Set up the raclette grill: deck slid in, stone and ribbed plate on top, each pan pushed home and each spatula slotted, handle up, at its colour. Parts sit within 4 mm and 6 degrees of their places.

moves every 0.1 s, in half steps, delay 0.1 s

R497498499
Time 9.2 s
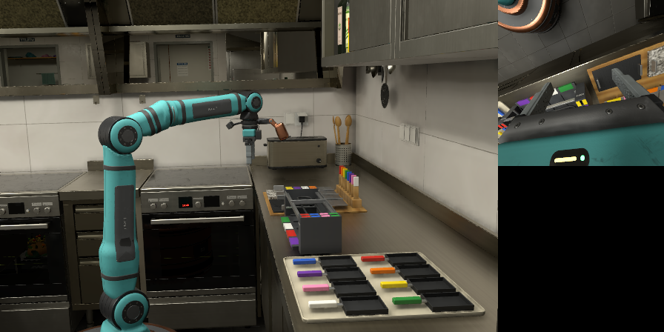C510 R499582761500600500509500600110

B499504500
B498515500
B496529500
B493542500
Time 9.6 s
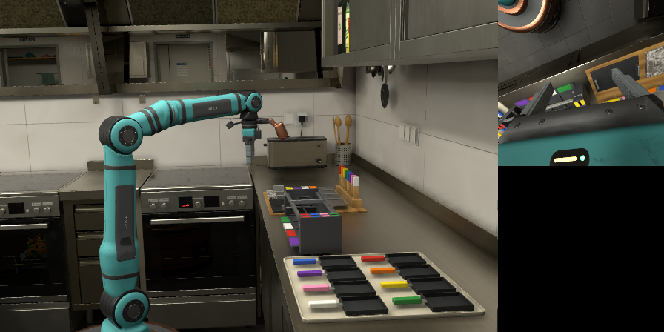C510 R499582767500600500509500600110

B492552500
B491558501
B491560501
B491557500
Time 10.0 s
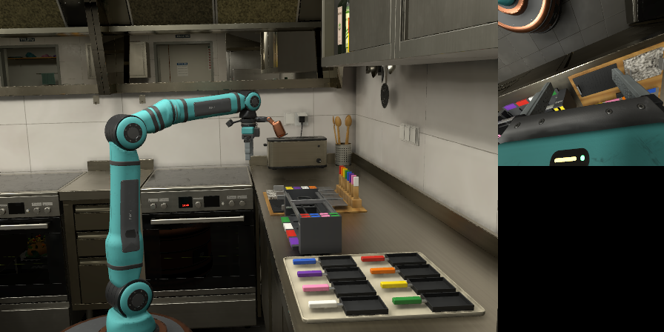C510 R497582793500600500509500600110

R499496496 B492550500
B494541500
B496528500
B498514500
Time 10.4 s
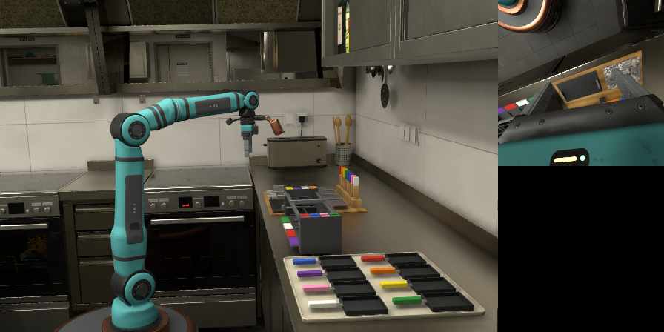C510 R496582812500600500509500600110

hold
hold
hold
hold
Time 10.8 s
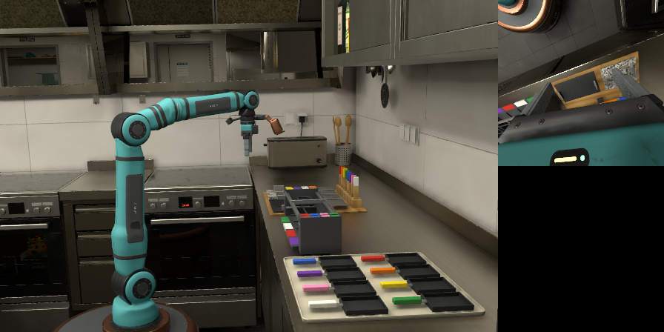C510 R496582811500600500509500600110

hold
hold
R522514500501498491500
R546532503500496483500
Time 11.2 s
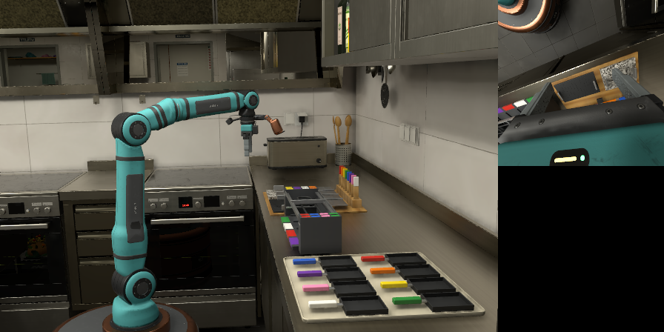C510 R496583812501600500509500600110

R578556507500494472500
R599570510501492465500
R612578511501492459500
R617580511500490457460
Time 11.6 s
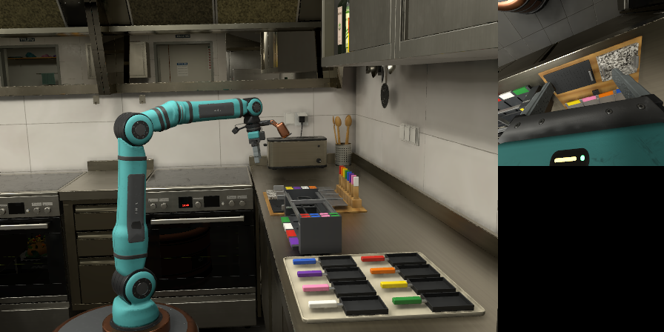C510 R511593813518598500505499600110

R619580512502490456460
R620580514502490456460
R622580513502490456475
R620580514501492454500
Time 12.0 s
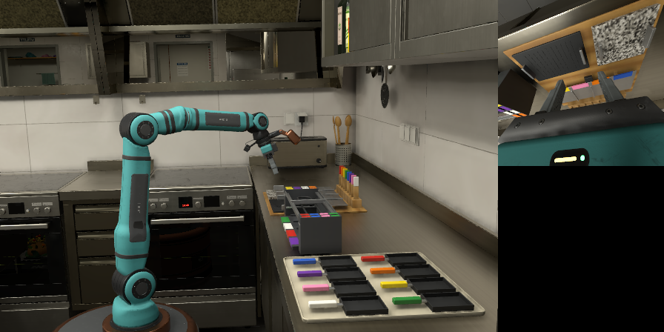C510 R531607815540591501499499600055

R615580512500492457500
R606578511500492463500
R588570510502494473500
R565558506501496482500
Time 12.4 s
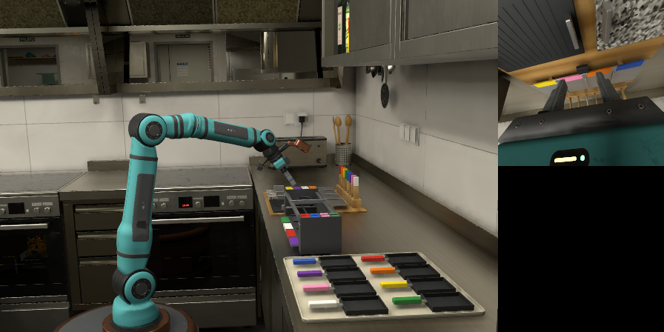C510 R549620817558581503495500600055

R539536501
R517516500
hold
hold
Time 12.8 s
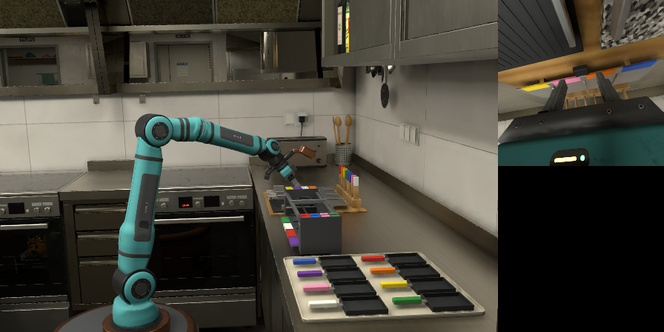C510 R554625817562579504494500600055

hold
hold
hold
R497494497
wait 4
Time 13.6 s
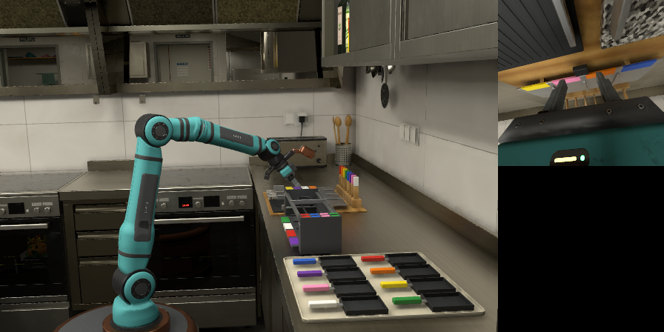C510 R554625817562579504494500600055

R508510499
R520522501
R529534501
R531538503
R530538501
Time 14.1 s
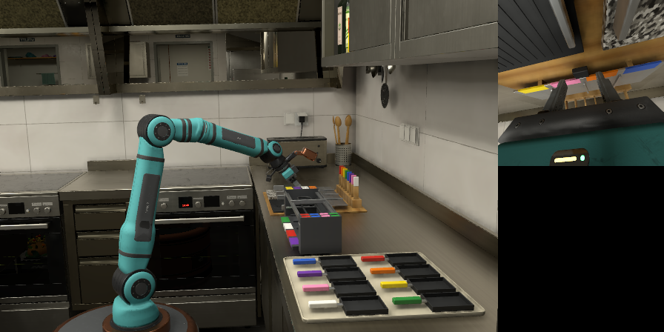C510 R558630817561579504494500600055

R528534500
R519522499
hold
hold
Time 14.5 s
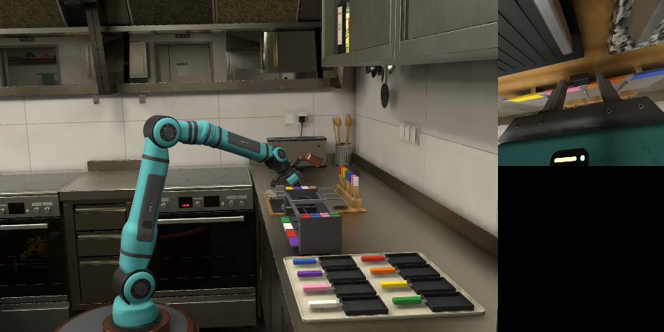C510 R562634817561579504494500600055

R499498498500500500460
R497498499500500500460
R497496499500500500460
R497496499500500500468
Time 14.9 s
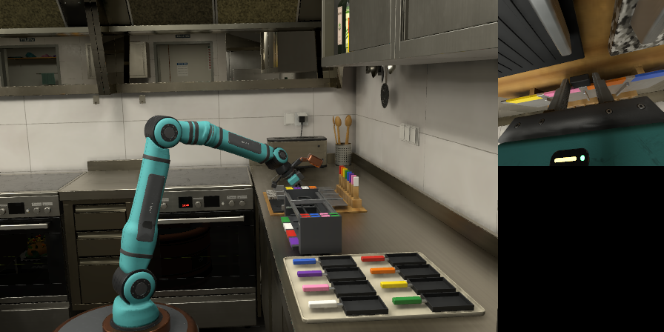C510 R562635817561579504494500600031

hold
hold
R495476498
R488456498
R469446497
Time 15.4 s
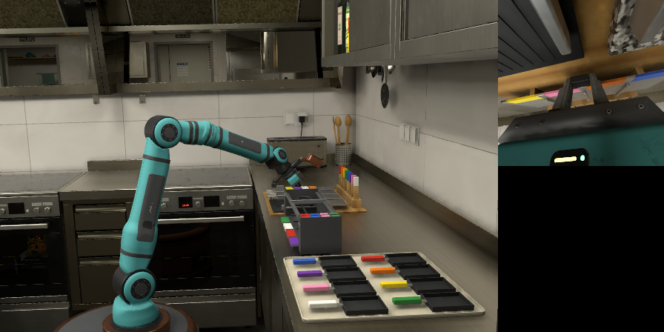C510 R562633818560580503494500600031

R443446497
R415458498500500496500
R398470498
R387480498
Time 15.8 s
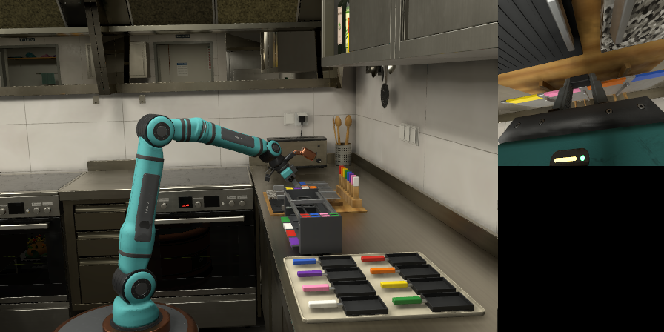C510 R550626818561579503494500600031

R384482497
R383482498501498497500
R383482498
R383484498
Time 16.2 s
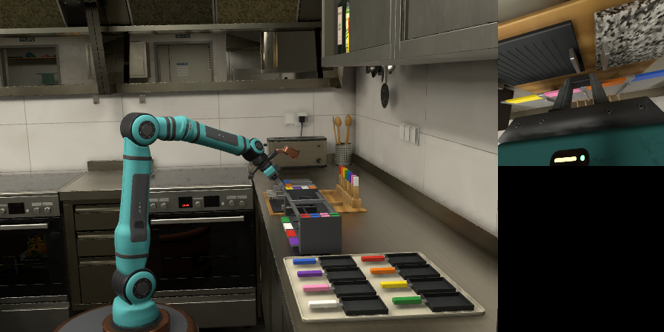C510 R531624818561579504494500600031

R383484498
R385486493
R386484484
R389486471
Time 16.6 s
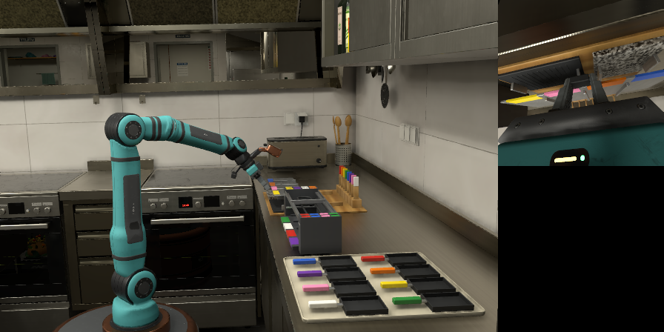C510 R510622817562579504494500600031

R392488457
R404490438
R418494421
R438498404
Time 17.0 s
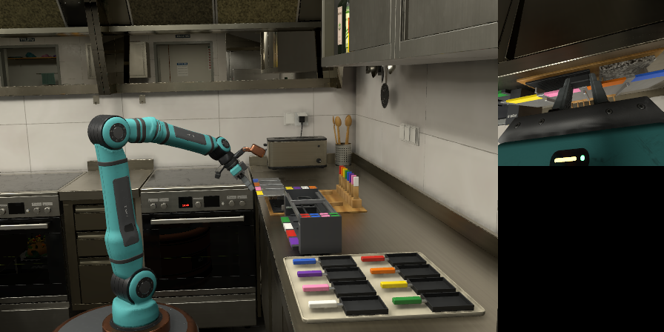C510 R496621809561579504493500600031

R455500395
R473502390
R486504385
R496504383
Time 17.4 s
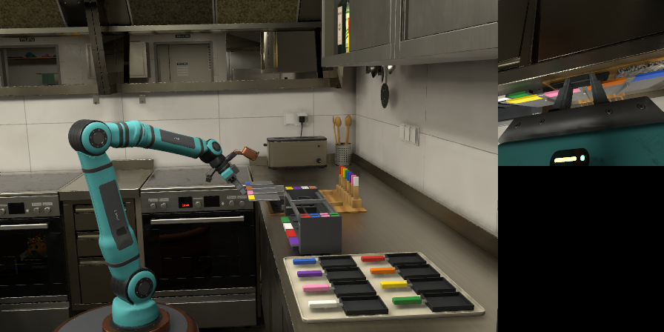C510 R491622792561579504493500600031

R500506383
R500506383
R503506384
R503506384
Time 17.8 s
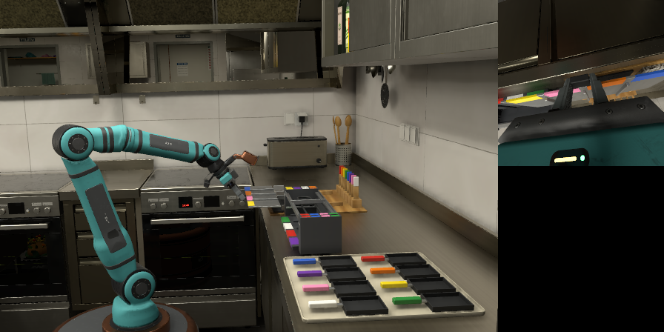C510 R491624773561579505493500600031

R505504384
R505504384
R507502383
R507502385
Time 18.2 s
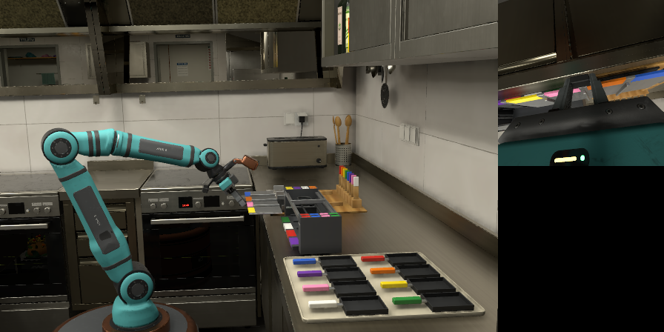C510 R491626751561579505493499600031

R509500384
R511498383
R513498383
R513496383
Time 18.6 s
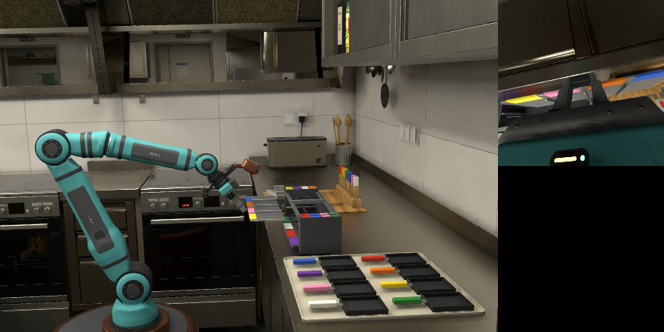C510 R493626735561579505493499600031

R516496384
R516494384
R518494385
R520492384
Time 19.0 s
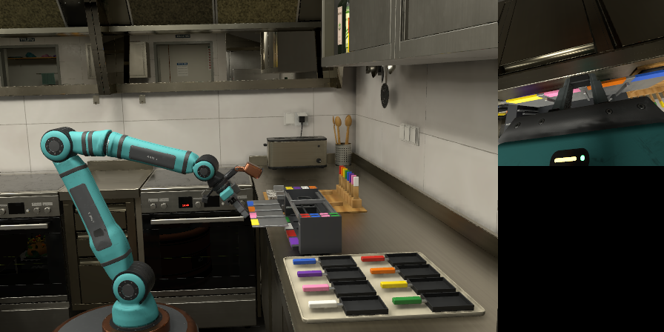C510 R495626716561579505493499600031

R522490388
R520490399
R515492419
R511494446
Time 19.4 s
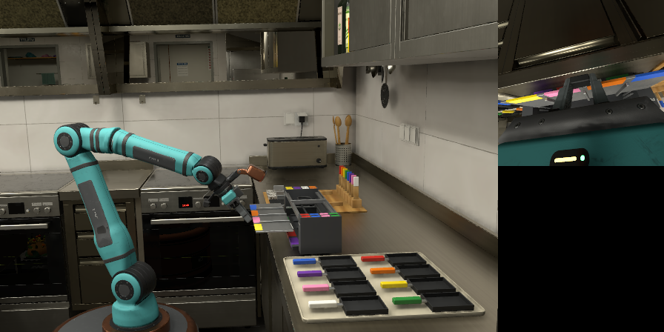C510 R498626698561579504493500600031

hold
hold
hold
hold
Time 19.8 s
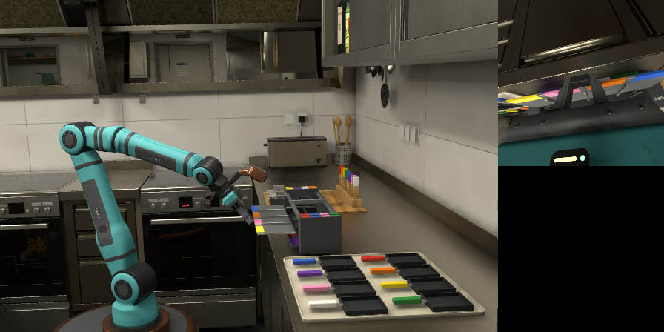C510 R499625696561579504493500600031

hold
hold
hold
R499496503
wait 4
R503496501
R507496501
R510496503
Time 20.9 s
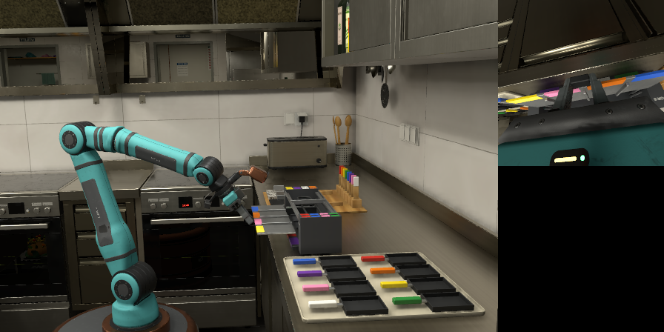C510 R499625696561579504493500600031

R512496504
R512494504
R512494502501500497500
R512496502
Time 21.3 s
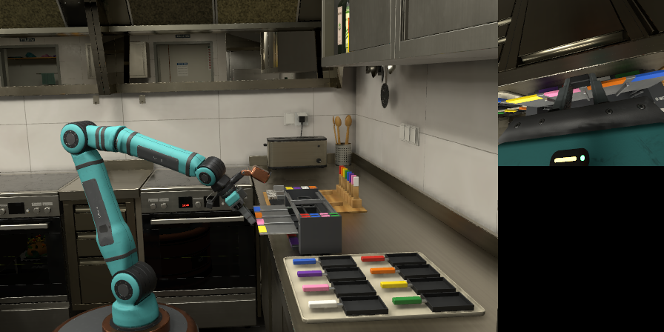C510 R502625696561579504493500600031

R512496502
R512498502
R512498502
R512498502
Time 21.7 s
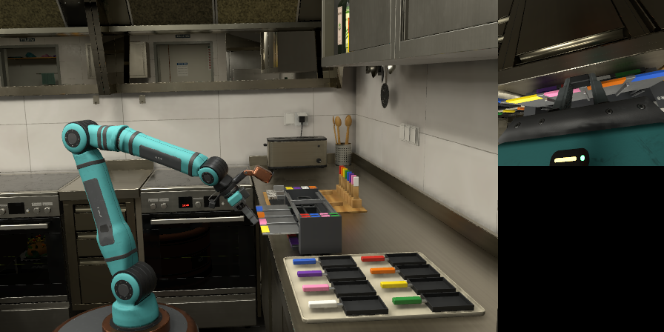C510 R504626696561579504493500600031

R512498502
R512498502
R512498502
R512498502
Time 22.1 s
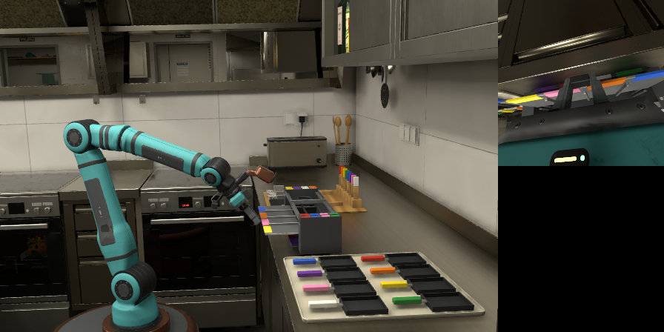C510 R506626696561579504494500600031

R513498501502500499500
R513496501
R513496501
R512496502
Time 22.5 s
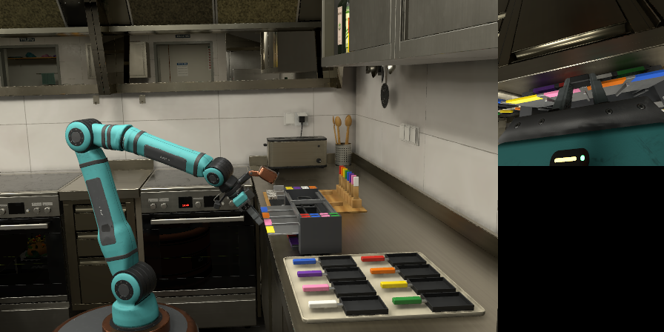C510 R509626696561579504494500600031

R512496502
hold
hold
hold
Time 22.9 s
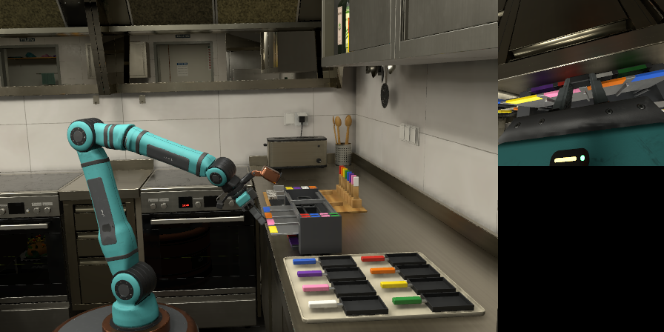C510 R510626697561579504494500600031

hold
R519496503
R538496504
R556496505
R562496505
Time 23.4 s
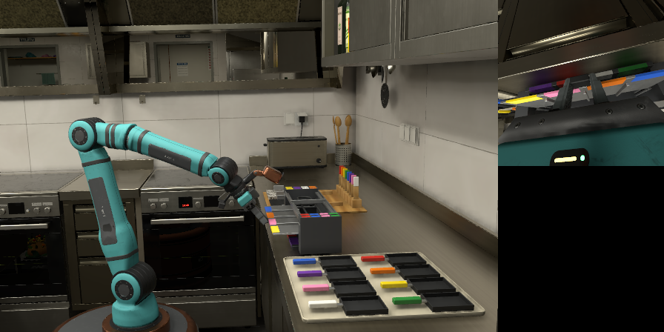C510 R515626697561579504494499600032

R563496507
R563496507
R558496505
R549496504
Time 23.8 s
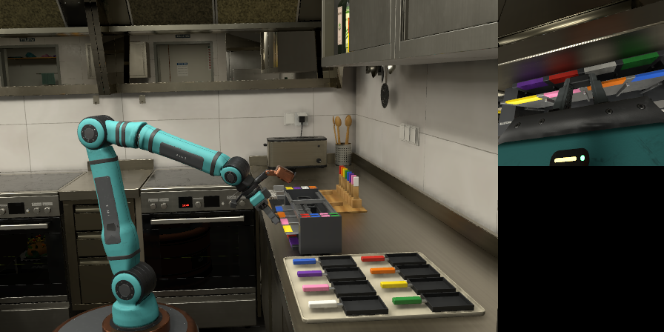C510 R525626698561579504494499600032

R538496504
R527496504
hold
R507496501
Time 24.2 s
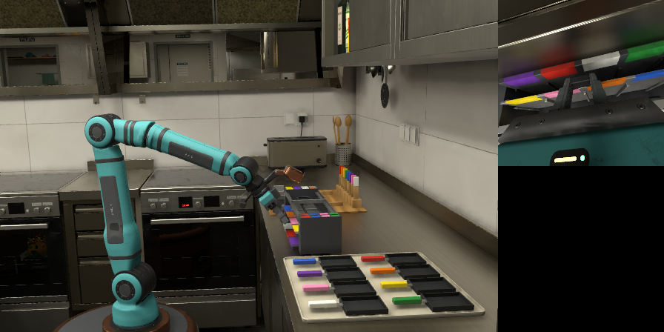C510 R531626698561579504494499600032

hold
hold
hold
R498498501500500500514
hold
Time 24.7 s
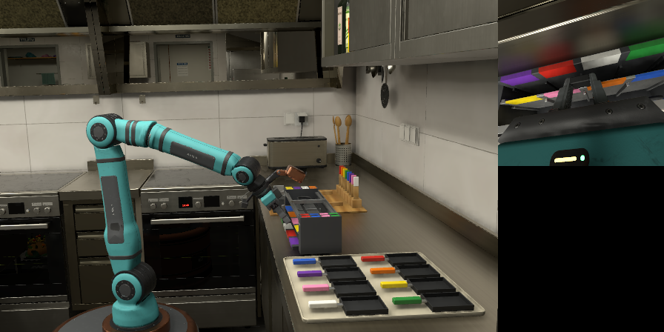C510 R532626698561579504494499600031

hold
hold
R496494500
R482476499
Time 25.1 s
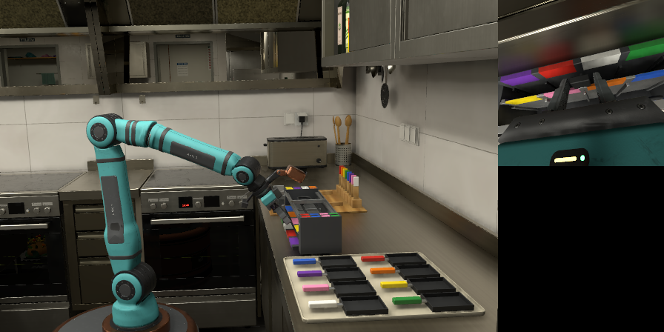C510 R532626698561579504494499600045

R466456501
R459448516499500503500
R461454537498500505500
R473472571497500510500
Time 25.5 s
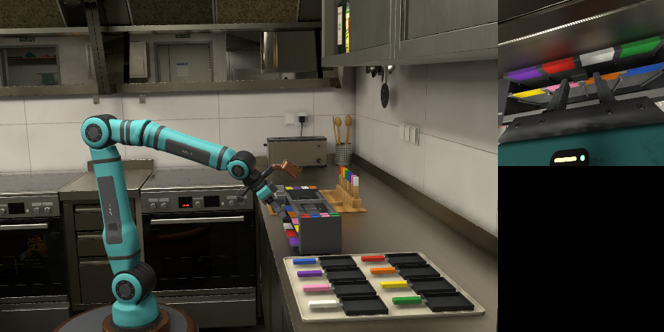C510 R526620700560580504494500600045

R481488603499500513500
R488498626499500518500
R489502638499500520500
R491504644499500520500
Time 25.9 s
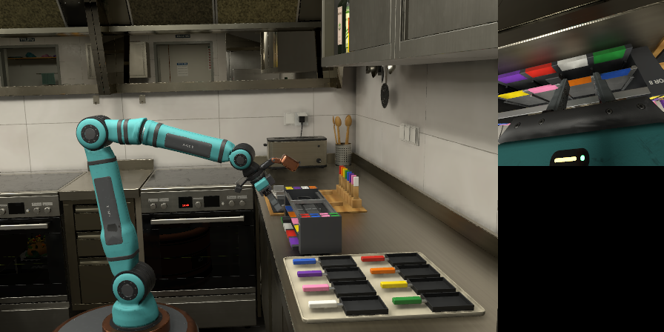C510 R524619718552585503494500600045

R492506646499500520500
R495504647499500520500
R496504646500498522480
R499502647500498522500
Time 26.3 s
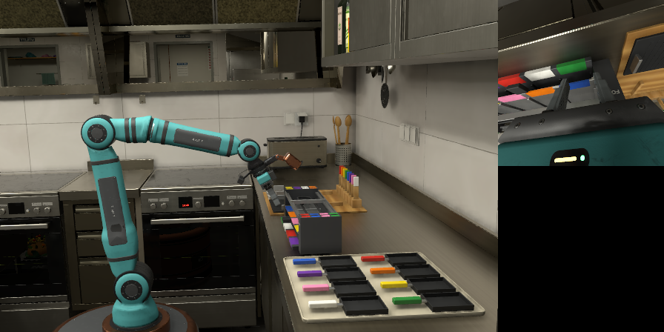C510 R524620745541591502494500600026

R501500646500498522500
R503498647500500522500
R505496647500500522500
R507494646500500522500
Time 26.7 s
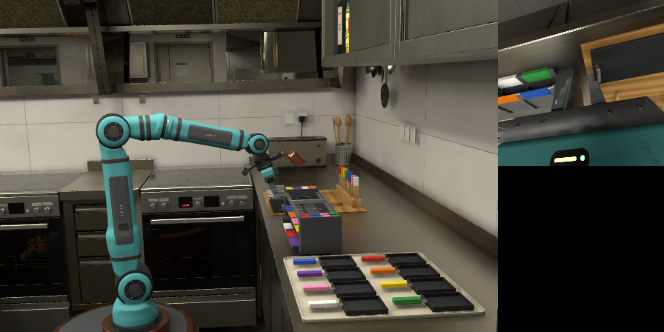C510 R525620766531595502494500600025

R509494645499500520500
R512494646499500520500
R513494646500498522500
R513492644500498522500
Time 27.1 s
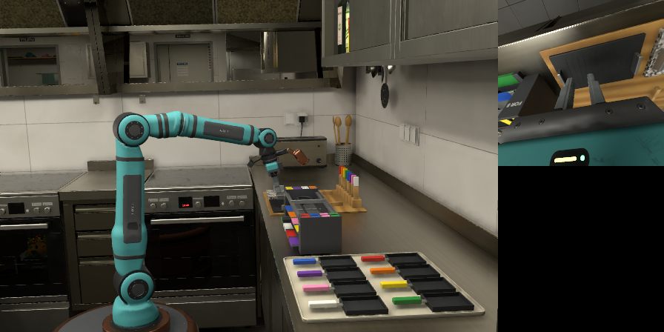C510 R528619790520598501494501600025

R513492644500500522500
R513490644500500522500
R514492641499500520500
R511496629499500520500
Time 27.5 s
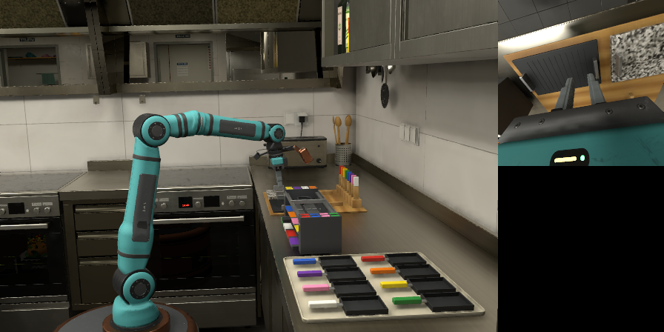C510 R531618814508600500494500600025

R508504611500500515500
R505522578501500513500
R502534547
R500530522
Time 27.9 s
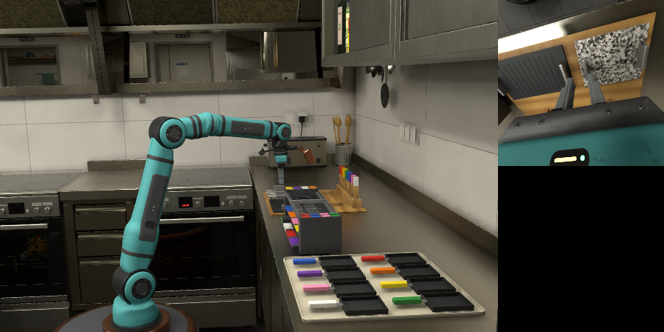C510 R532622829500600500494500600025

hold
hold
hold
hold
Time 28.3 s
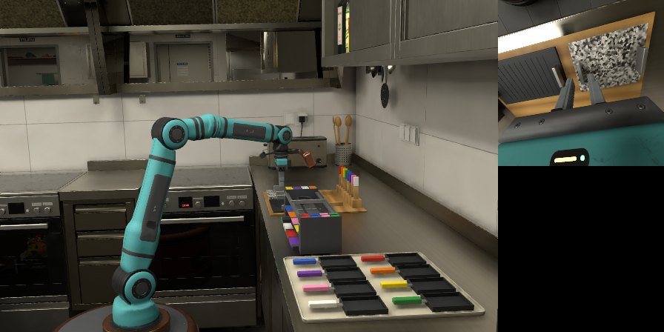C510 R532623830500600500494500600025

R499498498
hold
hold
R499498496
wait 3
R497518497
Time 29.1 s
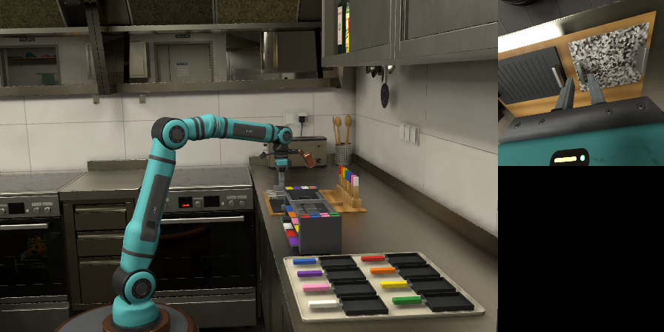C510 R533623830500600500494500600025

R497538497
R497554497
R497554499
R497540499
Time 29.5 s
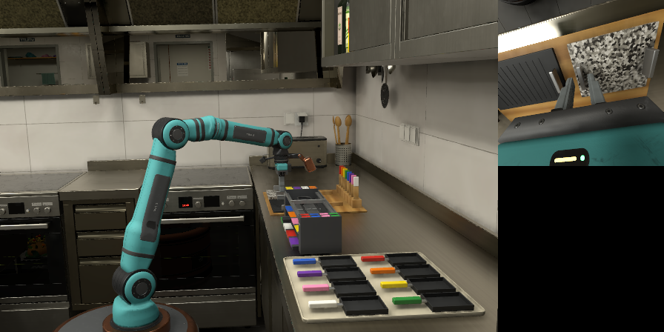C510 R532632830500600500494500600025

R497520499500500500500
hold
R497498497500500500474
hold
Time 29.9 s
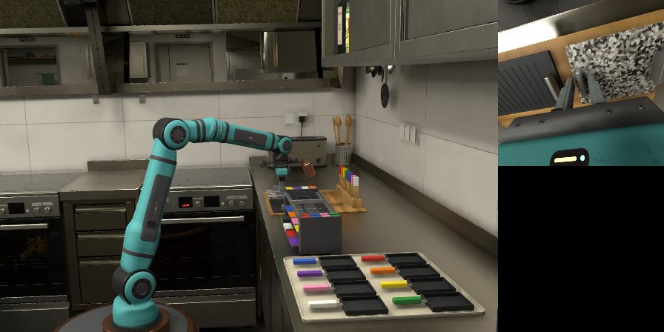C510 R532634830500600500494500600013

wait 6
R497496499
hold
hold
R497474497
R499452492
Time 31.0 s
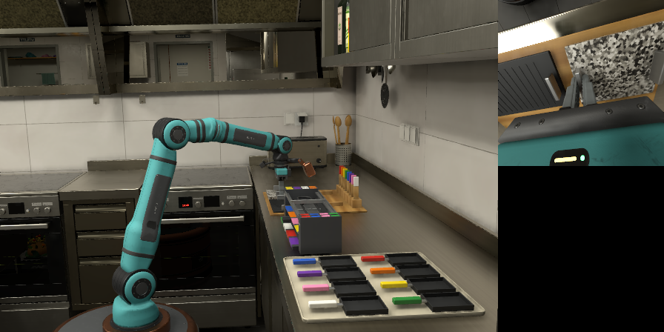C510 R532634829500600500494500600008

R502434473
R506422450
R511426425
R513430409
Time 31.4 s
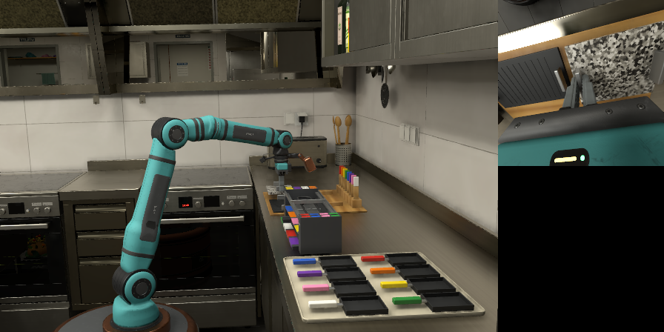C510 R533625825500600499493501600008

R513436400
R516438394
R516440394
R516440394
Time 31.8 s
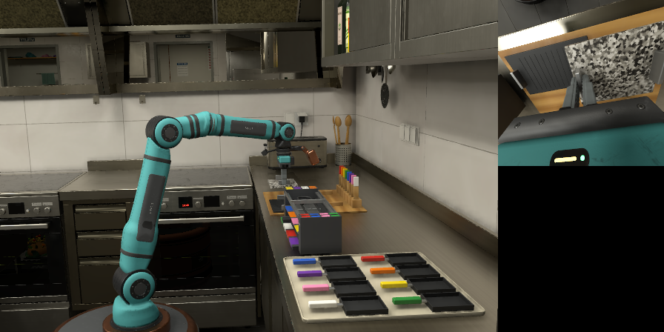C510 R535615808500600499493501600008

R515440393
R515442393
R516444390504500500500
R516448390
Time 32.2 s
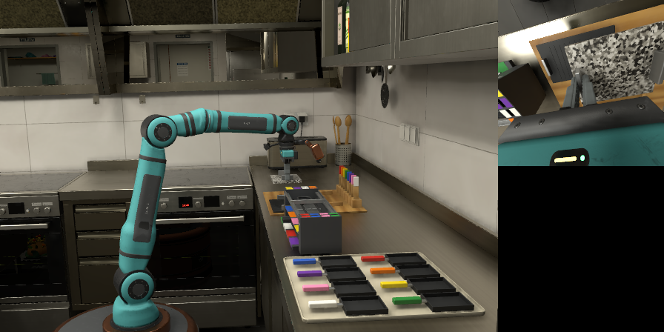C510 R538606789500600499493501600008

R517452387
R516458386
R518464385
R520468384
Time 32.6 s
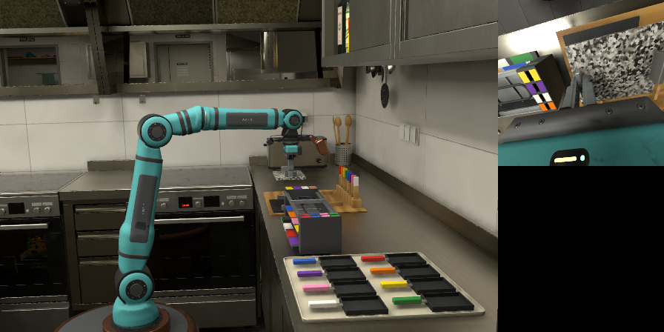C510 R540600772500600500493500600008

R519472382
R519478380
R519484380
R519488380
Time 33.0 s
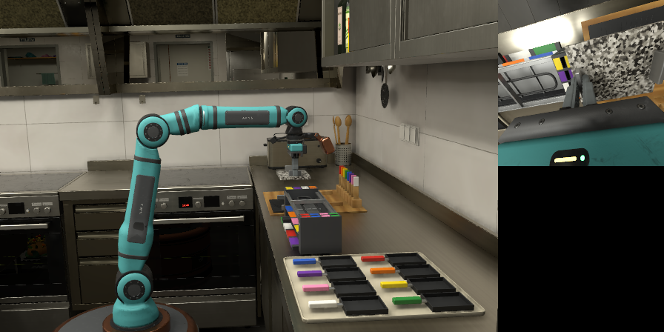C510 R543597753499600500493500600008

R519490382
R521494381504500499500
R521496381
R521496381
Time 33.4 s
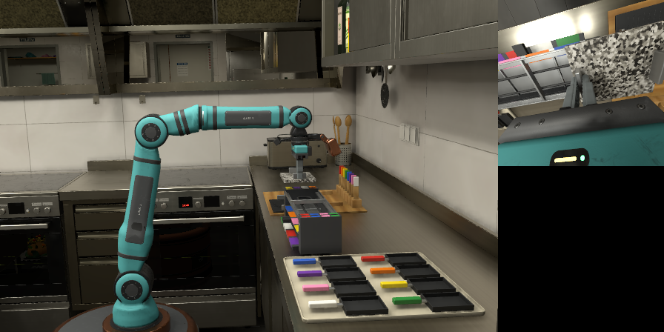C510 R547596734500600500493500600008

R519498387
R518502396
R513518419
R509530447
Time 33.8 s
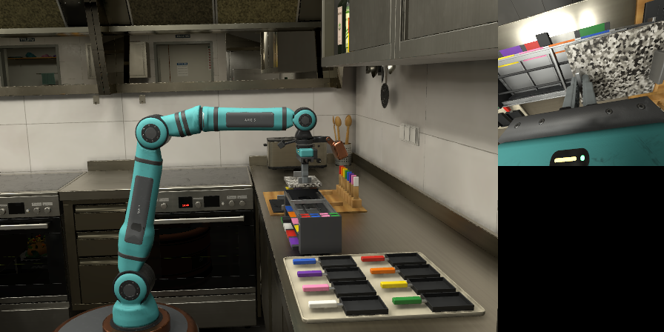C510 R550597715500600500493500600008

R502526473
R501512491504500500500
hold
hold
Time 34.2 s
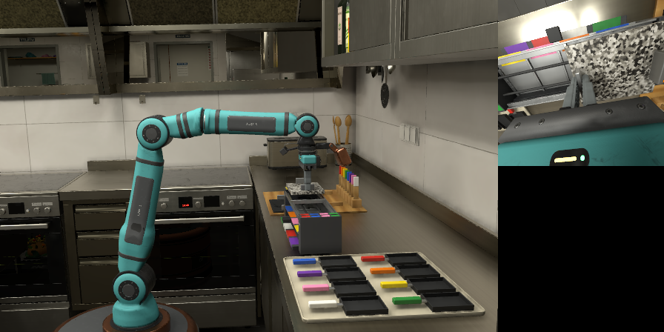C510 R551602711500600501493499600008

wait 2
R496494501504500500500
hold
R496496501502502499500
R496498501500502500500
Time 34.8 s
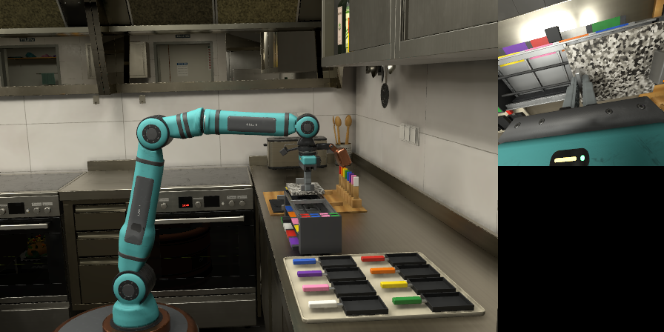C510 R550602711500600501493499600008

R496502501500502500500
R496504501
R496506501
R496506501
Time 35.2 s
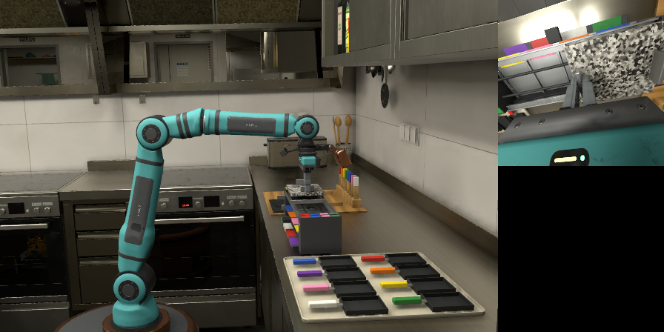C510 R550603711500600500494500600008

R498508501
R498508501
R498508501
R498508501
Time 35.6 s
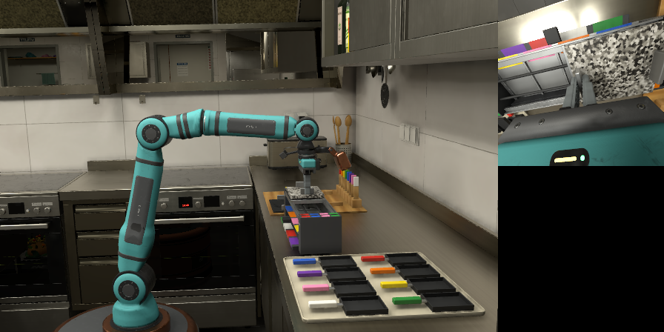C510 R550606711500600500494500600008

R498508501
R498506501
hold
hold
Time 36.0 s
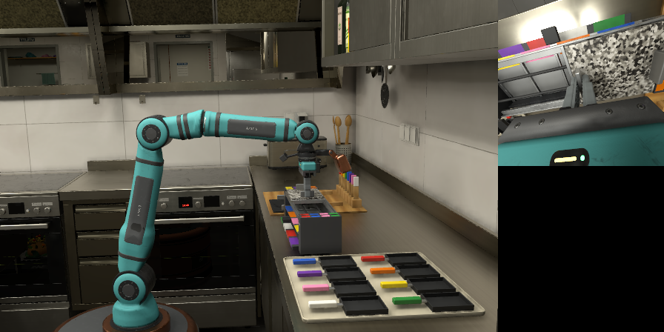C510 R550608711500600500494500600008

R498494501
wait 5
R498498501500500500510
hold
hold
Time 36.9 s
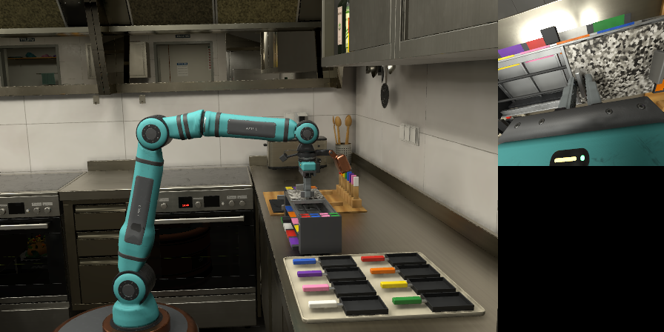C510 R550608711500600500494500600018

R498500501
R498486501
R498460501
R495440509
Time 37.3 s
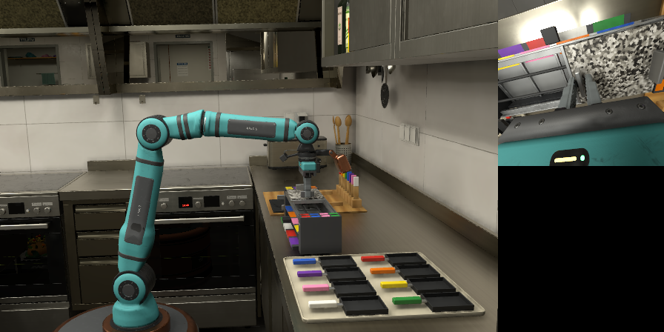C510 R550606711500600500494500600018

R493436525
R488448550
R482468585
R477484613
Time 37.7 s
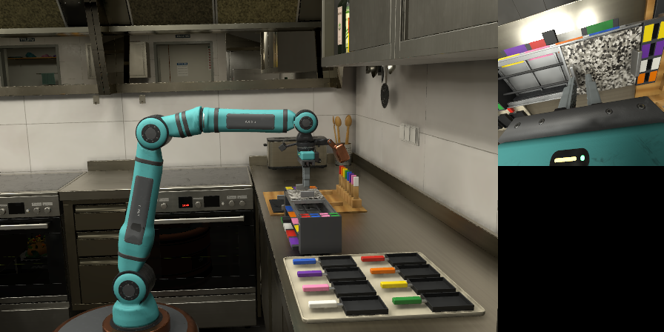C510 R549597718500600500494500600018

R473494632
R472502639
R473508640
R471514641500500500506
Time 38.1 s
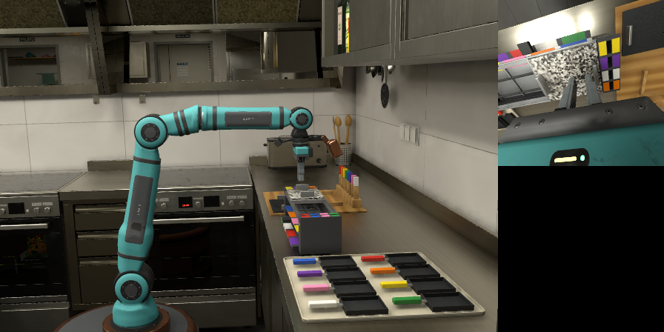C510 R545598743500600500494500600018

R473522640
R472528639
R474534638
R473536636
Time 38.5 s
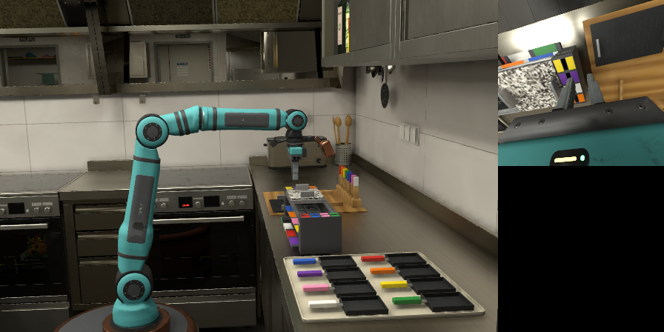C510 R541603766500600499494501600024

R473540636
R471540637
R473540636
R473540636
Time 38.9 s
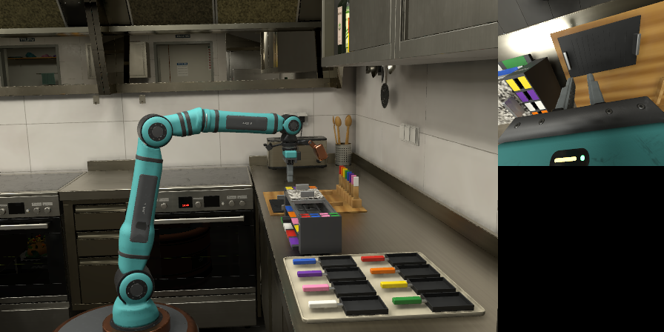C510 R538609786500600499494501600024

R472540634
R473540630
R476542622
R480548601
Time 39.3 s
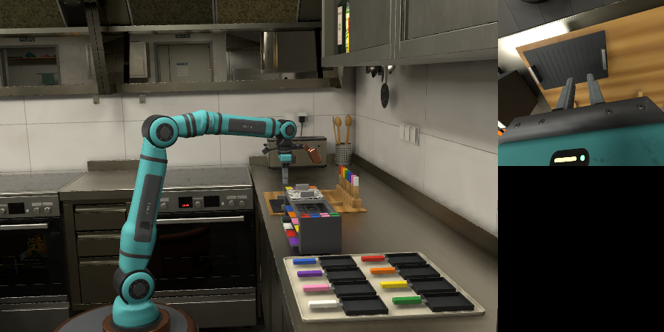C510 R534616807500600499494501600024

R485552569
R489548537
R495530515
R497514503
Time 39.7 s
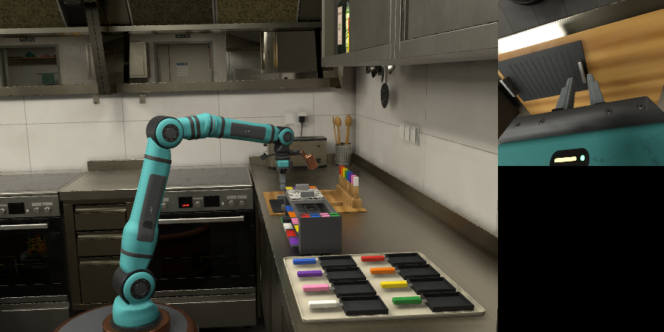C510 R533624817500600499494501600024

hold
hold
hold
R497518499
R497538499502498499500
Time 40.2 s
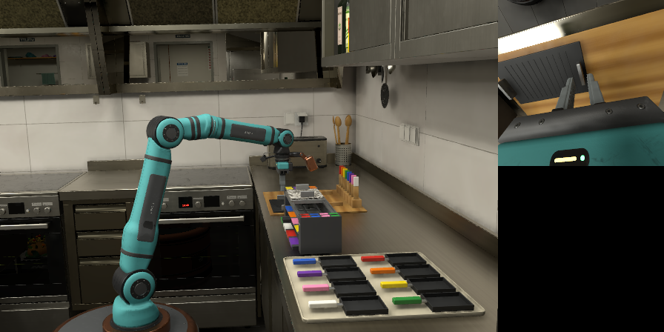C510 R533625817500600500494500600024

R499554498
R499554498
R499538498
hold
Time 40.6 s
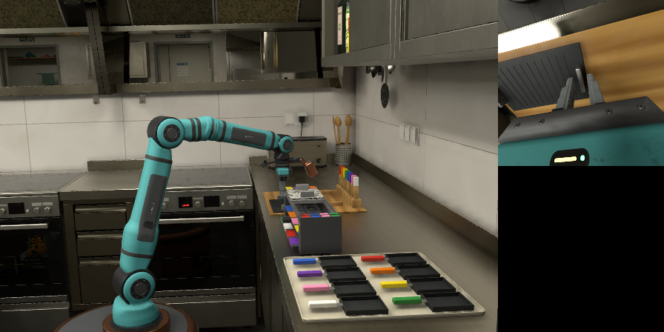C510 R533633817500600500493500600024

hold
R497500499500500500476
R497498499
hold
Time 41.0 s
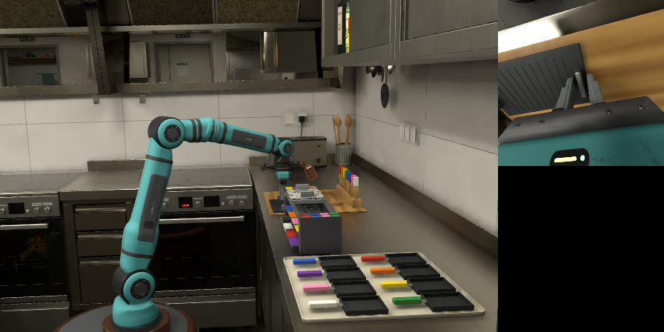C510 R533635817500600500493500600008

hold
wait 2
R499476498
R499454496
R501430491
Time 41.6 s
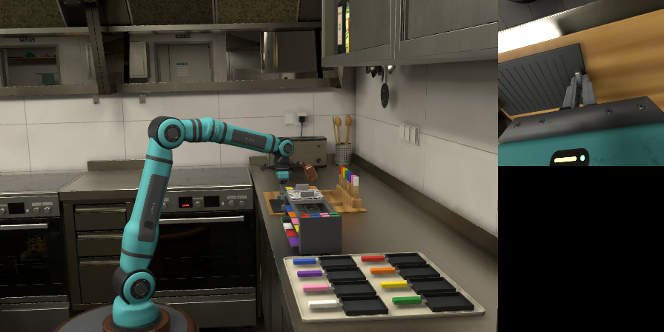C510 R533634817500600501493499600008

R504414483
R507398475
R511390470
R513386462
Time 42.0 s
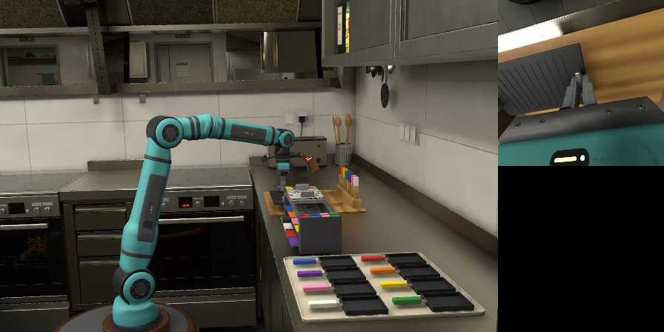C510 R534619814500600502494498600008

R515388457
R516394448
R517402435496500500500
R517418420
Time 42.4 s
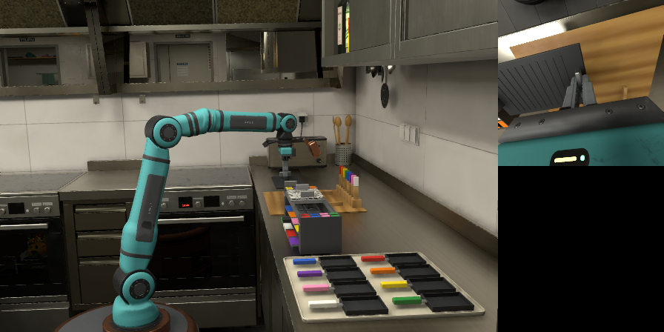C510 R537604808500600502494498600008

R516434407
R516454396
R515470388
R514484384
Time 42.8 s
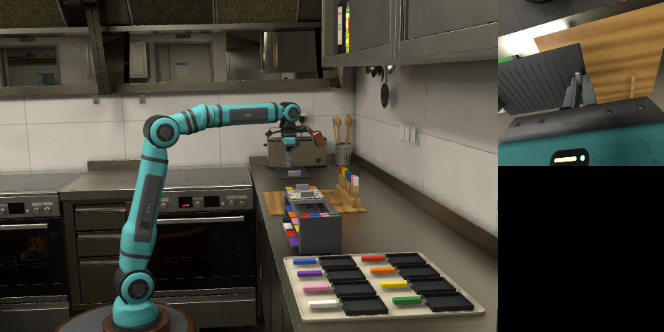C510 R539594793500600501493499600008

R513492383
R515496382
R515496382
R515496382
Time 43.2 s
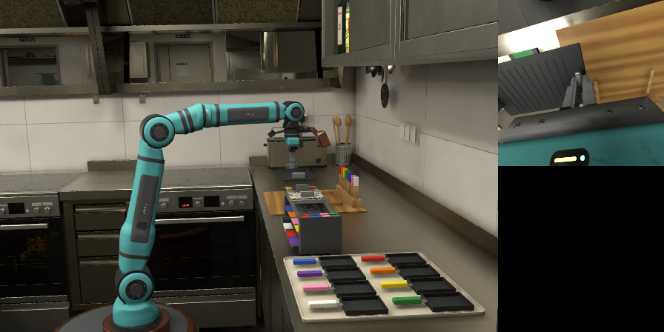C510 R542593774500600501493499600008

R513496383
R513496383
R513496383495500498500
R514498384
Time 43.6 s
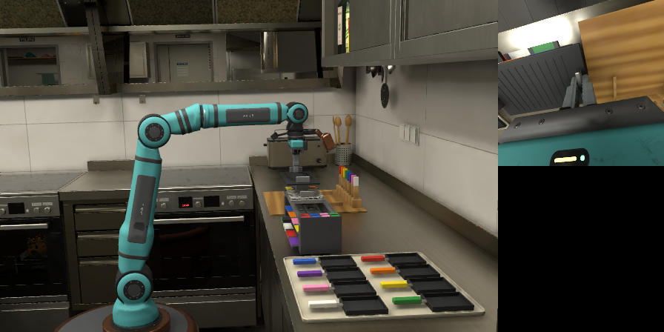C510 R544594755500600501493499600008

R514498384
R514498384
R515496382
R515496382
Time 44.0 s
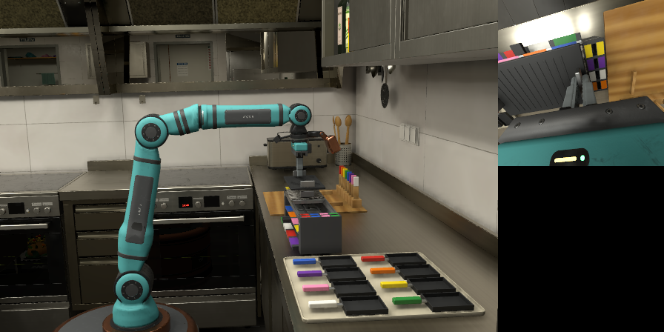C510 R547594734500600501493499600008

R515496382494502500500
R514498384
R515500386
R515512397496500500500
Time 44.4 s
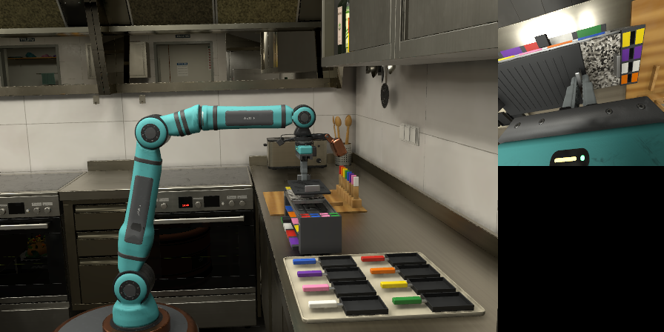C510 R549594717500600500494500600008

R514526412
R510540440
R506544467
R501532487
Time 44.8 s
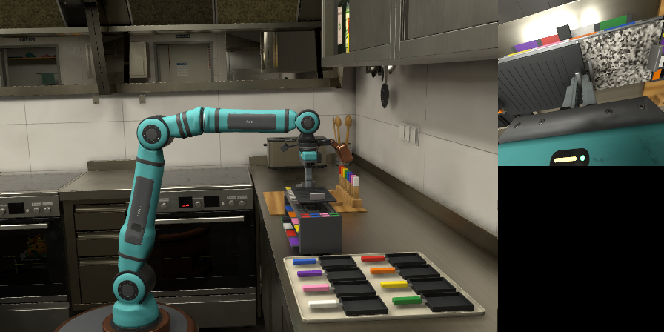C510 R551600703500600500494500600008

hold
hold
hold
R498496501496500500500
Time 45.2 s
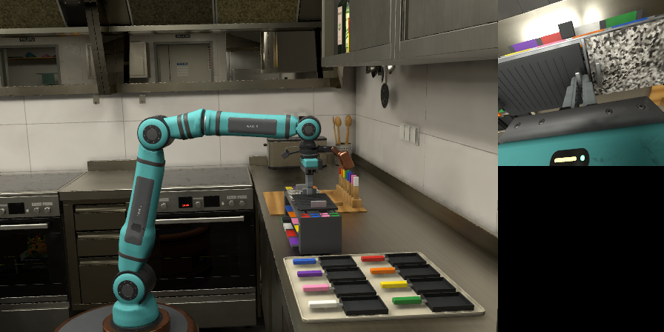C510 R551603702500600500494500600008

hold
hold
R496496500496500500500
R495498498
R493502499
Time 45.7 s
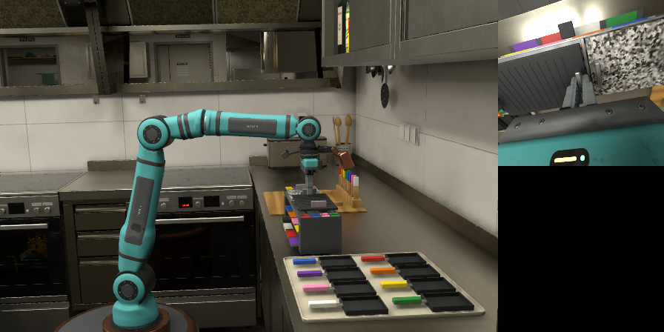C510 R551604703500600499494501600008

R496506500
R496506500
R498506501
R497506499
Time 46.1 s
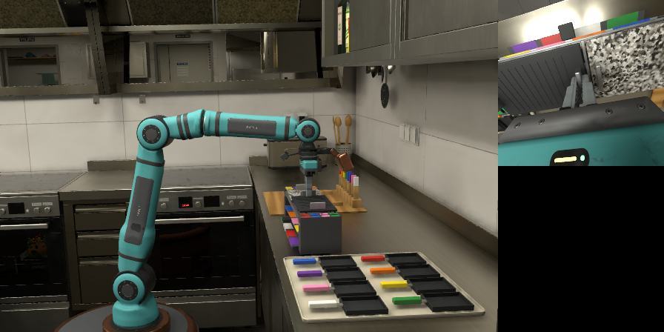C510 R551605703500600499494501600008

R499506498
R499508498
R497508499
R498508501
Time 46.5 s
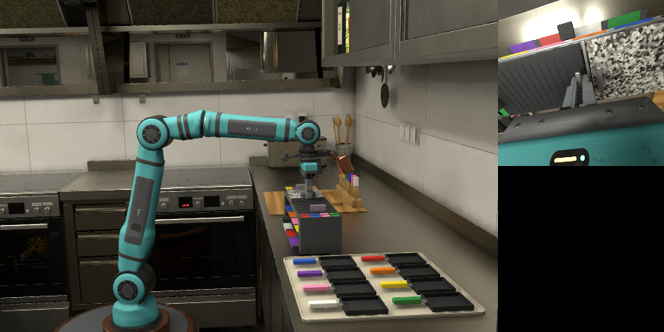C510 R551607702500600499494501600008

R498506501
R498504501
hold
R498494501
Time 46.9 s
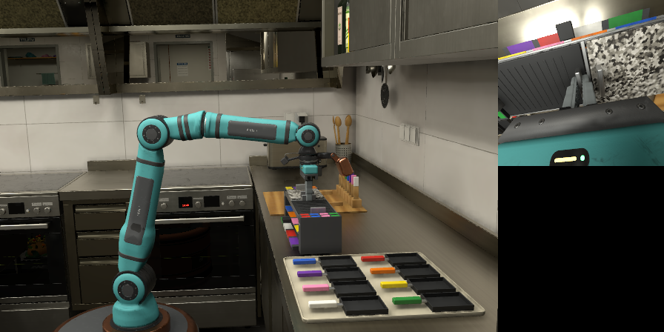C510 R551609703500600499494501600008

hold
hold
R497494499
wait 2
R497498499499500498510
R497498499499500498507
hold
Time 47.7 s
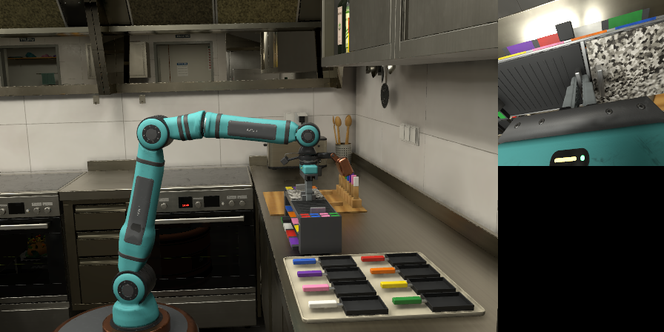C510 R551609703500600499494501600015

hold
R500494500
R500470500
R499446496
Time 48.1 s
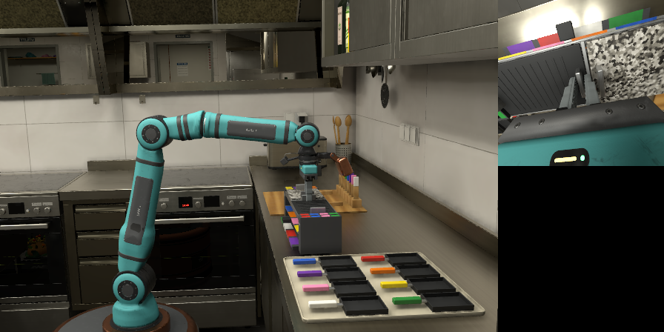C510 R551608702501600499494501600015

R501436482499500498500
R506442461500500496500
R516462427501500493500
R521480397502500488500
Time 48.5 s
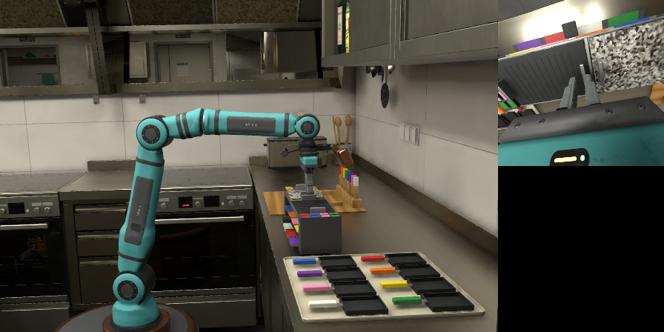C510 R552599697503600499494501600015

R526494371501500487500
R527498360500500485500
R530500356500500485500
R530500354500500485500
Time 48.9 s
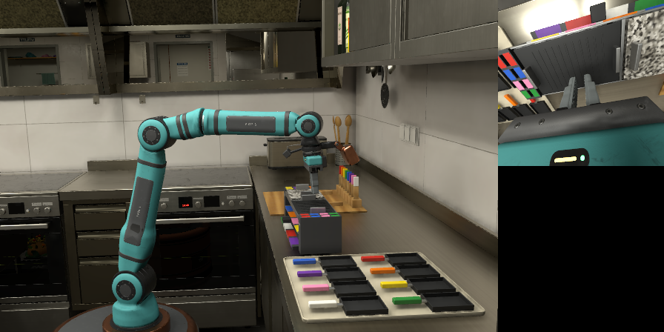C510 R556598678509600500494501600015

R530502354501500482500
R530504354501500482500
R530508356500500483500
R530510356500500483525
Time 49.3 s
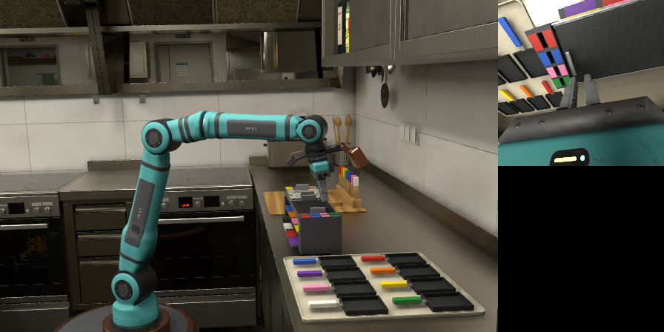C510 R561599651520598501494500600015

R531516358500500485500
R529518359500502483500
R529522359500502483500
R529524359500500483500
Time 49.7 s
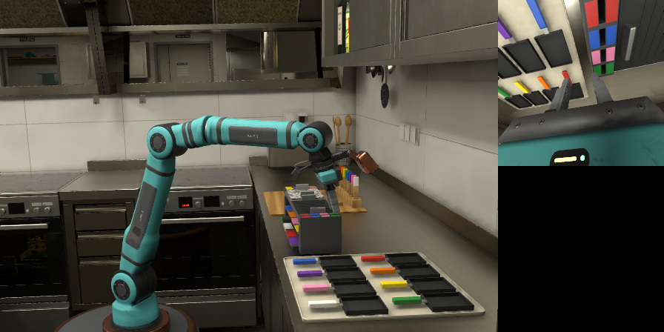C510 R566602630527596501494500600040

R529528359500500485500
R530532361500500485500
R530532361500500485500
R531530362501500482500
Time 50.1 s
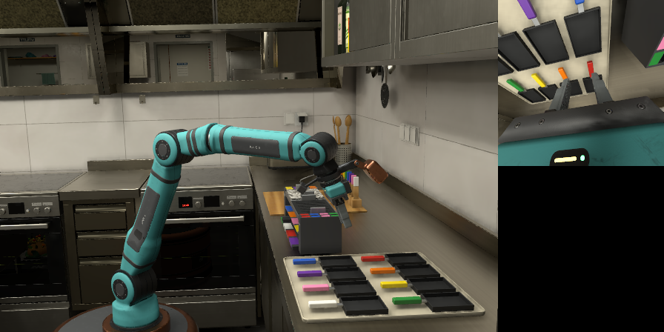C510 R570607607536593502494500600040

R530532361501500482500
R530532361501500482500
R528532361500500483500
R528532361500500485500
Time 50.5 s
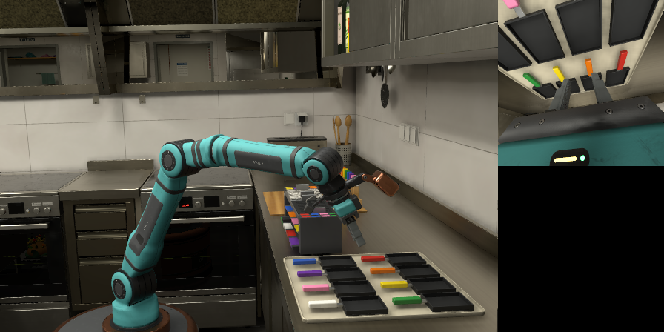C510 R575613584544589503494500600040

R530530361500502485500
R531532362500500485500
R530534371500500485500
R532536386500500485500
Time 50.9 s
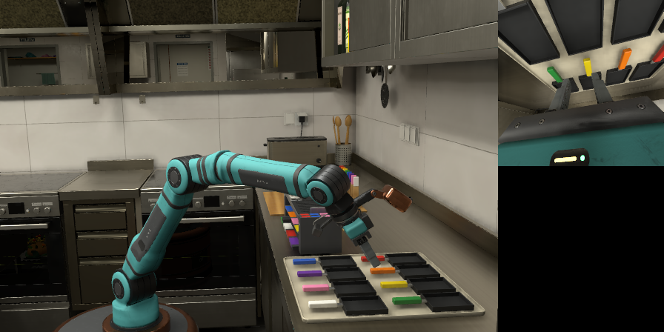C510 R580619561552585504494500600040

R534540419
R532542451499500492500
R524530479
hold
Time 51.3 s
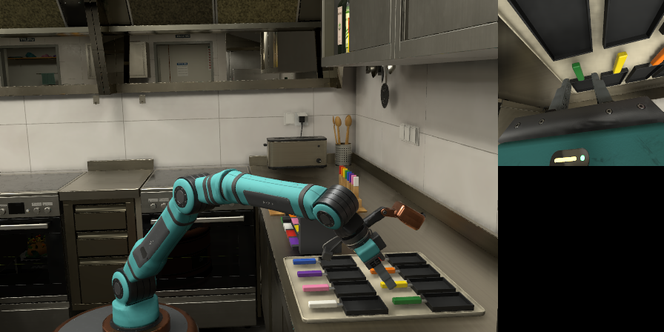C510 R585626547557582504494500600040

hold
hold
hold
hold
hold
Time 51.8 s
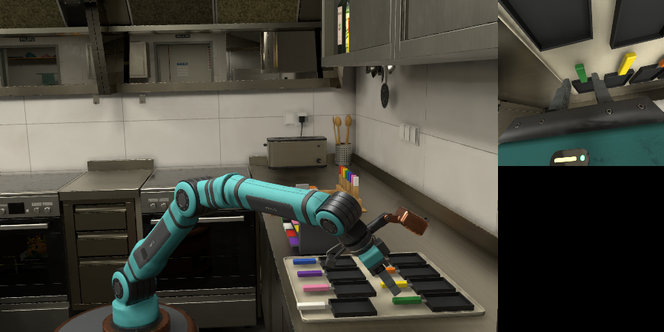C510 R586627546557582504494500600040

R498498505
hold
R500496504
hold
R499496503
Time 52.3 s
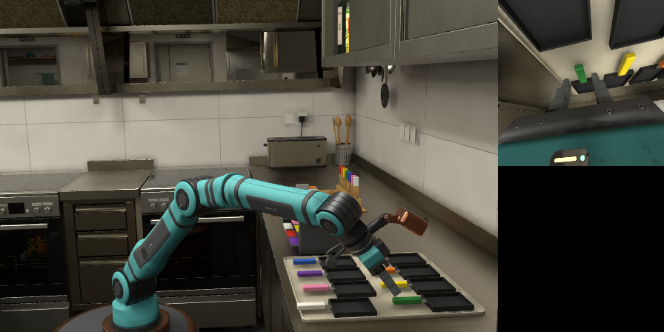C510 R587627547557582504494500600040

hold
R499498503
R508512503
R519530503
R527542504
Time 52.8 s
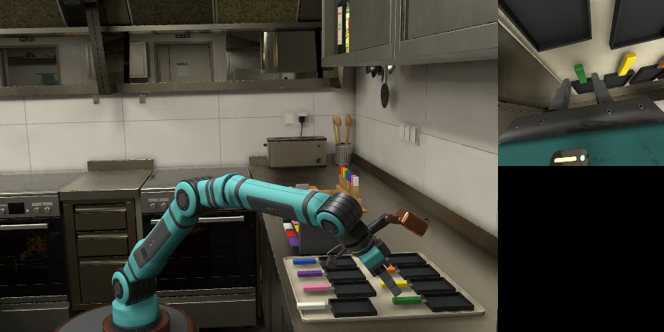C510 R589630547557582504493500600040

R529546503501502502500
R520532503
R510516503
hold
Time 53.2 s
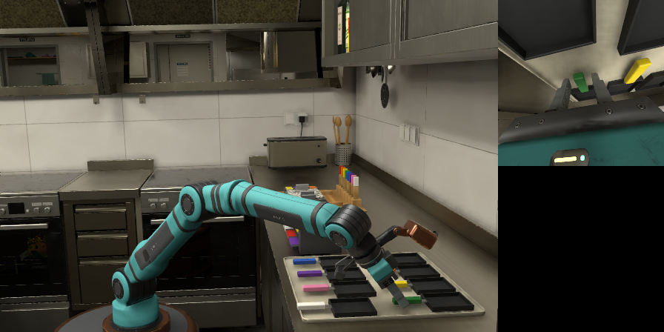C510 R592636547557582503494500600040

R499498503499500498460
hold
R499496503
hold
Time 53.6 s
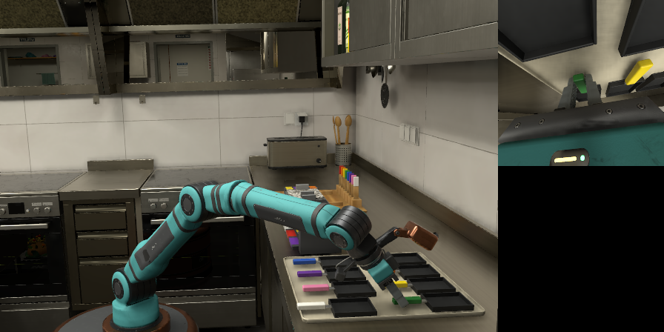C510 R592636547557582503494500600017

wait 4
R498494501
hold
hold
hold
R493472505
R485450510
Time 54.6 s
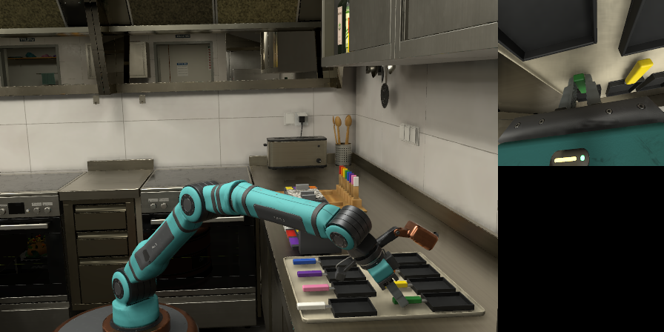C510 R592636547557582503494500600017

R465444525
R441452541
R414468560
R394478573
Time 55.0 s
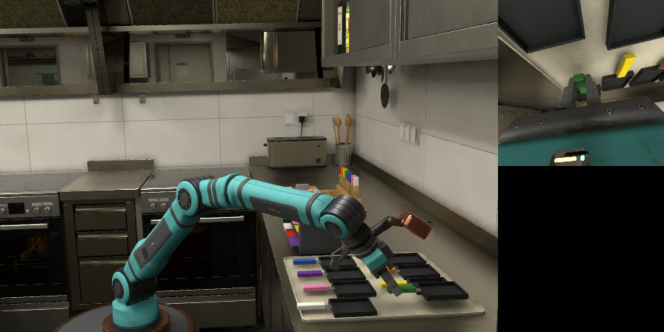C510 R586629551557582503494500600017

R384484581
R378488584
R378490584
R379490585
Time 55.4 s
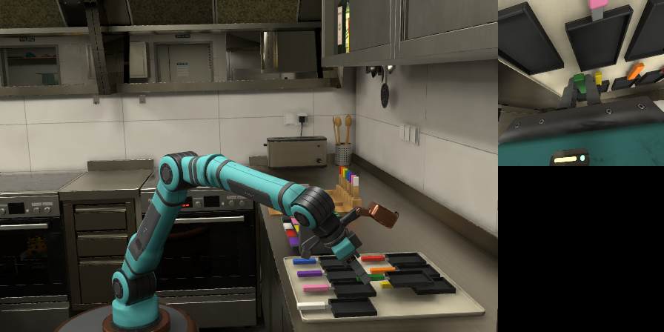C510 R566626566557582503494500600017

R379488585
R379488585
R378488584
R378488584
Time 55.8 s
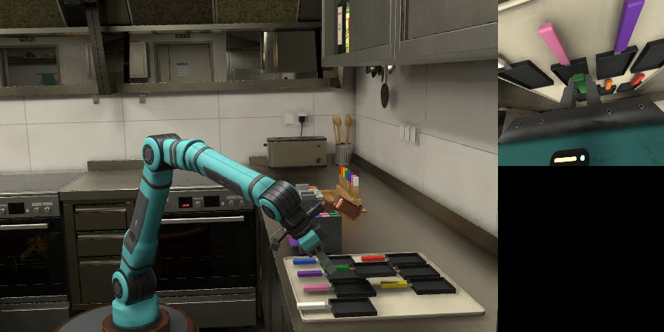C510 R549625578557582503494500600017

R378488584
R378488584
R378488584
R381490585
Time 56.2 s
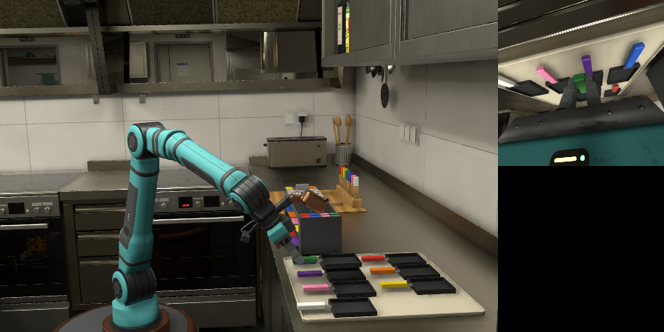C510 R529624592557582503494500600017

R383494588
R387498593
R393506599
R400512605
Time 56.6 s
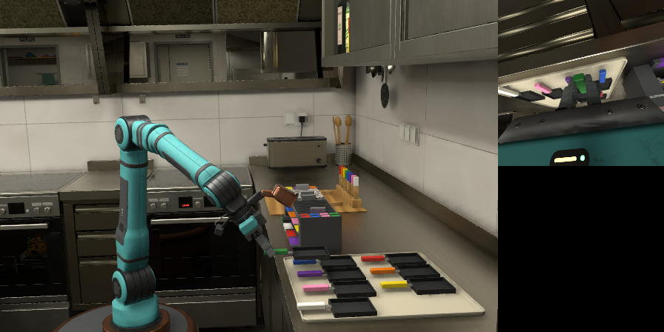C510 R509623609557582503494500600017

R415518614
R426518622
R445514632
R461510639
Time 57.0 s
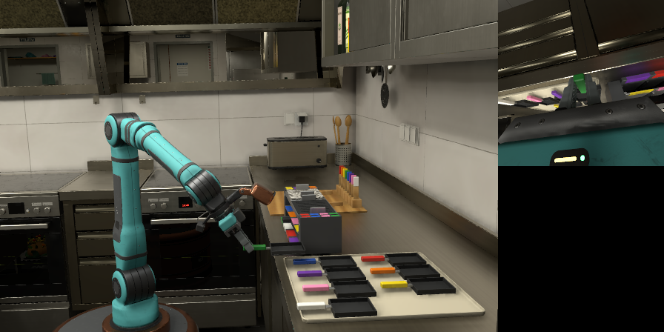C510 R497626625557582503494500600017

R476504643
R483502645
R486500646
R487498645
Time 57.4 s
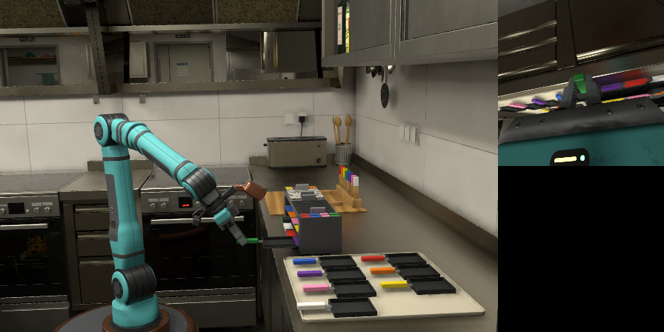C510 R494628652557582503495501600017

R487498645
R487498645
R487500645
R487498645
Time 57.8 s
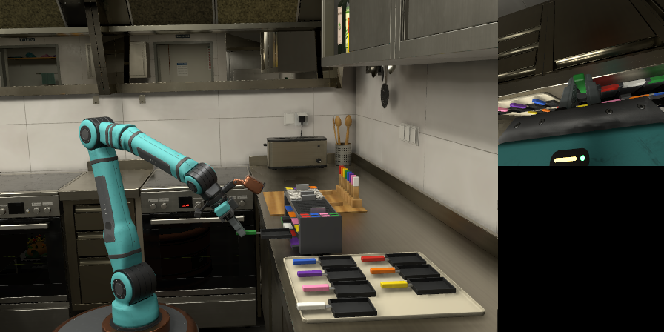C510 R492628675557582502495501600017

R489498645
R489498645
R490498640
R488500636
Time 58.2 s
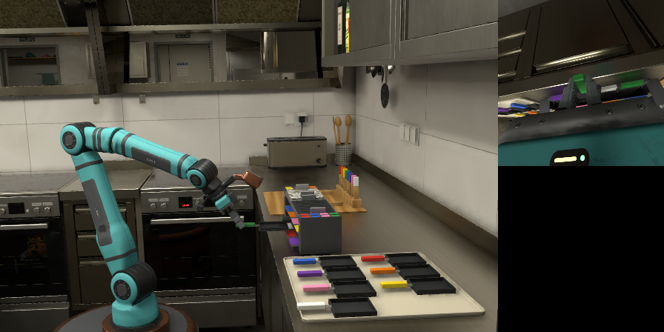C510 R491628696557582502495501600017

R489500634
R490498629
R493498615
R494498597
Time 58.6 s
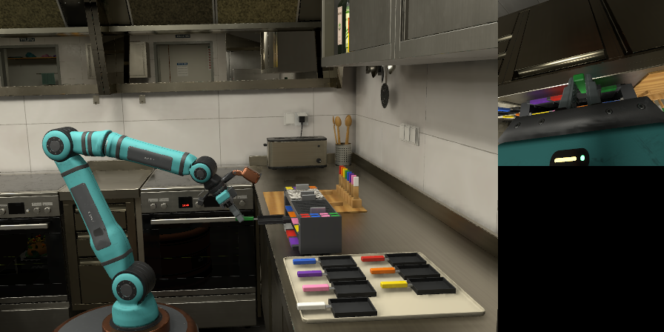C510 R490629718557582502495501600017

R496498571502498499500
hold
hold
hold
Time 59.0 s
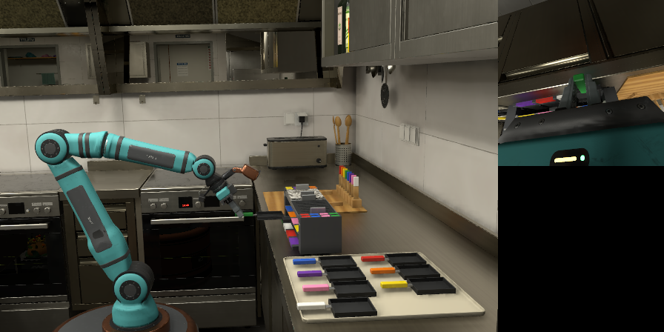C510 R490629729557582503494500600017

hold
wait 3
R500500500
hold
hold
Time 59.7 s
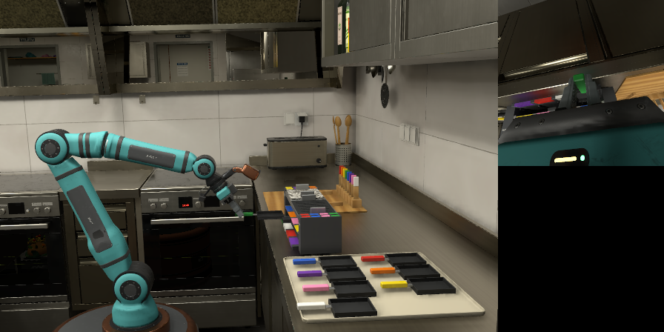C510 R490629729557582504494500600017

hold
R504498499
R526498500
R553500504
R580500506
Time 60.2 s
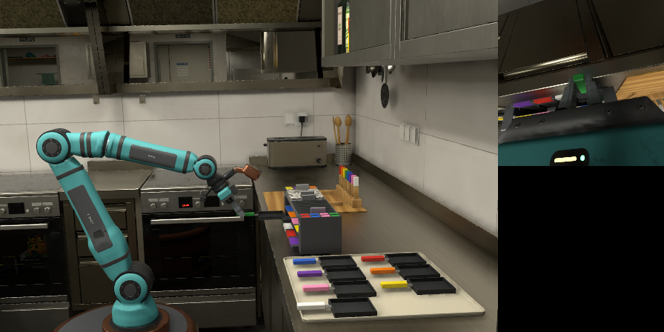C510 R493629729557582504494500600017

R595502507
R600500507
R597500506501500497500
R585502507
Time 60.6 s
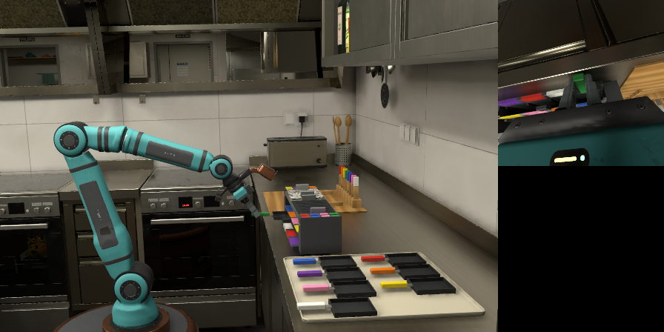C510 R509630730557582504494500600017

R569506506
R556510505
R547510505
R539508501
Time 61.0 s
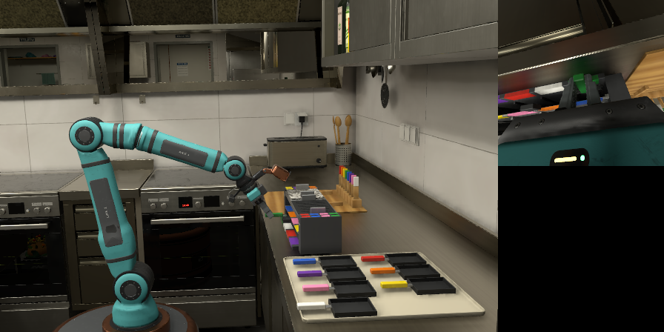C510 R520631730557582504494500600017

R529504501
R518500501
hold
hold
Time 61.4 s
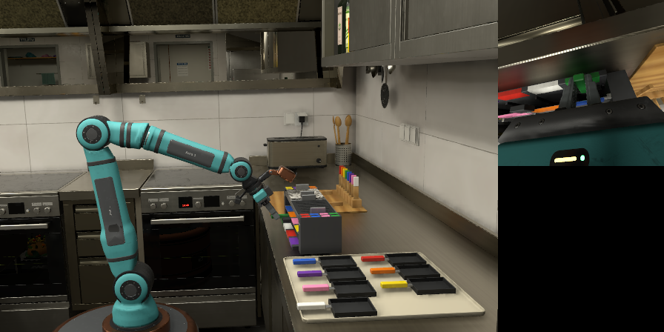C510 R524632731557582504494500600017

hold
hold
R497498499500500500510
hold
hold
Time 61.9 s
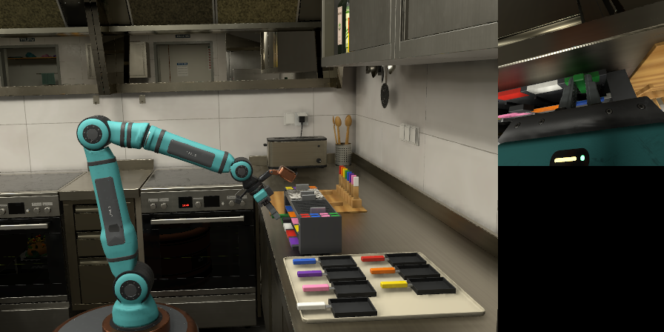C510 R524632730557582504494500600026

hold
R496494500
R485476500
R470456495
R464446480
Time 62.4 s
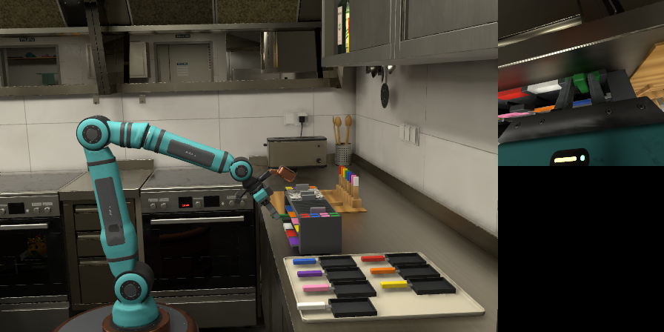C510 R523630730557582504494500600027

R466450460
R482466428
R494480401
R505492379
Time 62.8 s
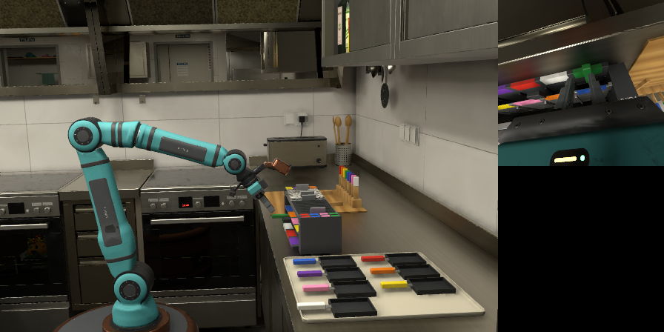C510 R518623723557582504494500600027

R511496366
R510496360
R511496357
R510496358
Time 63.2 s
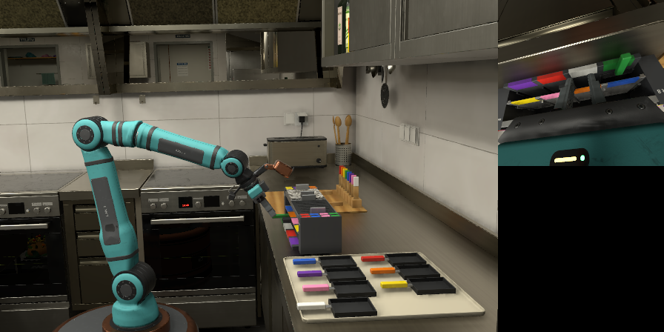C510 R520623701557582505493499600027

R510498358
R511498357
R511498357
R512498359
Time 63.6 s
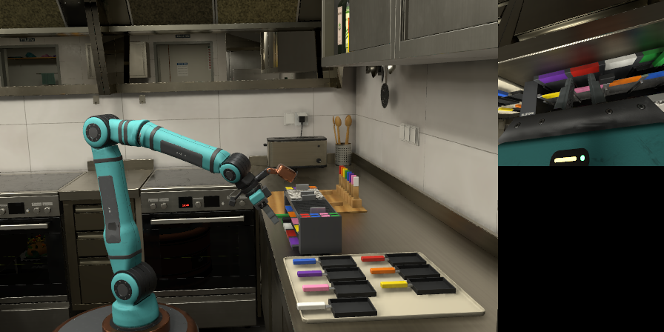C510 R522622675557582505493499600027

R510498360
R510498360
R510498358498502501513
R510496358
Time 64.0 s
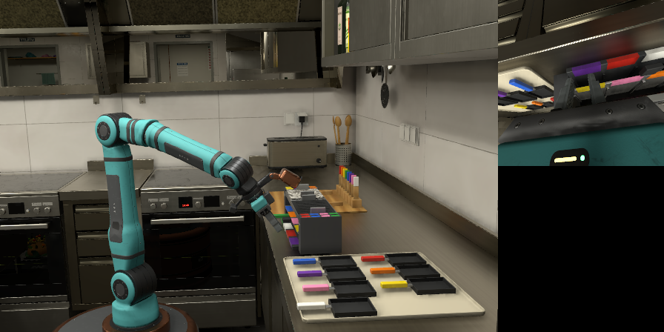C510 R523622655557582504494499600027

R512496359
R510498360
R511498362
R510498360
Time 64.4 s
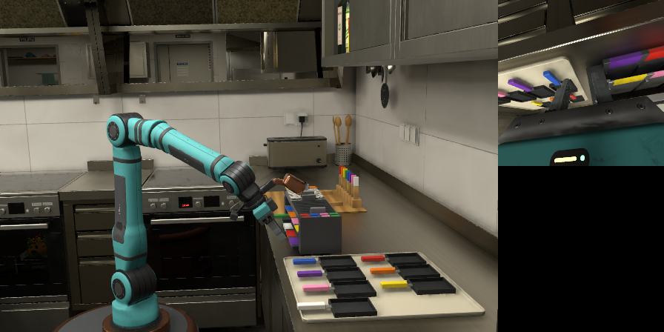C510 R525622629557582504494499600040

R510496360
R511496362
R511496362
R511496362
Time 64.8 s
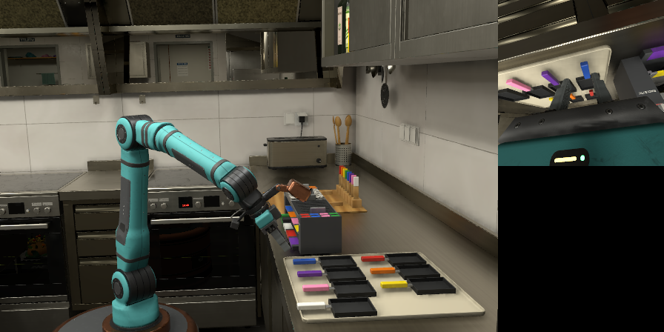C510 R526622608557582504494499600040

R510496360
R511498362
R510498360
R511496362
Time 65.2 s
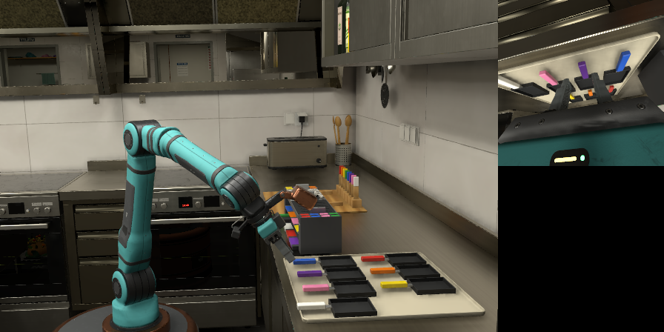C510 R528622585557582504494499600040

R511496362
R511496362
R510498364
R512502374
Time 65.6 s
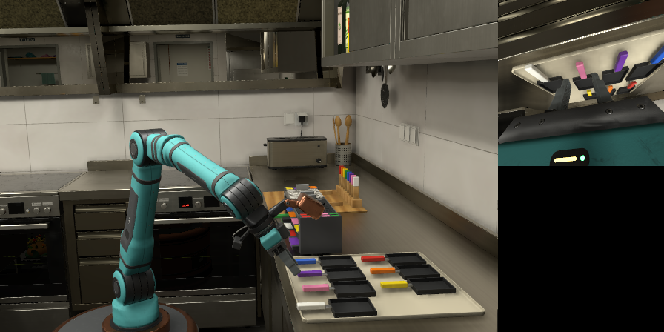C510 R530622559557582504494499600040

R515508393
R522518426
R525528455
R520522481
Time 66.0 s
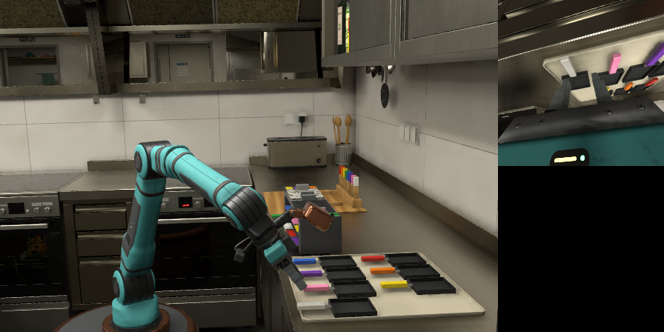C510 R532624545557582504494499600040

R510512494
hold
hold
hold
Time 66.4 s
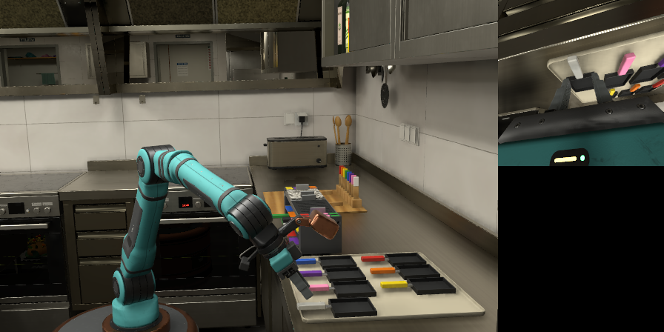C510 R534627543557582503494500600040

hold
hold
R498496505
hold
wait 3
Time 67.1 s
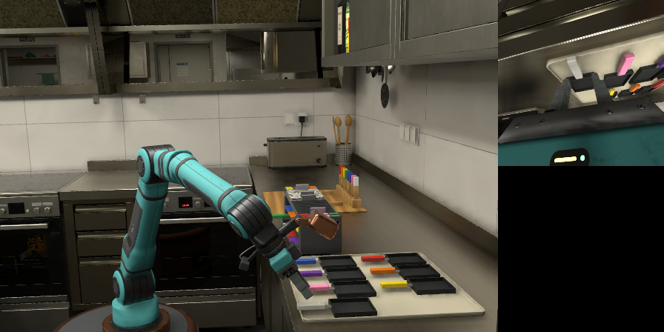C510 R534627544557582503494500600040

R479494496
R465494488
R469506487499502498500
R490524491
R512540497
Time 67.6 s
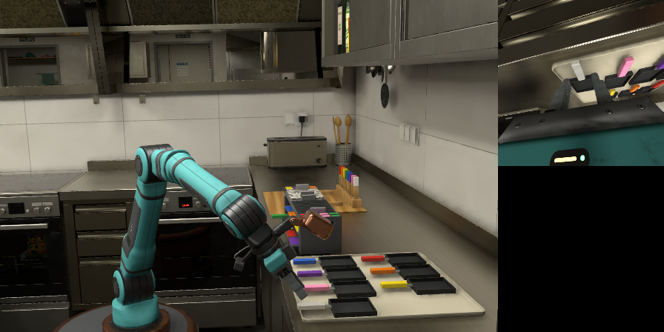C510 R530627542558582503495500600040

R522544502
R519530503
hold
R503502503
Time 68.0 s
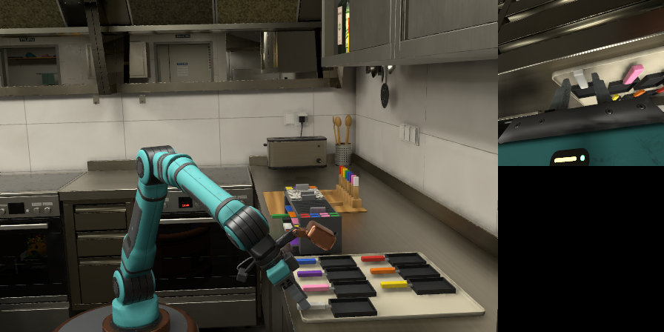C510 R533634542558582503495500600040

R501498502500500500460
hold
hold
hold
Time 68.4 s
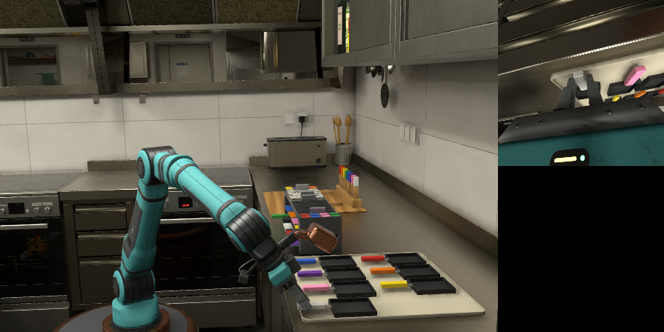C510 R534634542558582503495500600017

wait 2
R496472506
R491450515
R477442539
R462454567
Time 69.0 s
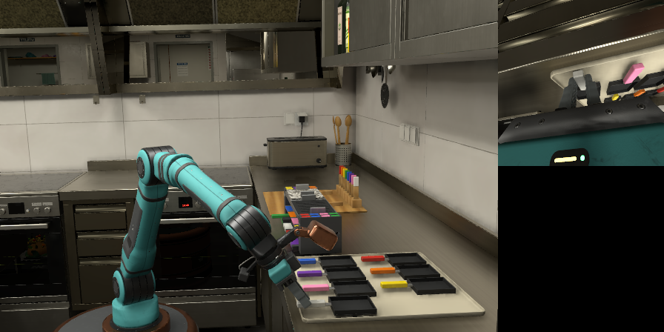C510 R533630543557582503495500600017

R446468595
R434478615
R428482626
R425486629
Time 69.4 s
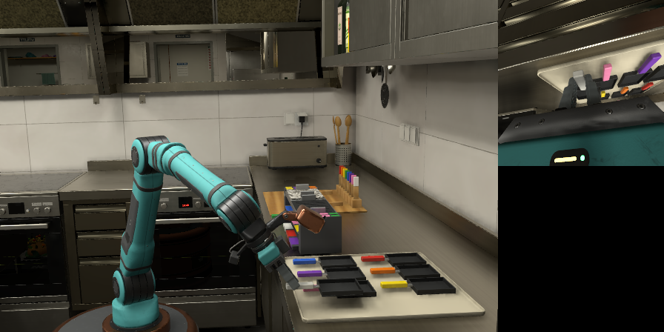C510 R525626558558582503495500600017

R423486630
R423488630
R426488631500498500500
R428490632
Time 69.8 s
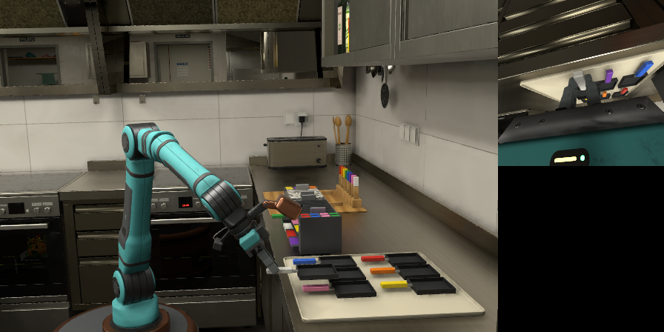C510 R513624579558582502495500600017

R434494635
R439498637
R444502639
R449506641
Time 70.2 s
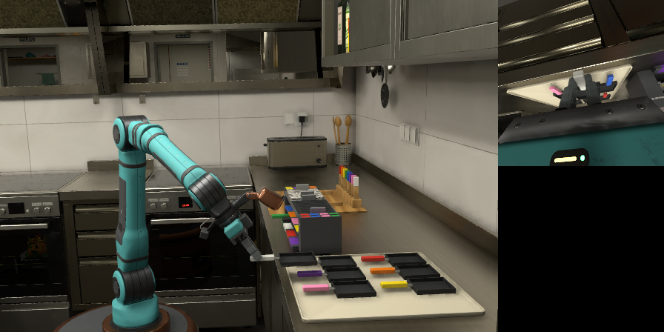C510 R503623601558582503495501600017

R454508642
R459510644
R466510645
R471506648
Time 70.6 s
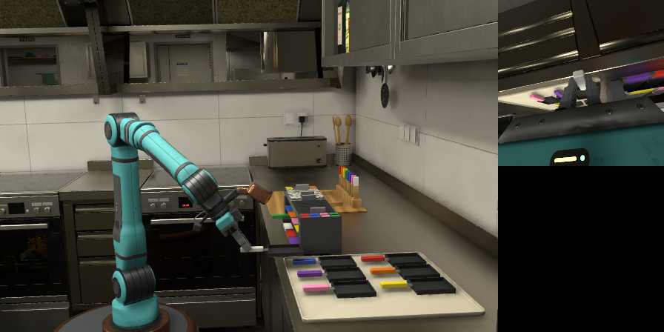C510 R496626628558582503495501600017

R478504649
R483502649
R487502650
R486500648
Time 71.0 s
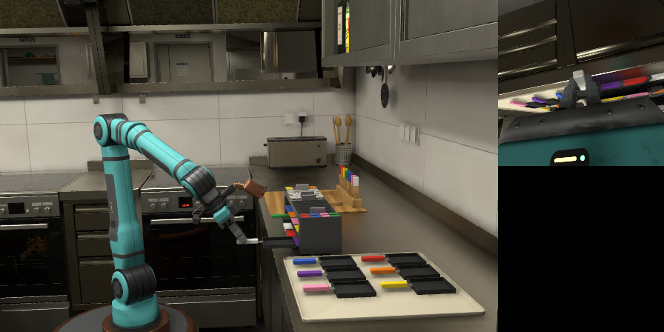C510 R494627652557582502495501600017

R489500649502498499500
R489500649
R489500649
R489500649
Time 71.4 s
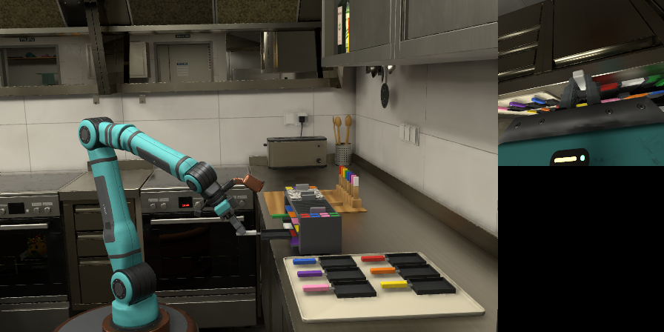C510 R493627673557582503494501600017

R490500646
R490500640
R490498620
R491498594
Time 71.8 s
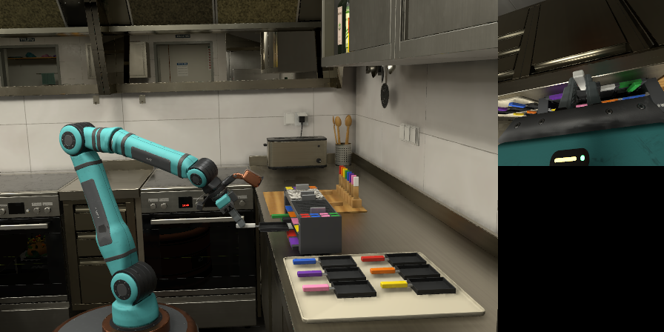C510 R492628697557582503494501600017

R496498560
hold
R500498511
hold
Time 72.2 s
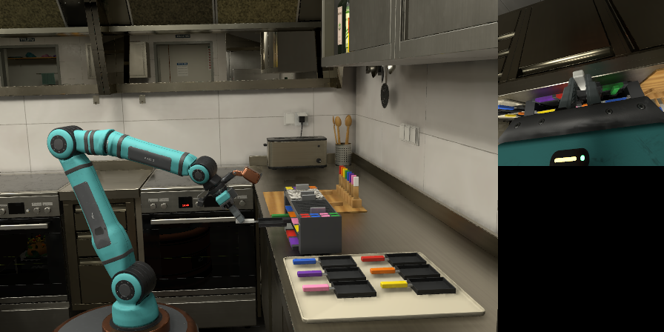C510 R491628707557582503494500600017

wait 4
R499498498
hold
hold
hold
R527498502
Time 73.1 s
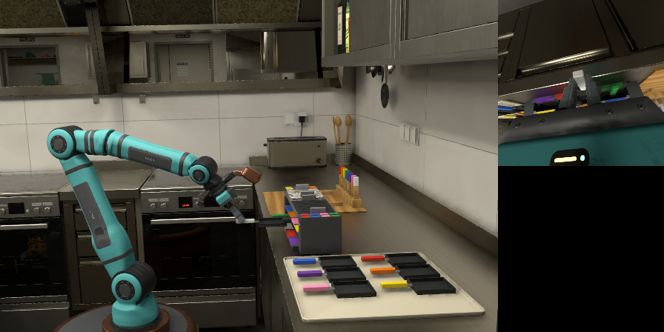C510 R491628707557582504494500600017

R555498504
R584500505
R595500507
R601498509
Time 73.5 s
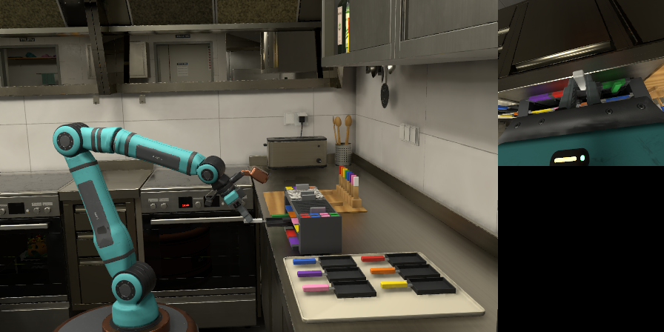C510 R502628707557582504494500600017

R598498508
R585502507
R569506506
R556508505
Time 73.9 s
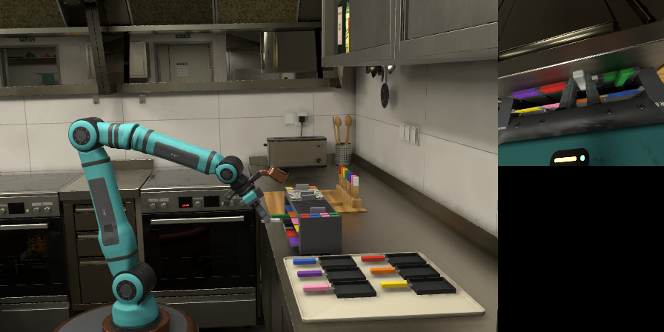C510 R517629708557582504494500600017

R547510505
R540506503
R531504503499500498500
hold
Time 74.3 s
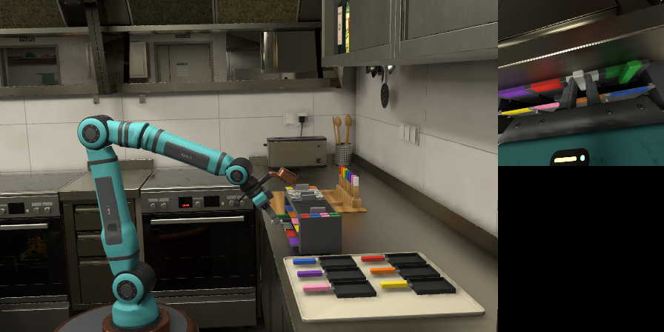C510 R525630708557582503494500600017

R507498501
hold
hold
R500498500
R500498500500500500510
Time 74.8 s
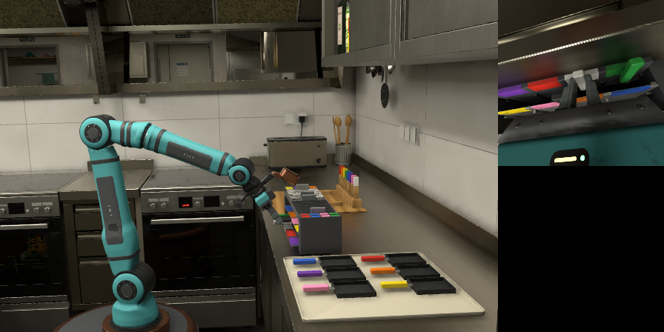C510 R526630709557582503494500600017

hold
hold
hold
R494494500
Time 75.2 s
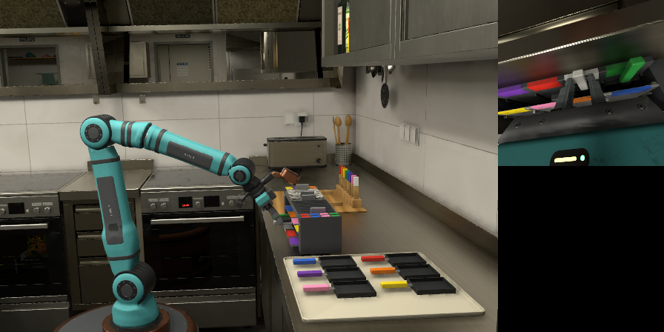C510 R526630709557582503494500600027

R482476499
R467456494
R466440479
R475436460
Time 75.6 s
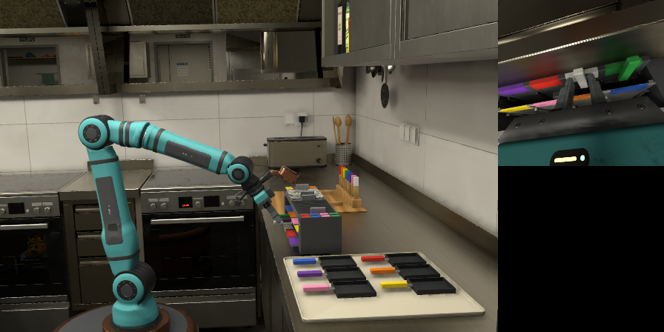C510 R523626708557582503494500600027

R498440430
R517448403
R531450384
R535452374
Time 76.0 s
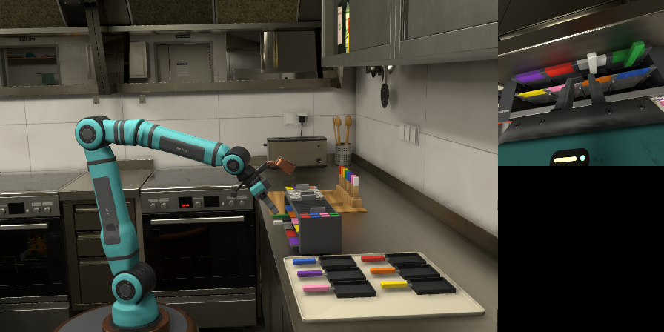C510 R523617696557582503494500600027

R536450371
R536450369
R540452370
R543456371499500498513
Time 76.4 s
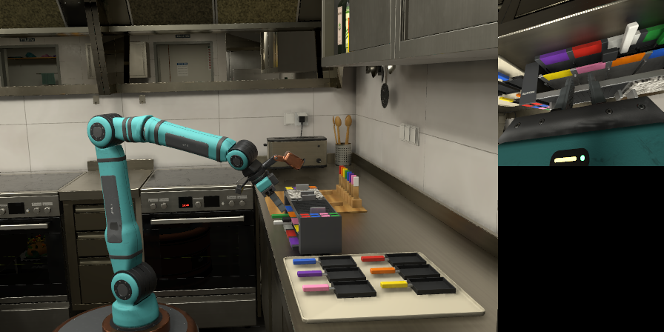C510 R528609675557582504494500600027

R552460373
R560466377
R572474380
R581482385
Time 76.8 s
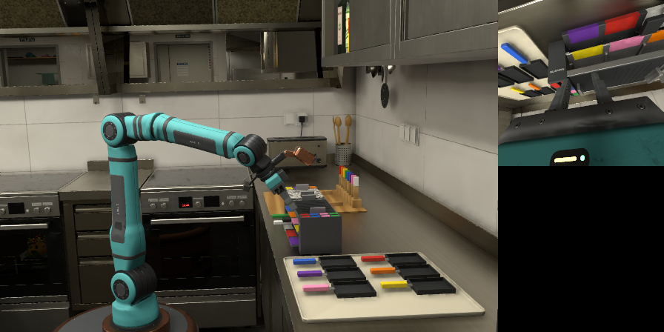C510 R537603654558582504494500600040

R590490392
R595500399
R601516408
R603534418
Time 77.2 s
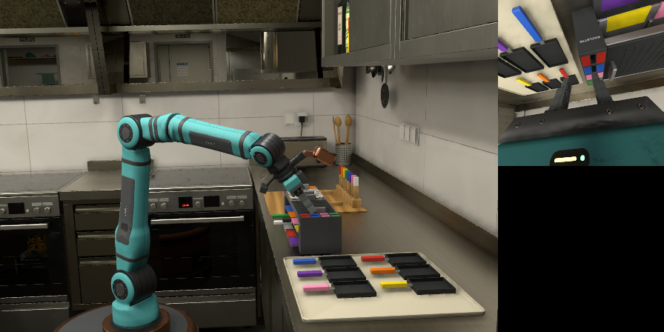C510 R552602636557582504494500600040

R602556431
R600574443500500500500
R594586456
R588592467
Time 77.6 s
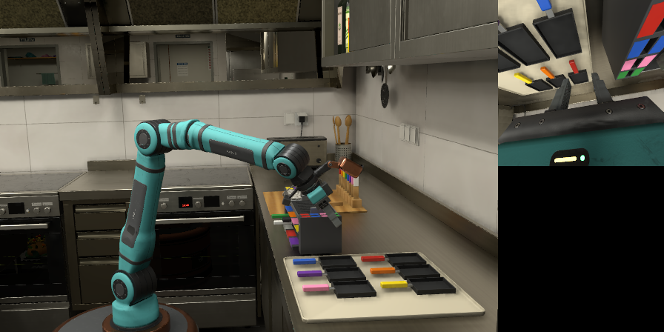C510 R569612624557582504494499600040

R572582480
R554566489
R531538496
hold
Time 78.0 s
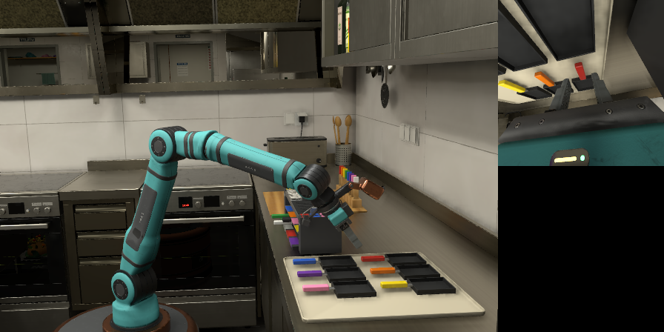C510 R581626620557582504494499600040

R503502503
hold
hold
hold
hold
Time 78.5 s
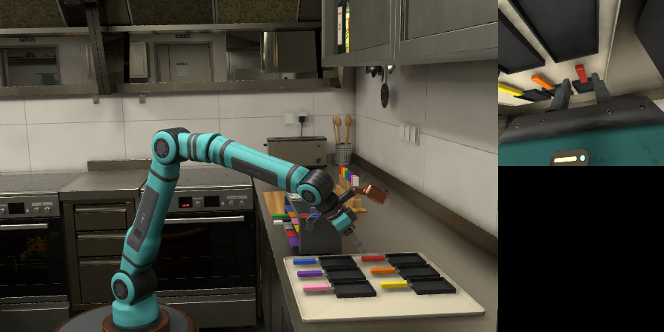C510 R581627620557582504494500600040

hold
R497496503
R497494503
hold
hold
R499496503
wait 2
R508510503
R516522502
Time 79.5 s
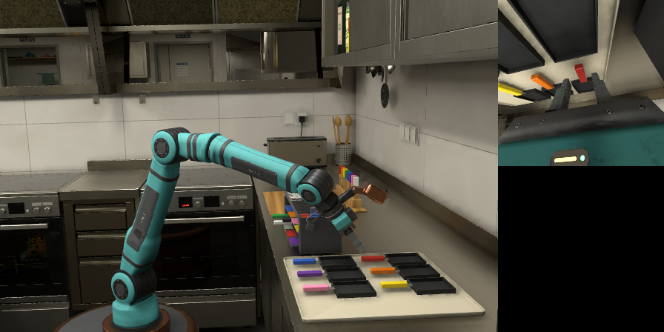C510 R581627620557582504494500600040

R523534504498500501500
R526536505
R526534505
R523528504
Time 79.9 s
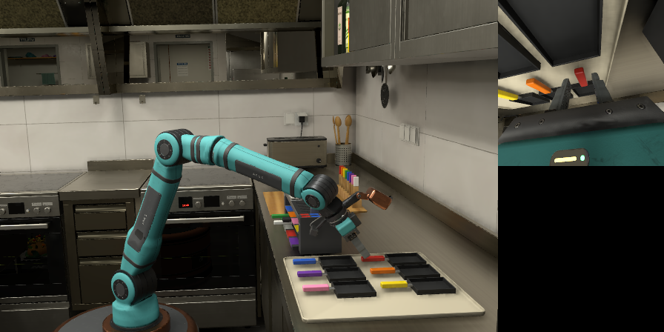C510 R585632620557582504494500600040

R515520500
R507510501
hold
R497496503500500500460
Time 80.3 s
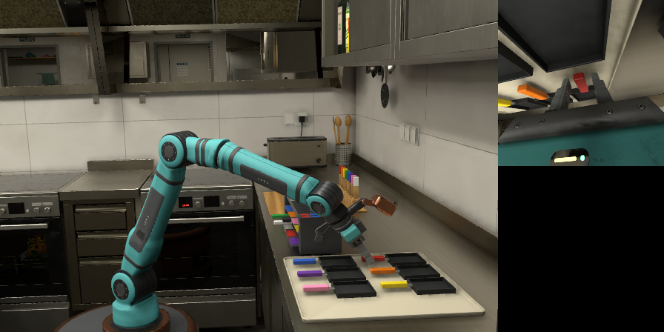C510 R588636620557582503494500600040

hold
hold
hold
hold
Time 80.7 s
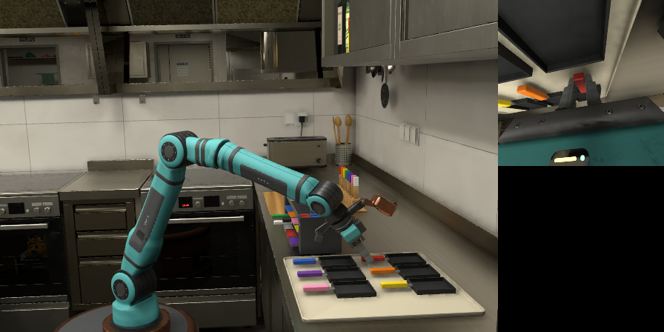C510 R588636620557582503494500600017

hold
R494474502
R486454502
R461446500
R432456502
R399472502
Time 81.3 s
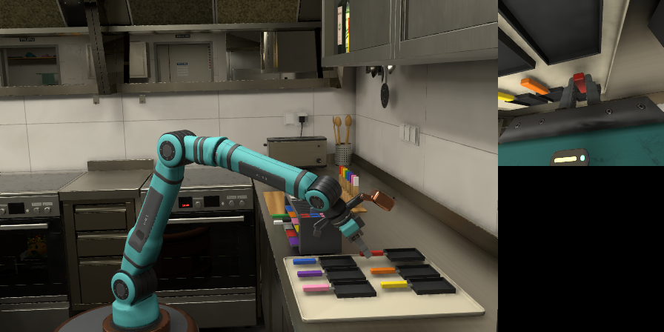C510 R585630620557582503494500600017

R377480504
R364488505
R359492503
R357492504
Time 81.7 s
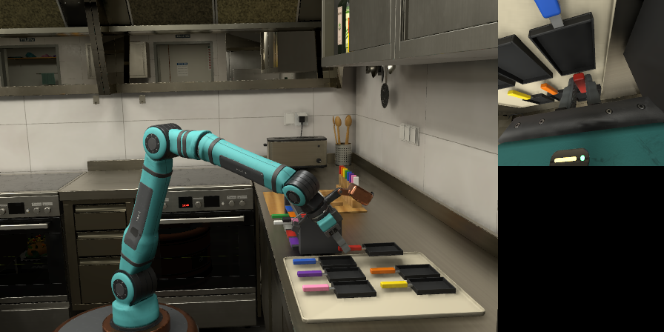C510 R562627621557582503494500600017

R357492504
R357492504
R357492504
R357492504
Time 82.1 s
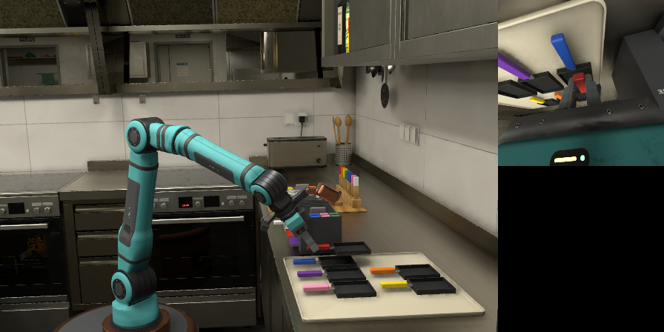C510 R542627622557582503494500600017

R357492504
R357492504
R357492504
R359492509
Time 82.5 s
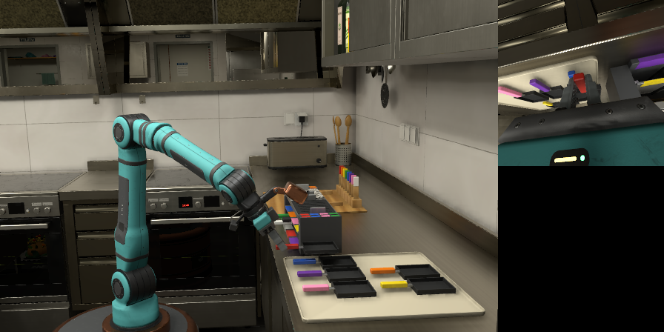C510 R519626622557582504494500600017

R366494522
R388500548
R416506575
R448512605
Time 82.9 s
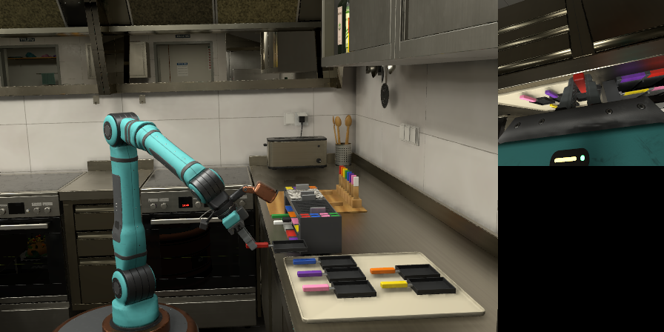C510 R498625627557582503494500600017

R471514626
R484514638
R490510642
R491506644
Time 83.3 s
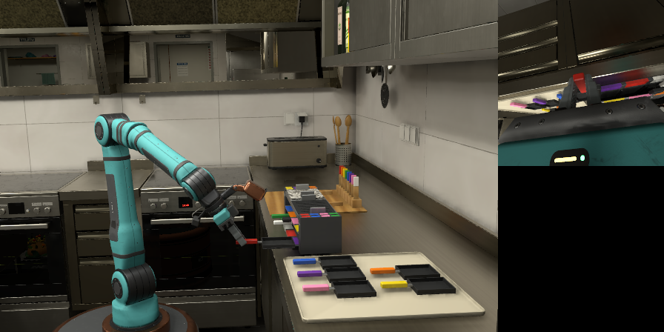C510 R493629650557582503494501600017

R492502641
R492500639
R492498635
R493498615
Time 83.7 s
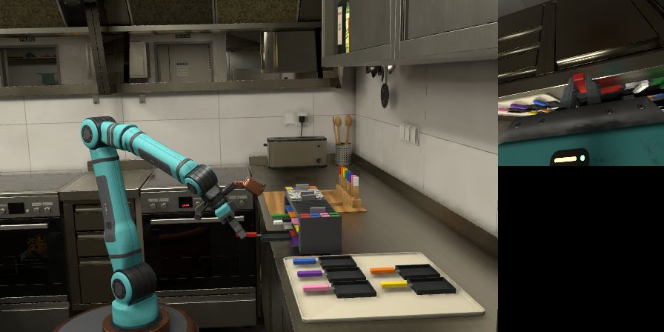C510 R493629670556582503494501600017

R493498589
R496498555
hold
hold
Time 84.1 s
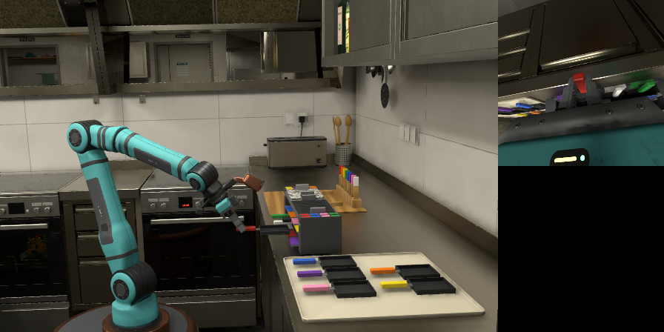C510 R492629684557582503494501600017

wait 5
R497498499
hold
hold
R526498500
R553498504
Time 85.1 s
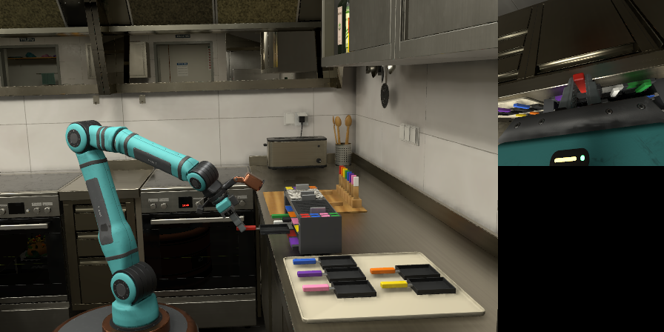C510 R493629685557582503494500600017

R582498506
R595500507501502497500
R600498507
R596498509
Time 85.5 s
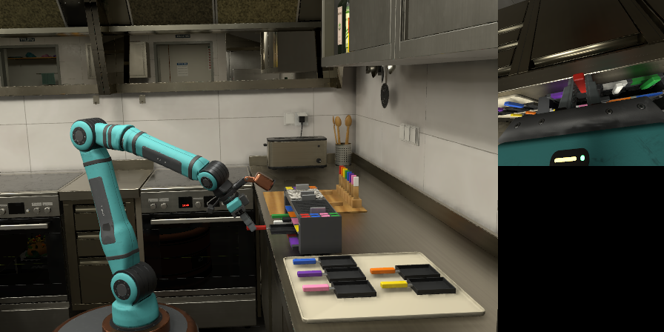C510 R506629685557582503494500600017

R584500509
R569506506
R556508505
R549510504
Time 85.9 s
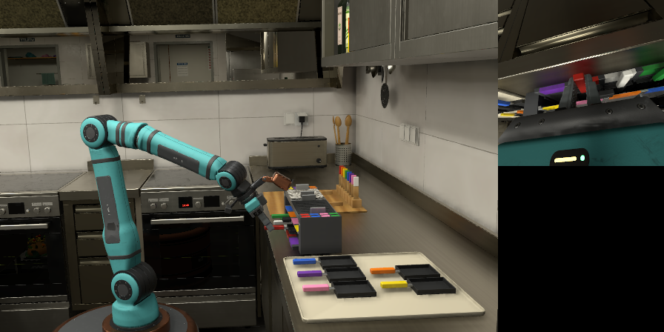C510 R521631686557582503495500600017

R540508503
R529504503
R517500504
R507498501
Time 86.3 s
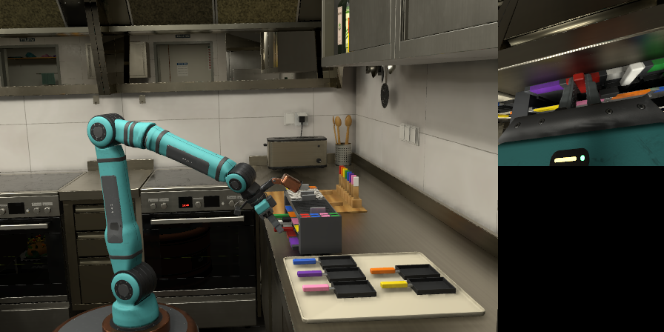C510 R526632686557582503495500600017

hold
hold
hold
R498498501500500500510
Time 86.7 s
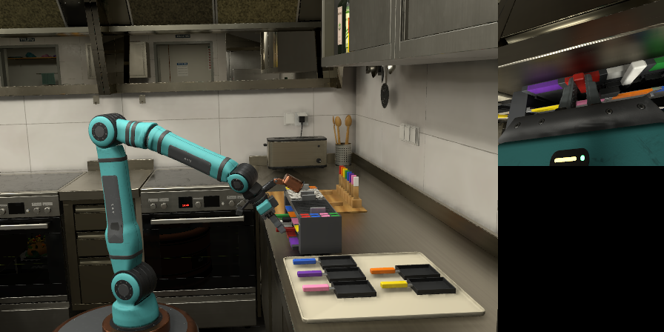C510 R527632686558582503495500600019

hold
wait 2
R496494501
R483476500
R470456495
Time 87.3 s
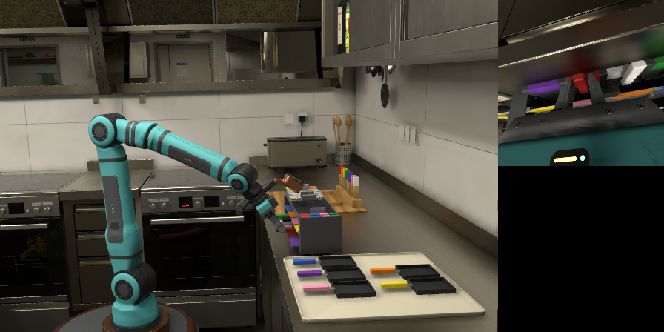C510 R526631687557582503495500600027

R464444480
R469448461
R482464429
R496480400
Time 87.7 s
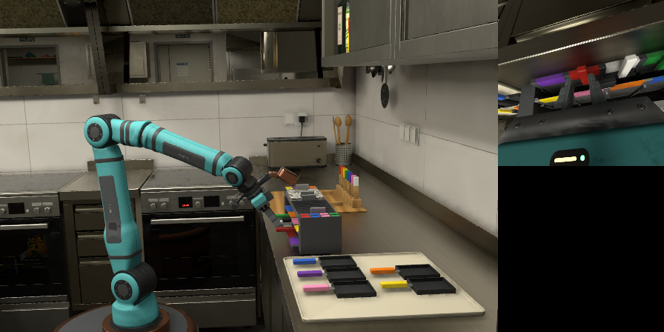C510 R521623681558582503494500600027

R507492379
R511496366
R511496362
R510496360500500500513
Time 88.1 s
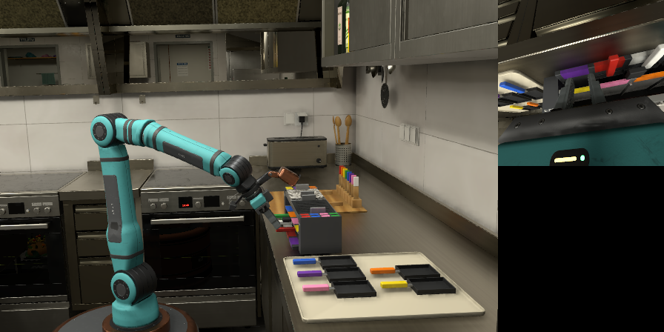C510 R522622663557582504494500600027

R512496359
R512498359
R512496359
R512496359
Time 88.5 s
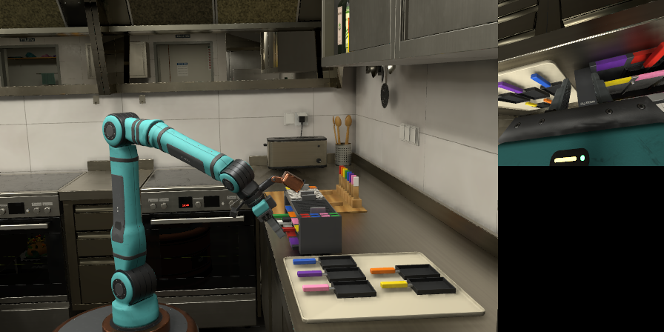C510 R525622637557582504494499600040

R512496359
R510496360
R511496362
R512496364
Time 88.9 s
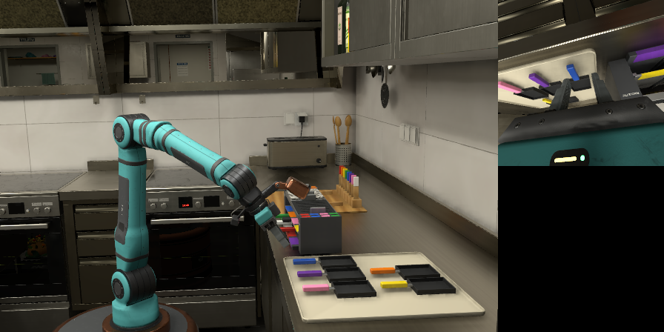C510 R526622617557582504494499600040

R514500376
R517508392
R521520425
R526528457
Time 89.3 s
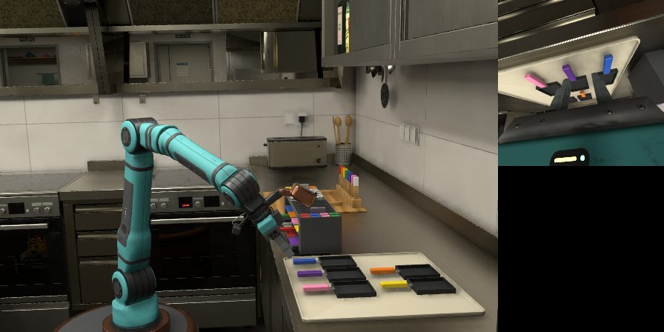C510 R528623596557582504494499600040

R520524481
hold
hold
hold
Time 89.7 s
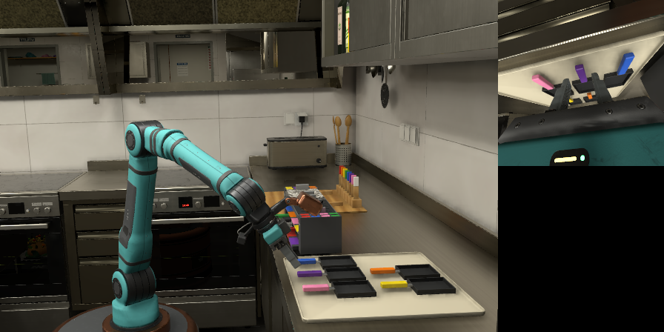C510 R531627592557582504494499600040

R499496503498500501500
hold
R503502503
R512516502
R520528503
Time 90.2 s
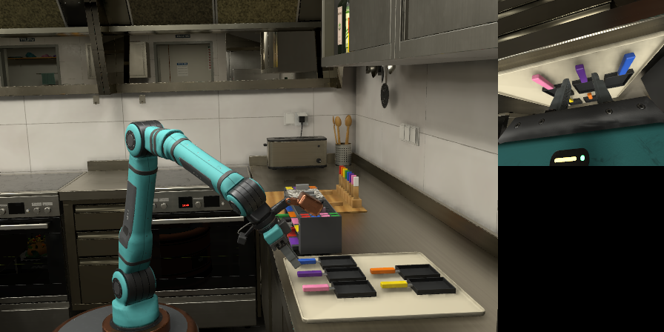C510 R532627592557582503494500600040

R526534505
R526536505499498498500
R524532505
R519524503
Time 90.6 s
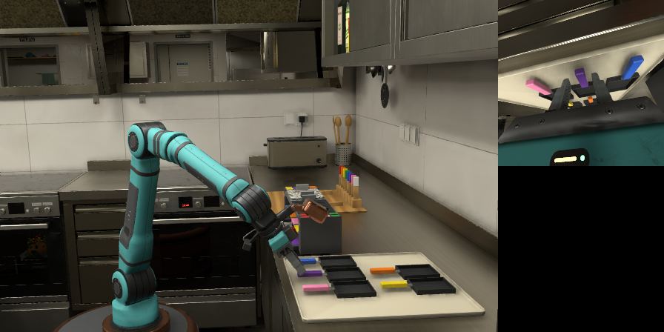C510 R536633593557582503494500600040

hold
R503504503
R501500502
R498498501498500501460
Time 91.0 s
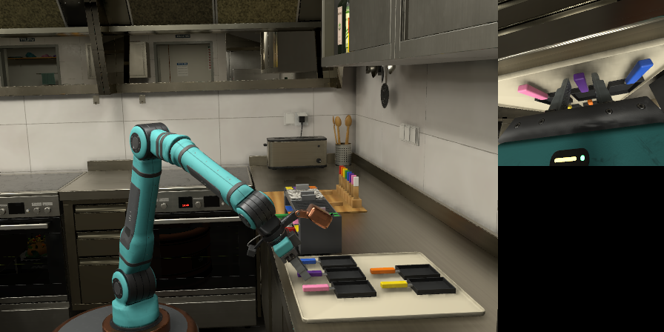C510 R538636593558582503494500600040

R498498501
hold
R499496503500500500500
hold
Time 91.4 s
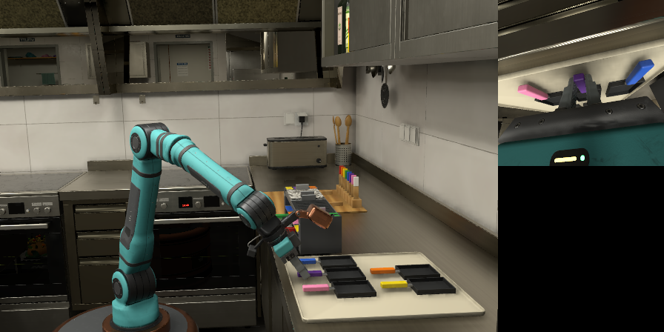C510 R538636593557582503494501600017

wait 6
R499496503
hold
hold
R493474505
R487454510
R467446520
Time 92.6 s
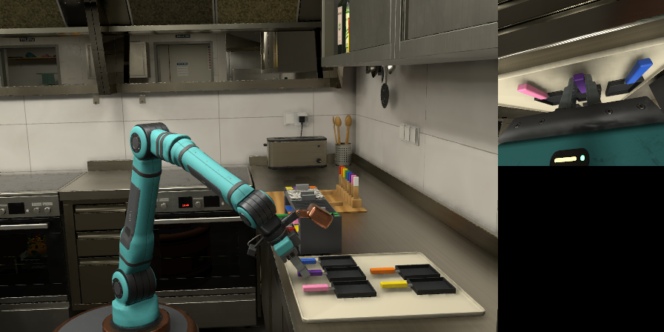C510 R538633593557582503494501600017

R444452533
R418466548
R398478558
R386484565
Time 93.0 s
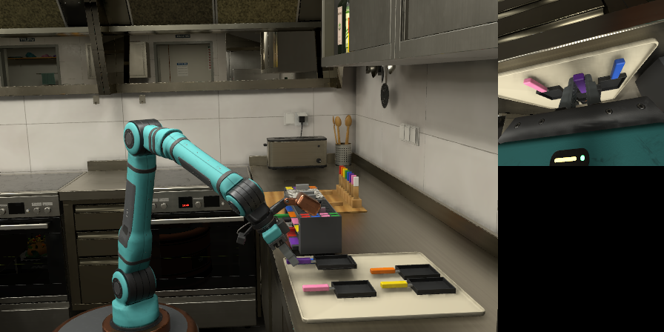C510 R527627600557582503494501600017

R382486571
R384488577
R389490584
R400494594
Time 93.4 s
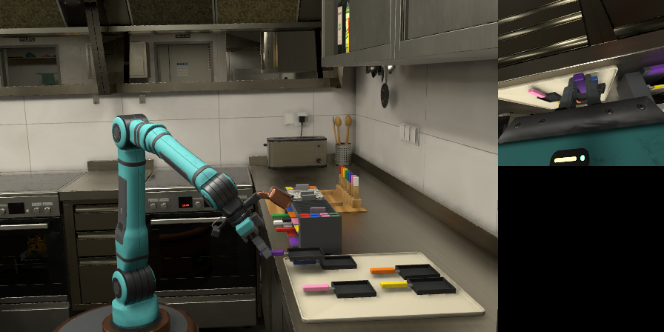C510 R508626612558582503494501600017

R410496603
R425500614
R440502623
R460506630
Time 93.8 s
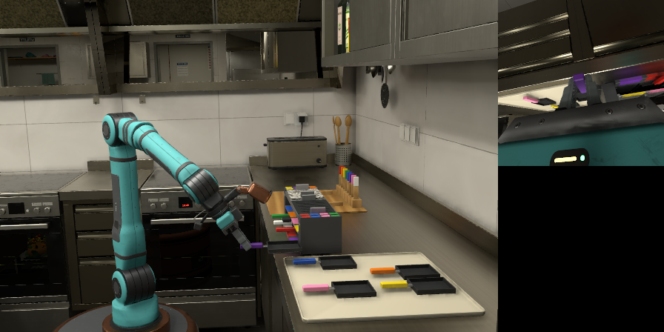C510 R496626630557582503494501600017

R475508635502500499500
R489512634
R498512628502500499500
R501510610
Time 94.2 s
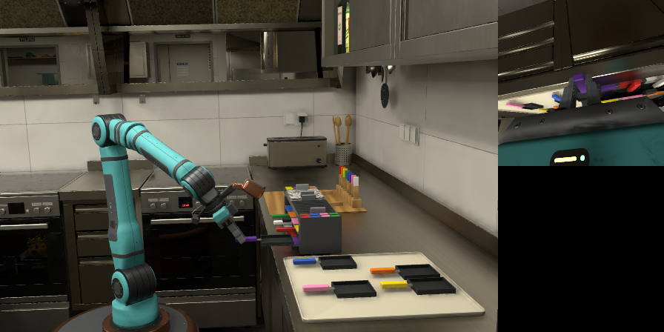C510 R493628652557582503494501600017

R502508585
R501502551
hold
R499498509
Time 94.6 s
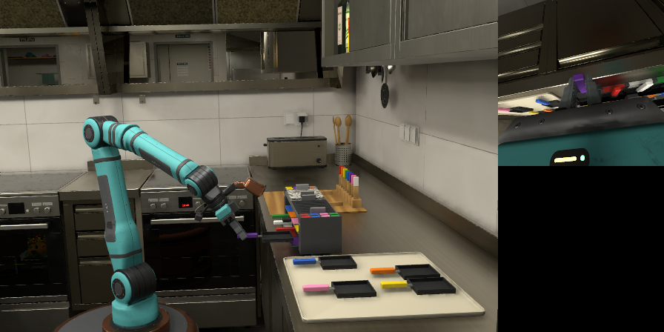C510 R494629663557582503494500600017

hold
hold
hold
R525498503
R553498504
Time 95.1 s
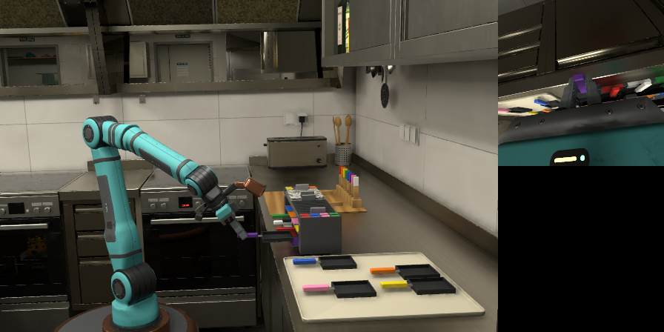C510 R495629663557582503494500600017

R580498506
R594498508
R599498510
R596500509
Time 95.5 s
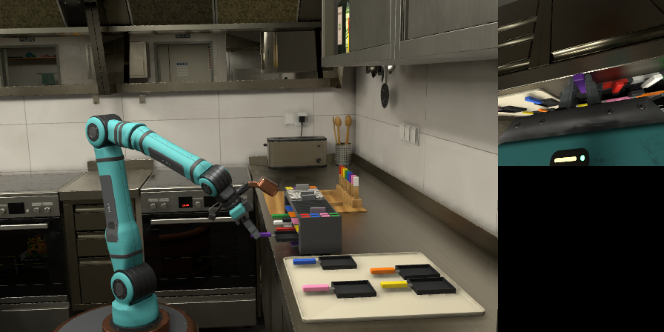C510 R511629664557582503494500600017

R585502509
R569504506
R556508505
R548510507
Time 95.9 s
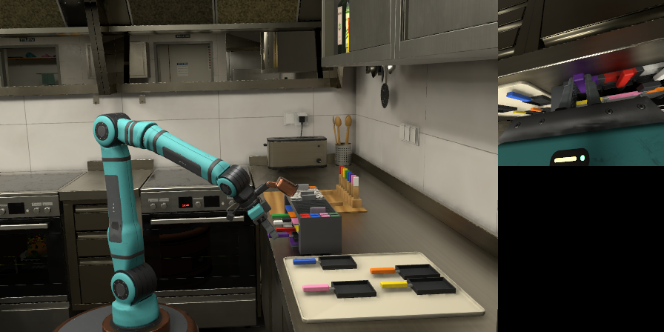C510 R522631664557582503494500600017

R538506504
R529504503
R517500504
hold
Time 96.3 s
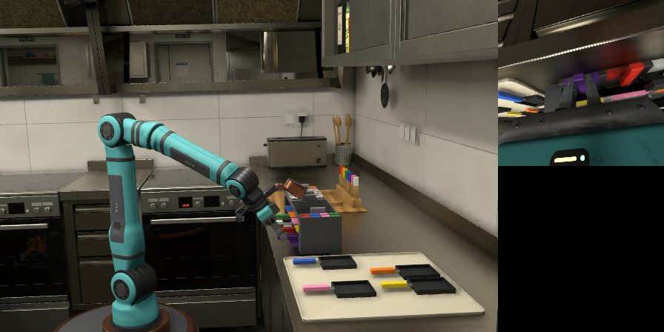C510 R528632665557582503494500600017

hold
hold
R500498500500502500510
hold
hold
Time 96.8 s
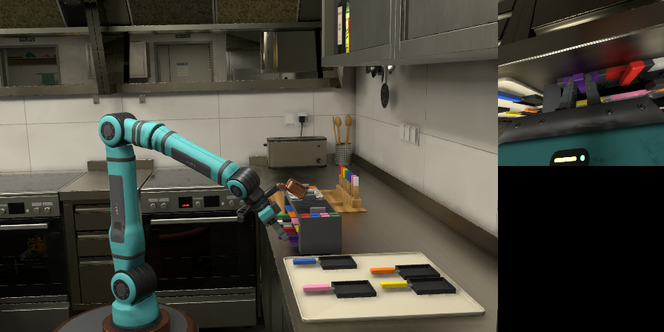C510 R528632665557582503494500600027

hold
R496494500
R483476500
R468456496
R463444483
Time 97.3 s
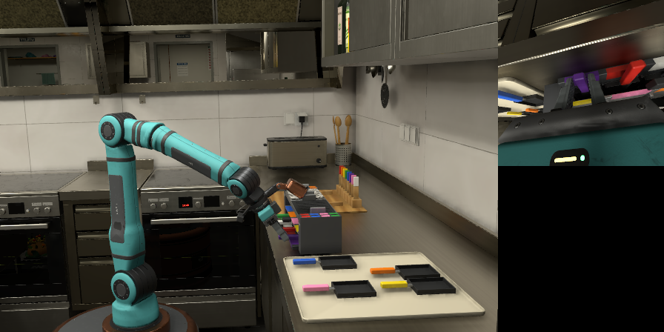C510 R527630665557582503495500600027

R468446463
R485464431
R499480401500500500513
R511490377
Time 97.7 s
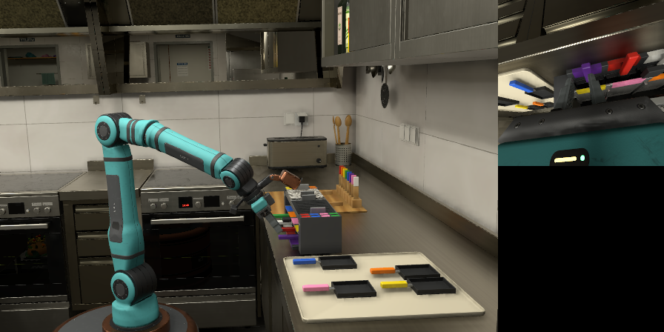C510 R523623658557582503495500600027

R513494366
R516494362
R514494363
R516498375
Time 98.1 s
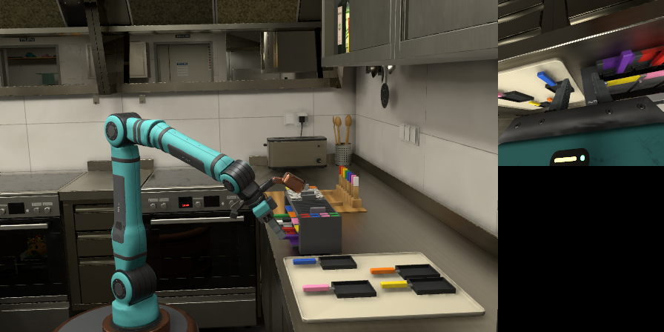C510 R525622636557582503494500600040

R519506393
R524520426
R527530455
R520524481
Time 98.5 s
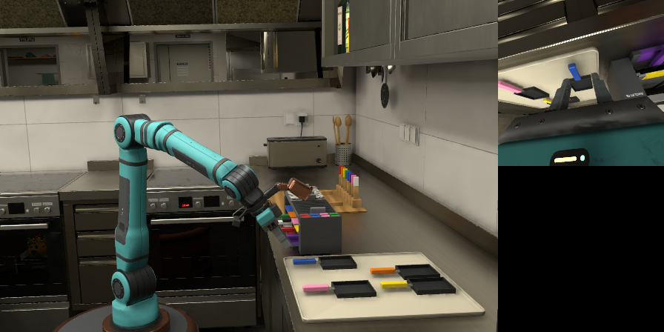C510 R528624619557582503494500600040

hold
hold
hold
R507510501500498500500
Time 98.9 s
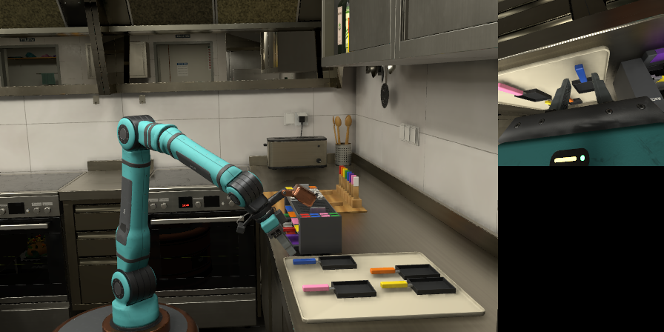C510 R530627617557582503495500600040

R516522502
R525534503
R527536504
R526534505
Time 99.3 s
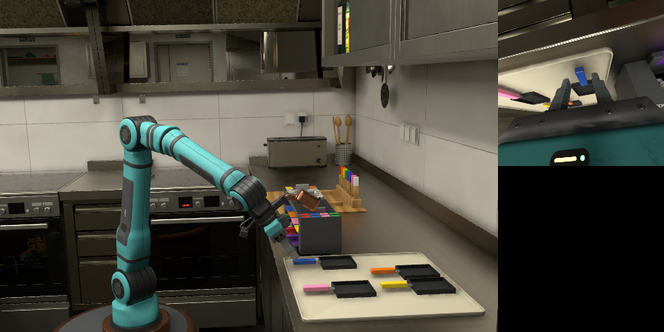C510 R534632617557582504494500600040

R523530504
R514520503
R507510501
hold
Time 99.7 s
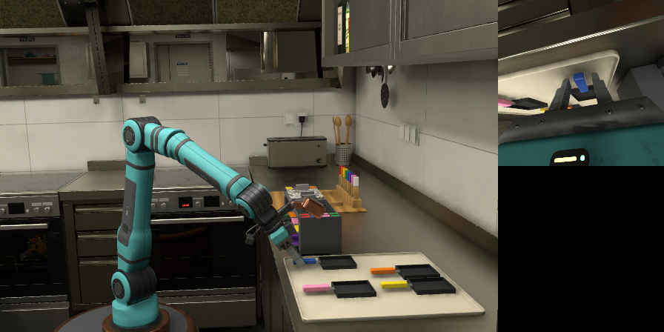C510 R537636617557582504494500600040

R499498503499500498460
hold
R498496501
R498496501
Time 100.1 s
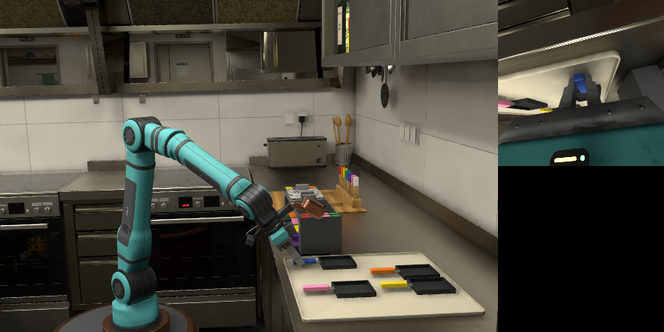C510 R537636617557582504494500600017

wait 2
R494472502
R484448502
R455438501
R425444500
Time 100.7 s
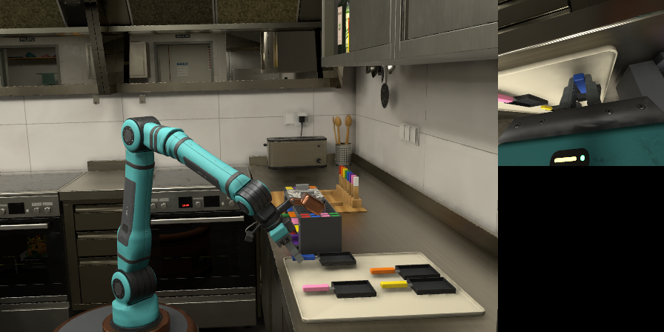C510 R535630617557582504494500600017

R393454498
R374460499
R362464506
R362468521
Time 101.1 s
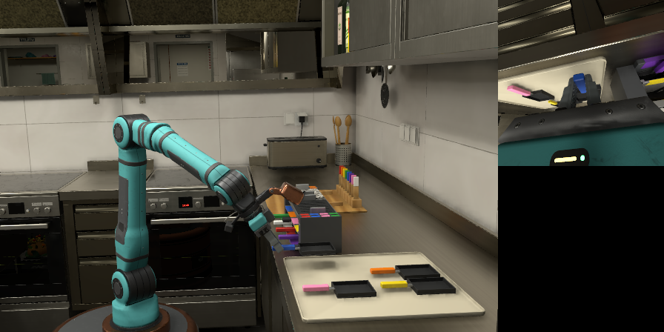C510 R516624617558581504494500600017

R371470548
R386474576
R415480605
R441486627
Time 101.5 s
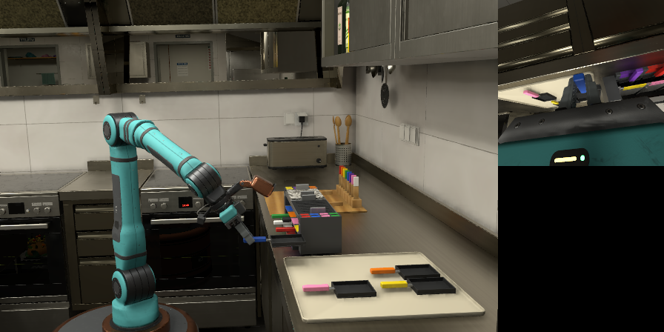C510 R496619630558582503494501600017

R466492639
R479494645
R486496646
R488496647
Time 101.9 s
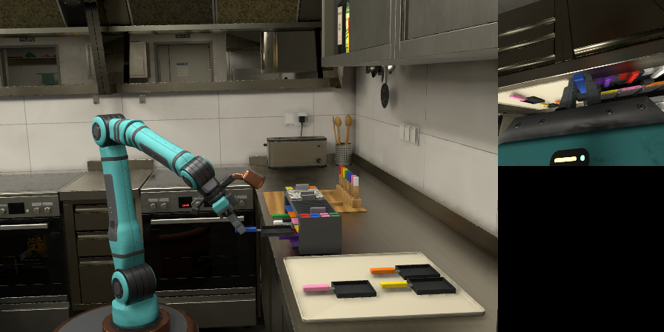C510 R493619654557582503494501600017

R488498647
R490496646
R490496646
R490496646
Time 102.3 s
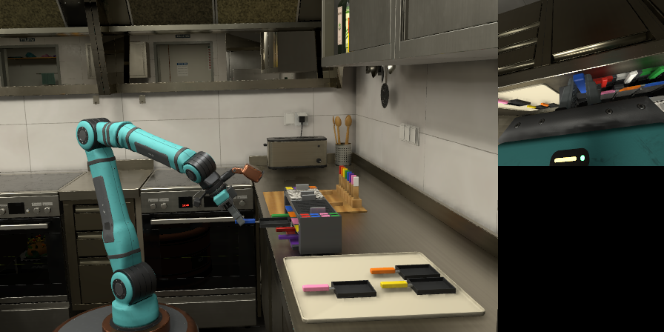C510 R492619678557582503494501600017

R490496646
R490498646
R490496642
R490496640
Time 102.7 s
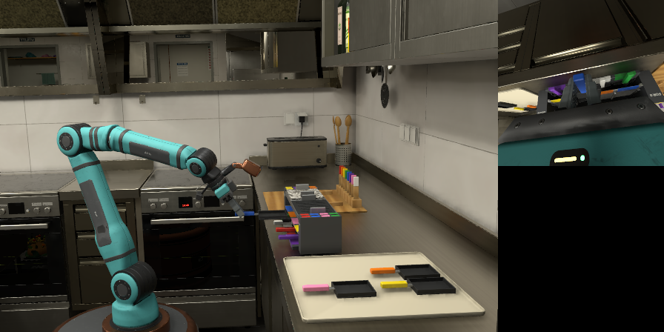C510 R491619699557582503494501600017

R489496634
R490496631
R493496617
R495498599
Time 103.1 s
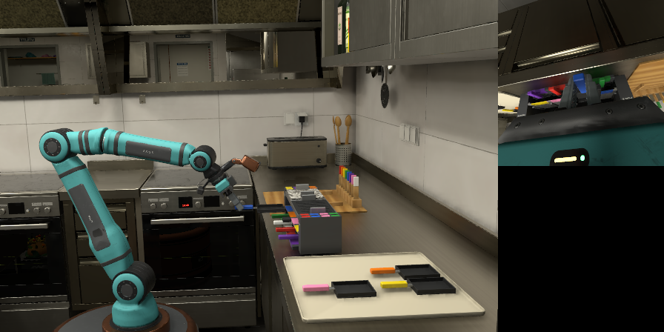C510 R490619720557582503494501600017

R496498571
hold
R499498518
hold
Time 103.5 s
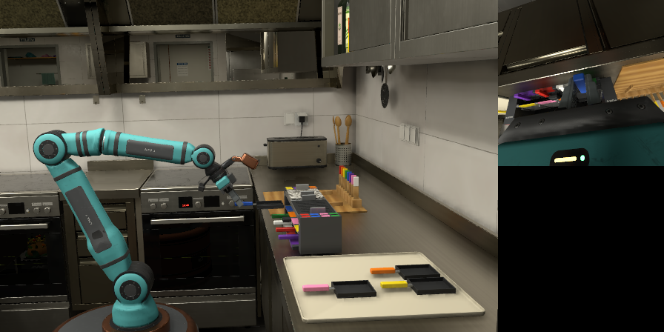C510 R490619728558582503494500600017

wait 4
R500498500
R501500497
hold
hold
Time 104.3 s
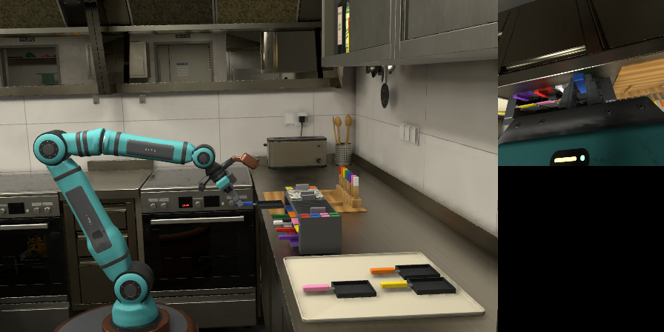C510 R490619729557582504494500600017

hold
R503498501
R525498503
R553498504
R580498506
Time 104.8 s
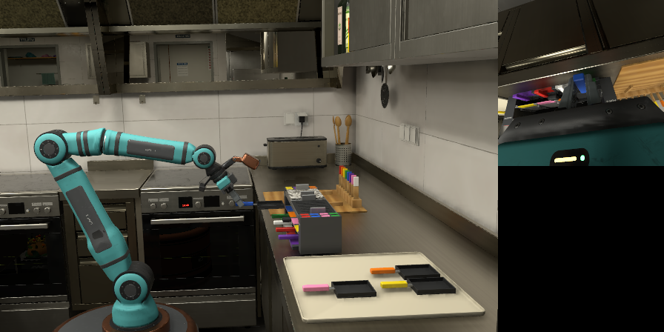C510 R492619729558582503494500600017

R596498509
R601498509
R598500508
R585502507501500497500
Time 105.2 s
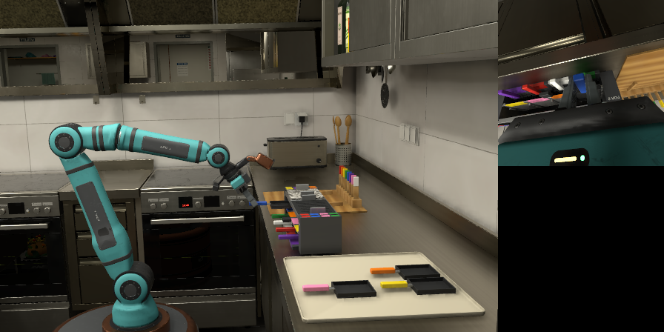C510 R509619730557582503494500600017

R569504505
R555508504
R549508504
R540508503
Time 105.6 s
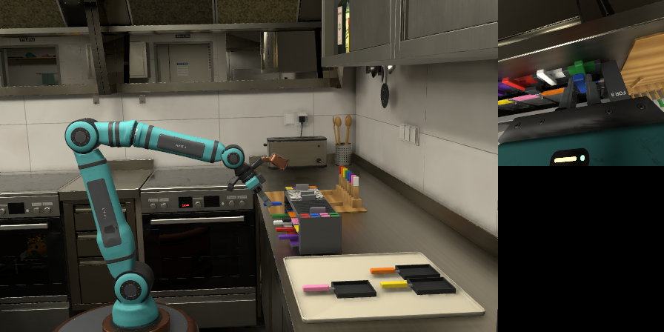C510 R519620730558582504494500600017

R529504503
R518500501
hold
hold
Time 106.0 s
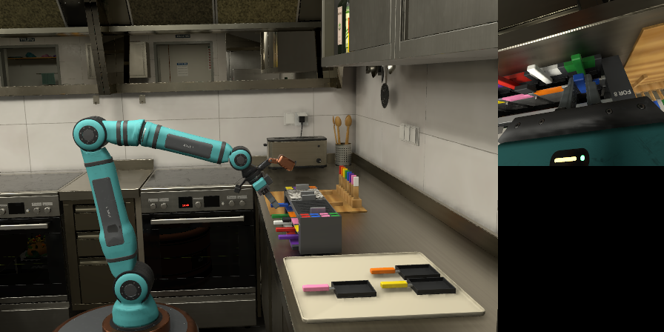C510 R524621731558582504494500600017

hold
R498498501500500500510
hold
hold
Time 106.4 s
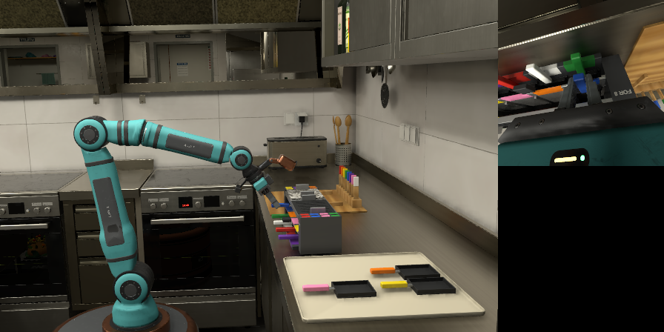C510 R524621731558582504494500600027

hold
R496494500
R484476498
R470456495
R468442480
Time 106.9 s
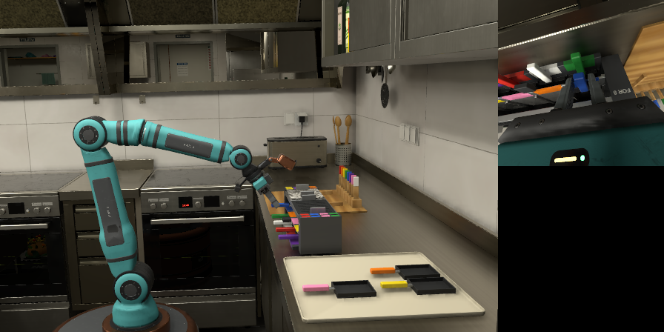C510 R523619730558582504494500600027

R479442463
R504452436
R529464413
R546470391
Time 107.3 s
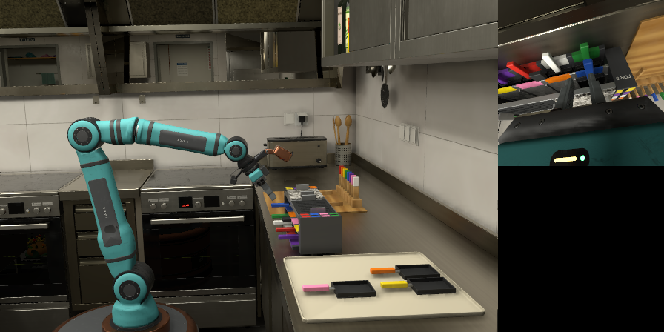C510 R522610722558582504494500600027

R555472379
R557470374
R557470374
R557470374
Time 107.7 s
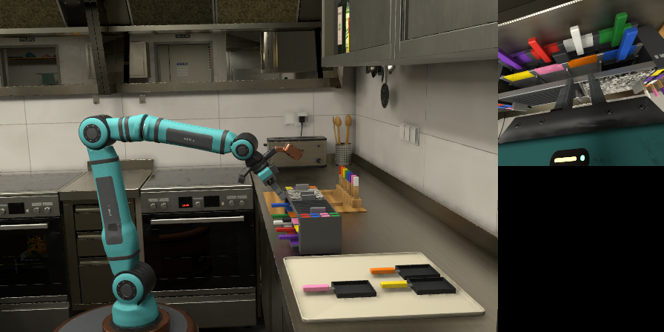C510 R531606702557582504493499600027

R557472374
R559472373
R559472373497502499513
R559472373
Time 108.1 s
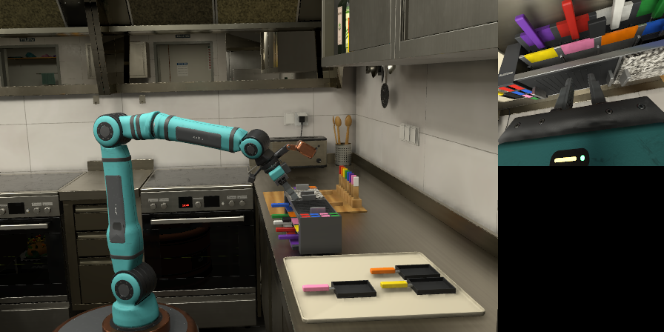C510 R542601678557582504494500600040

R557474374
R557478374500500500500
R559484373
R559494373
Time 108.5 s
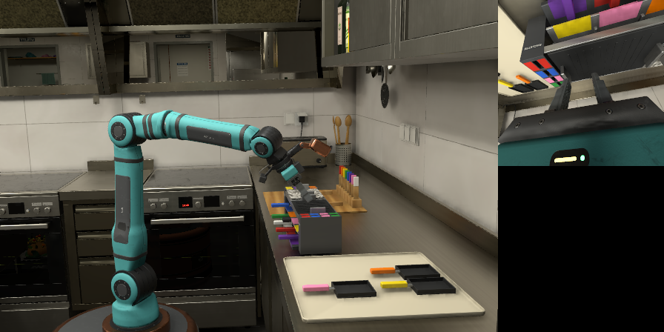C510 R550598660557582504494499600040

R559504375
R558518377
R558530377
R557542380
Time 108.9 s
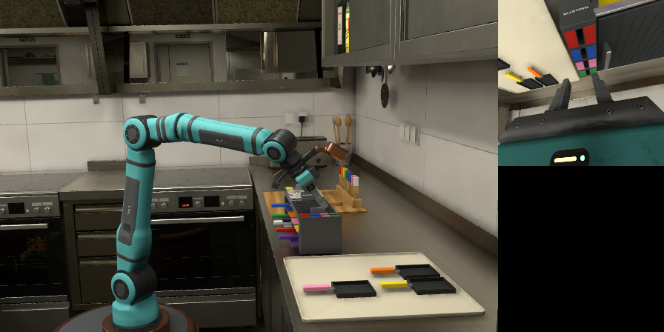C510 R561602636557582504494499600040

R554550383
R553554386
R553556386
R555556385
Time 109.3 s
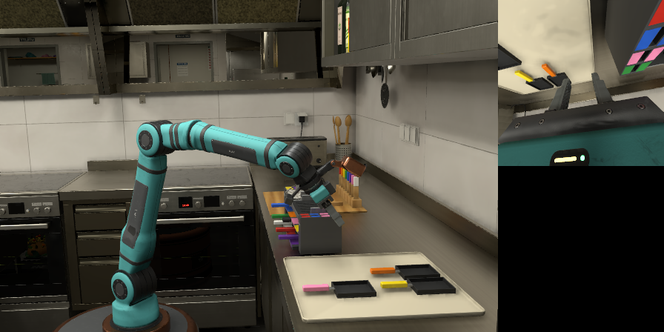C510 R570611617557582504494499600040

R555556385
R554558394
R552558406
R548558431
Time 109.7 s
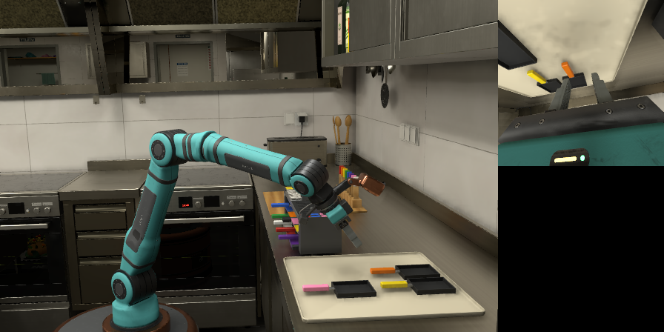C510 R577620601557582504494499600040

R542552459
R528534484
hold
hold
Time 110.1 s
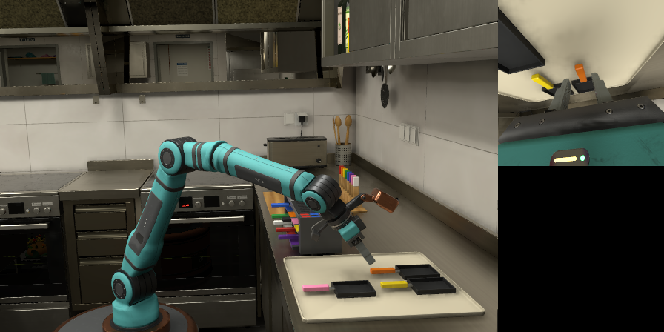C510 R583627595557582504494500600040

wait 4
R497496503
hold
R497494503
hold
hold
hold
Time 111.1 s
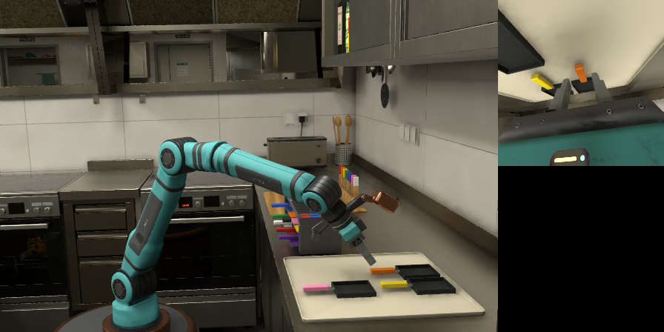C510 R583627596558582504494500600040

R508510503
R516522502498500501500
R523534504
R526536505
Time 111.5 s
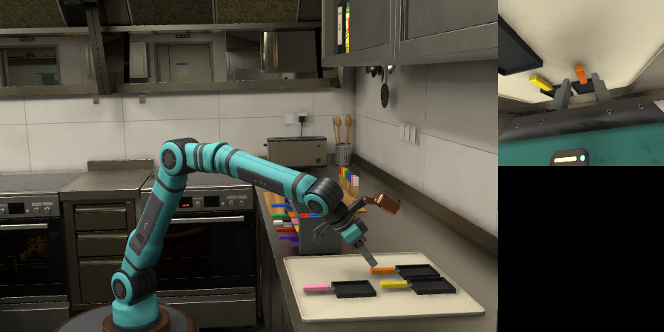C510 R586631596557582503494500600040

R525534503
R522530502
R513520501
R505508502
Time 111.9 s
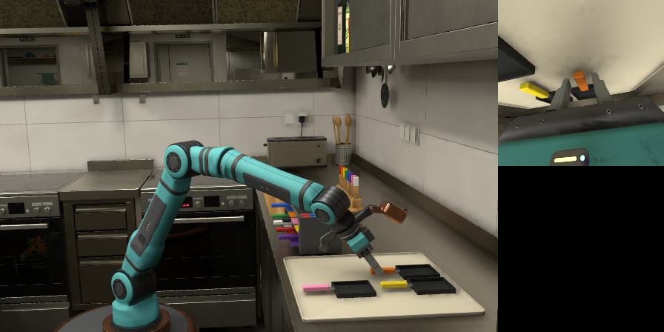C510 R589636596557582503494500600040

hold
R499498503500500500460
hold
hold
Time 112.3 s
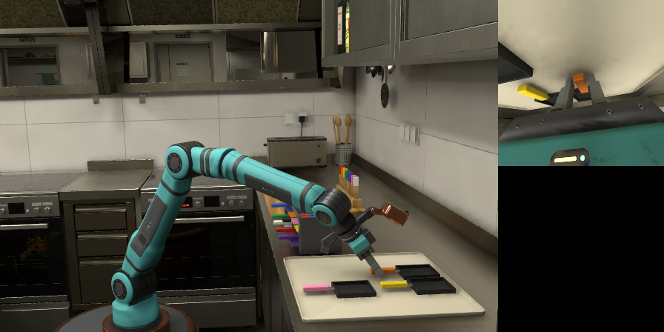C510 R589636596557582503494500600017

hold
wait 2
R494472502
R484450504
R457442506
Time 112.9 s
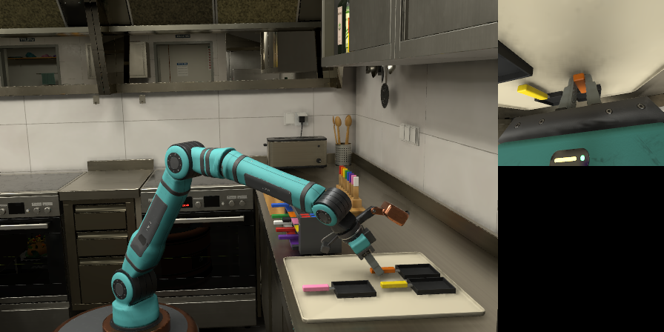C510 R589633596557582503494500600017

R425452513
R395468517
R372476519
R360482522
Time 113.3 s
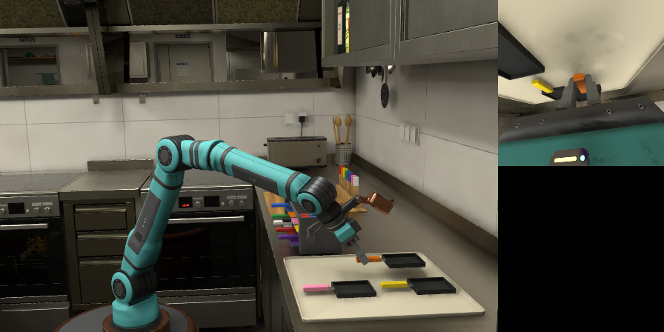C510 R572627599557582503494500600017

R356484522
R356484522
R354484522
R354484522
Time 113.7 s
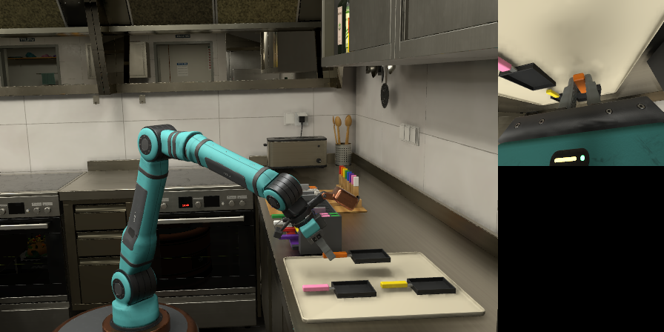C510 R551625602557582503494500600017

R354484522
R354486522
R354484524
R357484530
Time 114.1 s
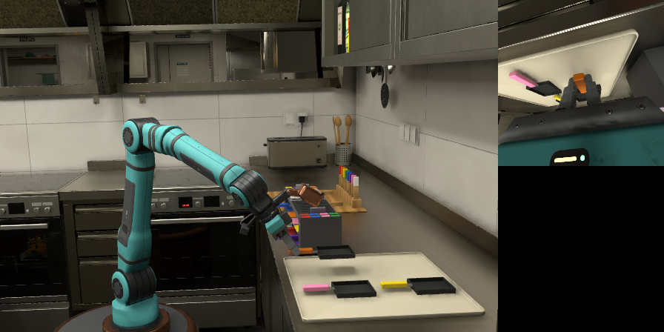C510 R524623606557582503494500600017

R359484542
R369486559
R379486579
R399488601
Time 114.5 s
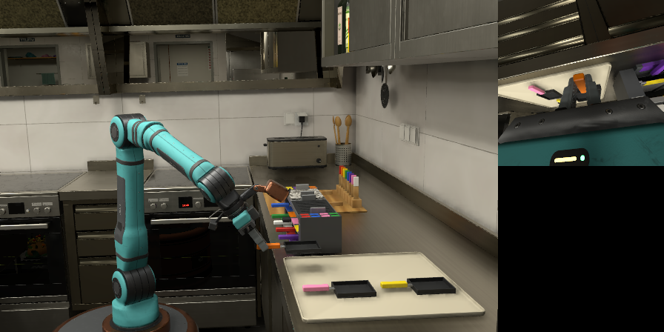C510 R506621614557582503494500600017

R418490617
R441490632
R459492639
R474494644
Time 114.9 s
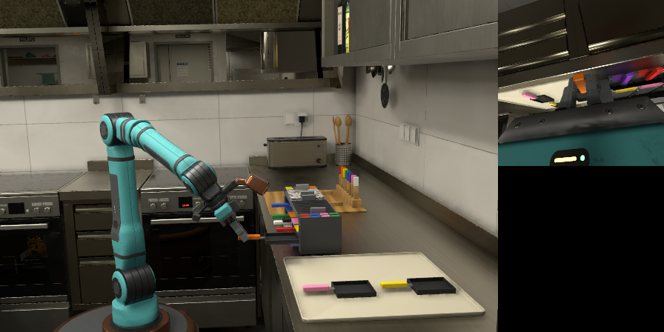C510 R494620638557582503494501600017

R484494647
R488494647
R488494647
R488494647
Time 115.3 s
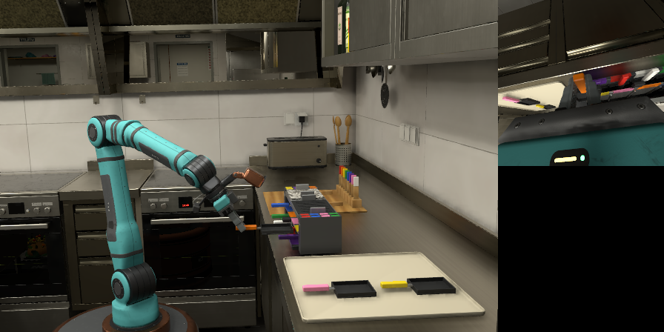C510 R493620659557582503494501600017

R490494646
R490494646
R490494646
R490494646
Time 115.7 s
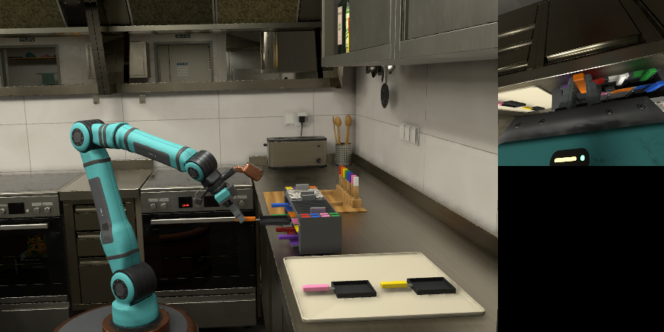C510 R492619683557582503494501600017

R492494639
R492494620
R494496593
R495496558
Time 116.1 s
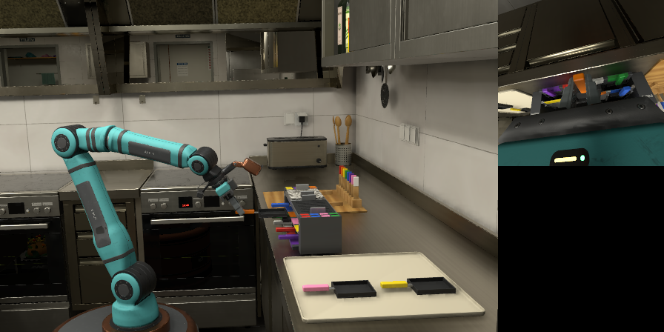C510 R491619703557582503494501600017

hold
hold
hold
hold
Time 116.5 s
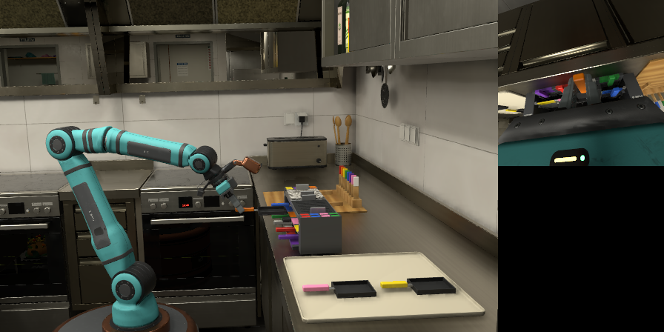C510 R491619707557582503494500600017

hold
hold
R500498500
R499498498
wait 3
R527498502
R553498504
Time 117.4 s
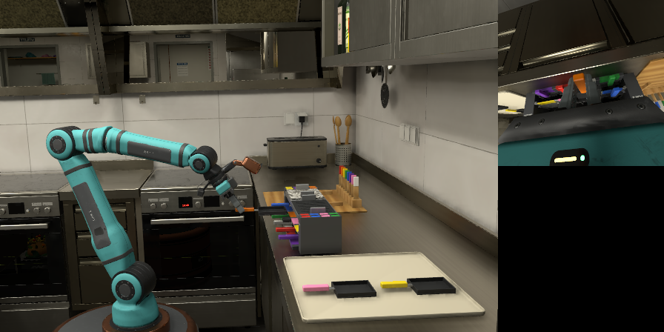C510 R493619707557582503494500600017

R583500508
R596500509501500497500
R601500509
R598500508
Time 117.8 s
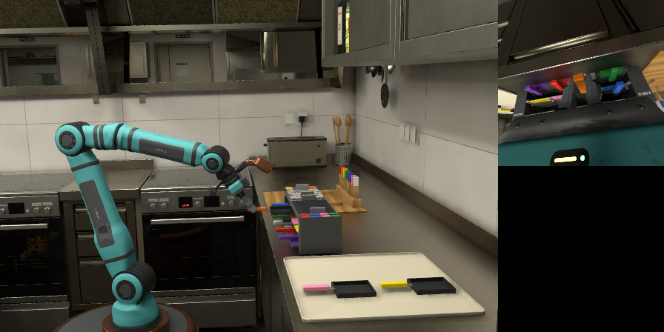C510 R507619707557582503494500600017

R587502506
R571506506
R558508505
R547510505
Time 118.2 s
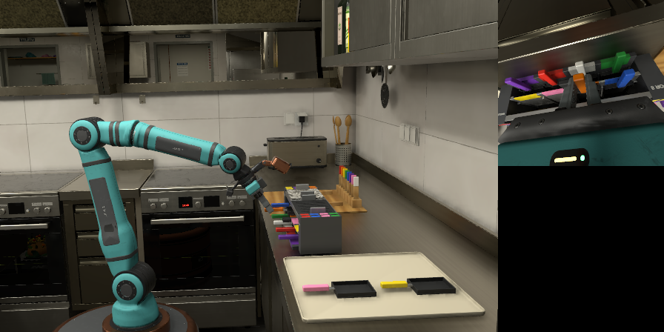C510 R521620708557582503494500600017

R538508504
R529502503
R518500501
hold
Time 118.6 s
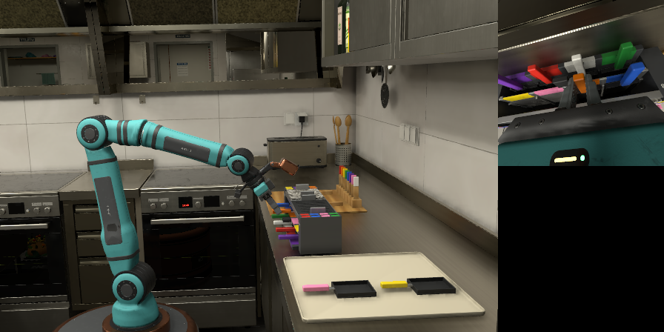C510 R526621709557582504494500600017

hold
hold
R498498501
R498498501500500500510
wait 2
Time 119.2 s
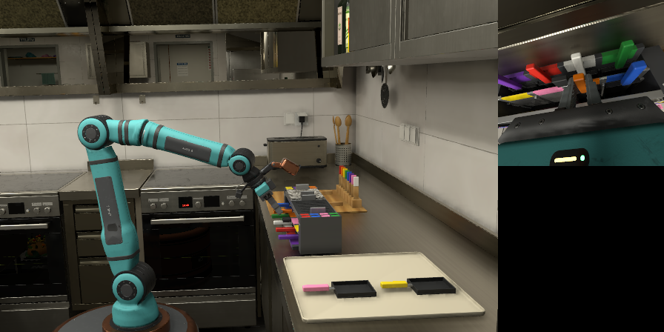C510 R526621709557582504494500600027

hold
R496494500
R482476499
R470456495
R462448481
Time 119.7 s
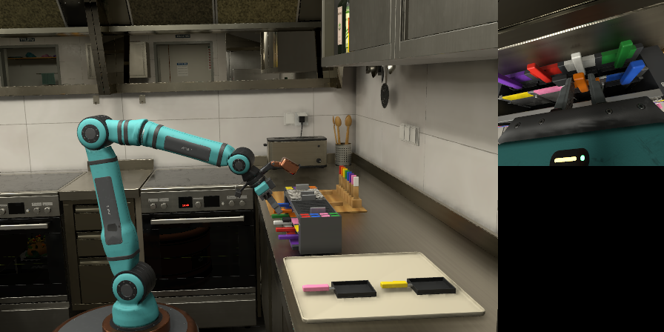C510 R524619708557582504494500600027

R467452461
R482470429
R496488400
R505500379
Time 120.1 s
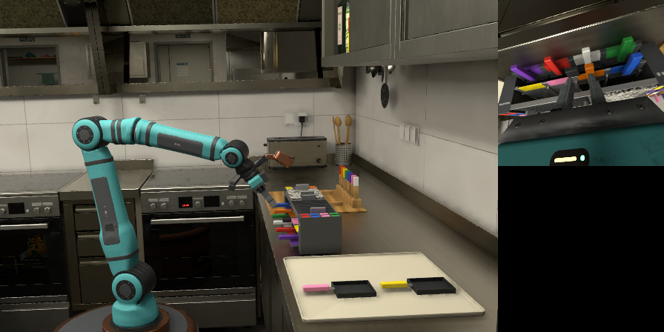C510 R520613696557582504494500600027

R509506367
R511506362
R512508359
R510508358
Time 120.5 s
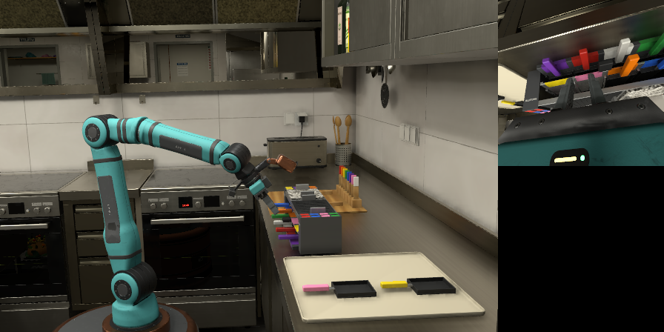C510 R522614677557582504494499600027

R510508358
R510508358
R512508359500502500513
R512508359
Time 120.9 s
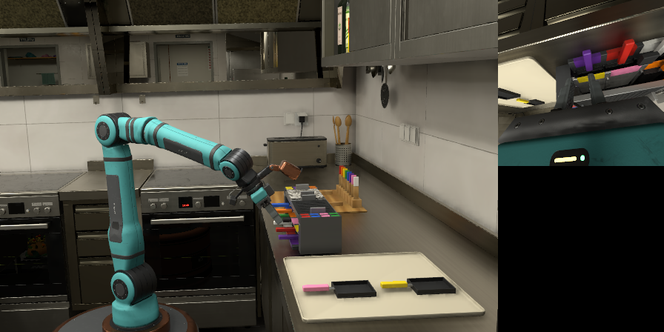C510 R524616651557582504494499600040

R512508359
R510508360
R510508360
R510506360
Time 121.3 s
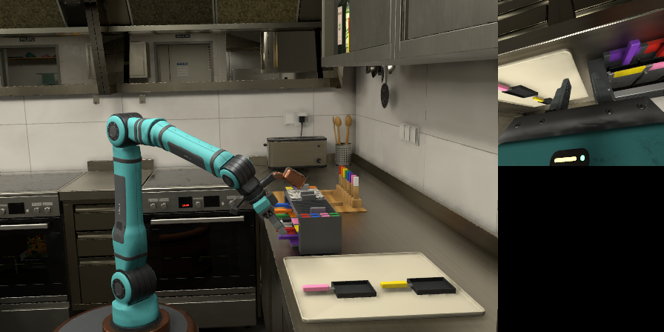C510 R525618630557582504494499600040

R510506360
R510506360
R511508362
R511508362
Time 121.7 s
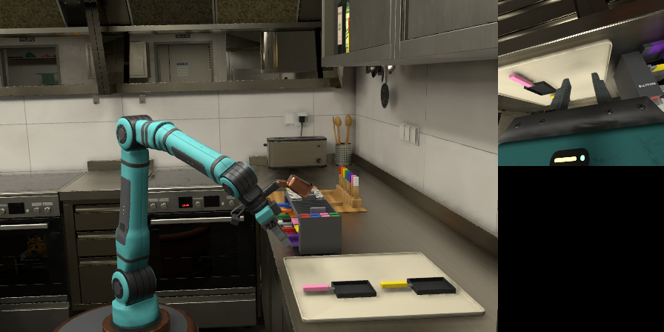C510 R527619607557582504494499600040

R511508362
R511506362
R512506364
R514510374497500499500
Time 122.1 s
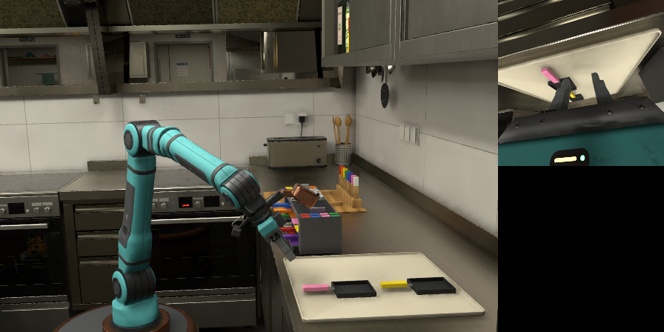C510 R529621581557582504494499600040

R516516390
R521526425
R525532455
R520526481
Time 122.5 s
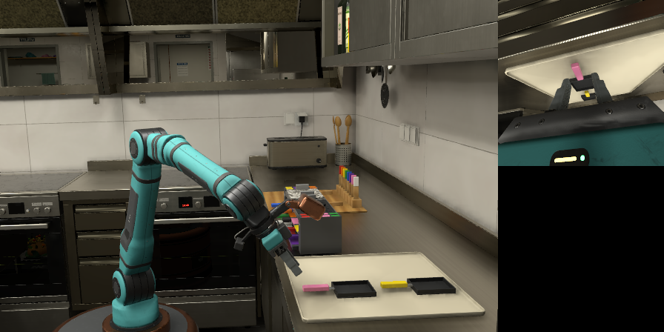C510 R532626568557582504494500600040

hold
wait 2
R499498503
hold
hold
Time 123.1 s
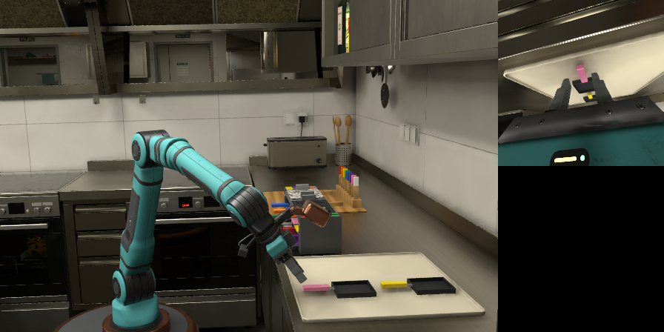C510 R533627568558582503494500600040

hold
R498494505
hold
hold
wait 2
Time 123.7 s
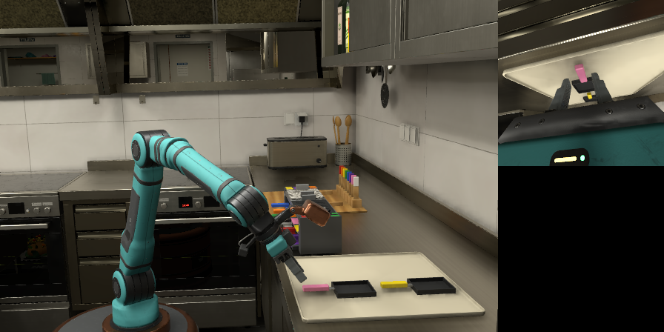C510 R533627568558582503494500600040

R507510501
R516522502
R523532504
R526536505
R525534503
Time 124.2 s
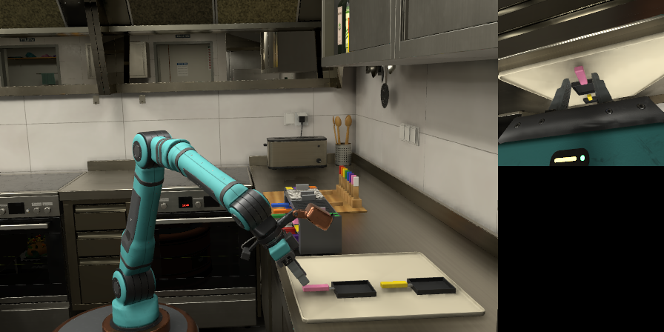C510 R536631568557582503494500600040

R523530504501498502500
R514520503
R508508503
hold
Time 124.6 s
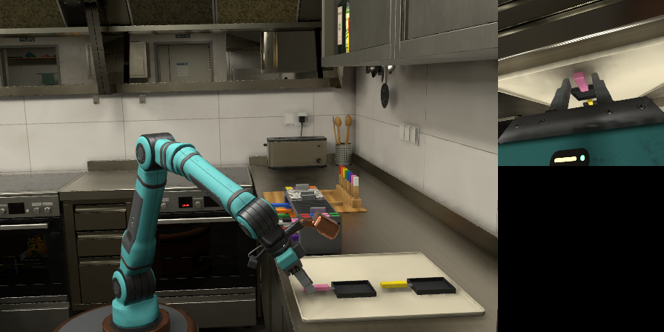C510 R539636568557582504493499600040

R499496503499500498460
hold
hold
hold
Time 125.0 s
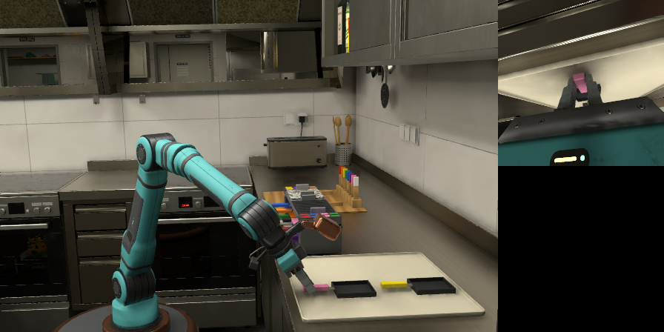C510 R540636568557582504493500600017

hold
hold
R496474506
R489452511
R471444529
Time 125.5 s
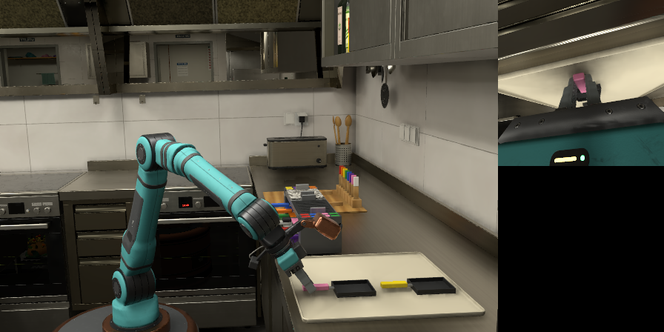C510 R539633569557582504493500600017

R449452551
R426466573
R411478590
R402484598
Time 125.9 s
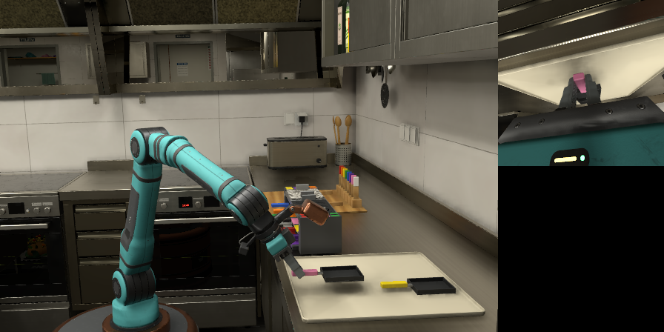C510 R530627579557582504493500600017

R397486602
R397486604
R400486605
R406486609
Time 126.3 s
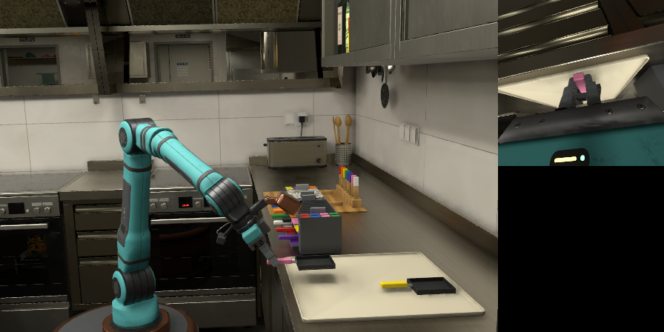C510 R512625598557582504493500600017

R413488615
R422486622
R431486627
R441486632
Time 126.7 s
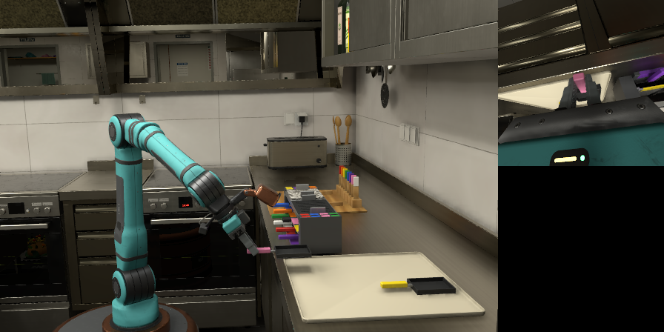C510 R501624615557582504493500600017

R451486636
R464486640500500500500
R473486642
R482486643
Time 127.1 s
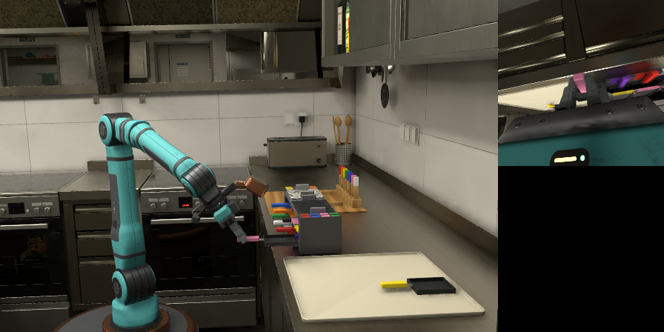C510 R494622641557582503494500600017

R487486645
R489486645
R489488645
R490488642
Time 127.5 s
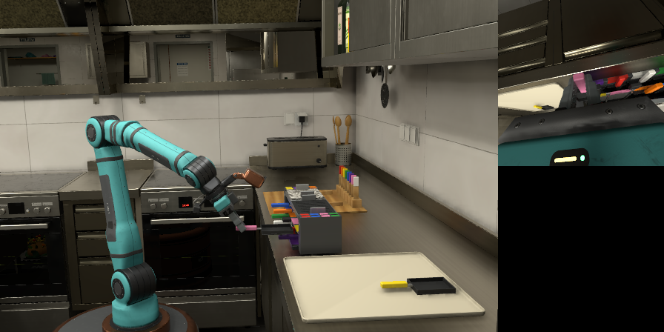C510 R493620661557582503494501600017

R492488635
R493488617
R495490590
R496494555
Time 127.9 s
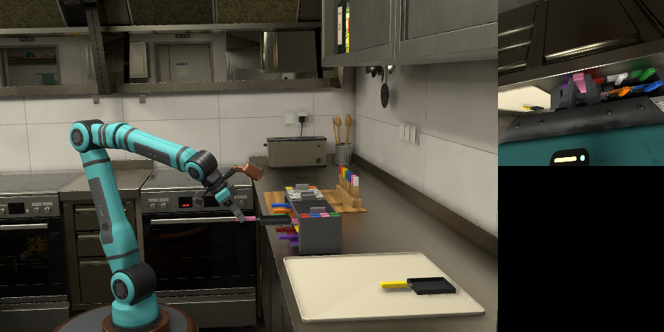C510 R493619683557582503494501600017

R498496527
hold
R499496503
hold
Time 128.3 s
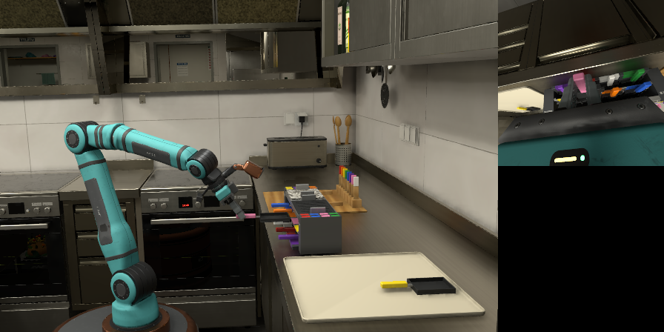C510 R493619685557582504494500600017

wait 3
R497498499
hold
hold
R526498500
R553498502
R582500506
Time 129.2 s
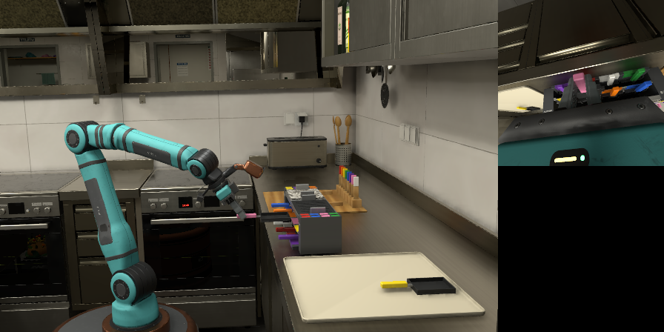C510 R496619685557582503494500600017

R595500507
R601498509501502497500
R598498508
R585500509
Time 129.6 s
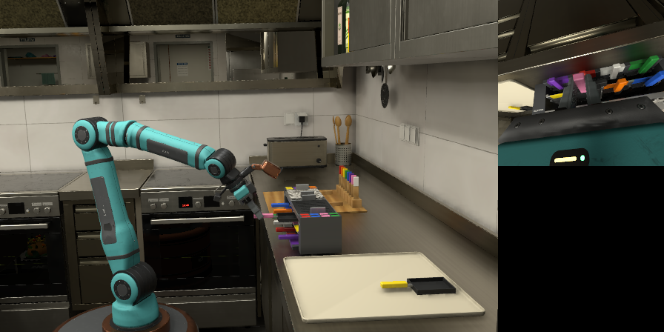C510 R512619686557582503494500600017

R569504506
R556508505
R547512505
R538510504
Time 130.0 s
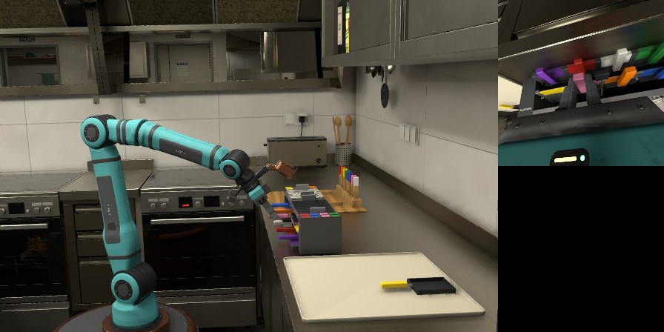C510 R523620686558582503494500600017

R531504503
R518500501
R507498501
hold
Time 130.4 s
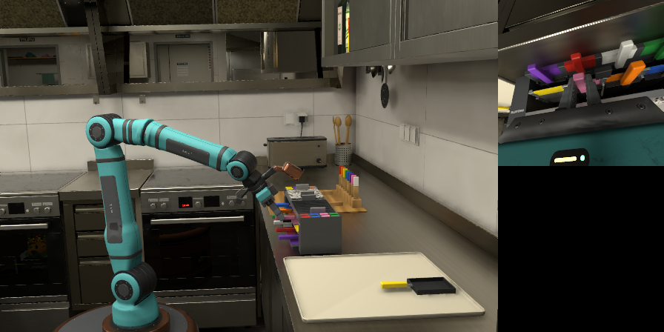C510 R527621686558582503494500600017

hold
R500498500500500500510
hold
hold
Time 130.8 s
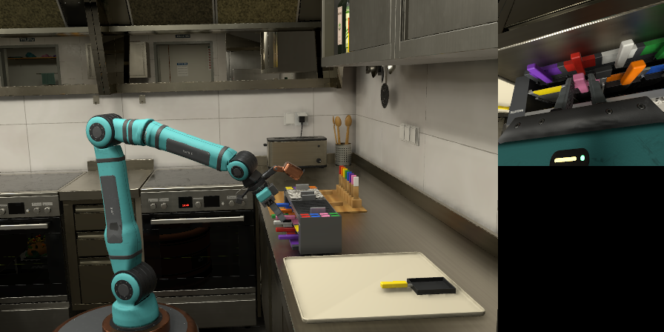C510 R527621686558582503495500600027

hold
R489486500
R474464500
R465450488
R465448473
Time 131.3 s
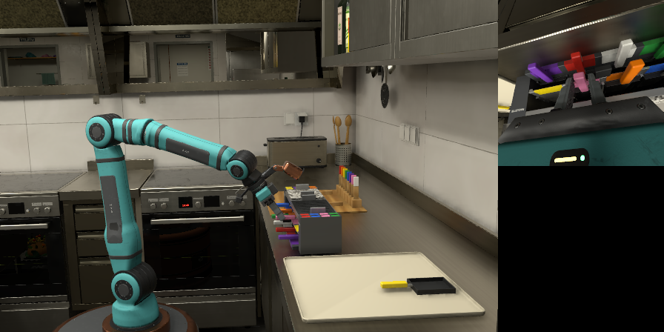C510 R524617686558582503495500600027

R480464445
R498486415
R511502388
R519510370
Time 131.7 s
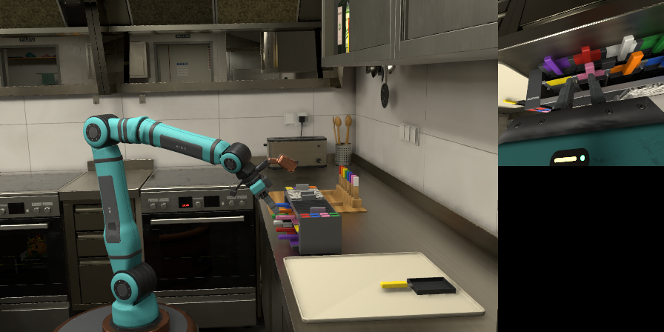C510 R522613677558582504494500600027

R522514362
R525514358
R530516361
R537514362
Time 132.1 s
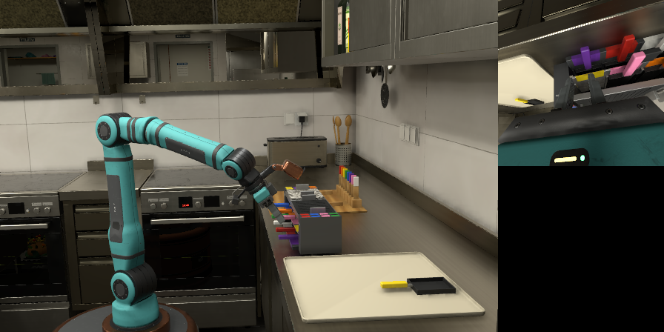C510 R527616651558582504494499600027

R546512363498500501513
R554510366
R562510371
R571508376
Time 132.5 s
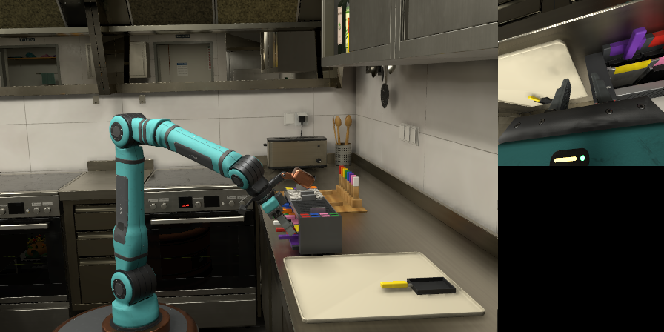C510 R533618632557582504494499600040

R577506381
R584504386
R589504389
R592504392
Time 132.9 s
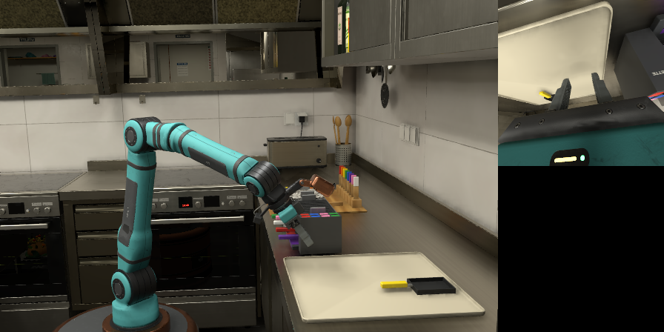C510 R546620611557582504494499600040

R595504393
R595502393
R595502393
R595502393
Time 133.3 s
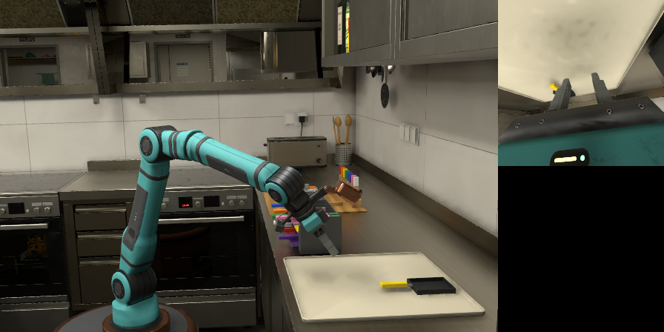C510 R562621593557582504494499600040

R593504398
R591508405
R581516424
R566528450
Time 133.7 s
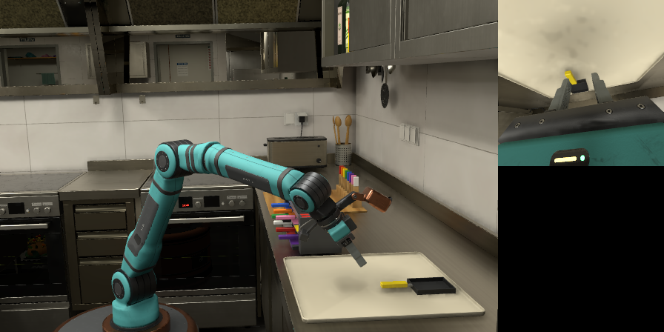C510 R577622576557582504494499600040

R546530475
hold
hold
hold
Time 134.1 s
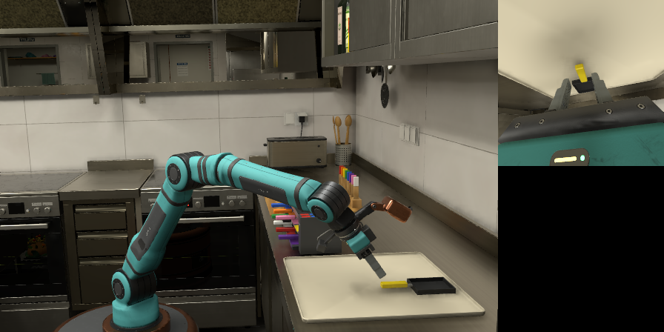C510 R584627571557582504494500600040

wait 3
R499496503
hold
hold
R508508503
R515520505
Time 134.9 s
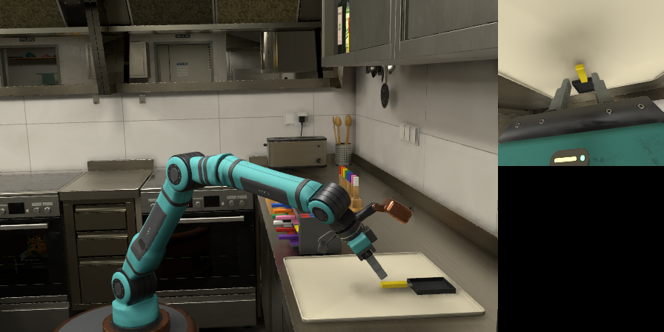C510 R585627571557582503494500600040

R524532505
R526536505
R526534505
R521530504
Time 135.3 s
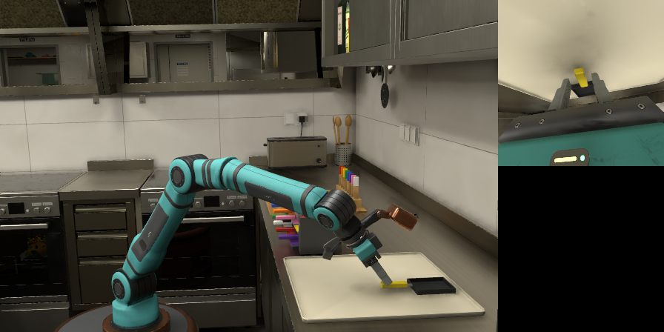C510 R589633571557582503494500600040

R514518503
hold
R501500504
R499498503500498500460
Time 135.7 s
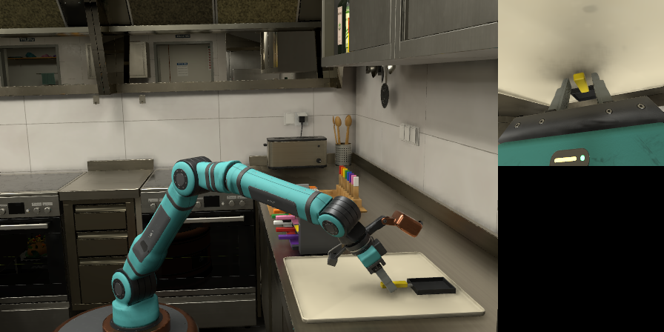C510 R591636571557582503494500600040

hold
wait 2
R499496503
hold
hold
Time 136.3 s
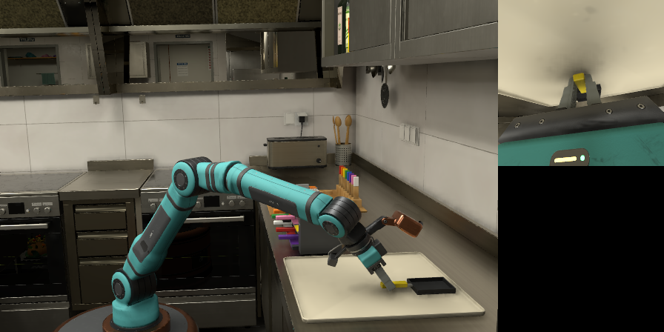C510 R591636571557582504493500600017

R495472504
R486452508
R461444520
R432454534
R403470548499500498500
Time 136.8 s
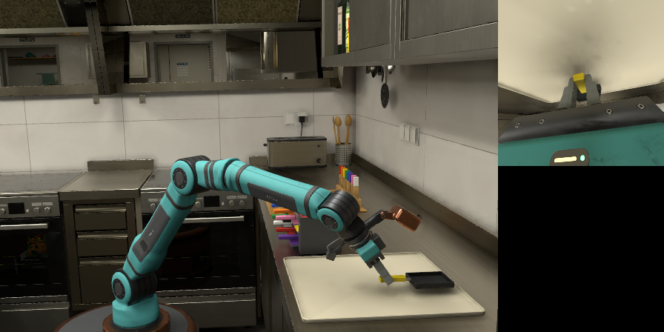C510 R588630573557582504493500600017

R382482556
R372488562
R366490565
R366490565
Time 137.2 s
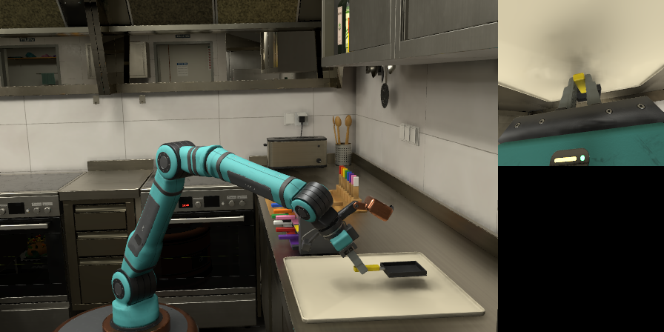C510 R569627582558582504493500600017

R365490567
R365492565
R365492565
R366492565
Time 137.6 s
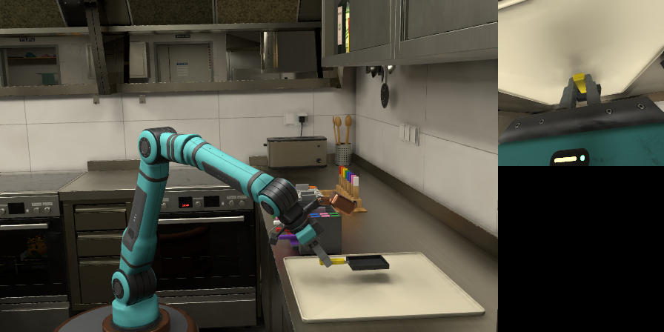C510 R548626593558582503493500600017

R366490565
R366490565
R367490567
R368492568
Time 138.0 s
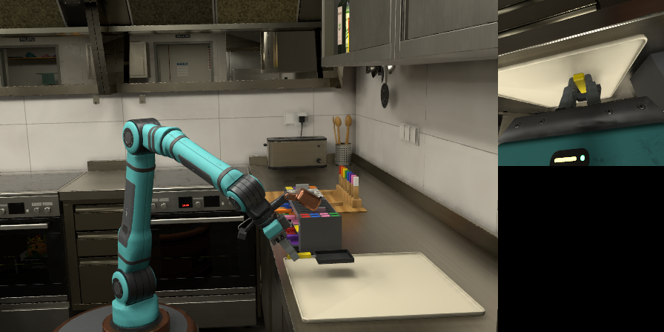C510 R526625604558582504493500600017

R369492572
R376490582
R387488593
R403484608
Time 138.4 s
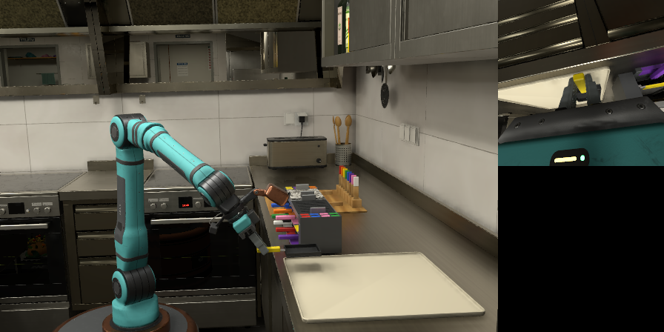C510 R506624616558582504493500600017

R419482621
R441482632
R461480639
R481480641
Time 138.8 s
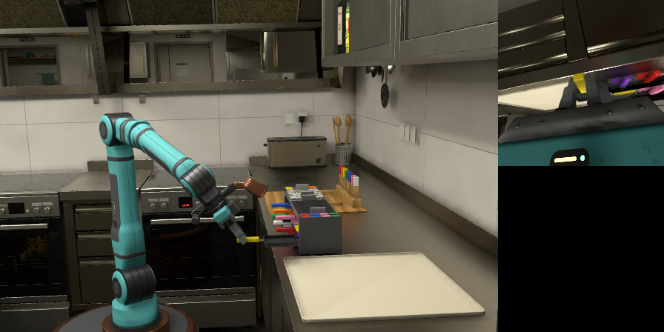C510 R494622636557582503494500600017

R495480638
R503482620
R506486595502500499500
R504490559
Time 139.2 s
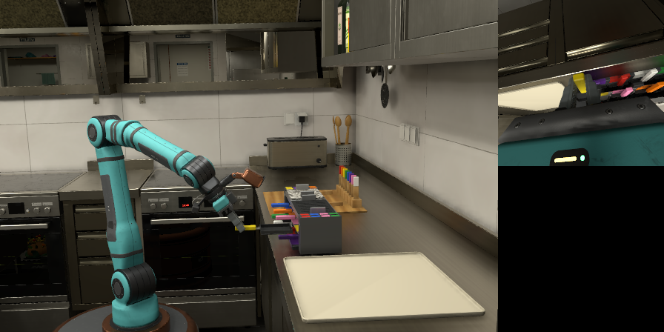C510 R493619658557582503494501600017

hold
hold
R499496503
hold
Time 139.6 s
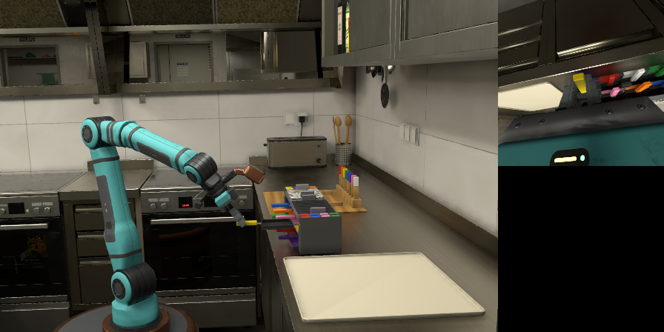C510 R494619663557582504494500600017

hold
R527496502
R553498504
R582498506
R594498509499500498500
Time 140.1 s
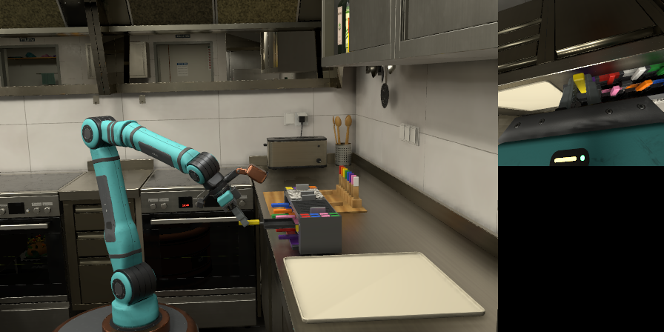C510 R499619663557582504494500600017

R601496509
R596498509
R585500507
R569506506
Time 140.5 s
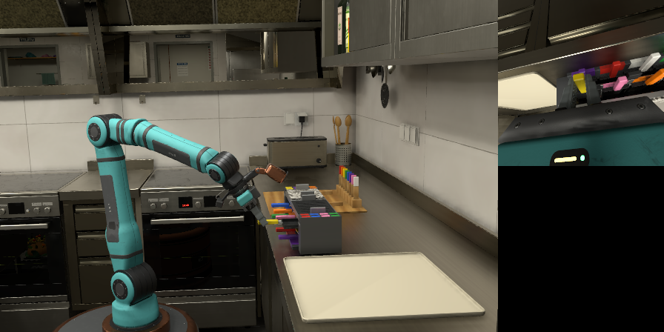C510 R515619664557582503494500600017

R556508505
R548510507
R539506506
R529504503
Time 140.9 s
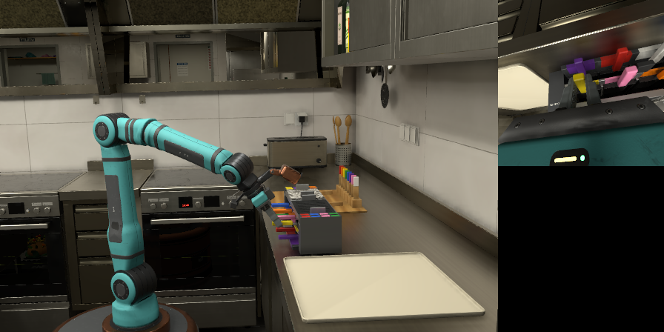C510 R526621665557582503494500600017

R517500504
R507498501
hold
hold
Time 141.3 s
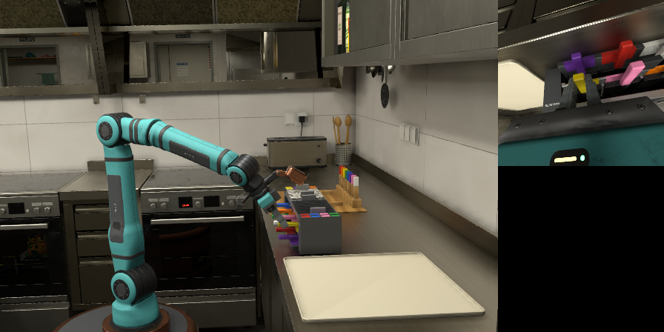C510 R528621665557582503494500600017

hold
R499498503500502500510
hold
hold
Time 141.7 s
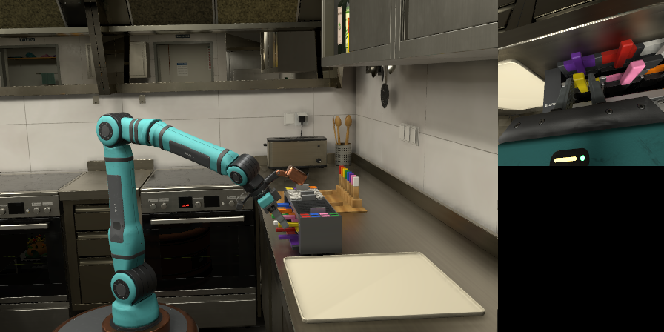C510 R528621665557582503494500600027

R498498501
R489486500
R476464499
R468446506
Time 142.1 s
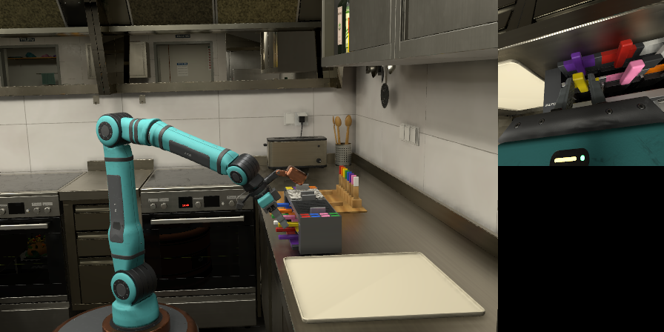C510 R527619665557582503495500600027

R472438522
R493442548
R518450577499500503500
R539456601
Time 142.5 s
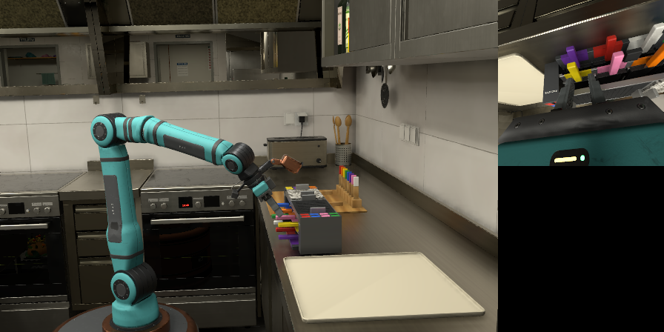C510 R526609673557582503495500600027

R550458618
R555458625501498502500
R555458626501498502500
R558458628501500502500
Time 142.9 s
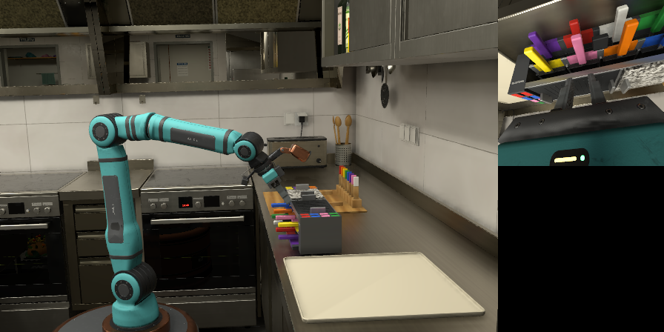C510 R534604690556583502494501600027

R558458628501500502500
R558460628501500502500
R558458628
R556460628501500502500
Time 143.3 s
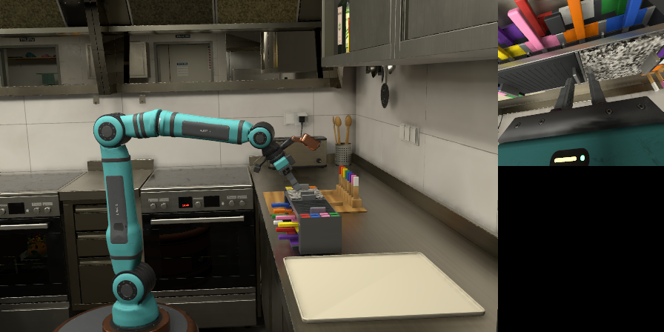C510 R545597711554584502495501600027

R556460628501498502500
R556462628501498504497
R558466628
R558470628
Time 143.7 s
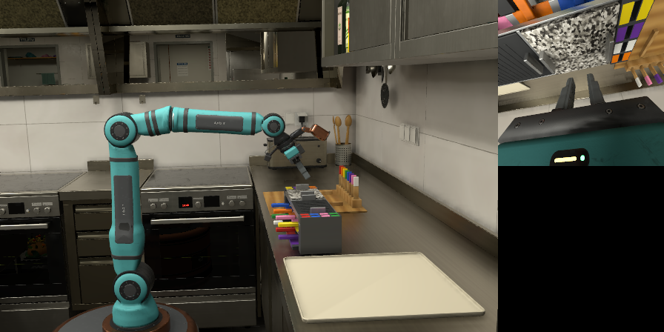C510 R555591731553585502494501600024

R557476630501500502500
R557482630501500502500
R558486632501500502500
R558492632501500502500
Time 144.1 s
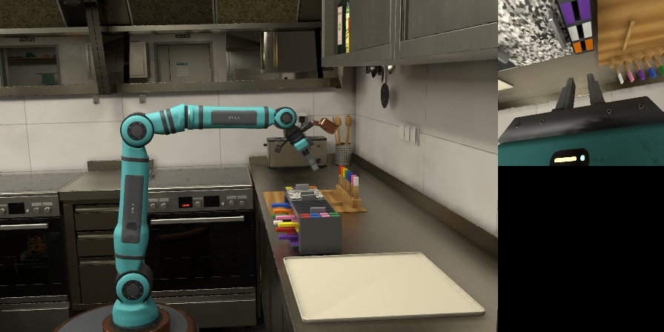C510 R565588753551586502494501600024

R558498632
R557504630501500502500
R557508630
R555510631501498502500
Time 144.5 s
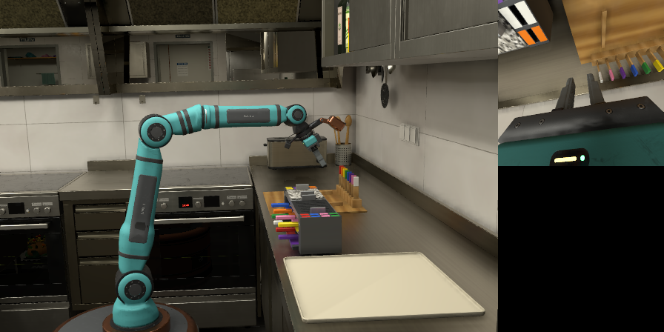C510 R576589777550587502495501600024

R555512631501498502500
R555512631
R556512628501500504500
R556512628
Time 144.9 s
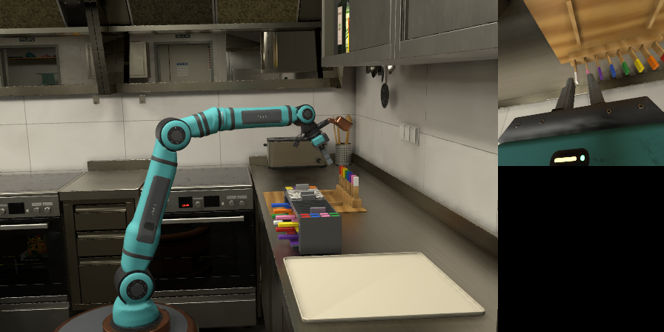C510 R585591796549587502494501600024

R557512630
R555514626501500502500
R553518616
R549526595
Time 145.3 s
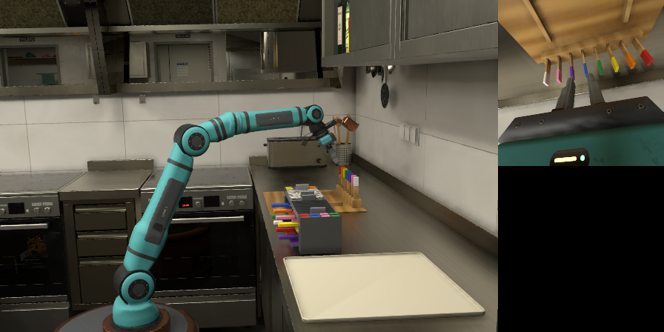C510 R596595819547588502494501600024

R543536563
R531534533
R516522513
hold
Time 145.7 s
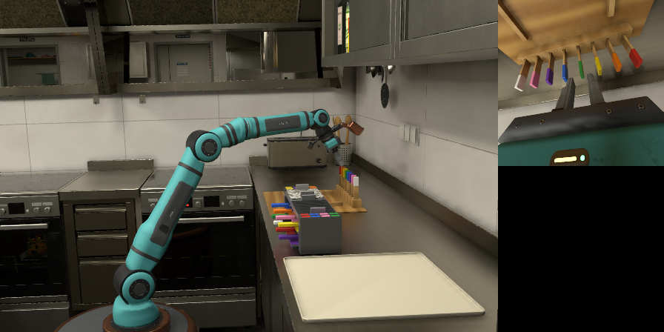C510 R601600825547588502494500600024

R500498500
hold
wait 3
R498496494
hold
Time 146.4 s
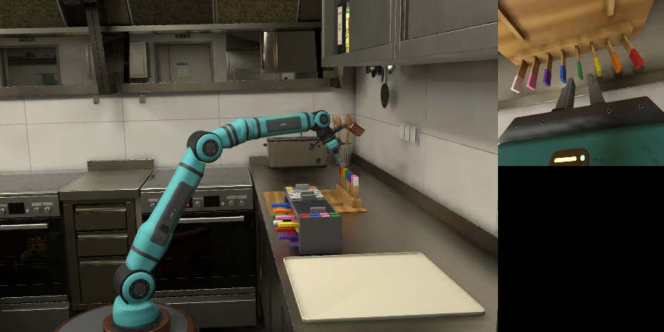C510 R602600825547588502494500600024

R498496494
hold
hold
R506510498
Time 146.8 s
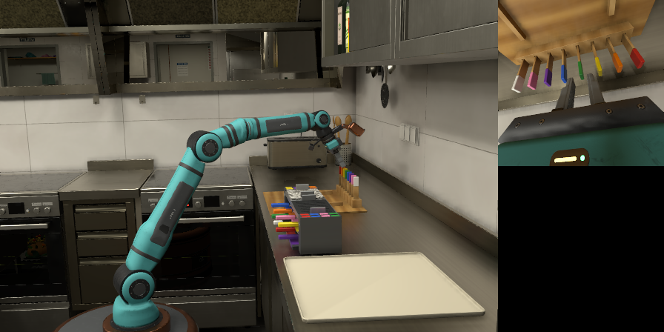C510 R602600825547588503494500600024

R513524499501500502500
R520538501
R522542500
R522540500
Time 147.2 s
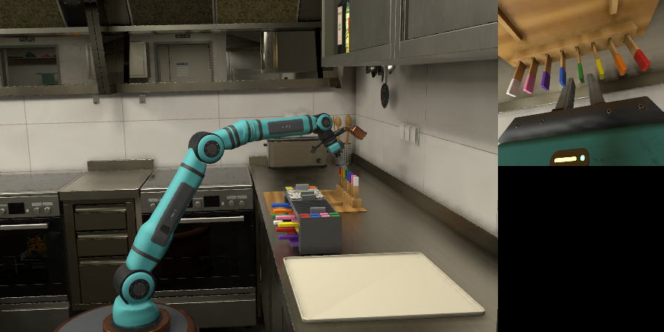C510 R604606825546589503494500600024

R520536501
R513522499
R506510500
hold
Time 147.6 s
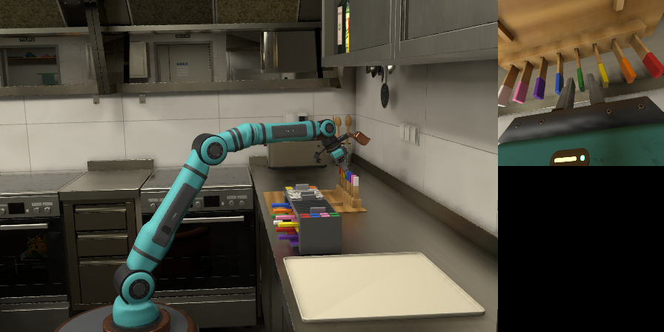C510 R607611825546589503494500600024

R497498499500500500476
hold
hold
hold
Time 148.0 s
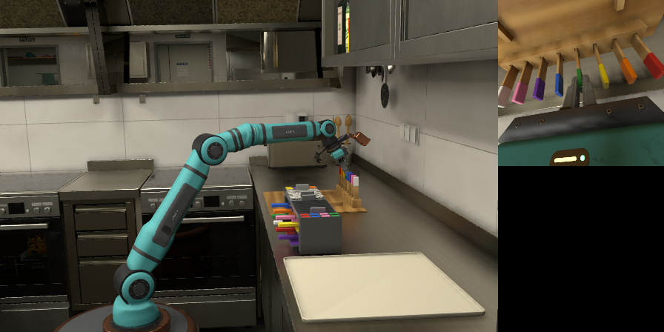C510 R607611825546589503494500600007

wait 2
R499472498
R497448497
R493428494
R484426487
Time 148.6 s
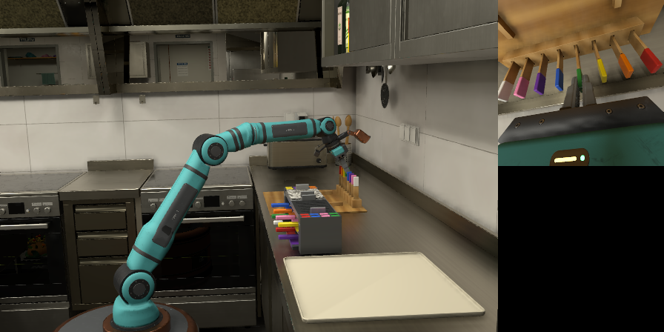C510 R607603825546589503494500600007

R464440469
R440458449
R414470427
R401478410
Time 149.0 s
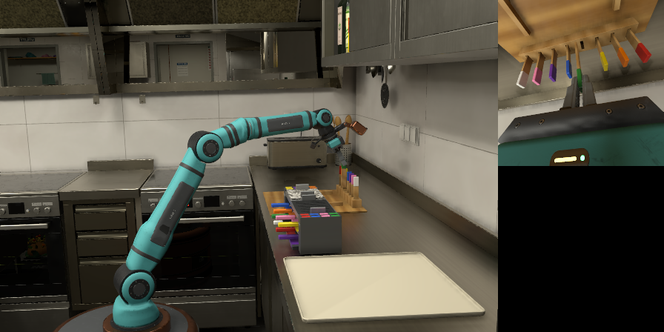C510 R599597818547588503494500600007

R403480394
R415482381
R439480369
R457480362
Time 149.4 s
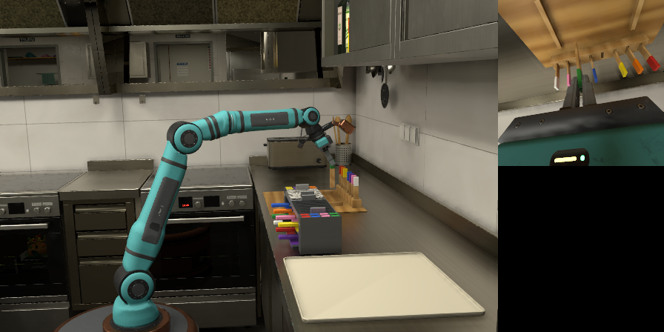C510 R584594798547588503494500600007

R474478355
R481478352
R486476353
R488476352
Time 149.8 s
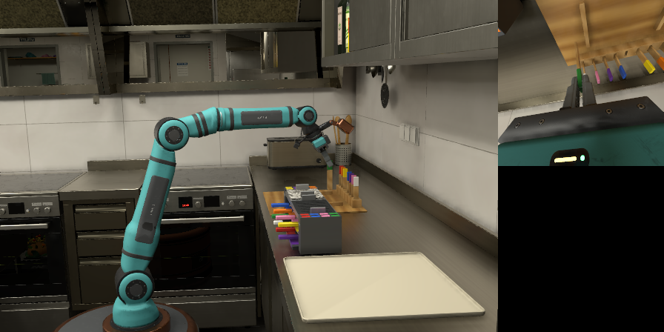C510 R581591777546589503494500600007

R488476354
R490476351
R490476351
R490478351
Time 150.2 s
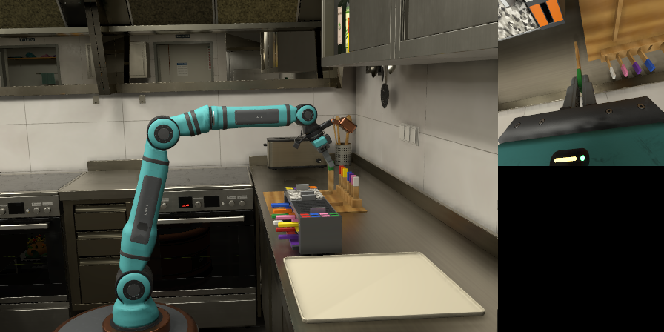C510 R579588753546589503494500600007

R488478352
R488478354
R486476353
R486474353
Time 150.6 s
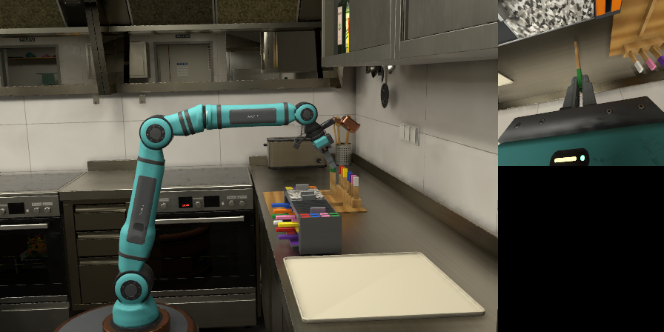C510 R577585729546589503494500600007

R484474353
R484476353
R482476354
R482476354
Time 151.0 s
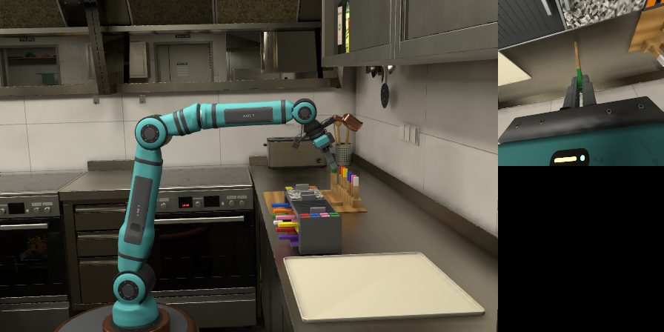C510 R575581705546589503494500600007

R480476355
R480476355
R478474356
R478474356
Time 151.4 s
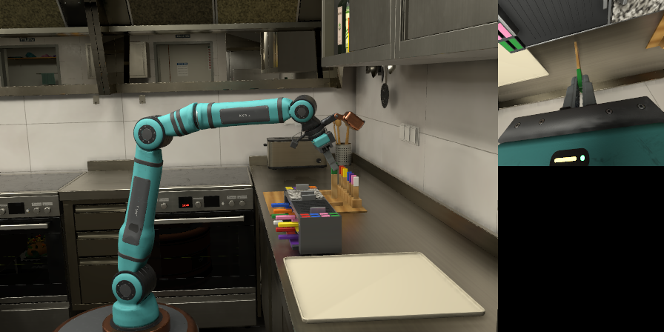C510 R571578681546589503494500600007

R479474357
R480476359
R481488374
R483504395
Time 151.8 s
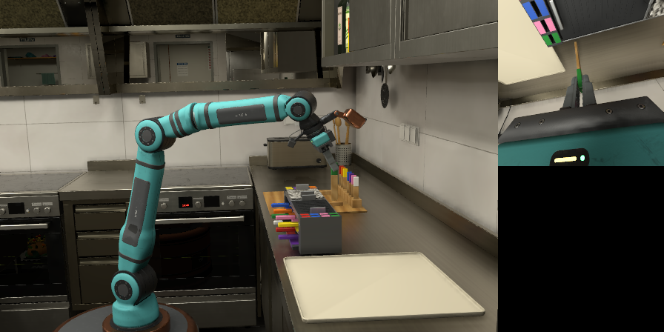C510 R568574658546589503494500600007

R489526429
R492540460
R496536484
hold
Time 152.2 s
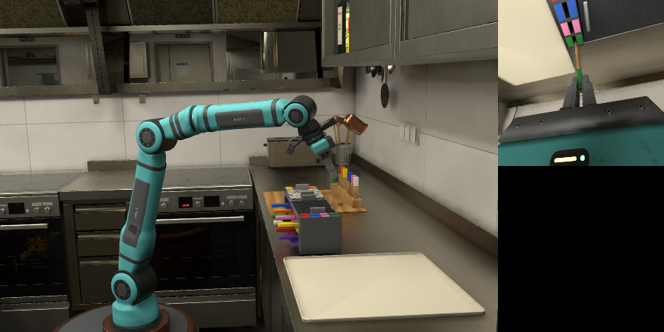C510 R567579648546589503494500600007

hold
hold
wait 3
R498498505
R499498507
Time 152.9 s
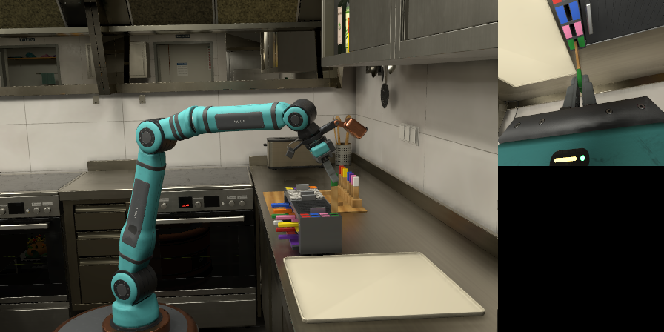C510 R567581648546589503494500600007

hold
hold
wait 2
R498500501
R498504501
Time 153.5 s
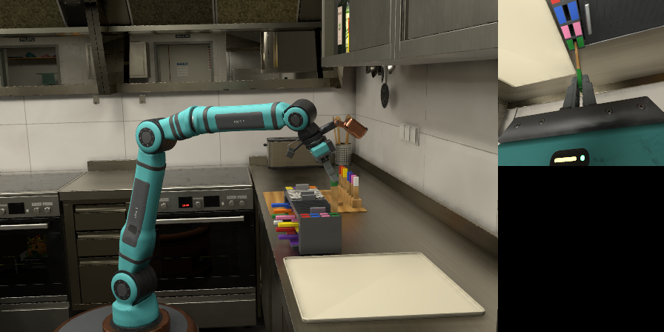C510 R567581649546589503494500600007

R498510501
R498512501
R497512503
R497512503
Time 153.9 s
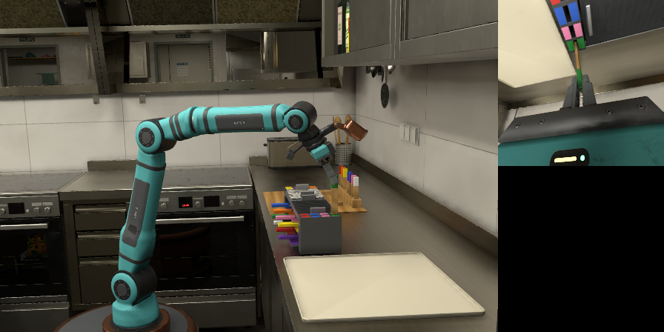C510 R567583648546589503494500600007

R497512503
R499512503
R498512501
R498512501
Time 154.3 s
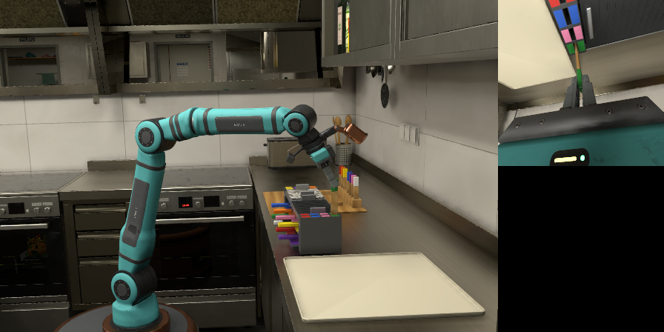C510 R567585648546589503494500600007

R496512501
R497512503
R497512503
R499512503
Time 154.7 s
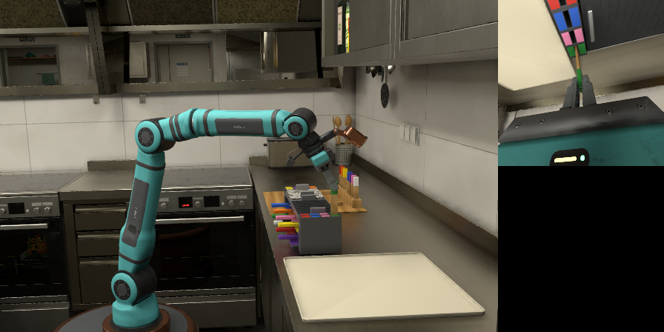C510 R567588648546589503494500600007

R499510503
R499510503
R499512503
R498512501
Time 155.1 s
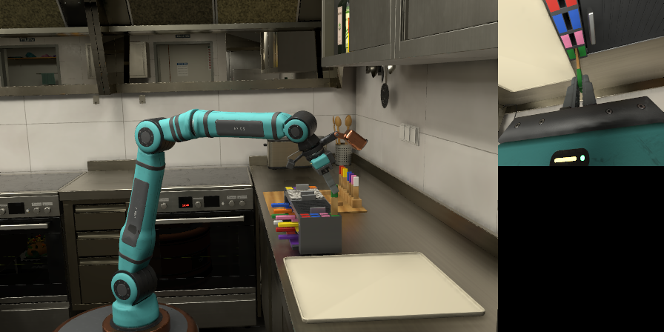C510 R567590649546589503494500600007

R496510501
hold
hold
R499496503
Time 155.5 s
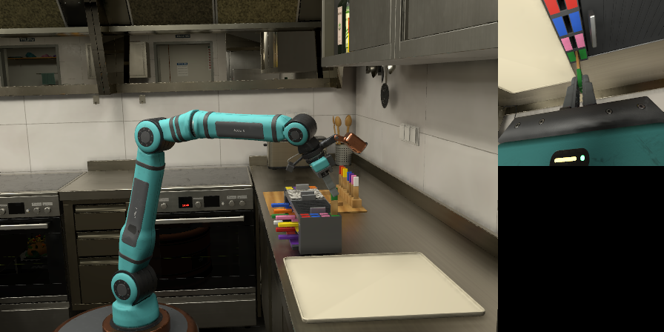C510 R566592648546589503494500600007

hold
hold
R499496503500500500515
hold
hold
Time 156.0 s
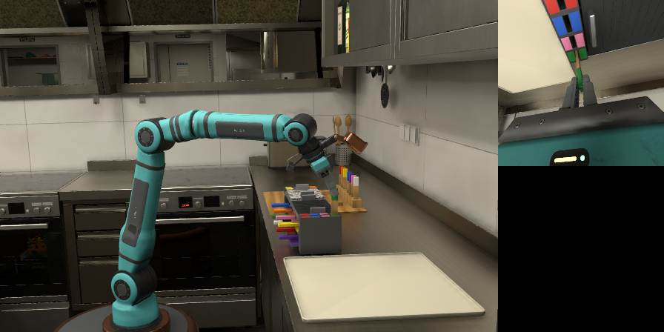C510 R567592648546589503494500600022

hold
R494490502
R481468501
R471448503
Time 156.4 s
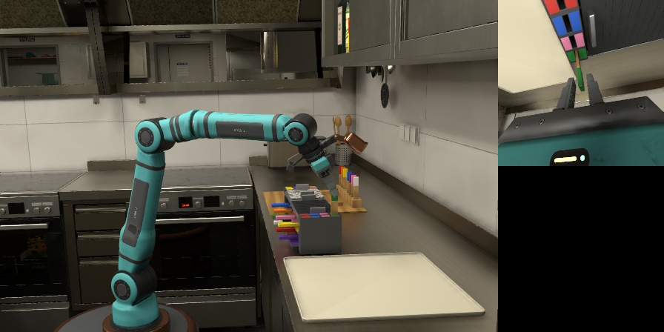C510 R566591648546589503494500600022

R468436511
R474442528
R492464555
R508484585
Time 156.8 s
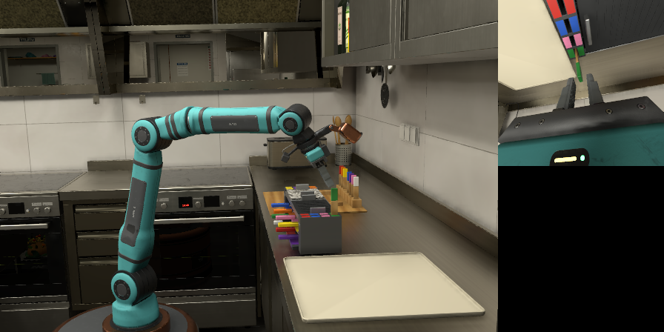C510 R562582652546589503494500600022

R522500612
R529506631
R532510638
R533510642
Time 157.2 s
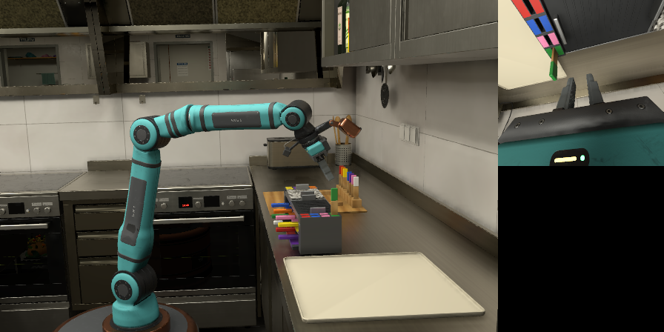C510 R566582668546589503494500600022

R532510643
R532510643
R533512640
R533512640499498498503
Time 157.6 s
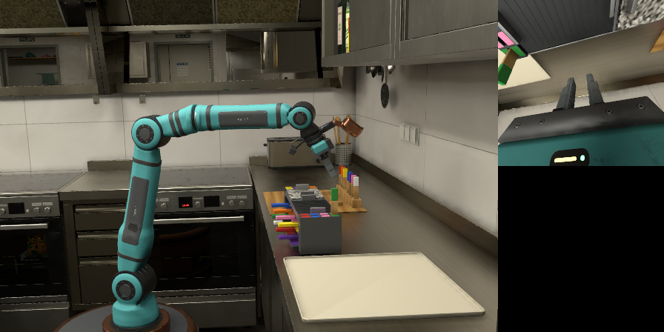C510 R573585694546589502494500600022

R533512640
R533510640
R533510640502500499500
R533510640
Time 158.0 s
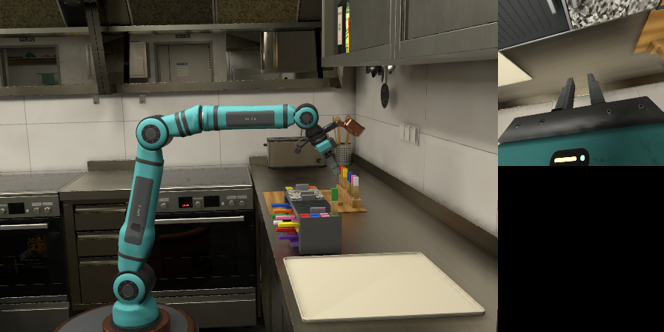C510 R579587714547588502494501600025

R533510640
R533512640
R533512640
R533510640
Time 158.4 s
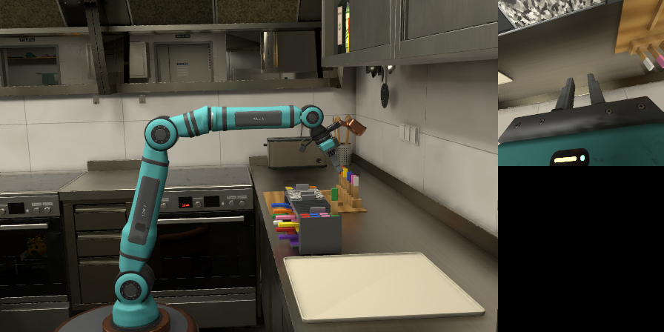C510 R586589740547588502494500600025

R532510638
R532510638
R532512638
R532512638
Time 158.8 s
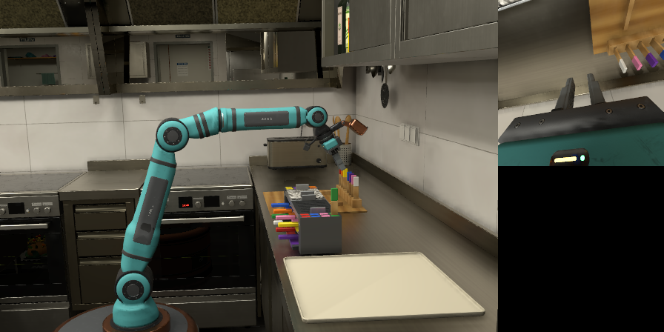C510 R591591760547588502494501600025

R532512638
R533510635
R533514625
R533522608
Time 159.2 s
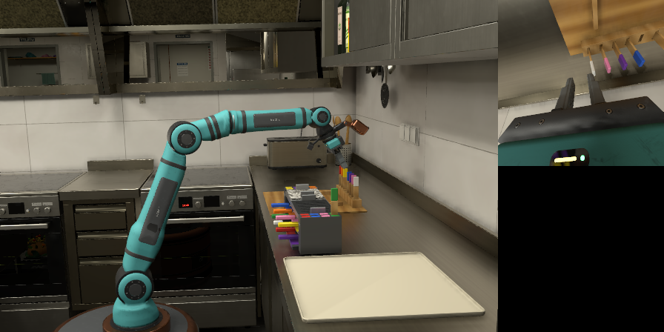C510 R597594783547588502494501600025

R530532574
R526536543
R516526519
R507512508
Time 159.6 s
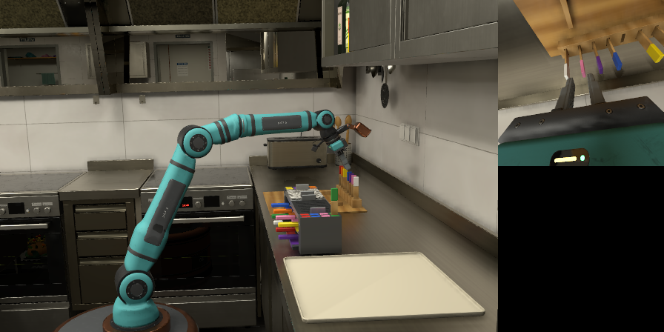C510 R603599795546589502494500600025

hold
hold
hold
hold
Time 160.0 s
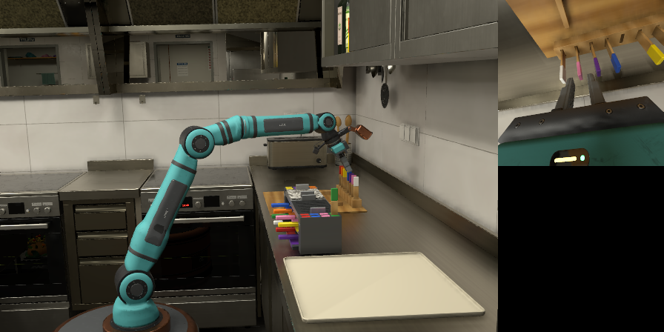C510 R603600795547588503494500600025

hold
R499496496
R497496493
hold
R498496494
hold
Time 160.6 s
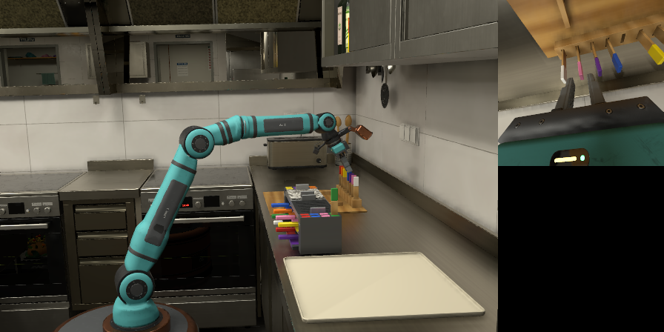C510 R603600795547588503494500600025

hold
R506510498
R513524499
R522538500
R524542501
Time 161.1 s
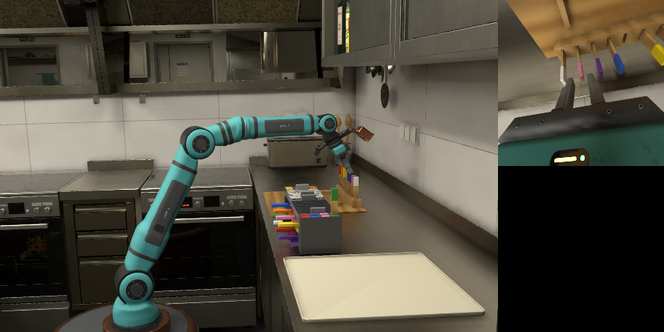C510 R606605795547588503494500600025

R522540500
R519534499
R512522497
R506512498
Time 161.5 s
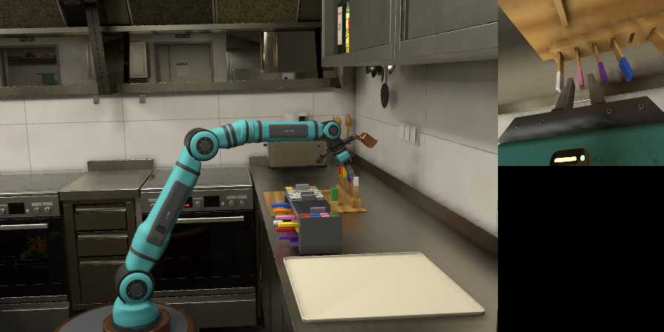C510 R609610795547588503494500600025

hold
R497498499502500499475
hold
hold
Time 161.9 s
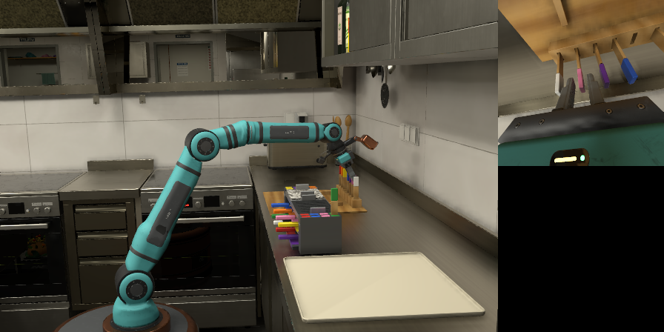C510 R609611795547588503494500600007

hold
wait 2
R497474499
R497450499
R494430496
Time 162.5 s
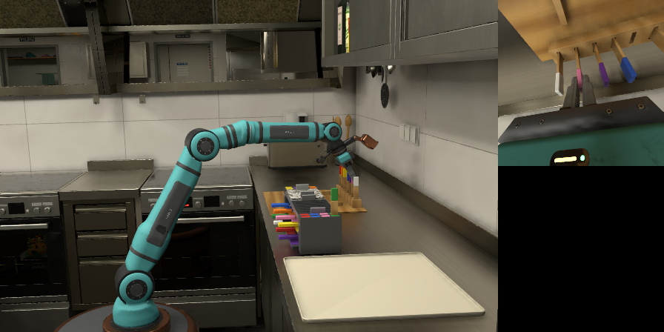C510 R609608795547588503494499600007

R487426490
R468438474
R447452454
R428464430
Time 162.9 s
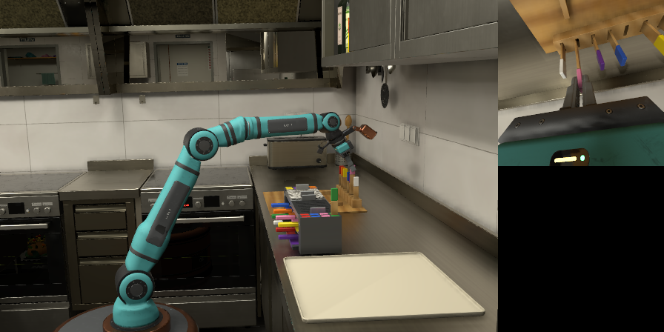C510 R605598792547588503494500600007

R421468407
R427470389
R438470378
R447468373
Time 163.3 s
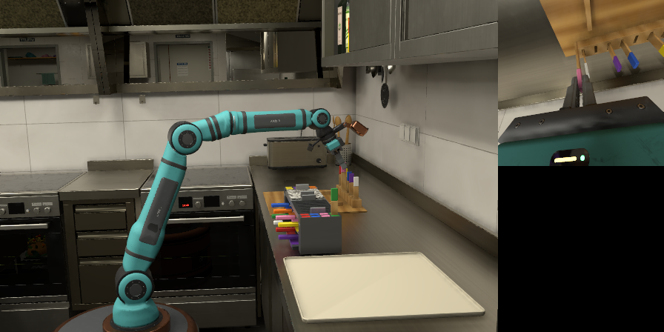C510 R593593776547588504494499600007

R451466369498500501500
R451466369
R452466366
R451466369
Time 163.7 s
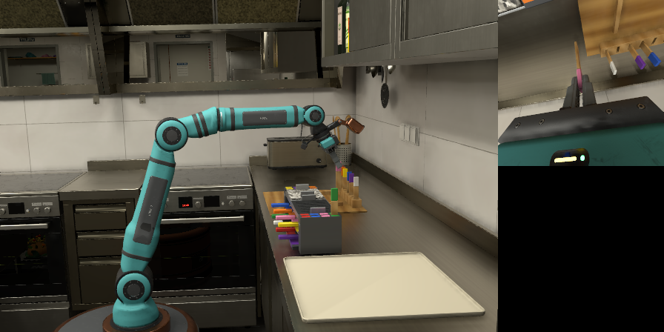C510 R585589755547588503494500600007

R453466368
R451466369
R453466368
R453466368
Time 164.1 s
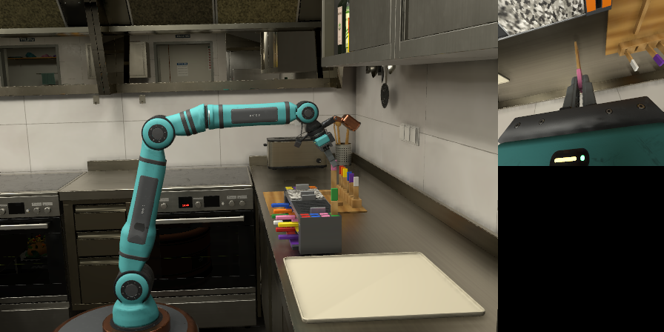C510 R578583733547588503494500600007

R453466368
R454466370
R452466371
R452466371
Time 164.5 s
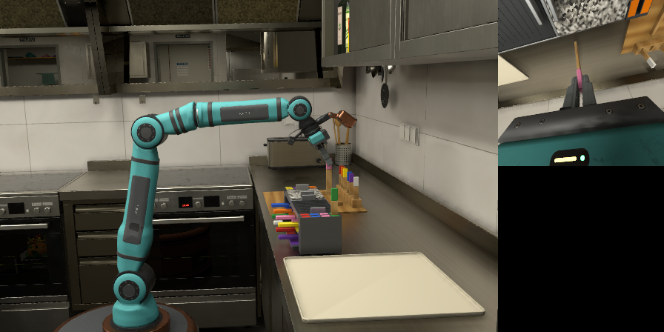C510 R570578712547588503494499600007

R454466370
R454466370
R451466369
R451466369
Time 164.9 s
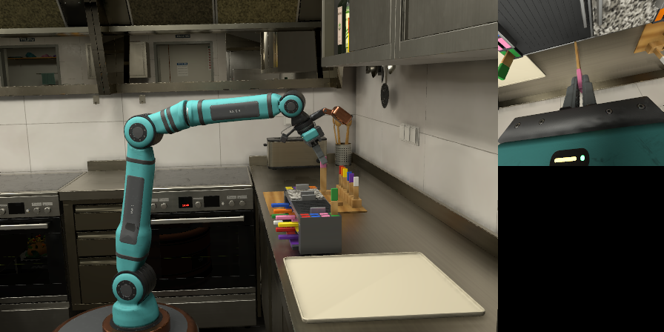C510 R561572688547588503494500600007

R452468371
R457470371
R463476370
R485492372
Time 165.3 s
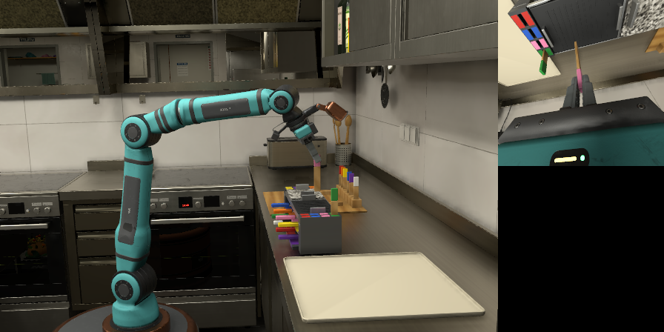C510 R554568666547588503494500600007

R507510379
R524534400
R529550422
R522558452
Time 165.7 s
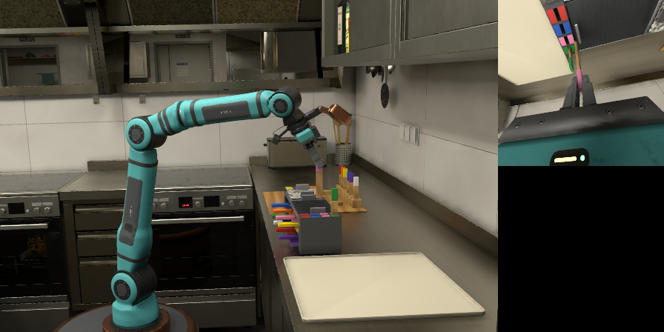C510 R558574650547588503494500600007

R513558473
R505540491
hold
hold
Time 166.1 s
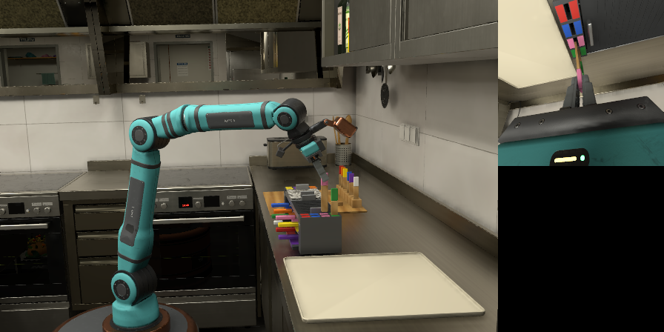C510 R559581648547588503494500600007

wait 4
R498498505
R499498507
hold
hold
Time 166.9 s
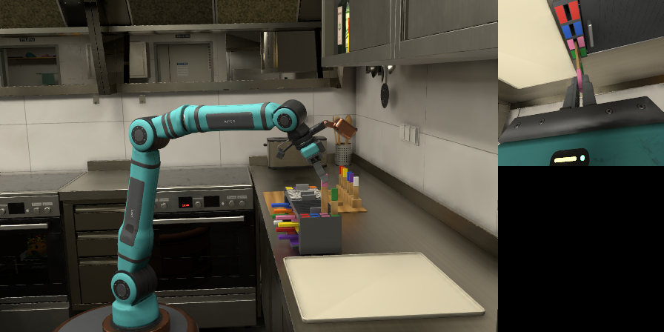C510 R559581648547588503494500600007

hold
hold
R499500503
R498504501
R498508501
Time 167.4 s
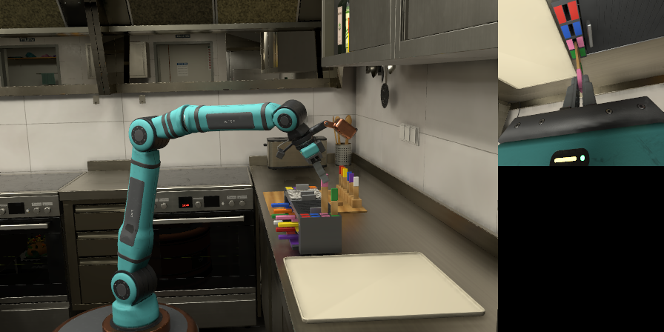C510 R559581648547588503494500600007

R496510501
R497510503
R497510503
R499512503
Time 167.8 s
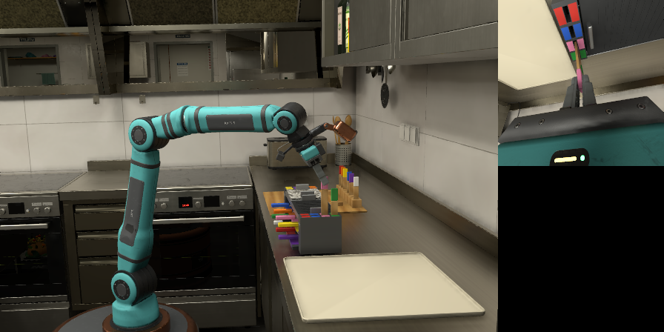C510 R559583648547588503494500600007

R499512503
R498510501
R496510501
R496510501
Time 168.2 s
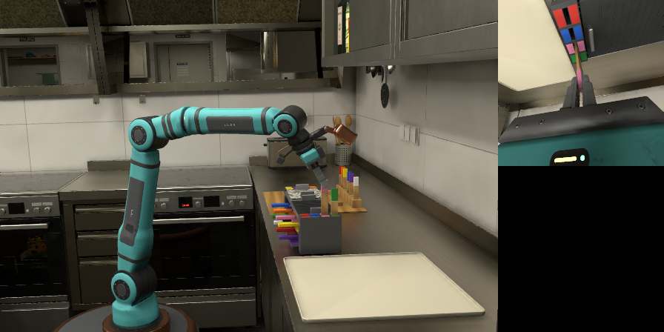C510 R559586648547588503494500600007

R497510503
R499512503
R499512503
R499512503
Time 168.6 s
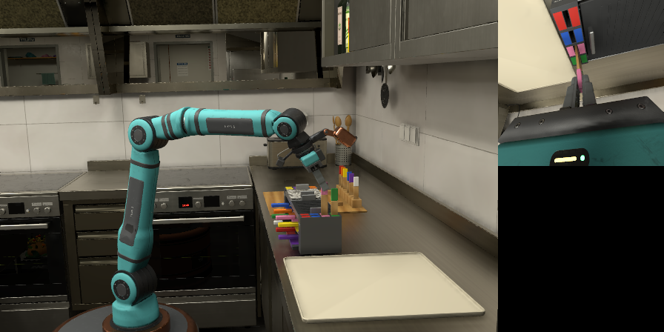C510 R559588648547588503494500600007

R499510503
R499510503
R498510501
R496510501
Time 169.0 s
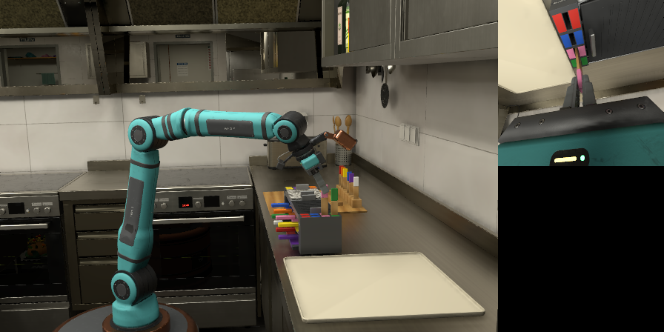C510 R559590648547588503494500600007

R496510501
R497508503
hold
hold
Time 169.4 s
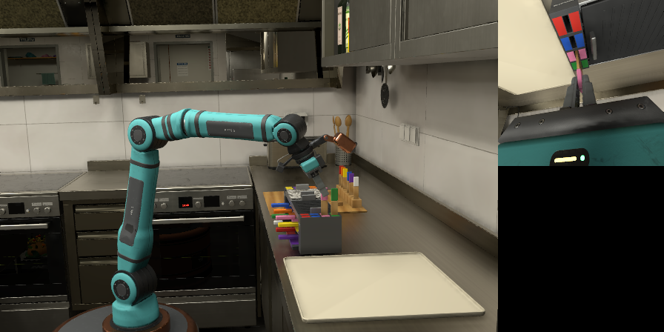C510 R559592648547588503494500600007

hold
R498496501500500500515
hold
hold
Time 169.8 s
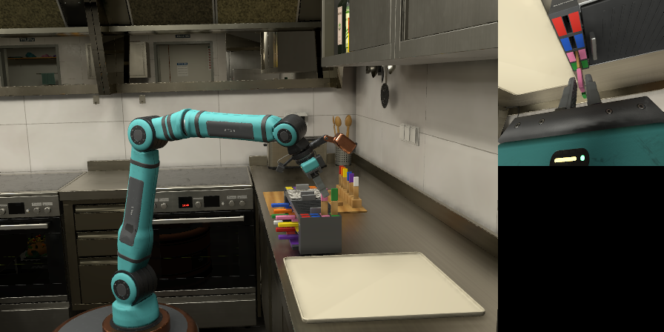C510 R559592648547588503494500600022

hold
hold
R490480502
R477458503
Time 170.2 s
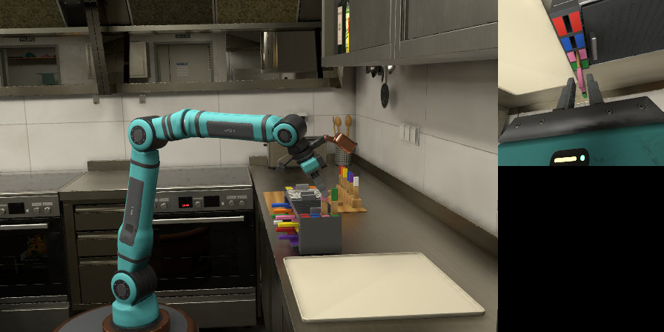C510 R559592648547588503494500600022

R469440508
R467436515
R482452540
R499470567
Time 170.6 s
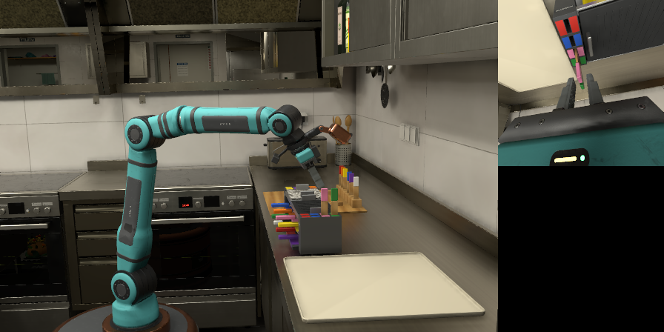C510 R554583650547588503494500600022

R516490599
R527502621
R532506634
R532508638
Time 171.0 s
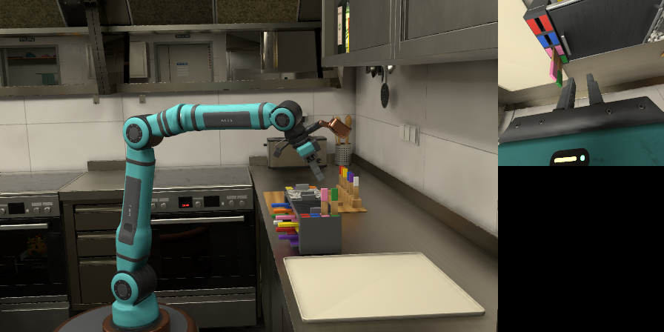C510 R559582667547588503494500600022

R531508641
R533508640499500498500
R533508640
R533510640
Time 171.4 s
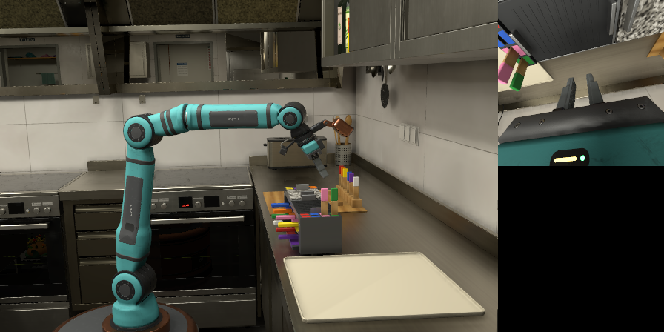C510 R565584693547588502494501600022

R534510637
R534510637502500499503
R532508638
R532508638
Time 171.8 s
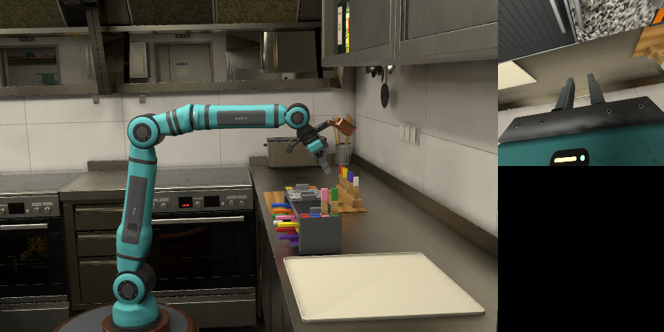C510 R571586713547588502494501600025

R533508640
R534510637
R534510637
R534508637
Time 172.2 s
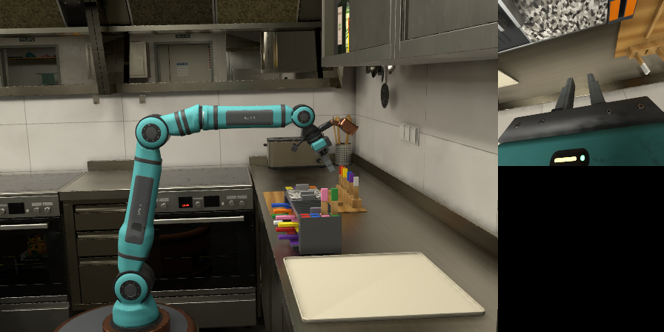C510 R578588738547588502495500600025

R534508637
R532508638
R532510638
R532510638
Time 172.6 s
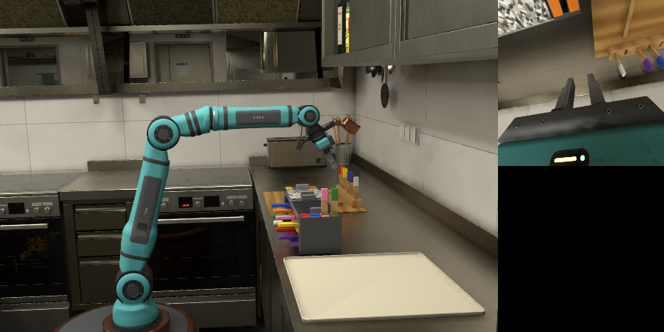C510 R583590758547588502495500600025

R534510637
R534508637
R533508635
R533508635
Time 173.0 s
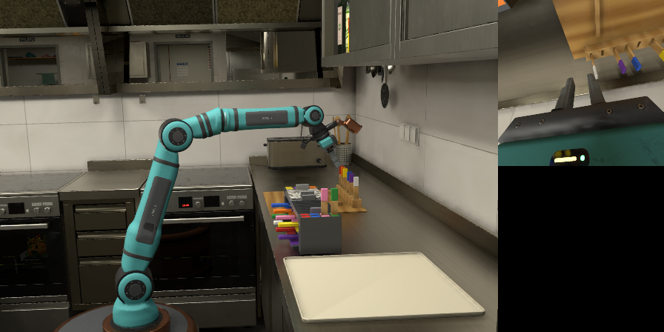C510 R591592783547588502495500600025

R533508635
R533510635
R533512629
R532516617
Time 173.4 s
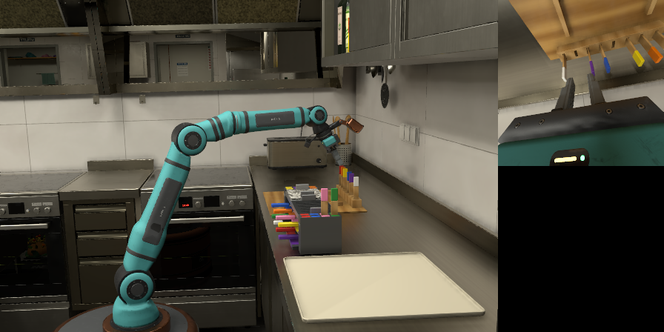C510 R596594803547588502494500600025

R531524589
R530534557
R522532528
R513520510
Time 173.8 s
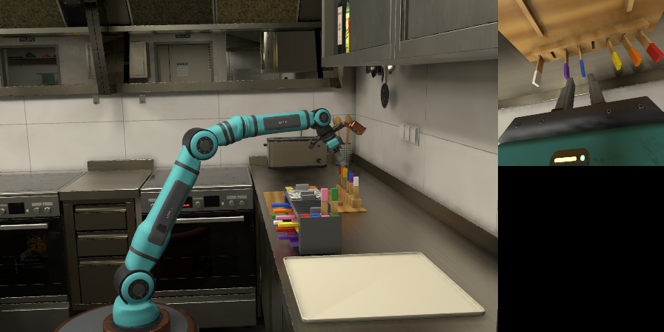C510 R602600815547588502494500600025

R503506503
hold
hold
hold
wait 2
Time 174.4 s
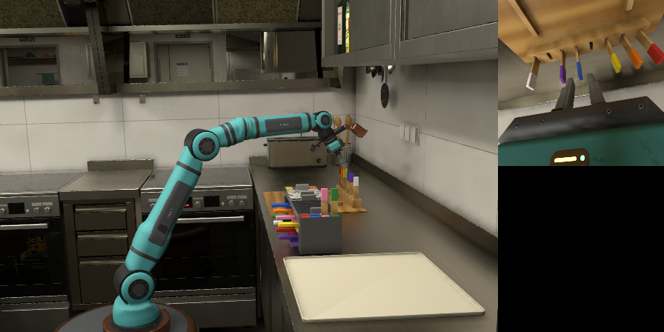C510 R602600815547588503494500600025

R498496494
hold
R498496494
hold
R499496496
hold
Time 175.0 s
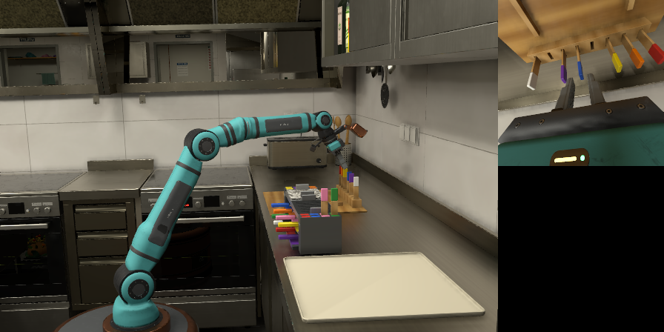C510 R602600815547588503494500600025

hold
R506510498
R513524499
R520538501
R522542500
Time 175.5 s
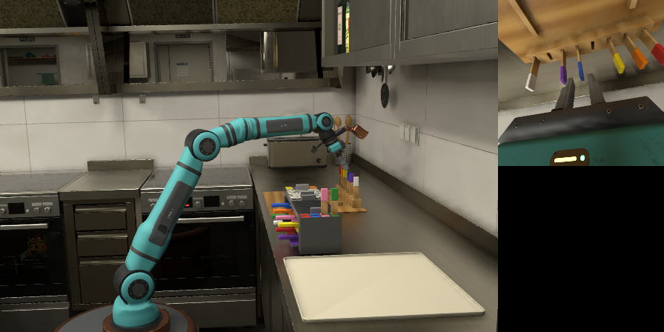C510 R604604815547588503494500600025

R522540500
R519536499
R513522499
hold
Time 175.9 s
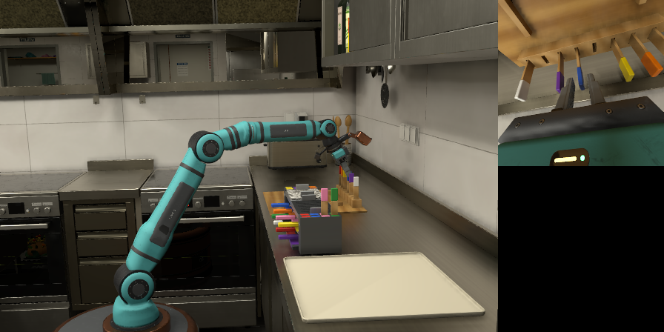C510 R608610815547588503494500600025

hold
R499498498500500500475
hold
hold
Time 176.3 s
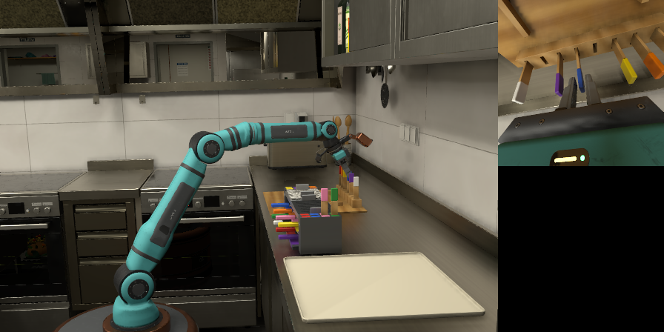C510 R608611815547588503494500600007

hold
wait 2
R497474499
R497450497
R494428496
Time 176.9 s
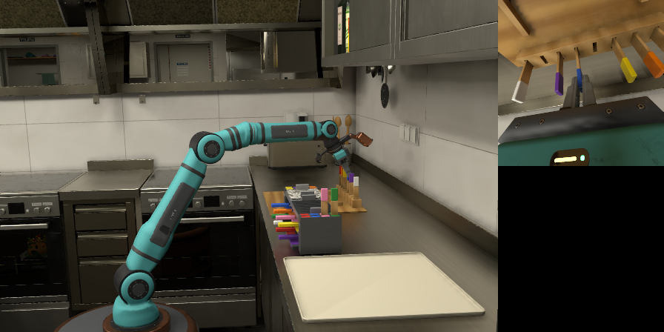C510 R608607815547588502494500600007

R487422490
R468426474
R445432453
R422434435
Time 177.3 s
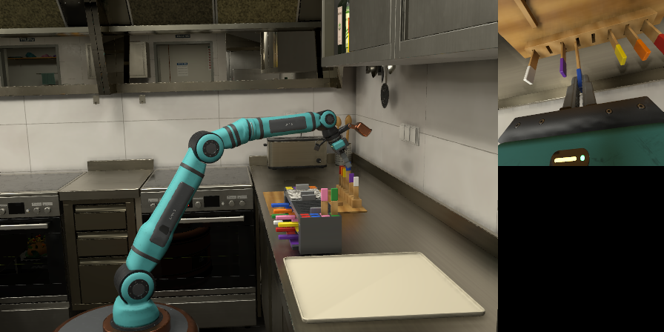C510 R604597812547588502494500600007

R408436423
R402440417
R400442413
R401442410
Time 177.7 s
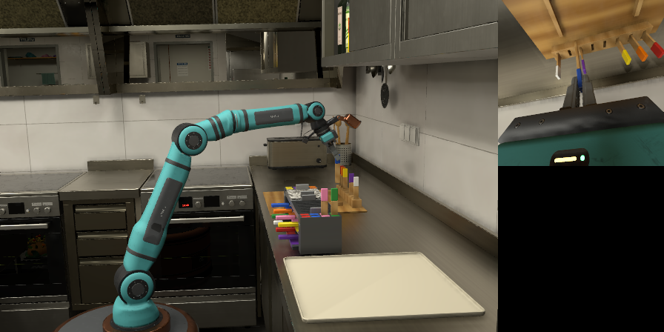C510 R587586798547588503494500600007

R404444405
R409448399
R414452393
R421458385
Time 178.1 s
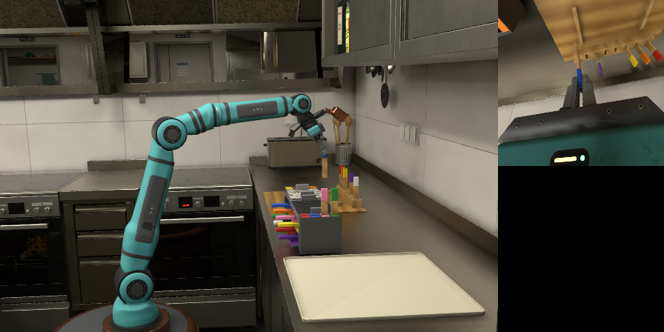C510 R574579784547588503494500600007

R429464378
R439470371
R447476368
R456482365
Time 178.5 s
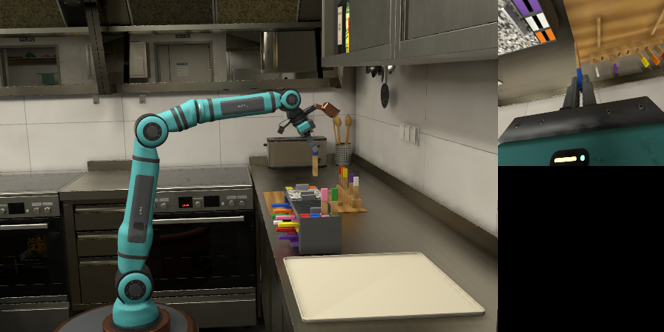C510 R562573761547588503494500600007

R464488362
R471492359
R473494358
R475494357
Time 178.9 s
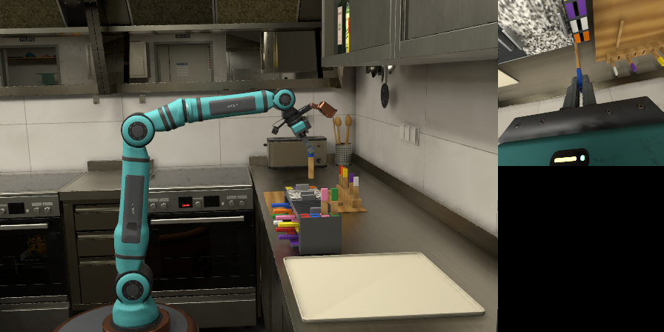C510 R557572738547588503494500600007

R473494358
R473494358
R475496359
R475496359
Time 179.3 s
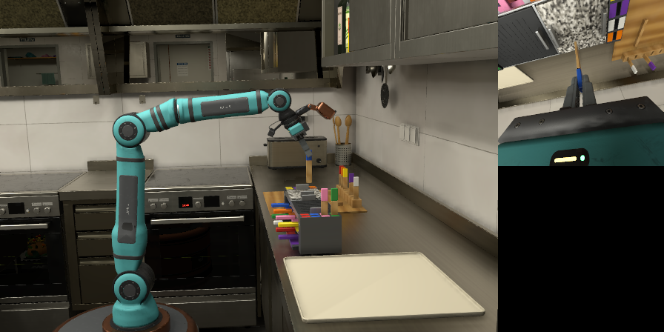C510 R553572718547588503494500600007

R475496359
R474496360
R474496360
R474496360
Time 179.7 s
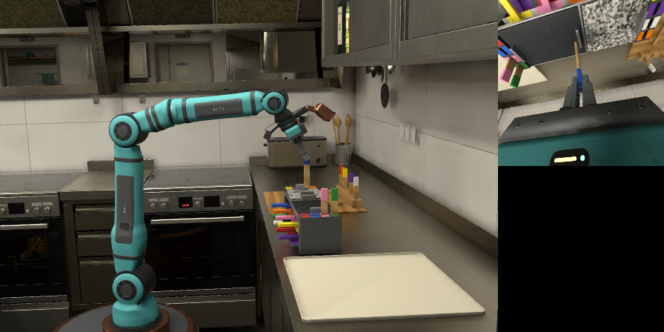C510 R549572695547588503494500600007

R475494359
R475496359
R480496359
R496498361
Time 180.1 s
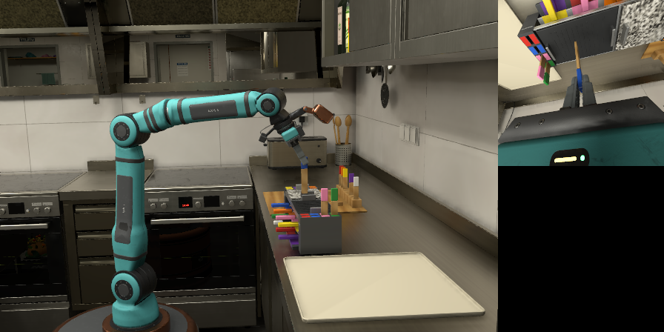C510 R545571668547588503494500600007

R516502368
R533516385
R539530409
R531542442
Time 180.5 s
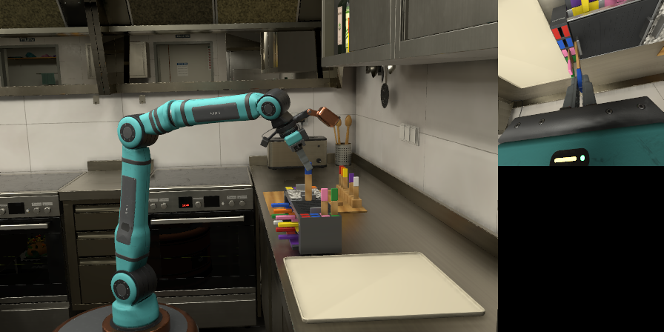C510 R549574651547588503494500600007

R518548469
R506536489
hold
hold
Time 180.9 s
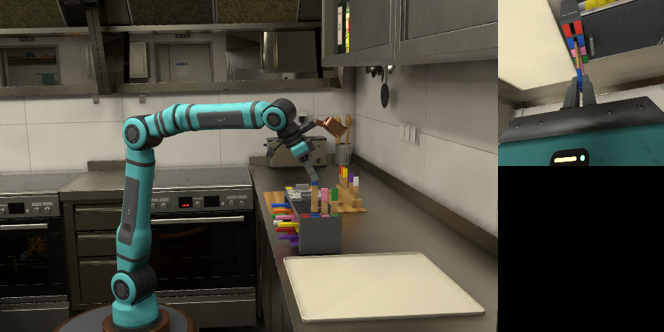C510 R551580647547588503494500600007

hold
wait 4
R498498505
R499498507
hold
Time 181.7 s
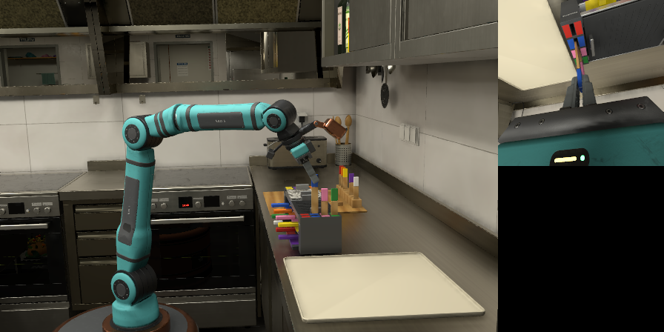C510 R551581647547588503494500600007

hold
hold
hold
R496500501
R496504501
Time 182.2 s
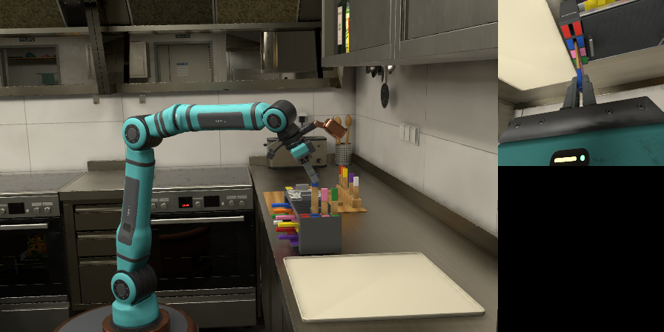C510 R551581648547588503494500600007

R498508501
R499512503
R499512503
R499512503
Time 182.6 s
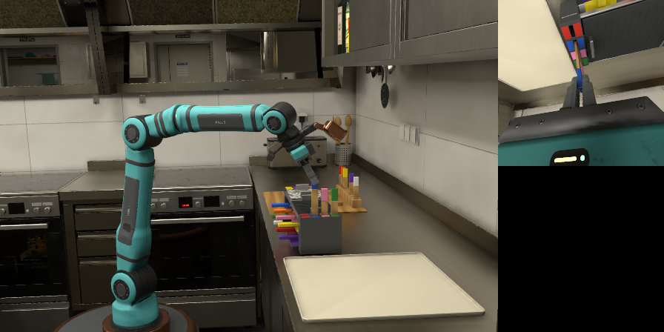C510 R551583648547588503494500600007

R496512501
R496512501
R497512503
R499512503
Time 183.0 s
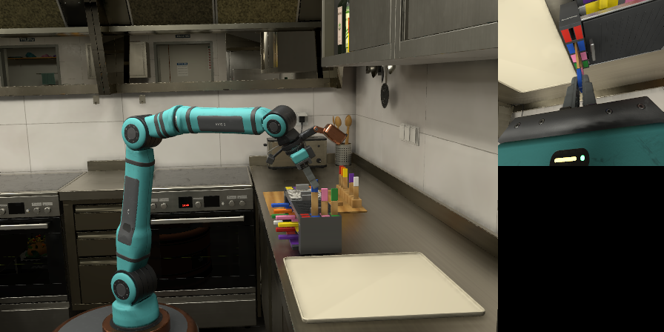C510 R551585648547588503494500600007

R499512503
R499512503
R499512503
R499512503
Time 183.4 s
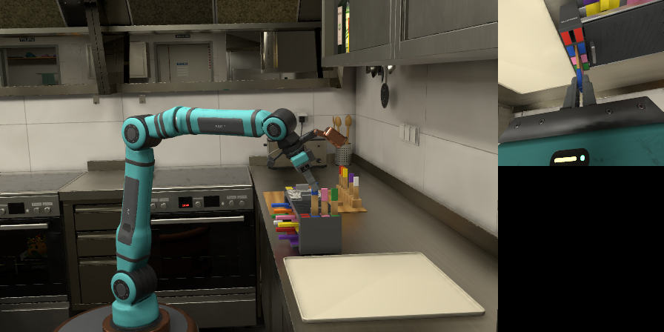C510 R551588648547588503494500600007

R498512501
R496512501
R496512501
R497512503
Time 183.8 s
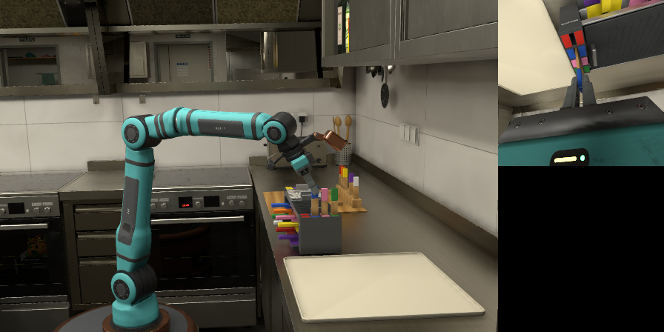C510 R551590648547588503494500600007

hold
R499504503
hold
hold
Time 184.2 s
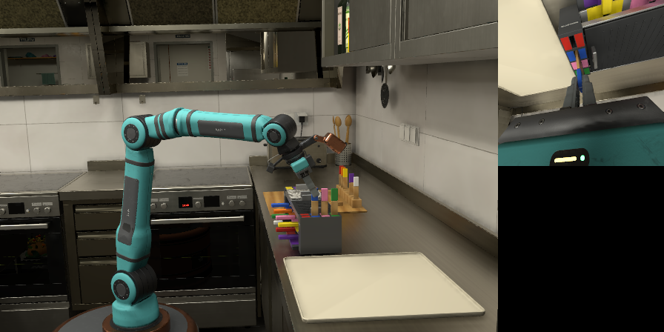C510 R551592648547588503494500600007

hold
R498496501500498500515
hold
hold
R497498503
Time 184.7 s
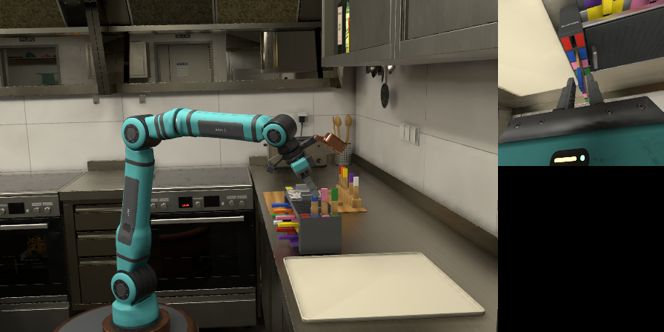C510 R551592647547588503493500600022

R493490503
R482468503
R471446503
R468436511
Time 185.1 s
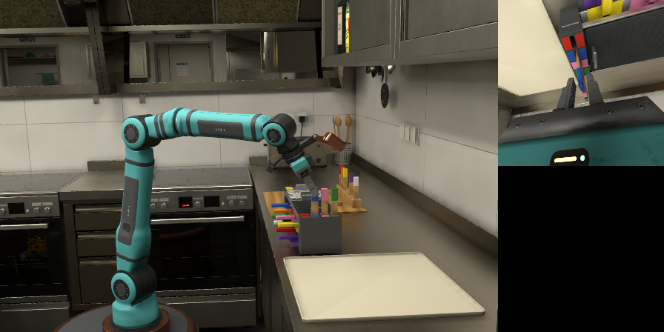C510 R550590648547588503493500600022

R474440528
R492462559
R508484589
R521498617
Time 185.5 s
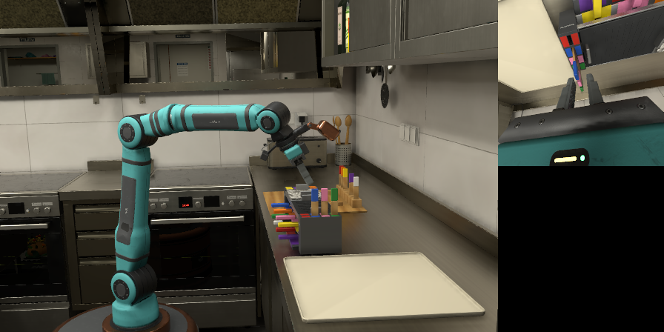C510 R547581653547588503493500600022

R525504632
R529504641
R530506643
R530506643
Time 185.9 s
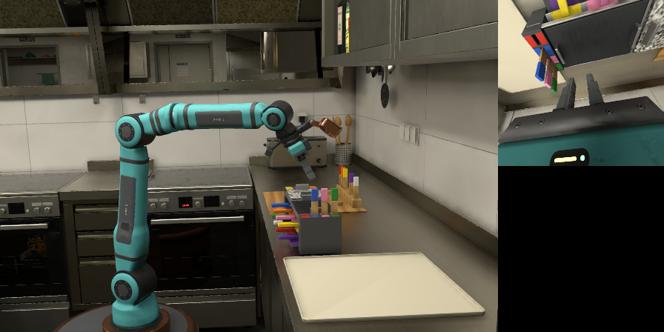C510 R552582674547588503494500600022

R530506643
R530506643
R530506643
R532508643
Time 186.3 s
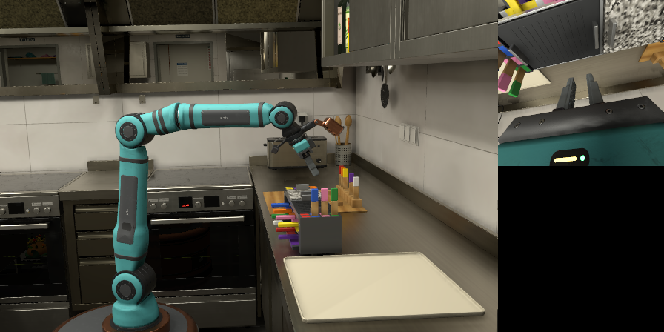C510 R558584697547588502494501600022

R532508643
R530508643
R529508641
R529508641
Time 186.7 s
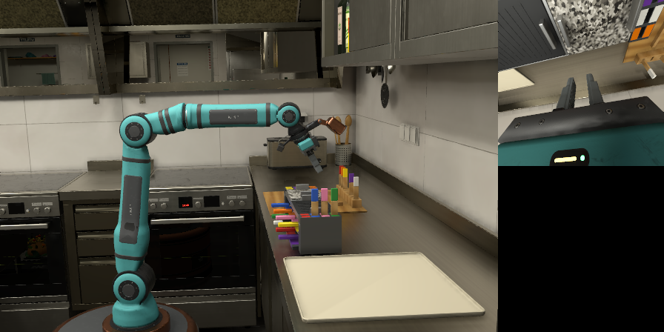C510 R563585721547588503494501600022

R531506641502500499503
R531506641
R532508643
R530508643
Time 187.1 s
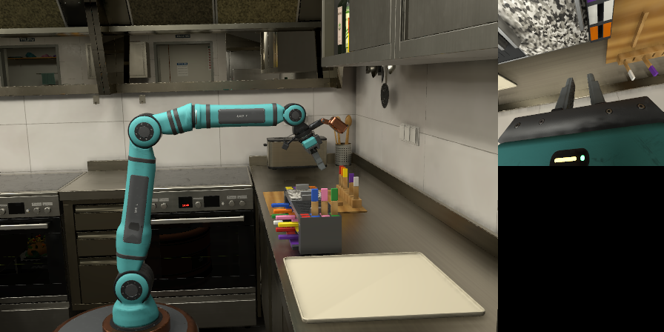C510 R570587747547588503494500600025

R529508641
R529506641
R530506639
R531506641
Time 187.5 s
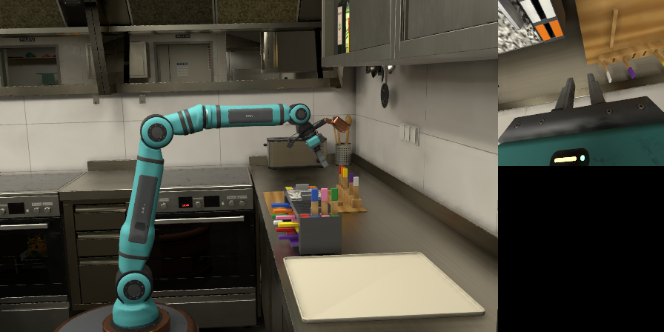C510 R575589767547588503494500600025

R531508641
R529508641
R530508639
R530506639
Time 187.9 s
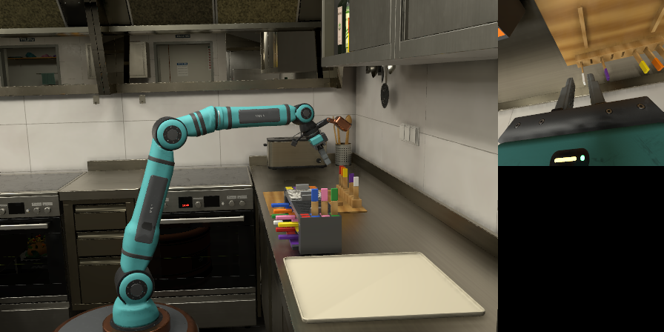C510 R582591793547588503494500600025

R530506639
R530506639
R531508641
R530508639
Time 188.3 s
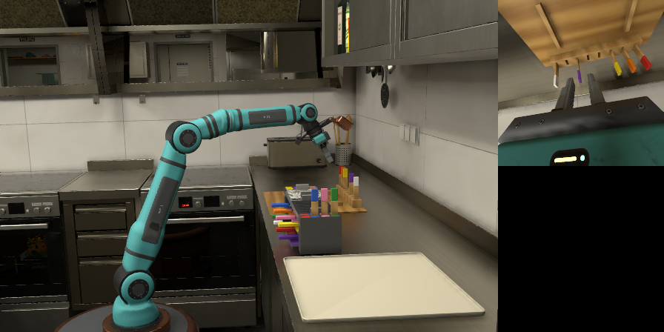C510 R587592813547588503494500600025

R529508641
R528506640
R529508637
R529512626
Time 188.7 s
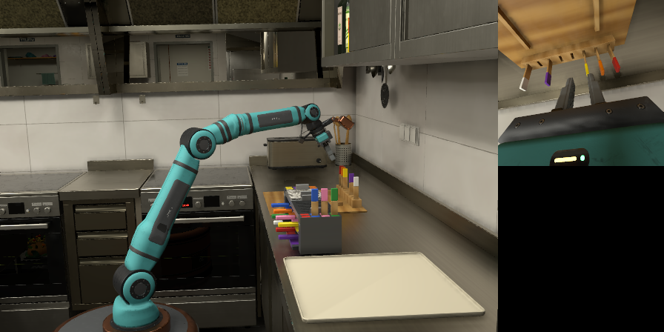C510 R593594839547588503494500600025

R531518608
R531530576
R527534545
R516526519
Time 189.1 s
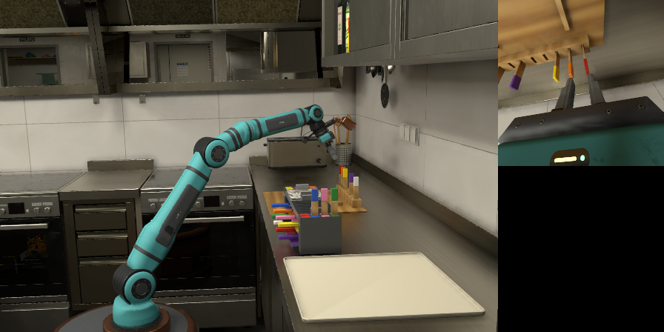C510 R598598853547588503494500600025

hold
hold
hold
R499498498500502500500
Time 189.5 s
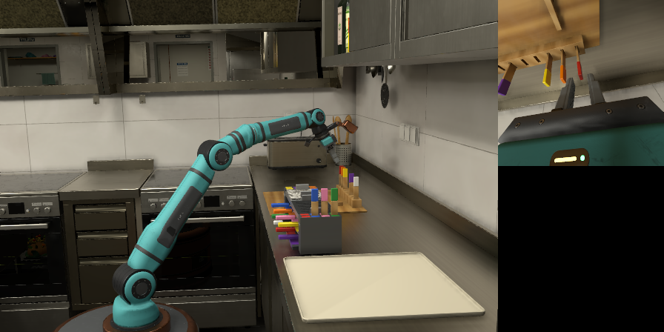C510 R600600855547588503494500600025

hold
R504506499
R511520500
R519534499
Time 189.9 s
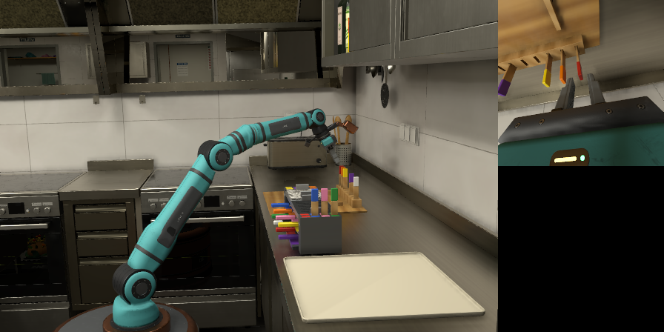C510 R601602855547588503495500600025

R523542499
R523540497
R519536499
R513524499
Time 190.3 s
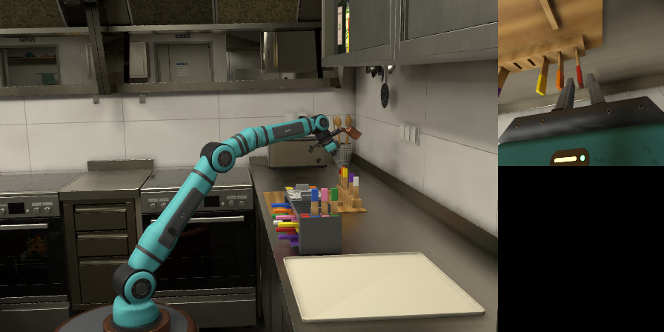C510 R605609855547588503495500600025

R506514500
hold
R499498498500500500475
hold
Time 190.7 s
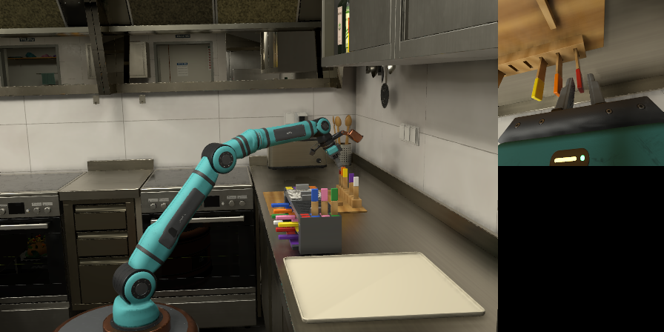C510 R606611855547588503495500600025

hold
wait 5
R498496494
hold
hold
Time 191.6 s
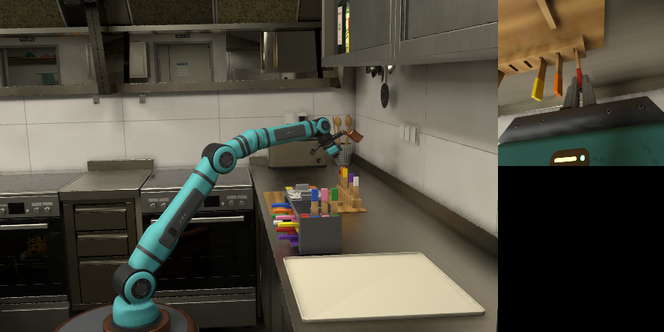C510 R606611855547588502495500600007

hold
R497496497
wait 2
R497472499
R497448497
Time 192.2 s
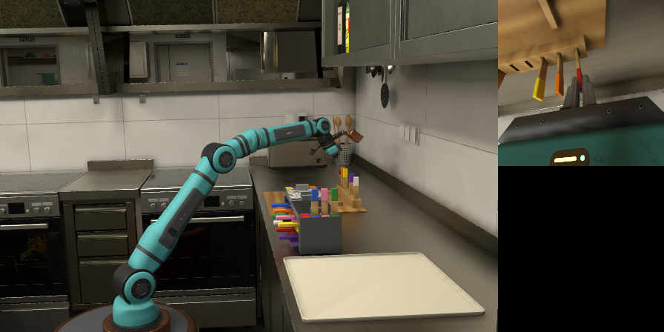C510 R606610855547588502495500600007

R494428496
R487422488
R465426471
R441432450
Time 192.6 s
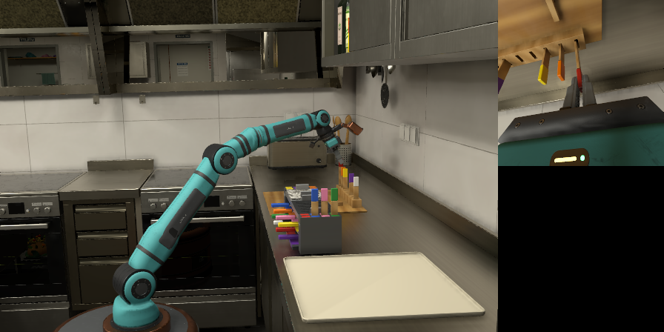C510 R603598853547588502495500600007

R418438430
R405442415
R405450404
R407458393
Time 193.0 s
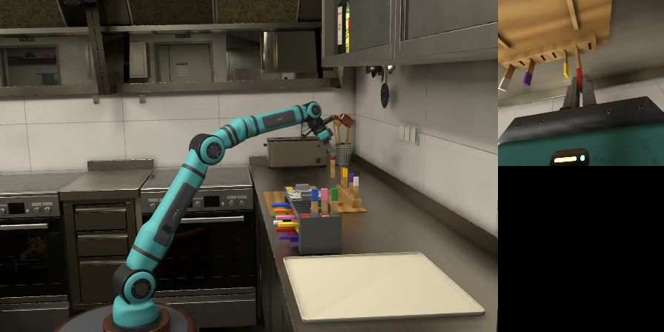C510 R590590841547588503494500600007

R416466383
R422474376
R429478371
R432482370
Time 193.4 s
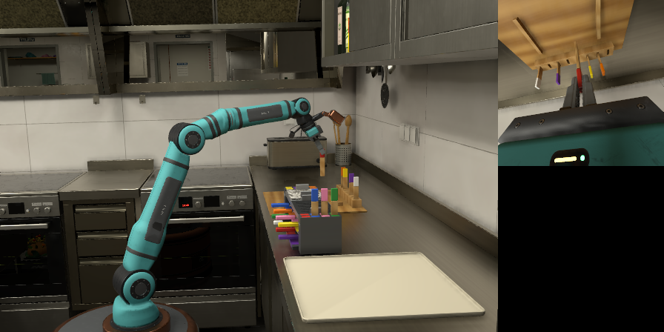C510 R577586822547588503494500600007

R434482369
R432482368
R432482368
R433482367
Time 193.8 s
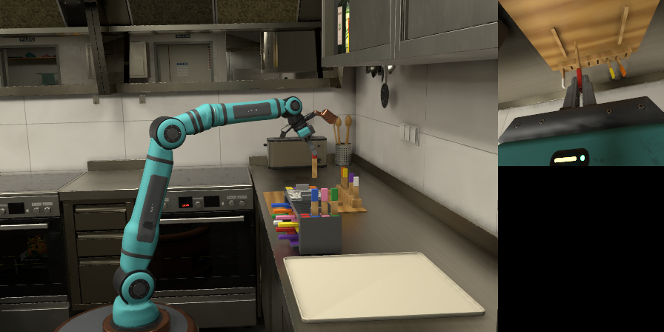C510 R566583801547588503494500600007

R433482367
R434482369
R434482369
R434482369
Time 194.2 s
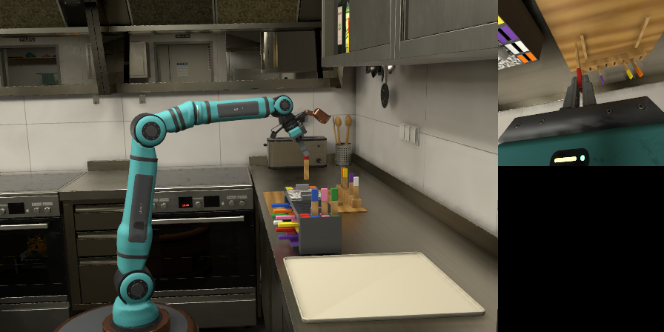C510 R555581780547588503494500600007

R432484370
R432484368
R432484368
R433482367
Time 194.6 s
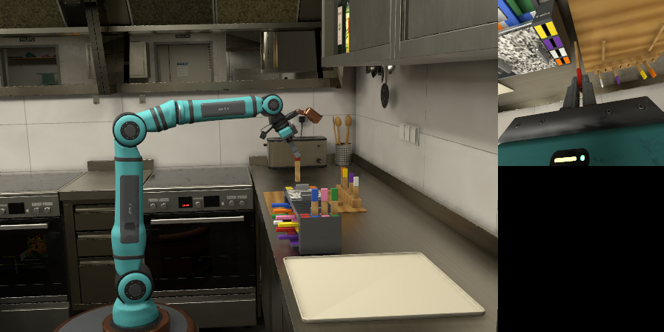C510 R544579759547588503494500600007

R436482368
R440484367
R445486365
R453484362
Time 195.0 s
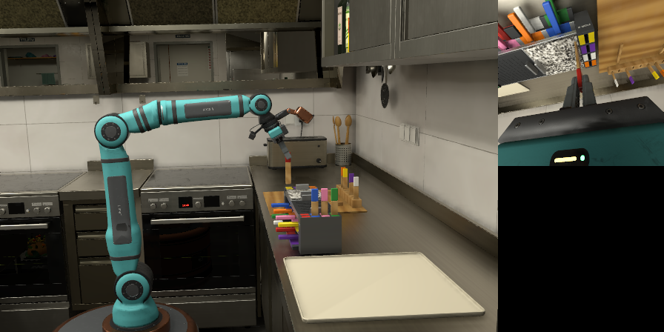C510 R534576737547588503494499600007

R465486359
R475488359
R489488356
R500490356
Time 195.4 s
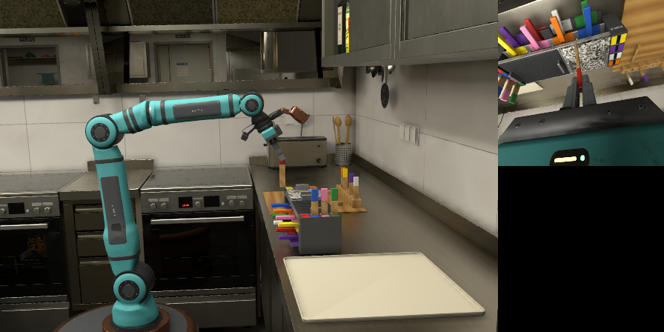C510 R529574714547588503494499600007

R513490355
R522492357
R530494356
R536496358
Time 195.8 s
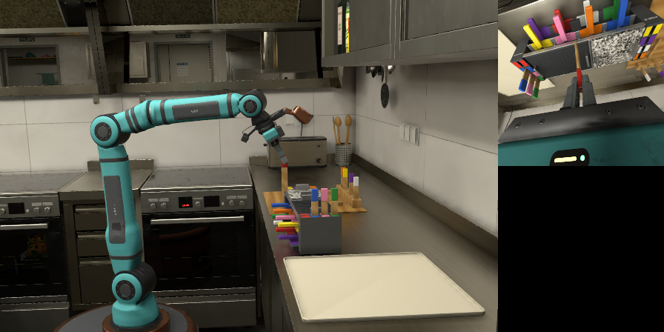C510 R532573690547588503494499600007

R538494359
R540494359
R540494359
R538498364
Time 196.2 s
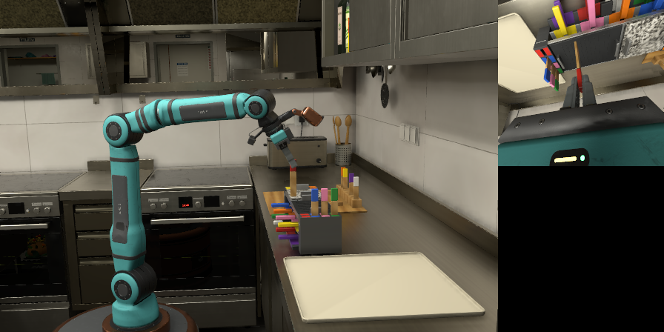C510 R538573667547588503494499600007

R533508379
R527520401
R518536432
R510546461
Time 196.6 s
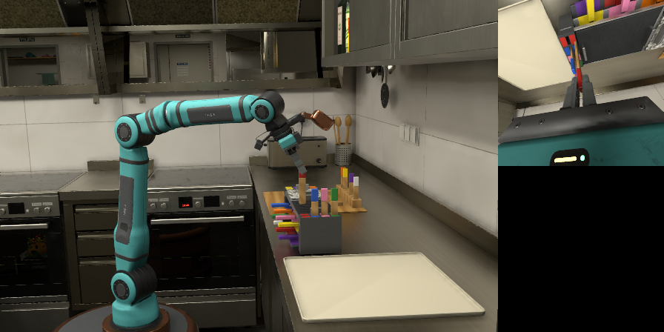C510 R543576649547588503494500600007

R504536483
R499520496
hold
hold
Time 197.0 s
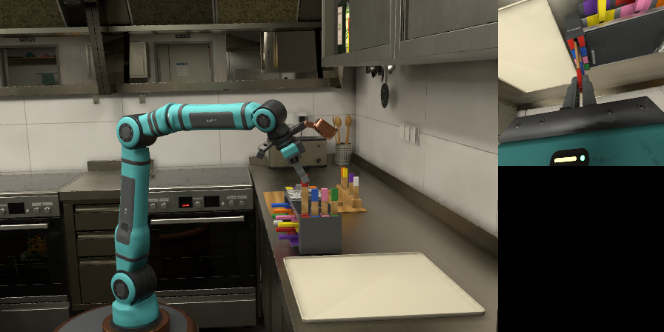C510 R543581647547588503495500600007

R499498503500498500500
hold
hold
hold
R497498503
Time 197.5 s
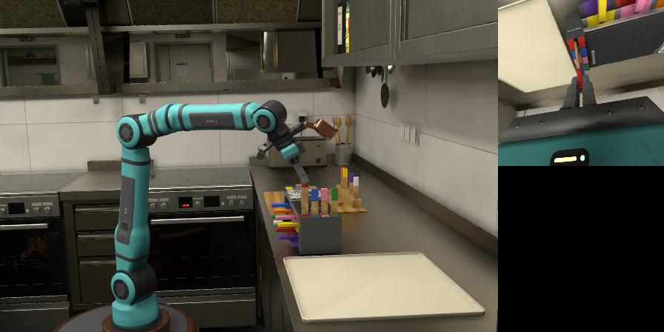C510 R544581647547588503494500600007

R497502503
R498506505
R499510503
R499512503
R499512503
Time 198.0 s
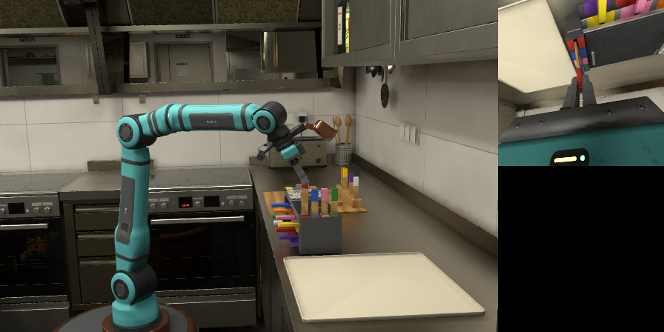C510 R544582647547588503494500600007

R497510503
R497510503
R498510501
R498510501
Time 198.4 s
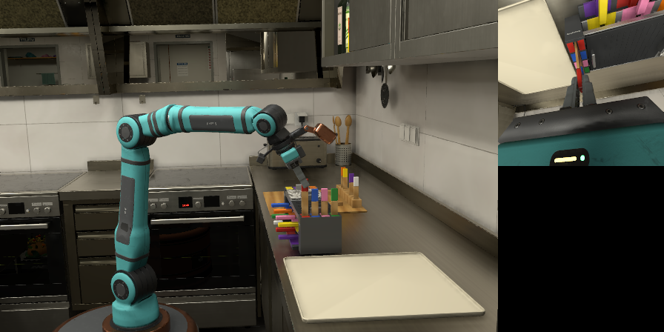C510 R544585647547588503494500600007

R498510501
R499510503
R497510503
R497512503
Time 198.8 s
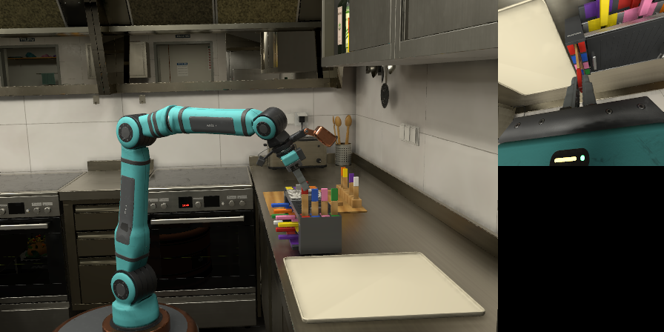C510 R544587647547588503494500600007

R497512503
R498510501
R498510501
R498510501
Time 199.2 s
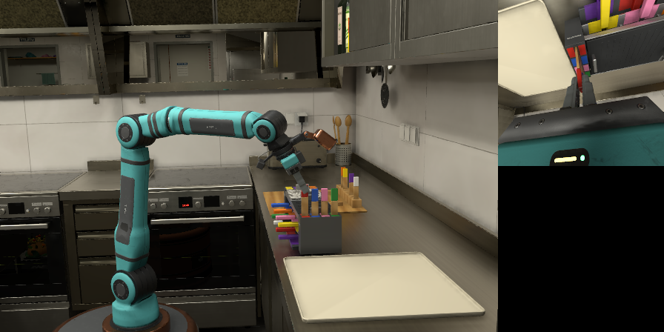C510 R544589647547588503494500600007

R499512503
R499512503
R499508503
hold
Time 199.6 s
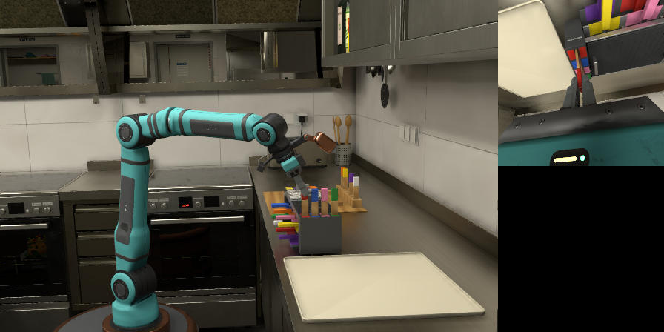C510 R544592647547588503494500600007

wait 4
R497498503
R498498505
hold
hold
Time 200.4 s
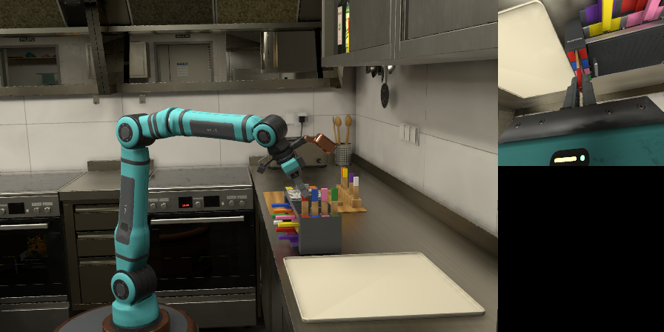C510 R544592647547588503494500600007

hold
R497498503499500498515
hold
hold
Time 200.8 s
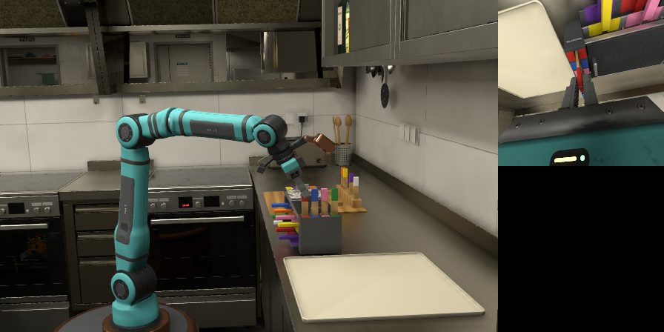C510 R544592647547588503494500600022

hold
R496494501
R485472500
R472448500
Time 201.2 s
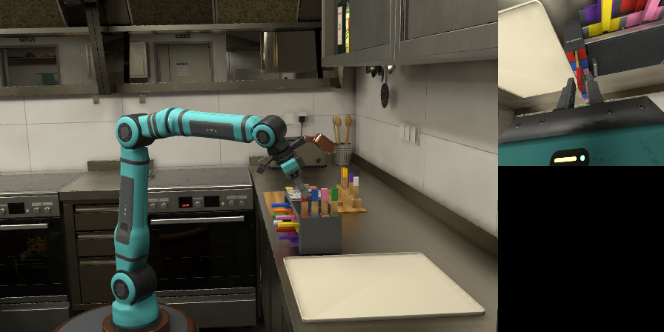C510 R543592647547588503494500600022

R468436511
R474438526
R493460557
R511480586
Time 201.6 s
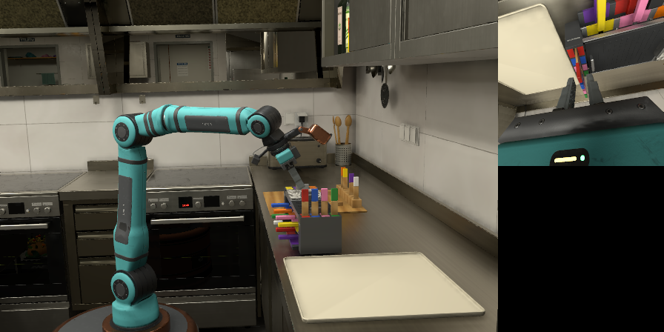C510 R539583649547588503494500600022

R525496615
R533504631
R535506641
R537506645
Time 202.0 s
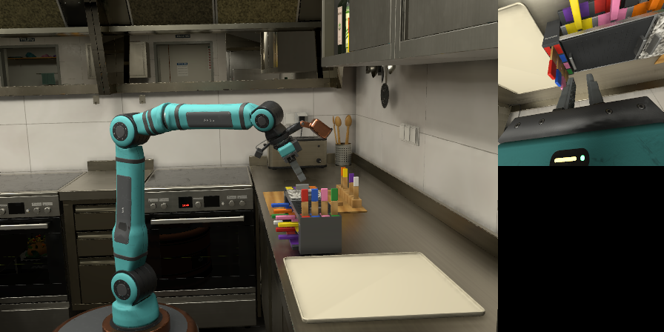C510 R545582670547588502494501600022

R537506645
R539506644
R539508644
R539508644
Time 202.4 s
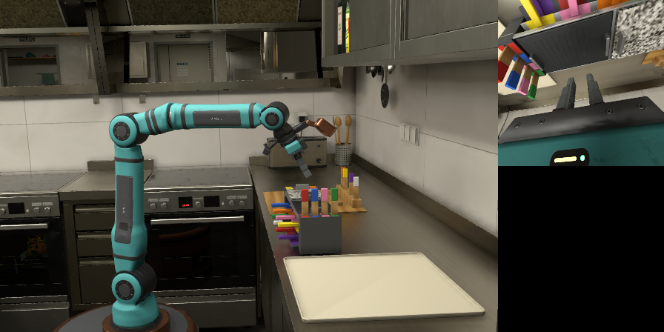C510 R551584691547588502494501600022

R539508644
R538508642
R538508642
R538508642502500499503
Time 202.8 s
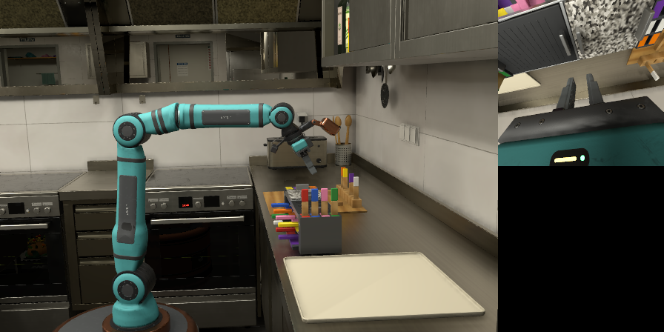C510 R558585714547588502494501600022

R539508644
R537506645
R538508642
R538508642
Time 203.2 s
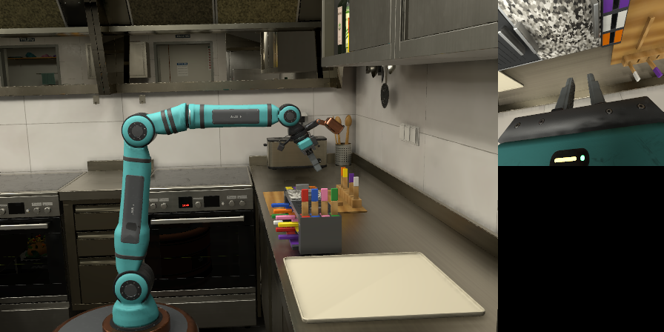C510 R566587740547588502494501600025

R538508642
R538508642
R538506642
R538506642
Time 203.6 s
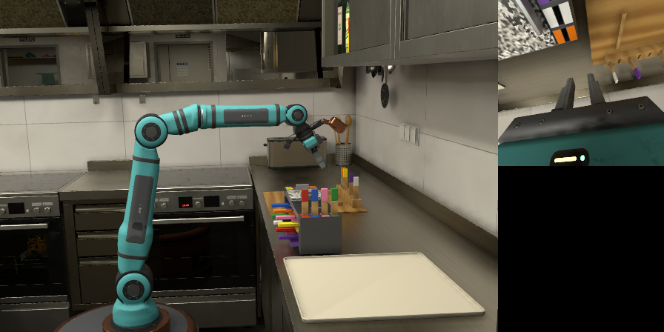C510 R572589761547588502494500600025

R538508642
R538508642
R538508642
R537508640
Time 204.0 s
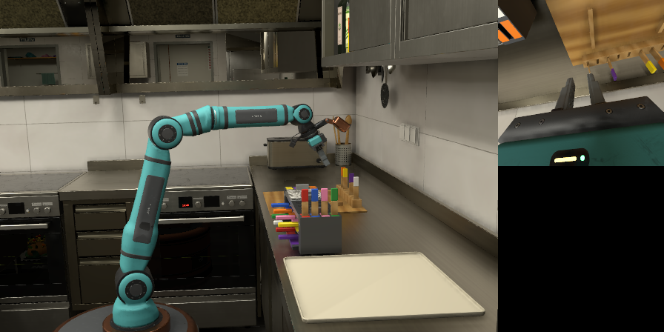C510 R579590784547588502494500600025

R537508640
R537506640
R537506640
R537506640
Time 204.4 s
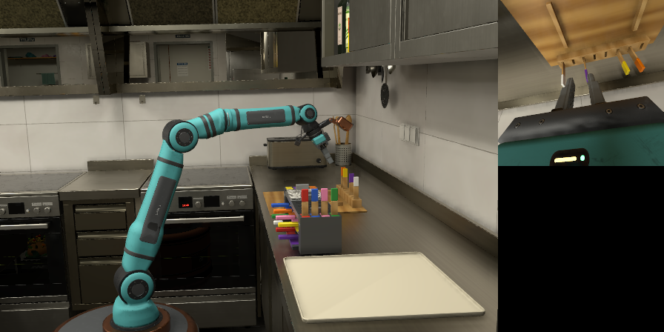C510 R586592807547588502494500600025

R537508640500500500500
R539508640
R538512631
R538516616
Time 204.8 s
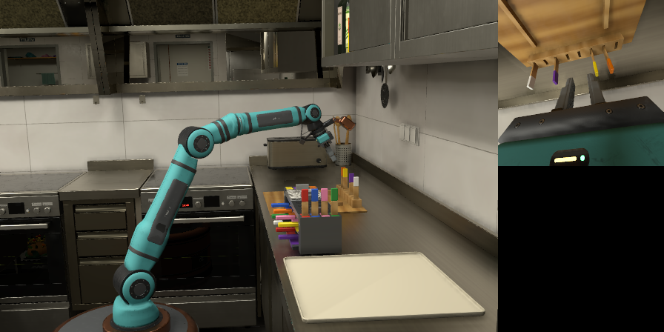C510 R594594833547588502494501600025

R534528585
R532536552
R521530524
R510514509
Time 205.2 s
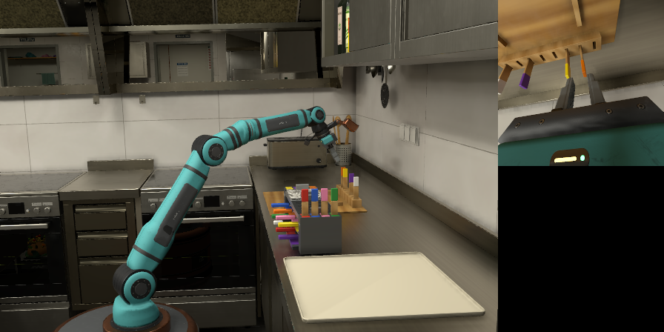C510 R600599844547588502494501600025

hold
hold
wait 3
R497496497
R498496494
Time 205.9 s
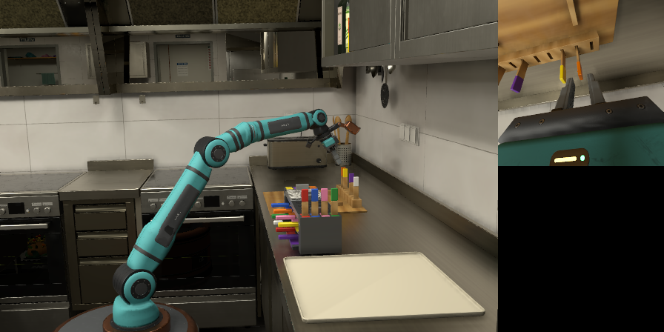C510 R601600845547588502494500600025

hold
R498496494
hold
hold
hold
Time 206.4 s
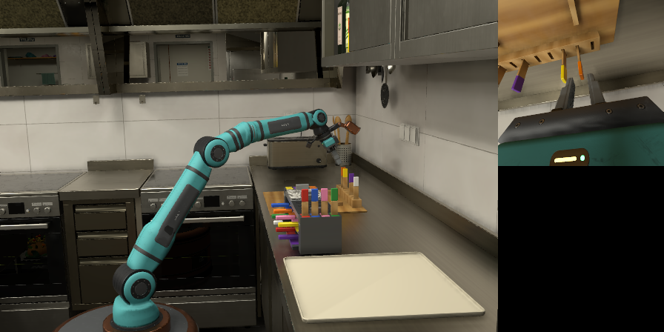C510 R601600845547588502494500600025

R506510498
R513524499
R520538501
R522540500502500499500
R522538500
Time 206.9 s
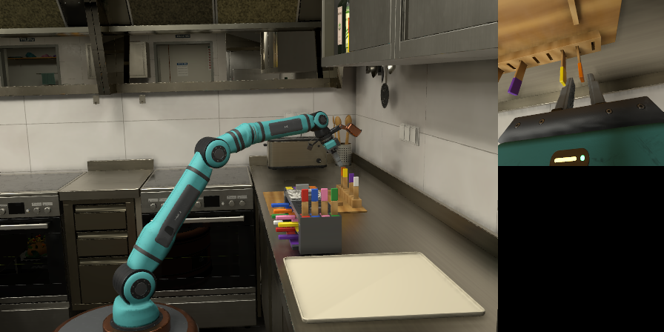C510 R603605845547588502494500600025

R519534499
R513524499
hold
hold
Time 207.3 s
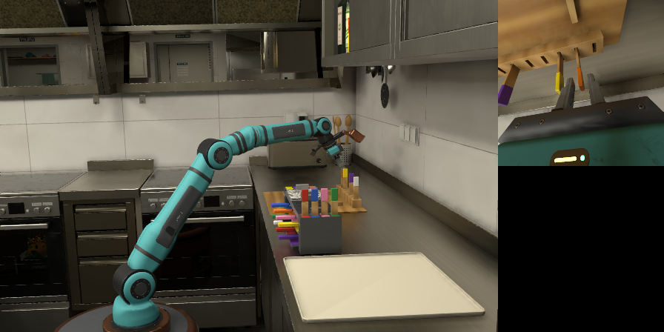C510 R606611845547588503494500600025

R499496498500500500475
hold
hold
hold
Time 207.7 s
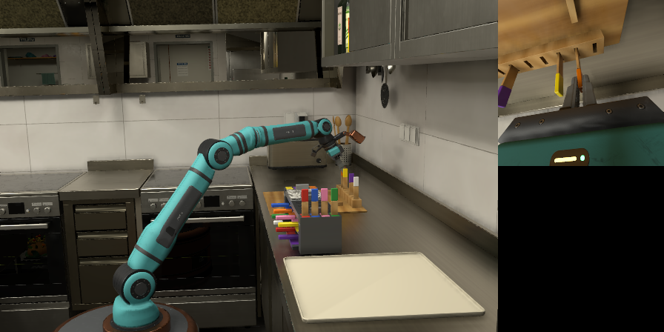C510 R606611845547588503494500600007

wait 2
R497474497
R497452497
R494430496
R488426492
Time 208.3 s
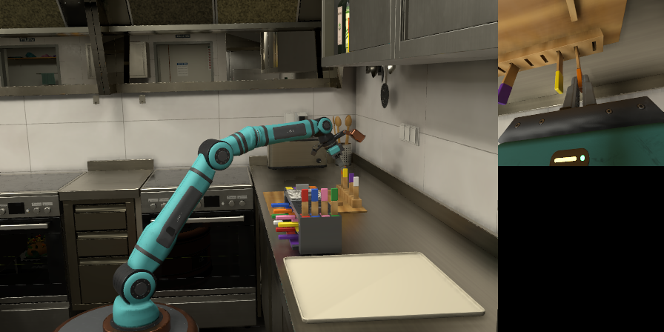C510 R606607845547588503494500600007

R471438477
R451454459
R427466437
R413474419
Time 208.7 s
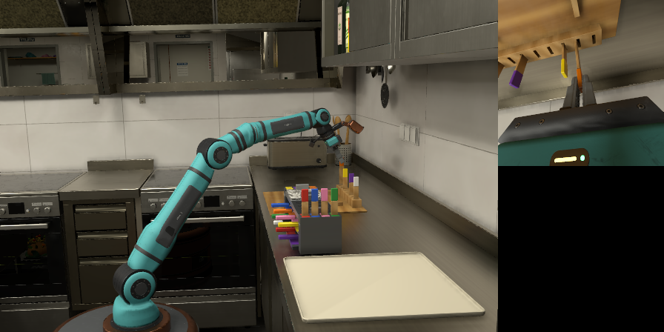C510 R601598841547588503494500600007

R411476402
R417476391
R433474382
R448470376
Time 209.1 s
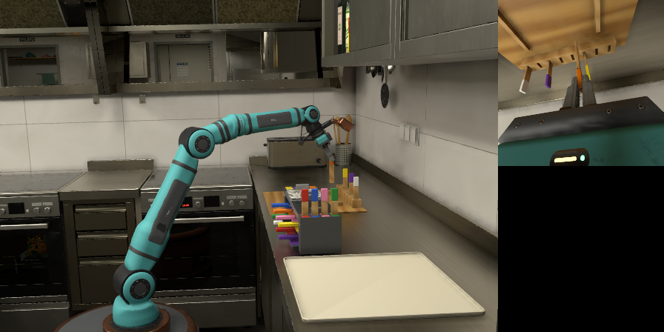C510 R586594823547588503494500600007

R458468370
R460468369
R459466368
R458466370
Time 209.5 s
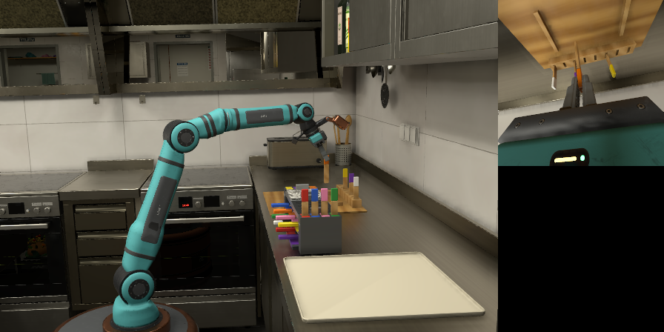C510 R580590805547588503494500600007

R457468371
R454468370
R452468371
R450468371
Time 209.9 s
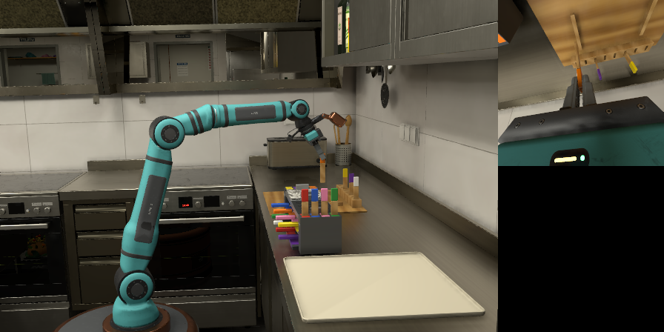C510 R573585784547588503494499600007

R450468371
R454470374
R457472384
R461478399
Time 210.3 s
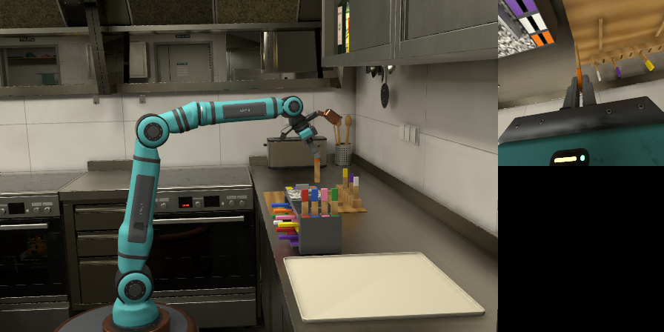C510 R565580764547588503494499600007

R470494426
R481510452
R490516474
hold
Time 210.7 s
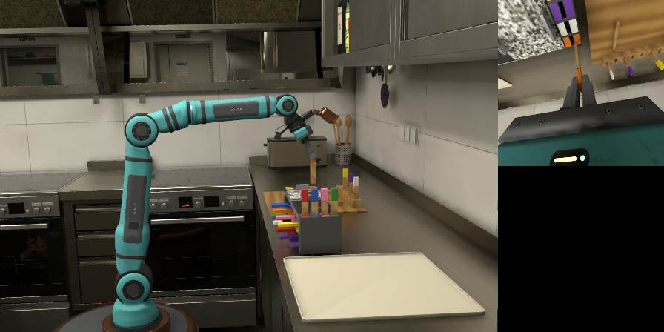C510 R561580752547588503494500600007

hold
R497498499
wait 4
R498498501
hold
hold
hold
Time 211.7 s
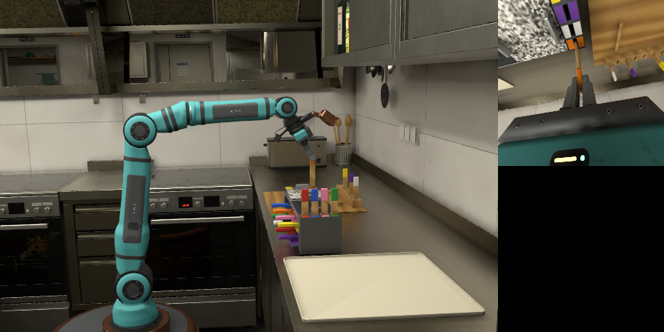C510 R561581751547588503494500600007

hold
R497502499
R497506499
R497510499
R497510499
R497510499
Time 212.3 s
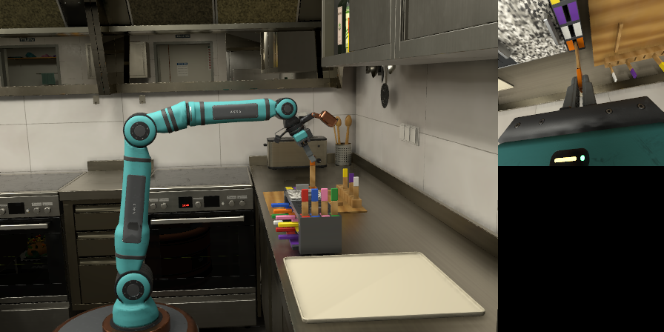C510 R561582751547588503494500600007

R497510499
R497512499
R497512499
R497512499
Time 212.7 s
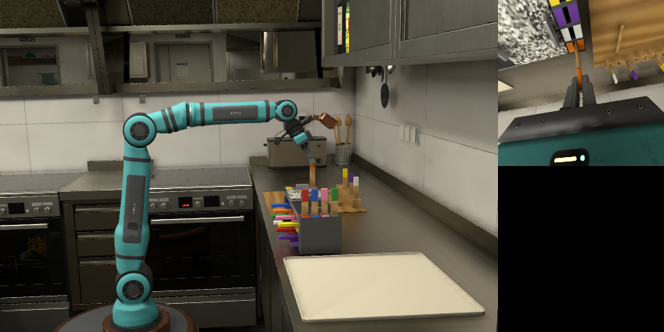C510 R561584751547588503494500600007

R499510498
R499510498
R499510498
R497510499
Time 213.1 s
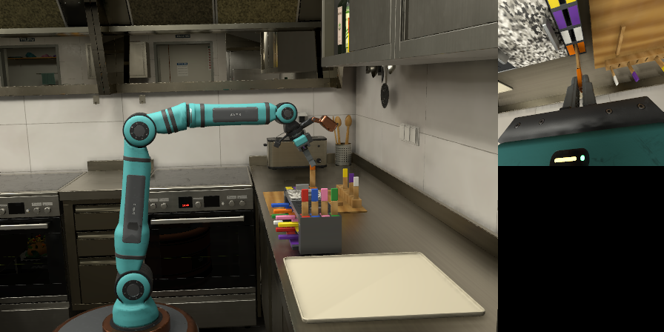C510 R561587751547588503494500600007

R497510499
R497512499
R497512499
R497512499
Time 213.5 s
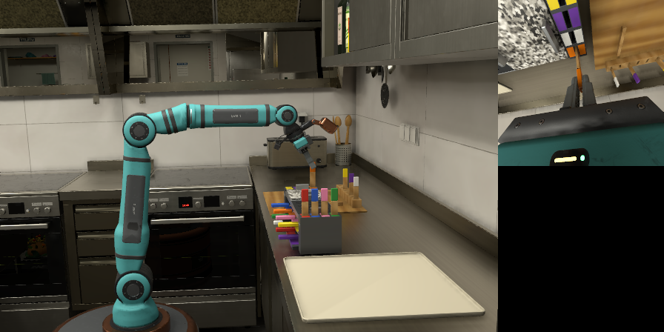C510 R561589751547588503494500600007

R497510499
R497510499
R497510499
hold
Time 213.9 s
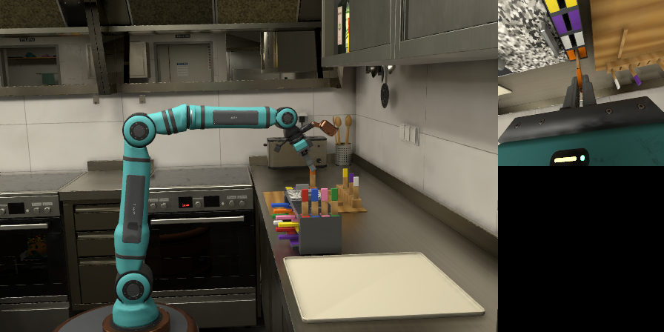C510 R561591751547588503494500600007

hold
hold
hold
R498498501498500501515
hold
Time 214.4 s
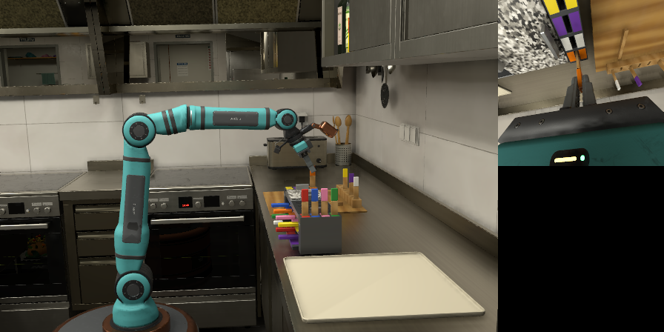C510 R561592751547588503494500600007

hold
hold
R490484497
R479460496
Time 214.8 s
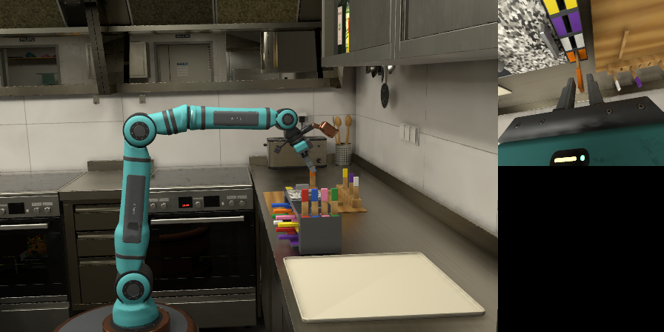C510 R561592752547588502494501600022

R471442499
R476436505
R499448518
R531470535
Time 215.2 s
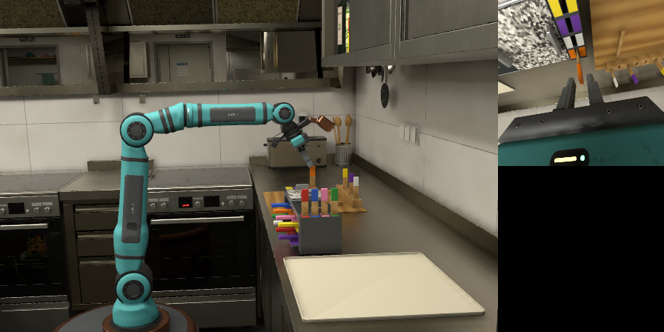C510 R557584752547588502494501600022

R565494554500500500503
R592512568
R605524578
R609530583502500499500
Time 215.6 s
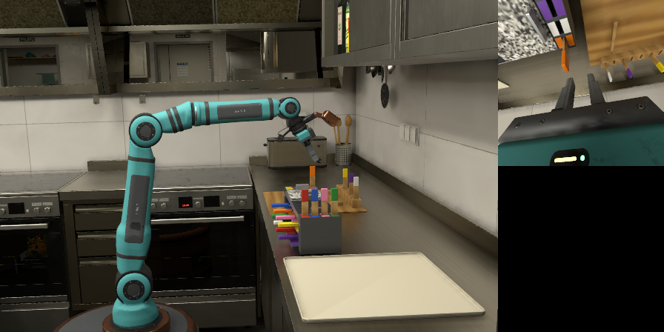C510 R568583760546589502494501600025

R610536585
R610538585
R608544581
R607546578
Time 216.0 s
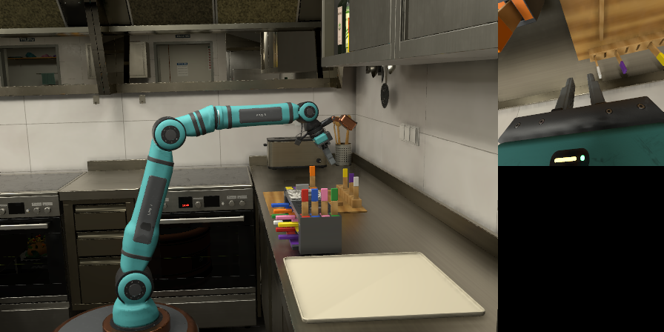C510 R587589774546589502494500600025

R593550564
R572552544
R546542523
R523524508
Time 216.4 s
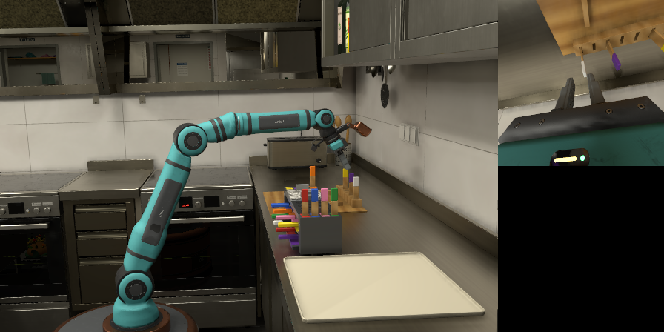C510 R602598784546589502494500600025

hold
hold
hold
hold
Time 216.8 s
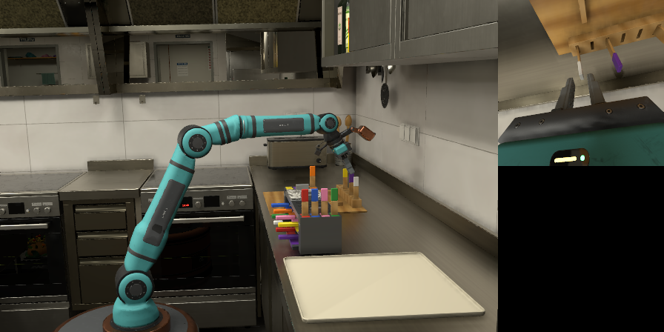C510 R604600785547588503494500600025

R506510500
R513524499
R519538499
R522542500
R522540500
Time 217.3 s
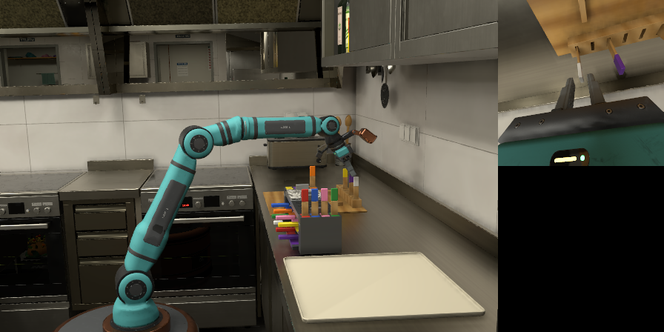C510 R606605785547588503494500600025

R519536499
R514524498
R506510498
hold
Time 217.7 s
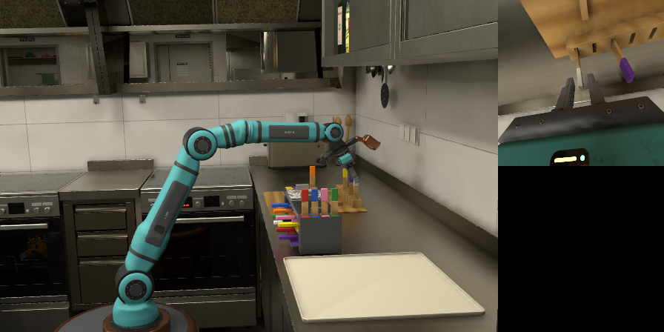C510 R610611785547588503494500600025

R497498497499502498475
hold
hold
R499496498500500500500
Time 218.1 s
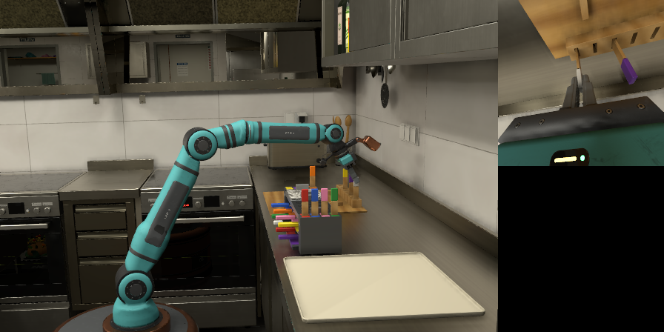C510 R610611785547588502495500600007

hold
hold
hold
hold
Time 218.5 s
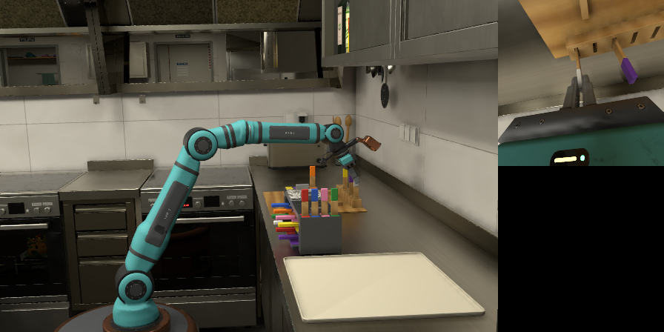C510 R610611785547588502495500600007

hold
hold
R497496497
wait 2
R497474497
R497450497
R494430496
R487424494
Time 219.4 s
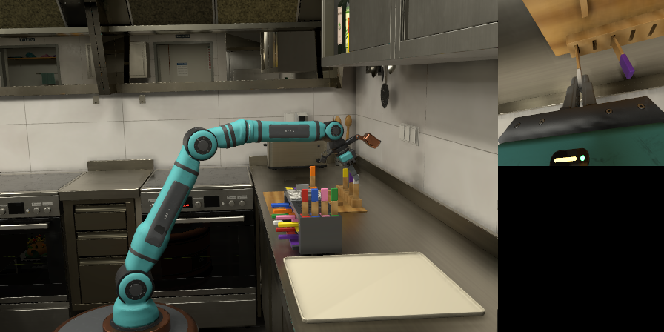C510 R609604785547588502495500600007

R465432482
R438442469
R411450456
R392454446
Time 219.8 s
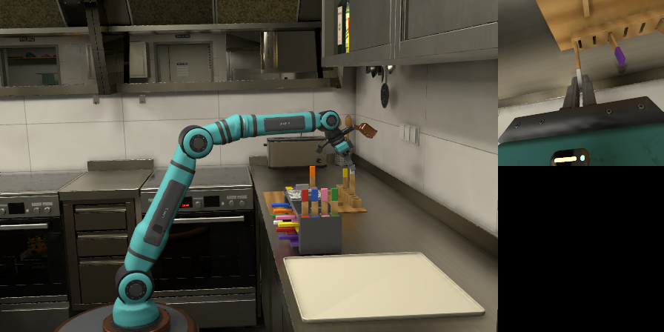C510 R602595781547588502495500600007

R382456442
R378458439
R377458440
R377458440501498502500
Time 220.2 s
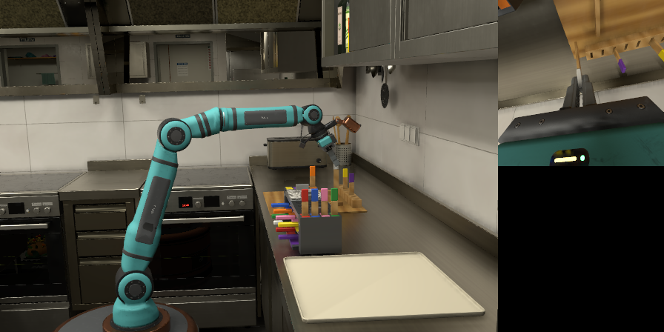C510 R580588771547588502495500600007

R377458440
R378458439
R384460441
R395462443
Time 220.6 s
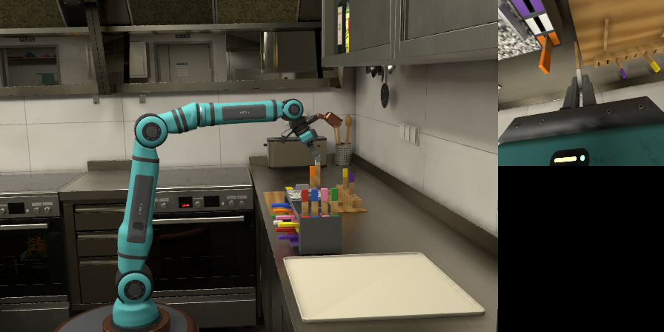C510 R560582762547588503494500600007

R425468442
R454476439
R481496447
R493512462
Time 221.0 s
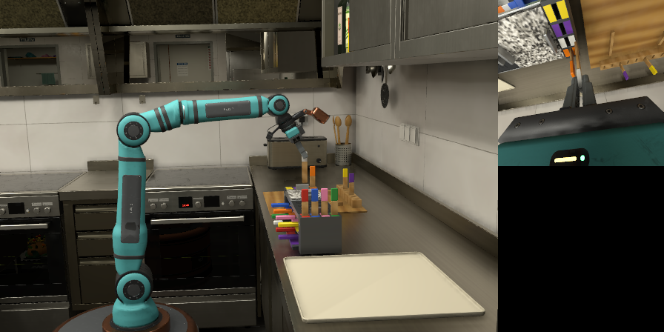C510 R553579753547588503494500600007

R499514477
hold
hold
R497498499
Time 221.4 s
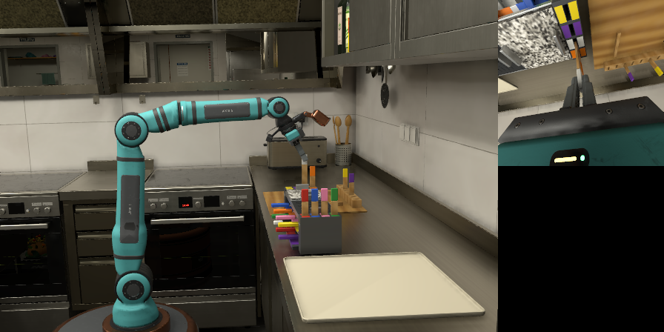C510 R553581751547588503494500600007

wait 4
R498498501
hold
hold
hold
R497498499
R497502499
R499506498
R499510498
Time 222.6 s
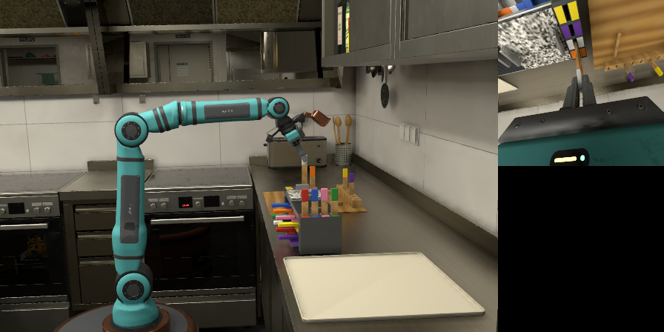C510 R553581751547588503494500600007

R499510498
R497512499
R497510499
R497510499
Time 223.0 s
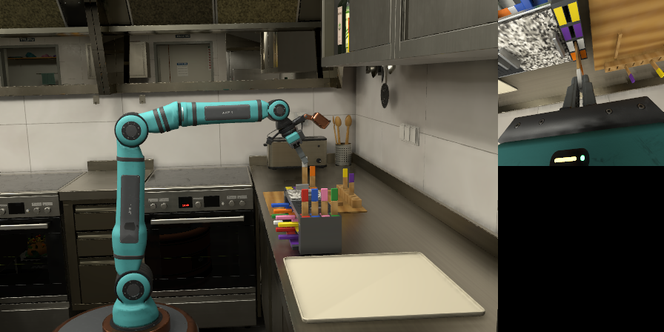C510 R553584751547588503494500600007

R497510499
R497512499
R497512499
R497512499
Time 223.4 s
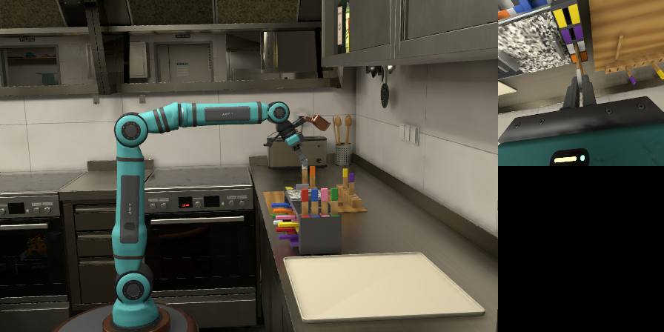C510 R553586751547588503494500600007

R497512499
R497510499
R497510499
R497510499
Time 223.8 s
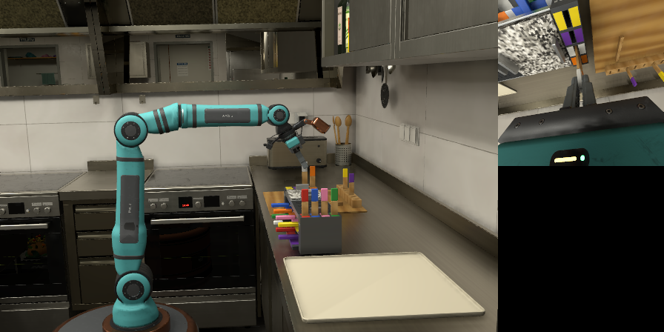C510 R553588751547588503494500600007

R497512499
R497512499
R497512499
R498512501
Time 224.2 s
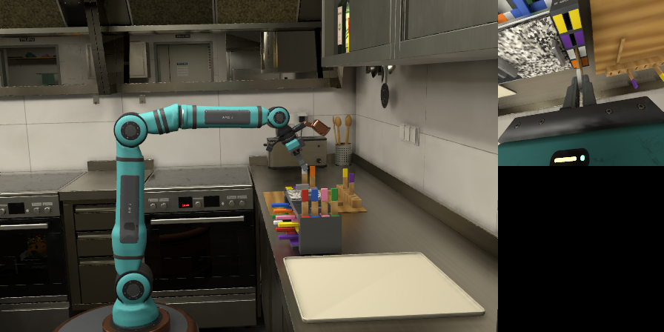C510 R553591751547588503494500600007

R498510501
hold
R497502499
hold
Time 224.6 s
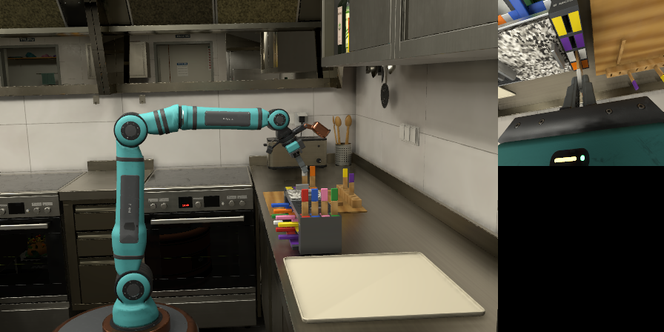C510 R553592751547588503494500600007

hold
hold
R499498498499500498515
hold
hold
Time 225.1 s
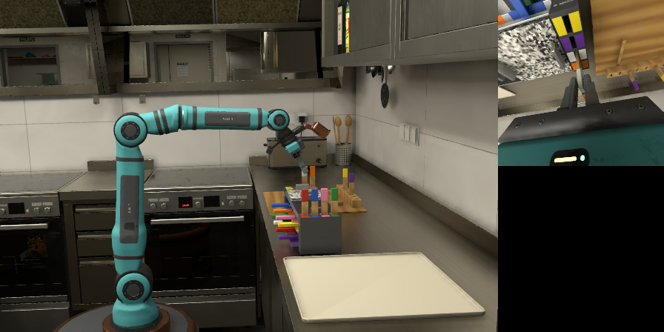C510 R553592751547588503494500600022

hold
R491484499
R480464497
R472444500
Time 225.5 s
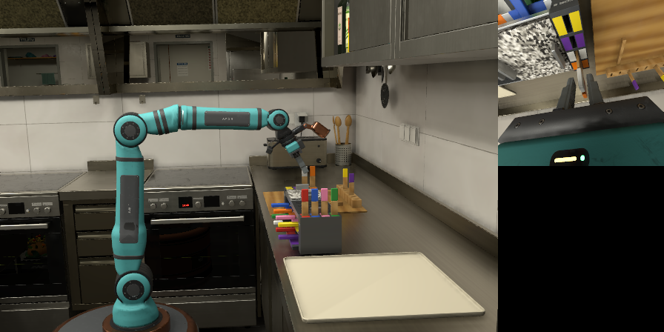C510 R551589751547588503494500600022

R472438505
R492448516
R518468534
R548486556
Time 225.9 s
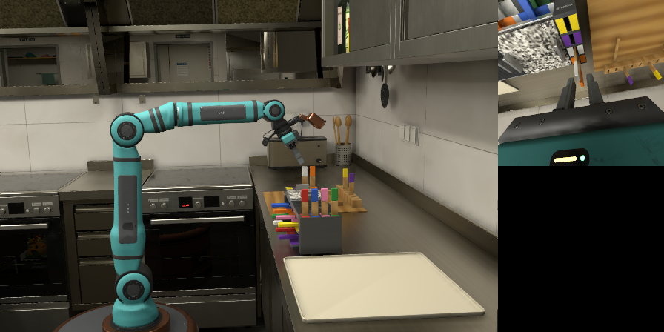C510 R550582753548588503494500600022

R573500574
R585508589501500502503
R592514594
R594518598
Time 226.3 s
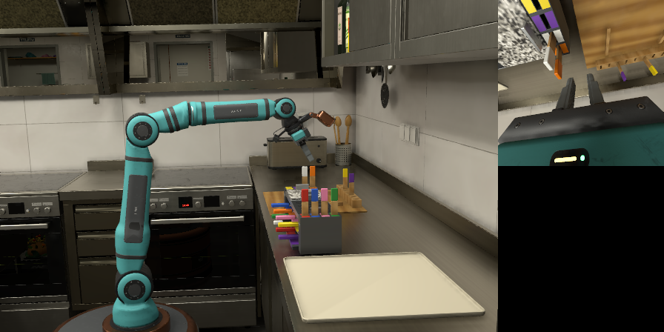C510 R564583766546589502494500600025

R592522599
R590526600
R587528599
R587530599
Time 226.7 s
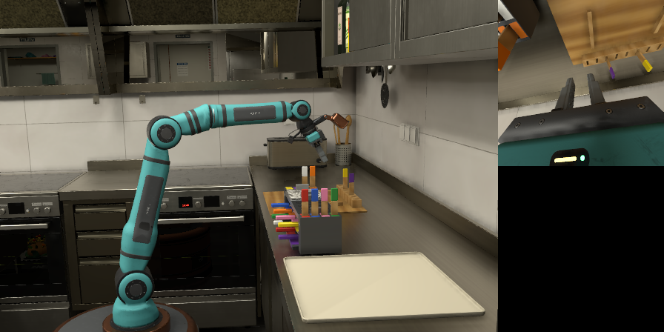C510 R581588784546589502494500600025

R587530599
R586532597
R584536591
R575540573
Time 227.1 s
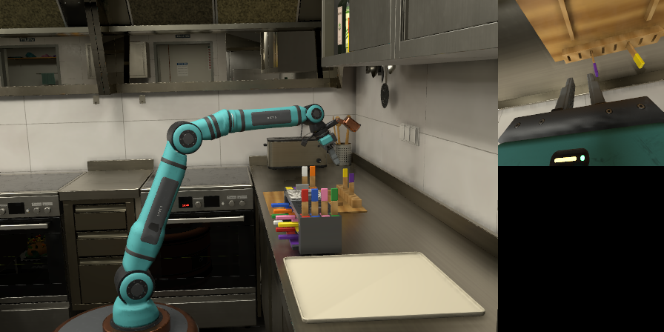C510 R594593798546589502494500600025

R559544550
R538536524
R518522508
hold
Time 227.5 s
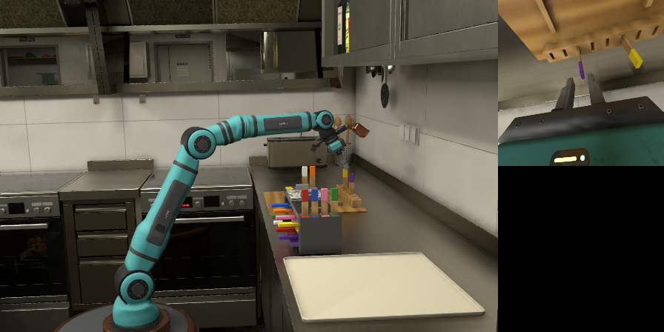C510 R602600805546589503494500600025

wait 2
R499496498
R499498498
R506510500
R513524499
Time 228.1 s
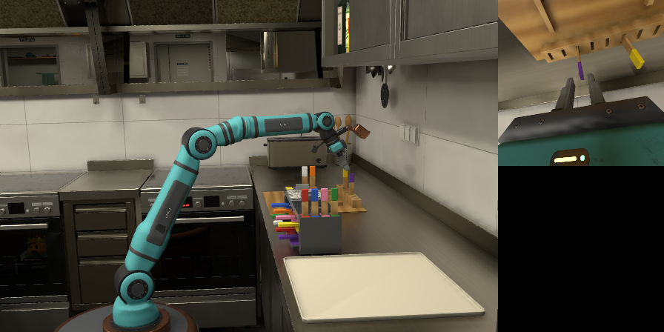C510 R603600805547588503494500600025

R520536501
R523540499
R523540499
R520536501499502498500
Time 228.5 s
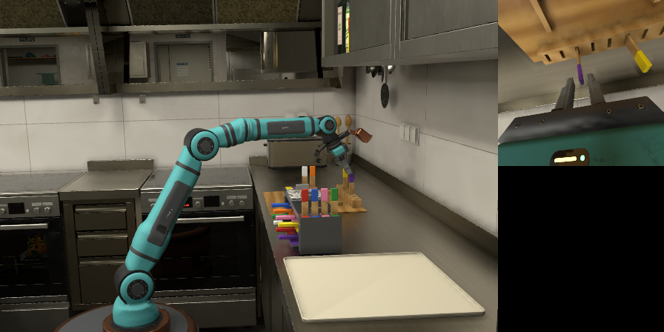C510 R606607805547588503494500600025

R513522499
hold
R499502498502500499500
R497498499502500499475
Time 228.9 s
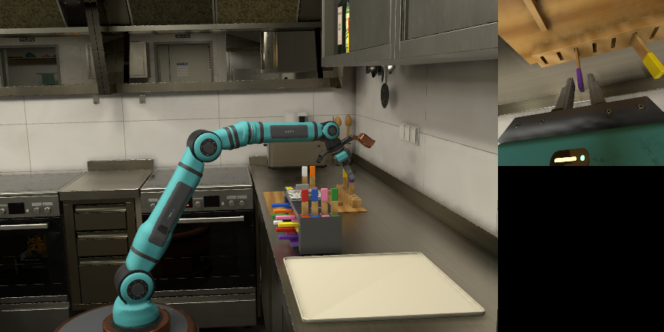C510 R609611805547588502495501600025

R497498499
R497496499500500500500
hold
hold
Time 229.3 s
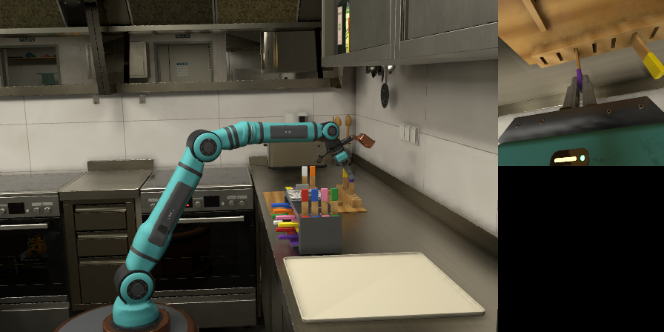C510 R609611805547588502495500600007

hold
hold
hold
R499496496
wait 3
R497472499
R497448497
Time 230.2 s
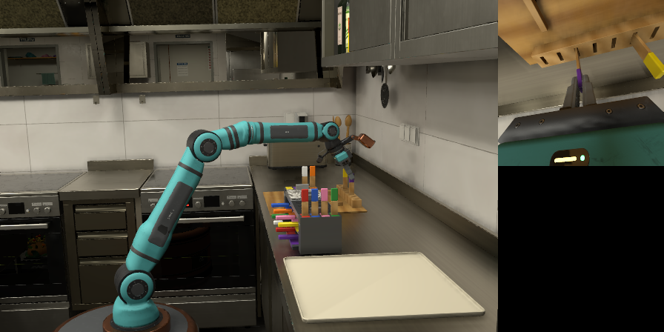C510 R609609805547588502495500600007

R493428494
R487424488
R465434473
R441446455
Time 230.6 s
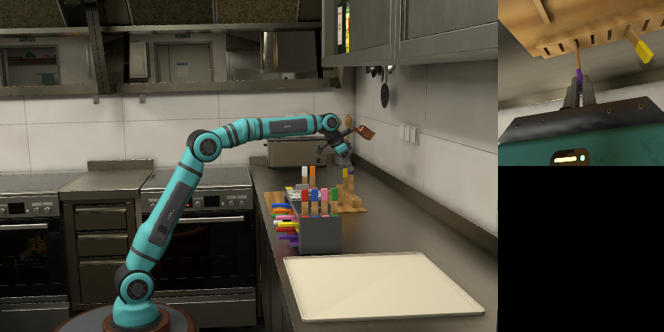C510 R607599804547588502495500600007

R414456437
R397462425
R387466418
R386466415
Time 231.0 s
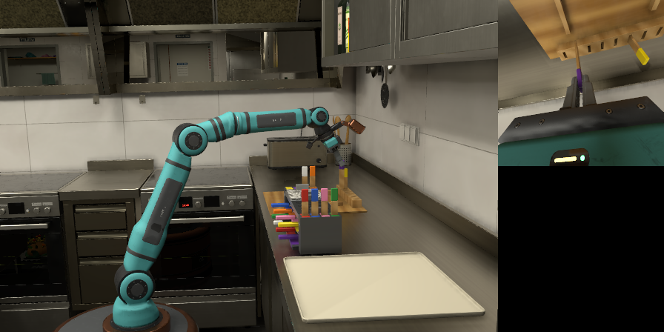C510 R592593793548588503495500600007

R386466415
R385468413
R384468415
R383466413
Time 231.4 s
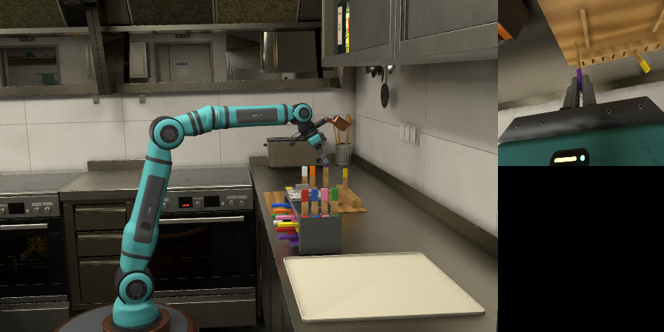C510 R571587778548588503495500600007

R383466413
R386466415
R391468417
R400468417
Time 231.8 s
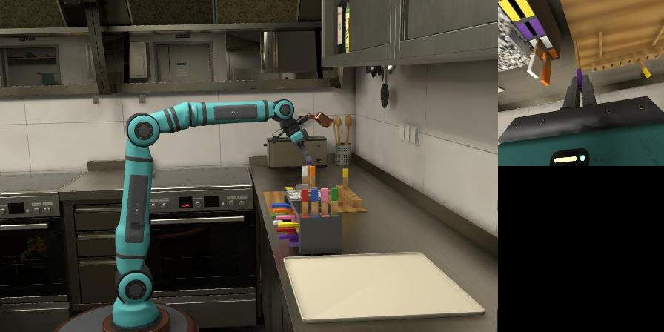C510 R552582764548588503495500600007

R428468417
R457472420
R483488436498498501500
R495506455
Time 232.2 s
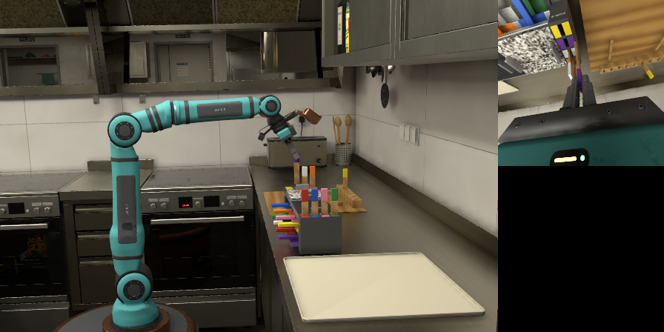C510 R545579753547588503494500600007

R498512475
R499506487500500500500
hold
hold
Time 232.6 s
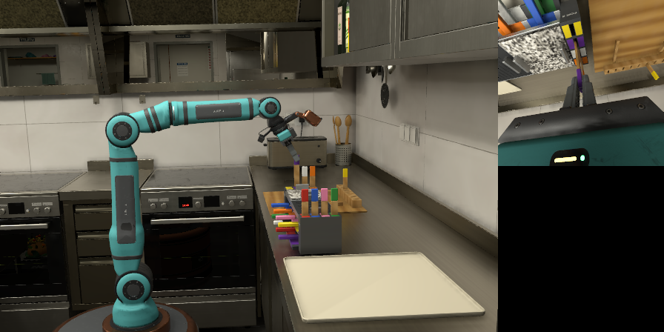C510 R545581750547588503494500600007

hold
hold
R498498501
hold
R498500501
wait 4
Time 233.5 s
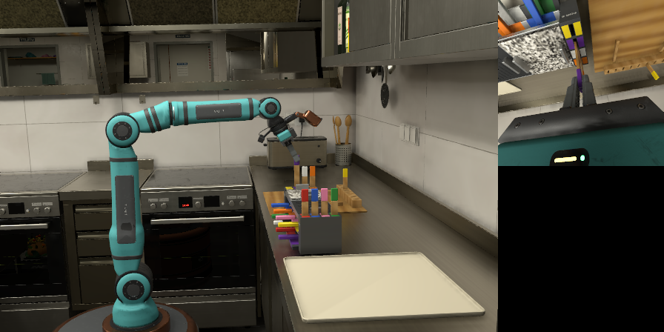C510 R545581750547588503494500600007

R497502499
R499506498
R499510498
R497512499
R497514499
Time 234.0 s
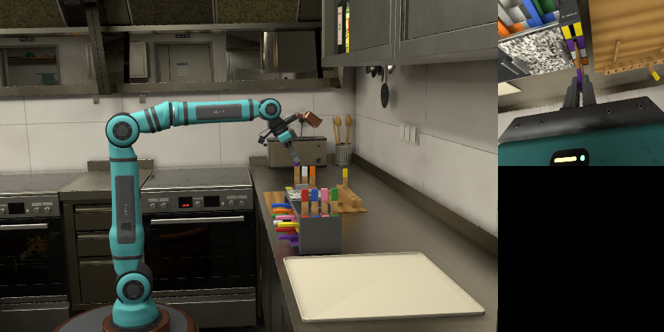C510 R545583750547588503494500600007

R497512499
R497512499
R497512499
R497512499
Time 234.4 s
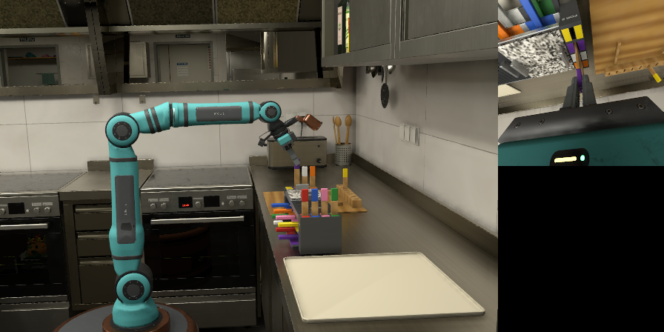C510 R545585750547588503494500600007

R497512499
R497512499
R497512499
R497512499
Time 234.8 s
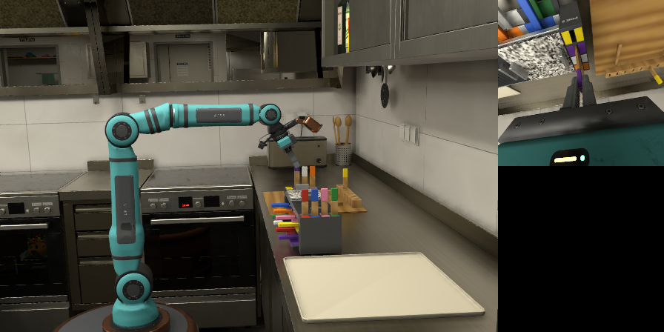C510 R545588750547588503494500600007

R498512501
R498512501
R498512501
R497514499
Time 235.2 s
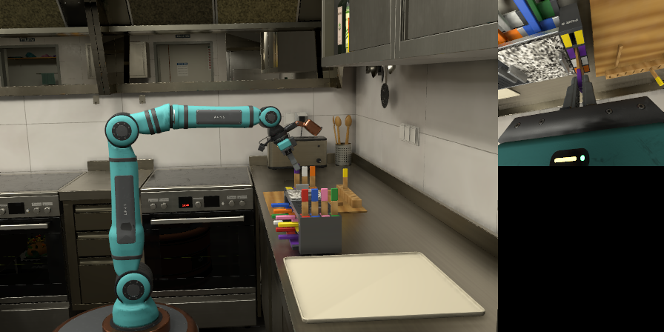C510 R545590750547588503494500600007

R497512499
R497508499
hold
hold
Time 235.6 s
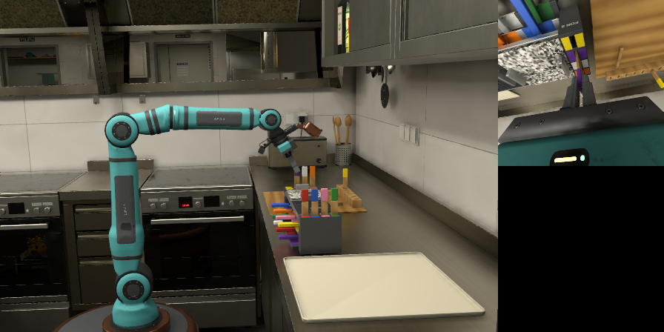C510 R545592750547588503494500600007

hold
R497498499500500500515
hold
hold
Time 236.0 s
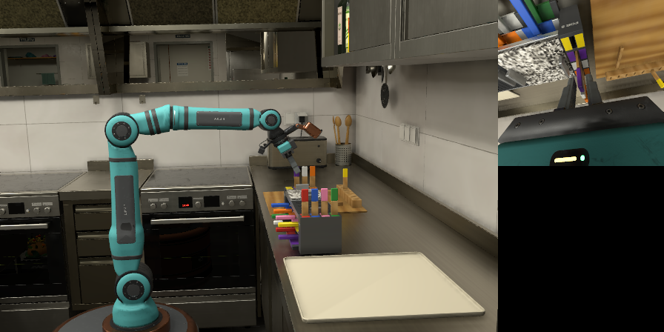C510 R545592750547588503494500600022

hold
R497494499
R486474497
R473450498
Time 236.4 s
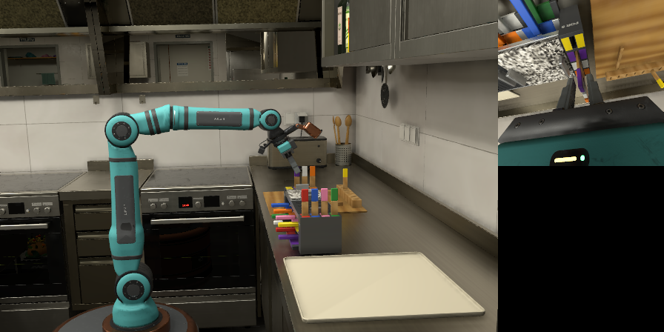C510 R545591750547588503494500600022

R469438504
R477440513
R502462536
R528484560
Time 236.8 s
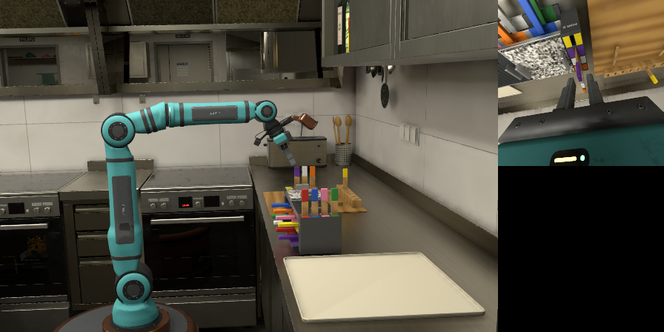C510 R541582752547588503494500600022

R550502586
R565510603
R574516613
R575518616502500499503
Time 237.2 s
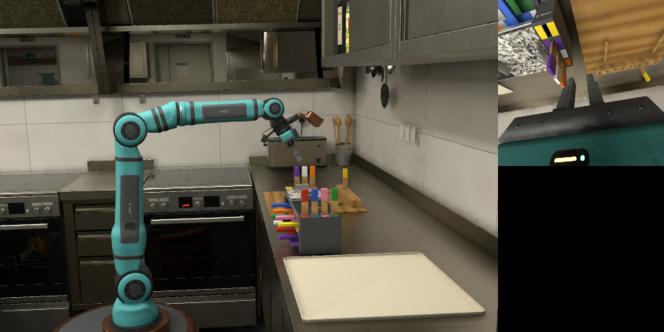C510 R551583767547588502494501600022

R576518618
R576516618
R578516617
R578516617
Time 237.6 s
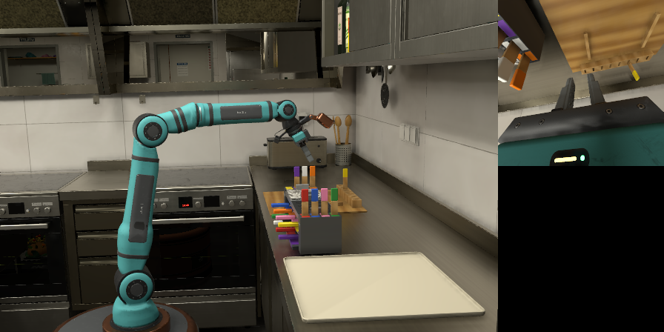C510 R566587789547588503494500600025

R578516617
R577516616
R577518616
R577518616
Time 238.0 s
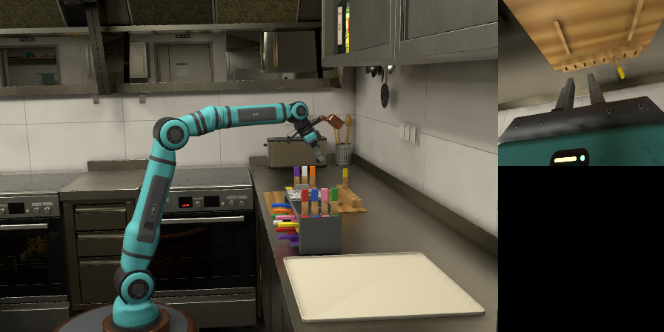C510 R578590806547588503494500600025

R577518616
R577518616
R574520608
R569526597
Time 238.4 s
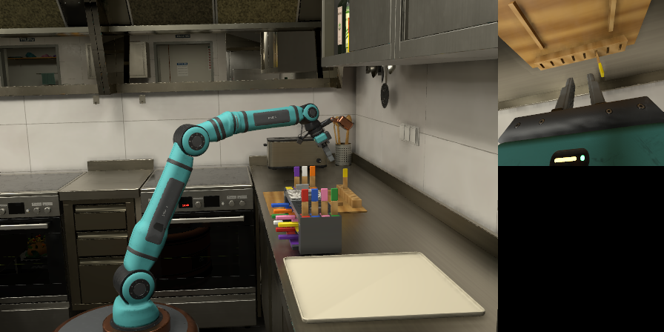C510 R592593825547588503494500600025

R559534571500500500500
R546538544
R527528519
R511514506
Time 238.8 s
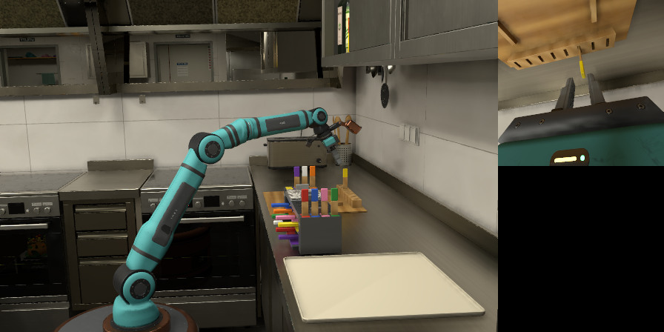C510 R601600834546589502494500600025

hold
hold
R508512499
R515526500
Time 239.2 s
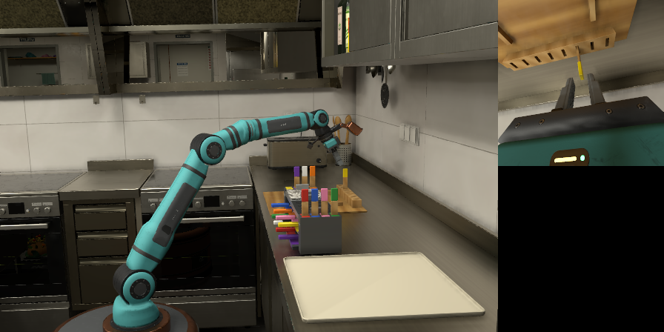C510 R602601835547588503494500600025

R522538500
R523542499
R521540498
R519534499
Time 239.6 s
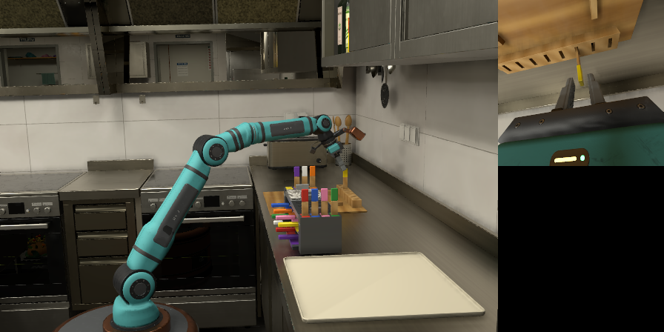C510 R605608835546589503494500600025

R513522499501502497500
R506512498
hold
R499498498500500500475
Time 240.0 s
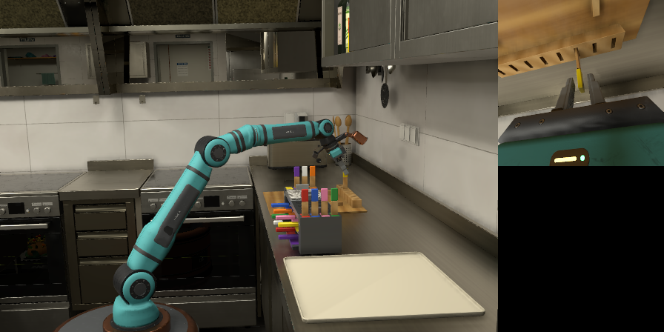C510 R607611835547588503495500600025

hold
hold
hold
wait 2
R497472497
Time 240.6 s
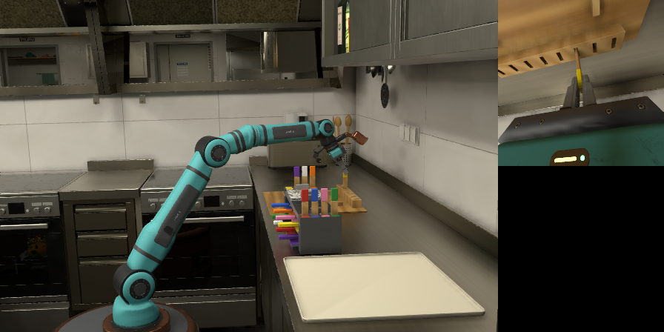C510 R607611835547588503495500600007

R497448497
R493428494
R488424487
R471436466
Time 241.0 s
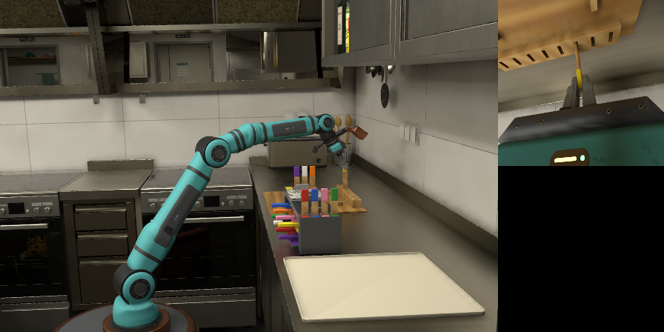C510 R606601834547588503495500600007

R452450444
R429462421
R414466405
R407470397
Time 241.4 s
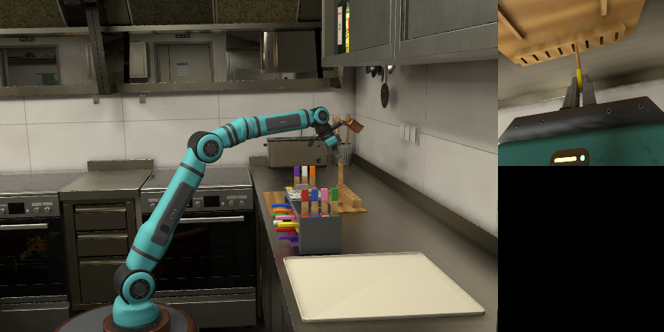C510 R597595824547588503495500600007

R405472392
R404472390
R404474390
R404472390
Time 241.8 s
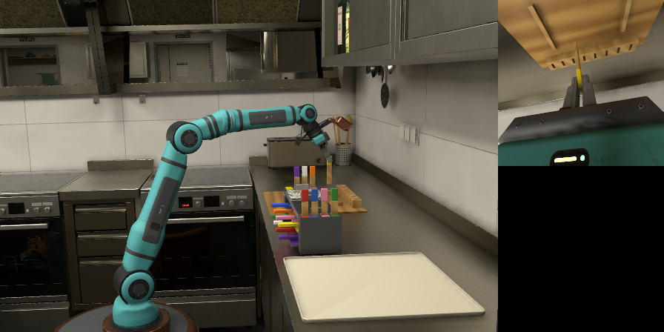C510 R581591807547588503495500600007

R404472390
R405472392
R405472392
R405472392
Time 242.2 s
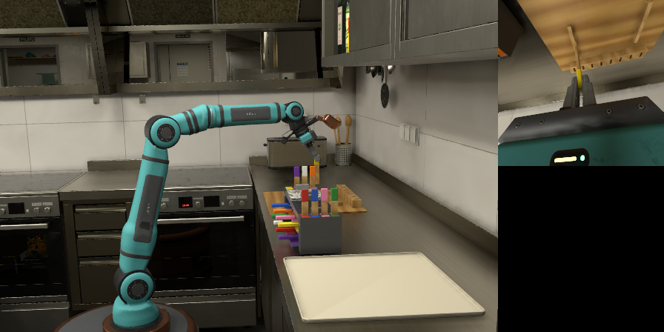C510 R564587787547588503495500600007

R405472392
R404474390
R405474392
R405474394
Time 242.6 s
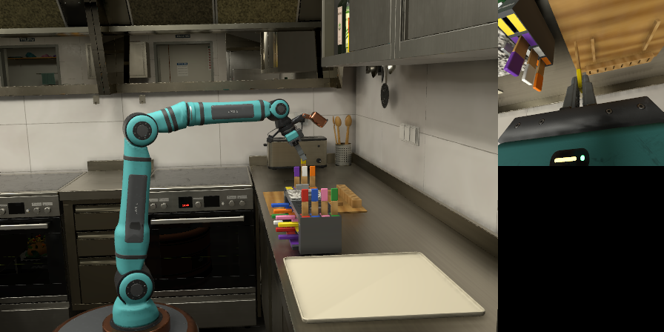C510 R550583772547588503495500600007

R412472395498498501500
R432474402
R456476412
R479494433
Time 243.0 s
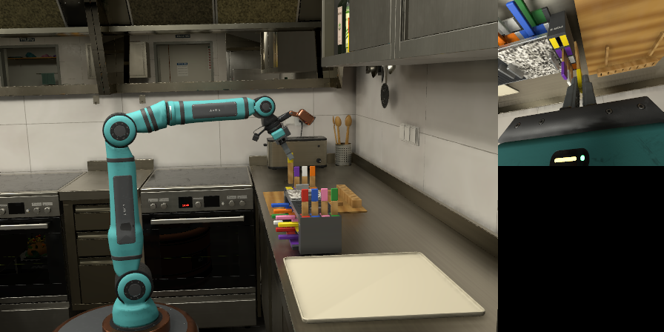C510 R538579756547588503494500600007

R493508455
R498512475
hold
hold
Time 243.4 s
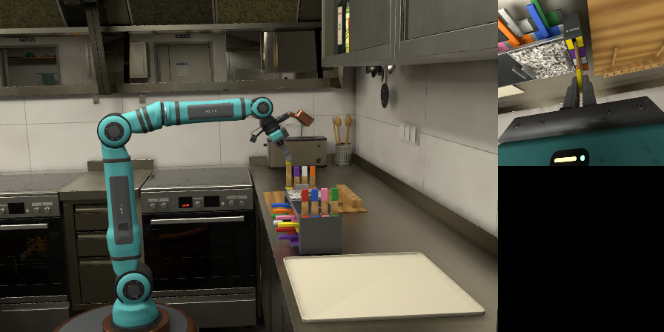C510 R537581750547588503494500600007

hold
R497498499
hold
R497500499
R499504498
R499508498502502499500
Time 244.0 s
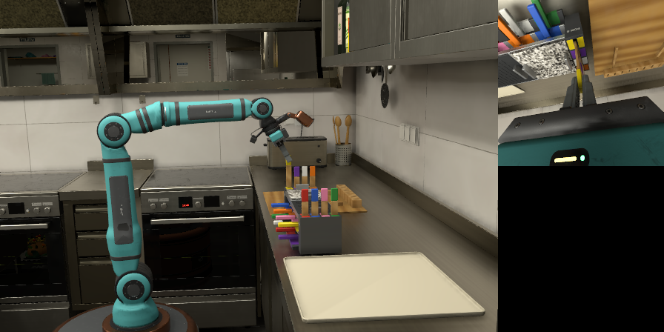C510 R537581750547588503494500600007

R499510498
R497510499
R497512499
R497512499
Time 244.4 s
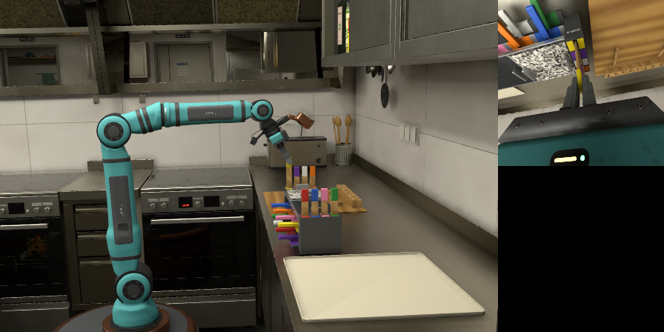C510 R538583750547588503495500600007

R497512499
R497512499
R497512499
R498510501
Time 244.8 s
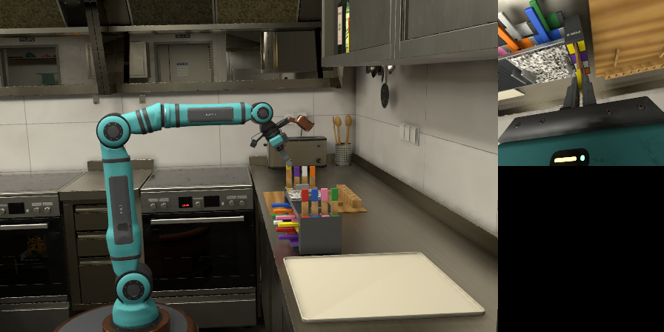C510 R538586750547588503495500600007

R498510501
R497512499
R497512499
R497512499
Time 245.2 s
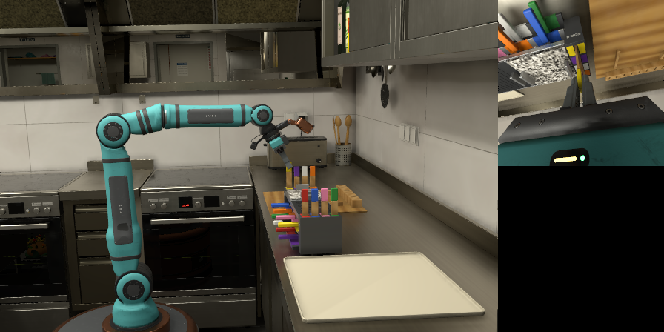C510 R538588750547588503495500600007

R497512499
R497512499
R497510499
R498510501
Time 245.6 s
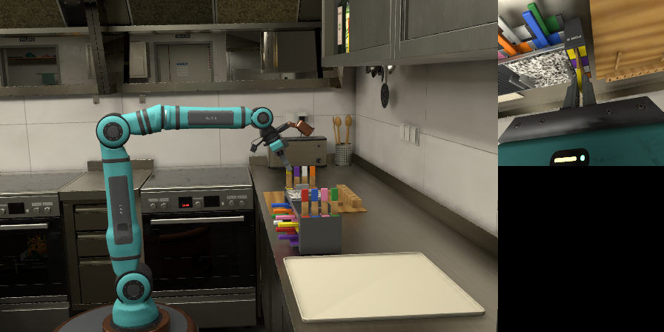C510 R537591750547588503495500600007

R498510501
R498510501
hold
hold
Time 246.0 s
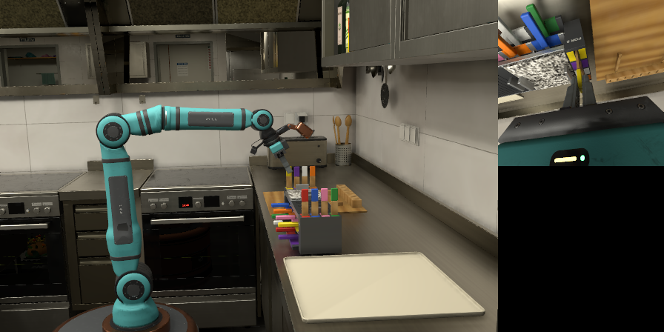C510 R537592750547588503495500600007

hold
hold
R499498498500500500515
hold
hold
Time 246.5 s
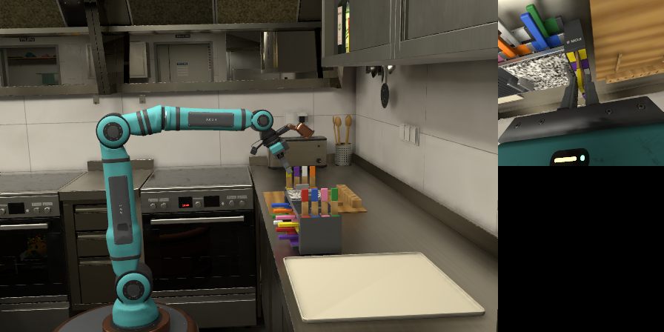C510 R538592750547588503495500600022

hold
R491484499
R480464497
R464438491
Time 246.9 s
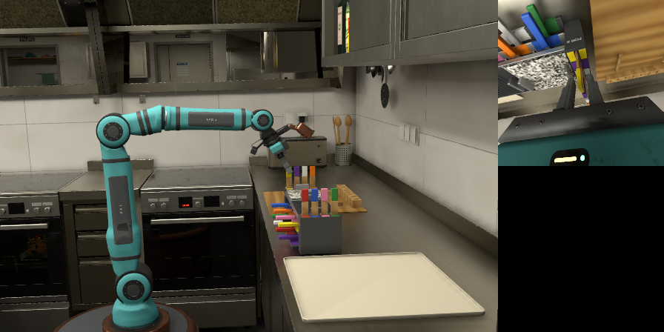C510 R537591750547588503495500600022

R451420479
R445410460500498500540
R441412435500498500540
R442418420500500500540
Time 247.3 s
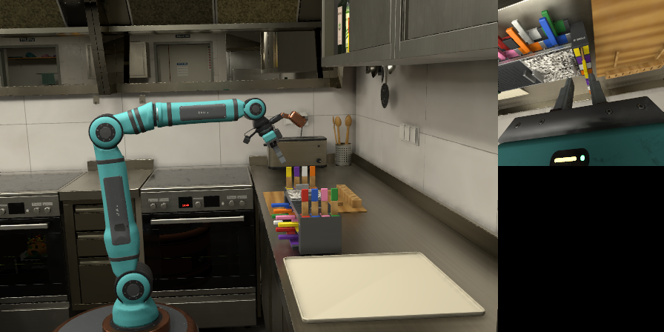C510 R529578745547588503494500600049

R441422412500500500540
R446430418498500501540
R455442432498500501521
R471460454
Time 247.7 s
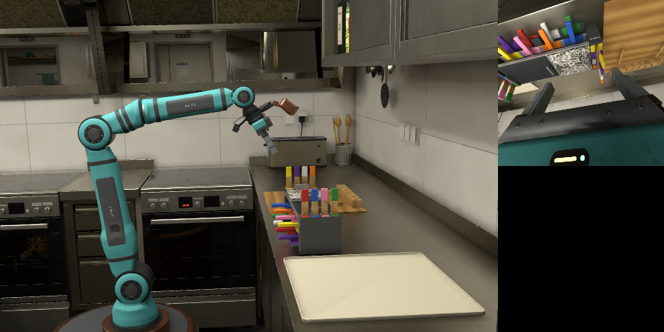C510 R520566731547588503494500600110

R483478474
hold
hold
hold
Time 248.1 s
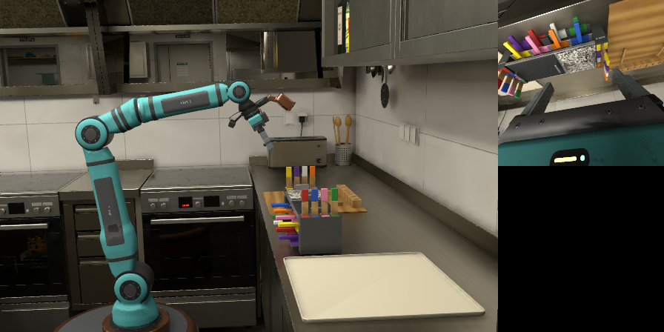C510 R518563728547588503494500600110

hold
hold
hold
hold
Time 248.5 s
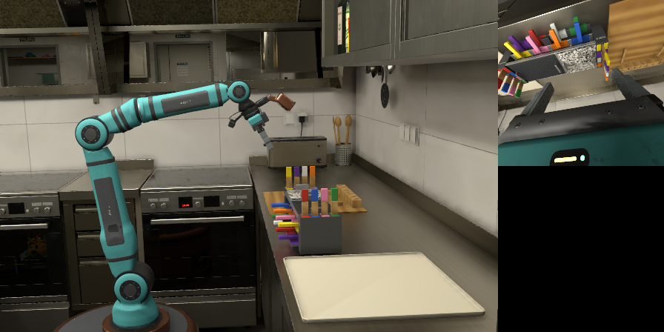C510 R518563728547588503494500600110

hold
hold
hold
hold
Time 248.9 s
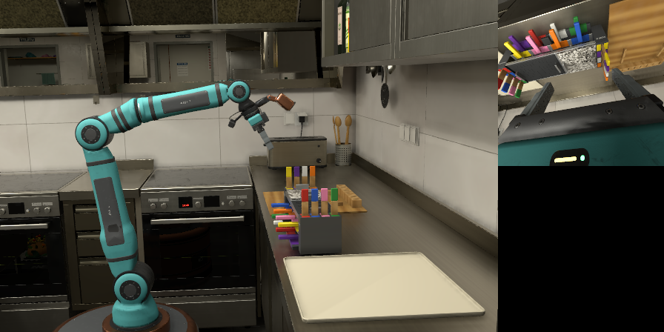C510 R518563728547588503494500600110

done
